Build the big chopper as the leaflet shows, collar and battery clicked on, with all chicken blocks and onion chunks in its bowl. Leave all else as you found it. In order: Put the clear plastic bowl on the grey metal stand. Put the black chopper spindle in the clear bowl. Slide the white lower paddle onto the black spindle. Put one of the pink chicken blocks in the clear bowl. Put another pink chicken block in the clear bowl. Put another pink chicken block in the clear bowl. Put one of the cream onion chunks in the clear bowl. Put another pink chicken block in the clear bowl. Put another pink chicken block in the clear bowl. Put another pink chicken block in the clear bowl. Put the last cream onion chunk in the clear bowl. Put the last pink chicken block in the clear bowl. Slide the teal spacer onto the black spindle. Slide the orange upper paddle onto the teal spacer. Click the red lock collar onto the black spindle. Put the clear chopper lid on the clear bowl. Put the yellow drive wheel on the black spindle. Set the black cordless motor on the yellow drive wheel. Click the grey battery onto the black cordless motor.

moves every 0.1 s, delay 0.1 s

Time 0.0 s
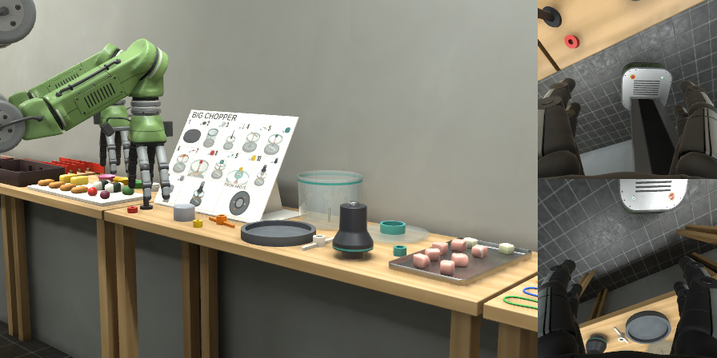C510 R439568607500600500462500593126t518426647i518574647m482574647r482426647e375533575 L405567689500600500538500407126t518574647i518426647m482426647r482574647e337533667

hold
L499500500 B502497503
B506489511
R500500499 B513479521
B520468532
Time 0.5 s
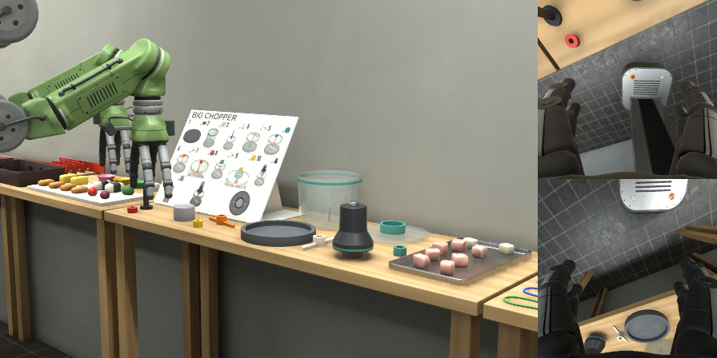C510 R441567608501600500460500592126t518426647i518574647m482574647r482426647e377533574 L405567689501600499540499408126t518574647i518426647m482426647r482574647e338533665

B526459541
L505500497 B530452548
B534447553
B536445557
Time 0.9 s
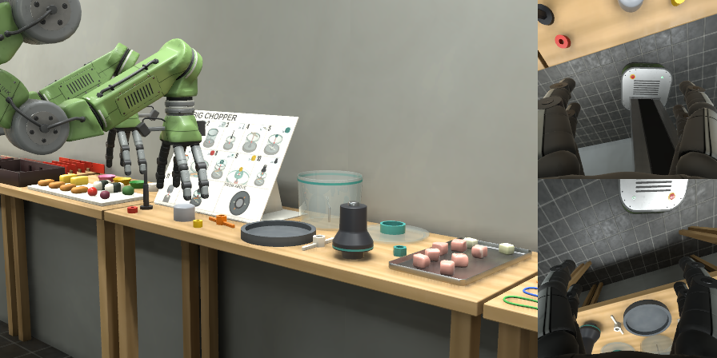C510 R459568607500600500450500586126t518426647i518574647m482574647r482426647e397533567 L414567683500600500551500414126t518574647i518426647m482426647r482574647e347533654

B537444558
B536446556
B533449552
B529454547
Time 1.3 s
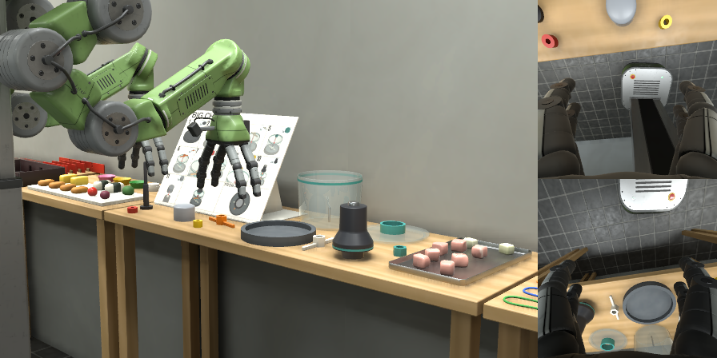C510 R482568612500600500436500577126t518426647i518574647m482574647r482426647e427533562 L425567679500600500564500423126t518574647i518426647m482426647r482574647e364533639

B524461539
B519470530
B512481520
B505492509
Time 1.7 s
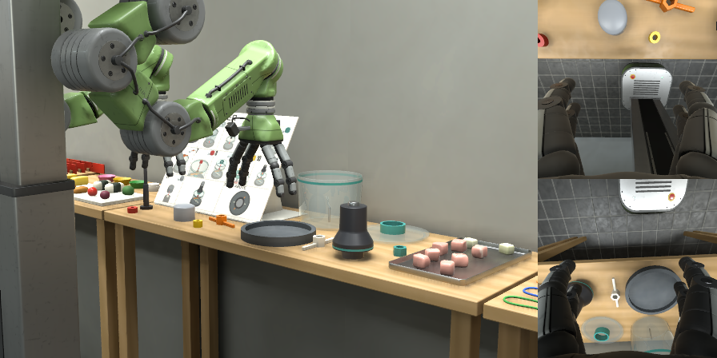C510 R497568617500600500428499569126t518426647i518574647m482574647r482426647e449533561 L433567678500600500572500431126t518574647i518426647m482426647r482574647e378533630

hold
hold
hold
hold
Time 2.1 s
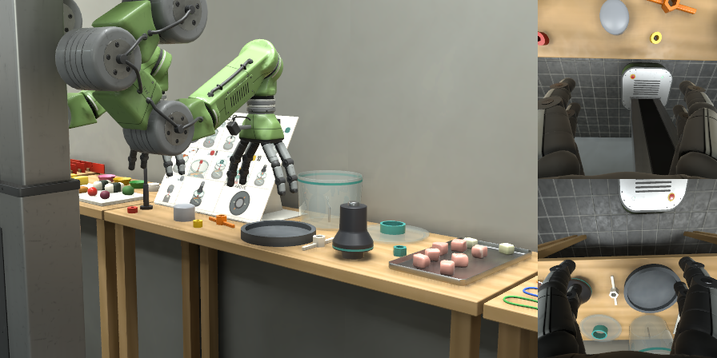C510 R496567618500600500427500569126t518426647i518574647m482574647r482426647e452533561 L432567678501600500573499431126t518574647i518426647m482426647r482574647e379533629

hold
hold
hold
hold
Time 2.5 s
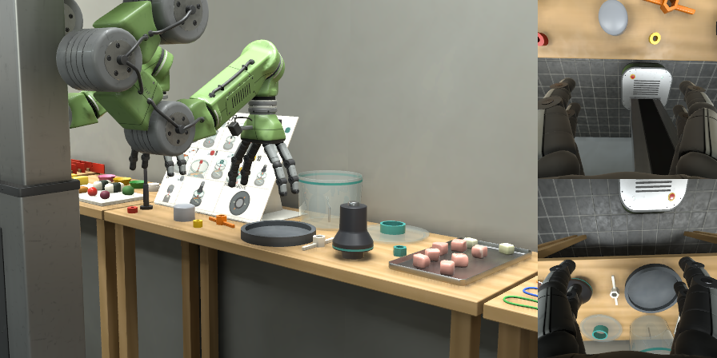C510 R497568617500600500428500569126t518426647i518574647m482574647r482426647e452533561 L433567678500600500573500431126t518574647i518426647m482426647r482574647e379533630

hold
Rt500499499i500502499m500502499r500498499
Rt500492496i500508496m500508496r500492496
Rt500482489i500518490m500518490r500482490
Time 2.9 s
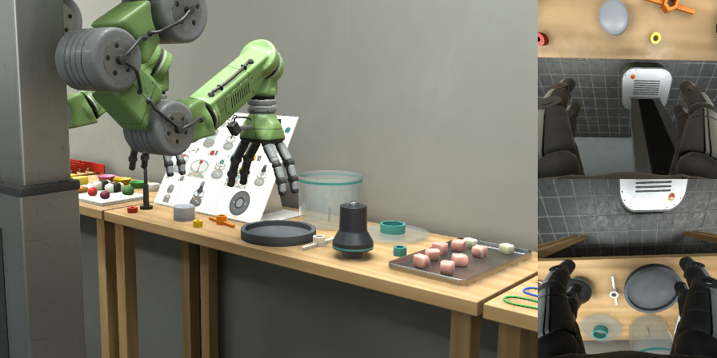C510 R497568617500600500428500569126t518425646i518575646m482575646r482425646e452533561 L432567678500600500573500431126t518574647i518426647m482426647r482574647e380533630

Rt500477484i500524485m500524485r500476485
Rt500482485i500521486m500521486r500479486
Rt500490491
hold
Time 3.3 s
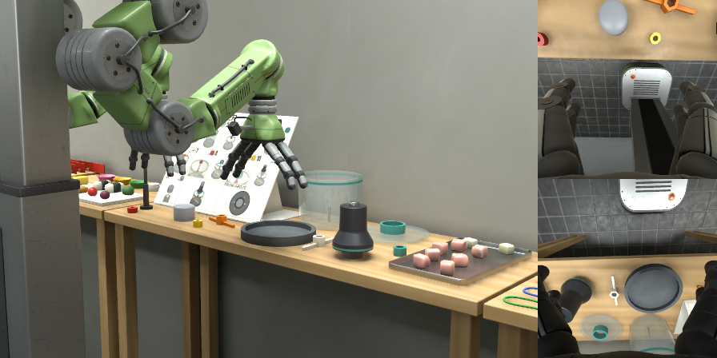C510 R497568617500600500428500569126t518401629i518600631m482600631r482400631e452533561 L433567678500600500573500431126t518574647i518426647m482426647r482574647e379533630

hold
hold
R505500508500498500500t500502501i500497502m500497502r500503502 L507500507
R511500518500495500500t500509506i500487509m500487509r500513509 L516501515
R518500531500492500500t500503502i500496503m500496503r500504503 L528500526
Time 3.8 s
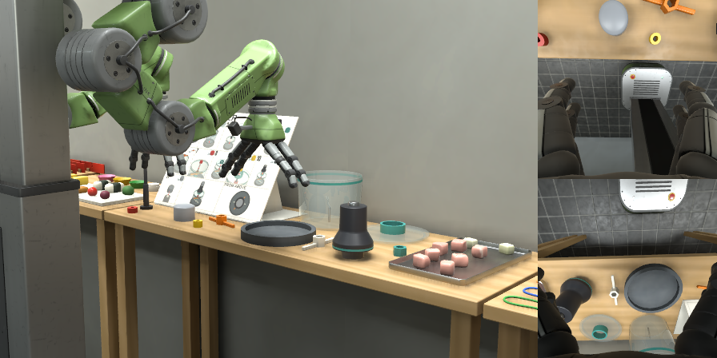C510 R498568618500600500427500568126t518399627i518602630m482602630r482398630e453533562 L433568679500600500573500431126t518574647i518426647m482426647r482574647e381533631

R523499541500490500500t500510507i500484510m500484510r500516510 L535499534
R528498549500488500500t500496497i500506495m500506495r500494495 L531498539500496500500
R530498552501487500500i500507494m500507494r500493494 L521498538501490499500
R531498554501487499500 L507498533501479499500
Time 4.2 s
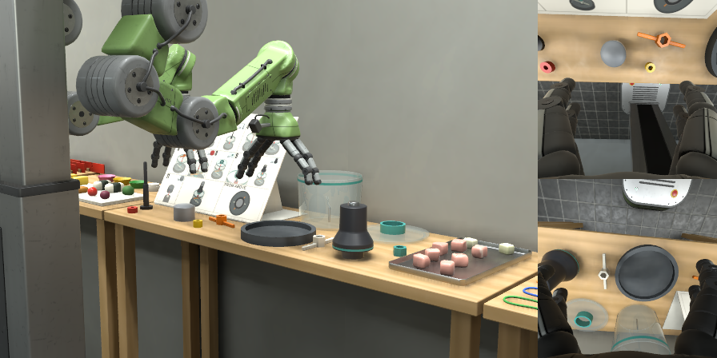C510 R507568634499600499418500557126t518407633i518590638m482590638r482410638e464531577 L446568692499600499574500433126t518574647i518426647m482426647r482574647e394532643

R530498554501486499500t500498499e532489548 L494497527501468499500t500497500i500503500m500503500r500497500
R530497554502486499500e530482546 L485497523501462499500t500492500i500509500m500509500r500491500
R531498554502486499500e530481546 L481497523501461500500t500488500i500512500m500512500r500488500
R531498554502487499500 L479498523500461500500t500490500i500511500m500511500r500489500
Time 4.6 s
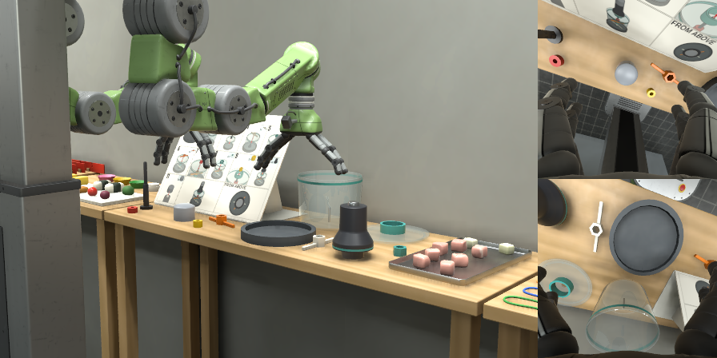C510 R520567657499600498408500540126t518401629i518599631m482599631r482401631e478526597 L446567704501600500595499468124t518570647i518430647m482430647r482570647e398532650

R531498553502487499500 L479497524500462500500t500492500i500511500m500511500r500489500
R528498549502488499500 L479498524500462501500t500494500i500511500m500511500r500489500
R524498542502489499500 L479497524501462501500t500495500i500511500m500511500r500489500
R518498530502492499500 L479497523501461501500t500494500i500511500m500511500r500489500
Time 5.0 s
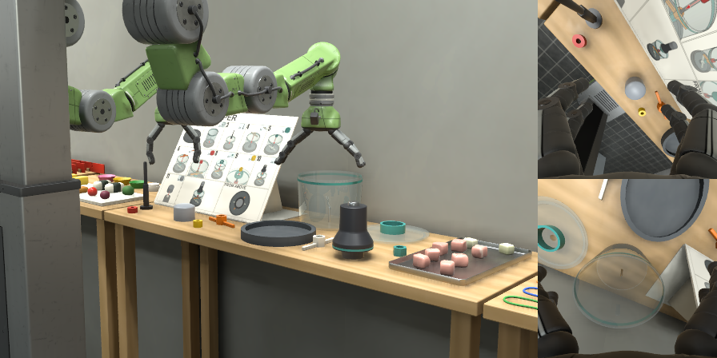C510 R533567679499600498403499522126t518401629i518599631m482599631r482401631e491517617 L437566715500600499597500523096t518558647i518445647m482445647r482555647e398531655

R512499519502495499500 L479497523501461500500t500493500i500511500m500511500r500489500
R506499509502497499500 L479497523501462500500t500492500i500511500m500511500r500489500
L479497523500462500500t500491500i500512500m500512500r500488500
R500499499501500499500e500502500 L480499523500462500500t500491500i500512500m500512500r500488500e498493516
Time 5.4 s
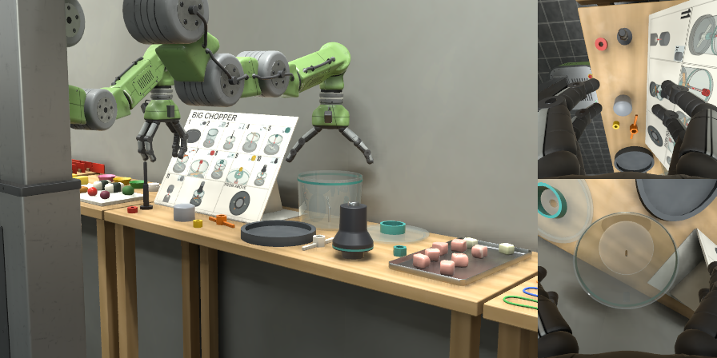C510 R539567689499600499401499514126t518401629i518599631m482599631r482401631e496510625 L429566725500600500570500572075t518549647i518458647m482458647r482542647e397531661

Re500504501 L481500522500463501500t500491500i500512500m500512500r500488500e498493516
L484500518501469501500t500490500i500513500m500513500r500487500e498495513
Re501501501 L488501513501476500500t500488500i500506500m500506500r500494500e498496509
L493500507501487500500t500488500i500505500m500505500r500494500
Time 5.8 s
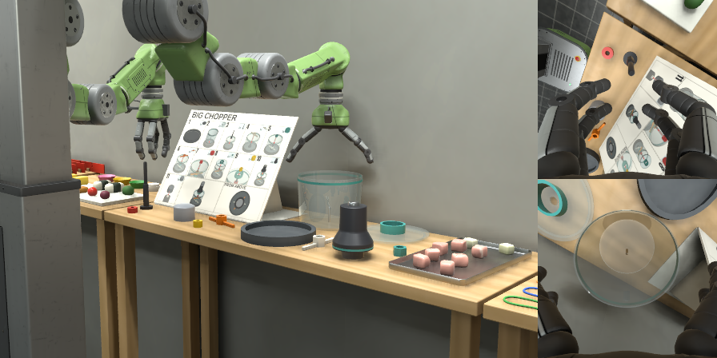C510 R539567689500600500401500514126t518401629i518599631m482599631r482401631e496512625 L421566735500600499525501597048t518537647i518473647m482473647r482527647e396528667

Lt500491500i500502500m500502500r500498500
Lt500488496i500520493m500520493r500480493
Lt500497500i500501500m500501500r500499500
Lt500493498i500508497m500508497r500492497
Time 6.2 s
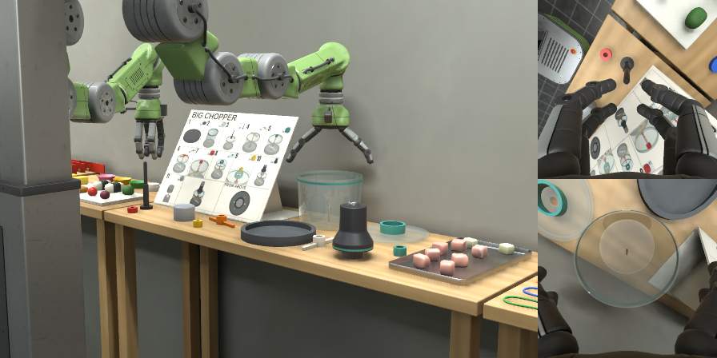C510 R539567689500600500401500514126t518401629i518599631m482599631r482401631e496512625 L419566737500600500514500599026t518523646i518482646m482482646r482518646e395528668

Lt500501502i500492503m500492503r500508503
R500499498 L500499498t500501501
R500499497 L500498497r500507502
hold
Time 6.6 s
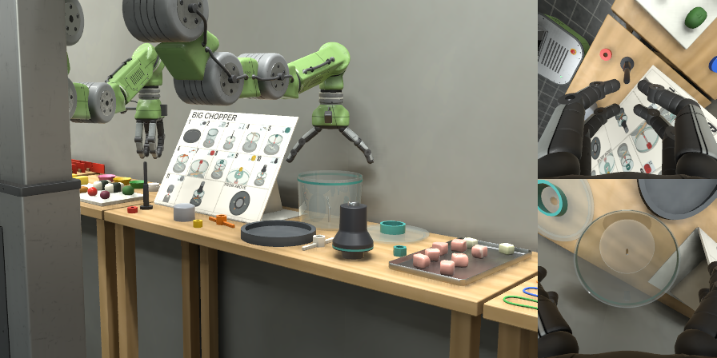C510 R539567689500600500401500514126t518401629i518599631m482599631r482401631e496512625 L419566737500600500514500599023t518521646i518481646m482481646r482518646e395528668

hold
hold
R499495500500490500500
R500494501500482500500
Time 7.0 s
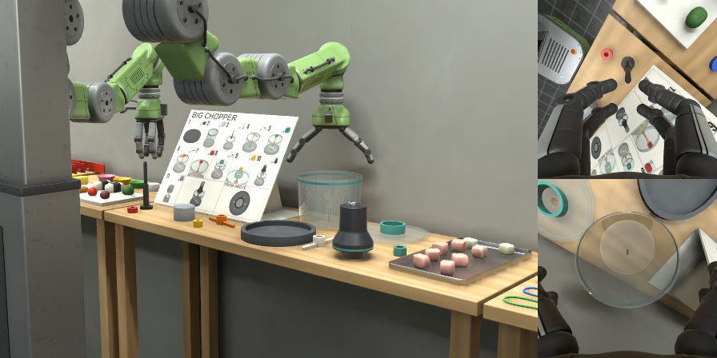C510 R539567689500600500401500513126t518401629i518599631m482599631r482401631e496512625 L419566737500600500514500599026t518521647i518479647m482479647r482522647e395528667

R500507500500486500500
R499524498
R499529498500499500500
R500522498t500502501i500497502m500497502r500503502
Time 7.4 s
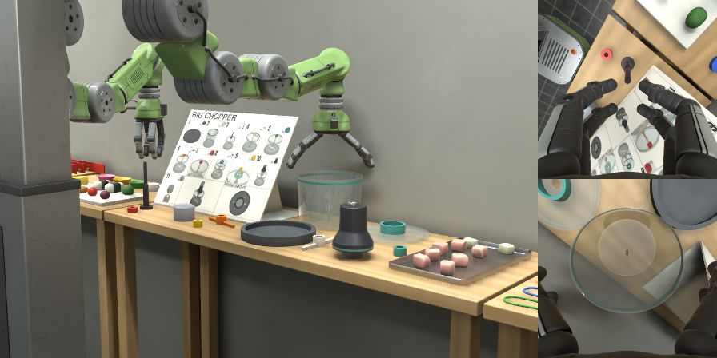C510 R539572689500600499400500496126t518401629i518599631m482599631r482401631e496512625 L419566737500600500514500599026t518521647i518479647m482479647r482522647e395528667

R500512499t500508506i500491506m500491506r500509506
R499505498t500511509i500487508m500487508r500513508
Rt500512509i500488507m500488507r500512507
Rt500511508i500491506m500491506r500509506
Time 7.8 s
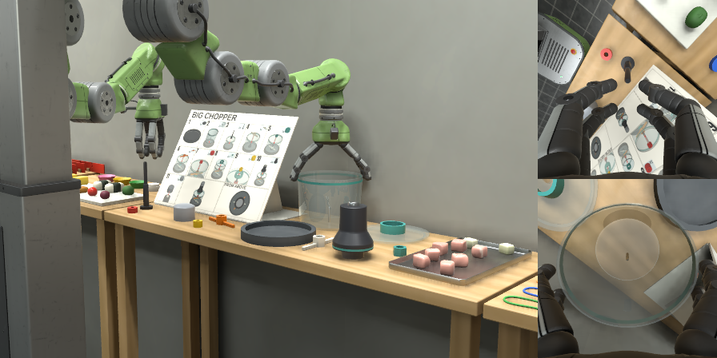C510 R539577689500600500400500496126t518410636i518589637m482589637r482411637e496515625 L419566737500600500514500599026t518521647i518479647m482479647r482522647e395528667

Rt500504502i500499500m500499500r500501500
Rt500507503i500485507m500484507r500516507
Rt500517506i500466511m500466511r500533511
Rt500526509i500452512m500452512r500546512
Rt500526509i500454511m500454511
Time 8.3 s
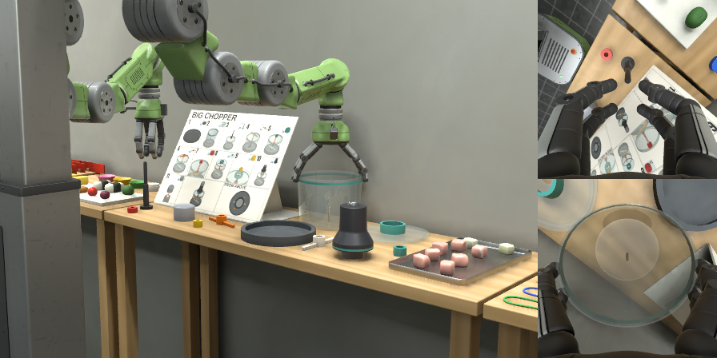C510 R539577689500600500400500496126t519414639i518585639m482585639r482414638e495515625 L419566737500600500514500599026t518521647i518479647m482479647r482522647e395528667

R500498498i500456511m500456511
R498489497
R495476494
R488463486
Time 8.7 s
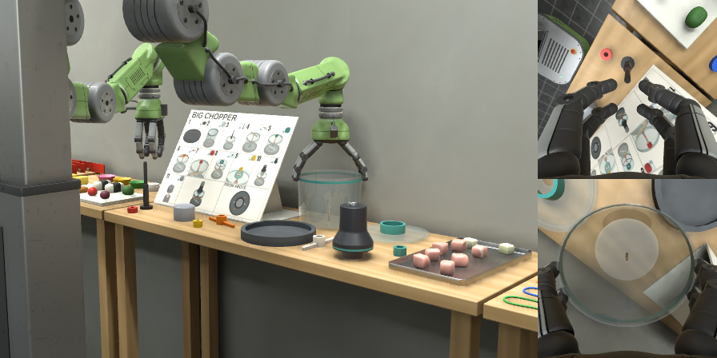C510 R539574689500600500400500496126t519415639i518585639m482585639r482414638e495515625 L419566737500600500514500599026t518521647i518479647m482479647r482522647e395528667

R479459476
R470469467
R465483461
R461499458
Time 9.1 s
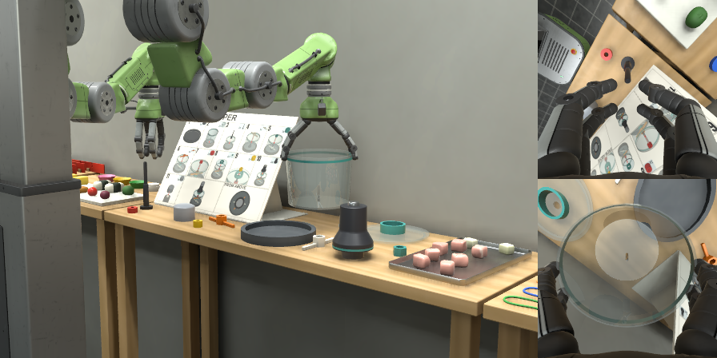C510 R529561679501600501400501496126t519415639i518585639m482585639r482414638e489516617 L419566737500600500514500599026t518521647i518479647m482479647r482522647e395527667

R461507458
R462512459t498526508r501546511
R465511461
R472508469
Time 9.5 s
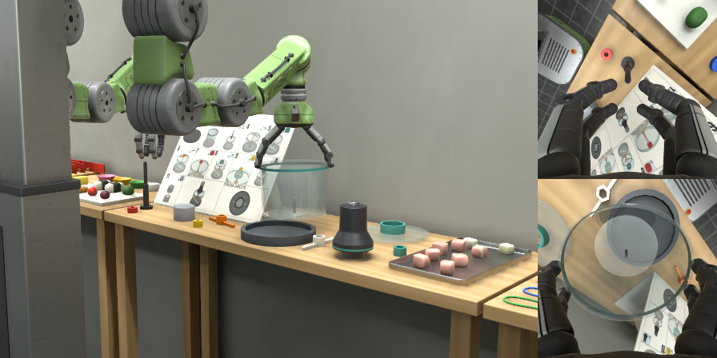C510 R513564662501600501400501496126t520415639i518584640m482583640r482415639e476524600 L419566737500600500514500599026t518521647i518479647m482479647r482522647e395527667

R480505478
R490503488
hold
hold
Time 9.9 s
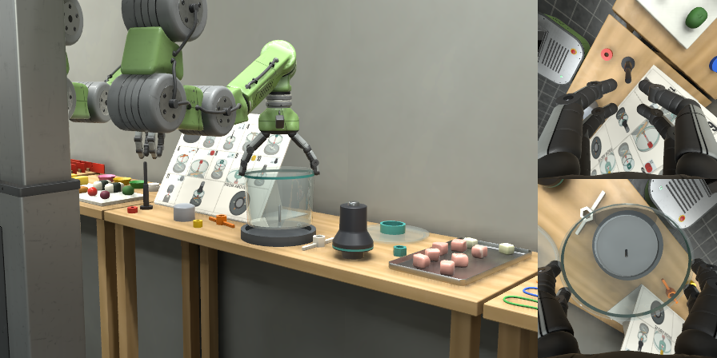C510 R506567654500600500400500496126t520415639i518584640m482583640r482415639e470527590 L419566737500600500514500599026t518521647i518479647m482479647r482522647e395527667

Rt497526509i501457510m501458510r501545511
R499499499i501457510m501458510r501545511
R498503500i502457510m502458510r501545511
R497508500i502457510m502458510r502545511
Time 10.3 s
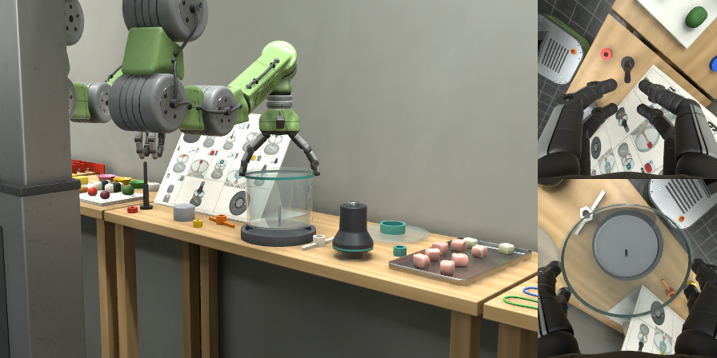C510 R506567655500600500400500496126t520415639i518584640m482583640r482415639e470527590 L419566737500600500514500599026t518521647i518479647m482479647r482522647e395528667

R497511500i502457510m502458510r502545511
R498511500t497526508i502457510m502458510r502545511
R500506499i502457510m502458510r502545511
R500501499i502457510m502458510r502546511
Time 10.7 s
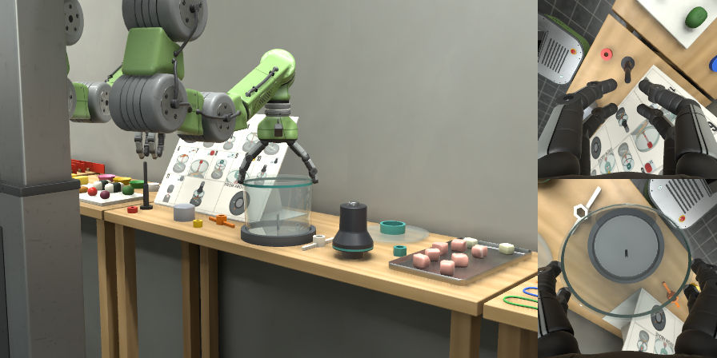C510 R506572655500600500400500496126t520415639i518584640m482584640r482415639e469530590 L419566737500600500514500599026t518521647i518479647m482479647r482522647e395528667

Rt496526508i502457510m502458510r502545510
Ri502457510m502458510r502546510
R500501499t497519507i502468509m502469509r502534510 L500500500500498500500
Rt499506503i501490505m501490505r501511505 L500501501500489500500
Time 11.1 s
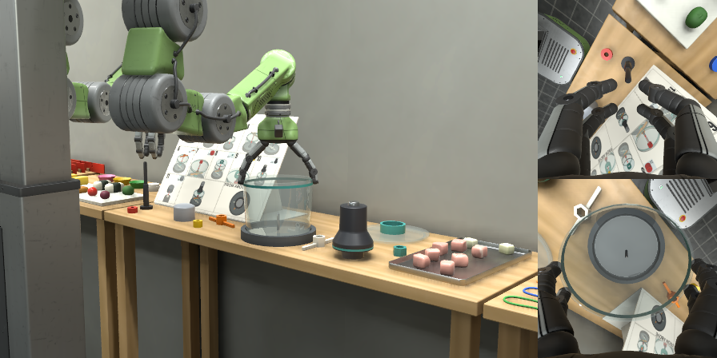C510 R506572655500600500400500496126t519415639i518584640m482584640r482415639e469531590 L419566737500600500514500599026t518521647i518479647m482479647r482522647e395528667

R500500499t500499500i500501500m500501500r500499500 L499501502500479500500
Rt500499499i500501499m500501499r500499499 L499502503500470500500
R499499499t500499499i500501499m500501499r500498499 L500504504500464500500
Rt500498498i500501498m500502498r500498498 L500508504501464500500
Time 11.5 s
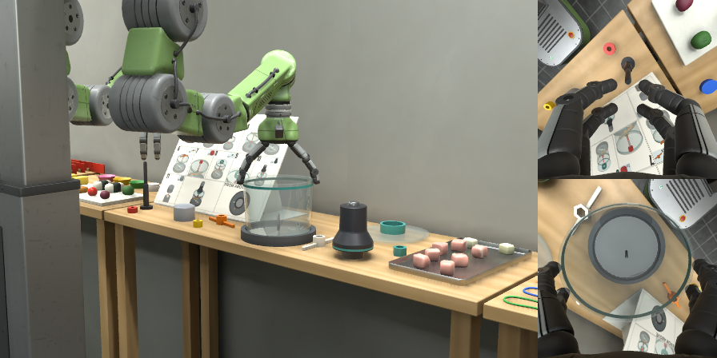C510 R506572655500600500400500496126t520413638i518586639m482586639r482413638e469531590 L419567738500600500480500598026t518521647i518479647m482479647r482522647e396529669

R499497499t500494495i500506496m500506496r500494496 L499513504501468500500
R499488499t499488489i500514492m500514492r500487492 L499523502500480500500
R502479496500502500500t499490492i500511494m500511494r500489494 L500532500500492500500
R513479485500513500500t499495497m500506497r500495497 L500537499
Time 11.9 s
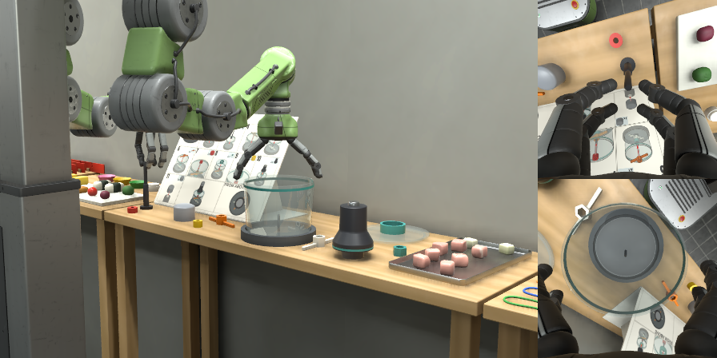C510 R506569655500600500400500496126t519403630i518596633m482596633r482403632e469530590 L419575740500600500445500584026t518521647i518479647m482479647r482522647e396536671

R524485472500525500500t499503503i500497501m500497501r500504502 L500537498t500497500i500504500m500504500r500497500
R532491463500534500500t500510508i500490506m500490506r500511506 L500530498t500495500i500506500m500506500r500495500
R535496458500538500500t500511509i500488508m500489507r500512507 L500522498t500495500r500495500
R537499457500539500500t500511509i500488508m500489507r500512508 L500512499t500495500i500506500m500506500r500495500
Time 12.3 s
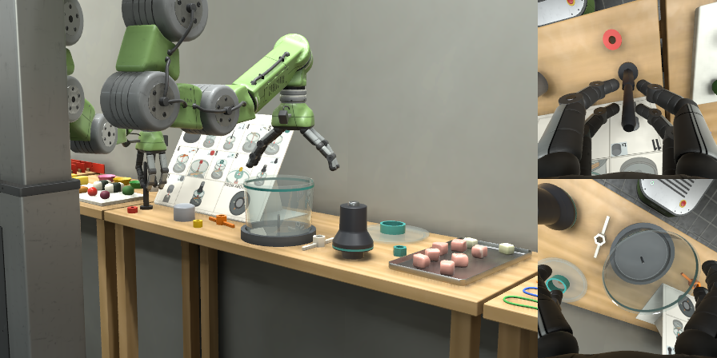C510 R516563643500600500406500534126t519407634i518592635m482592635r482408635e471527587 L419589740500600500445500584019t518518647i518483647m482483647r482518647e396546669

R537499457499539500500t500511508i500489507m500489507r500512508 L500505499t500495500r500495500
R537498457499539500500t500511507i500487508m500487508r500511507 Lt500497499i500505498m500505498r500495498
R536498458499539499500t500510506i500489506m500488506r500511506 Lt500492496i500514494m500513494r500487495
R535499459499538499500t500509504i500489504m500488504r500511504 Lt500486493i500522489m500520490r500480490
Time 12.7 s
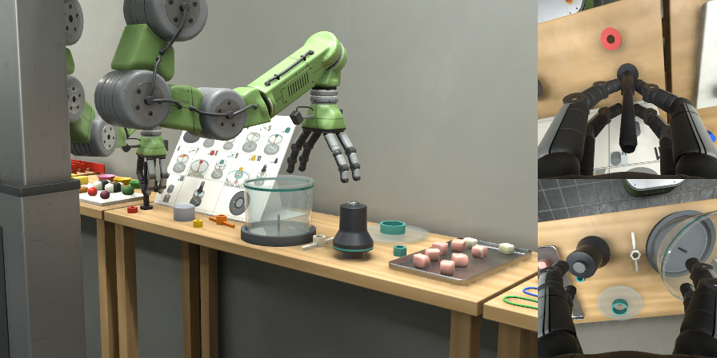C510 R531563625499600501439499579126t519421644i518578644m482579644r482421644e474528581 L419591740500600500445500584012t518514647i518486647m482489646r482512646e395548669

R532499462499535500500t500508502i500488501m500489502r500510502 L500497498t500484492i500524488m500519490r500481490
R525499470500527500500t500506500i500488500m500488500r500511500 L502489496t500484493i500524488m500516492r500484492
R517499479500518499500t500505500i500489500m500488500r500512500 L507481492t500484493
R508499489499509499500t500506500i500489500m500489500r500512500 L520478481500501500500
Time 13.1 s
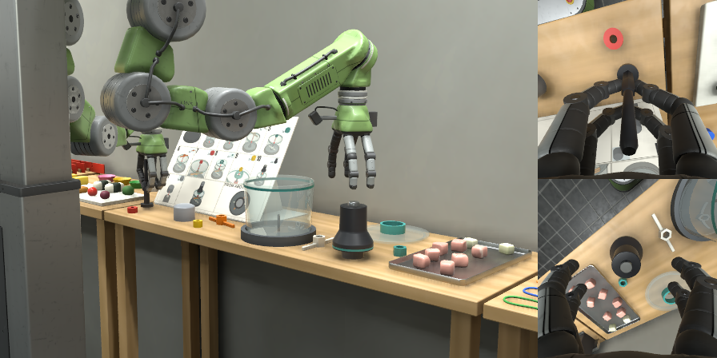C510 R543563611499600501480499598115t519431647i518562647m482563647r482436647e480528578 L420589739500600500445500584009t518513646i518488646m482496643r482506643e396547668

R502499496t500510500i500488500m500488500r500512500 L533478470500502500500
Rt500509500i500489500m500488500r500512500 L541478462500503500500
R499500499500500500500t500509500i500489500m500488500r500512500 L545477458499503500500
Rt500508500i500488500m500488500r500512500 L547477456499502500500
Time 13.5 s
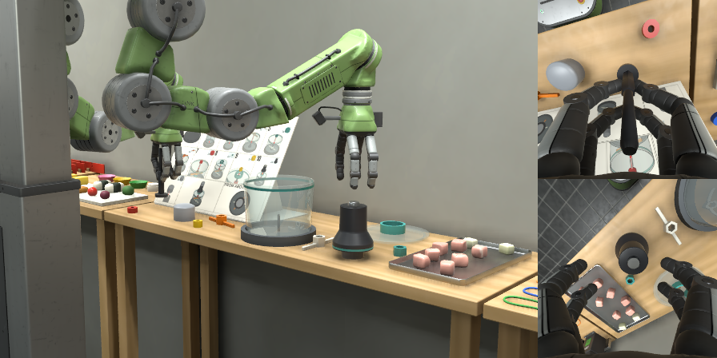C510 R545563610500600500486500599090t519442647i518549647m482548647r482451646e481528578 L434580726500600501448499585009t518513646i518488646m482496643r482506643e399544663

Rt500509500i500488500m500488500r500512500 L548477456499502500500
Rt500510500i500488500m500488500r500512500 L548477456499503500500
Rt500510500i500488500m500488500r500512500 L547476456499503499500
Rt500510500i500489500m500490500r500511500 L547476456499503499500
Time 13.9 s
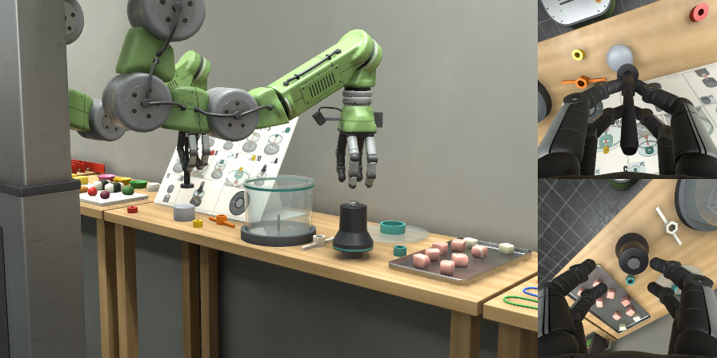C510 R545563610500600500486500599064t519454647i518535647m482534647r482465647e481528578 L454570708499600500451499587009t518513646i518488646m482496643r482506643e404537656

Rt500510500i500495500m500495500r500505500 L547477456
Rt500512500i500496500m500497500r500504500 L547477457500502500500
Rt500512500m500498500 L547477457500503500500
Rt500504499i500492498m500492498r500509498 L547477457499503499500
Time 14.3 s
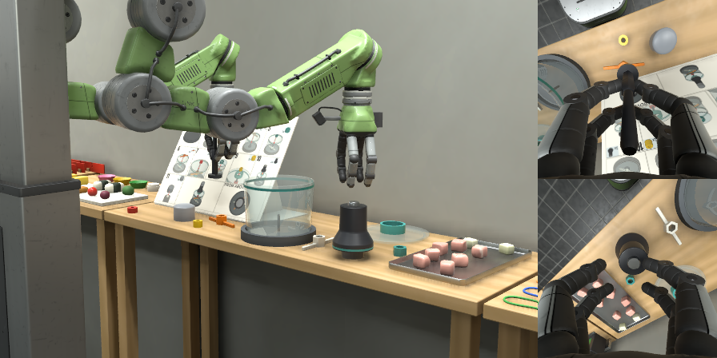C510 R545563610500600500486500599042t519468647i518527647m482527647r482473647e480528578 L474561690499600501454499589009t518513646i518488646m482496643r482506643e412527652

Rt500502500i500499500m500499500r500501500 L546478457499503499500
Rt500502500i500501500 L547483456500503499500
L548490456500503499500
R499499500 L545497458
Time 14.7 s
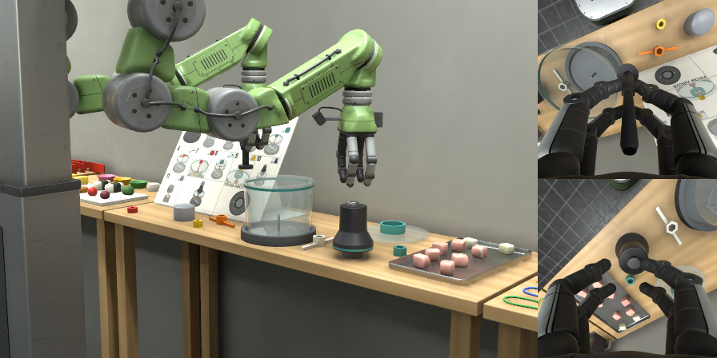C510 R545563610500600500486500599035t519473647i518524646m482525646r482475646e480528578 L494553671499600501458499591009t518513646i518488646m482496643r482506643e424518648

L539502463499502499500
L529503473
L519502482
L508501492500501499500
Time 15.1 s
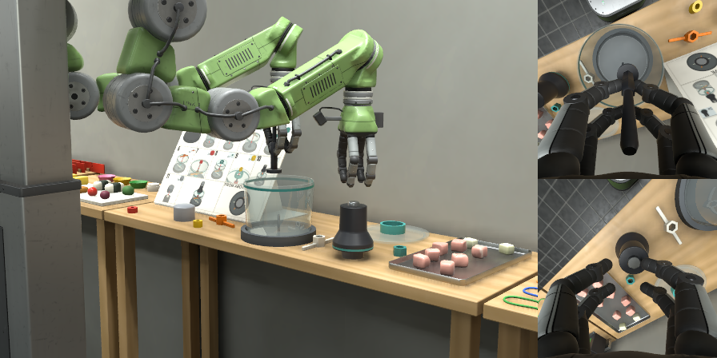C510 R545563610500600500486500599035t519474647i518525646m482525647r482475647e480528578 L509554657499600500460499592009t518513646i518488646m482496643r482506643e438518644

hold
L498499500
hold
L499499500500500499500
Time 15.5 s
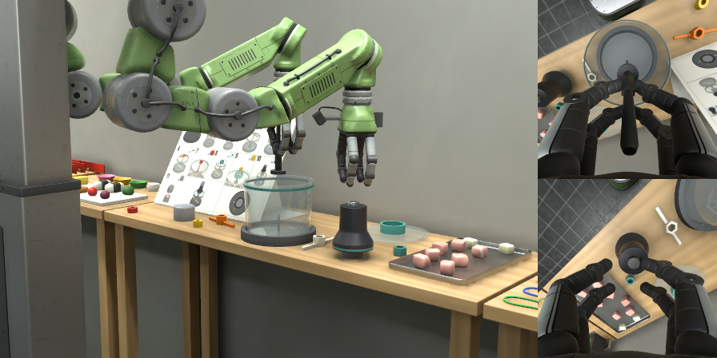C510 R545563610500600500486500599035t519474647i518525646m482525647r482475647e480528578 L510554656499600500461500592009t518513646i518488646m482496643r482506643e439518643

hold
hold
R498499501
hold
hold
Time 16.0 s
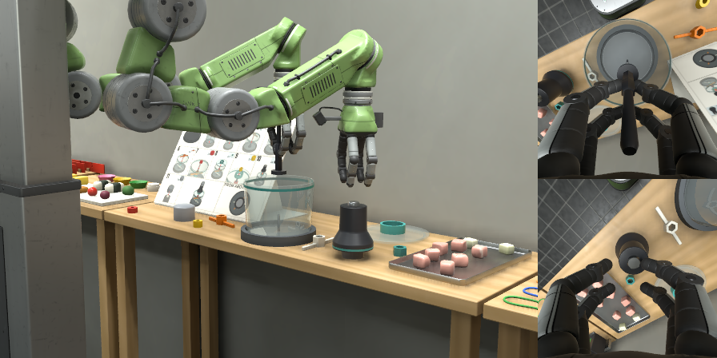C510 R545563610500600500486500599035t519474647i518525646m482525647r482475647e481528578 L511554656500600500461500592009t518513646i518488646m482496643r482506643e439519643

hold
L499509500
L499520500e499512500
L498531500e495516500
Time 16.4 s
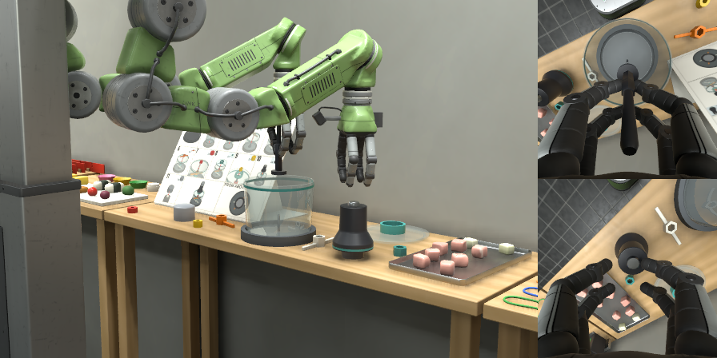C510 R545563610500600500486500599035t519474647i518525646m482525647r482475647e480528578 L511555656500600500461500592009t518513646i518488646m482496643r482506643e439520643

L499537499
L498538499
L499532500
L498523500
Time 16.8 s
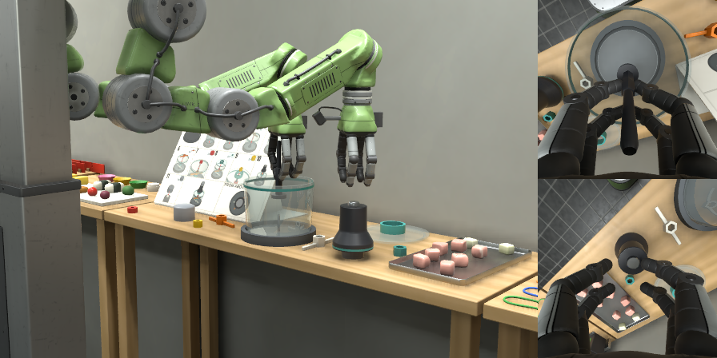C510 R545563610500600500486500599035t519474647i518525646m482525647r482475647e480528578 L511570656500600500461500592009t518513646i518488646m482496643r482506643e438528643

L498515500
L498510500
L499510500
L499514500
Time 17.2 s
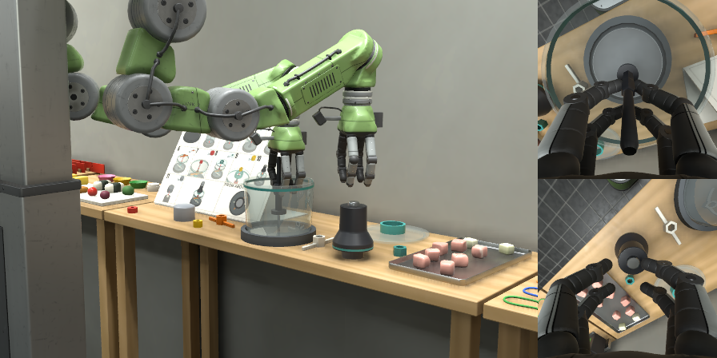C510 R545563610500600500486500599035t519474647i518525646m482525647r482475647e480528578 L511578656500600500461500592009t518513646i518488646m482496643r482506643e437533643

L499518500
L498520500
L498517500
L498510500
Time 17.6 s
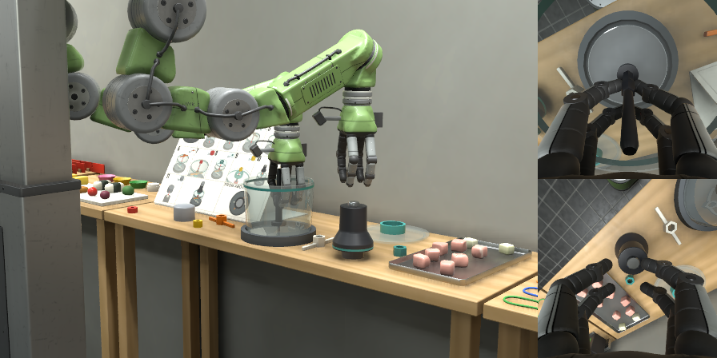C510 R545563610500600500486500599035t519474647i518525646m482525647r482475647e480528578 L511585656500600500461500592009t518513646i518488646m482496643r482506643e436537642

hold
hold
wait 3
L498499501
hold
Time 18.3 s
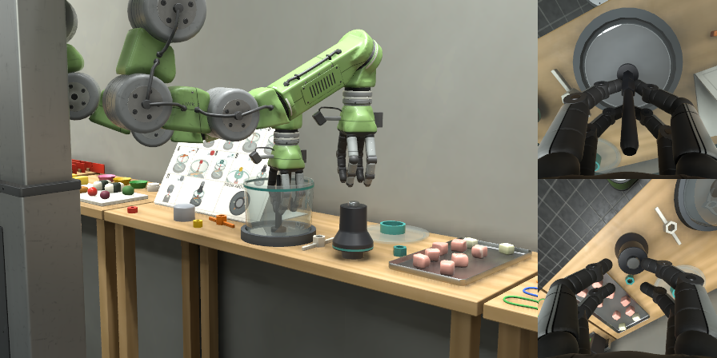C510 R545563610500600500486500599035t519474647i518525646m482525647r482475647e480528578 L511588656500600500461500592009t518513646i518488646m482496643r482506643e435538642

L498499501
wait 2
Lt500492496i500512495m500508496r500492496
Lt500501500i500501500m500501500r500499500
L498498500i500499500m500499500r500501500
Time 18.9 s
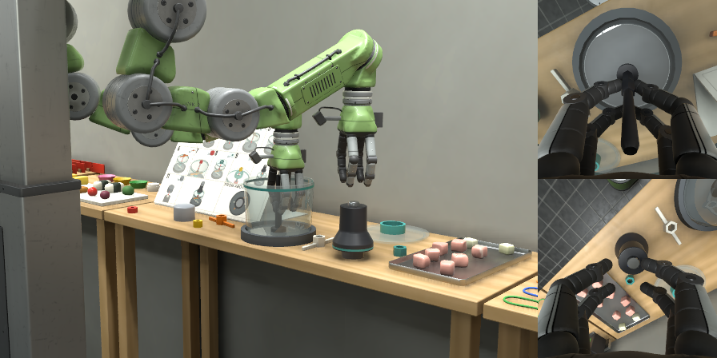C510 R545563610500600500486500599035t519474647i518525646m482525647r482475647e480528578 L510588656500600500461500592010t518513646i518487646m482495643r482507643e435538643

Lt500501500i500499500m500499500r500501500
Lt500502500i500499500m500498500r500502500
L499498500t500503500i500498500m500498500r500502500
L499489500t500506500i500494499m500490501r500508501
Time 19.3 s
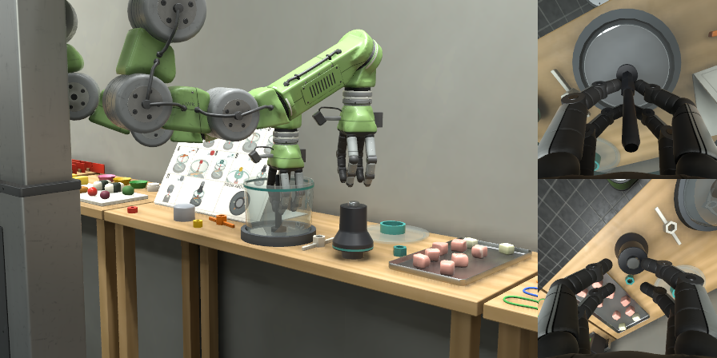C510 R545563610500600500486500599035t519474647i518525646m482525647r482475647e480528578 L510588656500600500461500592015t518516646i518485647m482493644r482509644e435538643

L499478500t500504500i500495500m500489502r500509502
L499463500i500496500m500490502r500509502
L498451500m500494501
L498442501m500496501
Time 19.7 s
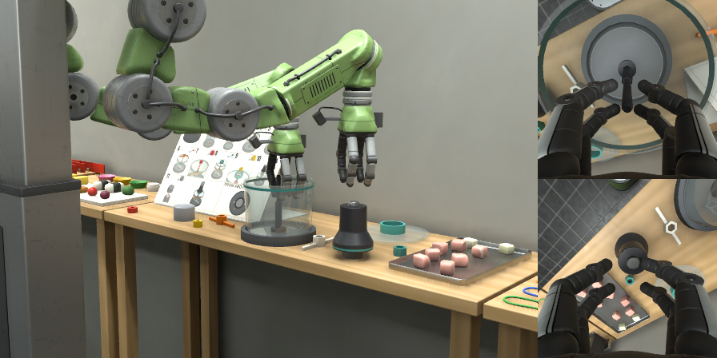C510 R545563610500600500486500599035t519474647i518525646m482525647r482475647e480528578 L510576656500600500461500592024t518520646i518480646m482482646r482518646e436534643

L494444505500502500500r500502501
L481468521500510499500
L467496538500518498500t500504500i500497500m500496500r500504500
L458508548499522498500t500508500i500493500m500492500r500507500
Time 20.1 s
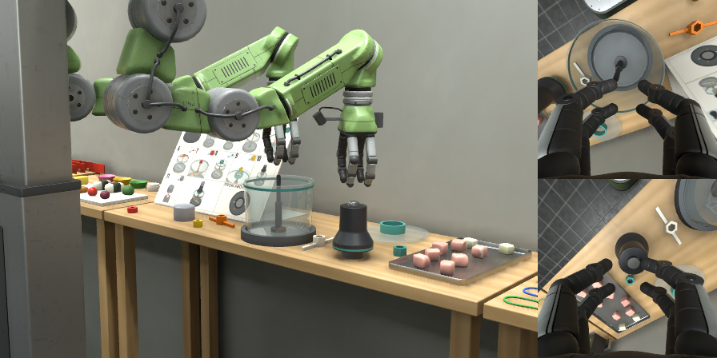C510 R545563610499600500486500599035t519474647i518525646m482525647r482475647e480528578 L506560662502600500469500595025t518520646i518479646m482479646r482521647e435523644

L457505551499523497500m500493500r500507500
L457503551500523497500
R499499499 L457503550500523497500
L458503549500523497500
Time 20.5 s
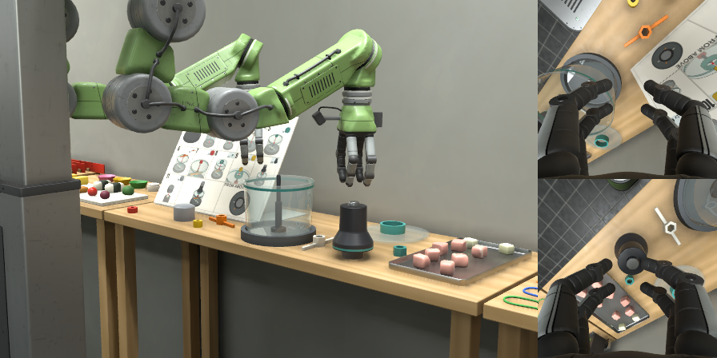C510 R545563610500600500486500599035t519474647i518525646m482525647r482475647e481528578 L489562683507600498502502600039t518528646i518473647m482472646r482528647e421526651

L458503550500523497500
L457503550500523497500
L458503549500523497500e483490517
L462502545500521497500
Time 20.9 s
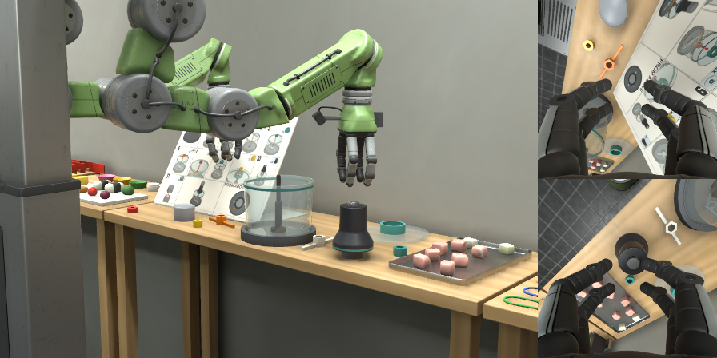C510 R545563610500600500486500599035t519474647i518525646m482525647r482475647e481528578 L471563704511599494535502594040t518528646i518472647m482472646r482528647e412525657

L467501539500518497500
L475501529501514498500
L483500519501510499500
L491500509
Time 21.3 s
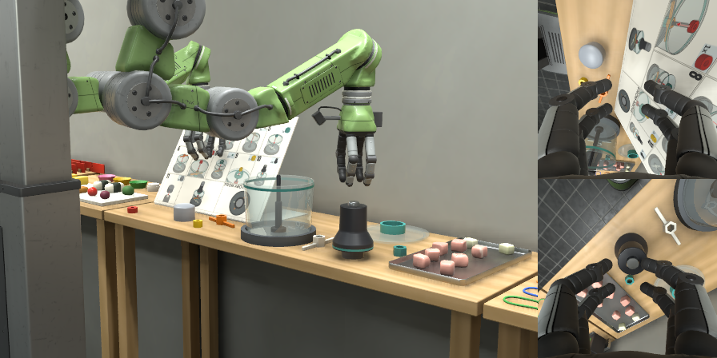C510 R545563610500600500486500599035t519474647i518525646m482525647r482475647e480528578 L459564720513599491556500583040t518528646i518472647m482472646r482528647e407521664

hold
hold
hold
hold
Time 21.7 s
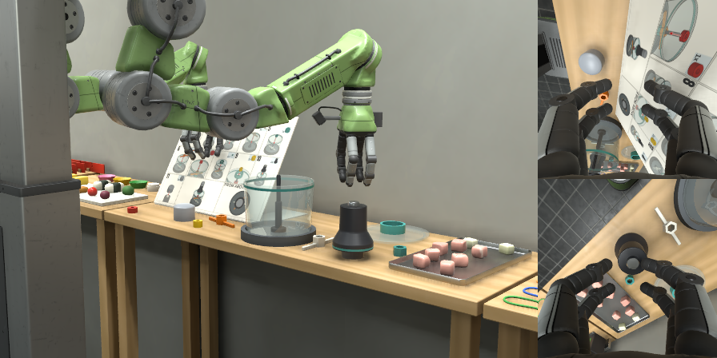C510 R545563610500600500486500599035t519474647i518525646m482525647r482475647e480528578 L458564721513599491558500581040t518528646i518472647m482472646r482528647e407521666

hold
hold
L500500499
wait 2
L499499499
B500499500
B499494503
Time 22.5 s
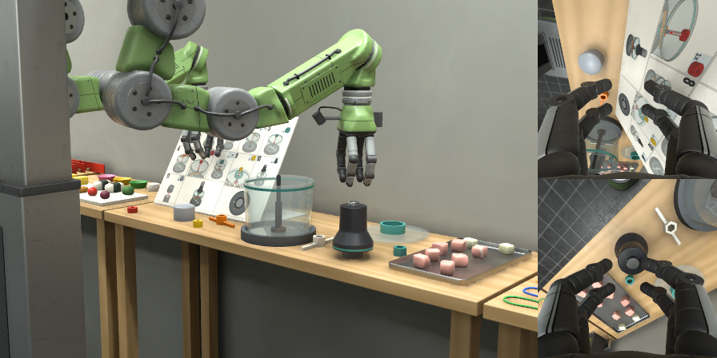C510 R545563610500600500486500599035t519474647i518525646m482525647r482475647e480528578 L458564721513599491558500581040t518528646i518472647m482472646r482528647e407521666

B498483508
B498470513
B497458518
B496449522
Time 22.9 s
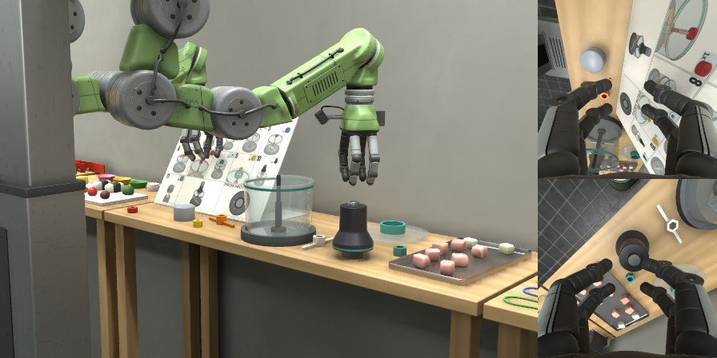C510 R547562609500600499484501599035t519474647i518525646m482525647r482475647e485528575 L458565718513599491557500582040t518528646i518472647m482472646r482528647e409521661

B496443525
B496440526
B496439526
B496442526
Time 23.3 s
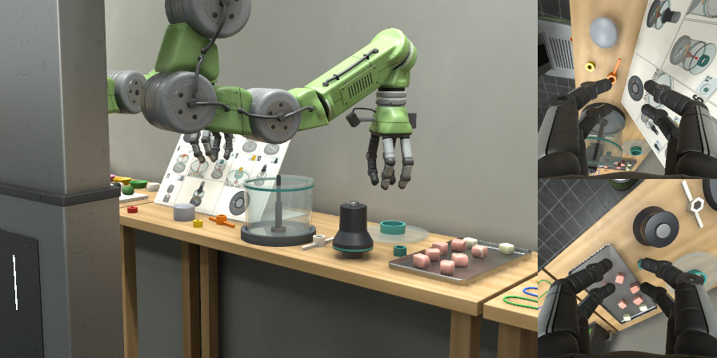C510 R563563601500600500477500597035t519474647i518525646m482525647r482475647e501528563 L466564703513599492551500586040t518528646i518472647m482472646r482528647e420521644

B496447524
B496455520
B497464515
B498476510
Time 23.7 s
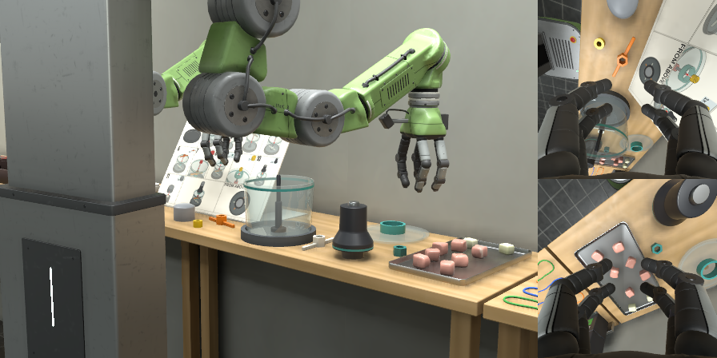C510 R577563595499600500470500595035t519474647i518525646m482525647r482475647e518528553 L474564691514599493545500590040t518528646i518472647m482472646r482528647e431521628

B499489505
hold
hold
hold
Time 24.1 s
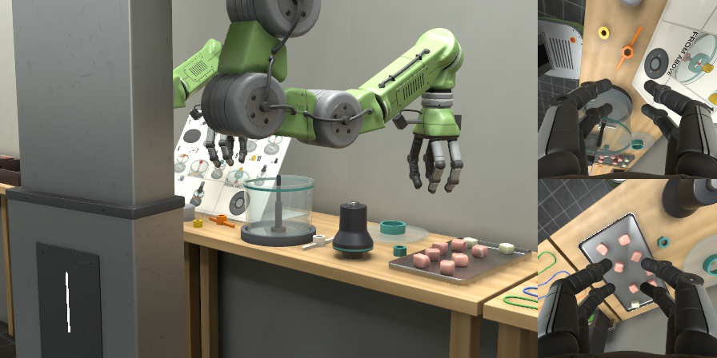C510 R581563593499600500468500595035t519474647i518525646m482525647r482475647e523528551 L476564687514599493543500590040t518528646i518472647m482472646r482528647e434521624

hold
hold
hold
hold
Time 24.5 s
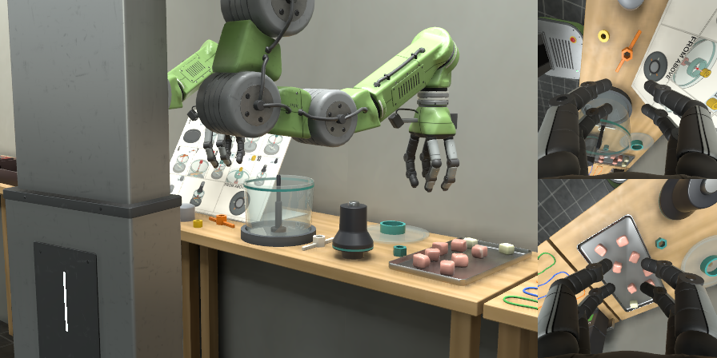C510 R580563594500600500468500595035t519474647i518525646m482525647r482475647e522528551 L475564688514599493543500590040t518528646i518472647m482472646r482528647e434521624

hold
hold
R490500507500489500500t500498500i500503500m500503500r500497500
R481502514500477500500
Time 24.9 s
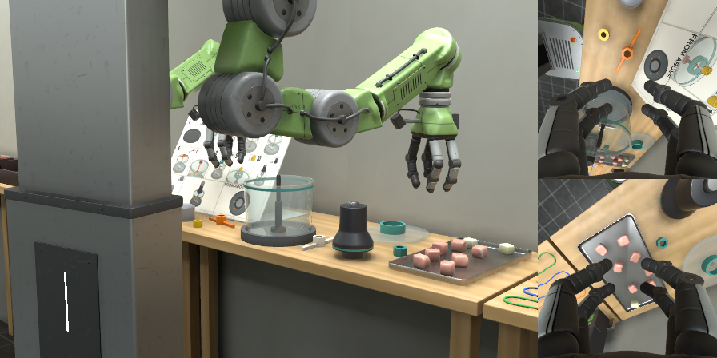C510 R580563594500600500468500595035t519474647i518525646m482525647r482475647e523528551 L475564688514599493543500590040t518528646i518472647m482472646r482528647e434521624

R473503519500467500500r500498500
R468503523501462500500
R465504525500460500500
R466504526500460500500
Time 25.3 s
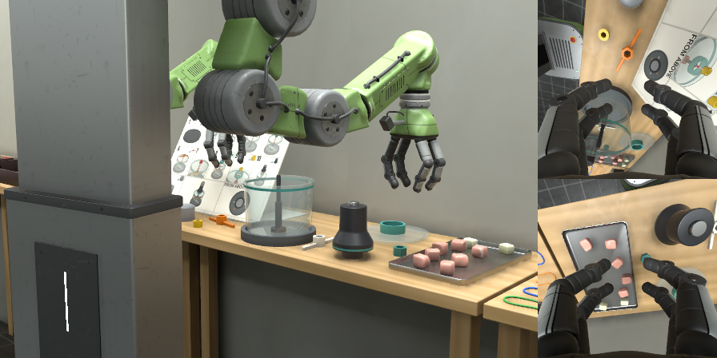C510 R570564602500600500432500573040t519472647i518528647m482528647r482472647e518528551 L475564688514599493543500590040t518528646i518472647m482472646r482528647e434521624

R466505525500459501500
R466505525501459501500e492502506
R467504525501459500500e493506508 Le501500501
R467504525501459500500e494504509
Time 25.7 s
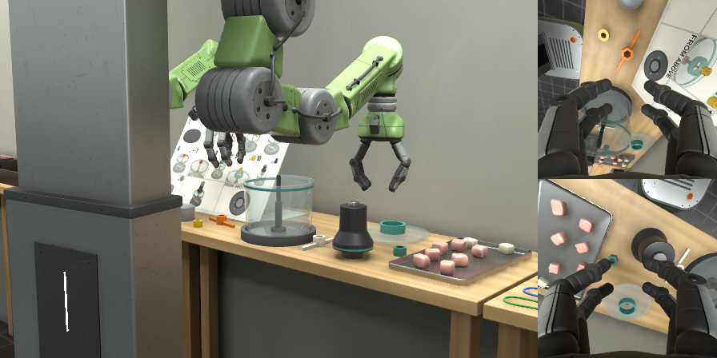C510 R556566613500600499402500522040t519472647i518528647m482528647r482472647e514528553 L475564688514599493543500590040t518528646i518472647m482472646r482528647e434521624

R467503525501460501500e494499509
R467505524500461501500e494498510
R470510522500464500500e495503509
R474519519501469500500
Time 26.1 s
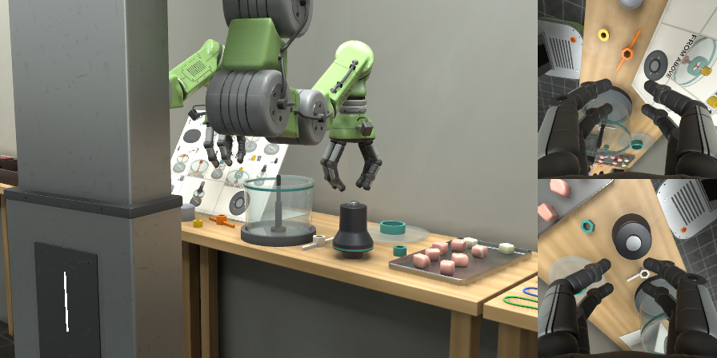C510 R543568624500600499407500464040t519472647i518528647m482528647r482472647e511528557 L475564688514599493543500590040t518528646i518472647m482472646r482528647e434520624

R480532515501475501500
R484542511501480501500
R488538507501486500500e497515501
R492526505501491500500
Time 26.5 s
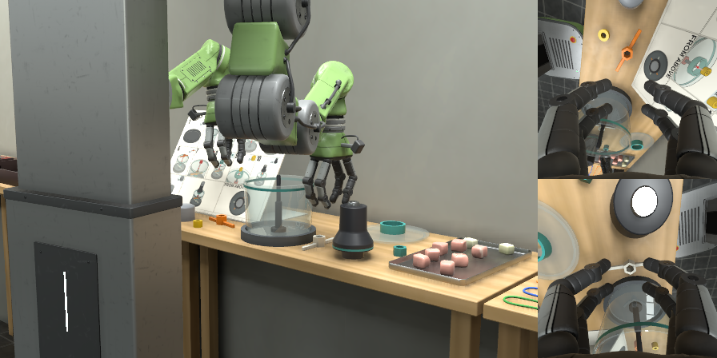C510 R533581631500600499428499431040t519472647i518528647m482528647r482472647e509534560 L475564688514599493543500590040t518528646i518472647m482472646r482528647e434521624

R496513502501495500500
hold
hold
hold
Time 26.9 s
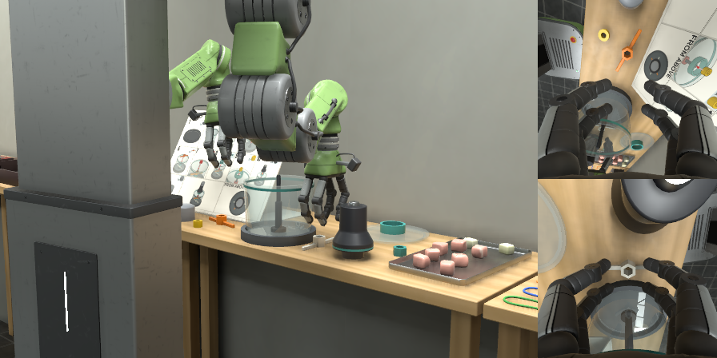C510 R531588633500600500434500424040t519472647i518528647m482528647r482472647e508536560 L475564688514599493543500590040t518528646i518472647m482472646r482528647e434521624

hold
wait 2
R501499498
hold
hold
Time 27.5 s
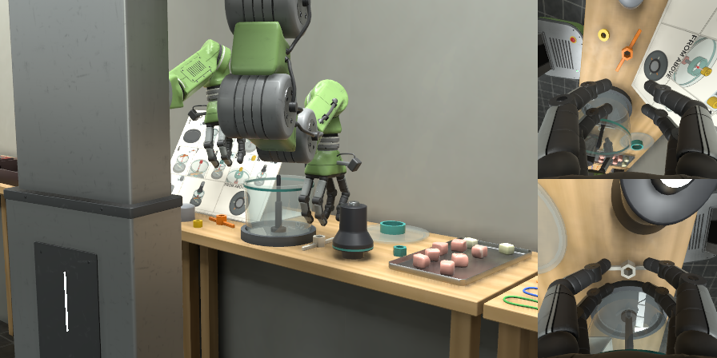C510 R531588633500600500434500425040t519472647i518528647m482528647r482472647e508536560 L475564688514599493543500590040t518528646i518472647m482472646r482528647e434521624

hold
R500511499498501498500
R500522498496501495500t500503500i500497500m500497500r500503500
R500525498495501494500t500509500i500492500m500491500r500508500
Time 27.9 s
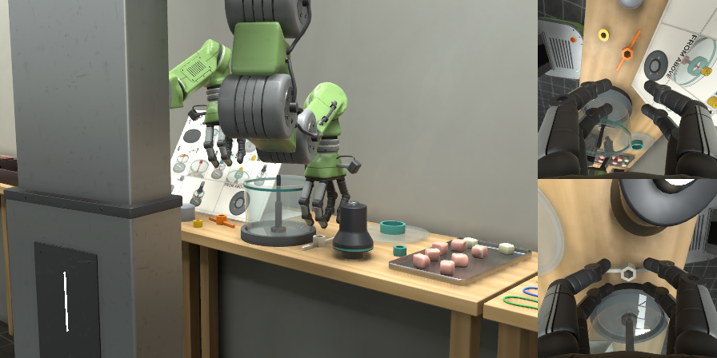C510 R532591632502600498434500425040t519472647i518528647m482528647r482472647e508537560 L475564688514599493543500590040t518528646i518472647m482472646r482528647e434521624

R500521498496501495500t500512500i500488500m500488500r500512500
R499514498498501497500t500504499i500495499m500495499r500505499
Rt500511496i500484495m500485495r500516495
R500501499t500517492i500476489m500474488r500526488
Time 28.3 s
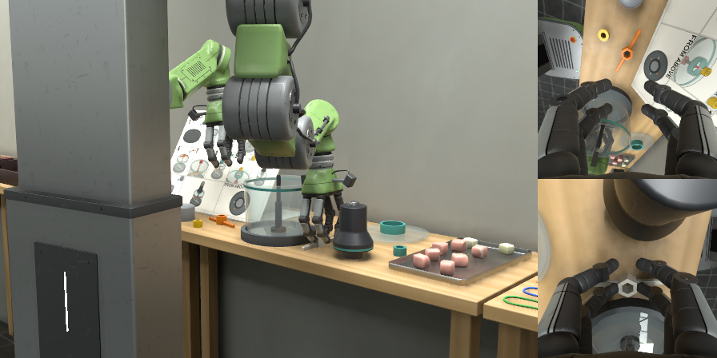C510 R532599632508599493433500426020t519482646i518518646m482520646r482480646e507539562 L475564688514599493543500590040t518528646i518472647m482472646r482528647e434521624

Rt500520491i500472486m500468485r500532485
Ri500482491m500469485r500531485
R500497499t500504498i500493497m500477490r500523490
R500488499t500497502i500504502m500487496r500513496
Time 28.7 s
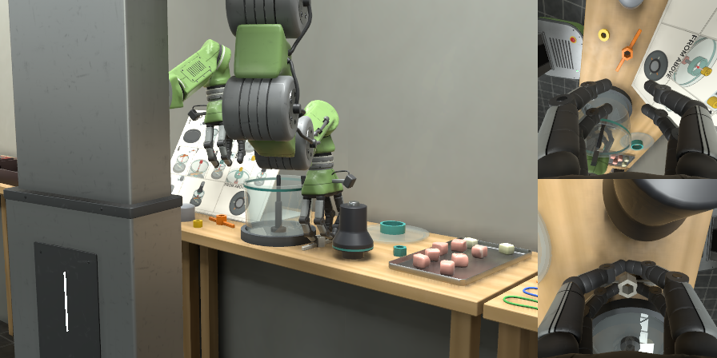C510 R532599632508599493433500426000t519493642i518504640m482518646r482482646e507540562 L475564688514599493543500590040t518528646i518472647m482472646r482528647e434521624

R499475500t500490503i500513504m500496499r500503499
R499459500i500512504m500496499
R498446501t500498500i500503501m500491497r500509497
R498437501t500511496i500486494m500479491r500522491
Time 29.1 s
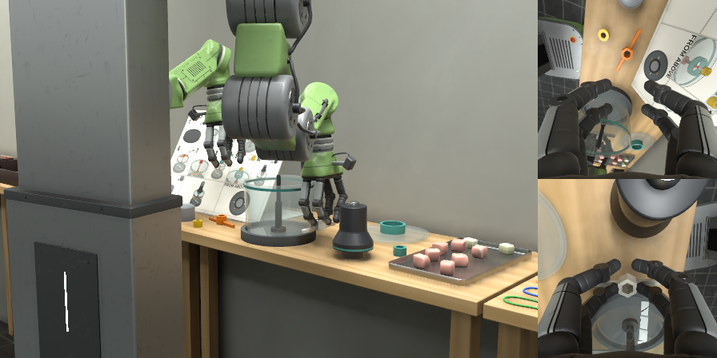C510 R532586632508599494433501426014t519484645i518514644m482519646r482481646e507536562 L475564688514599493543500590040t518528646i518472647m482472646r482528647e434521624

R496433502t500519492i500474487m500468484r500532484
R486439510499499500500i500479489e499466518
R474451521499497500500t500507496i500490495m500473487r500527487e496470526 Le500500501
R461472533499496500500t500500499i500499500m500482493r500518493e491480534
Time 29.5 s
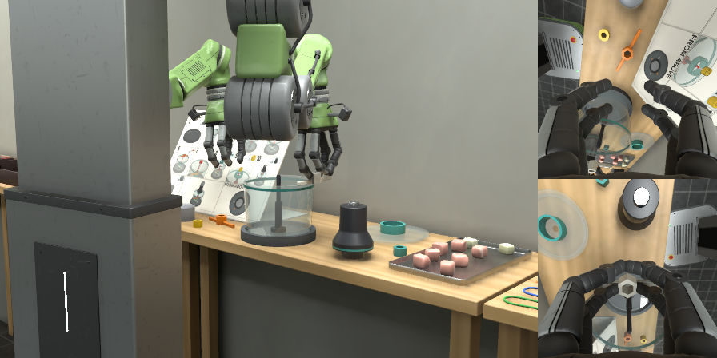C510 R528561635508599493433501425000t519493642i518504640m482518646r482482646e507522566 L475564688514599493543500590040t518528646i518472647m482472646r482528647e434520624

R453492540500495500500t500493503i500509504m500492498r500508498e487489537
R452502540500495501500t500490503i500513505m500497499r500504499e485492536
R457503536501496501500t500496501i500506502m500491497r500509497e485489532
R467502527501497500500t500508496i500489495m500478491r500522491e488489523 Le500500501
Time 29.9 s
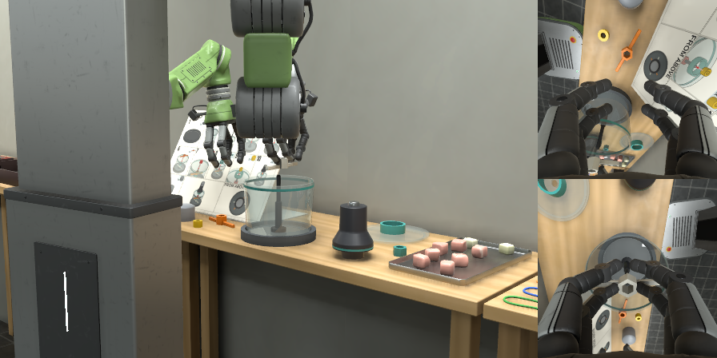C510 R509557652508599492439499421012t519485645i518513644m482519646r482481646e502515580 L475564688514599493543500590040t518528646i518472647m482472646r482528647e434521624

R478502517t500518492i500476487m500468484r500532484e491495517
R489501507502499501500i500480489e496500509
R497500501t500507497i500490495m500473487r500527487
Rt500499500i500499500m500482493r500518493
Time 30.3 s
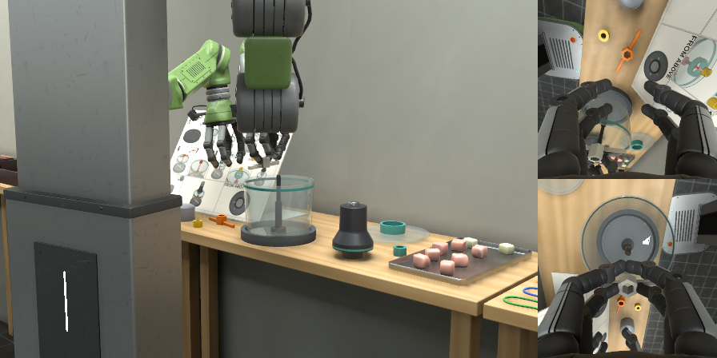C510 R501558659509599493440500420000t519493641i518504640m482518646r482482646e498512587 L475564688514599493543500590040t518528646i518472647m482472646r482528647e434521624

Rt500493503i500509504m500492498r500508498
R501499499500500500500t500490504i500513505m500496499r500504499
Rt500496502i500507503m500491497r500509497
R504500496t500508497i500489495m500478491r500521491
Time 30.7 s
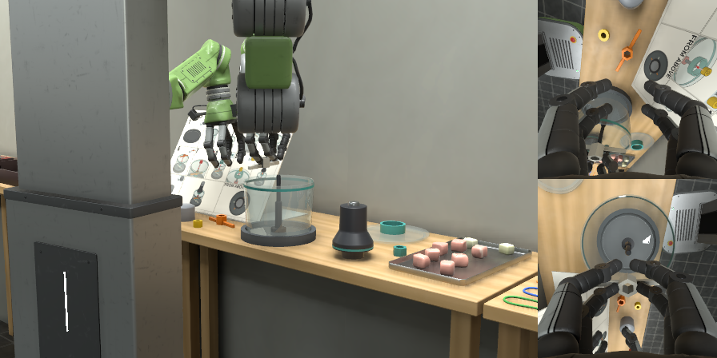C510 R501558659508599494441500420012t519485645i518513644m482519647r482481647e498512587 L475564688514599493543500590040t518528646i518472647m482472646r482528647e434521624

R510502491t500518491i500475487m500468484r500532484
R515502486i500479488
R517502484500501500500t500507497i500490495m500473487r500528487
R515504486t500499500i500501500m500482493r500518493
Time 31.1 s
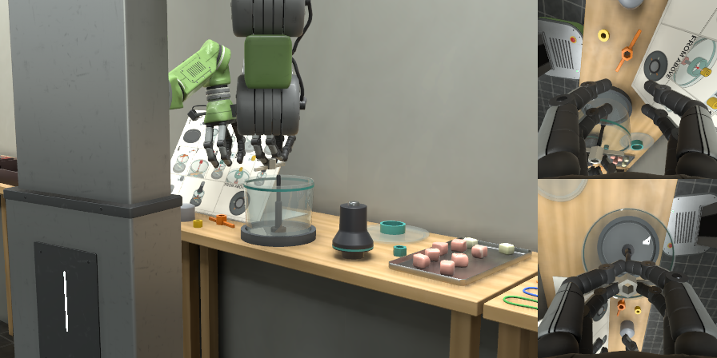C510 R506559655508599494440500420000t519493642i518503640m482518646r482482646e500513584 L475564688514599493543500590040t518528646i518472647m482472646r482528647e434521624

R511507491t500493503i500510504m500492497r500508497
R505511495t500490503i500514505m500496499r500504499
R502514497t500496502i500506503m500491497r500509497
R501520498t500509496i500489495m500478491r500521491
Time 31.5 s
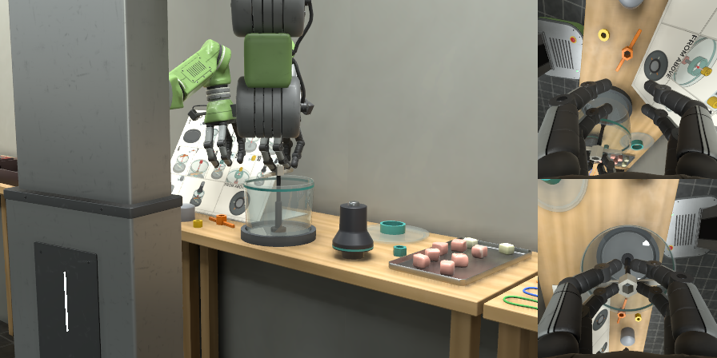C510 R509563652508599494440500420013t519485645i518514644m482519646r482481646e501516581 L475564688514599493543500590040t518528646i518472647m482472646r482528647e434521624

R500528499t500518492i500475487m500468484r500532484
R500531498
R500526498t500506497i500490495m500473487r500528487
R500519499t500499500i500500501m500482493r500518493
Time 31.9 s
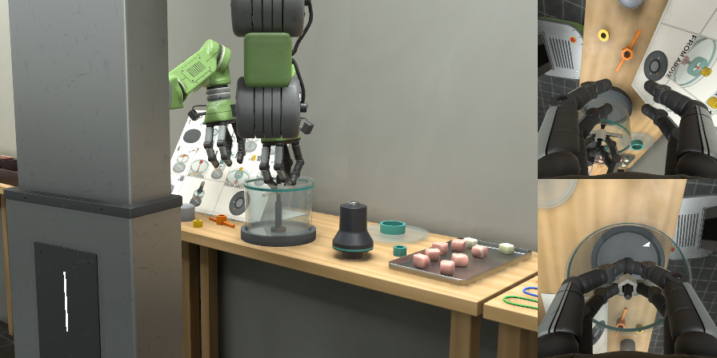C510 R509574652508599493440500420000t519493642i518504640m482518646r482482646e501523580 L475564688514599493543500590040t518528646i518472647m482472646r482528647e434521624

R500514499t500493503i500509504m500492498r500508498
R500515499t500490504i500513505m500496499r500504499
R500521498t500496502i500506502m500491497r500509497
R500525498t500509496i500489495m500478491r500521491
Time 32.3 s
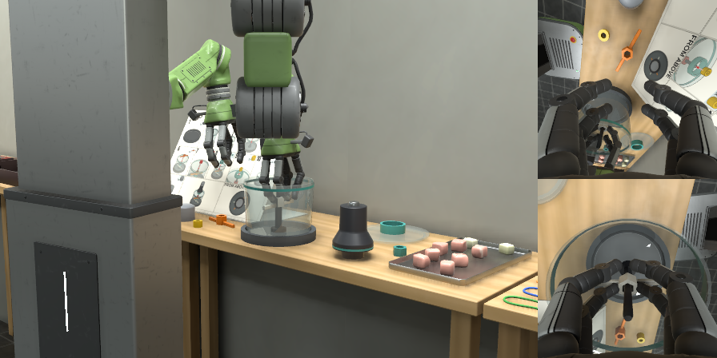C510 R509581652508599493440500420012t519485645i518513644m482519647r482481646e501527580 L475564688514599493543500590040t518528646i518472647m482472646r482528647e434521624

R500524499t500518491i500476487m500468484r500532484
R500516499
R500507499t500507497i500490495m500472487r500527487
Rt500499500i500500501m500482492r500518493
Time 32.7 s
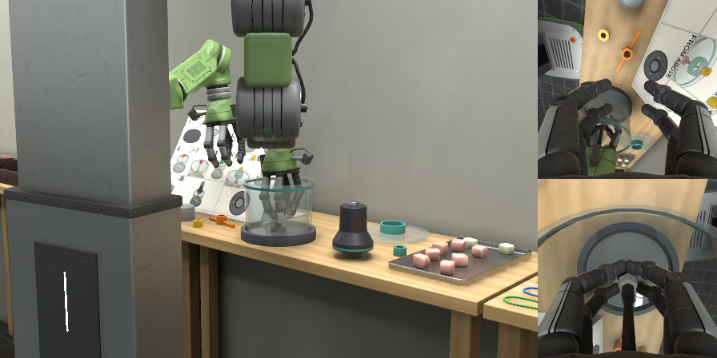C510 R509590652508599493440500420000t519493641i518504640m482518646r482482646e501532579 L475564688514599493543500590040t518528646i518472647m482472646r482528647e434521624

Rt500493503i500509504m500492497r500508497
Rt500490504i500513505m500496499r500503499
Ri500512504m500497499r500503499
Rt500492502i500511503m500500499r500499500
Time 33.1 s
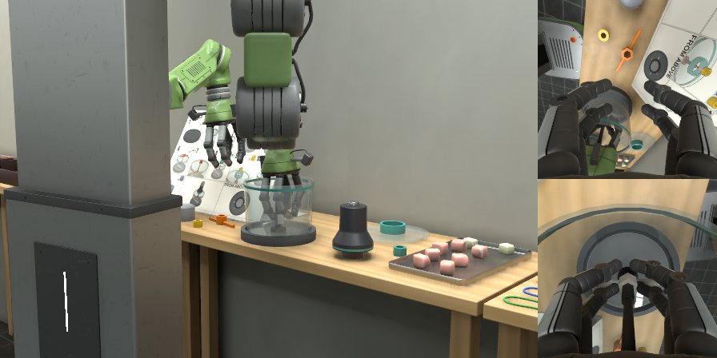C510 R509590652508599494440500420012t519485645i518513645m482519646r482481646e501533579 L475564688514599493543500590040t518528646i518472647m482472646r482528647e434521624

Rt500491501i500511501m500505500r500495500
Rt500491501i500509501m500506500r500493500
hold
Rt500498500
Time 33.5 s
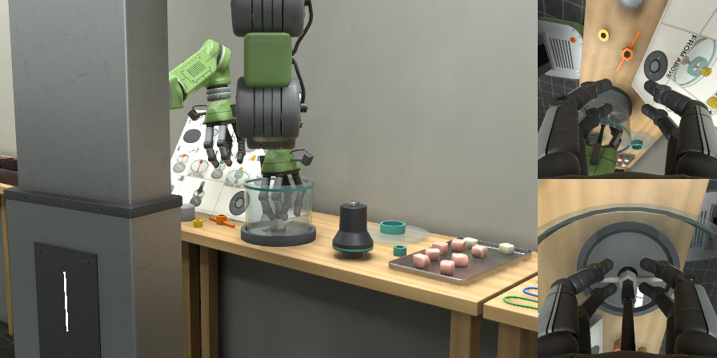C510 R509590652508599494440500420034t519474647i518525646m482524646r482476646e501533579 L475564688514599493543500590040t518528646i518472647m482472646r482528647e434521624

hold
Rt500501500
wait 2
R501488498500501500500
R503474497500502500500
R505457496500503500500
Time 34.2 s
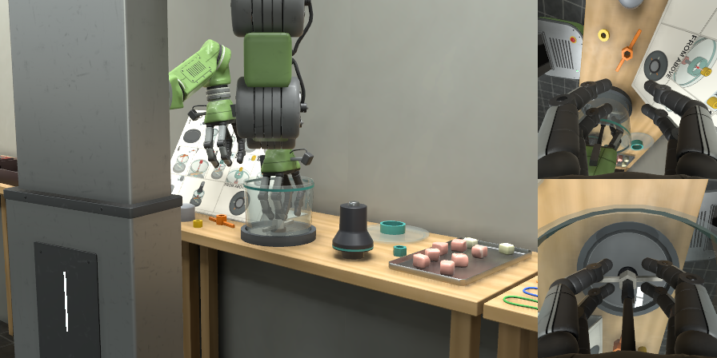C510 R509589652508599493439500420036t519474647i518526647m482526646r482474646e501532579 L475564688514599493543500590040t518528646i518472647m482472646r482528647e434521624

R507447494500504500500
R513444491500507500500
R522449485500513501500
R537468475501524501500
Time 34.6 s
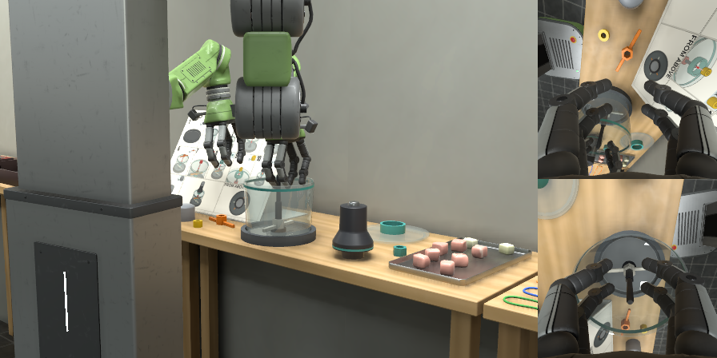C510 R513569650508599494434501425036t519474647i518526647m482526646r482474646e503522578 L475564688514599493543500590040t518528646i518472647m482472646r482528647e434521624

R550487467501534501500t500498500i500501500m500502500r500499500
R557499462500539501500e520502479
R560502460501540501500i500501500m500501500e520504479
R560508460501540500500e519509478
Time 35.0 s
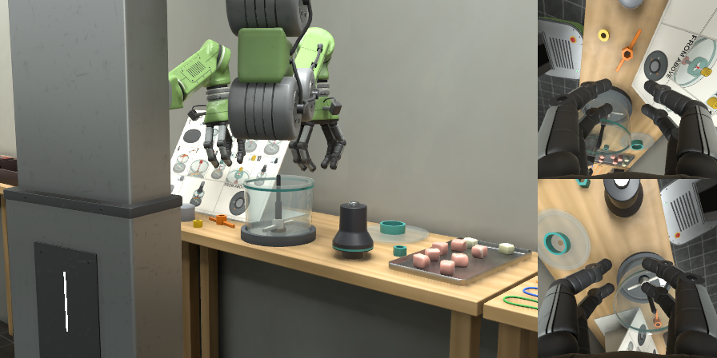C510 R531560638503600494409500459038t519473647i518527647m482527647r482473646e510519570 L475564688514599493543500590040t518528646i518472647m482472646r482528647e434521624

R558515461501540499500
R556521462501538499500
R555526463501537499500e517521486 Le501499501
R555528463501537499500
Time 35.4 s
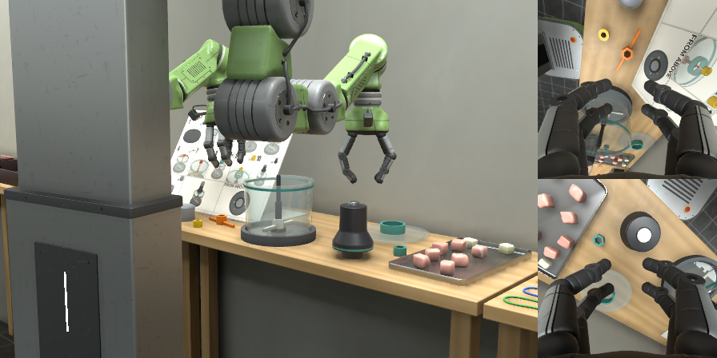C510 R555566622499600495401500515039t519472647i518527647m482528647r482473646e517525562 L475564688514599493543500590040t518528646i518472647m482472646r482528647e434521624

R555528463501537498500
R554527464501536498500e519515491
R552528465501536498500
R549526467501534498500
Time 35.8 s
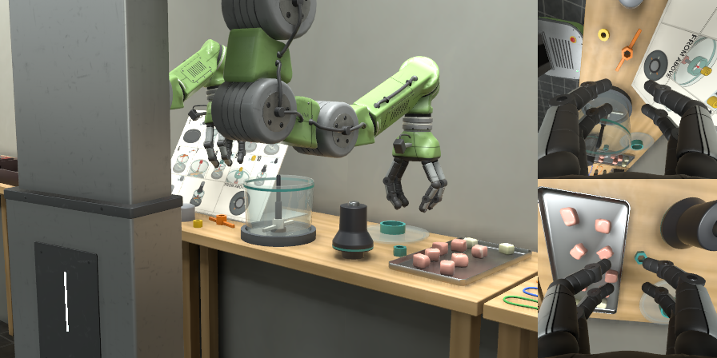C510 R578577607498600498422500563039t519472647i518527647m482528647r482473646e525533557 L475564688514599493543500590040t518528646i518472647m482472646r482528647e434521624

R544522470501530498500
R533516478501522498500
R522511485501515498500
R511505492500508499500
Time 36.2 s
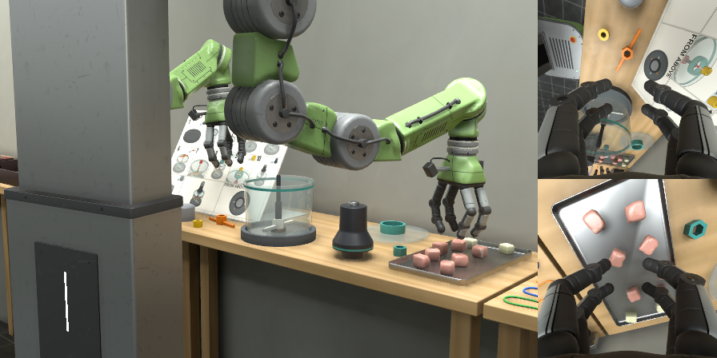C510 R596587595499600500455500589039t519472647i518527647m482528647r482473646e533538555 L475564688514599493543500590040t518528646i518472647m482472646r482528647e434521624

R503501497500503499500
hold
hold
hold
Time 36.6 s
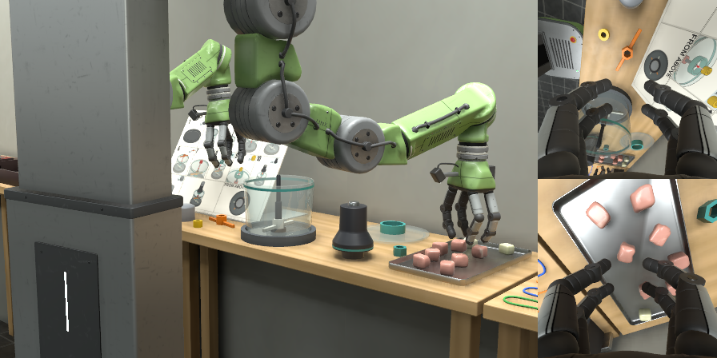C510 R600589593500600500462500593039t519472647i518527647m482528647r482473646e534539554 L475564688514599493543500590040t518528646i518472647m482472646r482528647e434521624

hold
R498500500
hold
hold
hold
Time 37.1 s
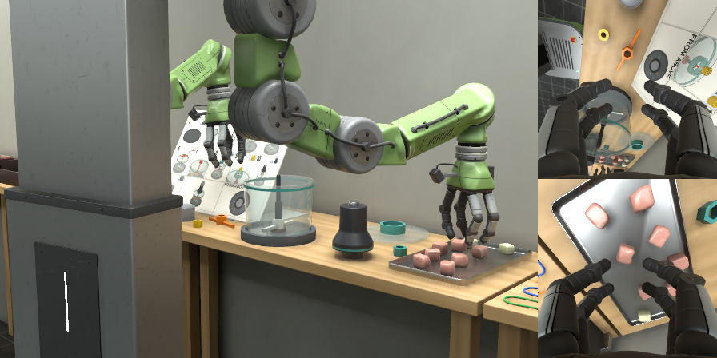C510 R599589594500600500462500592039t519472647i518527647m482528647r482473646e534539554 L475564688514599493543500590040t518528646i518472647m482472646r482528647e434521624

R500510497500510500500
R500521495500521500500t500503500i500497500m500497500r500502500
R501525494500524500500t500508500i500491500m500492500r500508500
R501522494500521500500t500512500i500488500m500488500r500511500
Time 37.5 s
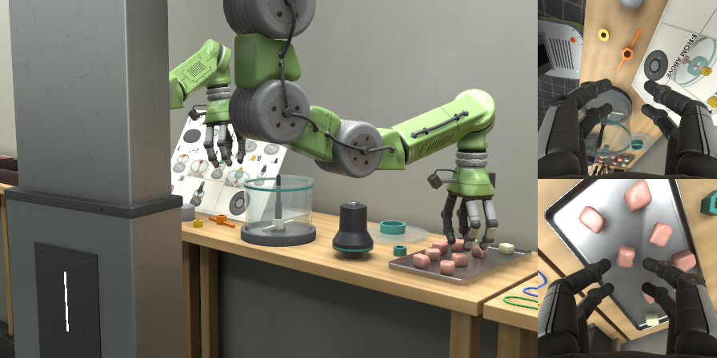C510 R599593593500600500475500597038t519473647i518527647m482527647r482473646e534542554 L475564688514599493543500590040t518528646i518472647m482472646r482528647e434521624

R500513496500513499500t500502500i500498500m500498500r500502500
R499505498t500505499i500492498m500492498r500507498
R499501500501501500500t500508497i500487495m500489496r500511496
Rt500510497i500486495m500487496r500513496
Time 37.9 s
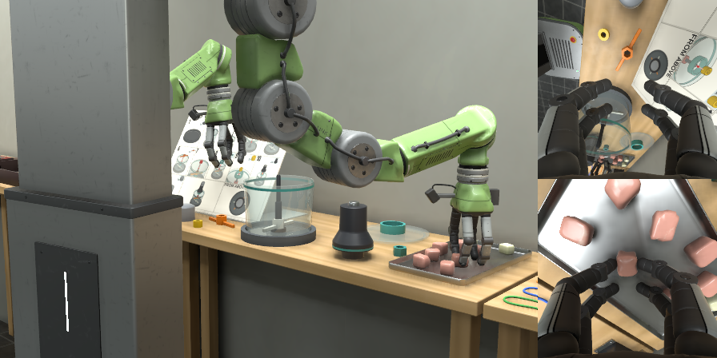C510 R600599591500600499496501600023t519480647i518519647m482519646r482481646e533545553 L475564688514599493543500590040t518528646i518472647m482472646r482528647e434521624

R499499499500500500500t500510496i500486495m500491497r500509497
R499497499
R497488501
R495476502
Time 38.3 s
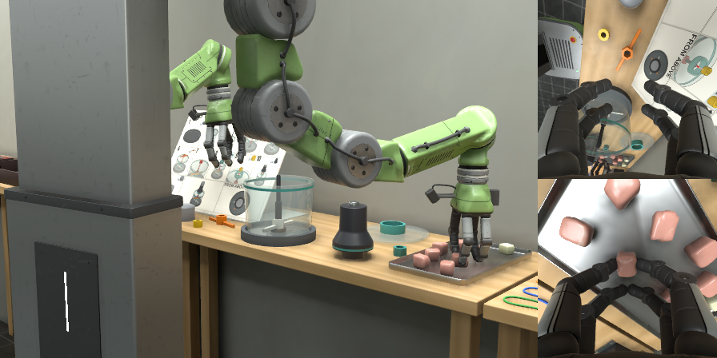C510 R600599591500600500496500600019t519482646i518518646m482507643r482493642e533545553 L475564688514599493543500590040t518528646i518472647m482472646r482528647e434521624

R493461503
R490450505500500501500
R480447512500501502500
R468451520500502502500
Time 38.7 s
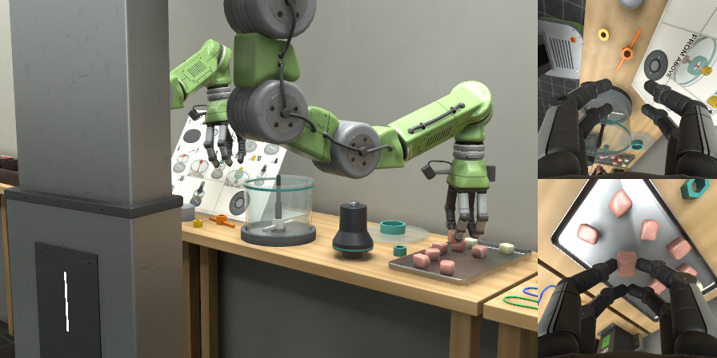C510 R597585593500600500496500600019t519482646i518518646m482507643r482493642e533540554 L475564688514599493543500590040t518528646i518472647m482472646r482528647e434521624

R455466527500502503500
R446480533500502504500
R442489535499502504500
R442490535500502504500
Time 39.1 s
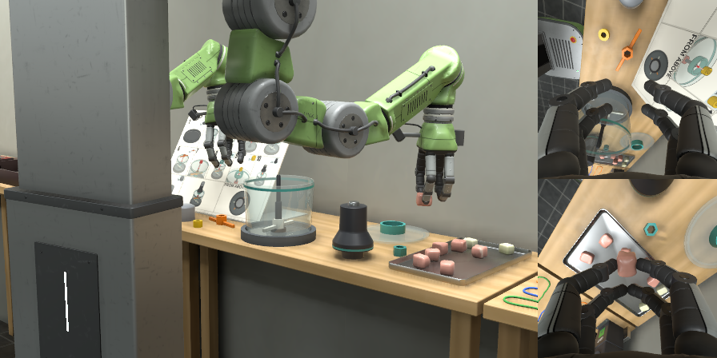C510 R580570604497600500499499600019t519482646i518518646m482507643r482493642e526533556 L475564688514599493543500590040t518528646i518472647m482472646r482528647e434521624

R442491535500502504500
R441490535500503504500
R441490535500503504500e484485510
R442490535501502504500e486490514
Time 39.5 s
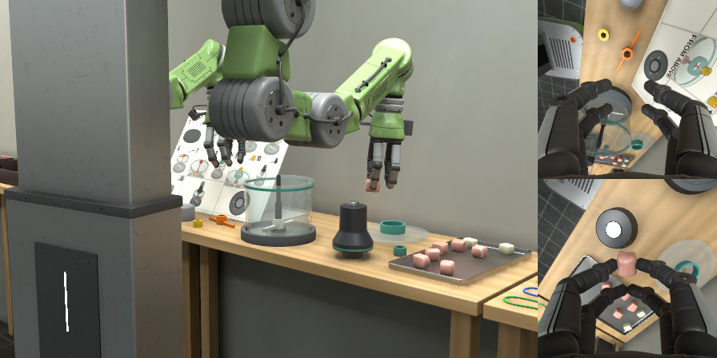C510 R556566619493600500502500600019t519482646i518518646m482507643r482493642e518529559 L475564688514599493543500590040t518528646i518472647m482472646r482528647e434521624

R442490535501502504500e488495518
R442491535501502504500e488498521
R442490535501503504500e488494522
R442490535500503504500e487489523 Le500501501
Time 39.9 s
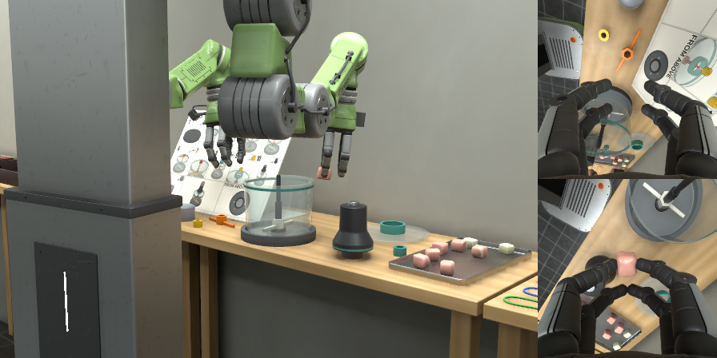C510 R533562634488599501505500600019t519482646i518518646m482507643r482493642e513525566 L475564688514599493543500590040t518528646i518472647m482472646r482528647e434521624

R441490534500502504500
R443492533501502504500
R450504529501502503500
R461519523501502503500
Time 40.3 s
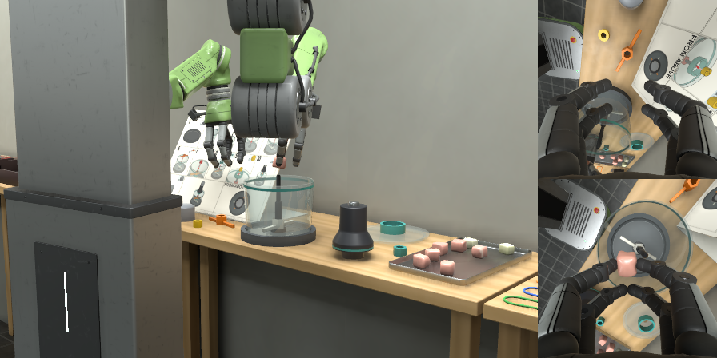C510 R509559649484599500509501600019t519482646i518518646m482507643r482493642e507522576 L475564688514599493543500590040t518528646i518472647m482472646r482528647e434521624

R477535513
R492545504
R499549499
R500547498
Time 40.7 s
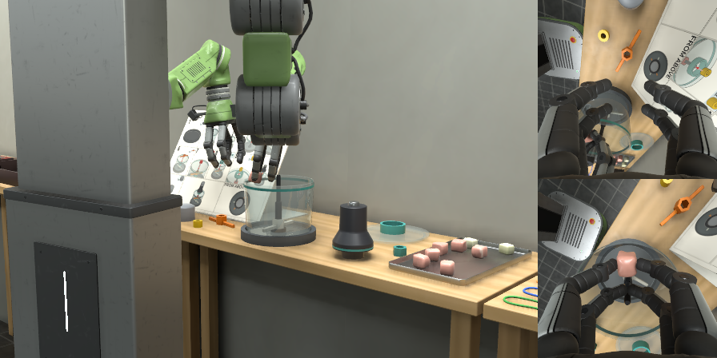C510 R498572656481598501510501599019t519482646i518518646m482507643r482493642e504533581 L475564688514599493543500590040t518528646i518472647m482472646r482528647e434521624

R500538498
R500526499
R500512499
R500504499
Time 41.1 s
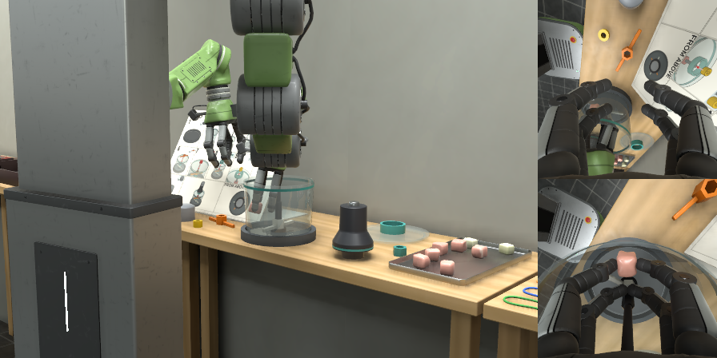C510 R498588655481598501510501599019t519482646i518518646m482507643r482493642e503541579 L475564688514599493543500590040t518528646i518472647m482472646r482528647e434521624

R501500498501500500500
hold
R500499499
Rt500507498i500490497r500501500
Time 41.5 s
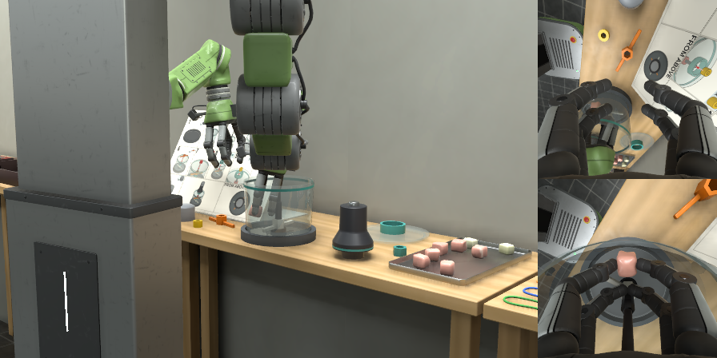C510 R498589655481598502510500599019t519482646i518518646m482507643r482493642e504542578 L475564688514599493543500590040t518528646i518472647m482472646r482528647e434521624

R500499499t500502499i500497499m500499500
R500498499t500499500i500501500m500501500r500499500
Rt500499500i500501500m500502500
R500497498t500499500i500502500m500502500r500498500
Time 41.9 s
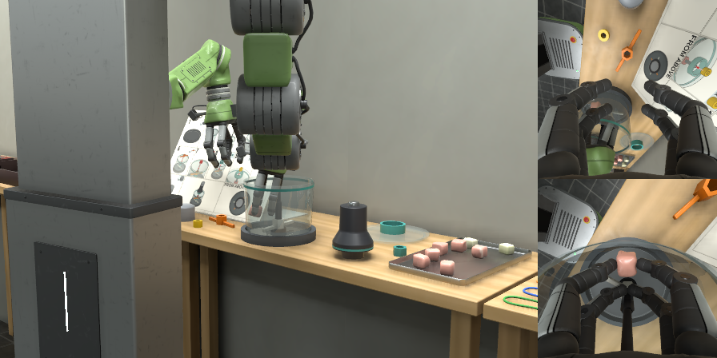C510 R498589656481598502510500599023t519480646i518519646m482507643r482492643e503542579 L475564688514599493543500590040t518528646i518472647m482472646r482528647e434521624

R501488498t500498500i500502500m500503500r500497500
R502475498t500494500i500505500m500509501r500491501
R502458498500499500500i500505500m500513503r500487503
R503447496m500513503r500488503
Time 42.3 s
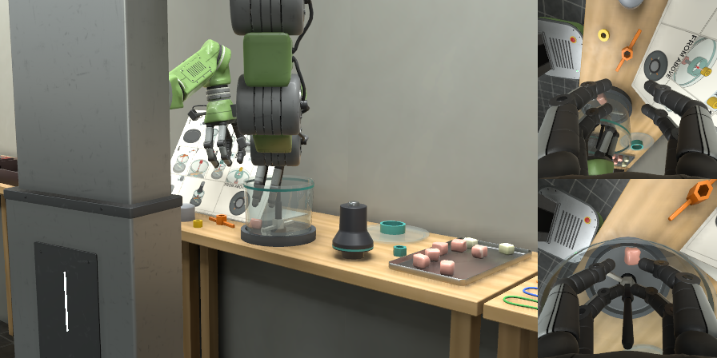C510 R498582655481598502510500599031t519476647i518523647m482513643r482486643e504540579 L475564688514599493543500590040t518528646i518472647m482472646r482528647e434521624

R507439493500499500500i500502500m500509502r500491502
R514440488500497499500m500505501r500495501
R529461475500491498500m500503501r500497501
R544486462500486497500t500498500i500503500m500504501r500496501
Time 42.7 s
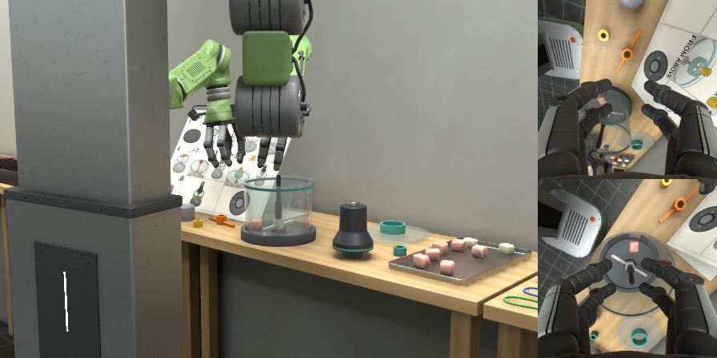C510 R503558652482598503506499600035t519474647i518526647m482524646r482476646e505527580 L475564688514599493543500590040t518528646i518472647m482472646r482528647e434521624

R553504455499483497500
R555510455499483497500
R554512455500483496500
R553513455500484496500
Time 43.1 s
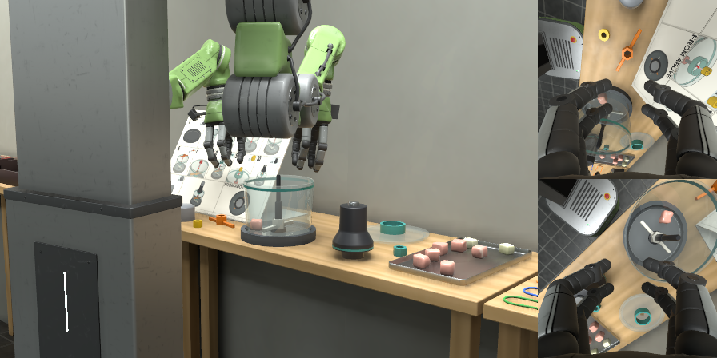C510 R524559634486599499483498599040t519472647i518528647m482527647r482473647e510521566 L475564688514599493543500590040t518528646i518472647m482472646r482528647e434521624

R553512455500484496500
R553513455500484496500
R553513455500484496500e507512483 Le501499501
R554515455500484496500
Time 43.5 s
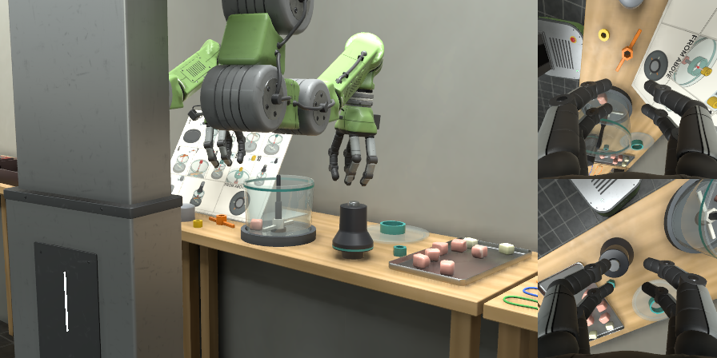C510 R546564616491600498461498592040t519472647i518528647m482528647r482472647e512523555 L475564688514599493543500590040t518528646i518472647m482472646r482528647e434521624

R552520456500484496500
R550526457500484496500
R548531458501485497500
R547533460501486497500
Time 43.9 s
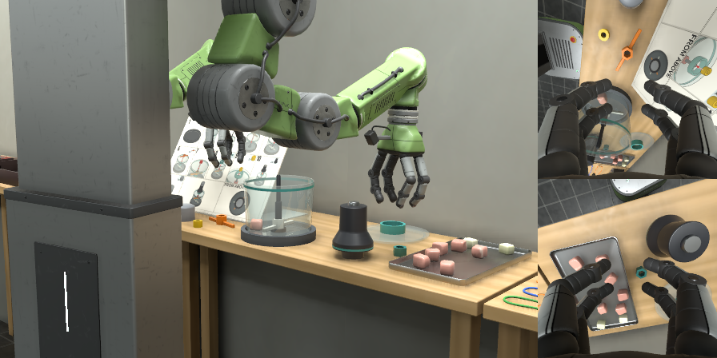C510 R567573598496600498441499581040t519472647i518528647m482528647r482472647e515529549 L475564688514599493543500590040t518528646i518472647m482472646r482528647e434521624

R544531463501487497500
R539528467501488497500
R530521474501491497500
R520514482501494498500
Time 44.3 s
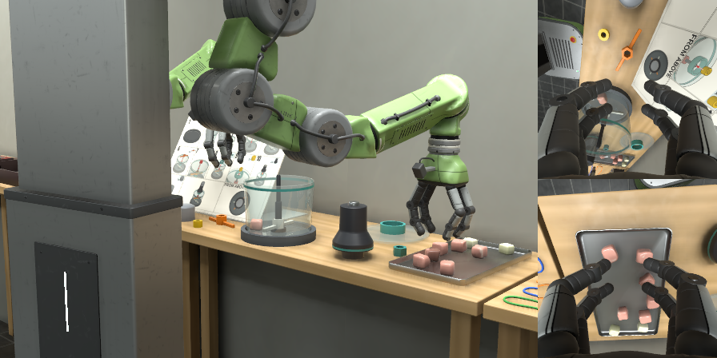C510 R585586584498600499428499569040t519472647i518528647m482528647r482472647e519535546 L475564688514599493543500590040t518528646i518472647m482472646r482528647e434521624

R509507491
R502502496500499499500
hold
hold
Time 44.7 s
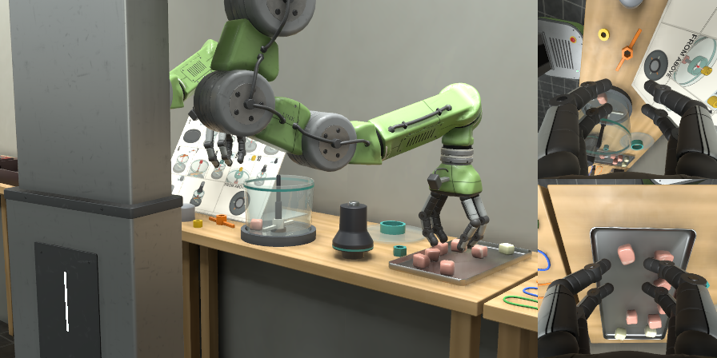C510 R588588581499600500425499567040t519472647i518528647m482528647r482472647e521537545 L475564688514599493543500590040t518528646i518472647m482472646r482528647e434521624

R500511500500497499500
R500522501500494500500t500503500i500497500m500497500r500503500
R500526501500494500500t500508500i500492500m500491500r500508500
R500522500500495499500t500512500i500488500m500488500r500512500
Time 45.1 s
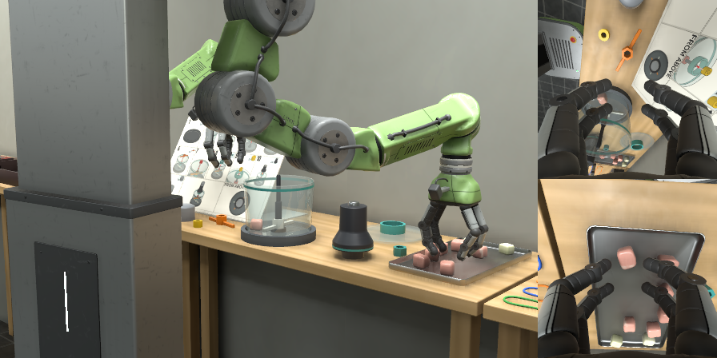C510 R589594581499600500422500563037t519474647i518527647m482526647r482474647e521539545 L475564688514599493543500590040t518528646i518472647m482472646r482528647e434521624

R500513500500497499500t500503500i500497500m500498500r500502500
R499505500t500505499i500493498m500493498r500508498
Rt500507497i500489496m500489496r500511496
Rt500510497i500486495m500486495r500514495
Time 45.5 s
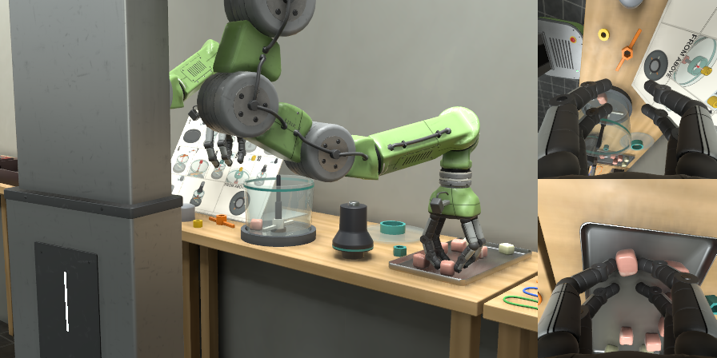C510 R589600581500600500420500560022t519481646i518519646m482517646r482483646e521541545 L475564688514599493543500590040t518528646i518472647m482472646r482528647e434521624

Ri500487496
R499498499t500509497
R498488501r500502500
R496478506t500509497
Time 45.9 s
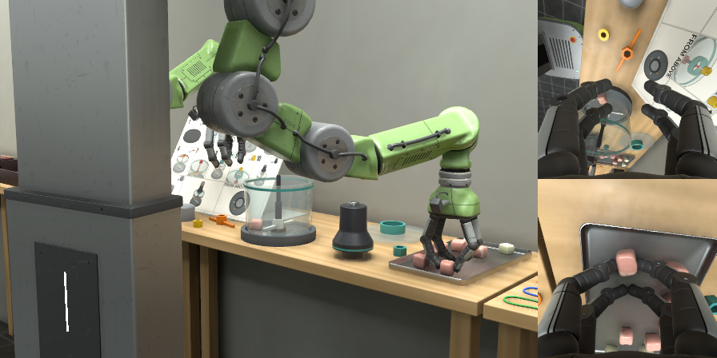C510 R588599581500600500420500560019t519483646i518518646m482507642r482493642e520541545 L475564688514599493543500590040t518528646i518472647m482472646r482528647e434521624

R487473522500502501500
R478473539499504502500
R472475551498506502500
R468478557497506502500
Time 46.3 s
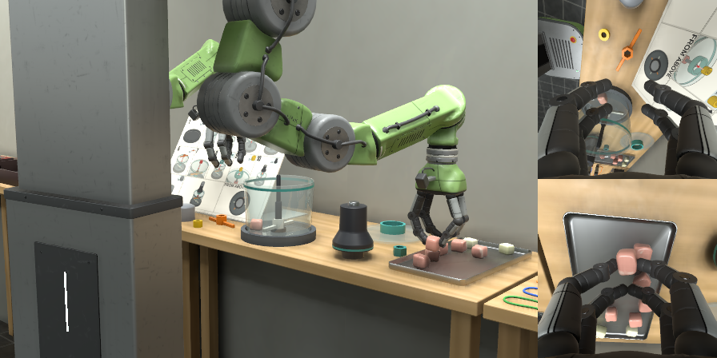C510 R582588593499600499422500563018t519483646i518518646m482507642r482493643e521538548 L475564687514599493543500590040t518528646i518472647m482472646r482528647e434521624

R466479558498506502500
R464479557498507503500
R461478553499507503500
R457477549499507503500
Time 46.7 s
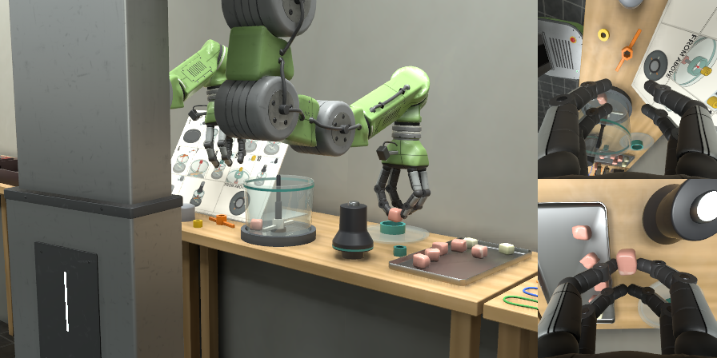C510 R568580617496600495429501570018t519483646i518518646m482507642r482493643e523533560 L475564688514599493543500590040t518528646i518472647m482472646r482528647e434521624

R451477544499507503500e493478527 Le501501501
R447477540498507503500
R443477533499507503500
R440479527499506503500
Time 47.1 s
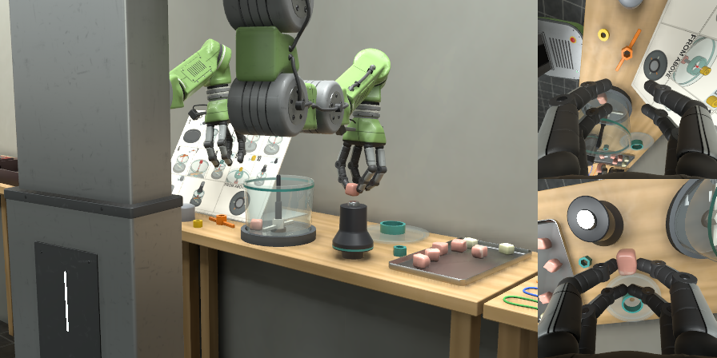C510 R547570636492599492436501577018t519483646i518518646m482507642r482493643e520524571 L475564688514599493543500590040t518528646i518472647m482472646r482528647e434521624

R438478522499506503500
R436478517499507503500
R435478515499507503500
R437482514498506503500
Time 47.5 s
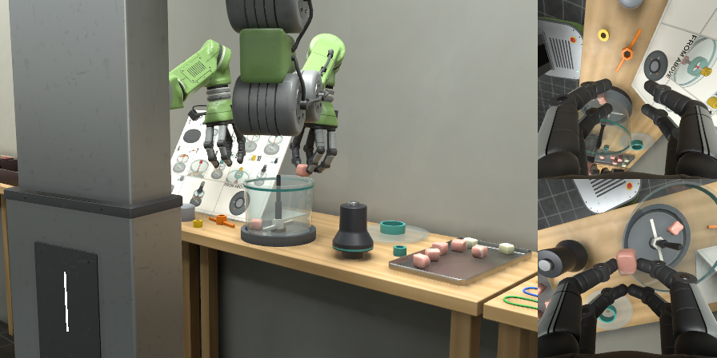C510 R521561645488599491444500583018t519483646i518518646m482507642r482493643e512520577 L475564688514599493543500590040t518528646i518472647m482472646r482528647e434521624

R446497512498505503500
R457516509499504503500
R476534504
R492546500
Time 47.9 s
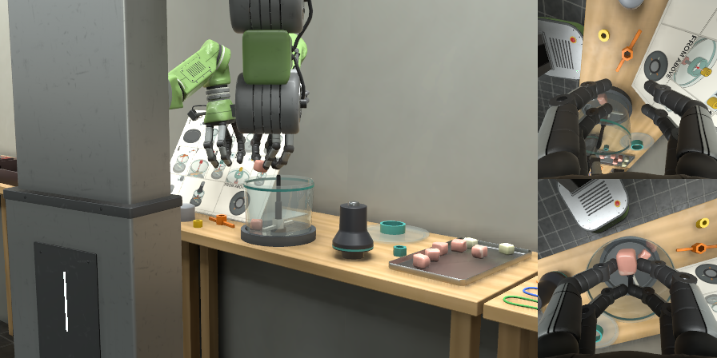C510 R499563650484598490450501586018t519483646i518518646m482507642r482493643e504520582 L475564688514599493543500590040t518528646i518472647m482472646r482528647e434521624

R500552498
R502549498
R502539498
R501527498
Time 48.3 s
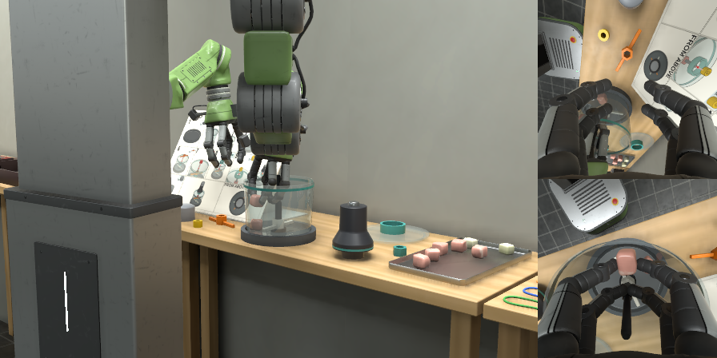C510 R499584650483598489450501586018t519483646i518518646m482507642r482493643e503536581 L475564688514599493543500590040t518528646i518472647m482472646r482528647e434521624

R500514498
hold
hold
R501499499
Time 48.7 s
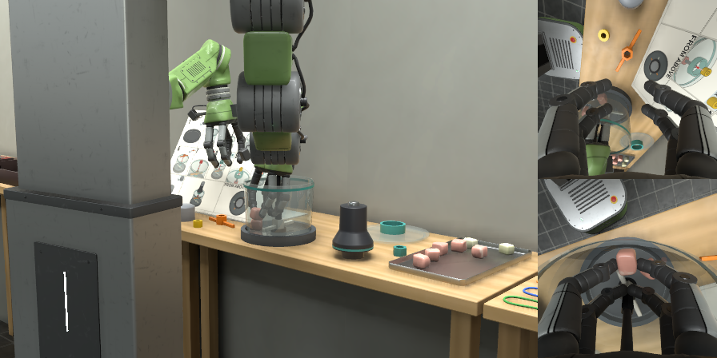C510 R499589650483598490450500586018t519483646i518518646m482507642r482493643e503540580 L475564688514599493543500590040t518528646i518472647m482472646r482528647e434521624

Rt500507497i500491497
Rt500502499i500497499m500499500r500501500
R500498499t500499500i500501500m500501500r500499500
Rt500499500i500501500
R500497498t500498500i500502500m500502500r500498500
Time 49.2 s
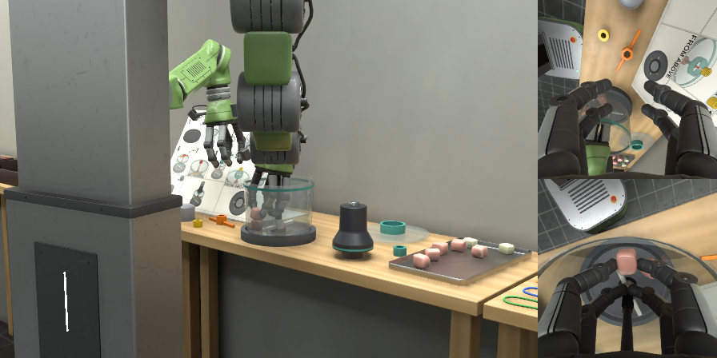C510 R499589651483598490450500586021t519482646i518519646m482507643r482493643e503540580 L475564688514599493543500590040t518528646i518472647m482472646r482528647e434521624

R500488498t500498500i500502500m500503500r500497500
R501476498t500495500i500505500m500509501r500491501
R502460498t500494500i500506500m500513502r500486502
R504447498500499499500i500504500m500513503r500487503
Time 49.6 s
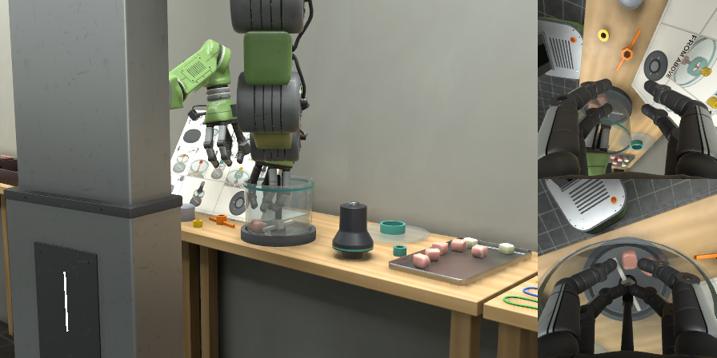C510 R499584650483598490450500586027t519479646i518522646m482511643r482489643e503538581 L475564688514599493543500590040t518528646i518472647m482472646r482528647e434521624

R507439497500498499500r500491502
R512440493501495499500m500505502r500495501
R528459486503485498500m500503501r500497501
R545483479506473495500t500498501i500502501m500504501r500497501
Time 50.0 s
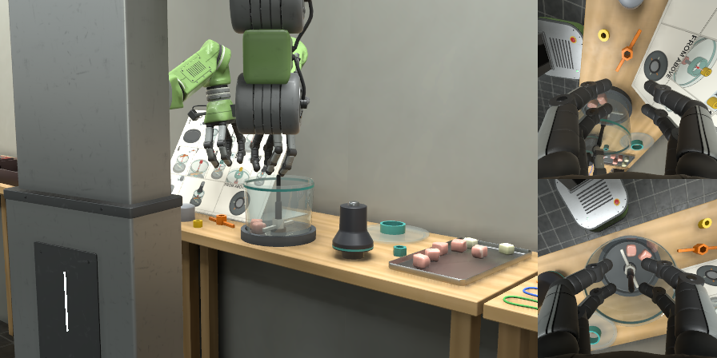C510 R502561649485598491447499585035t519474646i518526646m482524646r482476646e504520581 L475564688514599493543500590040t518528646i518472647m482472646r482528647e434521624

R557501474508467494500t500498500i500502500e512494471 Le501501501
R562509472508465494500r500498500e512507469
R563512470508465494500i500501500
R561514468508465493500
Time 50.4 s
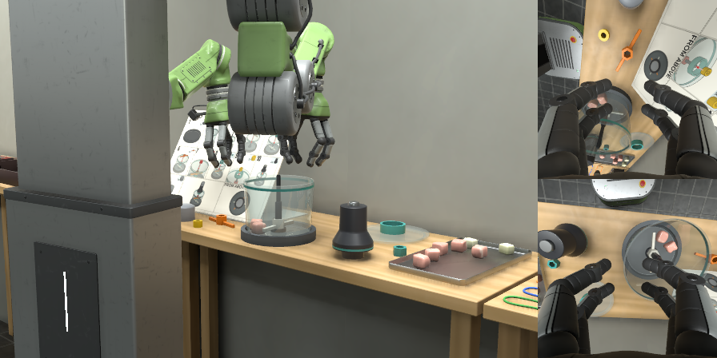C510 R524558640494600498416497555039t519472647i518527646m482527647r482473647e509516569 L475564688514599493543500590040t518528646i518472647m482472646r482528647e434521624

R557512462510465495500
R553513455510465497500
R548514449510465498500
R543518447510466499500
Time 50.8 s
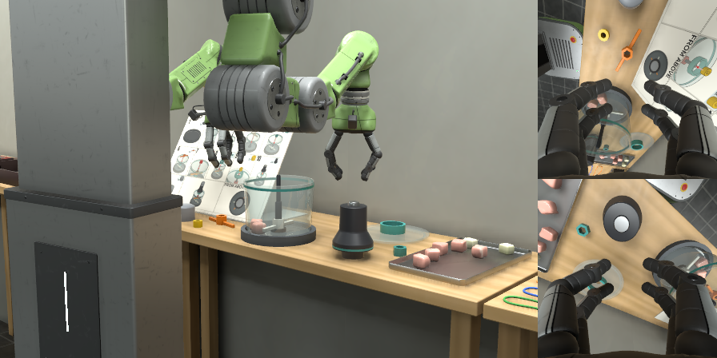C510 R548563625499599510400498507039t519472646i518528647m482527647r482473647e512523554 L475564688514599493543500590040t518528646i518472647m482472646r482528647e434522624

R539526449509468501500
R536534453508471502500
R531539460506475502500
R526537467505479502500
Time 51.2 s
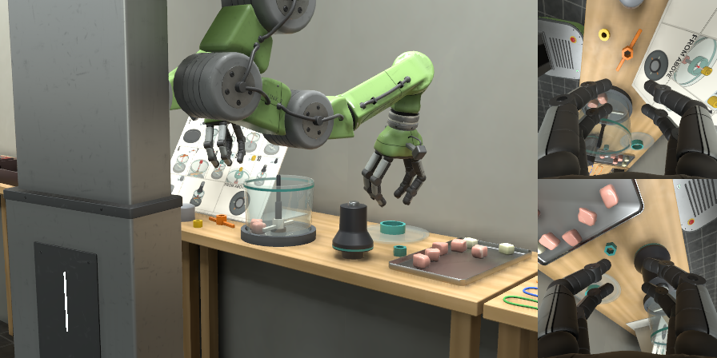C510 R564574604489597522408499461039t519472646i518528647m482527647r482472647e512528543 L475564687514599493543500590040t518528646i518472647m482472646r482528647e435522624

R518529475504484501500
R512519482503490500500
R505509491501495500500
Re503524501
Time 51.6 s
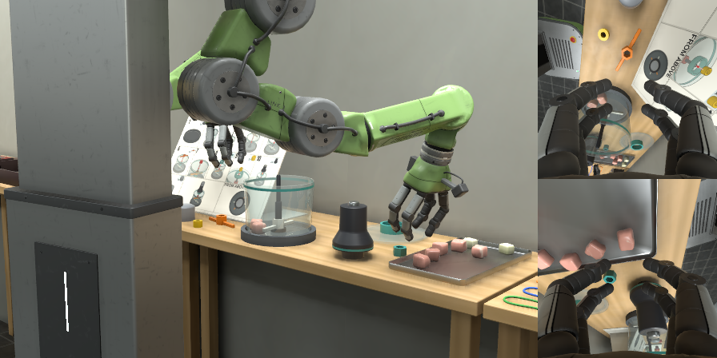C510 R573586593481595525420500440039t519472646i518528647m482527647r482472647e516531542 L476564688514599493543500590040t518528646i518472647m482472646r482528647e435522624

hold
hold
R500510500500502499500m500501500r500499500
R501520500500504499500t500502500i500497500m500497500r500503500
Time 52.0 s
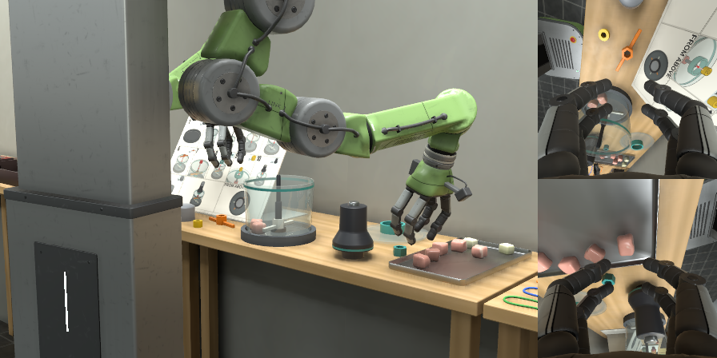C510 R573587593481595525421500439039t519472646i518528647m482527647r482472647e516531542 L475564688514599493543500590040t518528646i518472647m482472646r482528647e435522624

R501524499500505500500t500508500i500492500m500491500r500508500
R501520499500505500500t500511500i500488500m500488500r500512500
R500513499t500503500i500498500m500498500r500502500
R499505500t500504499i500493498m500493498r500507498
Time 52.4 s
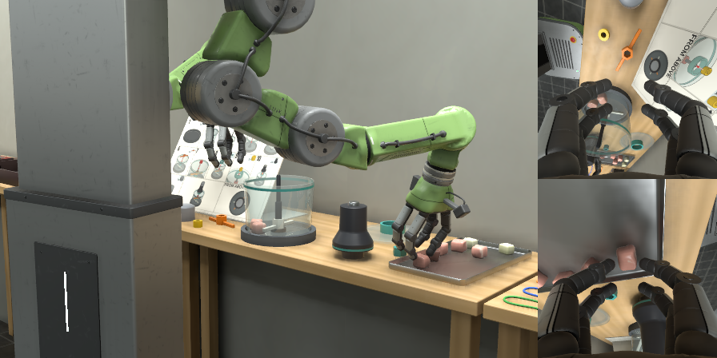C510 R574596593482595525417499444025t519479646i518521647m482520647r482479647e516535542 L475564688514599493543500590040t518528646i518472647m482472646r482528647e435522624

Rt500508498i500488496m500488496r500512496
Rt500510497i500485495m500486495r500514495e500507500 Le500499501
Ri500487496r500509497
R499498500t500510497i500487496m500494499r500505499
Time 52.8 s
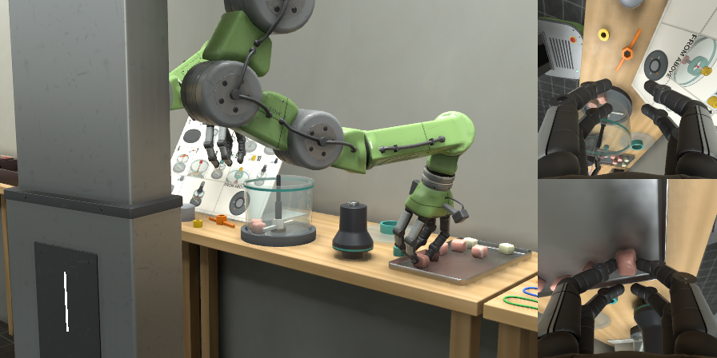C510 R574597593483595526417500445019t519482646i518517646m482509643r482490643e516536542 L475564688514599493543500590040t518528646i518472647m482472646r482528647e435522624

R499488501
R498477503500501500500m500497499
R495463509499502499500
R491455518498503499500
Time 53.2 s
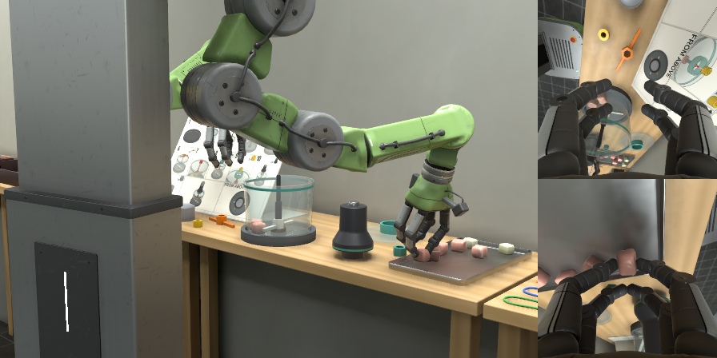C510 R574593594483595526416500446019t519483646i518517646m482506643r482493643e515536542 L475564688514599493543500590040t518528646i518472647m482472646r482528647e435521624

R485458534495507498500
R478468548493512497500
R474478557491515497500
R472483559491515497500
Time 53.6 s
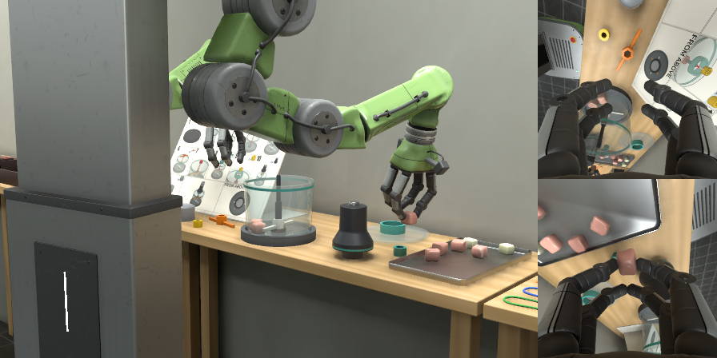C510 R568577607489597521411500455019t519483646i518517646m482506643r482493643e516531547 L475564687514599493543500590040t518528646i518472647m482472646r482528647e435521624

R467484557491516497500
R461483552491516496500
R453483544491516497500
R447483535491516499500
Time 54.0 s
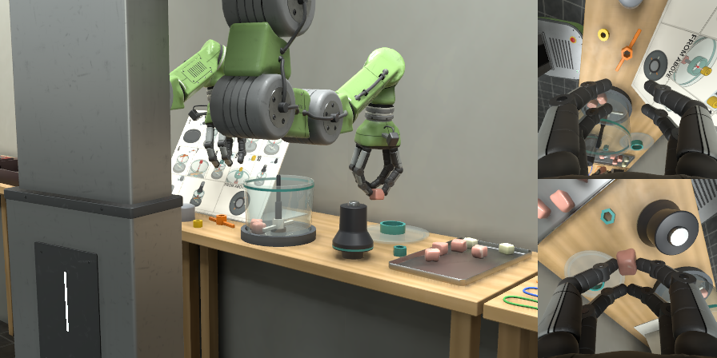C510 R555570631497600508403499476018t519483646i518517646m482506643r482493643e517527562 L476564688514599493543500590040t518528646i518472647m482472646r482528647e435521624

R441483525491516500500
R438484518491516500500
R436485512491515500500e481477521 Le501501501
R437487509491515501500
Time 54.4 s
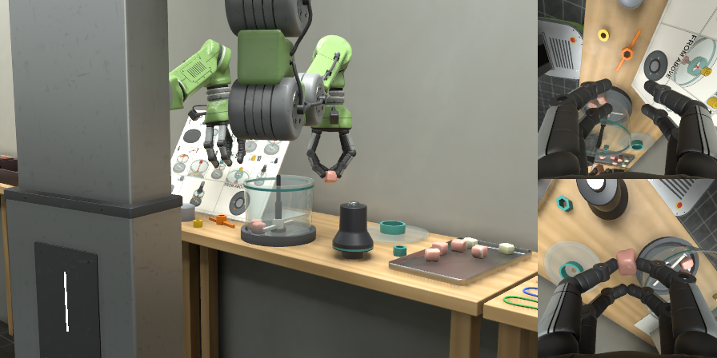C510 R531564643499600494400499500018t519483646i518517646m482506643r482493643e511520574 L475564688514599493543500590040t518528646i518472647m482472646r482528647e434521624

R444499507492513501500e482484517 Le501501501
R454515505493511501500e485497515
R473530502496506501500e491511509
R490543500
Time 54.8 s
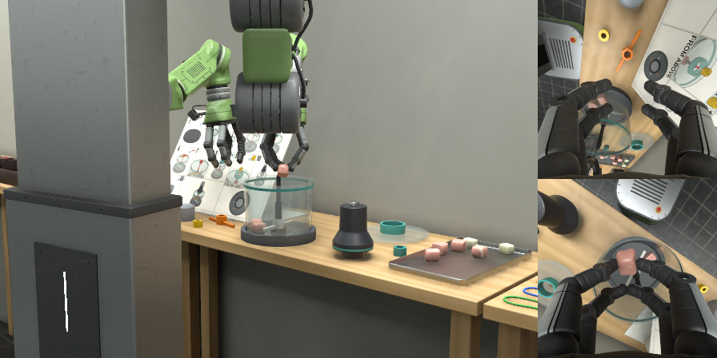C510 R507563646497598482402500519018t519483646i518517646m482506643r482493643e503514581 L475564688514599493543500590040t518528646i518472647m482472646r482528647e435522624

R499548498e500529499 Le501500501
R501546498
R501537498501500500500
R501525499
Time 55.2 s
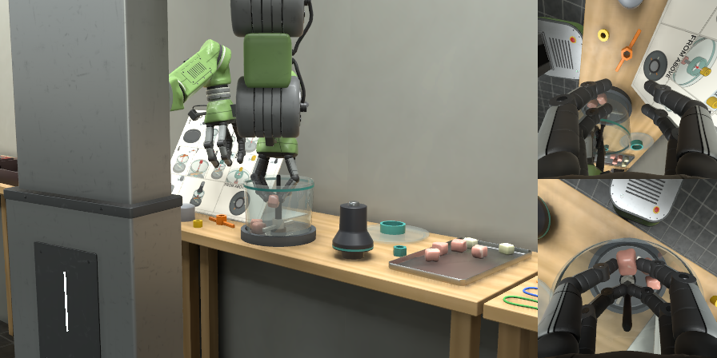C510 R504582646496598480402500521018t519483646i518517646m482506643r482493643e502524581 L475564688514599493543500590040t518528646i518472647m482472646r482528647e435522624

R500513499
hold
hold
hold
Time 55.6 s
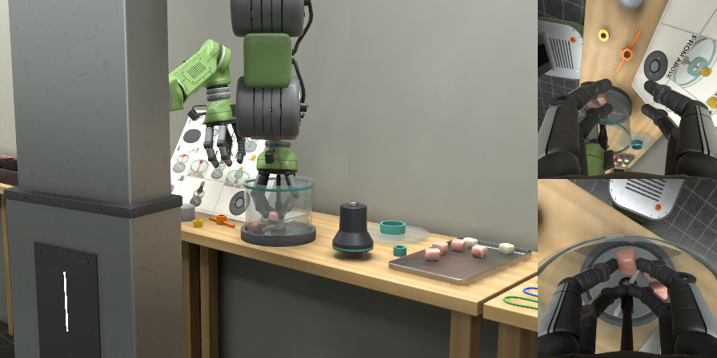C510 R504589647496598481402500521018t519483646i518517646m482506643r482493643e502528581 L475564688514599493543500590040t518528646i518472647m482472646r482528647e435522624

hold
hold
R501499498
hold
R501499498
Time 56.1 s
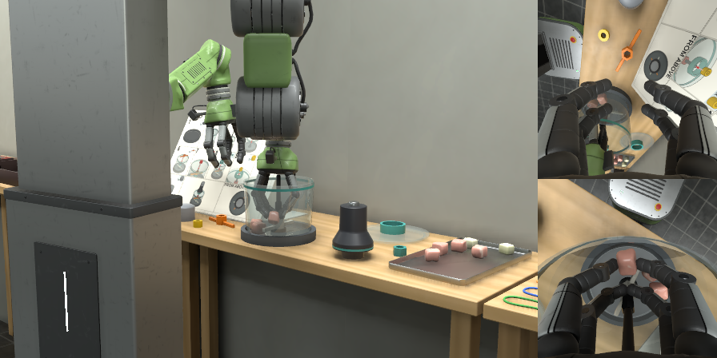C510 R505589646496598481402500521018t519483646i518517646m482506643r482493643e502528581 L475564688514599493543500590040t518528646i518472647m482472646r482528647e435522624

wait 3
R500499499t500505498i500493498m500499499r500501499
R500498499t500499500i500499500m500499500r500501500
Ri500501500m500501500r500499500
R500497499t500499500i500502500m500502500r500498500
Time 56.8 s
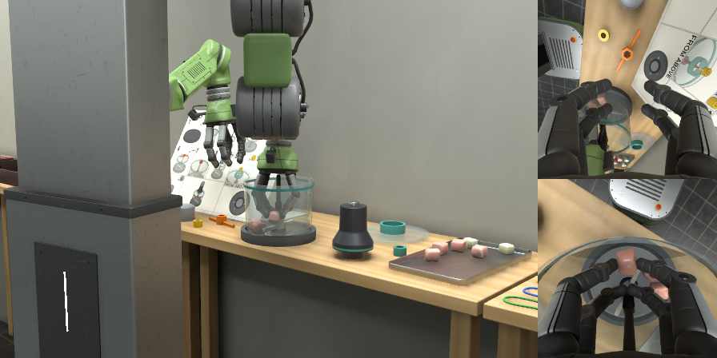C510 R505589646496598481402500521020t519482647i518518647m482507643r482493643e503528581 L475564688514599493543500590040t518528646i518472647m482472646r482528647e435522624

R500489499t500499500i500502500m500503500r500497500
R500477499t500497499i500502499m500503500r500497500
R500462499t500493500i500507500m500513502r500487502
R502450498i500506500m500514503r500486503
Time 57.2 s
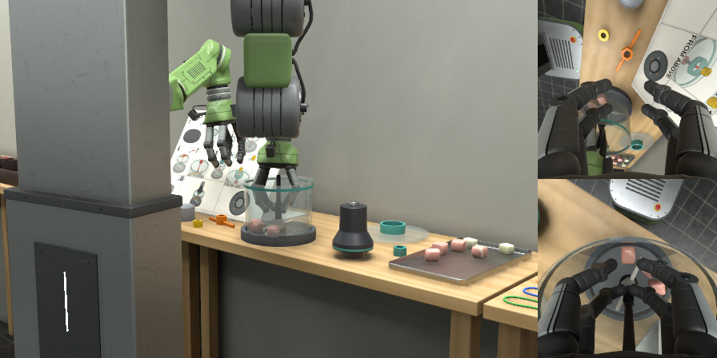C510 R505584647496598481402500521024t519480647i518520647m482509643r482490643e503526581 L475564688514599493543500590040t518528646i518472647m482472646r482528647e435522624

R509445496501502500500m500513502r500488502
R519448493502505500500t500499500m500507501r500493501
R538470489503509498500m500504501
R555494485504512497500t500501500i500499500m500501501r500500501
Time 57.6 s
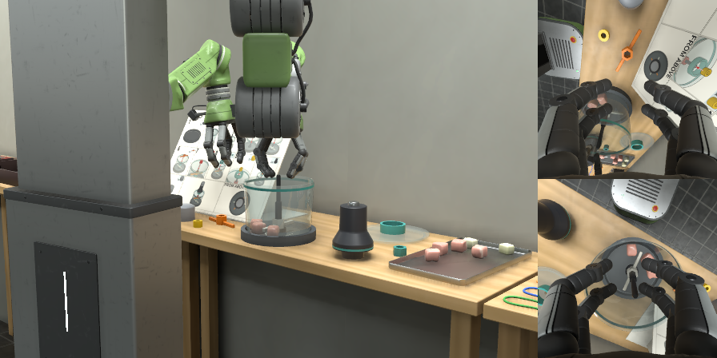C510 R508563645496599484403500524036t519474647i518526647m482524646r482476646e504513579 L475564688514599493543500590040t518528646i518472647m482472646r482528647e435522624

R564510482505514496500r500500501
R565513482506514495500e518516482 Le501499501
R563515482506513494500
R562515482505514494500
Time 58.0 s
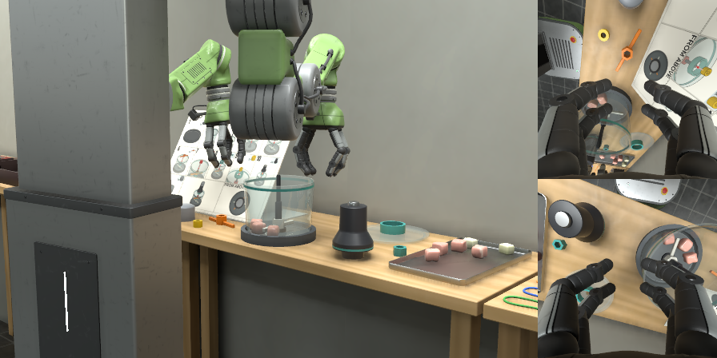C510 R533564639498600492409502541034t519475647i518525647m482525647r482475647e512517572 L475564688514599493543500590040t518528646i518472647m482472646r482528647e435522624

R561515483505514494500
R562515483506514494500
R562515483506514494500
R562515483506514494500e519512495 Le501499501
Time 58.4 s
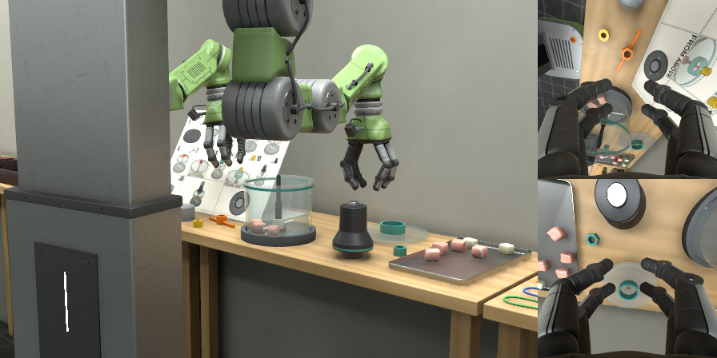C510 R559570632505600499419504559034t519475647i518525647m482525647r482475647e519525567 L475564688514599493543500590040t518528646i518472647m482472646r482528647e434522624

R562515483506513494500
R562514483506514494500
R562514484506514494500
R562515484506514494500
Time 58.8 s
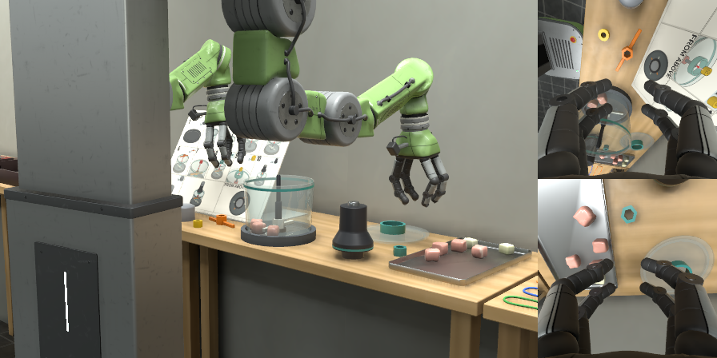C510 R585577626512599505433504574034t519475647i518525647m482525647r482475647e527530565 L475564688514599493543500590040t518528646i518472647m482472646r482528647e434522624

R562515484506514493500
R561514484506514493500e526499499
R556513485505512494500
R548511487505511495500
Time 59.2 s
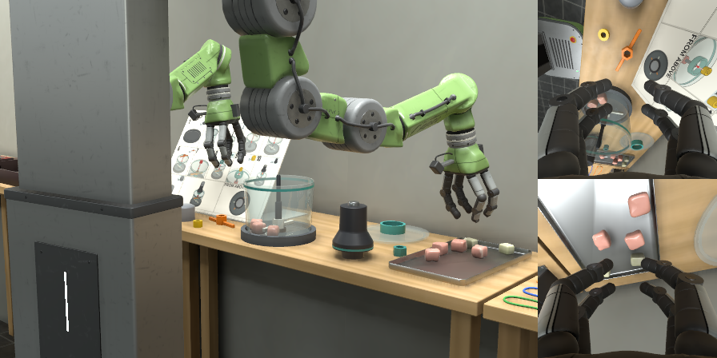C510 R612583619522597509450503586034t519475647i518525647m482525647r482475647e538531565 L475564688514599493543500590040t518528646i518472647m482472646r482528647e434522624

R536508490504508496500
R524505494503506497500
R512502497
hold
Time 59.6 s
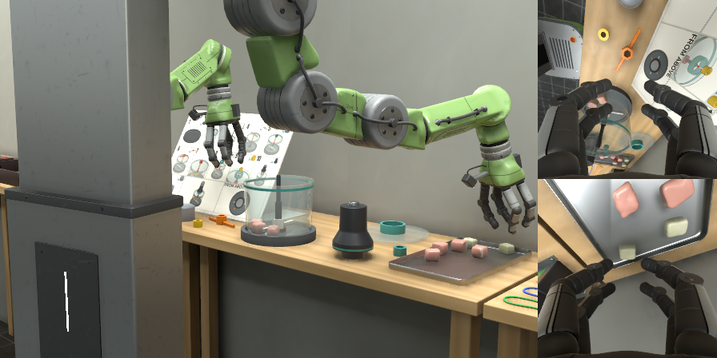C510 R628588615527596511461500592034t519475647i518525647m482525647r482475647e546530565 L476564688514599493543500590040t518528646i518472647m482472646r482528647e434522624

hold
hold
hold
hold
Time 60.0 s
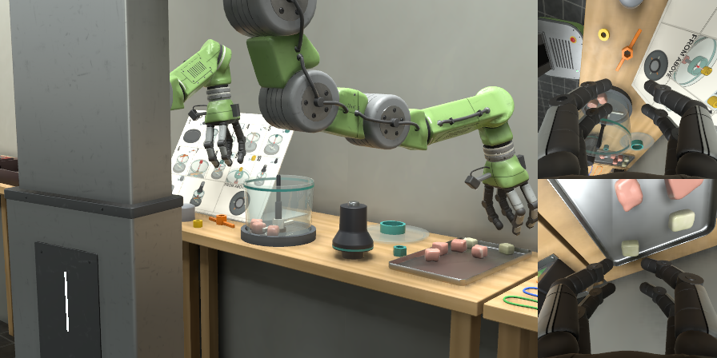C510 R629588614528595512462500592034t519475647i518525647m482525647r482475647e547530565 L475564688514599493543500590040t518528646i518472647m482472646r482528647e434522624

R498499501
hold
R498499500
hold
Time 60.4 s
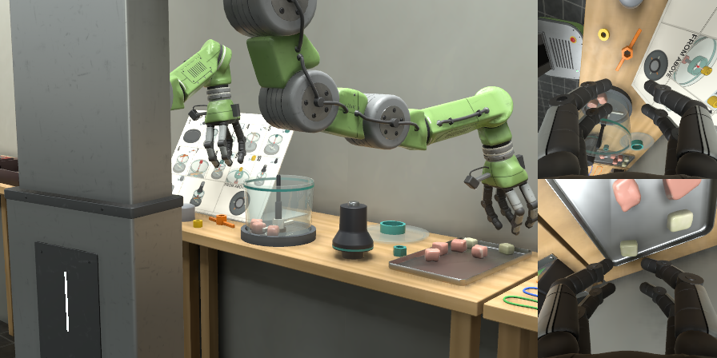C510 R629588615528595512462500592034t519475647i518525647m482525647r482475647e547530565 L475564688514599493543500590040t518528646i518472647m482472646r482528647e434522624

hold
R500510502500496499500t500497500i500503500m500503500r500497500
R502521504500492499500
R502525503500493500500
R502521502t500503500i500497500m500497500r500504500
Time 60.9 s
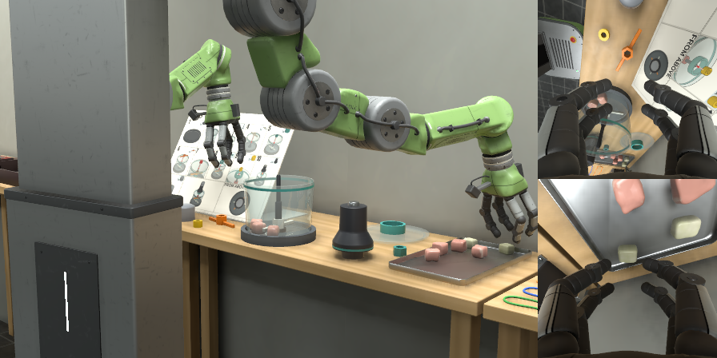C510 R630593616528595513455500590039t519472647i518527647m482527647r482473647e547531565 L475564688514599493543500590040t518528646i518472647m482472646r482528647e434522624

R500514500501499500500t500510500i500490500m500490500r500510500
Rt500502500i500498500m500498500r500503500
Rt500505499i500492498m500492498r500508498
Rt500504500i500496500m500496500r500505500
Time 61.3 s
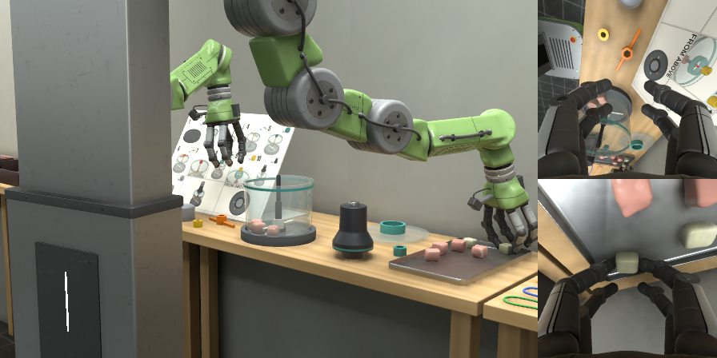C510 R630599616527595514454500589029t519478647i518522647m482522647r482479647e548532565 L476564688514599493543500590040t518528646i518472647m482472646r482528647e434522624

Ri500496500m500496500r500505500
R499500500t499500500i500501500m500500501r500499500
R499500500t500503499i500494498m500497499r500503499
R498498500t500507497i500489496m500492497r500508497
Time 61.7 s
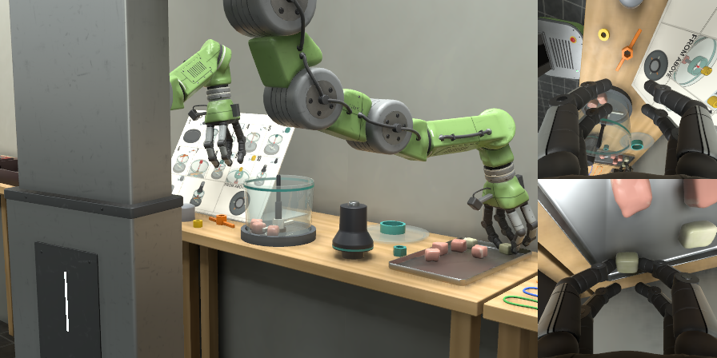C510 R630599616527595515454500589025t518480647i518521647m482518647r482483646e548532565 L475564688514599493543500590040t518528646i518472647m482472646r482528647e434522624

R495488500499499500500t500509496i500486495m500488495r500512495
R490479502499497500500
R473475506497491501500t500510497i500486496m500494498r500506498
R454478510494485502500m500498500
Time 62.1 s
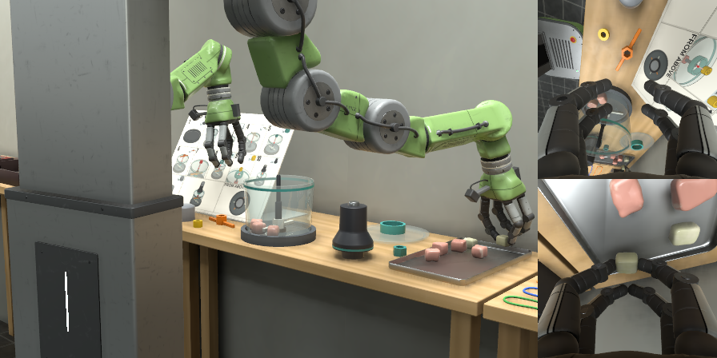C510 R627593617527595514451501587022t518481646i518519646m482507642r482493642e547532565 L476564688514599493543500590040t518528646i518472647m482472646r482528647e434522624

R441479514492480503500i500487496r500502500
R436480515492478503500
R435480516492478504500
R434481516491478504500
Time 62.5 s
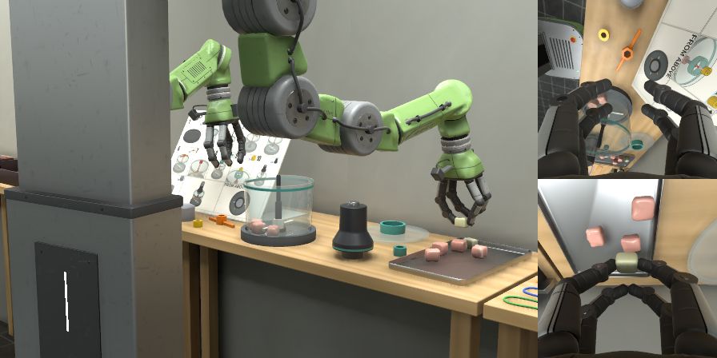C510 R603585623520597511429507570021t518481646i518519646m482508643r482494643e535533565 L475564688514599493543500590040t518528646i518472647m482472646r482528647e434522624

R435481516491478504500
R434482516491477504500e477486505 Le501501501
R434481516492477504500
R434481516492478504500
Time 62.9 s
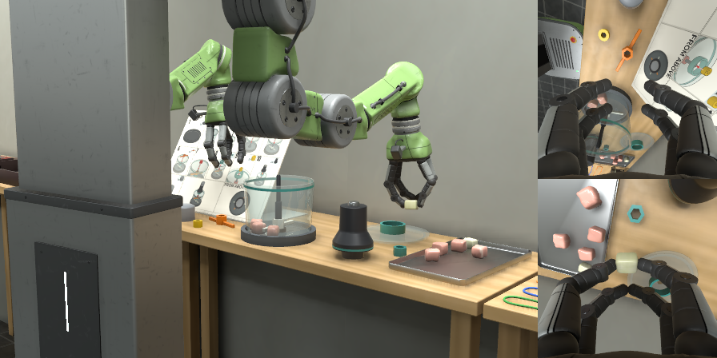C510 R576577630514599504410510542021t518481646i518519646m482508643r482494643e524530566 L475564688514599493543500590040t518528646i518472647m482472646r482528647e435522624

R433482515491478504500
R433481516491477504500
R434481516491477504500
R434481516491477504500
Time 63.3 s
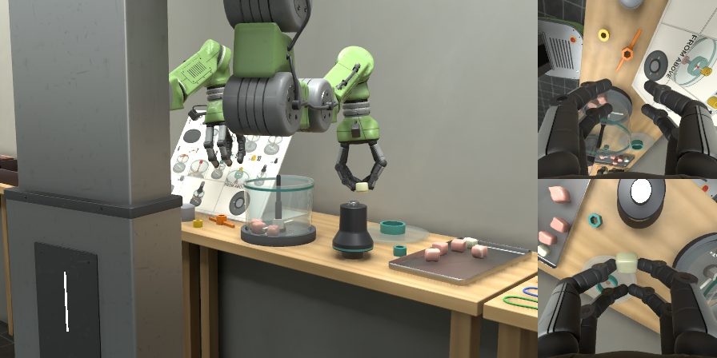C510 R549569637509600496401509511021t518481646i518519646m482508643r482494643e515524568 L475564688514599493543500590040t518528646i518472647m482472646r482528647e435522624

R434480516492478504500
R434482515492478504500
R439491514492479504500
R447503512493481503500
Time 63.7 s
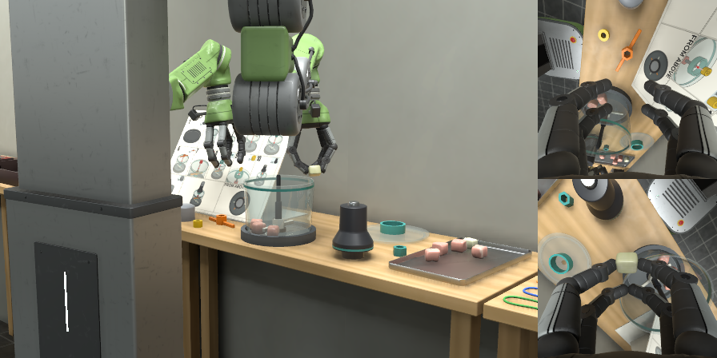C510 R521562644507599486403504478021t518481646i518519646m482508643r482494643e507514575 L475564688514599493543500590040t518528646i518472647m482472646r482528647e435522624

R466524507496488502500
R485541503
R497550499
R501548498
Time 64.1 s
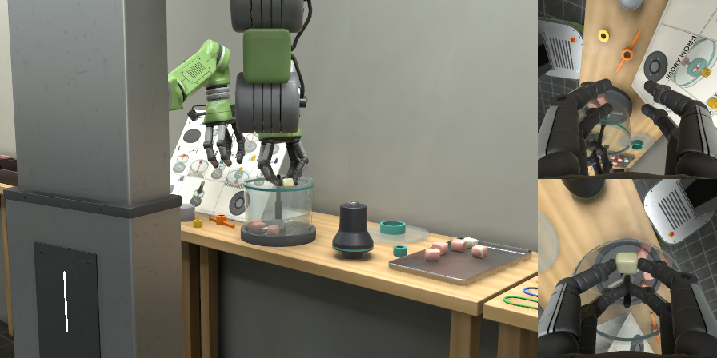C510 R509574647508598482407501464021t518481646i518519646m482508643r482494643e501517581 L475564688514599493543500590040t518528646i518472647m482472646r482528647e435522624

R502539498e501522499
R501528499e501513500
R501514499
hold
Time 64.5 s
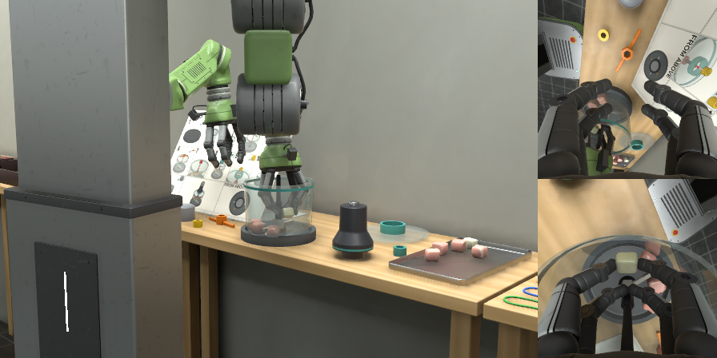C510 R509588647507598482407500464021t518481646i518519646m482508643r482494643e501526581 L475564688514599493543500590040t518528646i518472647m482472646r482528647e435522624

hold
hold
Ri499487495m500498499
Ri499487495
R501500498i499487495
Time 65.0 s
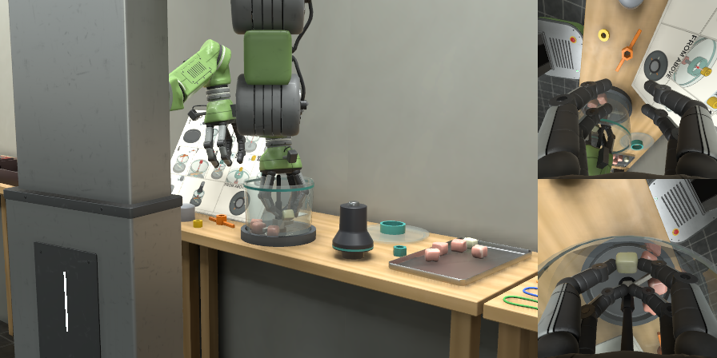C510 R509589647507598482407500464021t518481646i518519646m482508643r482494643e502527580 L475564688514599493543500590040t518528646i518472647m482472646r482528647e435522624

Ri499487496
R501500498i499487496
Ri499487496
Ri499487495
Ri498486495
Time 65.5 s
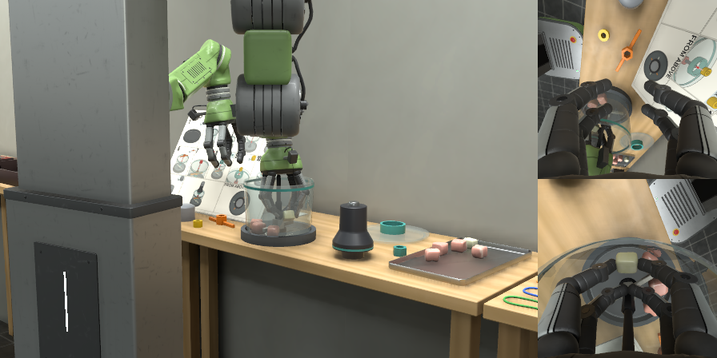C510 R509589647507598482407501464021t518481646i518519646m482507643r482494643e502527580 L475564688514599493543500590040t518528646i518472647m482472646r482528647e435522624

Rt500505499i499493498m500499500r500501500
R500498499t500501500i500500501m500499500r500501500
Rt500499500i500501500m500501500r500499500
Rt500499500i500501500m500502500r500498500
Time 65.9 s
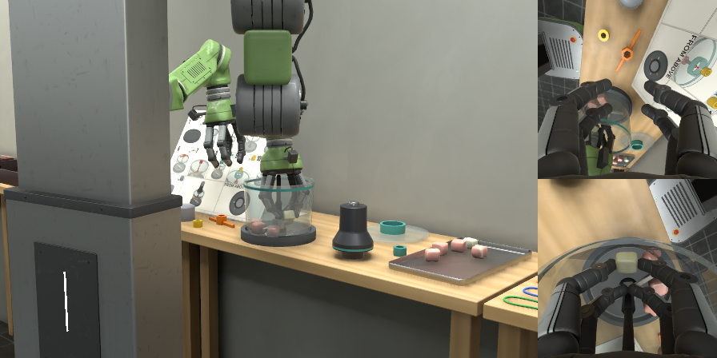C510 R509589647507598482407501464024t518480647i518520647m482508643r482493643e502527580 L475564688514599493543500590040t518528646i518472647m482472646r482528647e435522624

R500493498t500498499i500501499m500503500r500497500
R500482498t500498499i500502499m500503500r500497500
R500467499t500495500i500505500m500510502r500489502
R501452499t500497500i500504500m500511502r500487502
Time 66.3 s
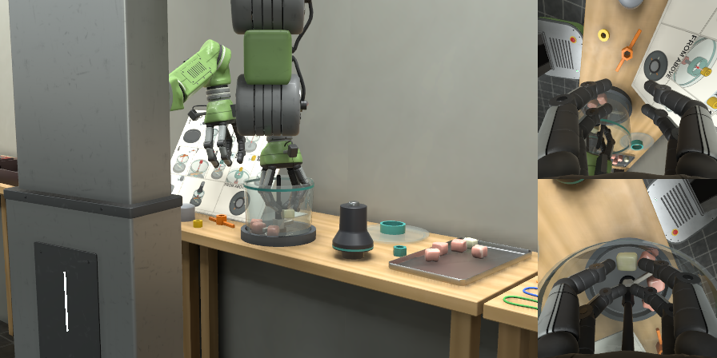C510 R509584646507598483407501464028t518478646i518522646m482511643r482490643e502525580 L475564688514599493543500590040t518528646i518472647m482472646r482528647e435522624

R510447496500503501500t500499500i500502500m500510502r500489502
R528452489501509501500m500507502r500493502
R546468483501515500500t500497500i500503500m500507501r500493501
R558489479502519500500r500494501
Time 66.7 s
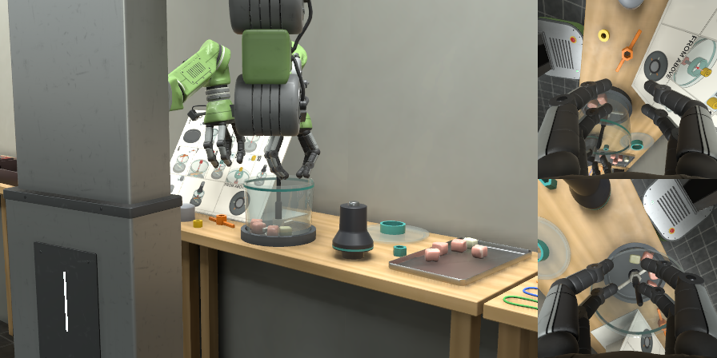C510 R517564644505599484404500472033t518475646i518525646m482523646r482477646e504514579 L475564688514599493543500590040t518528646i518472647m482472646r482528647e435522624

R564506477503521500500
R565515476503521499500m500502500
R564518477503521498500
R562519477503521498500
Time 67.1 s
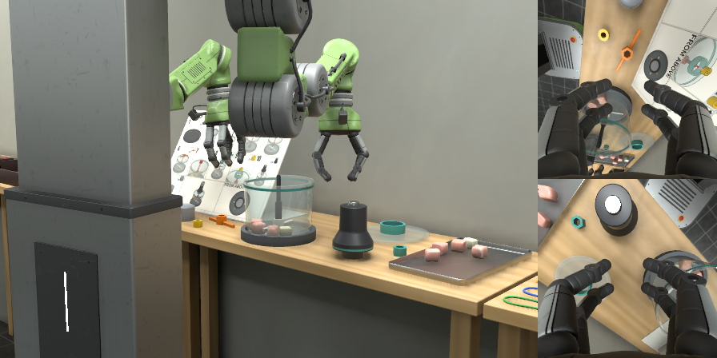C510 R543567635501599487400501502039t518472646i518528646m482527646r482473646e513517573 L475564688514599493543500590040t518528646i518472647m482472646r482528647e435522624

R562519477503520498500
R563519477503520498500
R563518478503521498500
R563518478503521498500
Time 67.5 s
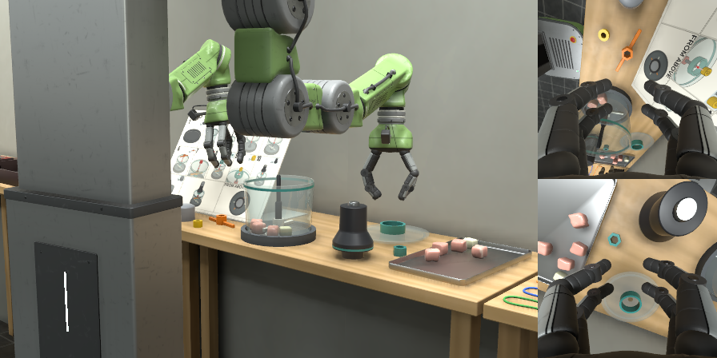C510 R569575626499600491405502531039t518472646i518528646m482527646r482473646e524524569 L475564688514599493543500590040t518528646i518472647m482472646r482528647e434522624

R563518478504520498500e531506497
R562518477504520498500
R559517478503520498500
R554515481503519498500
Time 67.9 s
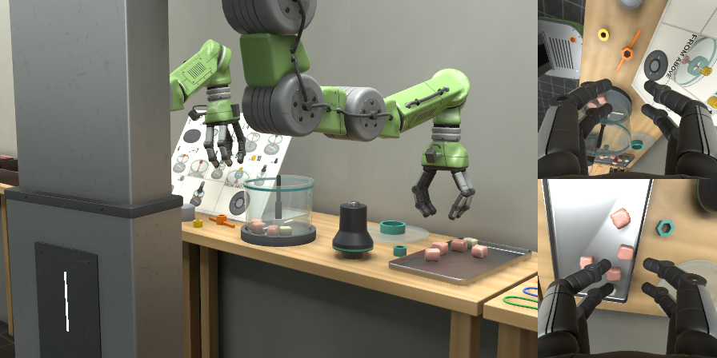C510 R595583616498600496419501558039t518472646i518528646m482527646r482473646e537527568 L475564688514599493543500590040t518528646i518472647m482472646r482528647e434522624

R544513485503515498500
R532509489502510498500
R519505493501506498500
R507501498501503498500
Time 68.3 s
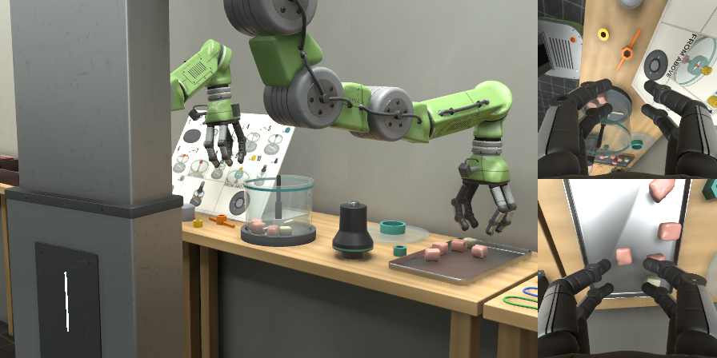C510 R613588611499600499431500573039t518472646i518528646m482527646r482473646e549527567 L476564688514599493543500590040t518528646i518472647m482472646r482528647e434522624

hold
hold
hold
hold
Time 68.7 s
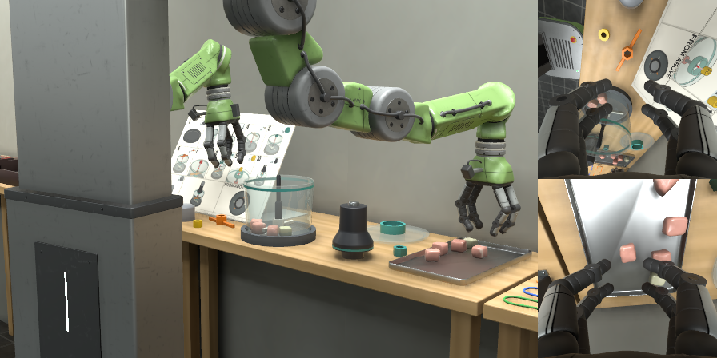C510 R614589610500600500433500574039t518472646i518528646m482527646r482473646e549527567 L475564688514599493543500590040t518528646i518472647m482472646r482528647e434522624

hold
R498499500
hold
hold
hold
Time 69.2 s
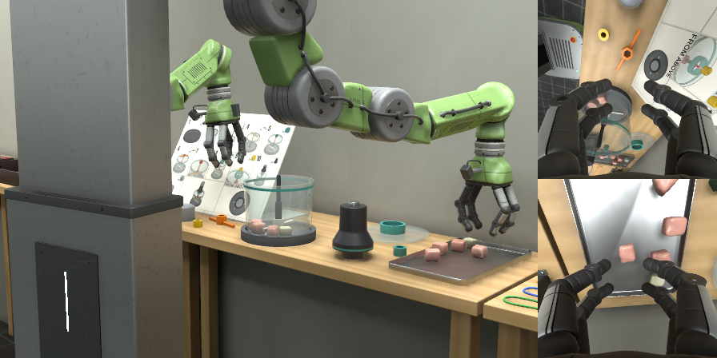C510 R613589611500600500433500574039t518472646i518528646m482527646r482473646e549527567 L475564688514599493543500590040t518528646i518472647m482472646r482528647e435522624

R497504498507497494500
R496510497514494487500
R493516494520491482500
R493515495523491480500
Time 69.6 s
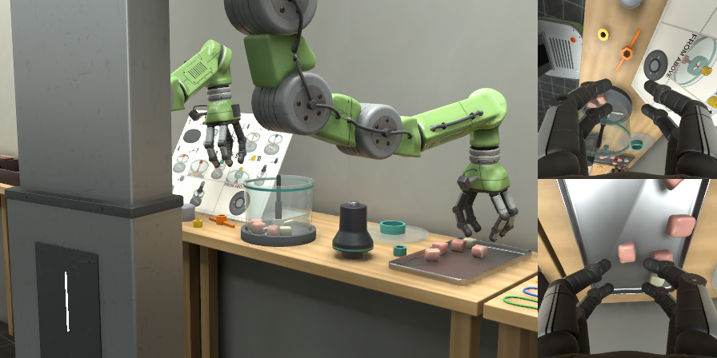C510 R613592611512598513428499570039t518472646i518528646m482527646r482473646e543534562 L476564688514599493543500590040t518528646i518472647m482472646r482528647e435522624

R495510496516494486500
R498503499507498494500
Re499517499
R500501500
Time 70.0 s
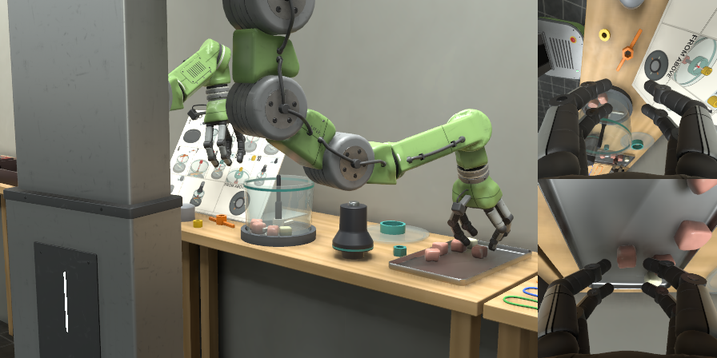C510 R612595610525591532423499564039t518472646i518528646m482527646r482473646e530546551 L475564687514599493543500590040t518528646i518472647m482472646r482528647e435522624

Re501518501
Re501518501
hold
Re502519501
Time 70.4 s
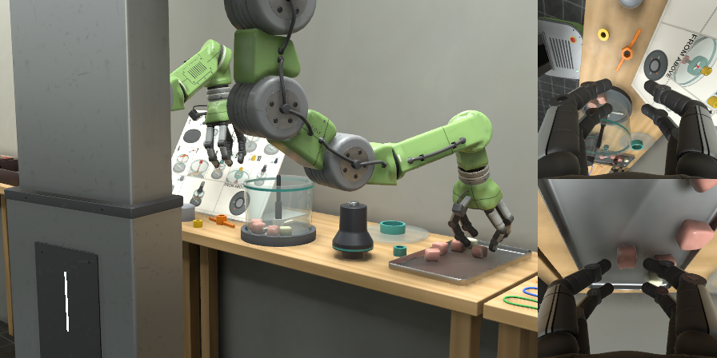C510 R612595610525591532423499564039t518472646i518528646m482527646r482473646e530546551 L475564688514599493543500590040t518528646i518472647m482472646r482528647e435522624

R499500499501499499500t500503500i500497500m500497500r500504500
R498503499504498496500t500509500i500491500m500491500r500509500
R498505498507497493500t500511500i500489500m500489500r500512500
R497506498508497493500t500505500i500495500m500496500r500504500
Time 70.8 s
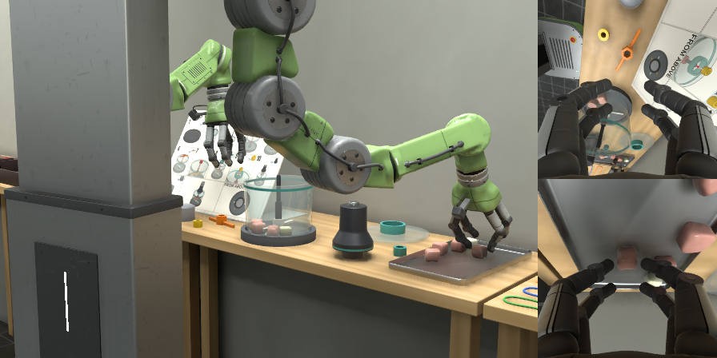C510 R612596610528589536422499563028t518478646i518523646m482522646r482478647e528547550 L475564688514599493543500590040t518528646i518472647m482472646r482528647e435522624

R498503498506498495500t500503499i500494499m500495499r500506499
R499501499t500506497i500490496m500492497r500509496
Rt500509497i500487496m500489496r500512496
Rt500508497i500488496r500508497
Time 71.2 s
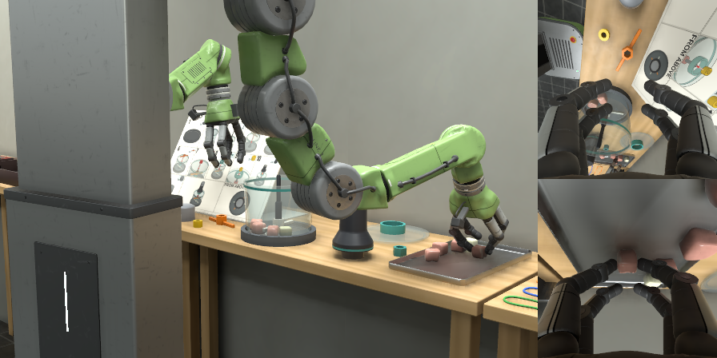C510 R612597610532585542421500561021t518482646i518519646m482514644r482488644e525558547 L475564688514599493543500590040t518528646i518472647m482472646r482528647e435522624

R498501499t500509497i500487496m500494498r500505498
R498500499
R496491500i500488496m500498500
R492481502499498500500
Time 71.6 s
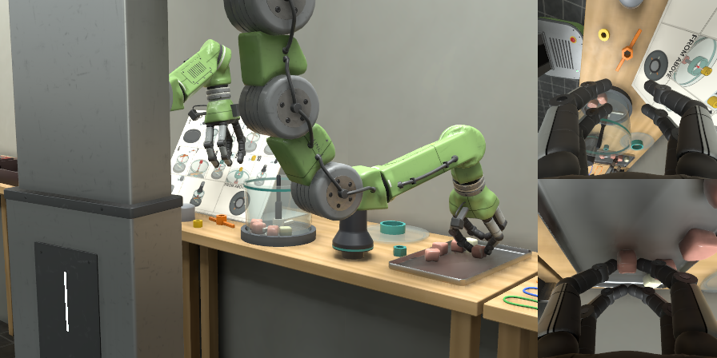C510 R611597610532585542421500561020t518482646i518518646m482507642r482493642e525558547 L475564688514599493543500590040t518528646i518472647m482472646r482528647e435522624

R478476509495490499500
R461477516490482498500
R448477521487476498500
R441477524485473498500
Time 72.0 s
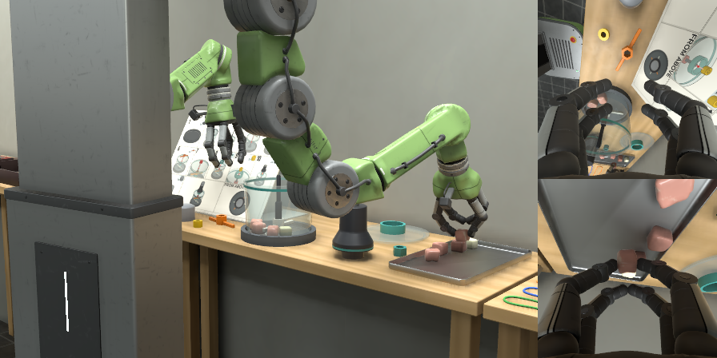C510 R600588614527588539412507546020t518482646i518518646m482507643r482493642e523557549 L476564688514599493543500590040t518528646i518472647m482472646r482528647e435522624

R439478525485473498500
R439478525485473498500
R438479525485472499500
R440479524486473499500
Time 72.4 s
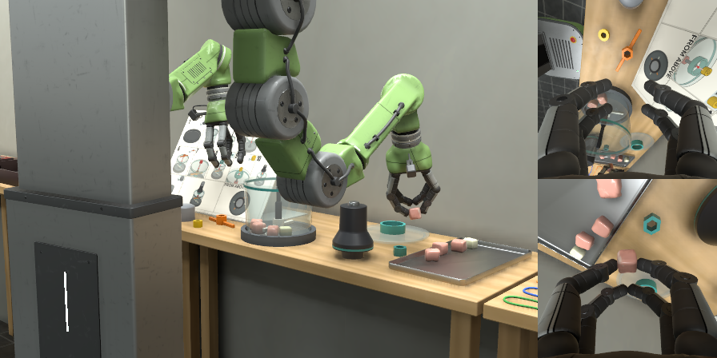C510 R575579624517595527402516507020t518482646i518518646m482507643r482493642e519554554 L475564688514599493543500590040t518528646i518472647m482472646r482528647e435522624

R450483520488478499500
R463487515491483500500
R470490512493486500500
R472490511493488500500
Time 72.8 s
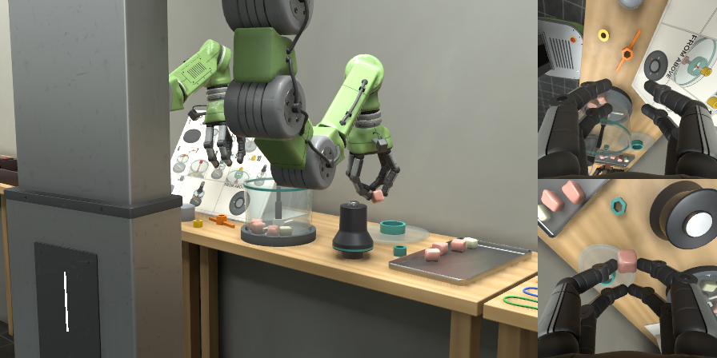C510 R556573632512598516404516476020t518482646i518518646m482507643r482493642e516548561 L475564688514599493543500590040t518528646i518472647m482472646r482528647e435522624

R466488513492485499500
R454483518489480499500e489478522
R444480522487475498500
R439478525486474498500
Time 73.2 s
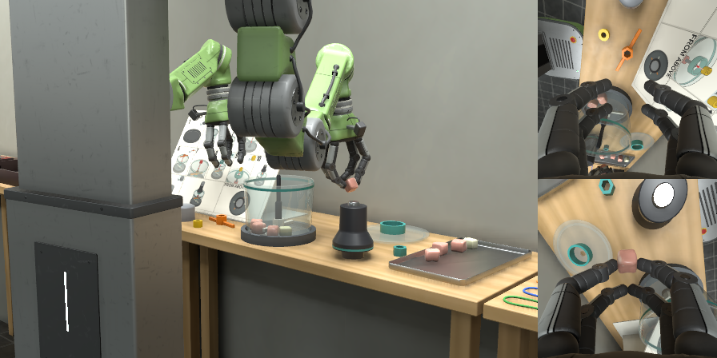C510 R540567639511599505414512451020t518482646i518518646m482507643r482493642e512541568 L475564688514599493543500590040t518528646i518472647m482472646r482528647e435522624

R441485522486474498500
R446494520487475499500
R459512515490481500500
R478532507495491500500
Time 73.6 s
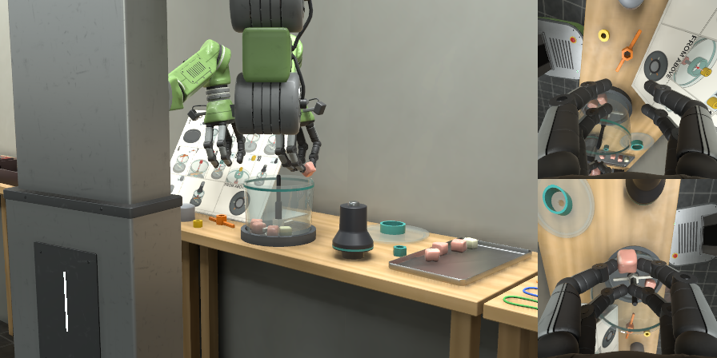C510 R516563648515598490438502422020t518482646i518518646m482507643r482493642e504524579 L475564688514599493543500590040t518528646i518472647m482472646r482528647e435522624

R493546501
R500550498
R501544498
R501534498501500500500
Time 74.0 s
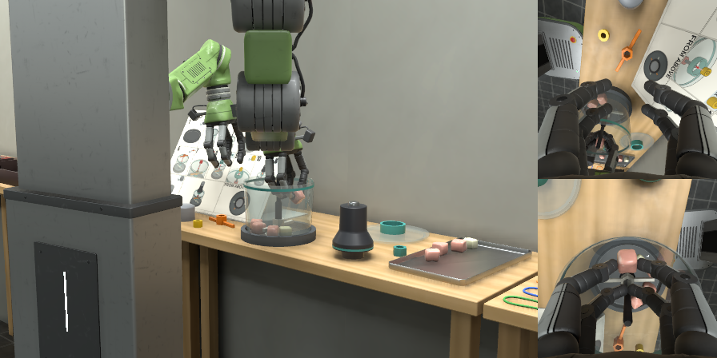C510 R513581650516598488441499419020t518482646i518518646m482507643r482493642e501534582 L475564688514599493543500590040t518528646i518472647m482472646r482528647e435522624

R501521498
R500509498
hold
hold
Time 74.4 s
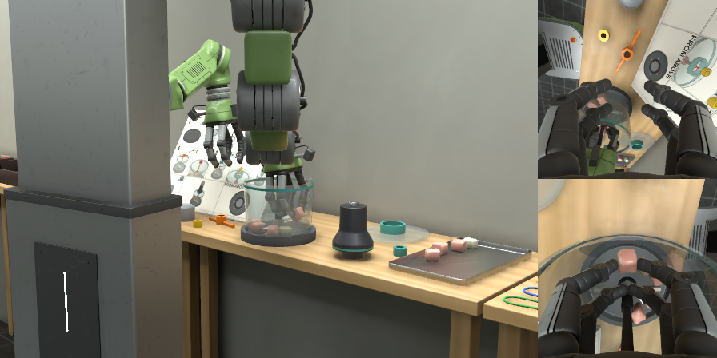C510 R513589650516598488441500419020t518482646i518518646m482507643r482493642e501540581 L475564688514599493543500590040t518528646i518472647m482472646r482528647e434522624

hold
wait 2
R501499498
R502499498
hold
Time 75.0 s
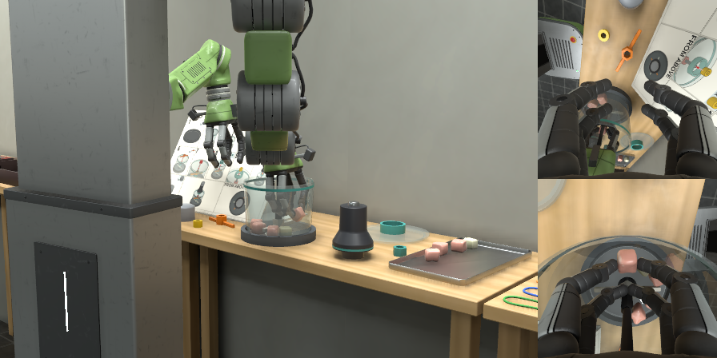C510 R513589649516598489441500419020t518482646i518518646m482507643r482493642e501540580 L475564688514599493543500590040t518528646i518472647m482472646r482528647e434522624

hold
hold
Rt500505499i500493498m500499500r500501500
R500498499t500501500i500499500m500499500r500501500
Rt500499500i500501500m500501500r500499500
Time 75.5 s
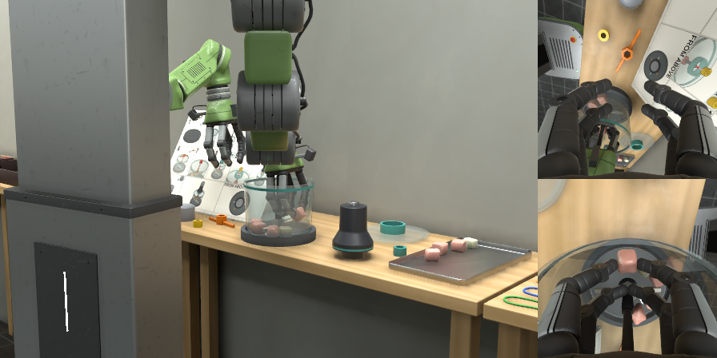C510 R513589649516598488441500419021t518482646i518519646m482507643r482493642e501540580 L475564688514599493543500590040t518528646i518472647m482472646r482528647e434522624

R500497499t500499500i500501500m500502500r500498500
R500489498t500498500i500502500m500503500r500497500
R500478498t500498499i500502499m500503500r500497500
R500463499t500494500i500506500m500512502r500489502
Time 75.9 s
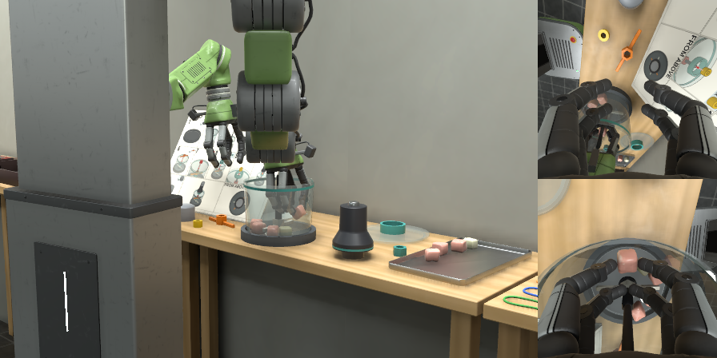C510 R513585649516598489441500419025t518479646i518521646m482509643r482491643e501539580 L475564688514599493543500590040t518528646i518472647m482472646r482528647e434522624

R502453498t500496500i500504500m500513503r500487503
R511448492501498502500t500497501m500512503r500488503
R522453482502495504500i500501500m500507502r500492502
R538471471503492507500t500499500m500504501
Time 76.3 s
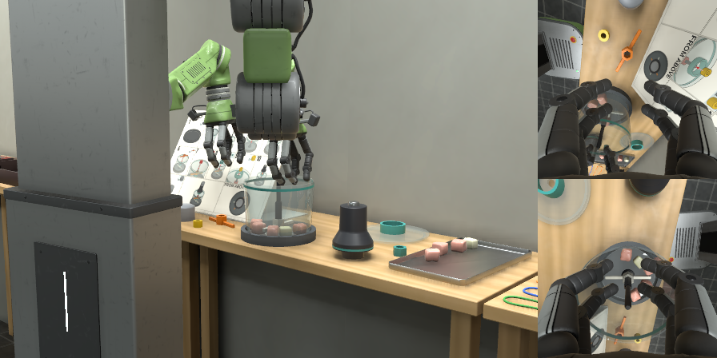C510 R516567648514599491443500418034t518475647i518525646m482523646r482478646e502528580 L475564688514599493543500590040t518528646i518472647m482472646r482528647e434522624

R549490464504490510500t500498500i500502501m500504501r500496501
R555501460504489511500i500502500m500503500
R556503460505489510500i500502500
R554506461505489510500
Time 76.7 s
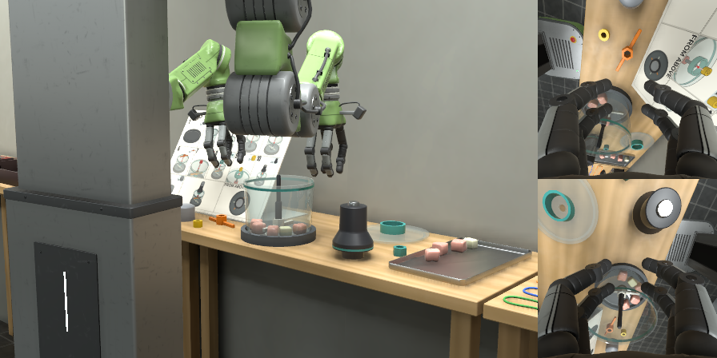C510 R535562633501600498456499410038t518473647i518527647m482527647r482474647e510526567 L475564688514599493543500590040t518528646i518472647m482472646r482528647e435522624

R552509462504489510500r500499500
R550517463503490509500
R548526465503490509500
R546533467502491508500
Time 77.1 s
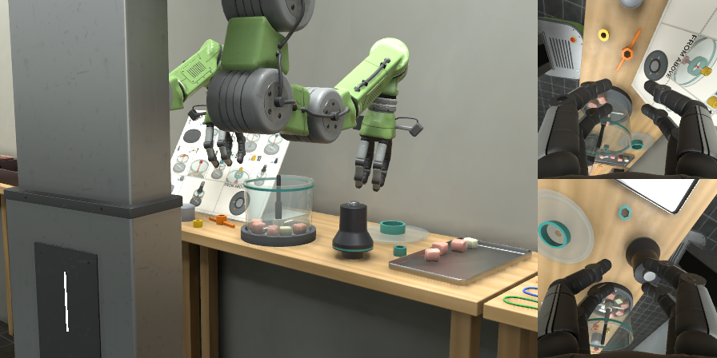C510 R557568618486599504470499405039t518473647i518528647m482527647r482473647e518527558 L475564688514599493543500590040t518528646i518472647m482472646r482528647e435522624

R544535468502491508500
R540533471502492507500
R535528475502493506500
R525521481501495504500
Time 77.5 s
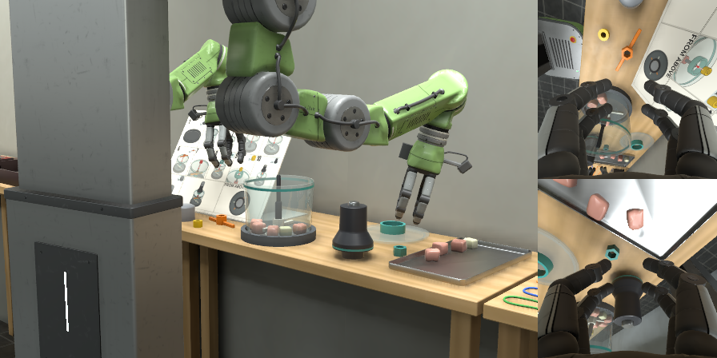C510 R574582605473596505482500402039t518473647i518528647m482527647r482473647e528530556 L475564688514599493543500590040t518528646i518472647m482472646r482528647e434522624

R516513487500496503500
R507506494500498501500
R502501498
hold
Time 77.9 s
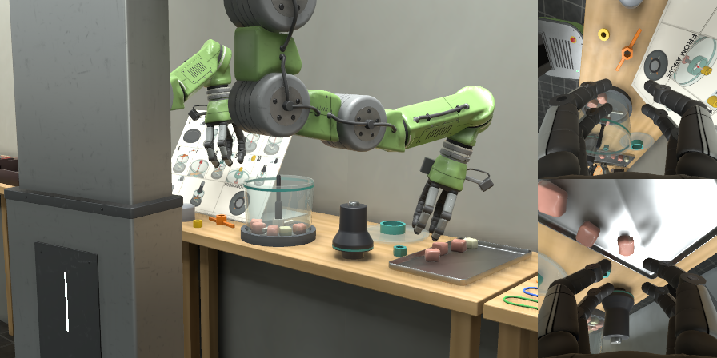C510 R580587601469595504487500401039t518473647i518528647m482527647r482473647e535530556 L475564688514599493543500590040t518528646i518472647m482472646r482528647e434522624

hold
hold
hold
Re499487500
R498500500
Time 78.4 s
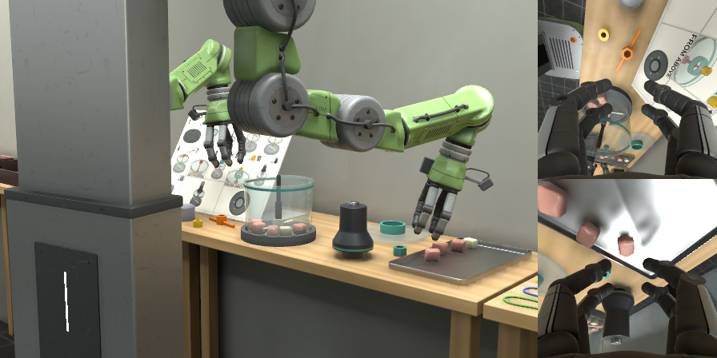C510 R580587601469595504487500401039t518473647i518528647m482527647r482473647e535530556 L475564688514599493543500590040t518528646i518472647m482472646r482528647e435522624

Re500491501 Le501501501
hold
hold
hold
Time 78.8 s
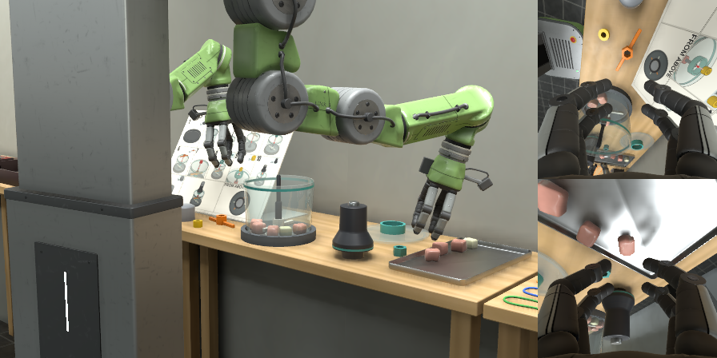C510 R580587601469595504487500401039t518473647i518528647m482527647r482473647e535527556 L475564688514599493543500590040t518528646i518472647m482472646r482528647e435522624

R499509499500497500500
R499520499500495500500t500503500i500497500m500497500r500503500
R499524499500494500500t500509500i500492500m500492500r500509500
R500520499500495499500t500512500i500488500m500488500r500512500
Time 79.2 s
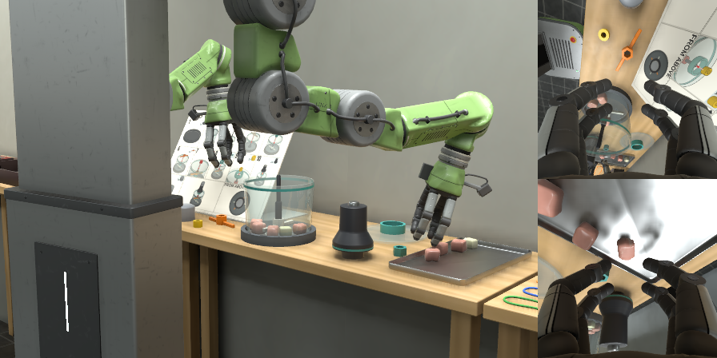C510 R580591601469595503490500400038t518473647i518527647m482527647r482473647e535529557 L475564688514599493543500590040t518528646i518472647m482472646r482528647e435522624

R499513499501497499500t500502499i500497499m500497499r500503499
Rt500506498i500491497m500492497r500509497
R499501498500500500500t500509497i500487496m500488496r500512496
Rt500510497i500487496m500488496r500513496
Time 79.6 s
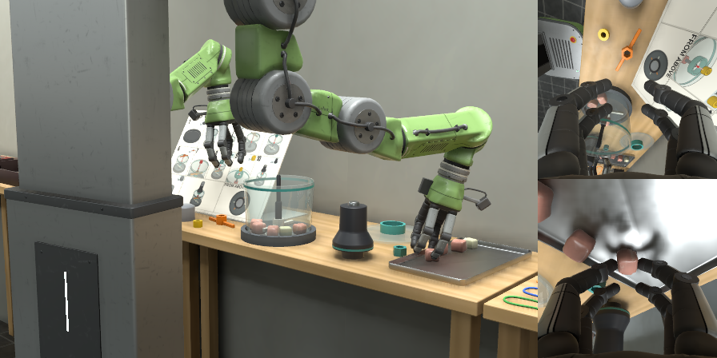C510 R580598601469595502495500400022t518481646i518519646m482518645r482482646e535531557 L475564688514599493543500590040t518528646i518472647m482472646r482528647e435522624

Rr500508497
R499497500i500488496m500497499r500503499
R498488501
R496476502
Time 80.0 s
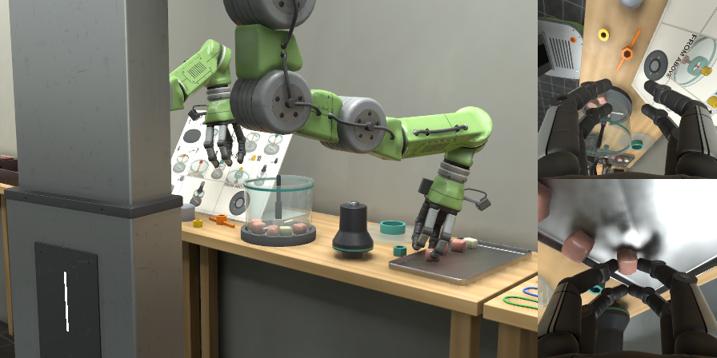C510 R580597601469595501495500400019t518483646i518518646m482508642r482493642e535531557 L475564688514599493543500590040t518528646i518472647m482472646r482528647e435522624

R493461504500500499500
R488450507500500498500
R477450517500500495500
R463458528499500492500
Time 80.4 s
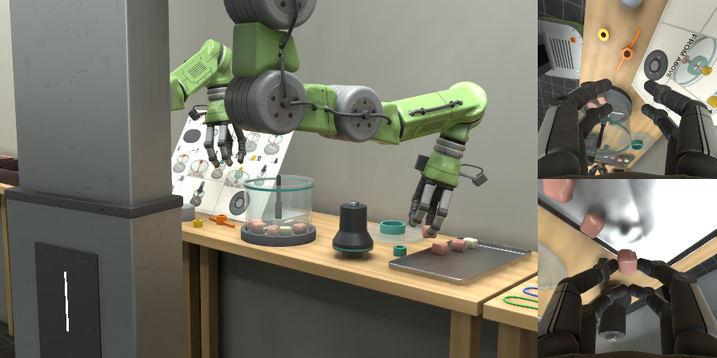C510 R578583603471596502495500400019t518483646i518518646m482507642r482493643e533525557 L475564688514599493543500590040t518528646i518472647m482472646r482528647e435522624

R452471536499500491500
R447481540499500490500
R446487542499500489500
R446488542500500489500
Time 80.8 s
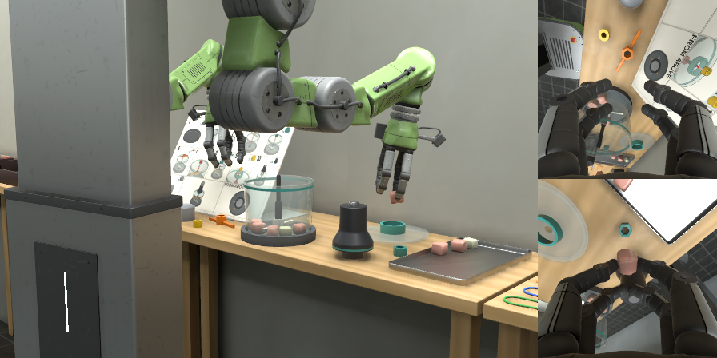C510 R560570617484599500495500400019t518483646i518518646m482507642r482493643e521523559 L475564688514599493543500590040t518528646i518472647m482472646r482528647e435522624

R446488541500500489500
R446488541500500489500
R445487541500500489500
R446489540500500489500
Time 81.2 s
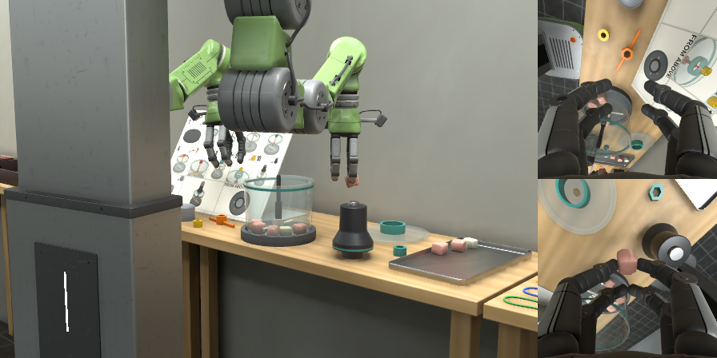C510 R538565635502600499495499400019t518483646i518518646m482507642r482493643e512524566 L475564688514599493543500590040t518528646i518472647m482472646r482528647e435522624

R449495538500500490500
R455506534501500491500
R471524522501500494500
R487540509
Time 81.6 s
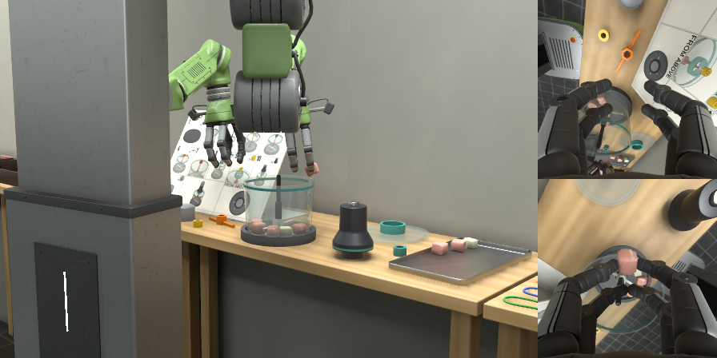C510 R518563651517599498495499400019t518483646i518518646m482507642r482493643e502522578 L475564688514599493543500590040t518528646i518472647m482472646r482528647e435522624

R498548501
R501548498
R502539498
R502527498
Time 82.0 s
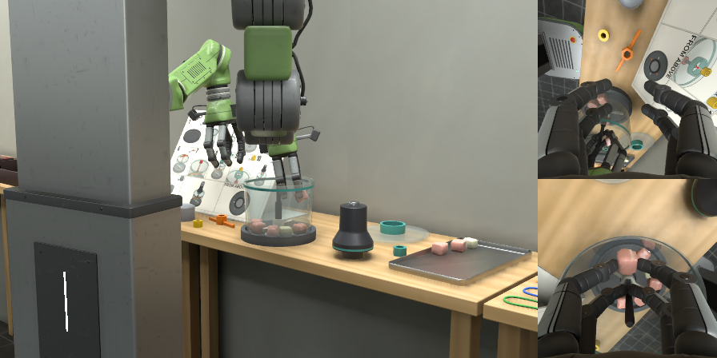C510 R514581654519598498494499400019t518483646i518518646m482507642r482493643e500532579 L475564688514599493543500590040t518528646i518472647m482472646r482528647e435522624

R501514498
hold
hold
hold
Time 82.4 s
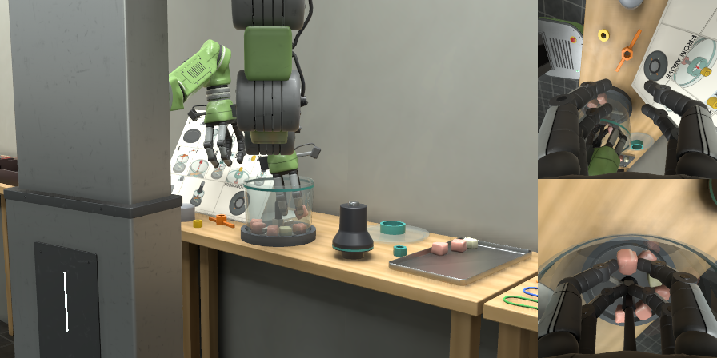C510 R514589654519598499495500400019t518483646i518518646m482507642r482493643e501535578 L475564688514599493543500590040t518528646i518472647m482472646r482528647e435522624

hold
hold
R501500498
hold
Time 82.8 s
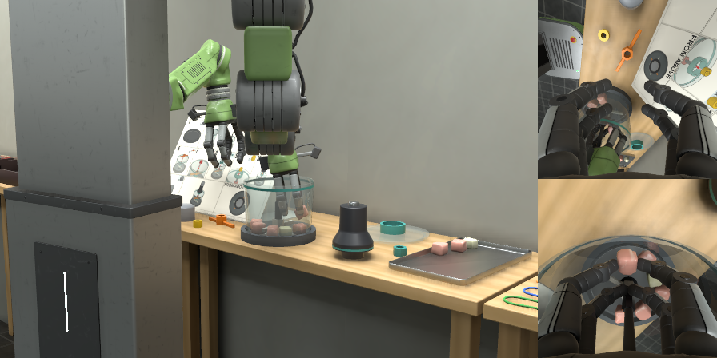C510 R514589654519598499495500400019t518483646i518518646m482507642r482493643e501535578 L475564688514599493543500590040t518528646i518472647m482472646r482528647e435522624

R501499498
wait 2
Rt500507498i500491497
Rt500502499i500497499m500499500r500501500
R500498499t500499500i500501500m500501500r500499500
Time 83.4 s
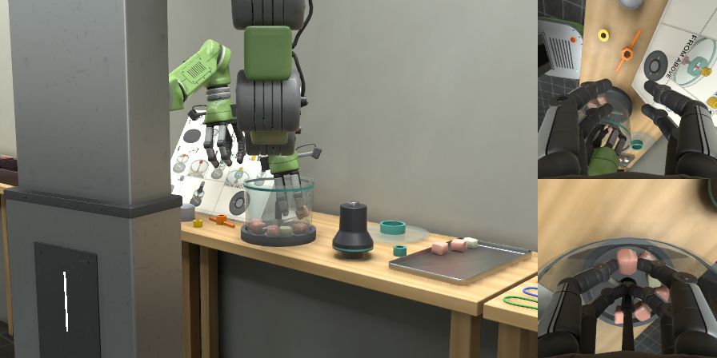C510 R515589654519598499495500400019t518483646i518518646m482507642r482493643e501535578 L475564688514599493543500590040t518528646i518472647m482472646r482528647e435522624

R500497499t500499500i500501500m500502500r500498500
R500489498t500498500i500502500m500502500r500498500
R500478498t500498500i500502500m500503500r500497500
R500463499t500495500i500505500m500509501r500491501
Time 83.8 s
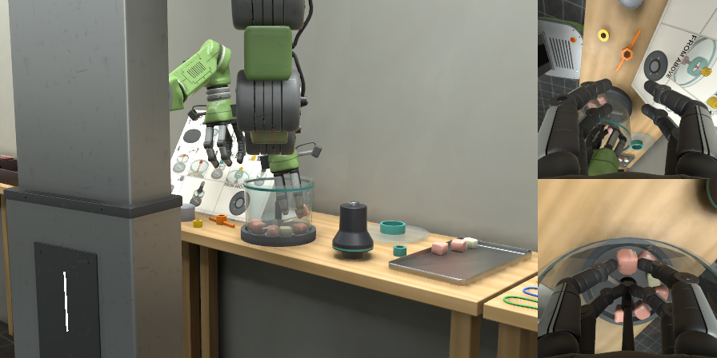C510 R515587654519598499495500400023t518481646i518520646m482509643r482492643e501535578 L475564688514599493543500590040t518528646i518472647m482472646r482528647e435522624

R502453498t500495500i500506500m500512502r500487502
R511449494500502500500t500496500i500504500m500512503r500487503
R523453487500505501500m500509503r500491503
R539470479500508503500t500499500r500495502
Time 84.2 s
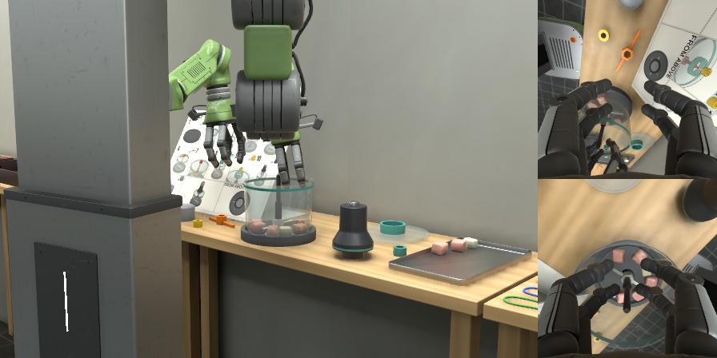C510 R516570653519598499494501400034t518475646i518525646m482520644r482480645e501527578 L475564688514599493543500590040t518528646i518472647m482472646r482528647e435522624

R551490473500511504500t500497500i500503501m500505501r500495501
R557507470500512504500
R556517470500511504500i500502500m500503500
R554523471501511504500e520513486
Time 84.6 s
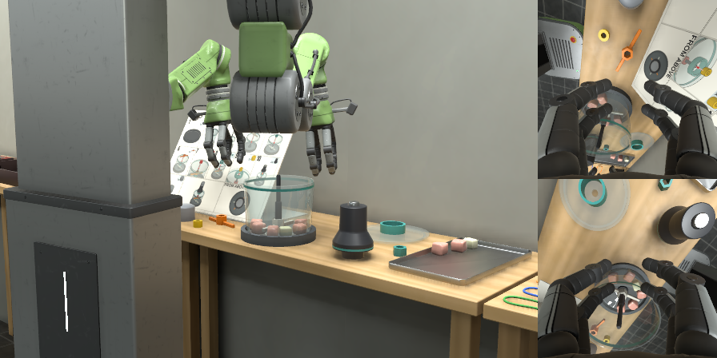C510 R535563643514599498480501402039t518473646i518527647m482526646r482473647e509524573 L475564688514599493543500590040t518528646i518472647m482472646r482528647e435522624

R552524472501511503500r500499500e519512487
R551525472501511503500
R551525472501511503500
R552525472502511503500
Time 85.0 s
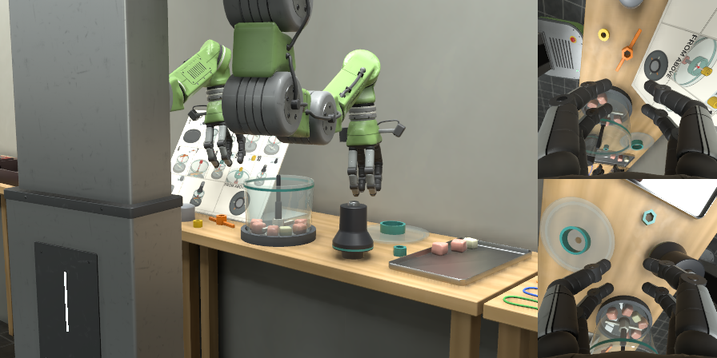C510 R557573632507600498465500406040t518472646i518528646m482528646r482472647e517530567 L475564688514599493543500590040t518528646i518472647m482472646r482528647e435523624

R551524473502511503500
R547522475501510502500
R540519478501508502500
R529514484501506501500
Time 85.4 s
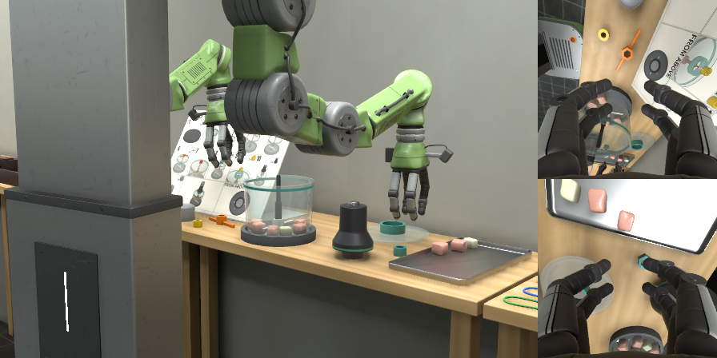C510 R578584621501600499450500413040t518472646i518528646m482528646r482472647e526534564 L475564688514599493543500590040t518528646i518472647m482472646r482528647e435522624

R519509489501504500500
R509504494
R502501498500501500500
hold
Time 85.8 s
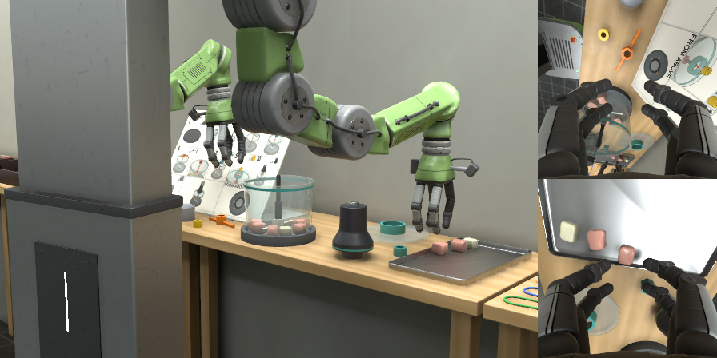C510 R587589616500600500445500416040t518472646i518528646m482528646r482472647e531535563 L475564688514599493543500590040t518528646i518472647m482472646r482528647e435522624

hold
R499499499
hold
R499505499500498499500
R498515500500496500500
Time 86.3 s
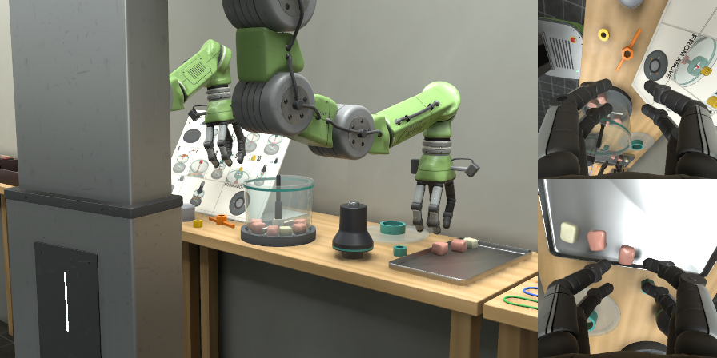C510 R587589616500600500445500417040t518472646i518528646m482528646r482472647e531535563 L475564688514599493543500590040t518528646i518472647m482472646r482528647e435522624

R498522500500495500500t500505500i500495500m500495500r500506500
R499522500500494500500t500511500i500489500m500489500r500512500
R498517499500495500500t500512500i500489500m500488500r500512500
R499508499t500502499i500497499m500497499r500504499
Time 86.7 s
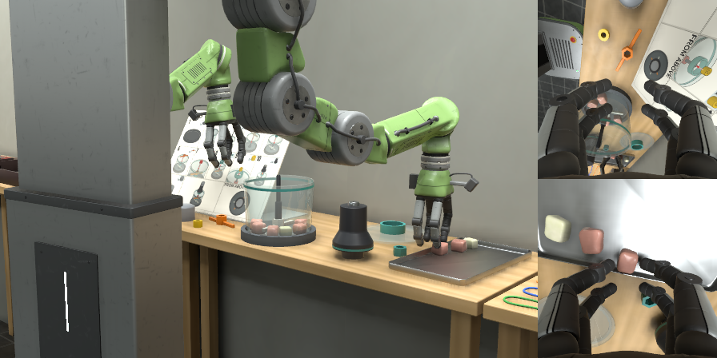C510 R587598616499600499451499413025t518480647i518521647m482521647r482479647e531537563 L475564688514599493543500590040t518528646i518472647m482472646r482528647e435522624

Rt500504498i500493497m500493497r500507497
Rt500507497i500487495m500490496r500510495
R499500499t500508497r500510496
Rt500509498m500493498r500507498
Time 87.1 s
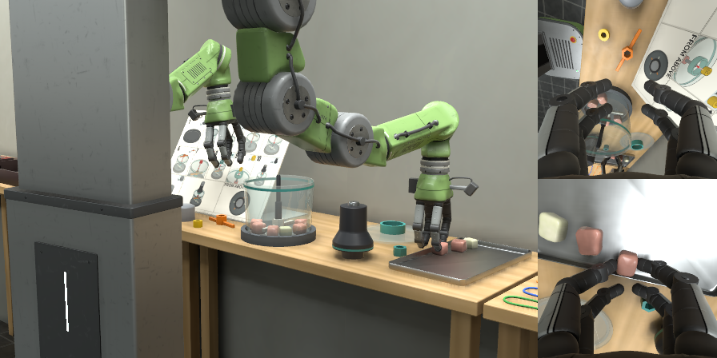C510 R587599616500600500452499412020t518482646i518518645m482512643r482489643e531538563 L475564688514599493543500590040t518528646i518472647m482472646r482528647e435522624

R498494500i500489497
R497484501
R488474506501496499500t500508497
R473469514500489498500
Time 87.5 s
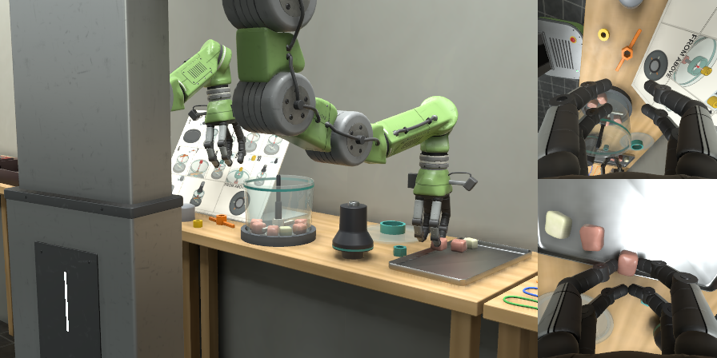C510 R586595616500600500453500412020t518483646i518518646m482508642r482493642e531537563 L475564688514599493543500590040t518528646i518472647m482472646r482528647e435522624

R459469522500483497500
R450470528500481496500
R446471530500480496500
R446471530500479496500
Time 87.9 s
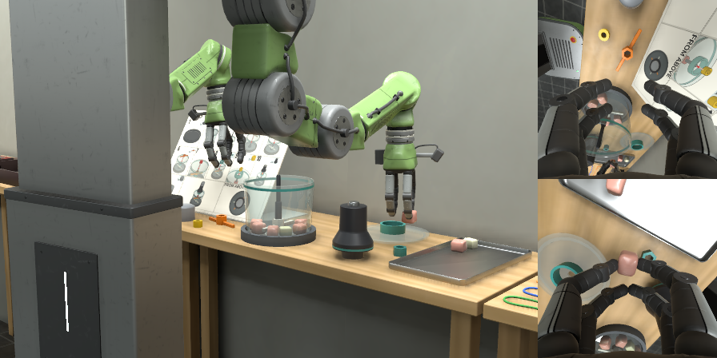C510 R569582626505600501475502403019t518483646i518518646m482508642r482493642e523535564 L475564688514599493543500590040t518528646i518472647m482472646r482528647e435522624

R447471529500478497500
R447471529500479497500
R446471529500479497500
R446471529500479496500
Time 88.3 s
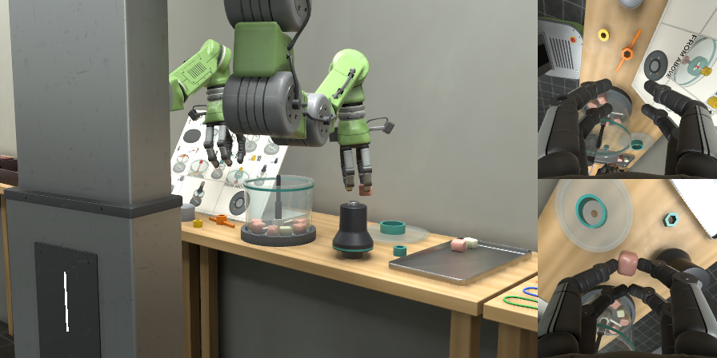C510 R547570639511599503506502400019t518483646i518518646m482508642r482493642e514530567 L475564688514599493543500590040t518528646i518472647m482472646r482528647e435522624

R447472529500479496500
R447473529500479496500
R452486525500481497500
R462508520500485498500
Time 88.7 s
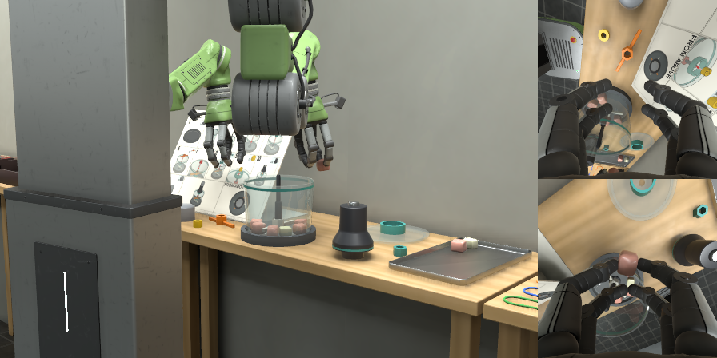C510 R524559652516599507536500407019t518483646i518518646m482508642r482493642e506523575 L475564688514599493543500590040t518528646i518472647m482472646r482528647e435522624

R475529513500490499500
R487542507501494500500e495519498
R494548502e498523494 Le501499501
R497550500501499500500
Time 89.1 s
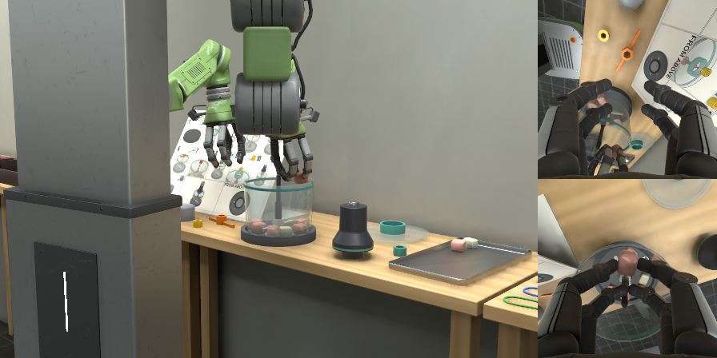C510 R515572658517598508548499413019t518483646i518518646m482508642r482493642e502526578 L475564688514599493543500590040t518528646i518472647m482472646r482528647e435522624

R497543500501499500500
R498531500
R499519499501499500500
R500508499
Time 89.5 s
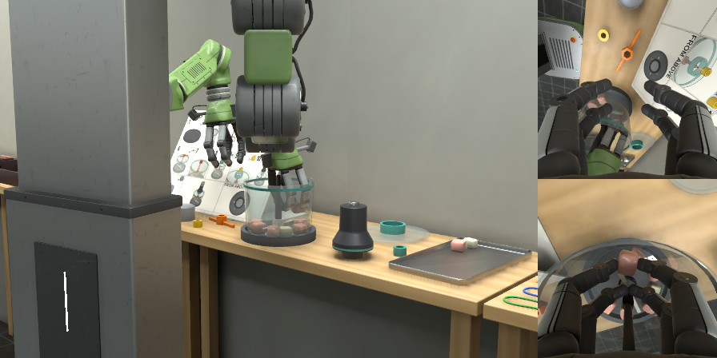C510 R513588659517598508549499413019t518483646i518518646m482508642r482493642e501534576 L475564688514599493543500590040t518528646i518472647m482472646r482528647e435522624

R500502498
hold
hold
Rt500504499i500494499m500499500
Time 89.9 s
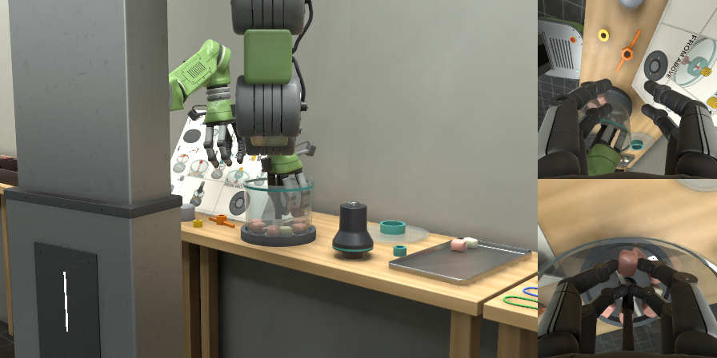C510 R513589659517598509550500413019t518483646i518518646m482508642r482493642e501535576 L475564688514599493543500590040t518528646i518472647m482472646r482528647e435522624

R500498499t500499500i500499500m500499500r500501500
Ri500501500m500501500r500499500
R500497499t500499500i500501500m500502500r500498500
R501489499500501500500t500498500i500502500m500503500r500497500
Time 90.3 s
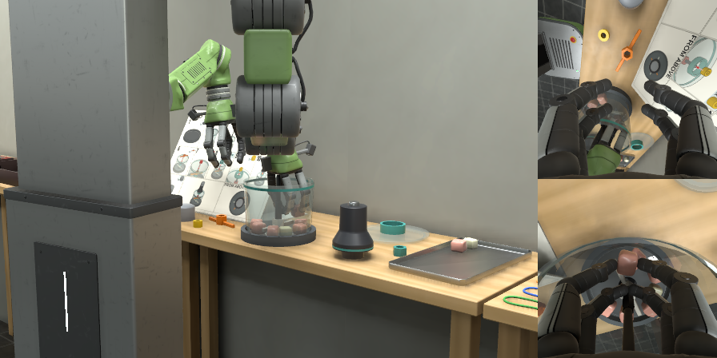C510 R513589659517598509550500413023t518481647i518520647m482508643r482493643e501535576 L475564688514599493543500590040t518528646i518472647m482472646r482528647e435522624

R502477498500502501500i500503499m500503500r500496500
R504461498500503501500t500494500i500506500m500511502r500488502
R506451497500504501500i500505500m500513503r500486503
R511451496500509501500m500512503r500488503
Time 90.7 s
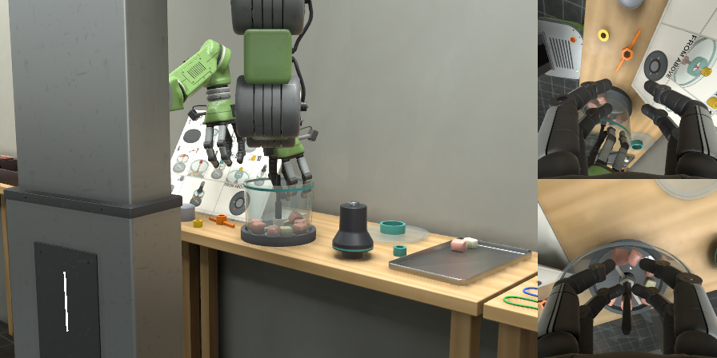C510 R514577658516598509547500412031t518476647i518524646m482516644r482485644e501531576 L475564688514599493543500590040t518528646i518472647m482472646r482528647e435522624

R518460494499515502500r500492502
R529475492498525504500m500504501
R538490489498534505500t500498500i500502500m500504501r500496501
R543501487499538506500
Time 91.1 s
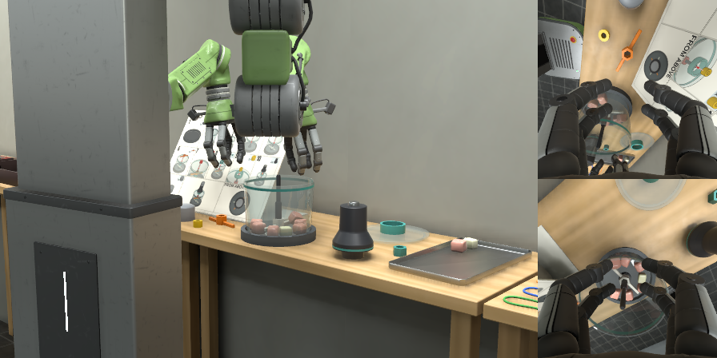C510 R523563656514599504521501402036t518474647i518526646m482525646r482475646e505523579 L475564688514599493543500590040t518528646i518472647m482472646r482528647e435522624

R544507486500539506500
R544510486501538506500
R544511486502538506500r500499500
R544512485503538505500
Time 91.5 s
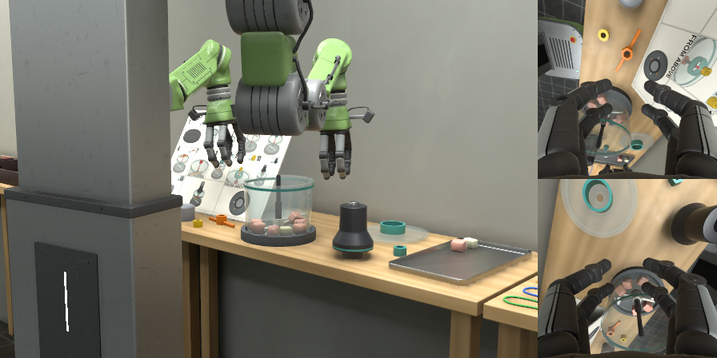C510 R542566650505600499466500406039t518473647i518528646m482527647r482473647e514524580 L475564688514599493543500590040t518528646i518472647m482472646r482528647e435522624

R544512485504538504500
R543512485505538503500
R543512486506539503500
R543512486506539503500
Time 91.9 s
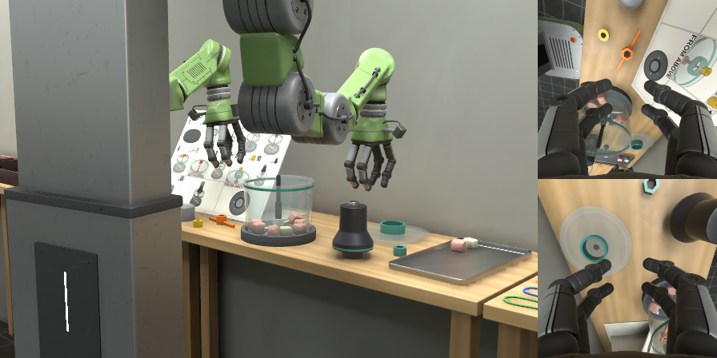C510 R560572645499600504421502439039t518473647i518528646m482527647r482472647e523530578 L475564688514599493543500590040t518528646i518472647m482472646r482528647e434522624

R543512486506538503500
R543512485506538502500e516508489
R542512485506538501500
R541512486506539499500
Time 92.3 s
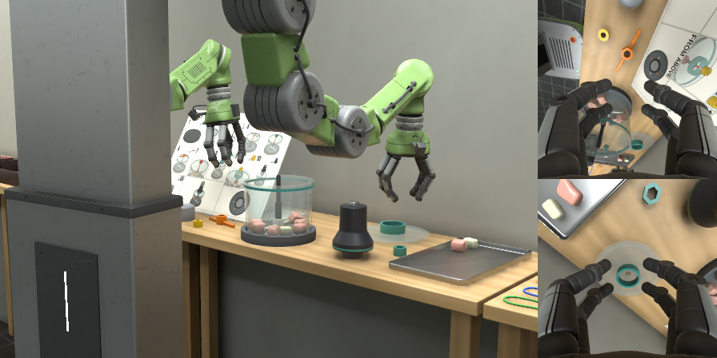C510 R578577639499599513400501490039t518472647i518528646m482527647r482472647e531536573 L475564688514599493543500590040t518528646i518472647m482472646r482528647e434522624

R541512486506539497500
R541512486506539496500
R541511486506538496500
R540512487506538497500
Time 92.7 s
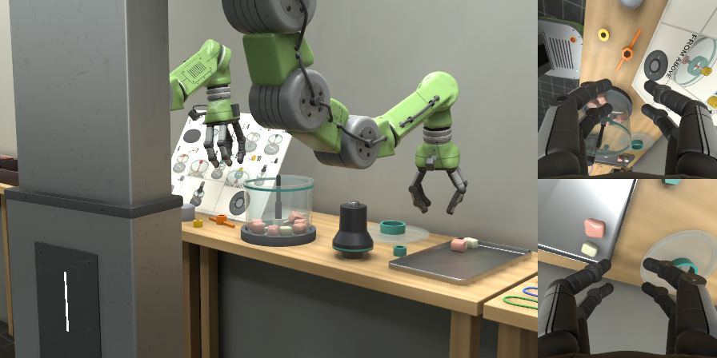C510 R596583634512598519411502545039t518472647i518528646m482527647r482472647e535540569 L475564688514599493543500590040t518528646i518472647m482472646r482528647e434522624

R539511488506537497500
R531509490504530497500
R522505493503521497500
R511502496502511498500
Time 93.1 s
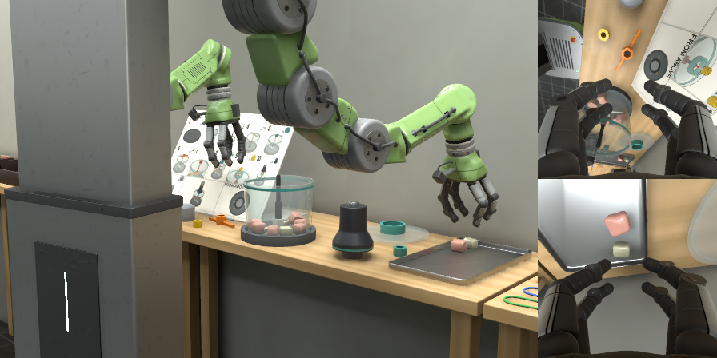C510 R612587629524596517441500581039t518472647i518528646m482527647r482472647e539541568 L475564688514599493543500590040t518528646i518472647m482472646r482528647e434522624

hold
R499499499
hold
hold
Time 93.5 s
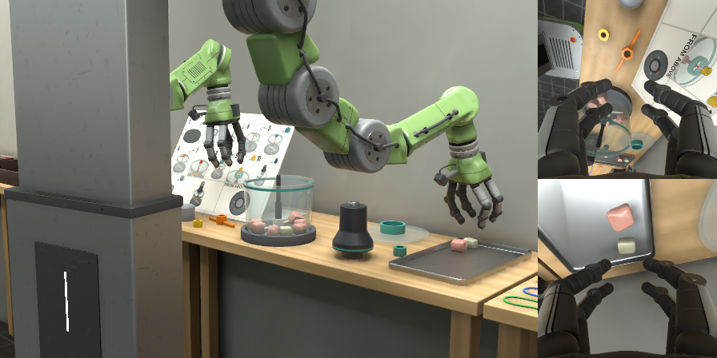C510 R614588628526595517446500584039t518472647i518528646m482527647r482472647e540541568 L475564688514599493543500590040t518528646i518472647m482472646r482528647e434522624

hold
R498499500
hold
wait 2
R499509500500498500500
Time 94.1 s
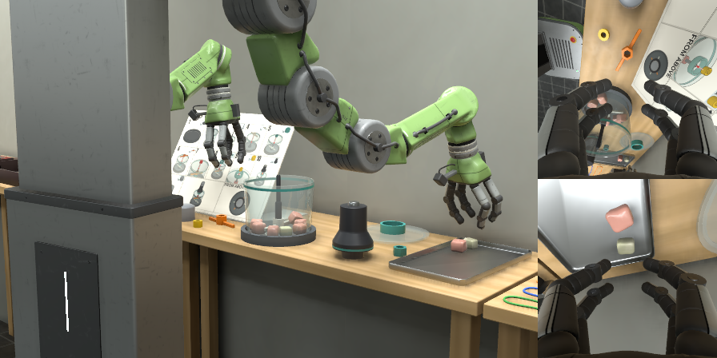C510 R613588629526595517446500584039t518472647i518528646m482527647r482472647e539541568 L475564688514599493543500590040t518528646i518472647m482472646r482528647e434522624

R499519500500495500500t500503500i500498500m500497500r500503500
R499524499500494500500t500508500i500492500m500491500r500509500
R499520499500495499500t500511500i500488500m500489500r500512500
R499513499500497500500t500503499i500496499m500495499r500505499
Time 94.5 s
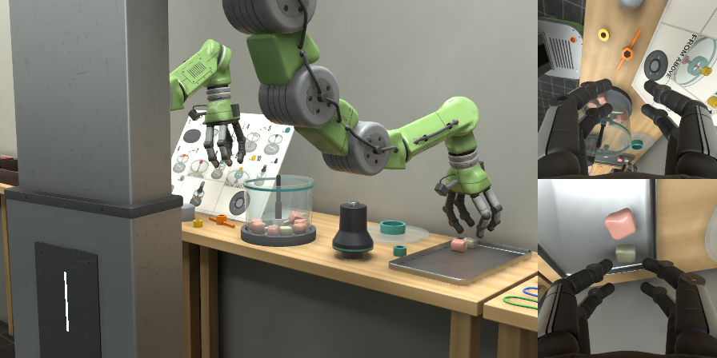C510 R613594629525595518441500581033t518476647i518525646m482524647r482475647e539543567 L475564688514599493543500590040t518528646i518472647m482472646r482528647e434522624

Rt500507498i500491497m500490497r500510497
Rt500510496i500487495m500487495r500512495
Ri500487496
hold
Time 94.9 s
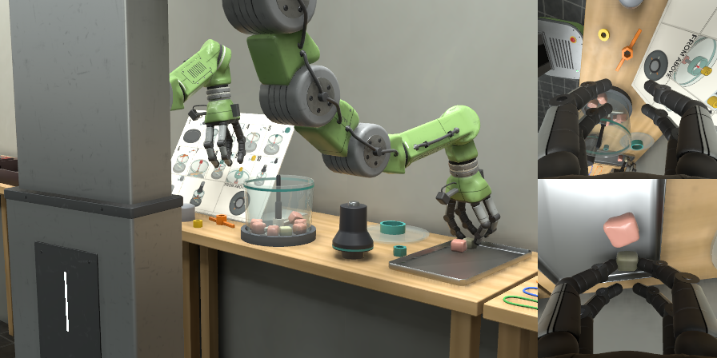C510 R613597629524595519439500579022t518482646i518519646m482512644r482488644e539543567 L475564688514599493543500590040t518528646i518472647m482472646r482528647e434522624

R499499499
R497489500
R494479501500498499500
R487473504499487500500
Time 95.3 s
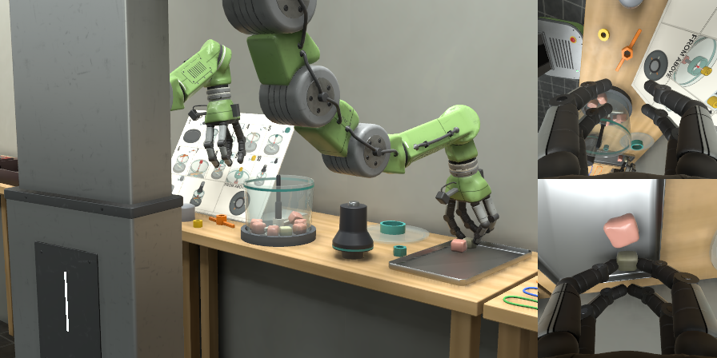C510 R613596629524595518439500580021t518482646i518519646m482507642r482492642e539543567 L475564688514599493543500590040t518528646i518472647m482472646r482528647e434522624

R478475506497476501500
R471480509495468502500
R466485510495464502500
R464487511495462502500
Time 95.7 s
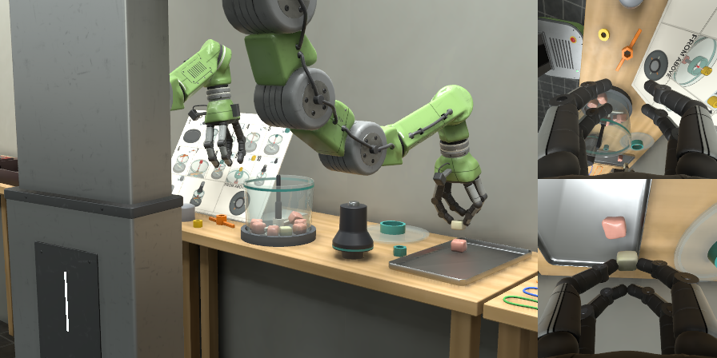C510 R605587631518596521419502558021t518482646i518519646m482507642r482492642e537542568 L475564688514599493543500590040t518528646i518472647m482472646r482528647e434522624

R463488511495462502500
R463488512494462502500
R464487511494462502500
R463487511495462501500
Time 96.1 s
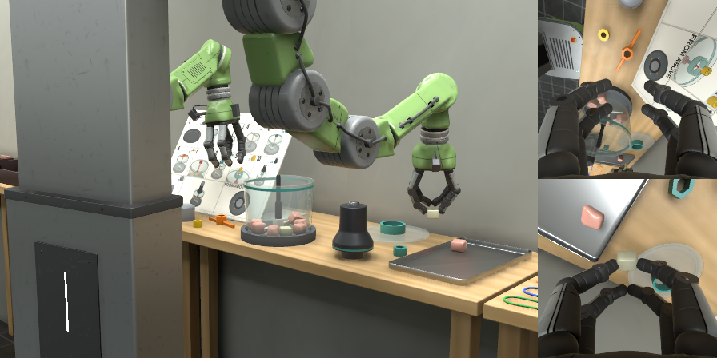C510 R589582636504598519400503507021t518482646i518519646m482507642r482492642e535539570 L475564688514599493543500590040t518528646i518472647m482472646r482528647e435522624

R463488511495462500500
R463488512496462498500
R463487512496462497500
R462488511496462496500
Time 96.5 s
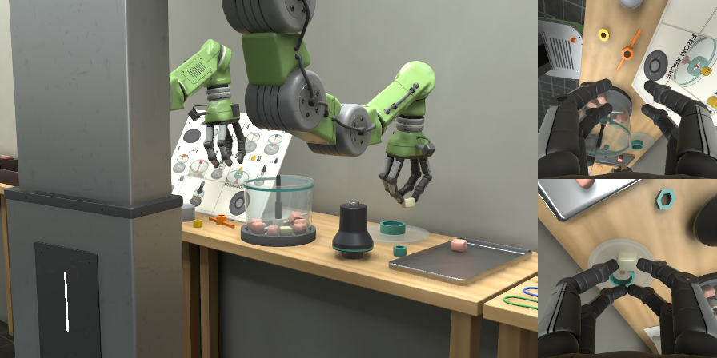C510 R574577642496599512411502454021t518482646i518519646m482507642r482492642e531534575 L475564688514599493543500590040t518528646i518472647m482472646r482528647e435522624

R463488511497463496500
R463488511497463496500
R462488511497462496500
R462488511497462496500
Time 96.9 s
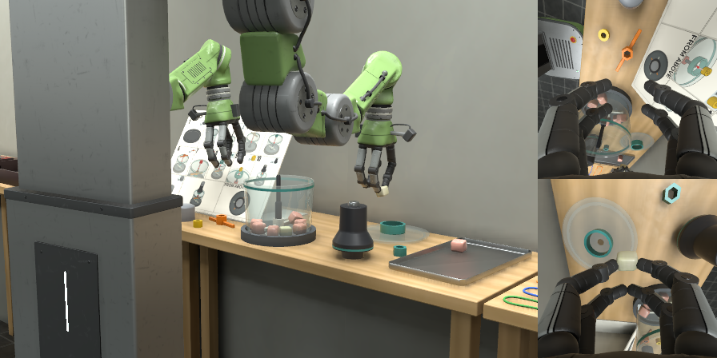C510 R558572647498600505448503415021t518482646i518519646m482507642r482492642e524530578 L475564688514599493543500590040t518528646i518472647m482472646r482528647e435522624

R463488510497462496500
R463487510499462496500
R463487510501463496500
R463488510502463495500
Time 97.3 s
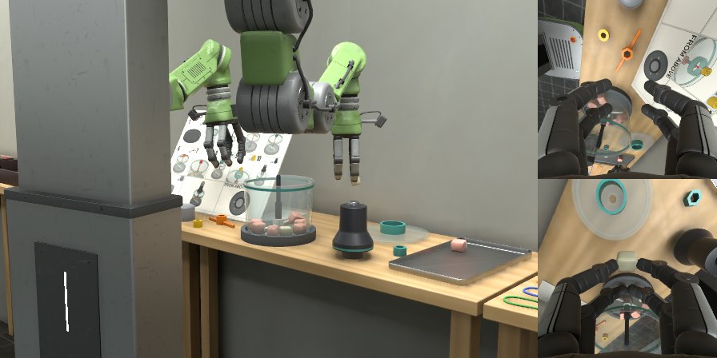C510 R543567652503600501501501400021t518482646i518519646m482507642r482492642e516525580 L475564688514599493543500590040t518528646i518472647m482472646r482528647e434522624

R463488510503463496500
R463488510503462496500
R463488510503463496500
R464490509503463496500
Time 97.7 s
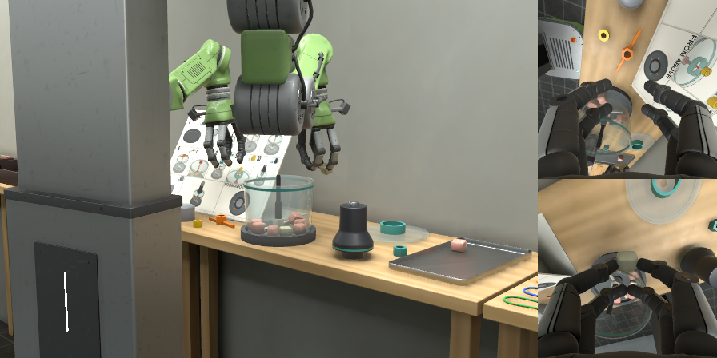C510 R527562657508599507553502415021t518482646i518519646m482507642r482492642e509523579 L475564688514599493543500590040t518528646i518472647m482472646r482528647e435522624

R466492509503464496500
R471502507503468497500
R476513506503474498500
R485531503502485499500
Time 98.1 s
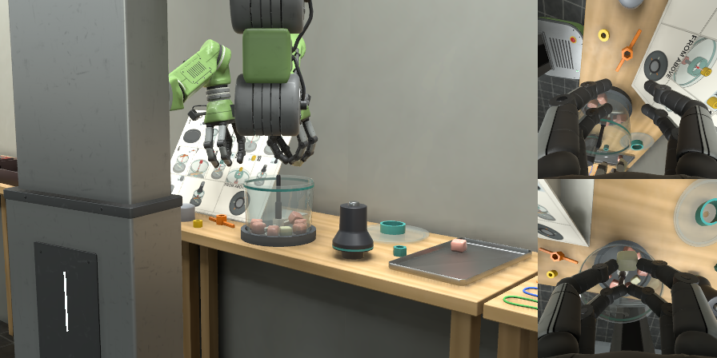C510 R513560661508598515588500452021t518482646i518519646m482507642r482492642e503522578 L475564688514599493543500590040t518528646i518472647m482472646r482528647e435522624

R494544501
R499550499
R500548498
R501538498
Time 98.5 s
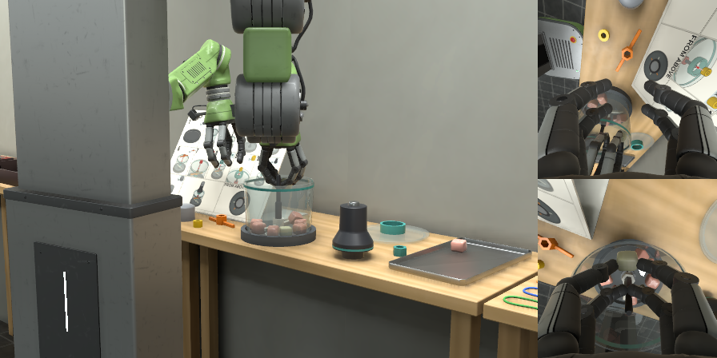C510 R509576663507598517594500465021t518482646i518519646m482507642r482492642e502531576 L475564688514599493543500590040t518528646i518472647m482472646r482528647e435522624

R501527498
R500514498
hold
hold
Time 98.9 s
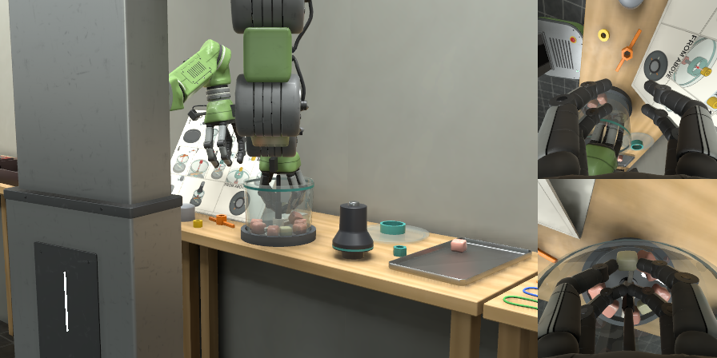C510 R509589662507598518593500464021t518482646i518519646m482507642r482492642e501536574 L475564688514599493543500590040t518528646i518472647m482472646r482528647e435522624

hold
R501499499
hold
R502499499
R502499498
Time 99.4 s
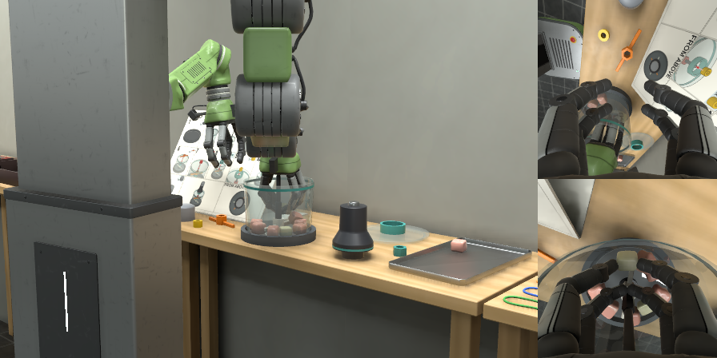C510 R509589662507598518593500464021t518482646i518519646m482507642r482492642e502536574 L475564688514599493543500590040t518528646i518472647m482472646r482528647e435522624

hold
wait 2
R500499499t500504499i500494498m500499500r500501500
R500498499t500501500i500499500m500499500r500501500
Rt500499500i500501500m500501500r500499500
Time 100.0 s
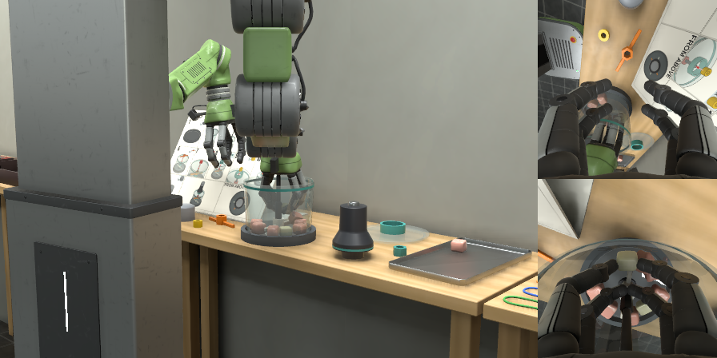C510 R509589662507598518593500464021t518482646i518519646m482507642r482492642e502536574 L475564688514599493543500590040t518528646i518472647m482472646r482528647e435522624

R500497499t500499500i500502500m500502500r500498500
R501488498t500498500i500502500m500503500r500497500
R502476498500501500500t500497500i500502500m500503500r500497500
R502461498499502500500t500497500i500503500m500511502r500490502
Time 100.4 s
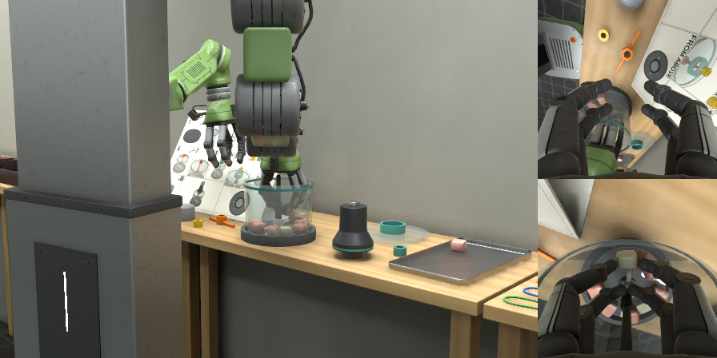C510 R510587662507598518593500464025t518480646i518522646m482508643r482491642e502535574 L475564688514599493543500590040t518528646i518472647m482472646r482528647e435522624

R504449498499502500500t500497500i500502500m500512503r500489503
R506441497499502500500m500511503r500490503
R511443494499505501500m500507502r500493502
R528465487496515503500m500504501
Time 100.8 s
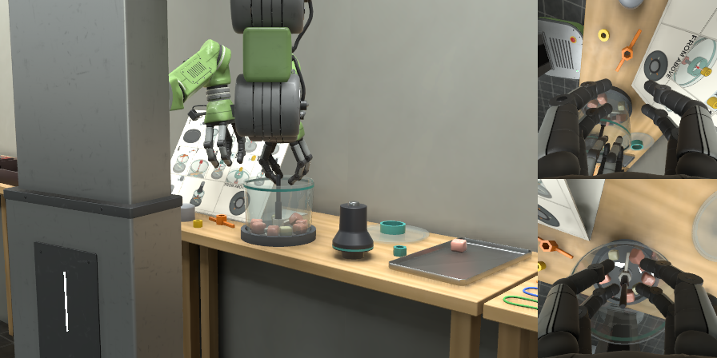C510 R511568662507598517592500462031t518476646i518524646m482520645r482480645e502527576 L475564688514599493543500590040t518528646i518472647m482472646r482528647e435522624

R545491479494526505500t500497501i500503501m500505501r500495501
R556510475494532507500t500496500
R560517474496533509500i500503500m500504500r500497500
R560521473497533510500m500502500r500498500
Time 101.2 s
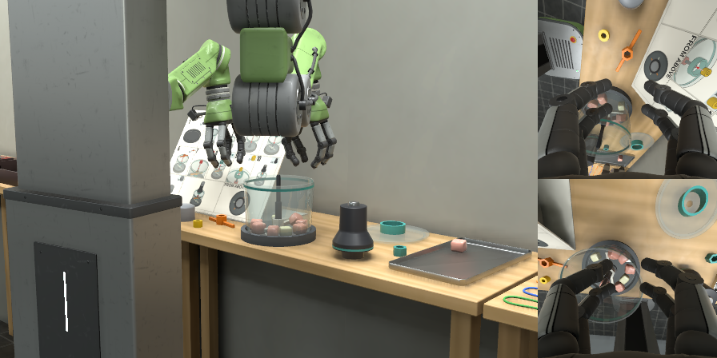C510 R527561654504599509576503435036t518474647i518526647m482525647r482474646e509522576 L475564688514599493543500590040t518528646i518472647m482472646r482528647e435522624

R559521472498533510500
R559521472498533510500
R559521473498533510500
R559521473497533510500
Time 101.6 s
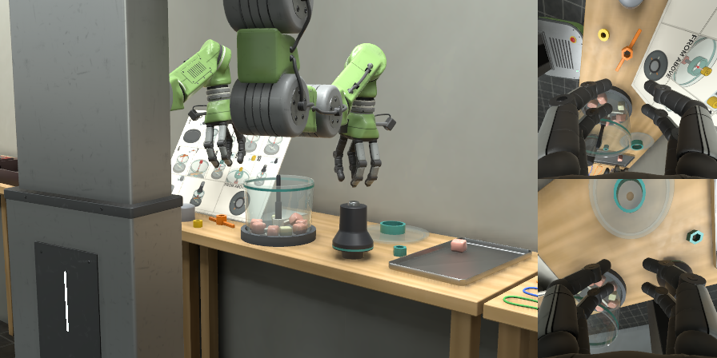C510 R552570643492599507536509407039t518472646i518527646m482527647r482473646e521527573 L475564688514599493543500590040t518528646i518472647m482472646r482528647e434522624

R559521473497532509500
R559521473498532509500
R557521473498532509500
R553518475498530508500
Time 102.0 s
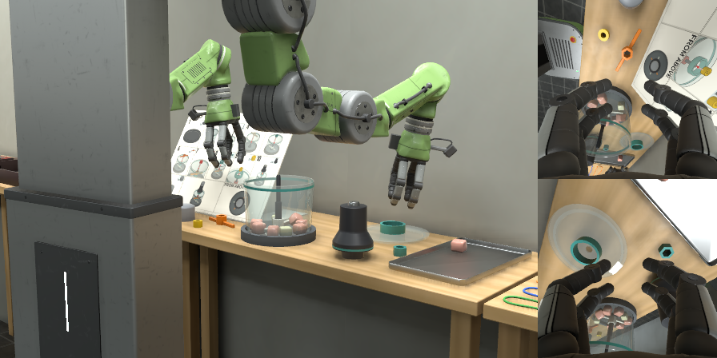C510 R577579632481598509488507401039t518472646i518527646m482527647r482473646e536529571 L475564688514599493543500590040t518528646i518472647m482472646r482528647e434522624

R546516478499526507500
R535512483499519505500
R523508488499513503500
R510503494500507501500
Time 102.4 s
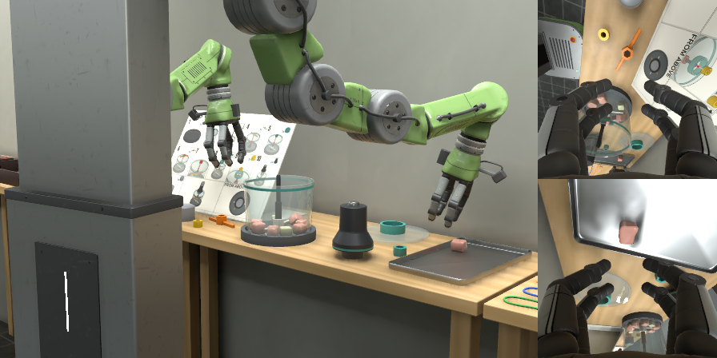C510 R596586623474595515451501413039t518472646i518527646m482527647r482473646e549528569 L476564688514599493543500590040t518528646i518472647m482472646r482528647e434522624

R502500498
R498499500500500499500
hold
R499501500
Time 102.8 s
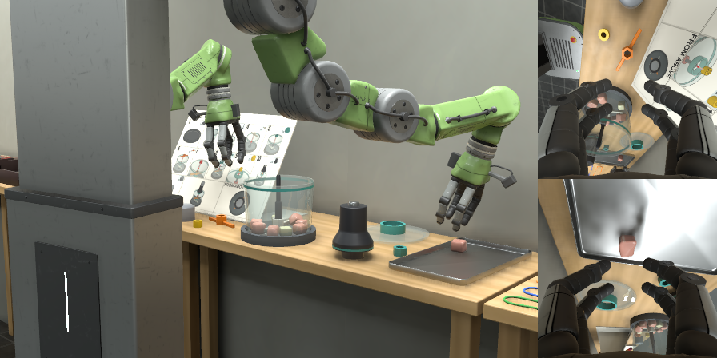C510 R599587622474595517446500416039t518472646i518527646m482527647r482473646e551528568 L475564688514599493543500590040t518528646i518472647m482472646r482528647e434522624

R500510500500503500500
R499520500500505500500t500502500i500498500m500497500r500502500
R499524500500506499500t500508500i500492500m500492500r500508500
R499522500500505499500t500511500i500489500m500488500r500512500
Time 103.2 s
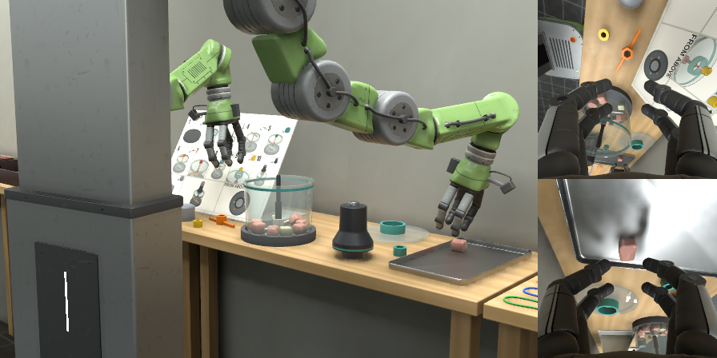C510 R599592622474595517443499418039t518472646i518527646m482527647r482473646e551529568 L475564688514599493543500590040t518528646i518472647m482472646r482528647e434522624

R499514500i500492500m500493500r500508500
Rt500503499i500494498m500494498r500506498
R499500499500501500500t500505498i500490497m500491497r500508497
Rt500508497i500487495m500488496r500511496
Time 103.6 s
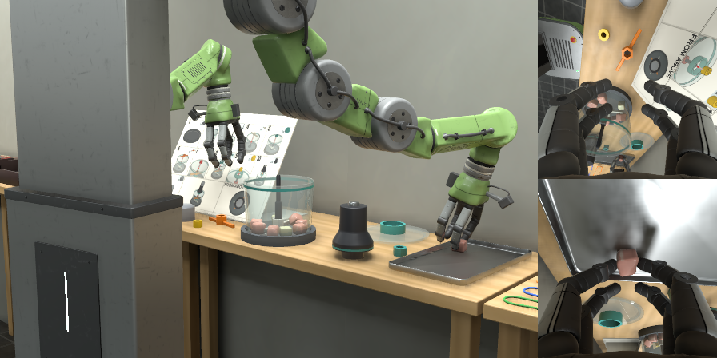C510 R600598622475595518440500420022t518481646i518519647m482517646r482483646e551532568 L475564688514599493543500590040t518528646i518472647m482472646r482528647e434522624

Rm500491497r500508497
R499498499t501510497i500487496m500494498r500506498
R496490500501498499500
R490481503501494498500t500509497
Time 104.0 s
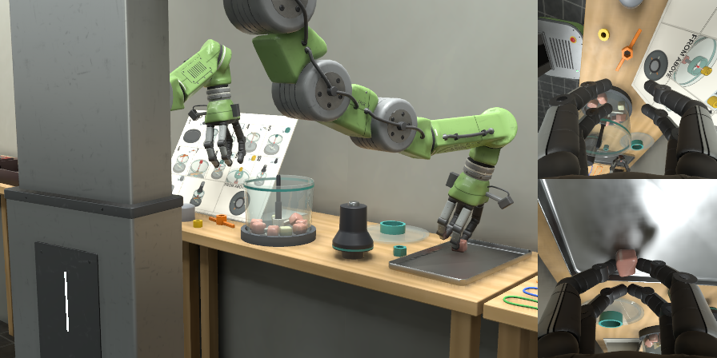C510 R599598622475595518439499421019t518482646i518518646m482507643r482492643e551532568 L475564688514599493543500590040t518528646i518472647m482472646r482528647e434522624

R476476510502484496500
R462475516503474494500
R452475519504467493500
R449475520505465493500
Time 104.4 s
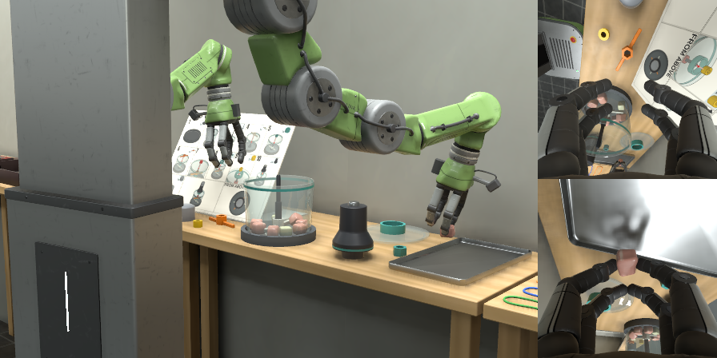C510 R591590626477596516457505410019t518482646i518518646m482506643r482493643e544533568 L476564688514599493543500590040t518528646i518472647m482472646r482528647e434522624

R449476521505464492500
R450476521504464492500
R449476521504465492500
R449475520505465493500
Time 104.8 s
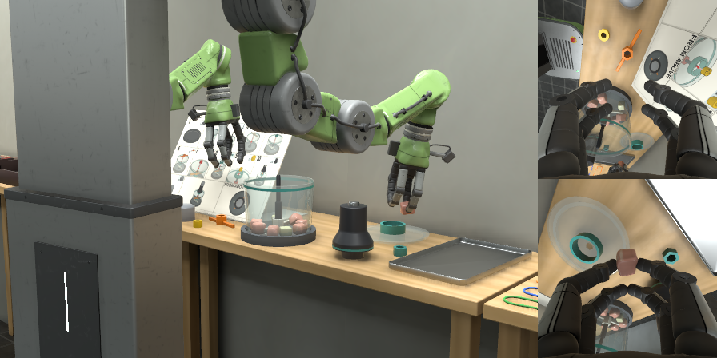C510 R570580635482598512508514401019t518482646i518518646m482506643r482493643e531532570 L475564688514599493543500590040t518528646i518472647m482472646r482528647e435522624

R449476520505465493500
R450476520504465493500
R450476520504465492500e478483507 Le501501501
R450476520505465492500
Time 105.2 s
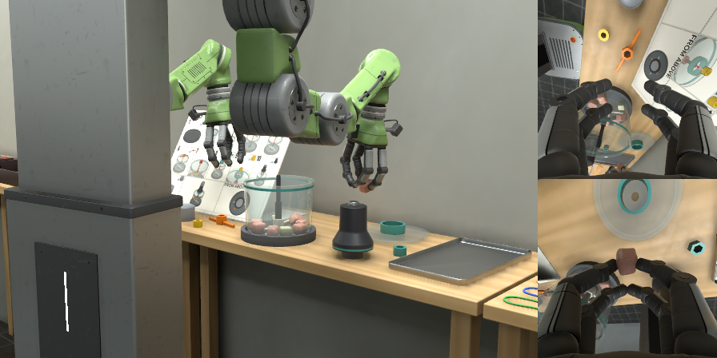C510 R549570644488599511557515419019t518483646i518518646m482506643r482493643e521529572 L475564688514599493543500590040t518528646i518472647m482472646r482528647e435522624

R450476520505465492500
R450477519504465493500
R451475520504465493500
R452477519505466493500
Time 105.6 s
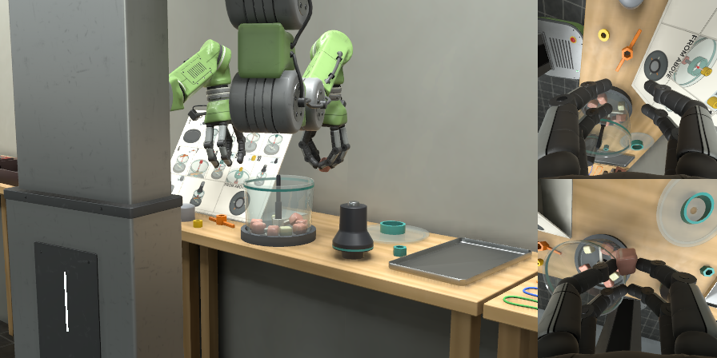C510 R528560653495599512591510459019t518483646i518518646m482506643r482493643e511522575 L475564688514599493543500590040t518528646i518472647m482472646r482528647e435522624

R457487516505469493500
R464500513504473494500
R476520509503482497500
R486537505502491499500
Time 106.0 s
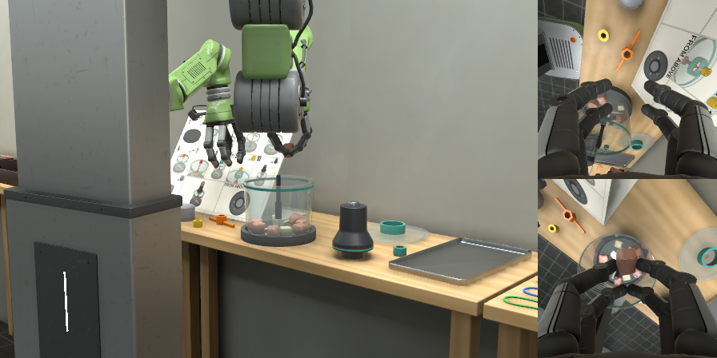C510 R510555660499599516600501503019t518483646i518518646m482506643r482493643e504519578 L475564688514599493543500590040t518528646i518472647m482472646r482528647e435522624

R494547501501496500500
R497548500501498501500
R497548500501498501500
R497545499502498501500
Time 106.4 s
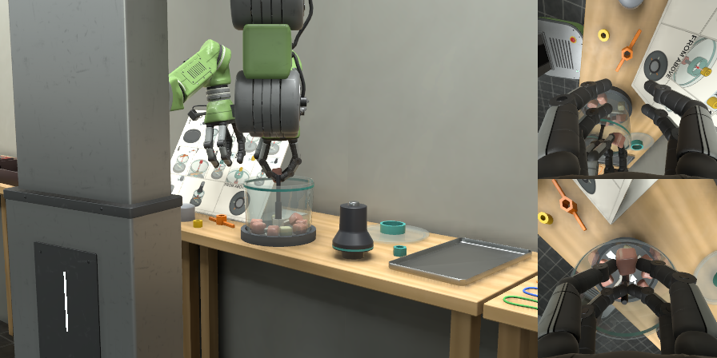C510 R506572663498598517599500513019t518483646i518518646m482506643r482493643e502528576 L475564688514599493543500590040t518528646i518472647m482472646r482528647e435522624

R498536499
R499526499501499500500
R499513499
hold
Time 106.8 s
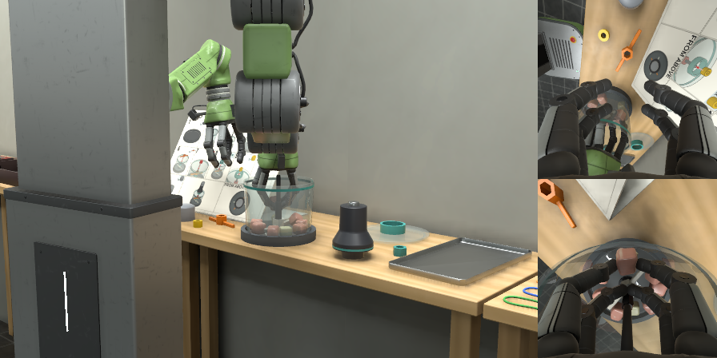C510 R505588663497598518599500516019t518483646i518518646m482506643r482493643e502534575 L475564688514599493543500590040t518528646i518472647m482472646r482528647e435522624

hold
hold
hold
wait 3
Rt500504499i500493498m500499500r500501500 L500507499
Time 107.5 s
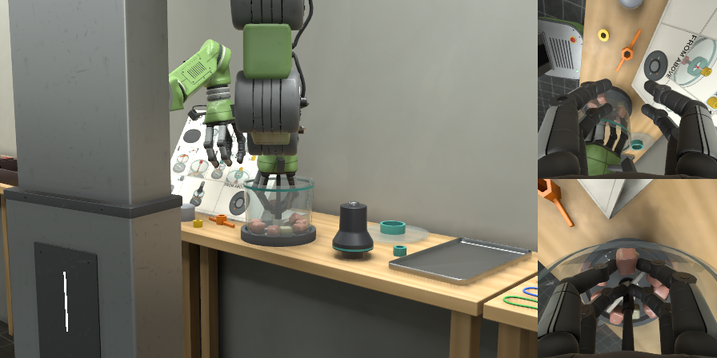C510 R505589663497598519599500516019t518483646i518518646m482506643r482493643e502535574 L475564688514599493543500590040t518528646i518472647m482472646r482528647e435522624

R499498499t500501500i500499500m500499500r500501500 L499517499
Rt500499500i500501500m500501500r500499500 L499529499
R500497499t500499500i500502500m500502500r500498500 L498537499
R501489498t500498500i500502500m500503500r500497500 L498540499
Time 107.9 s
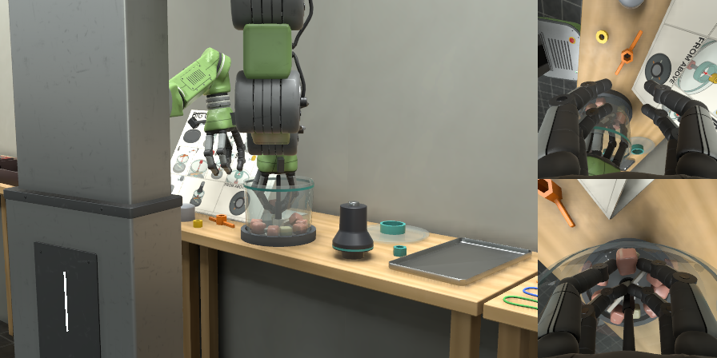C510 R505589663497598519599500516022t518481647i518519647m482507643r482492643e502535574 L475571688514599493543500590040t518528646i518472647m482472646r482528647e434526624

R502477498500501500500t500497500i500502500m500503500r500497500 L498537499
R503461498500502500500t500493500i500506500m500513502r500488502 L499528499
R505449497500502500500t500495500i500505500m500514503r500487503 L499519499
R508441496500502500500m500512503r500488503 L499509498
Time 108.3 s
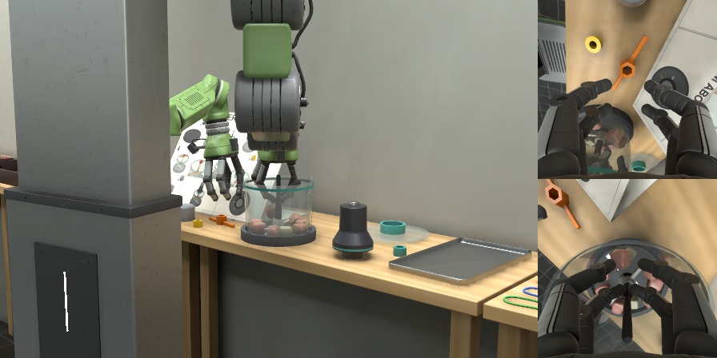C510 R505580663497598519599500515029t518477647i518522647m482512644r482487643e502532575 L474587688514599493543501590040t518528646i518472647m482472646r482528647e433534623

R515442493499505500500m500507502r500493502 L500503498
R532460487497515500500m500504501r500496501
R549485481495525501500t500498500i500502500m500504500r500496500
R559505477495530501500
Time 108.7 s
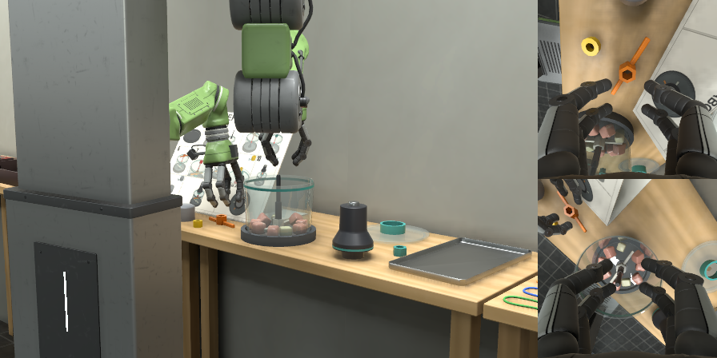C510 R512558660499598518600500505035t518474647i518526647m482524647r482476647e505522576 L474589688514599493543500590040t518528646i518472647m482472646r482528647e433535622

R560515476495529500500i500502500m500503500
R556524474495528501500
R550530471496527501500m500501500r500499500
R543533462496527501500
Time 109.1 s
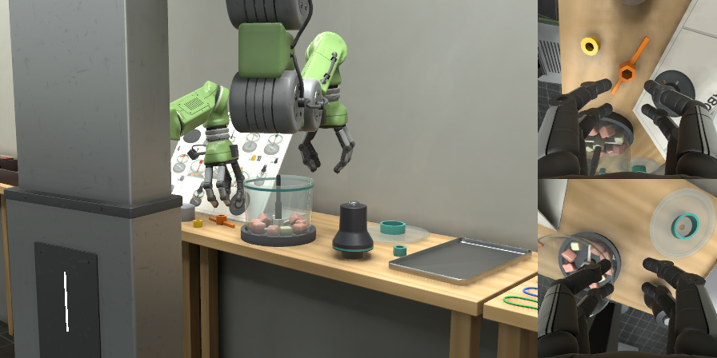C510 R537564650503599511593501464039t518472647i518528647m482528647r482473646e512524573 L474589688514599493543500590040t518528646i518472647m482472646r482528647e433535622

R537533455497526502500
R533532452497526502500
R531532451497526502500
R529529455497524502500
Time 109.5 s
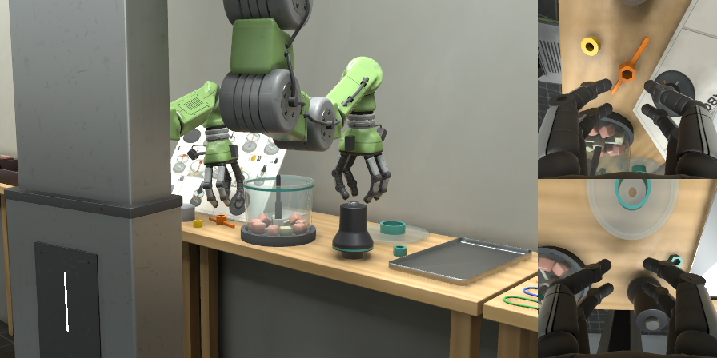C510 R553578633503600505572501431039t518472647i518528647m482528647r482472646e516532563 L474589688514599493543500590040t518528646i518472647m482472646r482528647e433535622

R526526461497520502500
R519519472498515501500
R512513480498510500500
R506506490499505500500
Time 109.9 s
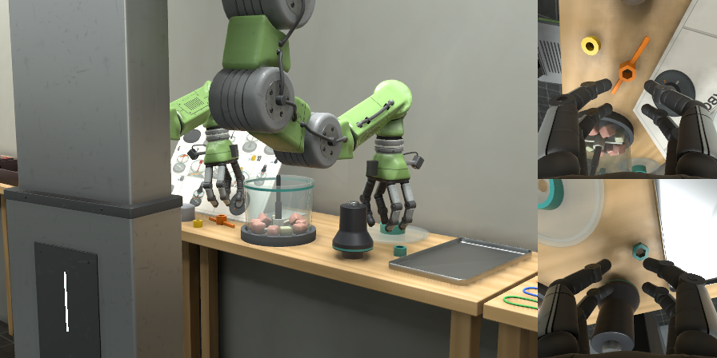C510 R564589616500600501549501413039t518472647i518528647m482528647r482472646e517538555 L474589688514599493543500590040t518528646i518472647m482472646r482528647e433535622

hold
R499499499
hold
R500499500500502500500
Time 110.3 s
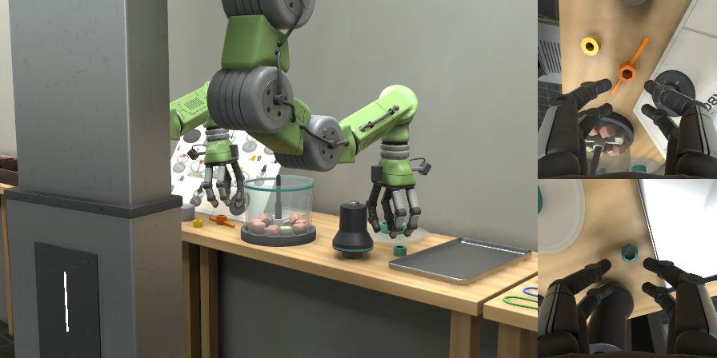C510 R565590614500600500545500410039t518472647i518528647m482528647r482472646e517539555 L474589688514599493543500590040t518528646i518472647m482472646r482528647e433535622

R501496501500511500500
R501492501500522500500
R502489502500532499500
R502488503500538500500
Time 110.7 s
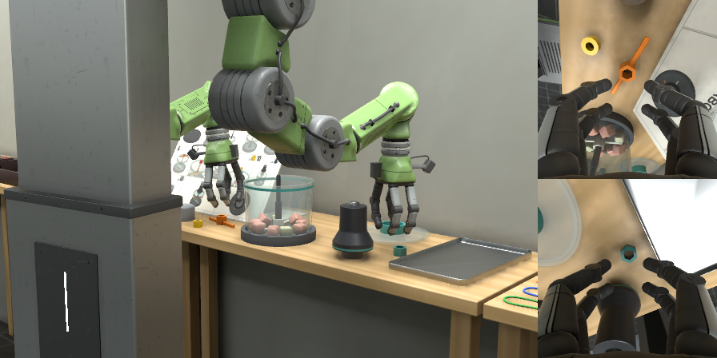C510 R566588614500600500524500403039t518472647i518528647m482528647r482472646e517539555 L474589688514599493543500590040t518528646i518472647m482472646r482528647e433535622

R503487503500540500500
R503487503500540500500
R502487503500541500500
R502488503500541500500
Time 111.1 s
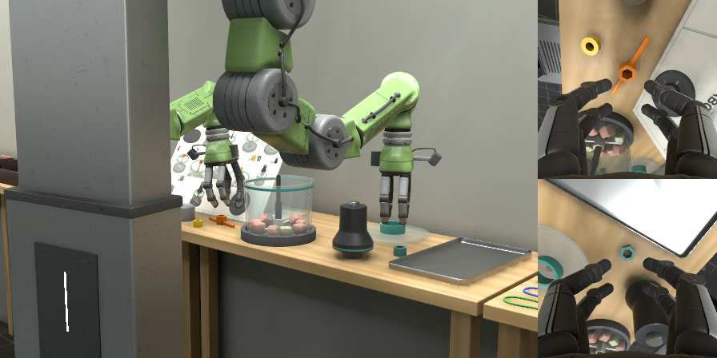C510 R567583616500600500467500406039t518472647i518528647m482528647r482472646e519539557 L474589688514599493543500590040t518528646i518472647m482472646r482528647e433535622

R503489503500541500500
R503492504500541500500
R503498503500540500500
R502506503500539500500
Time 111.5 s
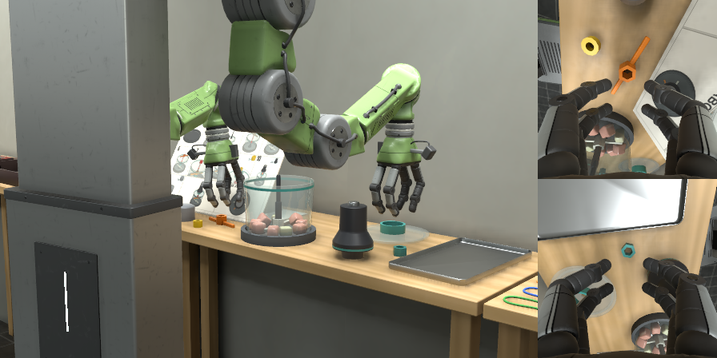C510 R568580618500600500419500441039t518472647i518528647m482528647r482472646e521539560 L474589688514599493543500590040t518528646i518472647m482472646r482528647e433535622

R502517502500534500500
R502526502500527500500
R501534501500522500500
R501537501500519500500t500503500i500497500m500497500r500502500
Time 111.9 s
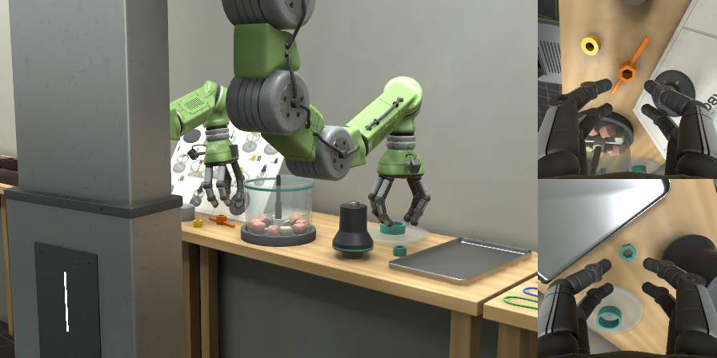C510 R570588619500600500402500482039t518472647i518528647m482528647r482472646e522544561 L474589688514599493543500590040t518528646i518472647m482472646r482528647e433535622

R500533501500516500500t500509500i500491500m500491500r500508500
R500524500501512499500t500512500i500487500m500488500r500512500
R500513499501507499500t500512500i500487500m500488500r500512500
R500505499t500501500i500499500m500494500r500506500 L499499499
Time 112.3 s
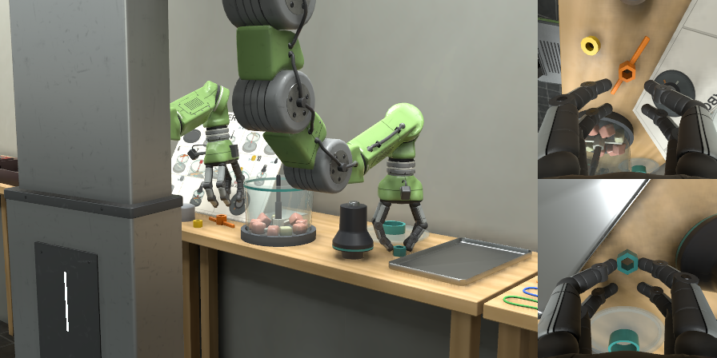C510 R570601620500600500400500503023t518481647i518520647m482519647r482481647e522549561 L474589688514599493543500590040t518528646i518472647m482472646r482528647e433535622

Rt500499499m500495500r500505500
Rt500508497i500488496m500494497r500506498
Rt500517494i500476491m500482492r500517493
R499498499t500525489i500466483m500474485r500526485
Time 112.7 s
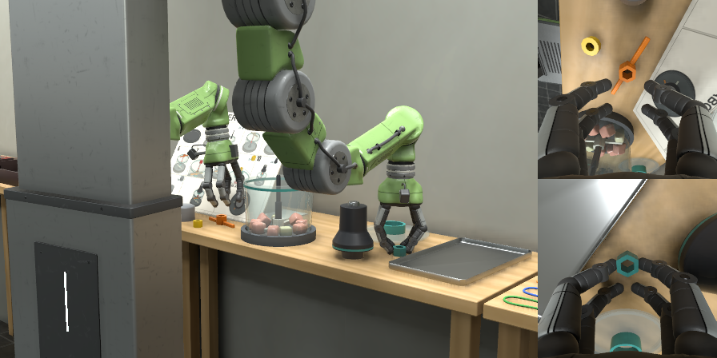C510 R570601620500600500400500504021t518482647i518520647m482511645r482489645e522550560 L474589688514599493543500590040t518528646i518472647m482472646r482528647e433535622

R498489500t500526488i500464481m500477486r500523486
R496478501t500525488m500480488r500520488
R494464503
R491453505
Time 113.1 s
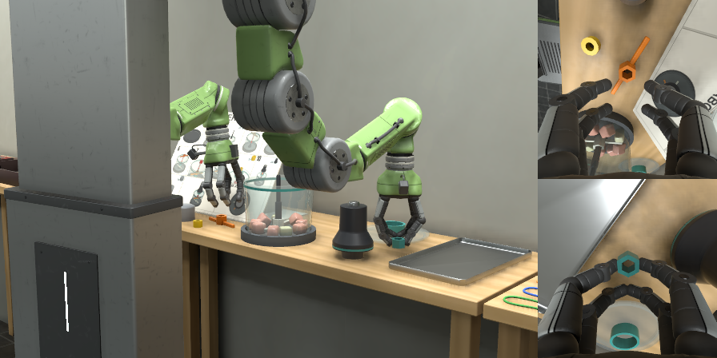C510 R569595620500600500400500504019t518484647i518519647m482505642r482494643e521549561 L474589688514599493543500590040t518528646i518472647m482472646r482528647e433535622

R485447511
R476449517500501501500
R463460525
R454472532499502500500
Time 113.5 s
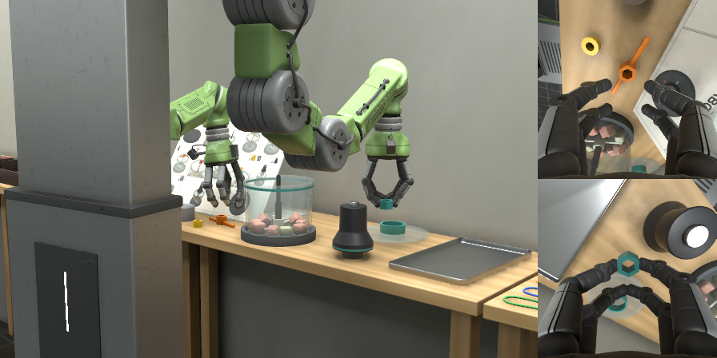C510 R562575626500600501400500505019t518484647i518519647m482505642r482494643e521540565 L474589688514599493543500590040t518528646i518472647m482472646r482528647e433535622

R450480535499502500500
R449482536
R449484535501501501500
R449484535501502501500
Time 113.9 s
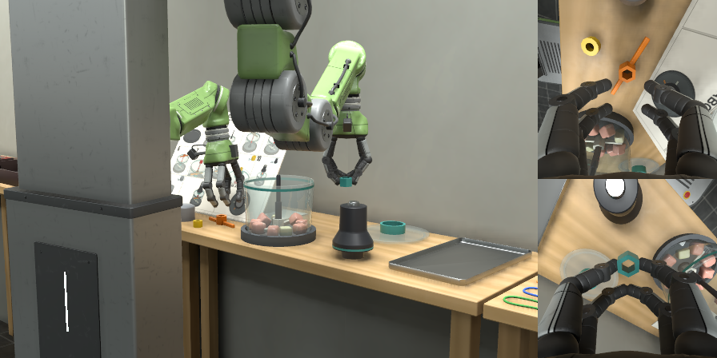C510 R541567641501600499400501507019t518484647i518519647m482505642r482494643e516533573 L474589688514599493543500590040t518528646i518472647m482472646r482528647e433535622

R448487535500502501500
R449489535500502500500
R453492532
R459494527501501501500
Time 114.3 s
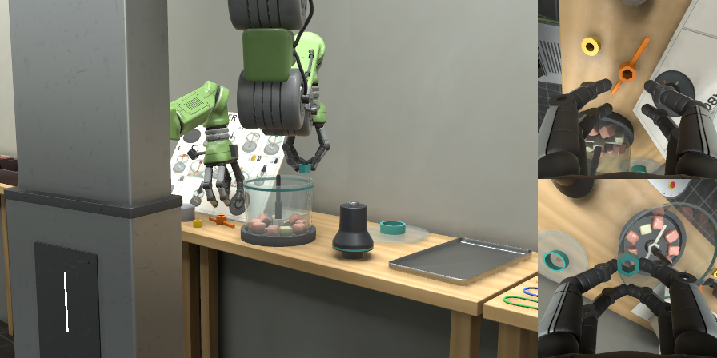C510 R519562656501600499401501510019t518484647i518519647m482505642r482494643e509527584 L474589688514599493543500590040t518528646i518472647m482472646r482528647e433535622

R470496520501501501500
R480497513
R491498505
R498499500
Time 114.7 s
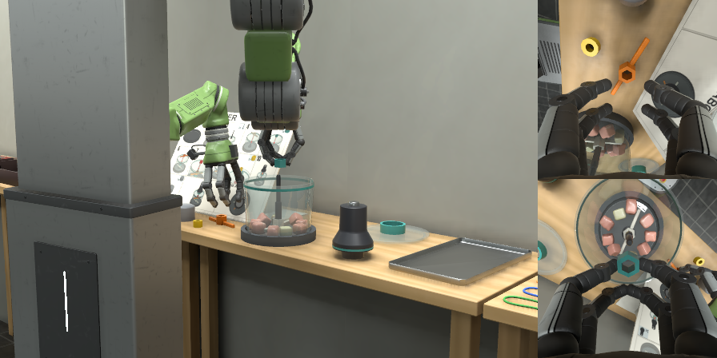C510 R508560665500600499401501511019t518484647i518519647m482505642r482494643e503525592 L474589688514599493543500590040t518528646i518472647m482472646r482528647e433535622

hold
hold
hold
hold
R499501490501498500500
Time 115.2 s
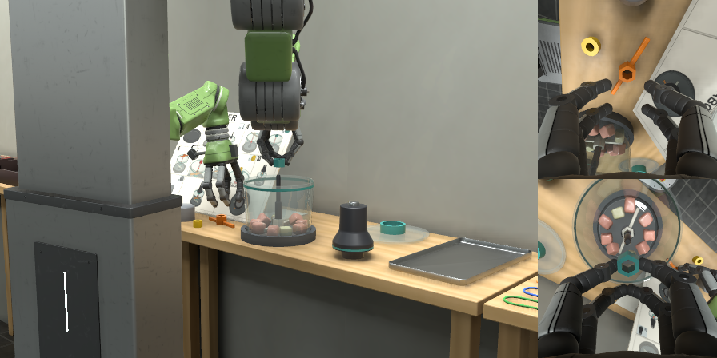C510 R508560665500600500401500511019t518484647i518519647m482505642r482494643e503525593 L474589688514599493543500590040t518528646i518472647m482472646r482528647e433535622

R498503483501497500500
R498506483500497500500e499503486 Le501501501
R499508489500498500500e500502491
R499512495e500504495
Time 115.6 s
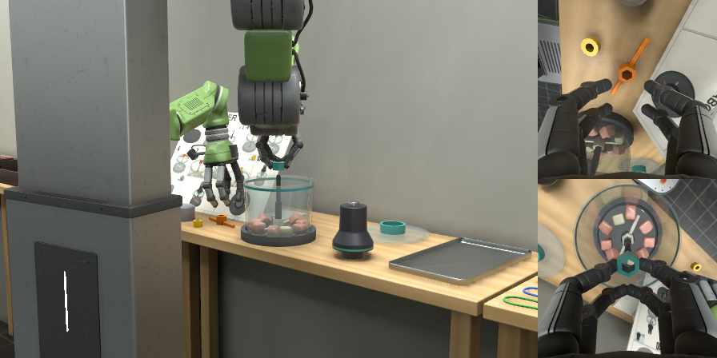C510 R507562660500600500400500508019t518484647i518519647m482505642r482494643e503527588 L474589688514599493543500590040t518528646i518472647m482472646r482528647e433535622

R500516498e500506498
R500523499e500510498
R500529498
R500528498500500500500
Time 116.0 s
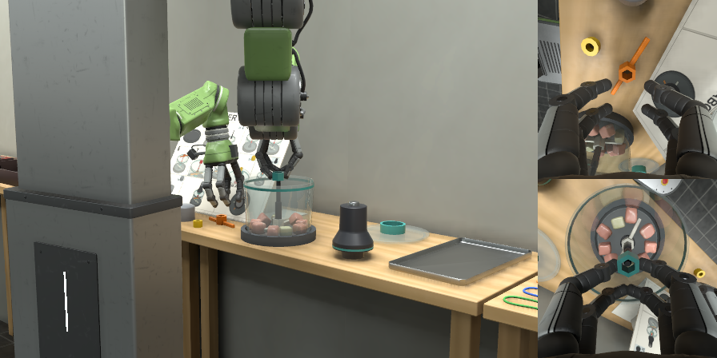C510 R507569659500600500400500507019t518484647i518519647m482505642r482494643e503530586 L474589688514599493543500590040t518528646i518472647m482472646r482528647e433536622

R500522499
R500517498
R500514498
R501516499
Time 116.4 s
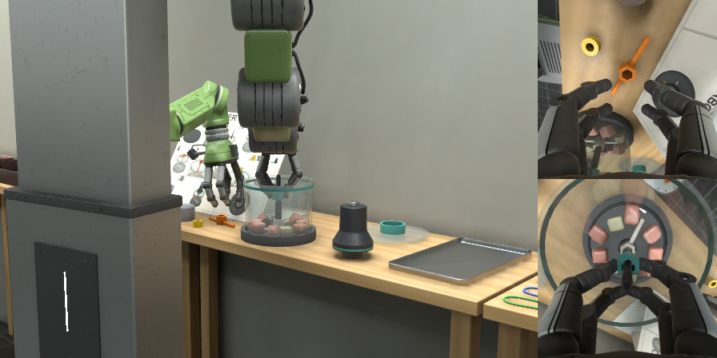C510 R507579659500600500400500507019t518484647i518519647m482505642r482494643e502535584 L474589688514599493543500590040t518528646i518472647m482472646r482528647e433536622

R501519499
R500520499
R500518498
R500511498
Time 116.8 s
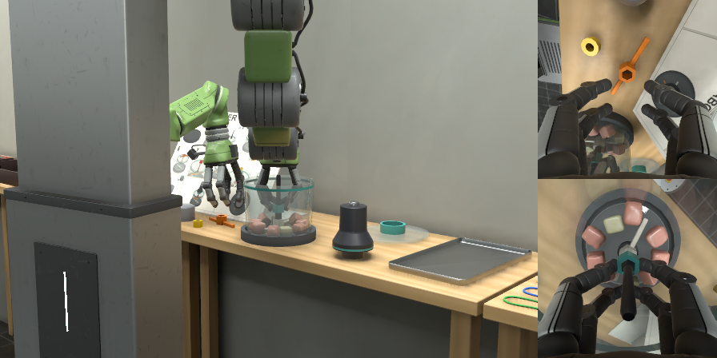C510 R507587659500600500400500507019t518484647i518519647m482505642r482494643e502539583 L474589688514599493543500590040t518528646i518472647m482472646r482528647e433536622

hold
hold
hold
R500499499t500513495i500480493m500490495r500511495 L501510498
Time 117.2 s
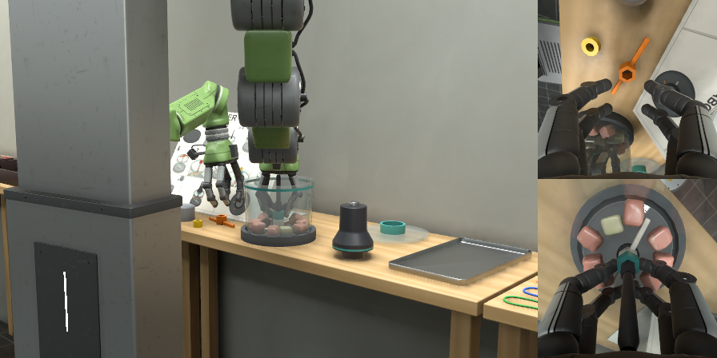C510 R507590659500600500400500507019t518484647i518519647m482505642r482494643e502540583 L474589688514599493543500590040t518528646i518472647m482472646r482528647e433536622

Rt500501500i500499500m500499500r500501500 L501521498t500498501i500503500m500502500r500497500
Rt500499500i500501500m500501500r500499500 L501526498t500493501i500508500m500508500r500491500
R500497499t500499500i500501500m500501500r500499500 L501522498t500489500i500512500m500512500r500488500
R500488499t500498499i500501499m500501499r500499499 L500514498t500487500i500512500m500512500r500487500
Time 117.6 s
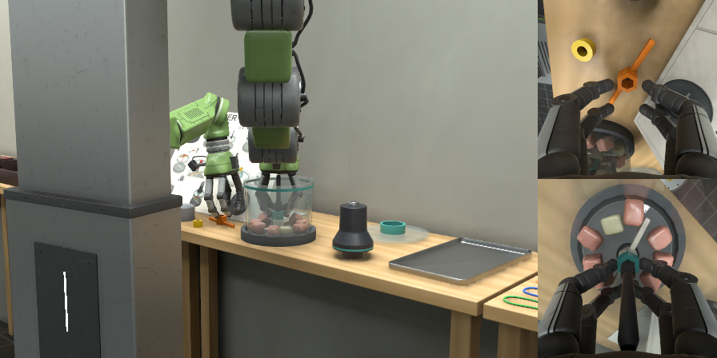C510 R507590659500600500400500507024t518482647i518521648m482506643r482492643e502540583 L475598688514599493543501590031t518524647i518477647m482476646r482523647e433538622

R500476498t500498500i500502500m500502500r500498500 Lt500497499i500503499m500503499r500496499
R500461498t500492499i500507499m500513502r500488501 Lt500491496i500514494m500511495r500488494
R501449499t500493500i500506499m500516503r500485503 Lt500483491i500527487m500521489r500478488
R506441500t500496500i500502500m500514503r500487503 L500500499t500478490i500531484m500526487r500474486
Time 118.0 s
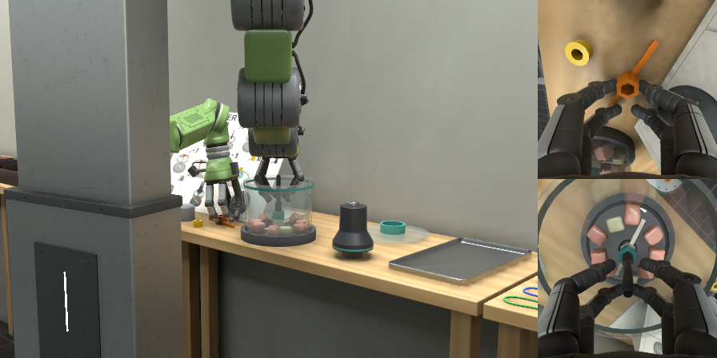C510 R507578659500600500400500507033t518476647i518525647m482513644r482486644e502537584 L475600687514599493543500590021t518519646i518481646m482488644r482510643e433540622

R515442499m500509502r500492502 L500498499m500517491r500483491
R536458498i500499500r500496501 L500489499t500478490i500532484m500518491r500483491
R555480498499502500500t500498500i500501500m500505501r500495501e513485504 L501477499e501489501
R564503498t500492500i500507499m500509500r500491500 L503463498500499500500
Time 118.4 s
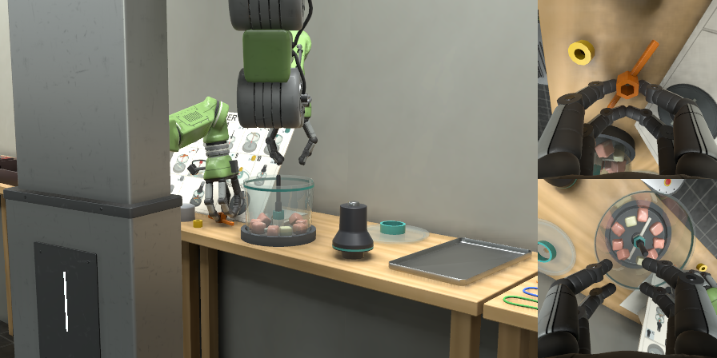C510 R517559659500600500400500507036t518474647i518526647m482525646r482475646e506523587 L474597688514599493543500590020t518518646i518482646m482494641r482504641e433539622

R564517498500502500500t500487500i500512500m500513500r500486500 L505452495
R561528497r500489500 L511446489500501500500
R558532497501502500500 L517442483
R556535498m500503500 L522443477
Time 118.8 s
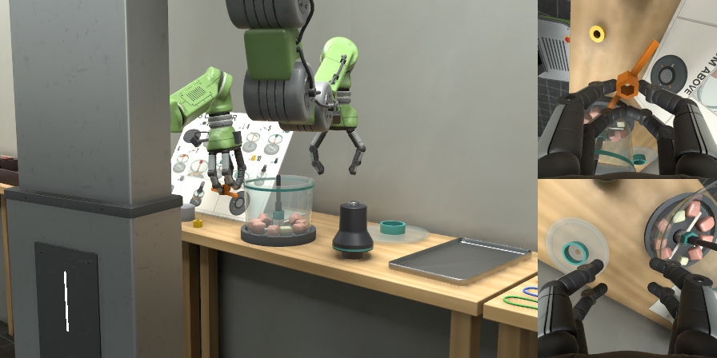C510 R543567659499600499400500510059t518462647i518537647m482537646r482463647e517525588 L478578685514599494543499590020t518518646i518482646m482494642r482504641e434532621

R555535498501502499500 L527447474499502500500
R551533498 L535462467499503500500
R544529498501501499500 L542477461499503500500
R533522499501501499500 L545491457499503501500
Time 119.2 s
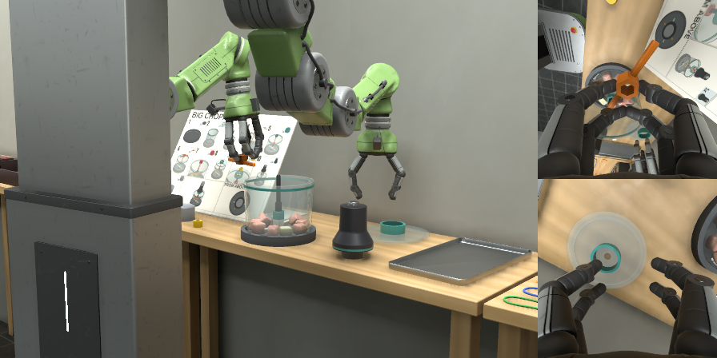C510 R565581658499600499401499512061t518461647i518538647m482539646r482461647e528528590 L490559673514599494545499589020t518518646i518482646m482494642r482504641e438523618

R522514499 L545499456499503500500
R510507499 L541503459499503500500
L535503465500502499500
R499499499 L526501474500502499500
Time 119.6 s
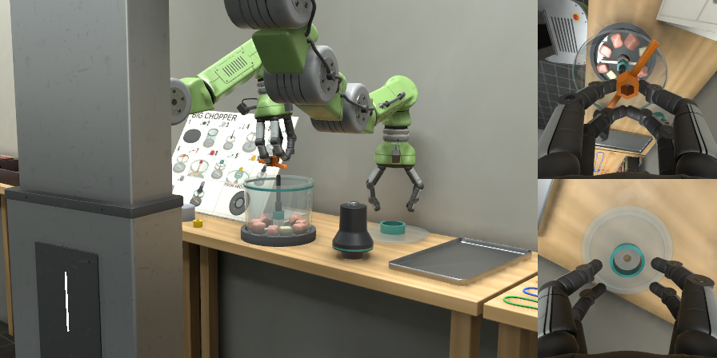C510 R574586658499600500401500513061t518461647i518538647m482539646r482461647e534526591 L508559656513599493549500587020t518518646i518482646m482494642r482504641e445524613

L517501482
R499499500 L509500491
hold
hold
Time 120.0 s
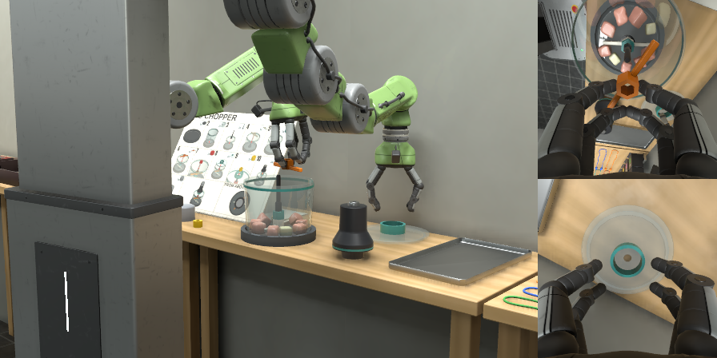C510 R574586658500600500401500513061t518461647i518538647m482539646r482461647e534526591 L515559649513599492550500587020t518518646i518482646m482494642r482504641e449525611

hold
L498499499
Re501483501 Le499490500
hold
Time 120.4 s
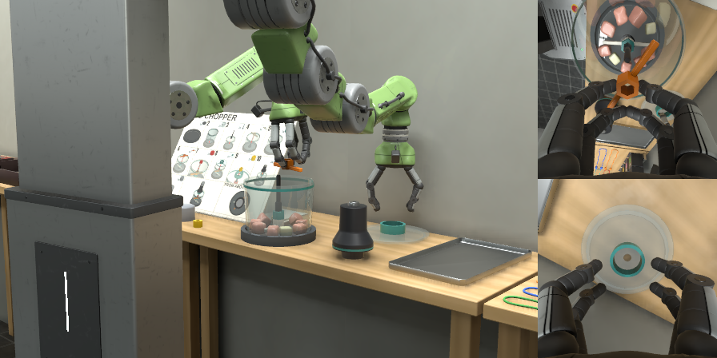C510 R574586658500600500401500513061t518461647i518538647m482539646r482461647e534526591 L515559650514599492550500587020t518518646i518482646m482494642r482504641e449525611

hold
L492501503500502500500
L485504506500505500500
L485507506
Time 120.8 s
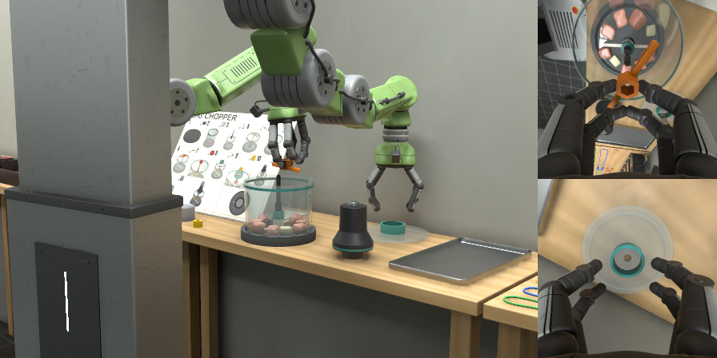C510 R574586658500600500401500513061t518461647i518538647m482539646r482461647e534522591 L513560651513599492552500586020t518518646i518482646m482494642r482504641e448524611

L490510503500502500500
L495514501500501500500
L499517499
L500525499
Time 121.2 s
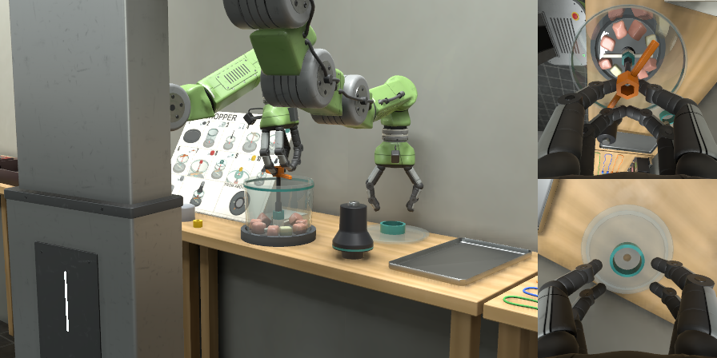C510 R573586658500600500401500513061t518461647i518538647m482539646r482461647e534522591 L510565652513599491555500584020t518518646i518482646m482494642r482504641e445527611

L500531499
L499529499
L499521499
L499516499
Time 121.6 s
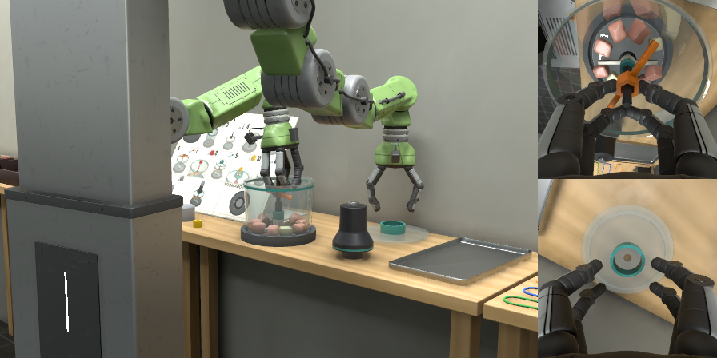C510 R574586658500600500401500513061t518461647i518538647m482539646r482461647e534522591 L510577652513599491554501584020t518518646i518482646m482494642r482504641e444533610

L499514499
L499514499
L499513499
L499509499
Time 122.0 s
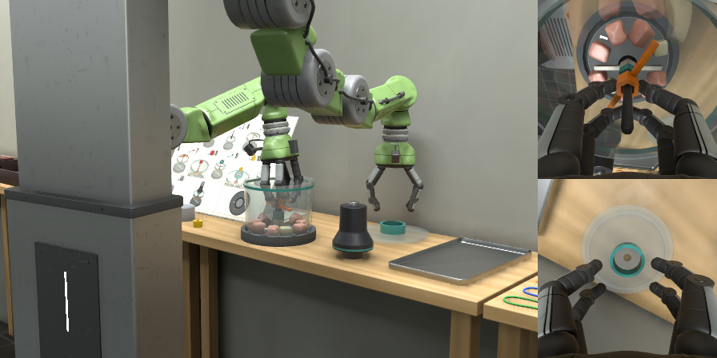C510 R573586658500600500401500513061t518461647i518538647m482539646r482461647e534522591 L510583652513599491554500584020t518518646i518482646m482494642r482504641e443536609

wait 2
L499499499t500483493i500525489m500513493r500487493
Lt500494498i500509497m500505498r500495498
Lt500501500i500499500m500499500r500501500
L499497500t500501500i500499500m500499500r500501500
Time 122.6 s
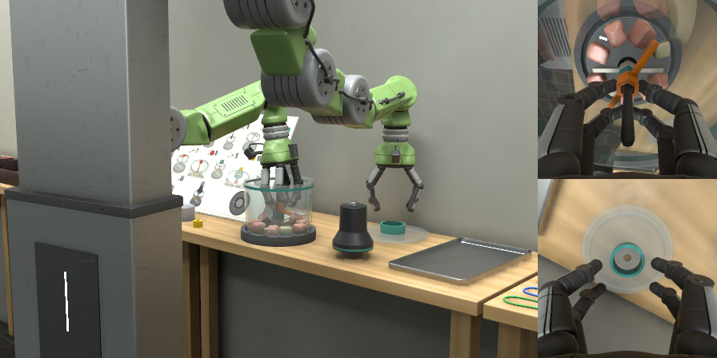C510 R574586658500600500401500513061t518461647i518538647m482539646r482461647e534522591 L510584652513599491554500584021t518518646i518481646m482493642r482505642e443537609

L498488500t500501500i500499500m500499500r500501500
L497476501500499500500t500502500i500499500m500498500r500502500
L495461503500498500500t500506500i500495500m500492501r500508501
L490451506500497500500t500507500i500494500m500487503r500514503
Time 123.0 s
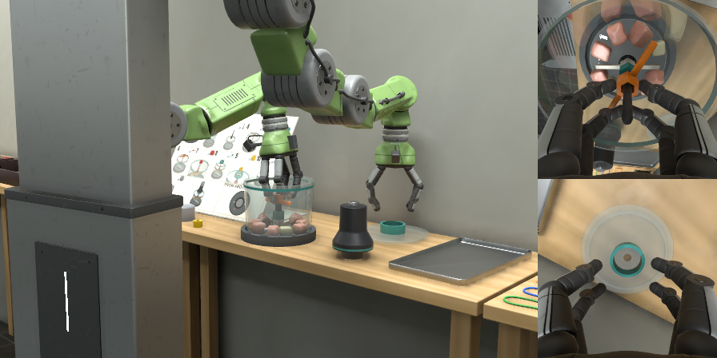C510 R574586658500600500401500513061t518461647i518538647m482539646r482461647e534522591 L509578652513599491554500584026t518521646i518479646m482491642r482507642e443535609

L477453516501491501500t500504500i500496500m500487503r500515503
L463464526501485502500t500501500m500491503r500511503
L453486534500480503500t500502500i500497500m500492502r500509502
L448505538499478503500m500494501r500506501
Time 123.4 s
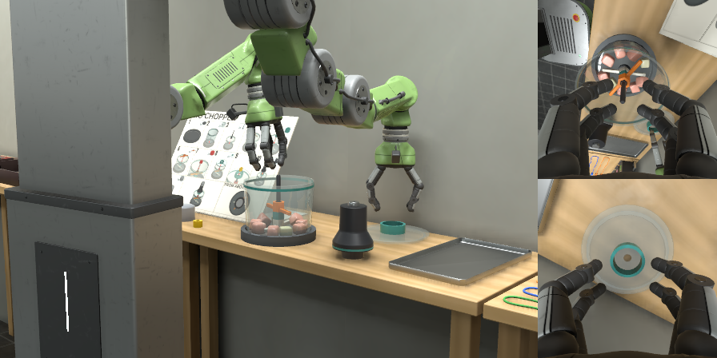C510 R574586658500600500401500513061t518461647i518538647m482539646r482461647e534522591 L499561661513599495540499592036t518527646i518474646m482477646r482523646e441527611

L446517539499477503500
L446519539499477503500
L446518538500478503500r500501500
L447517538500478503500m500499500
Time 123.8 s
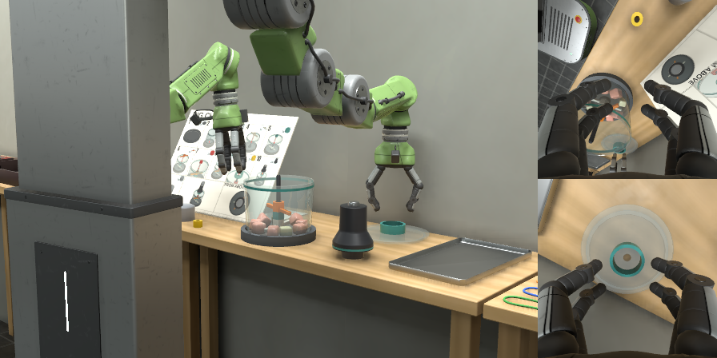C510 R573586658500600500401500513061t518461647i518538647m482539646r482461647e534522591 L476567677511599497508503600041t518528646i518472646m482472647r482528646e434529615

L447517538500478503500
L447518538500477503500
L447518539500477504500
L447518539500478504500
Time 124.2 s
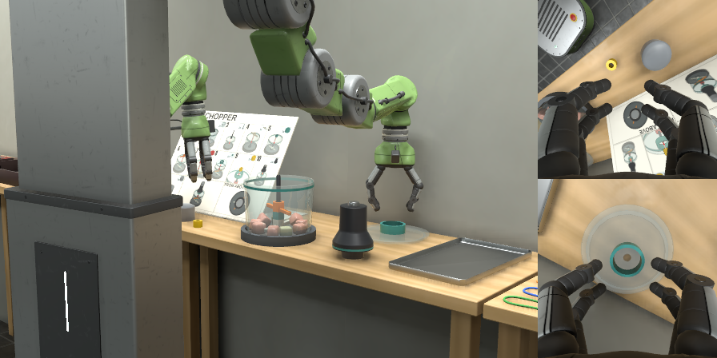C510 R573586658500600500401500513061t518461647i518538647m482539646r482461647e534522591 L455575694508600498476503597041t518528646i518472646m482472647r482528646e428533622

L447517539501478503500
L448517539501477503500
L448517539500477503500
L448517538500478503500
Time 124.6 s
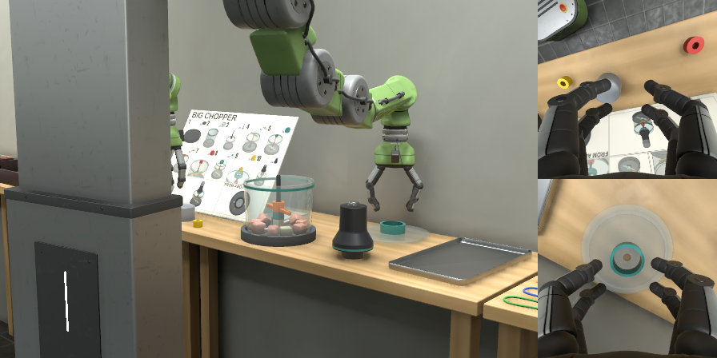C510 R573586658500600500401500513061t518461647i518538647m482539646r482461647e534522591 L433583711504600499446503584041t518528646i518472646m482471647r482528646e423534633

L452515535501480503500
L458513530501482503500
L469509523501486502500
L479506515501491502500
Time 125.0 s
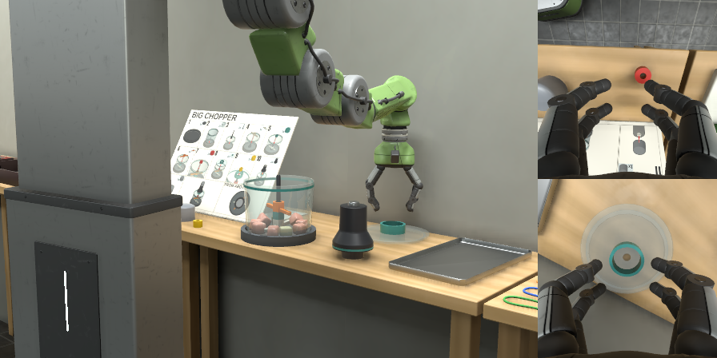C510 R573586658500600500401500513061t518461647i518538647m482539646r482461647e534522591 L413590725501600499425502566041t518528646i518472646m482471647r482528646e416530647

L489502507502495501500
hold
Le501492502
hold
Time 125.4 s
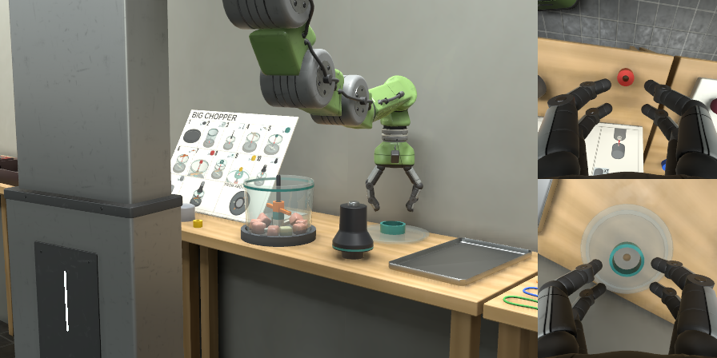C510 R573586658500600500401500513061t518461647i518538647m482539646r482461647e534522591 L409591728501600500421501561041t518528646i518472646m482471647r482528646e413528651

hold
L502511499
L503521499t500498500i500502500m500503500r500498500
L504525499t500492500i500508500m500508500r500492500
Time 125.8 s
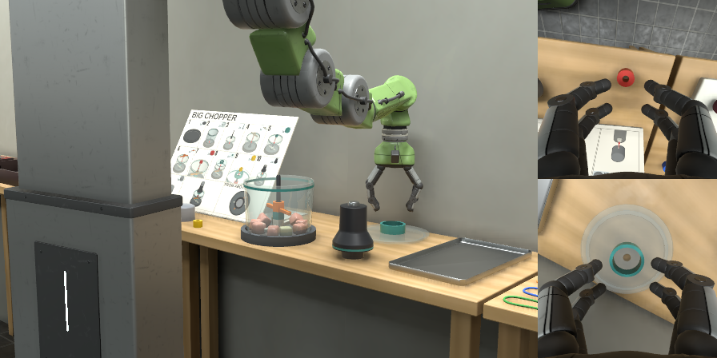C510 R573586658500600500401500513061t518461647i518538647m482539646r482461647e534522591 L410594728501600500421500561041t518528646i518472646m482471647r482528646e414527651

L503521499t500488500i500512500m500512500r500489500
L502513499t500488500i500512500m500512500r500489500
L501505498t500490500i500511500m500511500r500489500
L500500498t500488495i500519492m500517492r500483493
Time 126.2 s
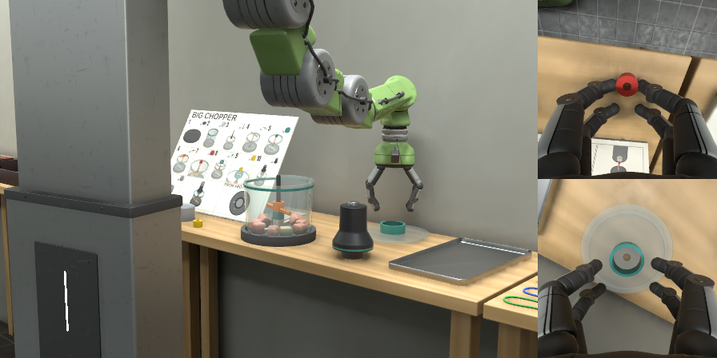C510 R573586658500600500401500513061t518461647i518538647m482539646r482461647e534522591 L411602729500600500421500561022t518518647i518480647m482484647r482517646e414528652

Lt500475485i500538477m500532479r500468480
Lt500465477i500549463m500539468r500462469
L501498499i500547466m500532475r500468475
L504489497t500463478i500549465m500534475r500466475
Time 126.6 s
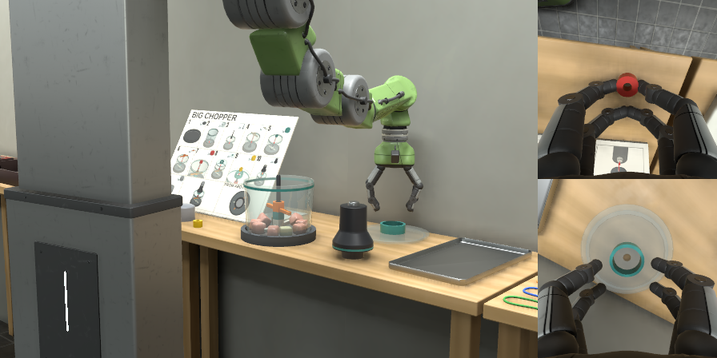C510 R573586658500600500401500513061t518461647i518538647m482539646r482461647e534522591 L411602729500600500421500561019t518517646i518482646m482496640r482505641e414529652

L509480493
L522477483
L537478474
L548478468
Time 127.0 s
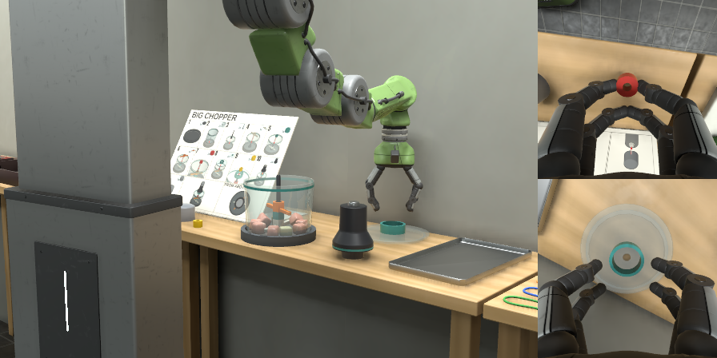C510 R573586658500600500401500513061t518461647i518538647m482539646r482461647e534522591 L417595724500600501421500561019t518517646i518482646m482496641r482505641e416531648

L552477466
L554477465499500500500
L554477465
L554477465
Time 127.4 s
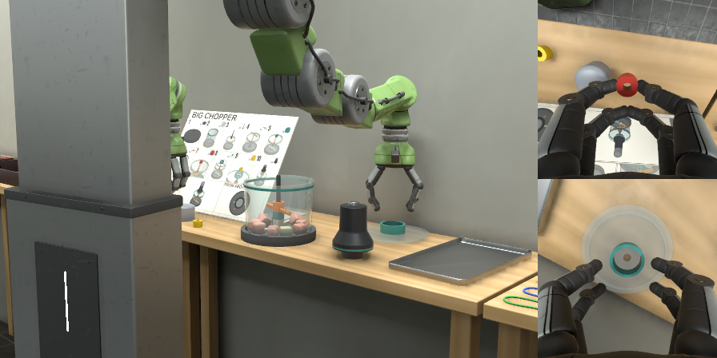C510 R573586658500600500401500513061t518461647i518538647m482539646r482461647e534522591 L438585711500600501421499561019t518517646i518482646m482496641r482505641e424535636

L553478464
L554478464
L554477465
L554477465
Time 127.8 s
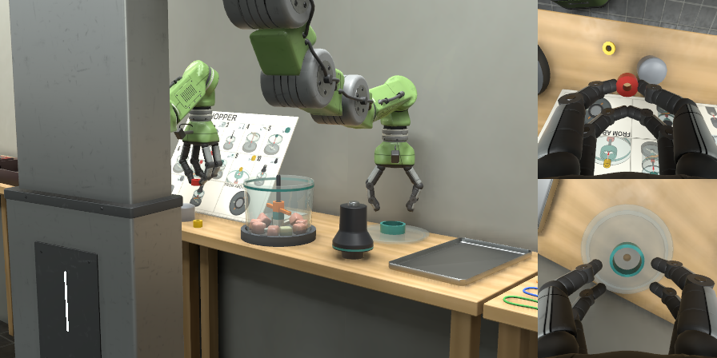C510 R573586658500600500401500513061t518461647i518538647m482539646r482461647e534522591 L461576696500600501421499561019t518517646i518482646m482496641r482505641e432535627

L554478465
L554478465
L553478465
L554481464
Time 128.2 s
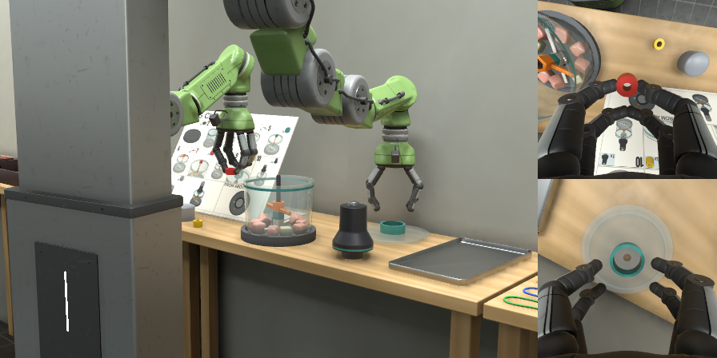C510 R573586658500600500401500513061t518461647i518538647m482539646r482461647e534522591 L483567682500600501421499561019t518517646i518482646m482496641r482505641e440531622

L554485464
L550489467
L544492471
L532495478
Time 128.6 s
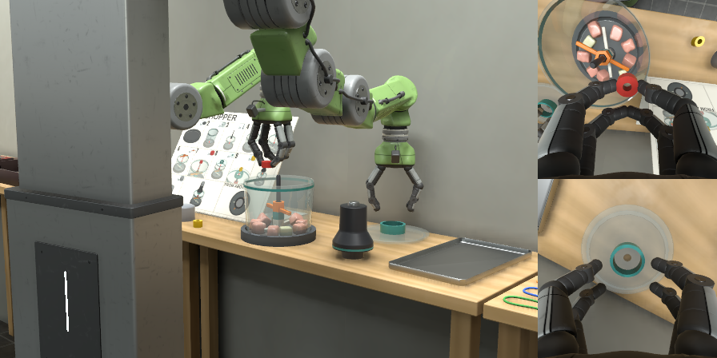C510 R574586658500600500401500513061t518461647i518538647m482539646r482461647e534522591 L505562668500600500421499561019t518517646i518482646m482496641r482505641e450527619

L521496485
L510498492
hold
hold
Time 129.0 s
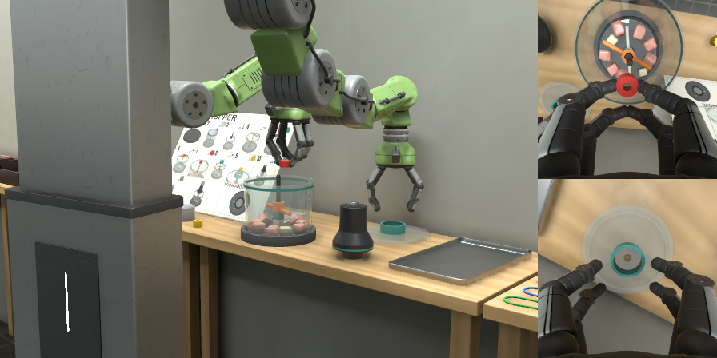C510 R574586658500600500401500513061t518461647i518538647m482539646r482461647e534522591 L513561662500600500421500561019t518517646i518482646m482496641r482505641e456526618

hold
hold
hold
L495500495
L490501490
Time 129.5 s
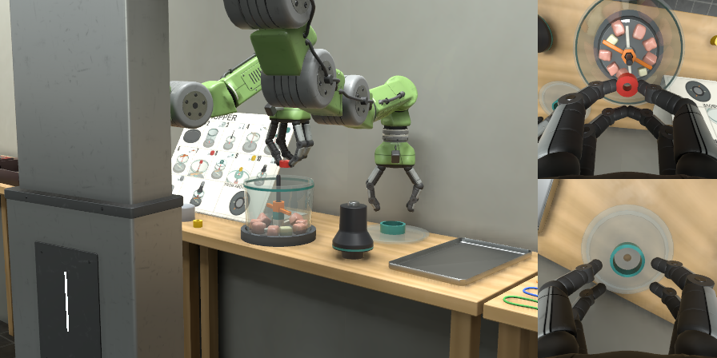C510 R574586658500600500401500513061t518461647i518538647m482539646r482461647e534522591 L513561662500600500421500561019t518517646i518482646m482496641r482505641e456526618

L489503488
L491505490
L494506494
L497508498
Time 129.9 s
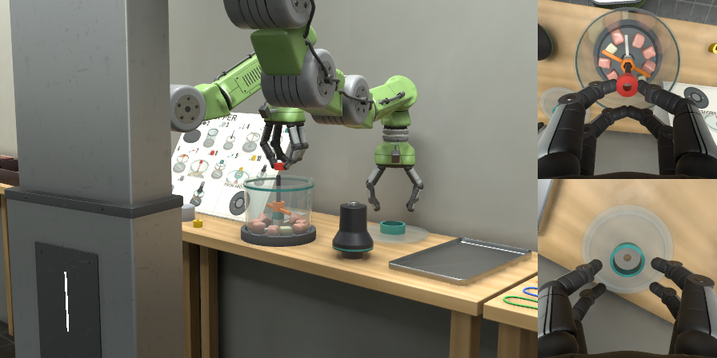C510 R573586658500600500401500513061t518461647i518538647m482539646r482461647e534522591 L510562658501600500421500561019t518517646i518482646m482496641r482505641e452528615

L499509499
L500509500
L499515499
L499521499
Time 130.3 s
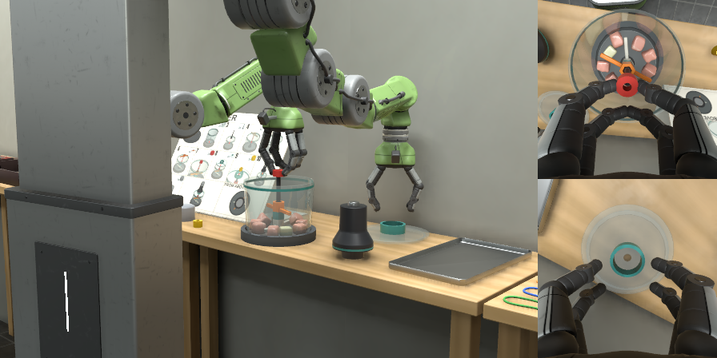C510 R574586658500600500401500513061t518461647i518538647m482539646r482461647e534522591 L509566658500600500421500561019t518517646i518482646m482496641r482505641e451531614

L499526499
L499526499
L499521499
L499513499
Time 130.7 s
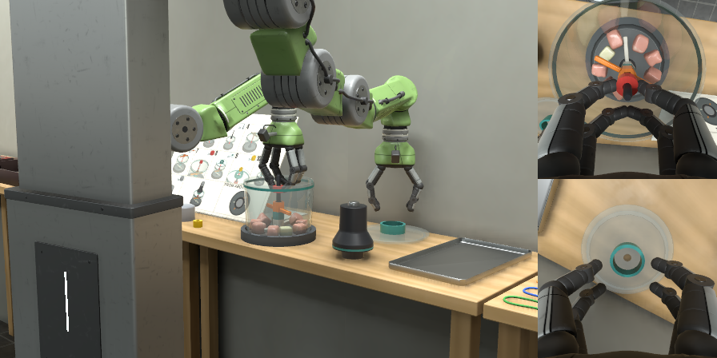C510 R574586658500600500401500513061t518461647i518538647m482539646r482461647e534522591 L509576658500600500421500561019t518517646i518482646m482496641r482505641e451539614

L499506499
hold
hold
L499502499
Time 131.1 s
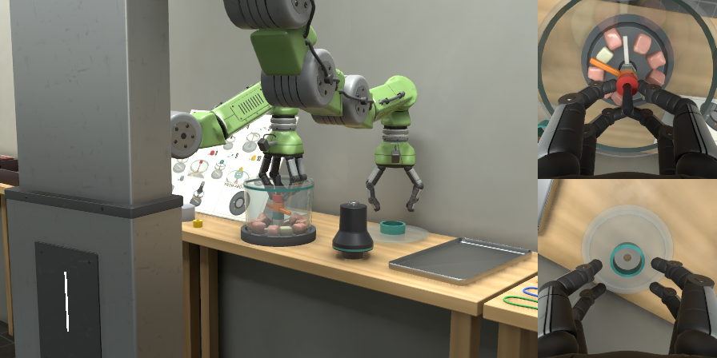C510 R574586658500600500401500513061t518461647i518538647m482539646r482461647e534522591 L509580658500600500421500561019t518517646i518482646m482496641r482505641e450541613

L499505499
L499507499
L499509499
L498510499
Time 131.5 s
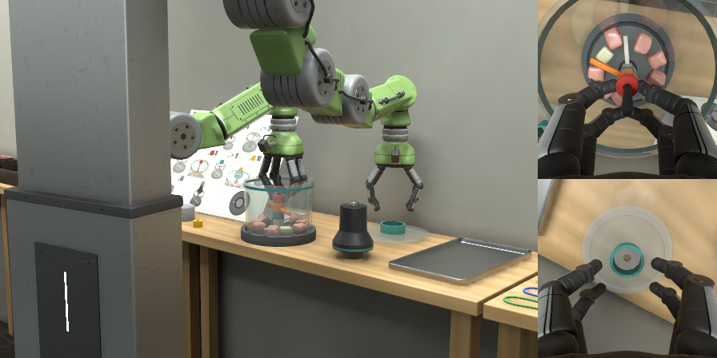C510 R573586658500600500401500513061t518461647i518538647m482539646r482461647e534522591 L509581658501600500421500561018t518517646i518482646m482496641r482505641e450541613

hold
L499508499
hold
hold
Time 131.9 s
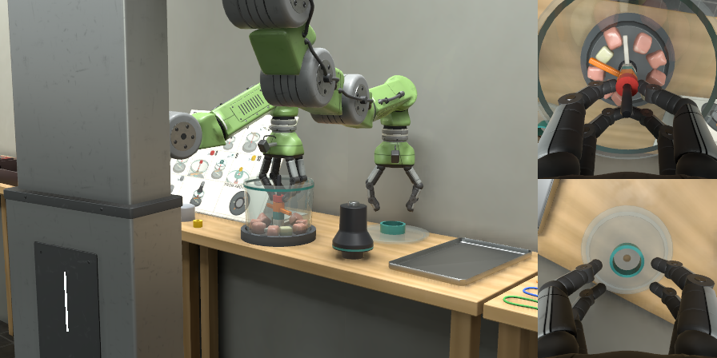C510 R573586658500600500401500513061t518461647i518538647m482539646r482461647e534522591 L509581658500600500421500561018t518517646i518482646m482496641r482505641e451541614

L498504499
L498500499
L498497499
L499494499
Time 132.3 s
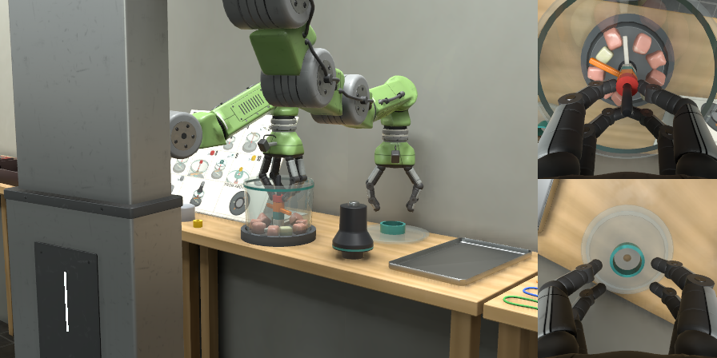C510 R574586658500600500401500513061t518461647i518538647m482539646r482461647e534522591 L509581658500600499421500561018t518517646i518482646m482496641r482505641e451541614

L499494498
hold
hold
hold
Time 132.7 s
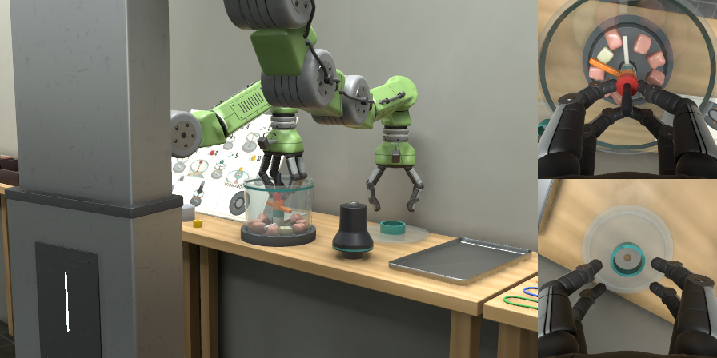C510 R574586658500600500401500513061t518461647i518538647m482539646r482461647e534522591 L509579658500600500421500561018t518517646i518482646m482496641r482505641e450540613

L499499500
R499500499 Lt500465479i500548467m500532476r500467476
R499505497 L499502500t500469482i500544472m500528481r500472481
R499512496 L499504499t500475488i500535481m500522487r500478487
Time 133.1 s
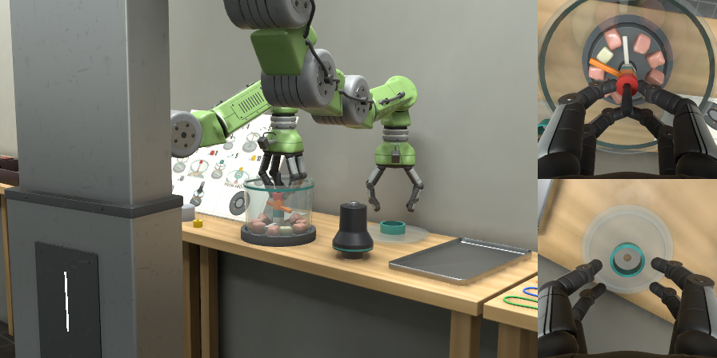C510 R574587658500600500401500513061t518461647i518538647m482539646r482461647e534522591 L509579658500600500421500561019t518517646i518482646m482496641r482505641e450540613

R499519495 Lt500490497i500515495m500509496r500491496
R499523496t500502500i500497500m500498500r500502500 Lt500501500i500501500m500501500r500499500
R499521497t500508500i500492500m500492500r500508500 Li500499500m500499500r500501500
R499515499t500512500i500488500m500488500r500512500 Lt500501499m500499499r500501499
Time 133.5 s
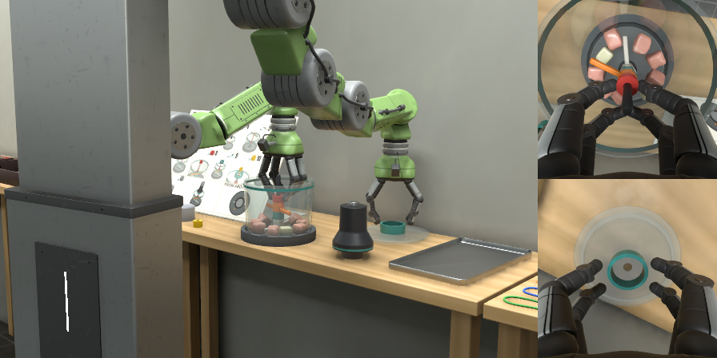C510 R573595656500600500401500513059t518462647i518537647m482538647r482462647e534525590 L509580658500600500421500561022t518519646i518481647m482494642r482507642e450541613

R499508499t500512500i500488500m500488500r500512500 Lt500501499i500499499m500499499r500501499
R499503499t500501499i500497499m500498499r500502499 L499498499t500504500i500496500m500494501r500506501
Rt500508497i500485495m500488496r500513496 L499490500t500508500i500492500m500486503r500513503
Rt500517494i500473490m500475492r500525491 L499479500t500506501i500494500m500485504r500514504
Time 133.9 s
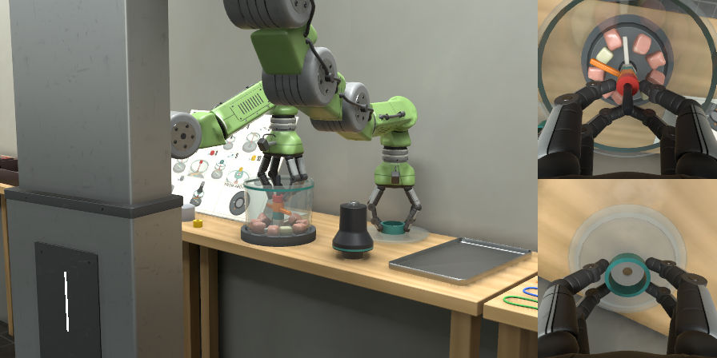C510 R573598657500600500401500513045t518469647i518531647m482531646r482469647e534526591 L509580658500600500421500561029t518522646i518478646m482490642r482511643e450541613

R499501498t500522493i500468488m500470489r500532488 L498465501t500502500i500497500m500487503r500512503
R499499498 L494455502r500507502
R499490498t500521493 L478459510500502500500m500496501r500504501
R498478499 L461471520500504501500i500501500m500498501
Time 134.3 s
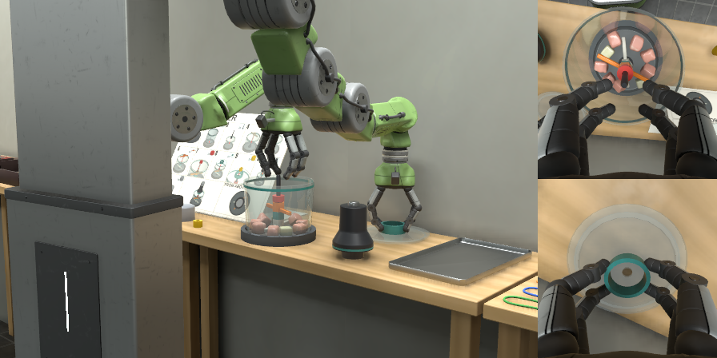C510 R573598656500600500401500513042t519471646i518529646m482528645r482471646e534526591 L507565659501600500421500561037t518526646i518473646m482476646r482524646e451532614

R492461500 L449488526500505501500
R483450499 L445504528500506500500
R471447498 L447521527500506500500
R460447498 L452534524500505501500t500500501
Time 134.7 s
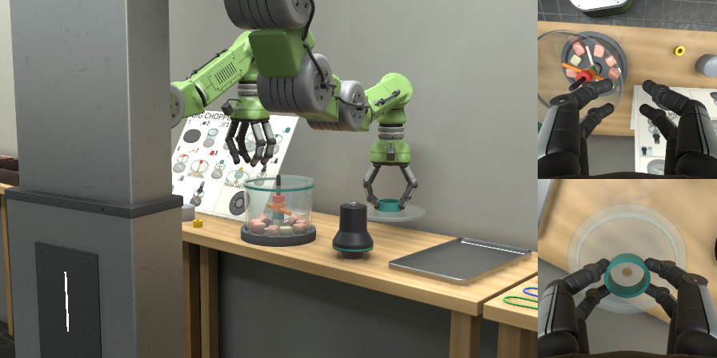C510 R569582656500600500401500513041t519471646i518529646m482528645r482471646e532525589 L487562670501600500426501567036t518526646i518474646m482474647r482525647e441526615

R454450498 L457542522500504501500
R451451499 L459544521500504500500
R445460498 L463540519501503500500
R439470497 L467534517501503500500
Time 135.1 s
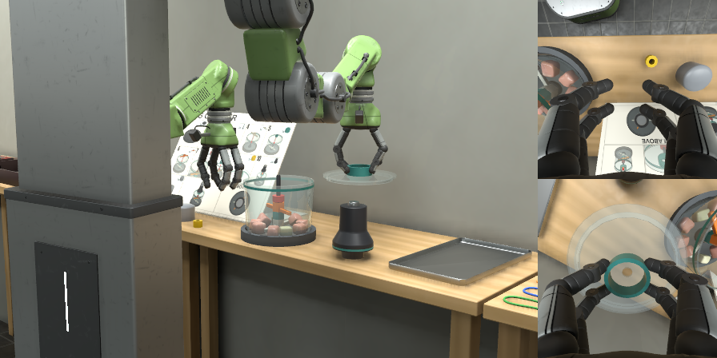C510 R550562656501600501401501513041t519471646i518529646m482528645r482471646e523521586 L469580680500600499430501572036t518526647i518474646m482474647r482525647e433537615

R435485496 L475525513
R433496497 L483517508501502500500
R437502497 L492509503
R444502497
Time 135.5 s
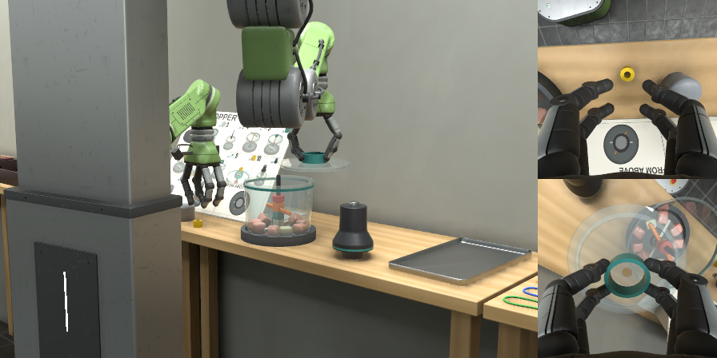C510 R523557655501600500401501513041t519471646i518529646m482528645r482471646e511519583 L459590685501600499433501574036t518526647i518474646m482474647r482525647e429543616

R458501497 L500499499
R471501497
R485500498
hold
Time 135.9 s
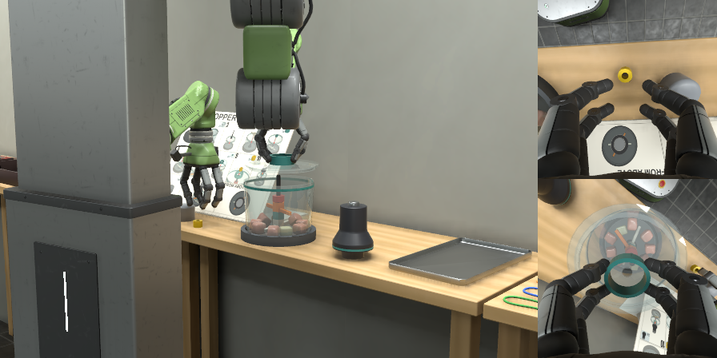C510 R507558655501600500401501513041t519471646i518529646m482528645r482471646e503521582 L459590685500600500433501574036t518526647i518474646m482474647r482525647e429543616

hold
hold
R500499498
hold
L500499498
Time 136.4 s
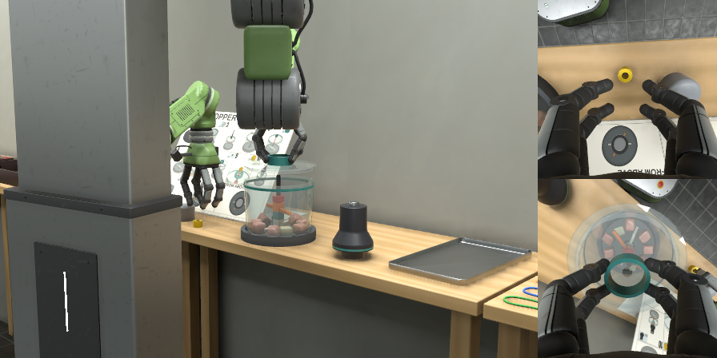C510 R507558655500600500401500513041t519471646i518529646m482528645r482471646e503521582 L459590685500600500433500574036t518526647i518474646m482474647r482525647e429543616

hold
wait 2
R499504499502500500500i501469489m501471490r501530489
R498508499504500500500i501469489m501471490r501530489
R498511498505500499500i501469489m501471490r501530489e499514492
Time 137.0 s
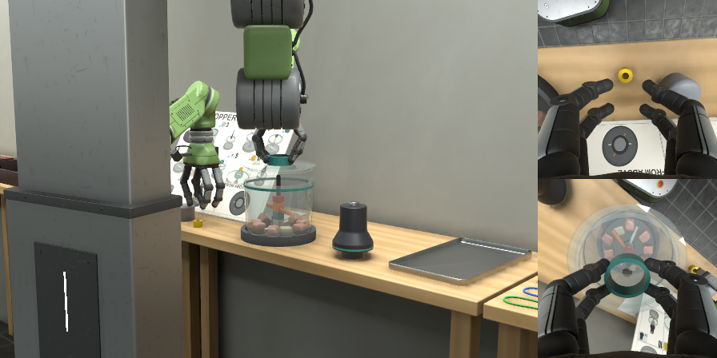C510 R507558655500600501401500513041t519471646i518529646m482528646r482471646e503522582 L459590685500600500433500574036t518526647i518474646m482474647r482525647e429543616

R499510498505500499500i501469489m501472490r501530489
R500510497i501469489m501472490r501530489
R500508498i501469489m501472490r501530489
R500505497i502469489m502471490r502530489
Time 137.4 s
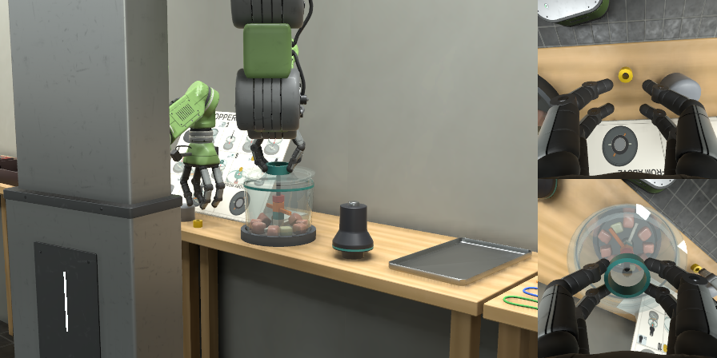C510 R506563655501600507401500513041t519471646i518529646m482528646r482471646e502528578 L459590685500600500433500574036t518526647i518474646m482474647r482525647e429543616

R500502496i502469489m502471490r502530489
R500502497499500500500i502469489m502472490r502530489
R500502499497500501500i502469489m502472490r502530489
R500503500495500501500i502469489m502471490r502530489
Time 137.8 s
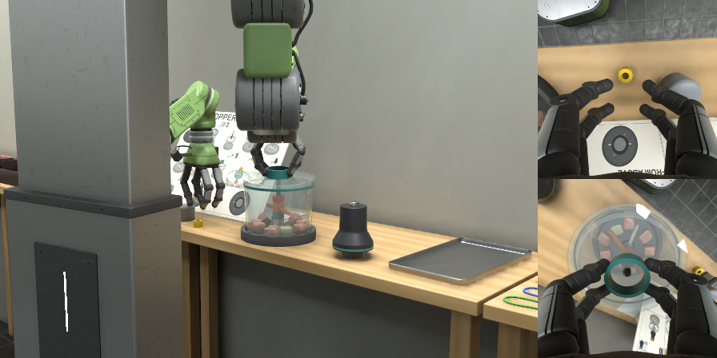C510 R506565654501600506401500513041t519471646i518529646m482528646r482471646e502529578 L459590685500600500433500574036t518526647i518474646m482474647r482525647e429543616

R501504501495500501500i502469489m502471490r502530489
Ri502469489m502471490r502530489
Ri502469489m502472490r502530489
R500501498i502469489m502472490r502530489
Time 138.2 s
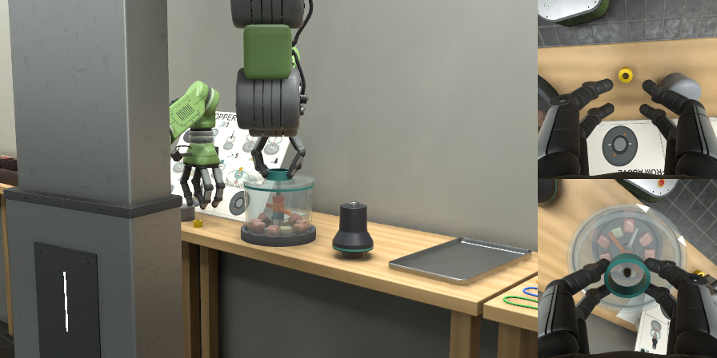C510 R506566655500600500401500513041t519471646i518529646m482528646r482471646e502527581 L459590685500600500433500574036t518526647i518474646m482474647r482525647e429543616

Ri502469489m502471490r502530489
R500499498i502469489m502471490r502530489
R500492499i502469489m502471490r502530489
R500482499i502469489m502471490r502530489
R501477499i502469489m502471490r502530489
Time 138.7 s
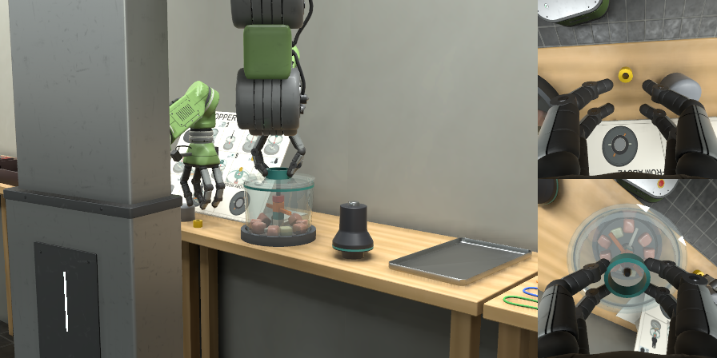C510 R506565655500600500401500513041t519471646i518529646m482528646r482471646e502526581 L459590685500600500433500574036t518526647i518474646m482474647r482525647e429543616

R502479498i502469489m502471490r502530489
R502487498i502469489m502471490r502530489
Ri502469489m502471490r502530489
Ri502469489m502471490r502530489
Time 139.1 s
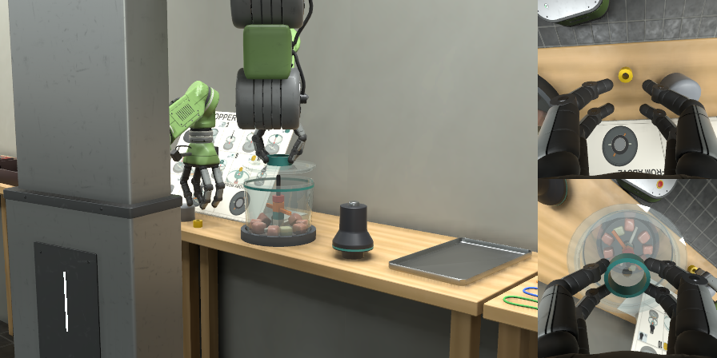C510 R507558654500600500401500513041t519471646i518529646m482528646r482471646e503521582 L459590685500600500433500574036t518526647i518474646m482474647r482525647e429543616

Ri502469489m502471490r502530489
Ri503469489m503471490r503530489
R499503499502500499500i503469489m503471490r503530489
R498507499504500499500i503469489m503471490r503530489
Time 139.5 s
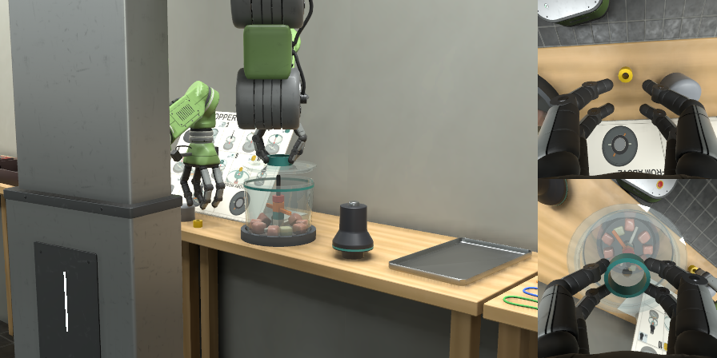C510 R507558655500600500401500513041t519471646i518529646m482528646r482471646e503521582 L459590685500600500433500574036t518526647i518474646m482474647r482525647e429543616

R498511498505500499500i503469489m503471490r503530489
R499511498505500500500i503469489m503471490r503530489
R500510498i503469489m503471490r503530489
R501507498i503469489m503471490r503530489
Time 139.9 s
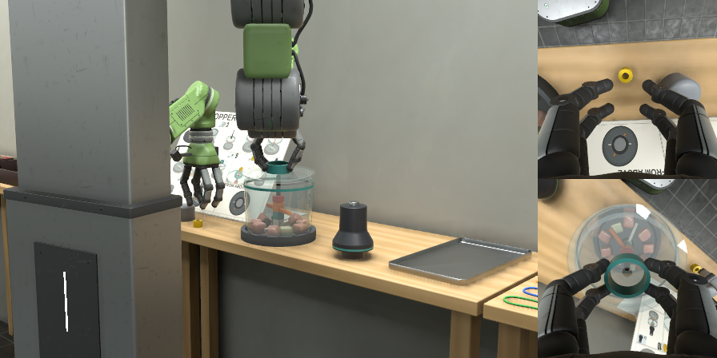C510 R506563655501600507401500513041t519471646i518529646m482528646r482471646e502527579 L459590685500600500433500574036t518526647i518474646m482474647r482525647e429543616

R500505497i503469489m503471490r503530489
R499503496i503469489m503471490r503530489
R499503496498500500500i503469489m503471490r503530489
R500502498496500500500t499520494i503469489m503471490r503530489
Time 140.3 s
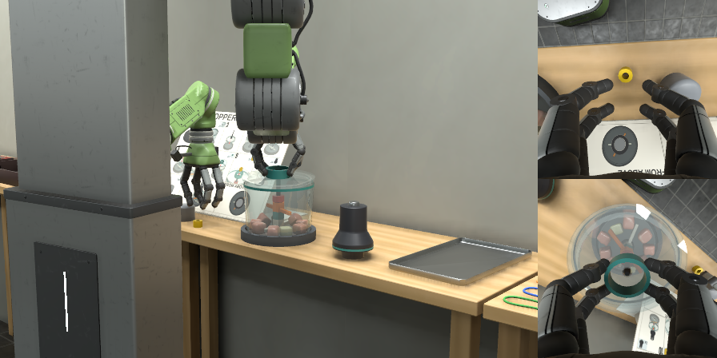C510 R506565654501600506401500513041t519471646i518529646m482528646r482471646e502530578 L459590685500600500433500574036t518526647i518474646m482474647r482525647e429543616

R501503501496500500500i503469489m503471490r503530489
R501504502496500501500i503469489m503471490r503530489
Ri503469489m503471490r503530489
R500501499499500500500i503469489m503471490r503530489
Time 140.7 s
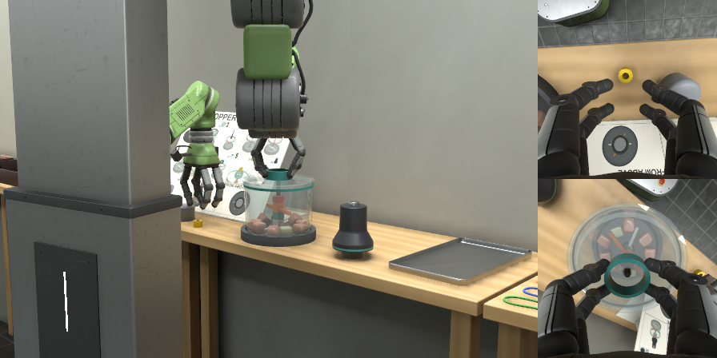C510 R506566655500600500401500513041t519471646i518529646m482528646r482471646e502528581 L459590685500600500433500574036t518526647i518474646m482474647r482525647e429543616

Ri503469489m503472490r503530489
Ri503469489m503471490r503530489
Rt499516495i503476492m503478493r503523492
Rt500505499i501492499m501492499r501508499
Rt500499500i500501500m500501500r500499500
Rt500499500i500501500m500501500r500499500
R500501498t500499500i500501500m500502500r500499500
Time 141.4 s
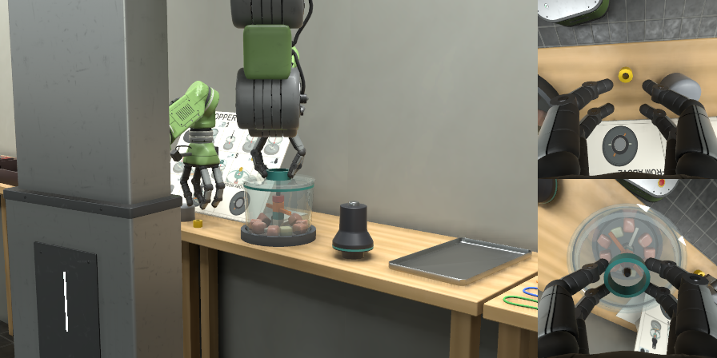C510 R506566655500600500401500513045t519469646i518531646m482530646r482469646e502527581 L459590685500600500433500574036t518526647i518474646m482474647r482525647e429543616

Rt500498500i500501500m500502500r500499500
Rt500495500i500505500m500506500r500495500
Rt500490500i500511500m500510500r500490500
R500497499t500492500i500509500
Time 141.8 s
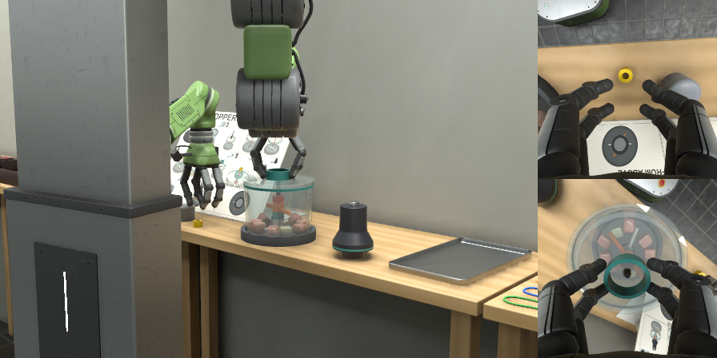C510 R506567655500600500401500513053t519465646i518534646m482534646r482466646e502527581 L459590685500600500433500574036t518526647i518474646m482474647r482525647e429543616

R501487499i500505500r500495500
R504477497500501500500
R518475487500503500500m500501501
R534479477500506500500
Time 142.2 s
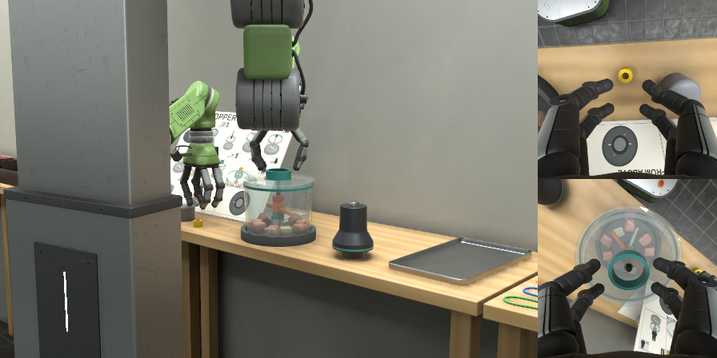C510 R507561654500600500401500514066t519459646i518541646m482541646r482459646e502524581 L459590685500600500433501574036t518526647i518474646m482474647r482525647e429543616

R548488468500509500500
R557498463500511500500
R560504462500511500500t499500501
R559505462499511500500
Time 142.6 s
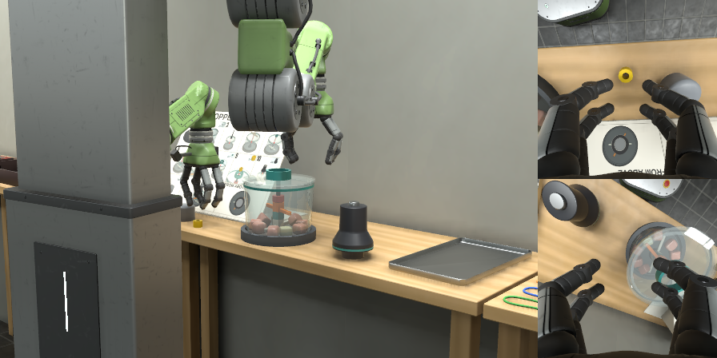C510 R528557641500600501404500527066t519459646i518541646m482541647r482459646e509522572 L459590685500600500433501574036t518526647i518474646m482474647r482525647e429543616

R559505462499511500500
R559505462499511499500
R559505462499511499500
R559505462499511499500 L500499499
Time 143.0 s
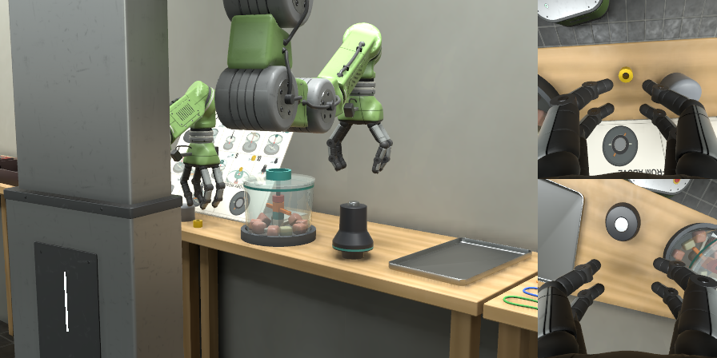C510 R552559626500600500409499541066t518459647i518541646m482541647r482459646e515523563 L459590685500600500433501574036t518526647i518474646m482474647r482525647e429543616

R560505462500511499500
R559505462500510499500
R554505465499510499500
R548504469499509499500
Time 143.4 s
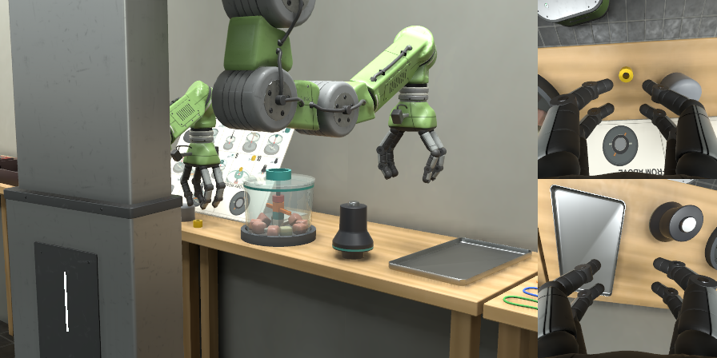C510 R576561610499600500416499555066t518459647i518541646m482541647r482459646e524524559 L459590685500600500433500574036t518526647i518474646m482474647r482525647e429543616

R536503476500507499500
R524501483500504499500
R512500491500502499500
hold
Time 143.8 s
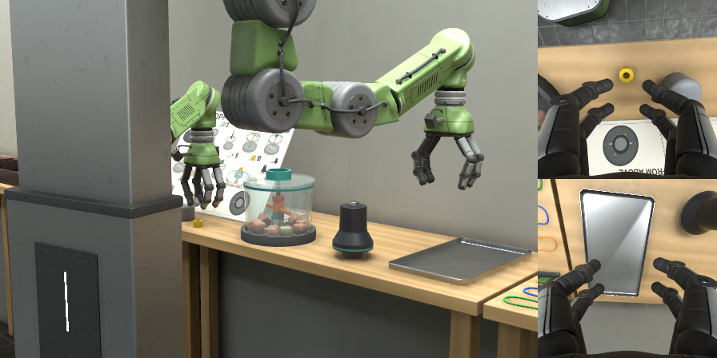C510 R590563601500600500421500562066t518459647i518541646m482541647r482459646e531525557 L460590685500600500433500574036t518526647i518474646m482474647r482525647e429543616

hold
hold
hold
hold
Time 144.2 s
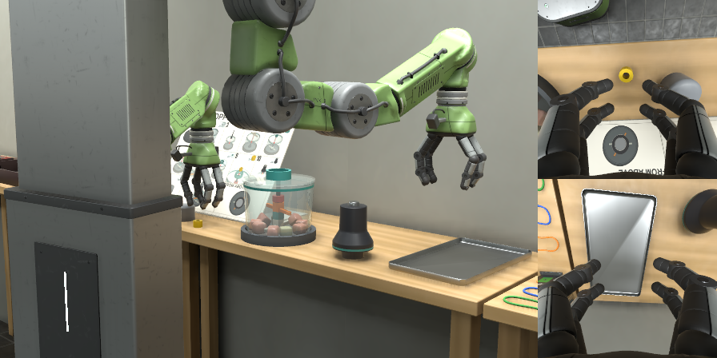C510 R591563601500600500422500562066t518459647i518541646m482541647r482459646e532525557 L459590685500600500433500574036t518526647i518474646m482474647r482525647e429543616

R498500500
hold
Re497480498
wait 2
R499497499 L499498499
R499491499e501492501 L499492499e501493501
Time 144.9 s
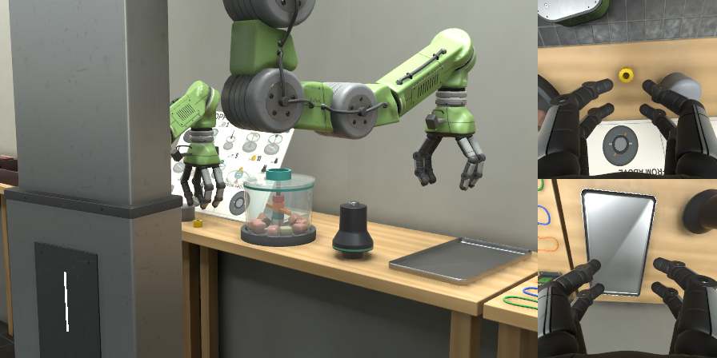C510 R590563601500600500422500562066t518459647i518541646m482541647r482459646e532525557 L459590685500600500433500574036t518526647i518474646m482474647r482525647e429543616

R499484499e501484501 L500484499e501484501
R499477499e501478501 L500477500e501478502
R499472499e502474502 L499472499e501476502
R499473499e502474502 L499473499e501476501
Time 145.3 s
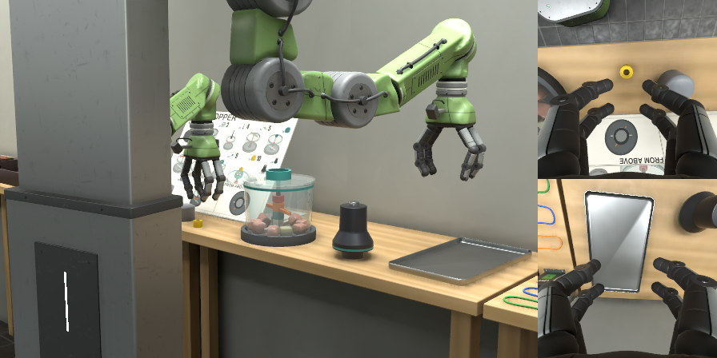C510 R590557601500600500422500562066t518459647i518541646m482541647r482459646e531519557 L460584685500600500433500574036t518526647i518474646m482474647r482525647e429537616

R500475499e501476501 L499475499e501476501
R499477499e501477501 L499477500e501476501
R499476499e501477501 L499476500e501476501
R499477499e501477501 L499477499e501477501
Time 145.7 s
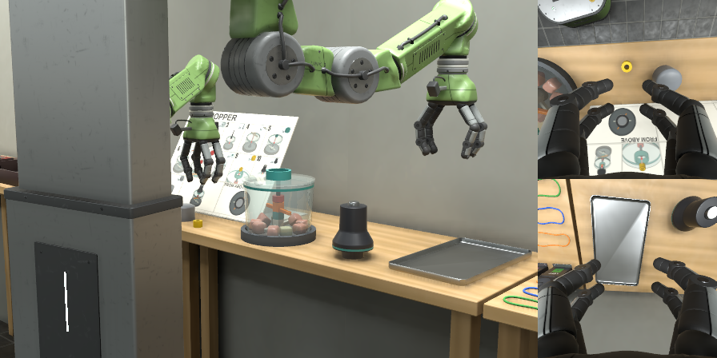C510 R590546601500600500422500562066t518459647i518541646m482541647r482459646e532509557 L459573685500600500433500574036t518526647i518474646m482474647r482525647e429527616

R499478499e501478501 L499478499e501478501
R499481499e501480501 L499481499e501479501
R499487499e501486501 L500487499e501484500
L500495499
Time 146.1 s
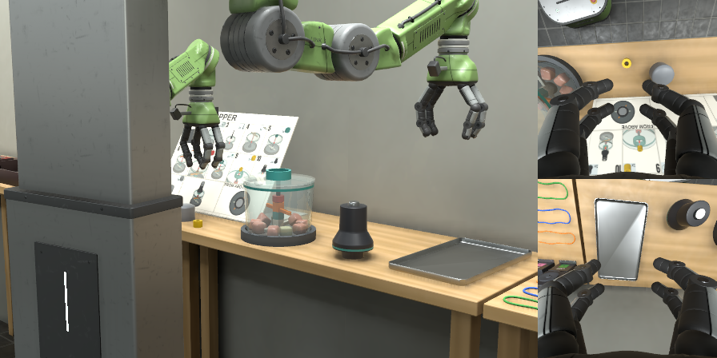C510 R590537601500600500422500562066t518459647i518541646m482541647r482459646e532499557 L459564685500600500433500574036t518526647i518474646m482474647r482525647e429518616

hold
hold
hold
hold
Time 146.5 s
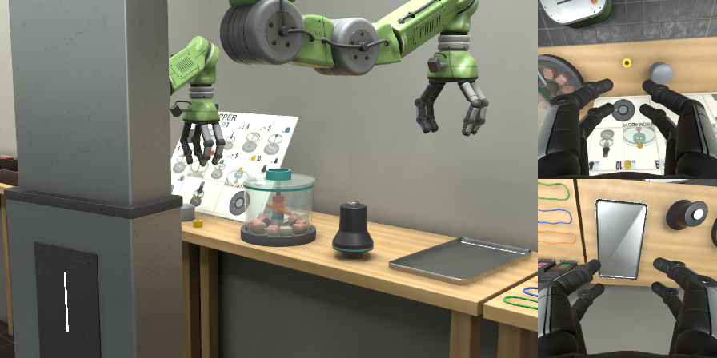C510 R590536601500600500422500562066t518459647i518541646m482541647r482459646e531498557 L460563685500600500433500574036t518526647i518474646m482474647r482525647e429516616

L499508499
L499518499
L499531499
L499539499
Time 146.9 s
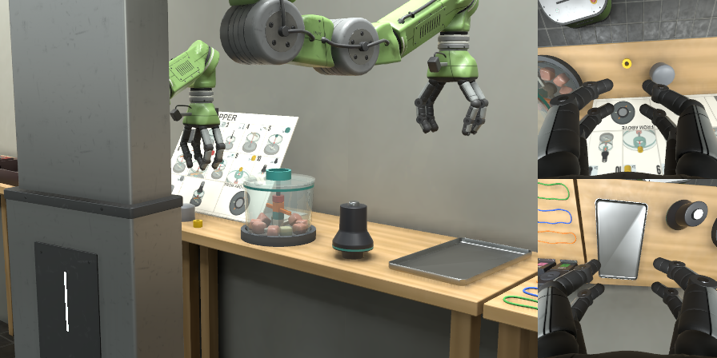C510 R590536601500600500422500562066t518459647i518541646m482541647r482459646e531498557 L460567685500600500433500574036t518526647i518474646m482474647r482525647e429518615

L499543499
L499540499
L499531499
L499520499
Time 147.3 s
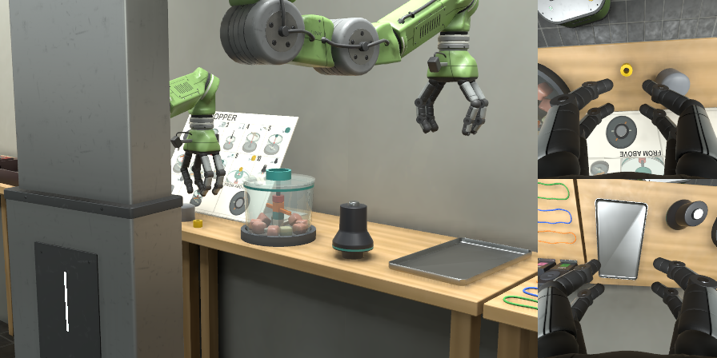C510 R590536601500600500422500562066t518459647i518541646m482541647r482459646e531498557 L460584685500600499433501574036t518526647i518474646m482474647r482525647e429523614

L499510499
hold
hold
hold
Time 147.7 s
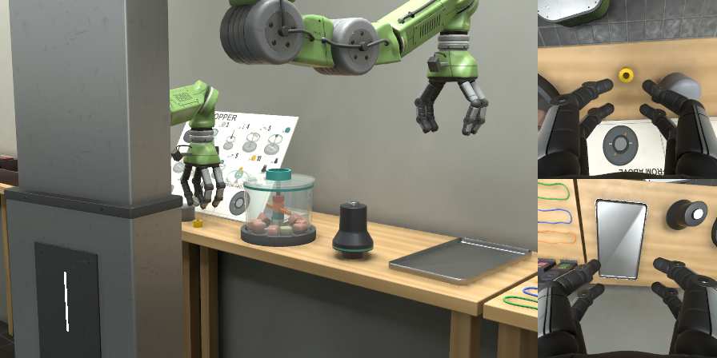C510 R590536601500600500422500562066t518459647i518541646m482541647r482459646e531498557 L459590685500600500433500574036t518526647i518474646m482474647r482525647e429524614

hold
hold
L499499500
hold
hold
L499500500
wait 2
L500510498
L501521498t500496500i500502500m500503500r500497500
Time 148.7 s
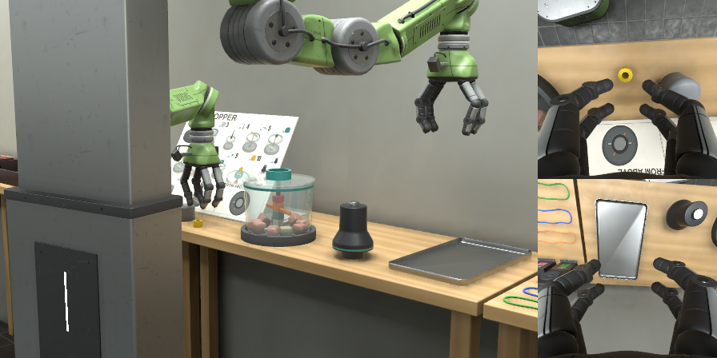C510 R590536601500600500422500562066t518459647i518541646m482541647r482459646e531498557 L459590685500600500433500574036t518526647i518474646m482474647r482525647e429524614

L501526498t500494500i500508500m500509500r500492500
L501522499t500494500i500510500m500505500r500495500
L500514498t500494500i500505500m500505500r500495500
Lt500495500i500504500m500504500r500495500
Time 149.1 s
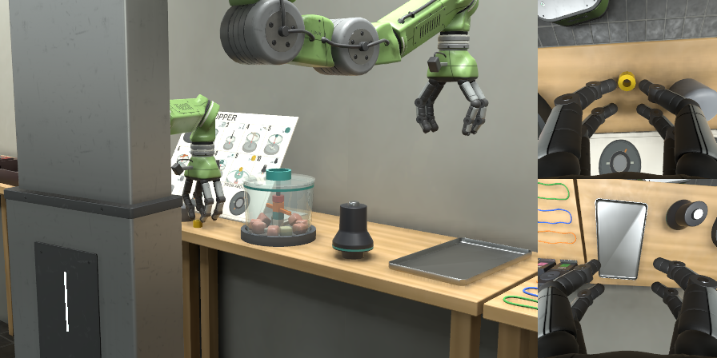C510 R590536601500600500422500562066t518459647i518541646m482541647r482459646e531498557 L460599685500600499433500574024t518521647i518480646m482480647r482520647e429526615

R499499499 Lt500496498i500504498m500506498r500495498
L499500498t500494497i500510496m500509496r500491496
Lt500492496i500514494m500511495r500489495
L500498500i500513495r500492497
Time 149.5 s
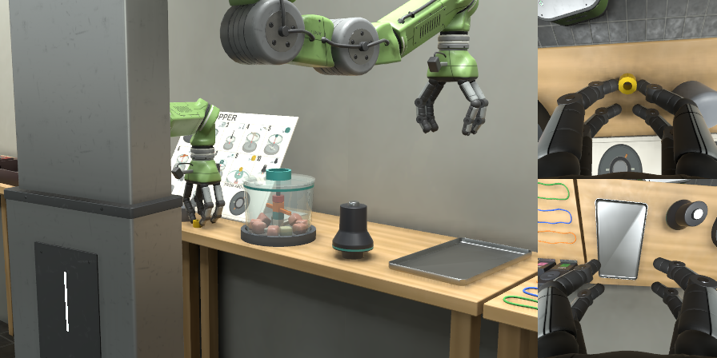C510 R590536601500600500422500562066t518459647i518541646m482541647r482459646e531498557 L460601685500600500433500574020t518518646i518482646m482486645r482514645e429526615

L500489500t500491497i500513496m500505499r500495499
L500478499
L504464497
L509455495
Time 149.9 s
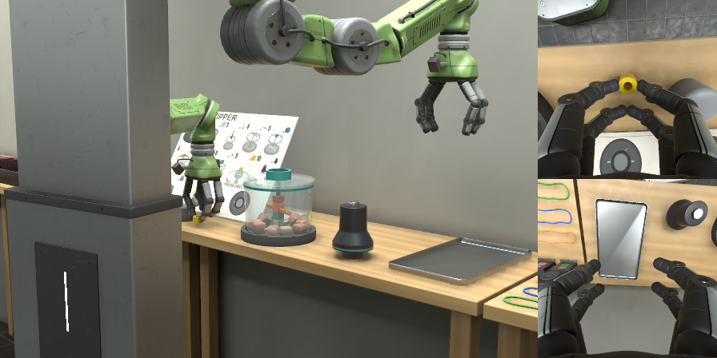C510 R590536601500600500422500562066t518459647i518541646m482541647r482459646e531498557 L460596685500600500433500574019t518518646i518483646m482493643r482507643e429525614

L521450491
L533451486
L541453482
L544455481
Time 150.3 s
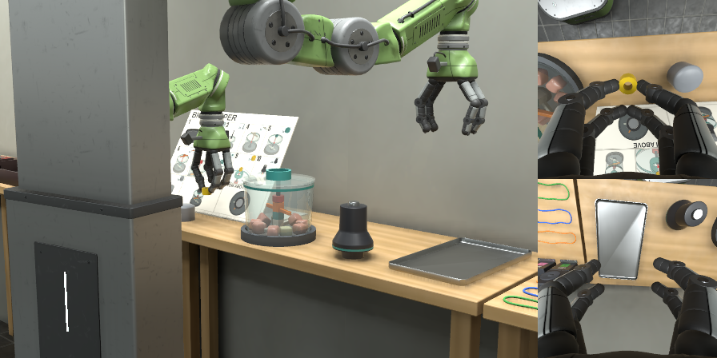C510 R590536601500600500422500562066t518459647i518541646m482541647r482459646e531498557 L468577681500600501433500574019t518518646i518483646m482493643r482507643e431522613

L544457481
L545460480
L549470478
L553483476
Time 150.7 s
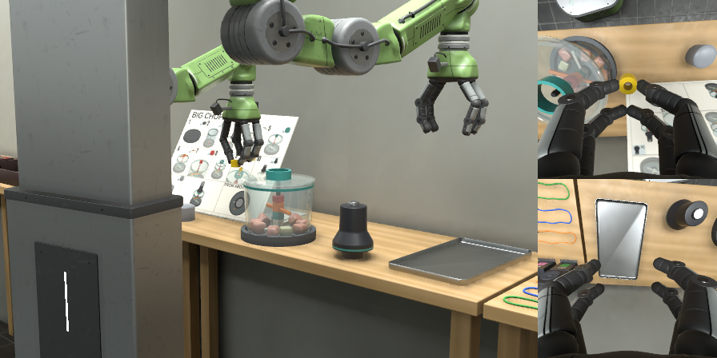C510 R590536601500600500422500562066t518459647i518541646m482541647r482459646e531498557 L487559673500600500433500574019t518518646i518483646m482493643r482507643e439515615

L550496478
L544504481
L533506485
L521504490
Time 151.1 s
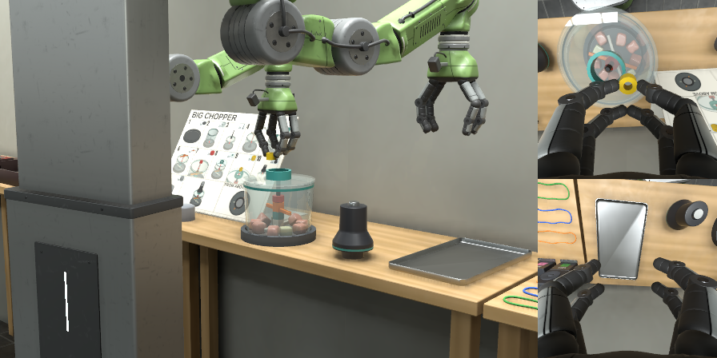C510 R590536601500600500422500562066t518459647i518541646m482541647r482459646e531498557 L508556664499600500433500574019t518518646i518483646m482493643r482507643e450512616

L509502494
hold
hold
hold
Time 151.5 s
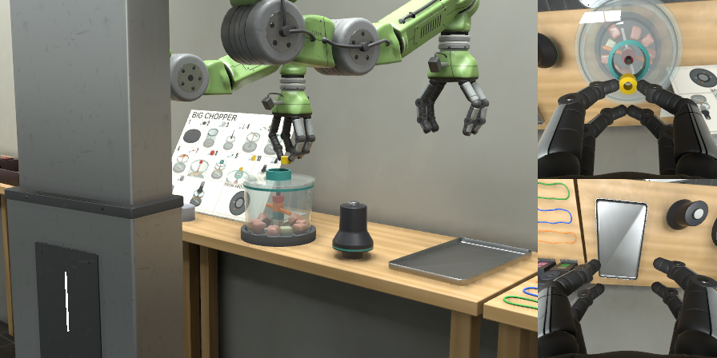C510 R590536601500600500422500562066t518459647i518541646m482541647r482459646e531498557 L514558661500600500433500574019t518518646i518483646m482493643r482507643e454512616

hold
hold
L495502497
L491504493
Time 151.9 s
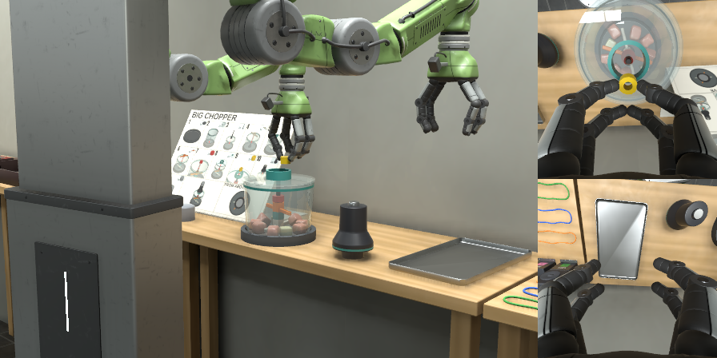C510 R590536601500600500422500562066t518459647i518541646m482541647r482459646e531498557 L514558661500600500433500574019t518518646i518483646m482493643r482507643e454512616

L489506491
L490506492
L493507494
L496507497
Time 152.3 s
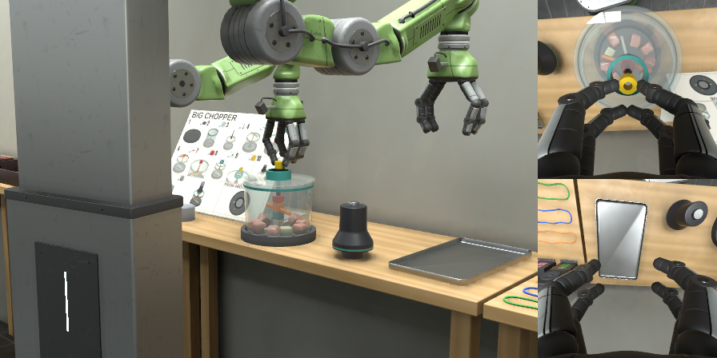C510 R590536601500600500422500562066t518459647i518541646m482541647r482459646e531498557 L510560658500600500433500574019t518518646i518483646m482493643r482507643e450515613

L498507499
L499506500
hold
hold
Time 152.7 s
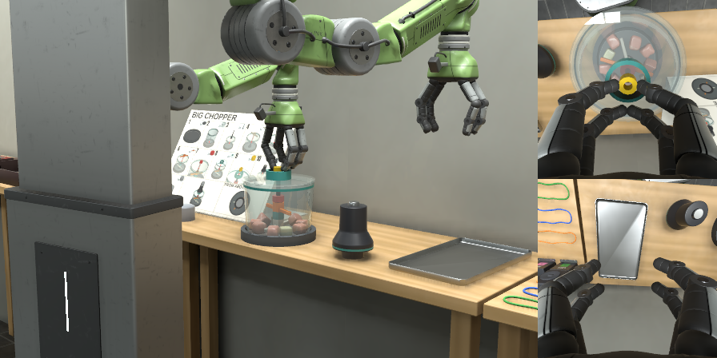C510 R590536601500600500422500562066t518459647i518541646m482541647r482459646e531498557 L510563658500600500433500574019t518518646i518483646m482493643r482507643e449516612

hold
hold
L498500499
L498500499
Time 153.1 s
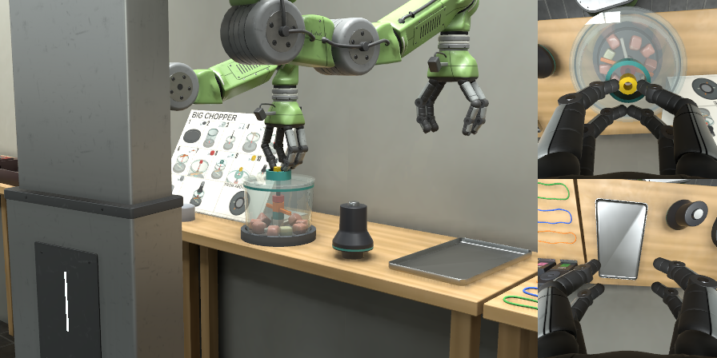C510 R590536601500600500422500562066t518459647i518541646m482541647r482459646e531498557 L510563658500600500433500574019t518518646i518483646m482493643r482507643e449516612

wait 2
Lt500495499i500507498m500501500r500499500
Lt500501500i500501500m500501500r500499500
Li500499500m500499500r500501500
Lt500502500i500498500m500498500r500502500
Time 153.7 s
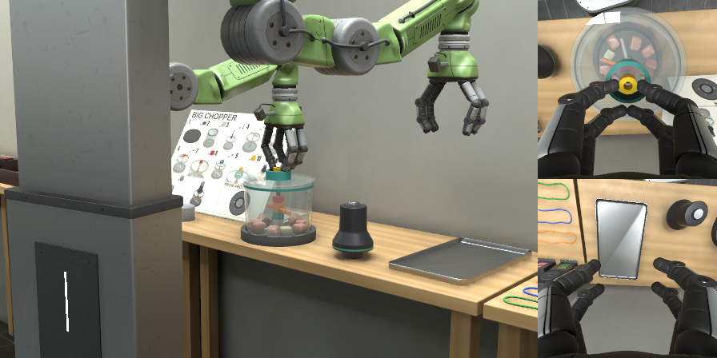C510 R590536601500600500422500562066t518459647i518541646m482541647r482459646e531498557 L510563657500600500433500574020t518518647i518483646m482493643r482507643e449517612

Lt500503500i500497500m500497500r500503500
Lt500504500i500496500m500497500r500503500
Li500495500
Lt500505501
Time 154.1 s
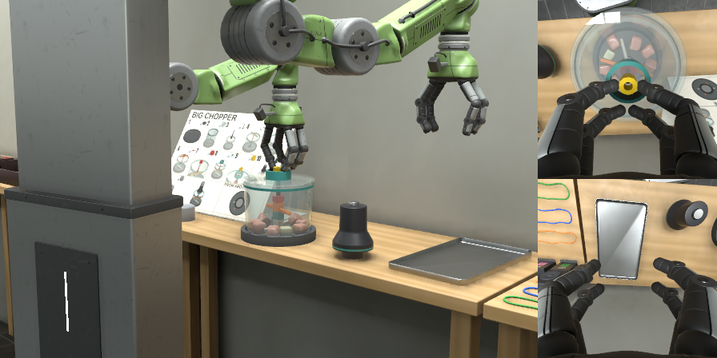C510 R590536601500600500422500562066t518459647i518541646m482541647r482459646e531498557 L510563657500600500433500574021t518519646i518482645m482490643r482510643e449517612

Lt500506501i500494501m500499500r500501500
L498499499500500500500i500493502
Lt500506502
Li500494502
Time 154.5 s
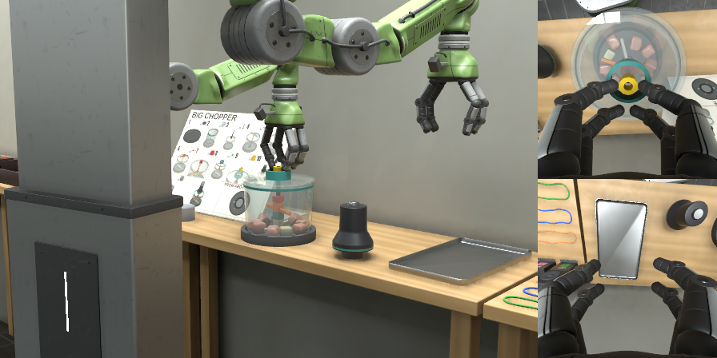C510 R590536601500600500422500562066t518459647i518541646m482541647r482459646e531498557 L510563657500600500433500574024t518521645i518481645m482489643r482511643e449516612

Li500493502
Lt500506502
Li500493502
L500496498
L503488495500501500500i500492502
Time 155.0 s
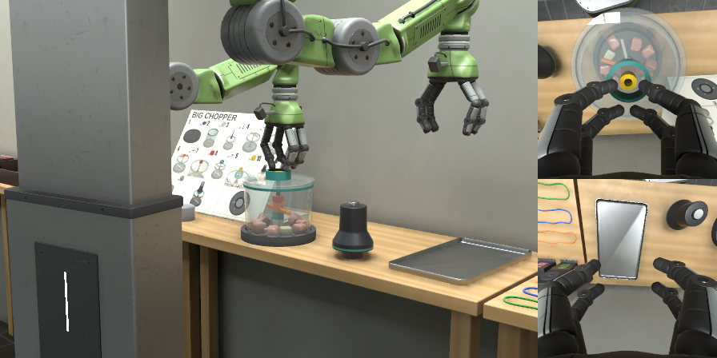C510 R590536601500600500422500562066t518459647i518541646m482541647r482459646e531498557 L510563657500600500433500574026t518521646i518480645m482489643r482511643e449516612

L511484484500503500500t500505501
L522486470500507500500t500497499i500502500m500494501r500506501
L532495458500510500500t500501499i500499500m500486503r500513503
L538505452500511500500t500507499i500493499m500481503r500519503e518496486
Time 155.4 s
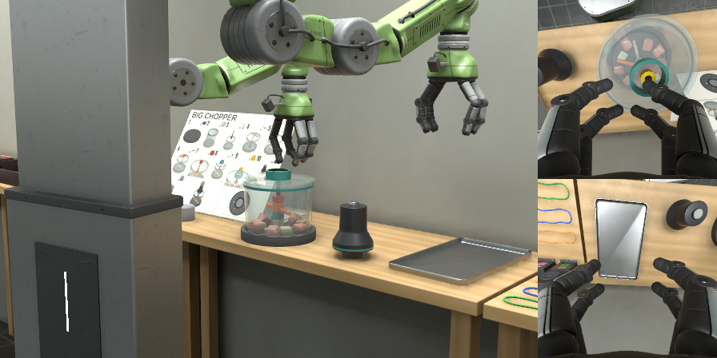C510 R590536601500600500422500562066t518459647i518541646m482541647r482459646e531498557 L516558649500600500438500578035t518525647i518474647m482486644r482514644e452514610

L540513449500511500500t500514500i500487499m500479502r500521502
L540515449500512499500m500485501r500516501
L537515452500511499500i500493500m500491500
L533513457500510499500
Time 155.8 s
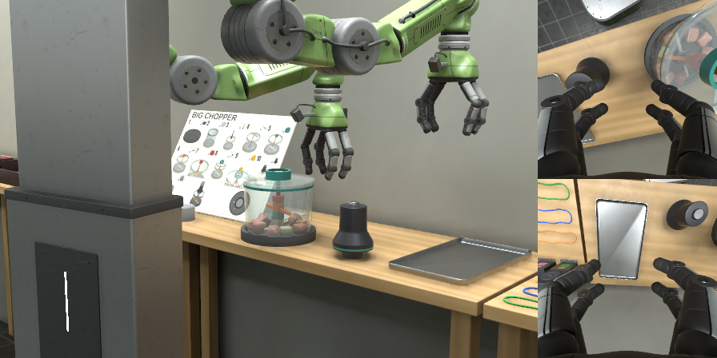C510 R591536601500600500422500562066t518459647i518541646m482541647r482459646e531498557 L533563628499600500452499588059t518538647i518463646m482464647r482536647e460513604

L527510464499508499500m500498500
L519507474499506498500
L510504485
L503501493500501499500
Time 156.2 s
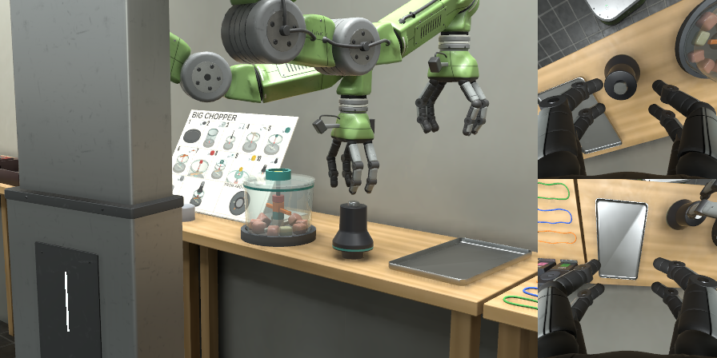C510 R591536601500600500422500562066t518459647i518541646m482541647r482459646e531498557 L544567614499600500461500592062t518539647i518461647m482462647r482538647e468511599

hold
hold
hold
hold
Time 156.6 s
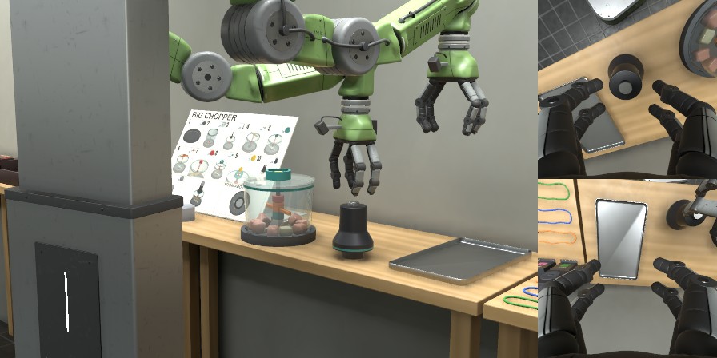C510 R590536601500600500422500562066t518459647i518541646m482541647r482459646e531498557 L545567613500600500462500592062t518539647i518461647m482461647r482538647e469511598

L499508500
L499518499
L499526498
L499529498t500497500i500503500m500503500r500497500
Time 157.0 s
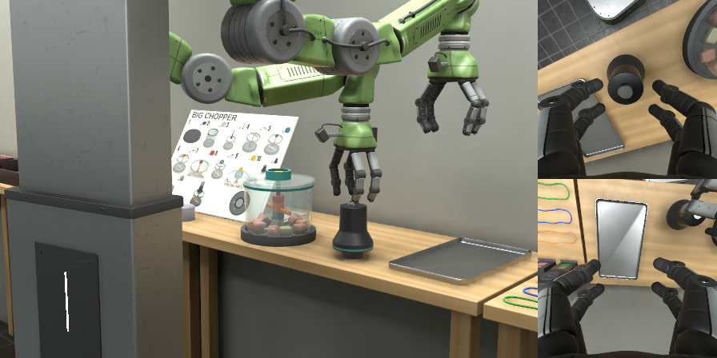C510 R590536601500600500422500562066t518459647i518541646m482541647r482459646e531498557 L545572613500600500462500592062t518539647i518461647m482461647r482538647e469512598

L499525499t500491500i500508500m500508500r500492500
L499519499t500488500i500512500m500512500r500488500
L499510499t500495500i500504500m500504500r500496500
Lt500489497i500515496m500515496r500485496
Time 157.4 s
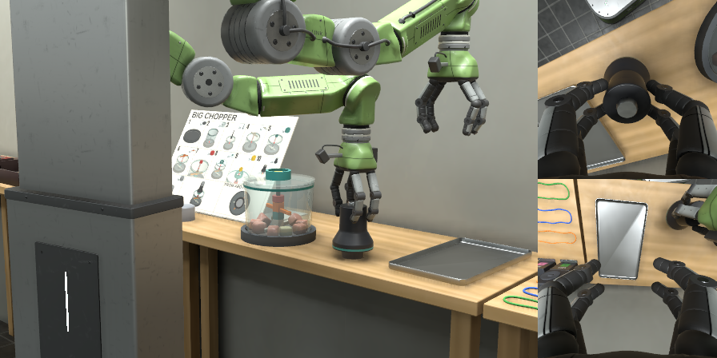C510 R590536601500600500422500562066t518459647i518541646m482541647r482459646e531498557 L545582613500600500462500592045t518530647i518469647m482470647r482530647e469514598

Lt500475491i500535487m500534487r500467487
L499500500t500463482i500550473m500548473r500452473
Lt500463482i500551471m500549472r500452472
hold
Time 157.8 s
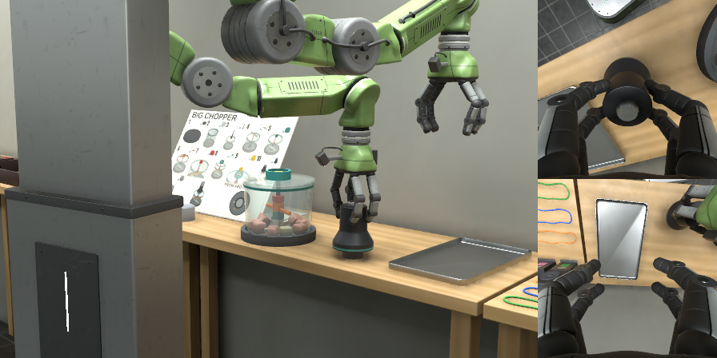C510 R590536601500600500422500562066t518459647i518541646m482541647r482459646e531498557 L545583613500600500461500592039t519527646i518472646m482474645r482526645e469514598

L498499499
L498497499
L498488500
L497476502
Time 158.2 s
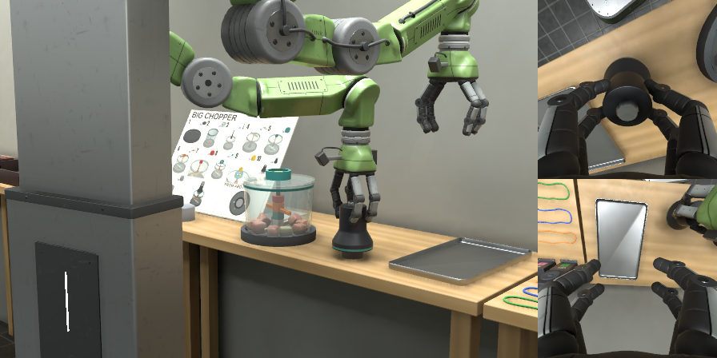C510 R591536601500600500422500562066t518459647i518541646m482541647r482459646e531498557 L545583613500600500462500592039t520527646i518472646m482474645r482526645e469514598

L494462508
L489453515
L485450522
L481452527
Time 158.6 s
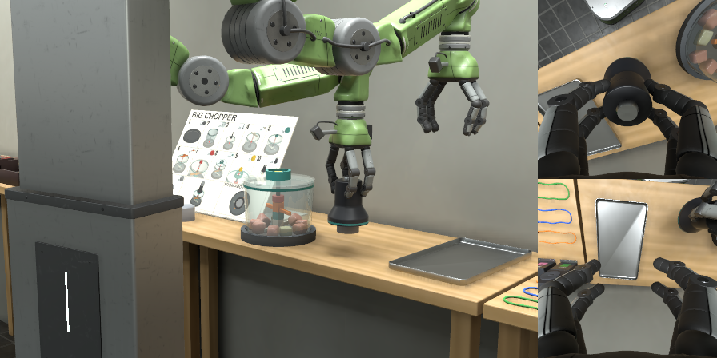C510 R591536601500600500422500562066t518459647i518541646m482541647r482459646e531498557 L542567617500600500462500592039t520527646i518472646m482474645r482526645e467513599

L479454530
L479455530
L479456531
L477460533
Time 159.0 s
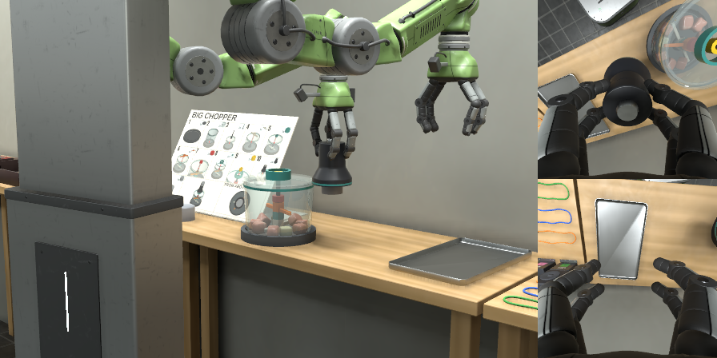C510 R590536601500600500422500562066t518459647i518541646m482541647r482459646e531498557 L534550629501600500462500592039t520527646i518472646m482474645r482526645e463509604

L474469538
L471480542
L469490543
L470496541
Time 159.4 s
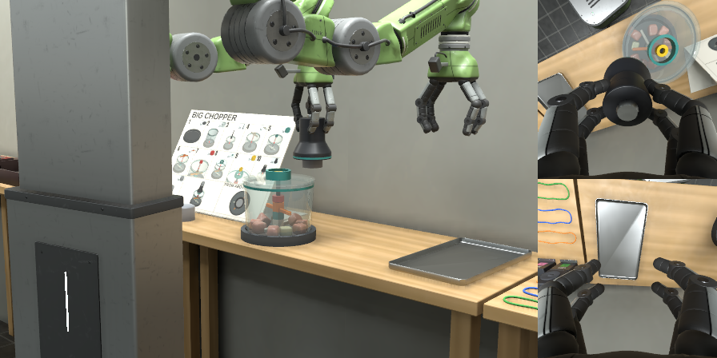C510 R590536601500600500422500562066t518459647i518541646m482541647r482459646e531498557 L523539645501600500462500592039t520527646i518472646m482474645r482526645e459502610

L477499532
L484498522
L491498510t497465483i501549471m501546473r501453473
Le498485501
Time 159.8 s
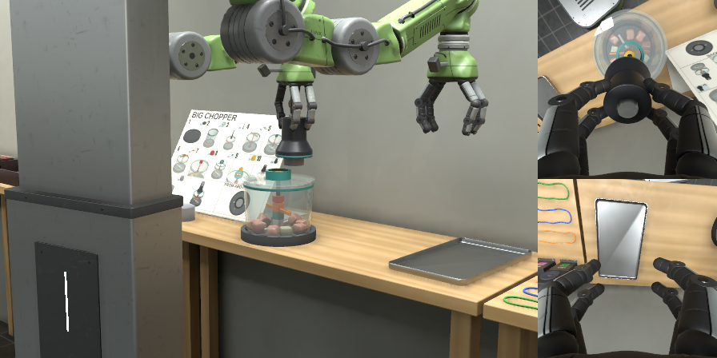C510 R590536601500600500422500562066t518459647i518541646m482541647r482459646e531498557 L515539658500600500462500592038t521526645i518473646m482475645r482526645e455501615

Li501549471m501546473r501453473e499485500
Li501549471m501546473r501453473e499484500
Li501549471m501546473r501453473
Li502549471m502546473r502453473
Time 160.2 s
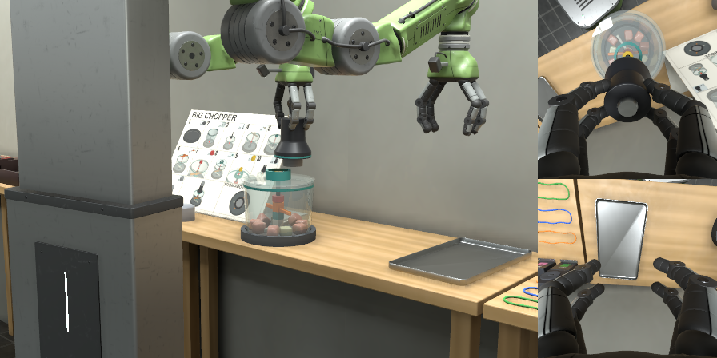C510 R590536601500600500422500562066t518459647i518541646m482541647r482459646e531498557 L515539658500600500462500592038t521526645i518473646m482475645r482526645e455501615

L495498498500500499500i502549471m502546473r502453473
L489497496501500497500i502549471m502546473r502453473
Re501501501 L482497493502500495500i502549471m502546473r502453473e480505489
Re501502501 L478497490503500494500i502549471m502546473r502453473e474506484
L478497490503500494500i502549471m502546473r502453473e475507485
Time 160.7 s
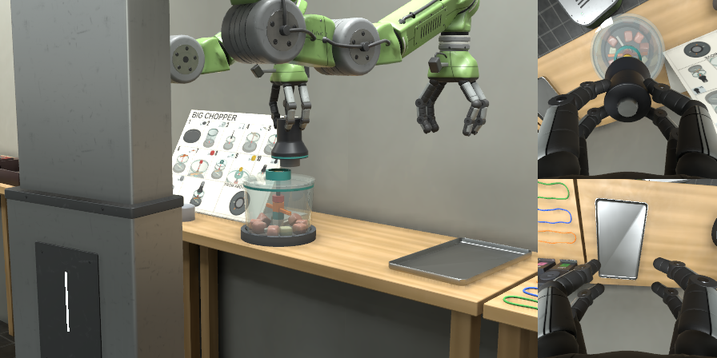C510 R591536601500600500422500562066t518459647i518541646m482541647r482459646e531498557 L512539657504600502462500592038t521526645i518473646m482475645r482526645e450503612

Re501502501 L481498492502500495500i502549471m502546473r502453473e480507488
L487500495501500497500i502549471m502546473r502453473
L493505498501500498500i502549471m502546473r502453473
L497506499501500498500i502549471m502546473r502453473
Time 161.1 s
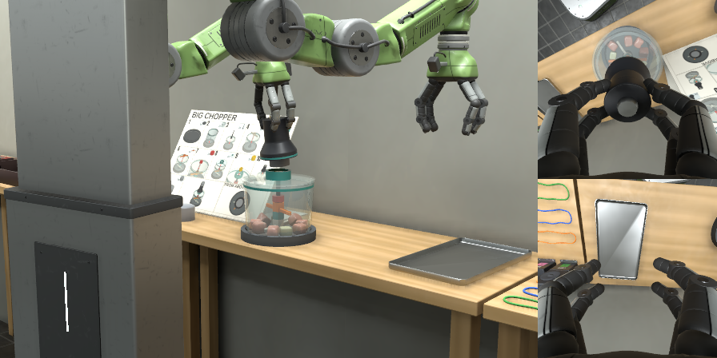C510 R590536601500600500422500562066t518459647i518541646m482541647r482459646e532499557 L504539653511599505462500592038t521526645i518473646m482475645r482526645e441506607

L498505499i502549471m502546473r502453473
L498501499i503549471m503546473r503453473
L496500498i503549471m503546473r503453473
L497499498499500502500i503549471m503546473r503453473
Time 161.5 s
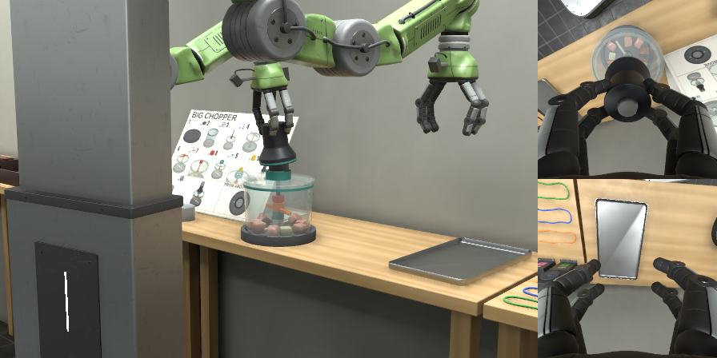C510 R591536601500600500422500562066t518459647i518541646m482541647r482459646e532499557 L504542654513599506462500592038t521526645i518473646m482475645r482526645e439509605

L500499500498500504500t497465483i503549471m503546473r503453473
L504500502497500506500i503549471m503546473r503453473
L506503503497500507500i503549471m503546473r503453473
L506505502498500507500i503549471m503546473r503453473
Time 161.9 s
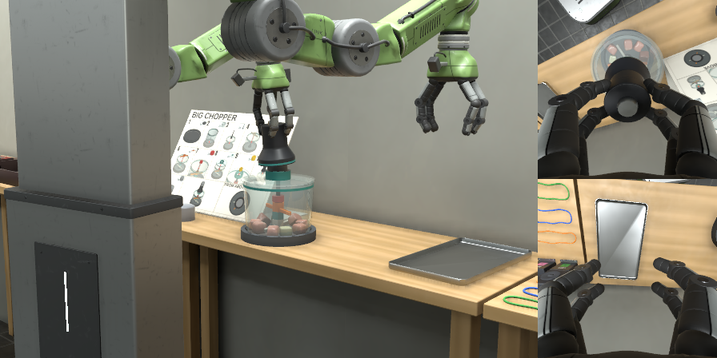C510 R590536601500600500422500562066t518459647i518541646m482541647r482459646e532499557 L504543654508600503462500592038t521526645i518473646m482475645r482526645e442507607

L505508501498500505500i503549471m503546473r503453473
L502508500499500503500i503549471m503546473r503453473
Li503549471m503546473r503453473
Li503549471m503546473r503453473
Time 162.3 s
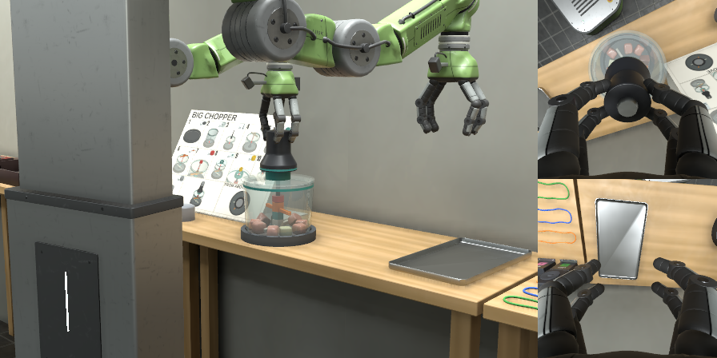C510 R591536601500600500422500562066t518459647i518541646m482541647r482459646e531499557 L507547655500600500462500592038t521526645i518473646m482475645r482526645e447505610

Li503549471m504546473r504453473
Li504549471m504546473r504453473
L499500500t498481494i502528490m502526490r502473490
Lt499500500i500501500m500501500r500499500
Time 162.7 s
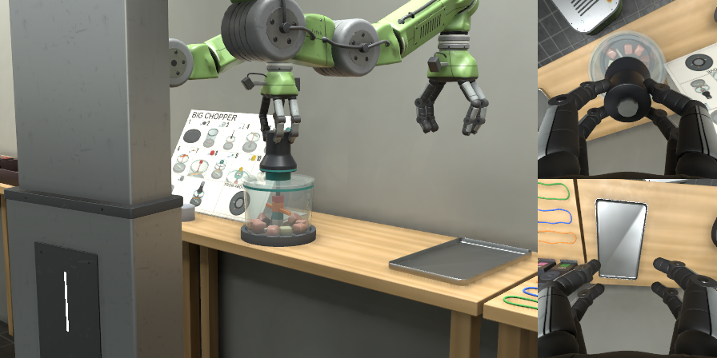C510 R590536601500600500422500562066t518459647i518541646m482541647r482459646e532499557 L506546654500600500462500592038t521526645i518473646m482475645r482526645e447505610

L499499499t500501500i500499500m500499500r500501500
Lt500501500i500499500m500499500r500501500
Lt500501500i500499500m500499500r500501500
Lt500502500i500498500m500498500r500501500
Lt499509500i500492500m500490500r500509500
Lt498512500i500488500m500486500r500513500
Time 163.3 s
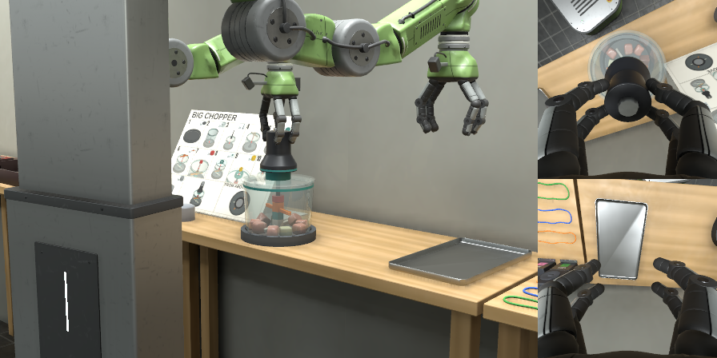C510 R590536601500600500422500562066t518459647i518541646m482541647r482459646e532499557 L507546654500600500462500592045t521530646i518469646m482472646r482529646e447505610

L498494500t498508500i500492500m500490500
L498483500m500496501r500504501
L498468500t499500501
L497454501
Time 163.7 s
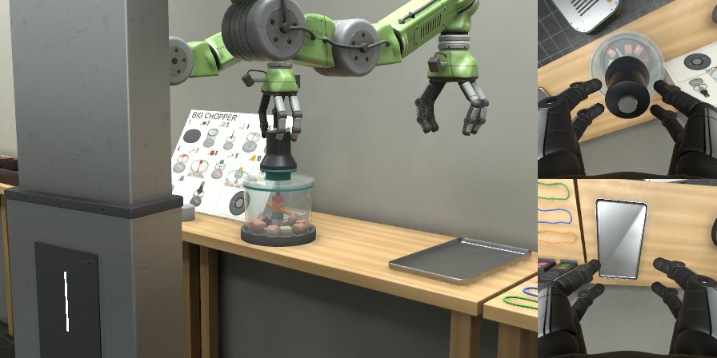C510 R590536601500600500422500562066t518459647i518541646m482541647r482459646e532499557 L507544654500600500462500592065t519540646i518460646m482460646r482541646e447503610

L486457509500498500500
L468476522500495500500i500500501
L456502532499493500500t500497499i500504500m500504499r500496499
L452522535499493500500t500492499i500513499m500512498r500488498e481513508
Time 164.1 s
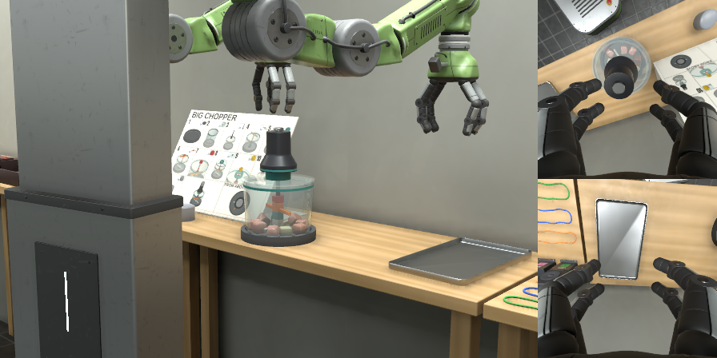C510 R591536601500600500422500562066t518459647i518541646m482541647r482459646e532499557 L501528659500600501459500591065t518540647i518459646m482460647r482540647e445493612

L454536534500493500500t500499500i500501500m500501500r500499500e481518506
Re501500501 L457543531500493501500m500496501r500503501e483520504
L460544530501494501500m500494501r500506501
L461545529501494500500
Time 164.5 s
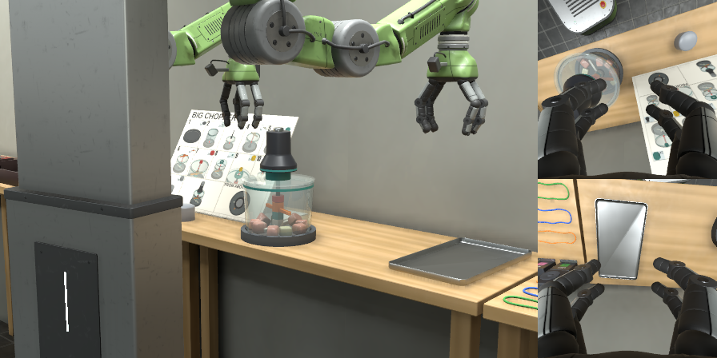C510 R590536601500600500422500562066t518459647i518541646m482541647r482459646e532499557 L482542673500600499450501586058t518537647i518464646m482464646r482536647e437499614

L460545529501493500500
L460546530501493500500
L460545530501494500500
L460546530501494500500
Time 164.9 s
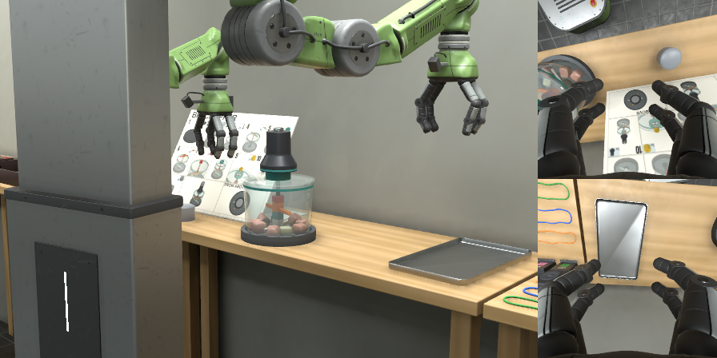C510 R590536601500600500422500562066t518459647i518541646m482541647r482459646e532499557 L466561686500600499442501581061t518538647i518462646m482461647r482539647e432509618

L462543528501494500500
L465539526502494500500
L472531521502495500500
L480522514
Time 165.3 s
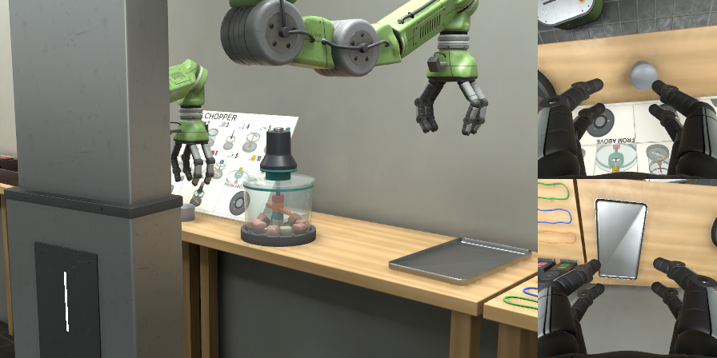C510 R590536601500600500422500562066t518459647i518541646m482541647r482459646e532499557 L450579698500600499435501576061t518538647i518462646m482461647r482539647e428514625

L488513508501499501500
L495505503501499501500
hold
hold
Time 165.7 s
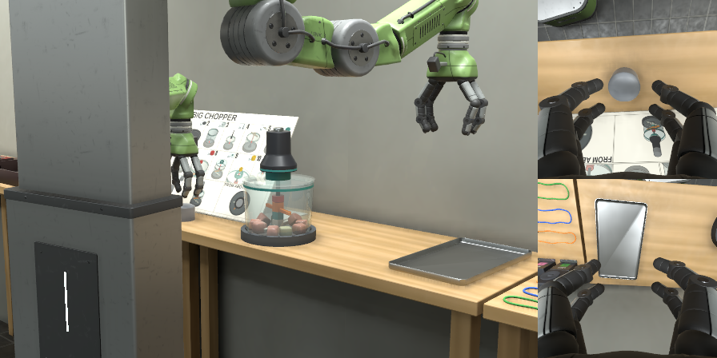C510 R590536601500600500422500562066t518459647i518541646m482541647r482459646e532499557 L444586703500600499433500574061t518538647i518462646m482461647r482539647e427515628

hold
hold
L500507499
L501515499
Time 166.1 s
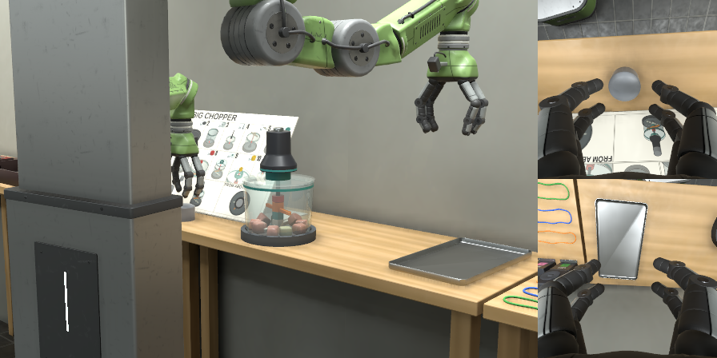C510 R590536601500600500422500562066t518459647i518541646m482541647r482459646e532499557 L445586703500600500432500574061t518538647i518462646m482461647r482539647e427515628

L502522498
L502524499t500497500i500503500m500503500r500497500
L502521498t500491500i500508500m500508500r500492500
L501515498t500488500i500512500m500512500r500488500
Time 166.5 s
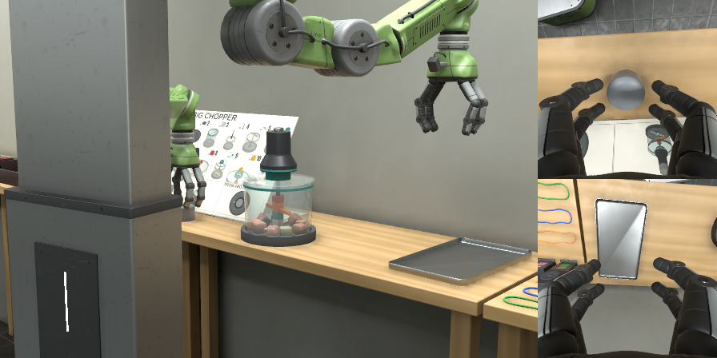C510 R590536601500600500422500562066t518459647i518541646m482541647r482459646e532499557 L445594703500600500432500574060t518538647i518462646m482462647r482538647e427516629

L500508498t500499500i500502500m500502500r500498500
L500503499t500489497i500516496m500516496r500483496
Lt500475491i500535486m500535486r500465486
Lt500463483i500549473m500550473r500451473
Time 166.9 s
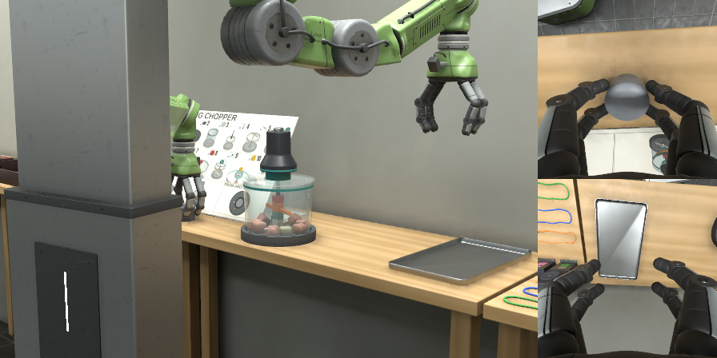C510 R590536601500600500422500562066t518459647i518541646m482541647r482459646e532499557 L446599702500600500432500574041t518529646i518471646m482471646r482529646e428517630

Lt500463481i500550470m500550470r500450470
Li500549471m500549471
Lt499465482r500451471
L499497499t499466483i500548473m500548472r500452472
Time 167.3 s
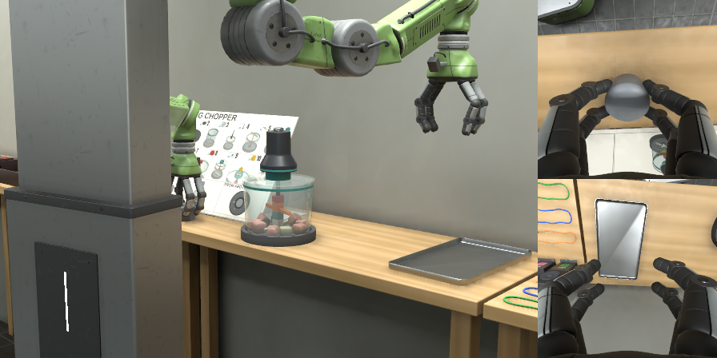C510 R590536601500600500422500562066t518459647i518541646m482541647r482459646e532499557 L446599703500600500432500574035t519525645i518474645m482474645r482526646e428517630

L501489498i500547473m500547473r500453473
L504479496
L513469490
L523462483
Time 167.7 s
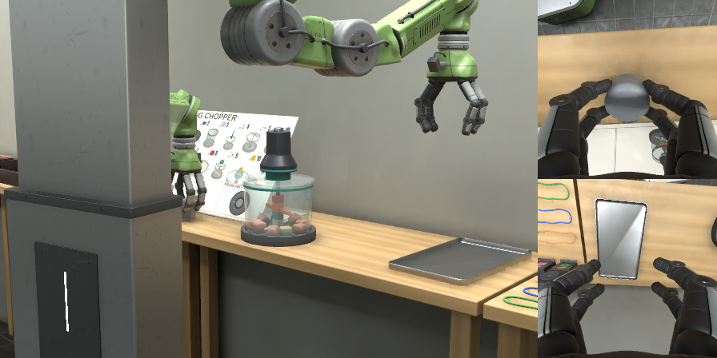C510 R590536601500600500422500562066t518459647i518541646m482541647r482459646e532499557 L447595702500600500432500574035t519525645i518474645m482474645r482526646e428517628

L532456478
L536453476t499467484i500547474
L537452475
L536452475
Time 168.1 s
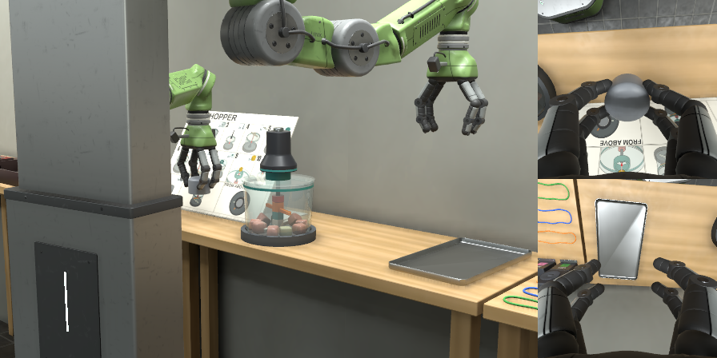C510 R590536601500600500422500562066t518459647i518541646m482541647r482459646e532499557 L458577694500600501432499574035t519525645i518474645m482474645r482526646e430515622

L536453475
L536452475
L537452475
L536452475
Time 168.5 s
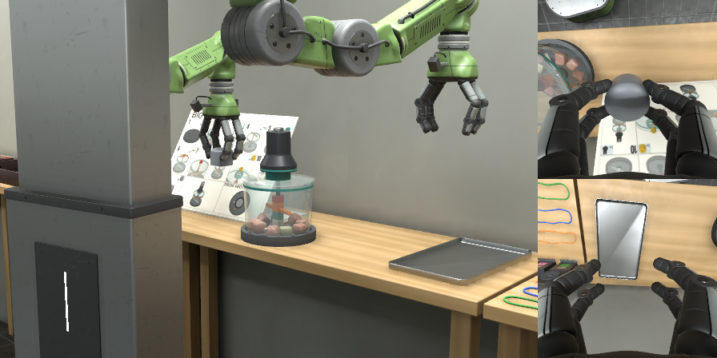C510 R590536601500600500422500562066t518459647i518541646m482541647r482459646e532499557 L473558684500600501432499574035t519525645i518474645m482474645r482526646e435509618

Re501501501 L536452475e517470499
L537452474
L539456473
L540464472
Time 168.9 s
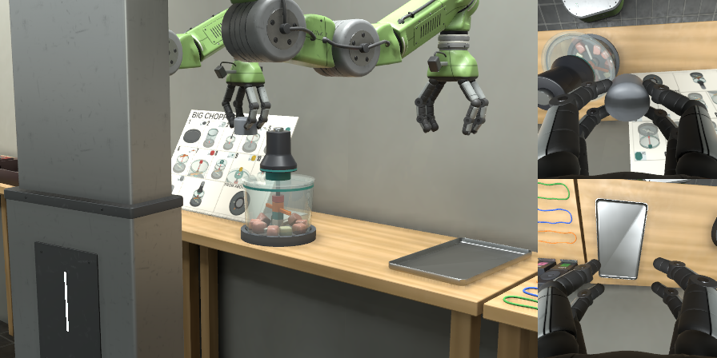C510 R590536601500600500422500562066t518459647i518541646m482541647r482459646e532499558 L489538674500600501432499574035t519525645i518474645m482474645r482526646e441498617

L540479472
L538495474
L529504479
L519505486
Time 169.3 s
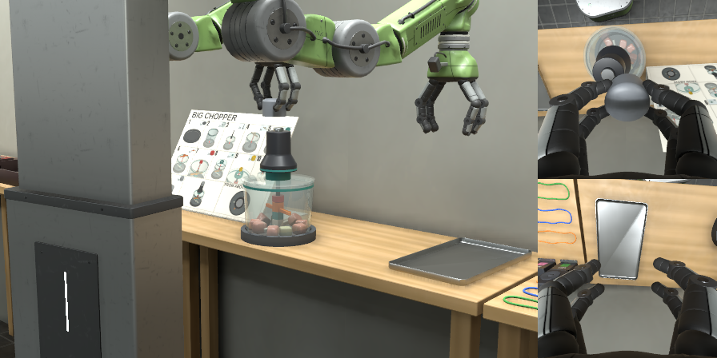C510 R590536601500600500422500562066t518459647i518541646m482541647r482459646e532499557 L506529662499600500432499574035t519525645i518474645m482474645r482526646e450492615

L508503493
hold
hold
Li501547474m501547474r501454474
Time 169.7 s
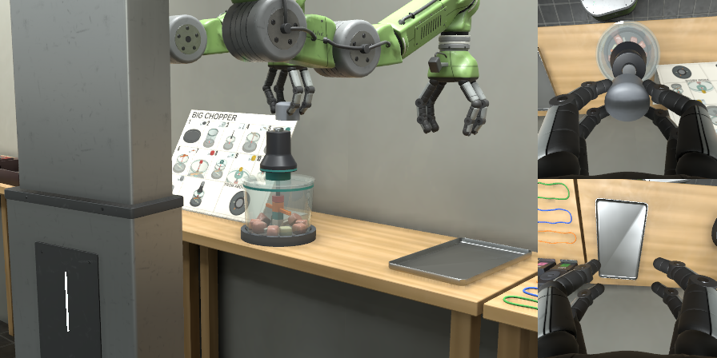C510 R591536601500600500422500562066t518459647i518541646m482541647r482459646e532499557 L511530658499600500432500574035t519525645i518474645m482474645r482526646e453493615

Li501547474m501547474r501454474
Li501547474m501547474r501454474
L496500497i501547474m501547474r501454474
L491501493i501547474m501547474r501454474
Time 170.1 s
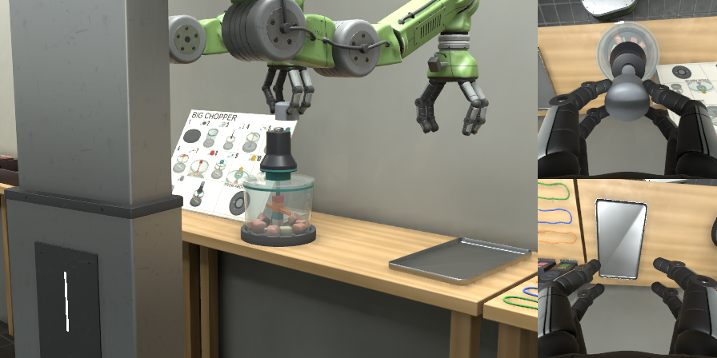C510 R590536601500600500422500562066t518459647i518541646m482541647r482459646e532499557 L511530659500600500432500574035t519525645i518474645m482474645r482526646e453493615

L488502490i501547474m501547474r501454474e489500492
L487504490i501547474m501547474r501454474
L490505492i501547474m501547474r501454474
L494507496i501547474m501547474r501454474
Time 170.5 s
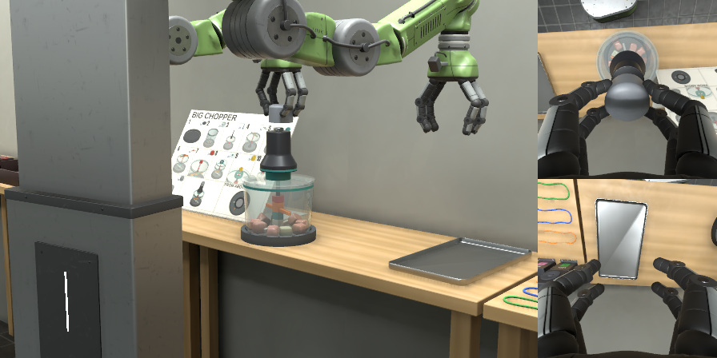C510 R590536601500600500422500562066t518459647i518541646m482541647r482459646e532498557 L507532655500600500432500574035t519525645i518474645m482474645r482526646e449494612

L498508499i501547474m501547474r501454474
L499509500i501547474m501547474r501454474
L499506500i502547474m502547474r502454474
Li502547474m502547474r502454474
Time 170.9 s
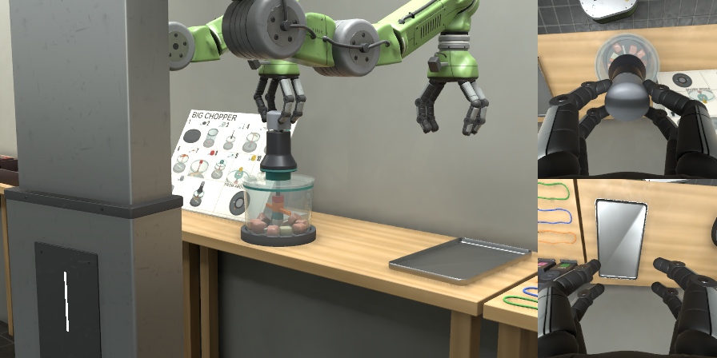C510 R590536601500600500422500562066t518459647i518541646m482541647r482459646e532499557 L506536655500600500432500574035t519525645i518474645m482474645r482526646e448497611

L498499499i502547473m502547473r502453473
Li502547473m502547473r502453473
Li502547473m502547473r502453473
L499501500i502547473m502547473r502453473
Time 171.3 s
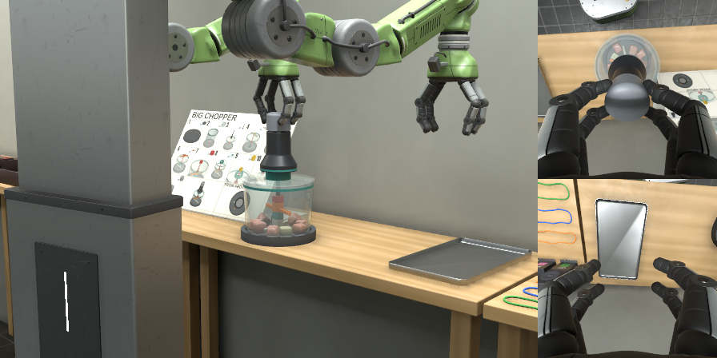C510 R590536601500600500422500562066t518459647i518541646m482541647r482459646e532499557 L506536654500600500432500574035t519525645i518474645m482474645r482526646e447497611

L499504500i502547473m502547473r502453473
L499506499i502547473m502547473r502453473
L498508499i502547473m502547473r502453473
L498510500i502547473m502547473r502453473
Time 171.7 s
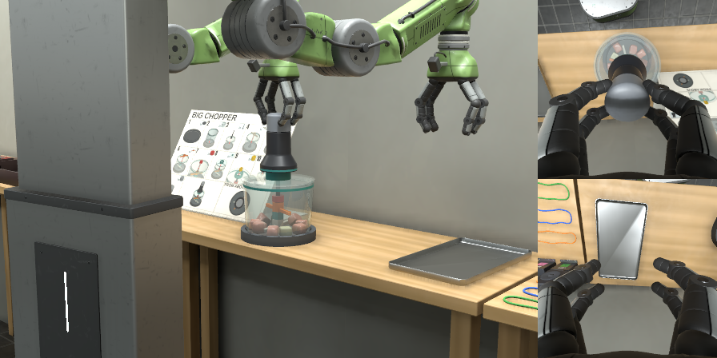C510 R590536601500600500422500562066t518459647i518541646m482541647r482459646e532499557 L506537654500600500432500574035t519525645i518474645m482474645r482526645e447498611

Li502547473m502547473r502453473
Lt499466483
Lt499465483i500548473m500548472r500452472
hold
L499506499
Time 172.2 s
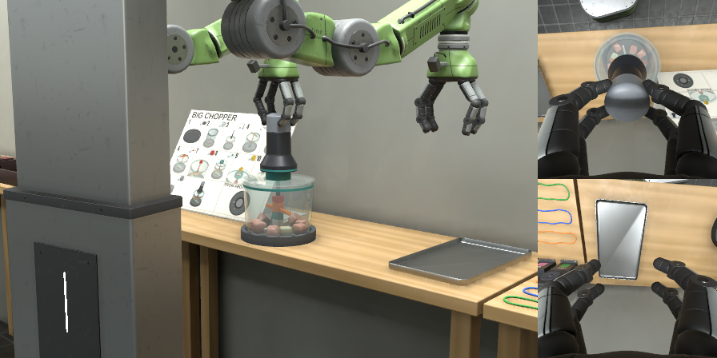C510 R590536601500600500422500562066t518459647i518541646m482541647r482459646e532499558 L506537655500600500432500574035t519525645i518474645m482474645r482526645e448498611

L499502499
L499497500
L499494500
L499492499
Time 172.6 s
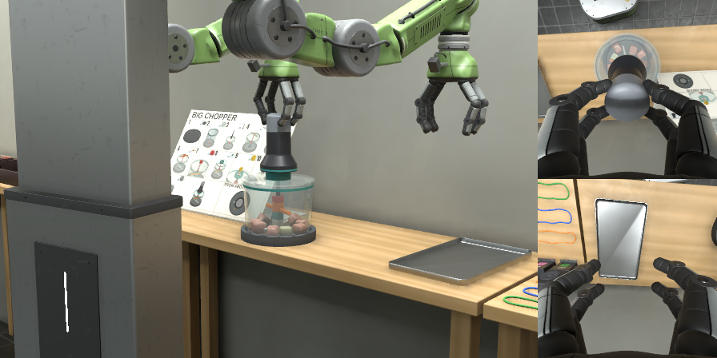C510 R590536601500600500422500562066t518459647i518541646m482541647r482459646e532499558 L506537655500600499432500574035t519525645i518474645m482474645r482526646e448498611

Lt499466483i500547473m500547473r500453473
hold
hold
hold
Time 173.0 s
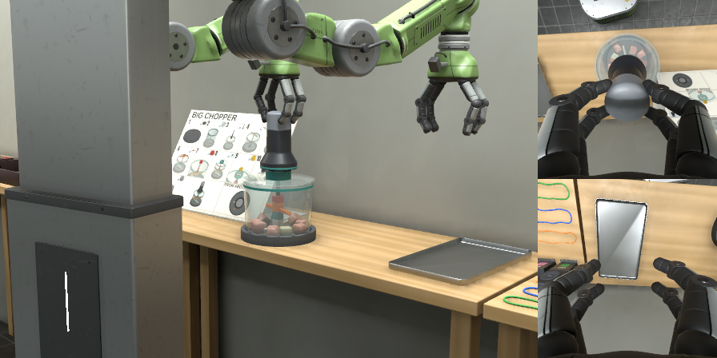C510 R590536601500600500422500562066t518459647i518541646m482541647r482459646e532499557 L506535654500600500432500574035t519525645i518474645m482474645r482526646e448497611

hold
hold
L499500500
L498503499t499473489i500538482m500538482r500462482
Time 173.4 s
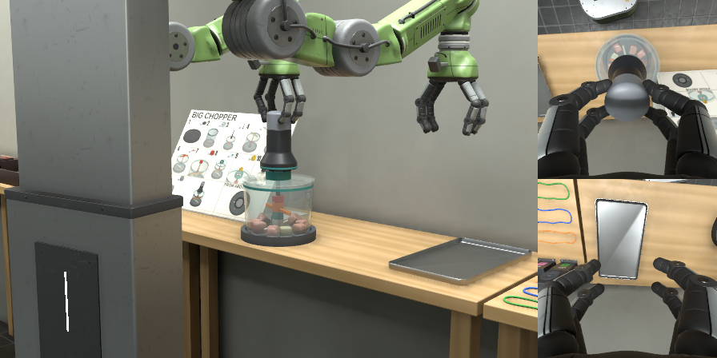C510 R591536601500600500422500562066t518459647i518541646m482541647r482459646e532499557 L506535655500600500432500574035t519525645i518474645m482474645r482526645e448497611

Lt500491497i500514496m500514496r500486496
L498498499t500501500i500500501m500500501r500500501
Lt500501500i500499500m500499500r500501500
Lt500501500i500499500m500499500r500501500
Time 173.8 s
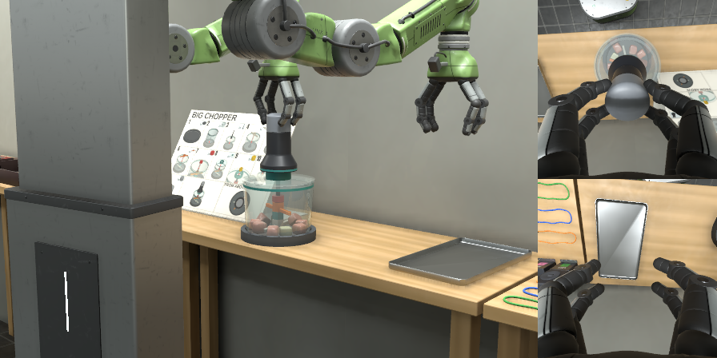C510 R590536601500600500422500562066t518459647i518541646m482541647r482459646e532499557 L506536655500600500432500574039t519527646i518472646m482472647r482528647e447498610

Lt500501499i500499499m500499499r500501499
Lt500505500i500495500m500495500r500505500
Lt499512501i500488500m500488500r500512500
L498499499m500490500r500510500
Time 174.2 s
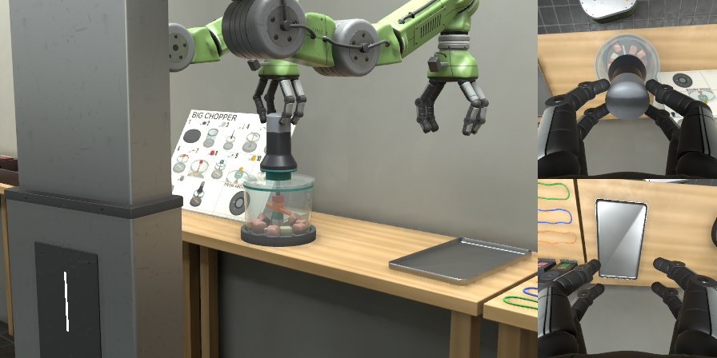C510 R590536601500600500422500562066t518459647i518541646m482541647r482459646e532499557 L506536655500600500432500574047t519531645i518469646m482468646r482532646e448497611

L498491499i500494500m500494500
L497480500t500501500r500502500
L491469504
L482466508500499500500
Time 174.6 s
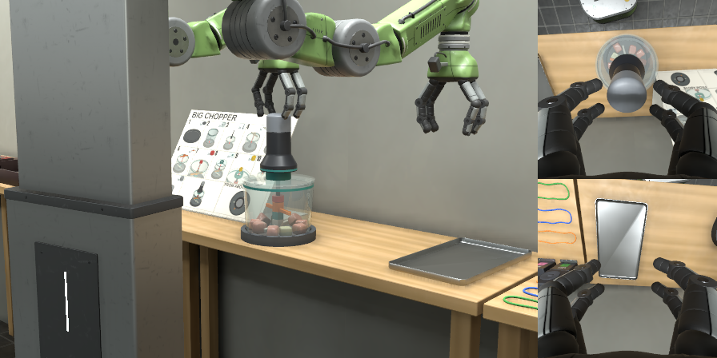C510 R590536601500600500422500562066t518459647i518541646m482541647r482459646e532499557 L506530655500600500432500574063t519540646i518461646m482460646r482540646e448495611

L466477516500497500500
L452493524500495500500t500503500i500497500m500497500r500503500
L445508528500495500500t500508500i500491500m500491500r500508500
L445515528500495500500t500513500i500487500m500487500r500513500
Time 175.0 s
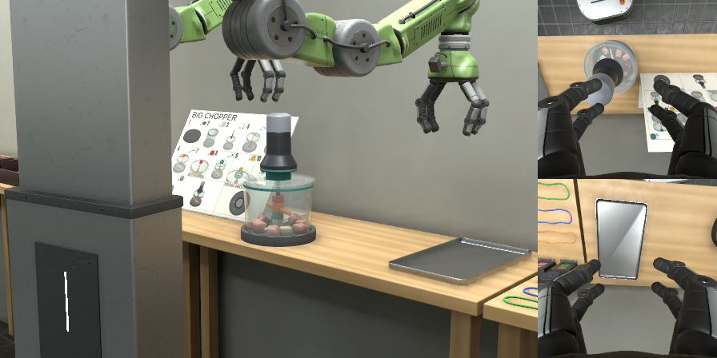C510 R590536601500600500422500562066t518459647i518541646m482541647r482459646e532499557 L491523663501600500429500570066t519541646i518459646m482459646r482541646e441488611

L446519527500495501500r500510500
L448519527500495501500i500494500
L454517524500496501500
L461514520500496501500
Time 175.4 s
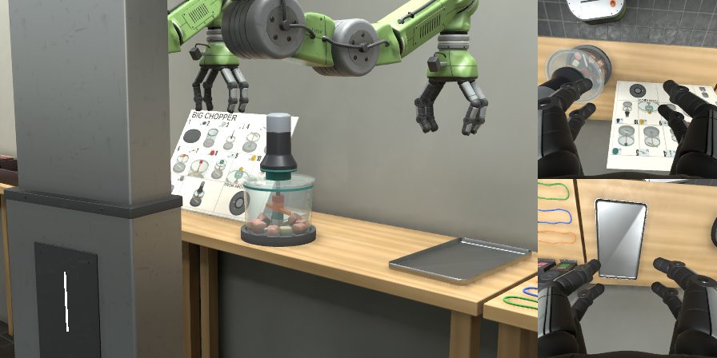C510 R590536601500600500422500562066t518459647i518541646m482541647r482459646e532499557 L469531675501600499424501565089t519553646i518448646m482448646r482552647e432493612

L470510514501497501500
L479507509501498500500
L489503504
hold
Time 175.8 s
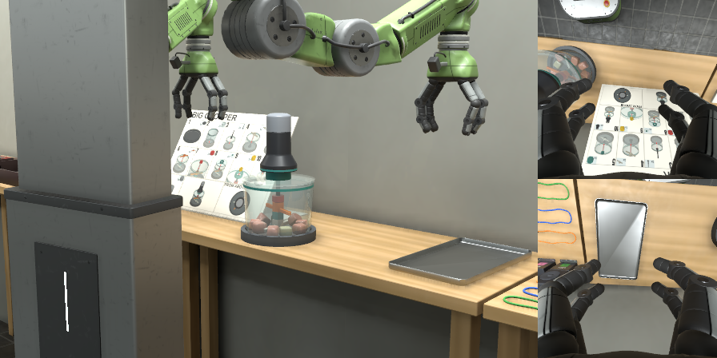C510 R590536601500600500422500562066t518459647i518541646m482541647r482459646e532499557 L458535680501600500422501562090t519553646i518447646m482447646r482552646e428496613

hold
hold
hold
hold
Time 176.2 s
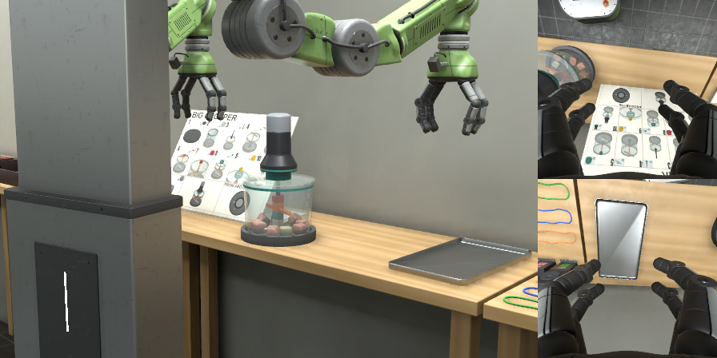C510 R590536601500600500422500562066t518459647i518541646m482541647r482459646e532499557 L458535681500600500422500562090t519553646i518447646m482447646r482552646e428496613

hold
hold
hold
hold
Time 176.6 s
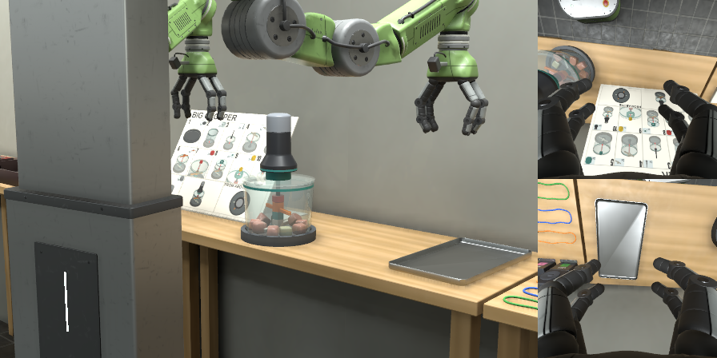C510 R590536601500600500422500562066t518459647i518541646m482541647r482459646e532499557 L458535681500600500422500562090t519553646i518447646m482447646r482552646e428496613

hold
hold
hold
hold
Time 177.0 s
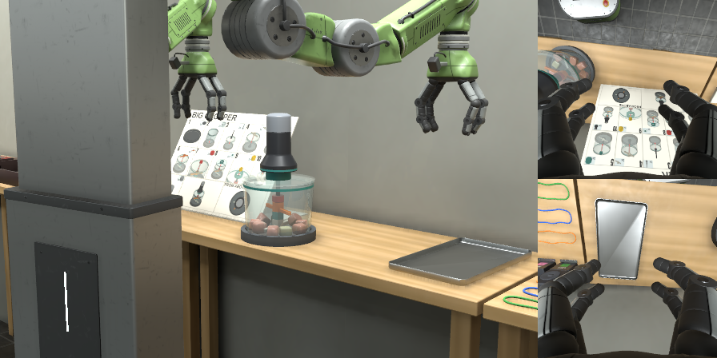C510 R590536601500600500422500562066t518459647i518541646m482541647r482459646e532499557 L458535681500600500422500562090t519553646i518447646m482447646r482552646e428496613

done
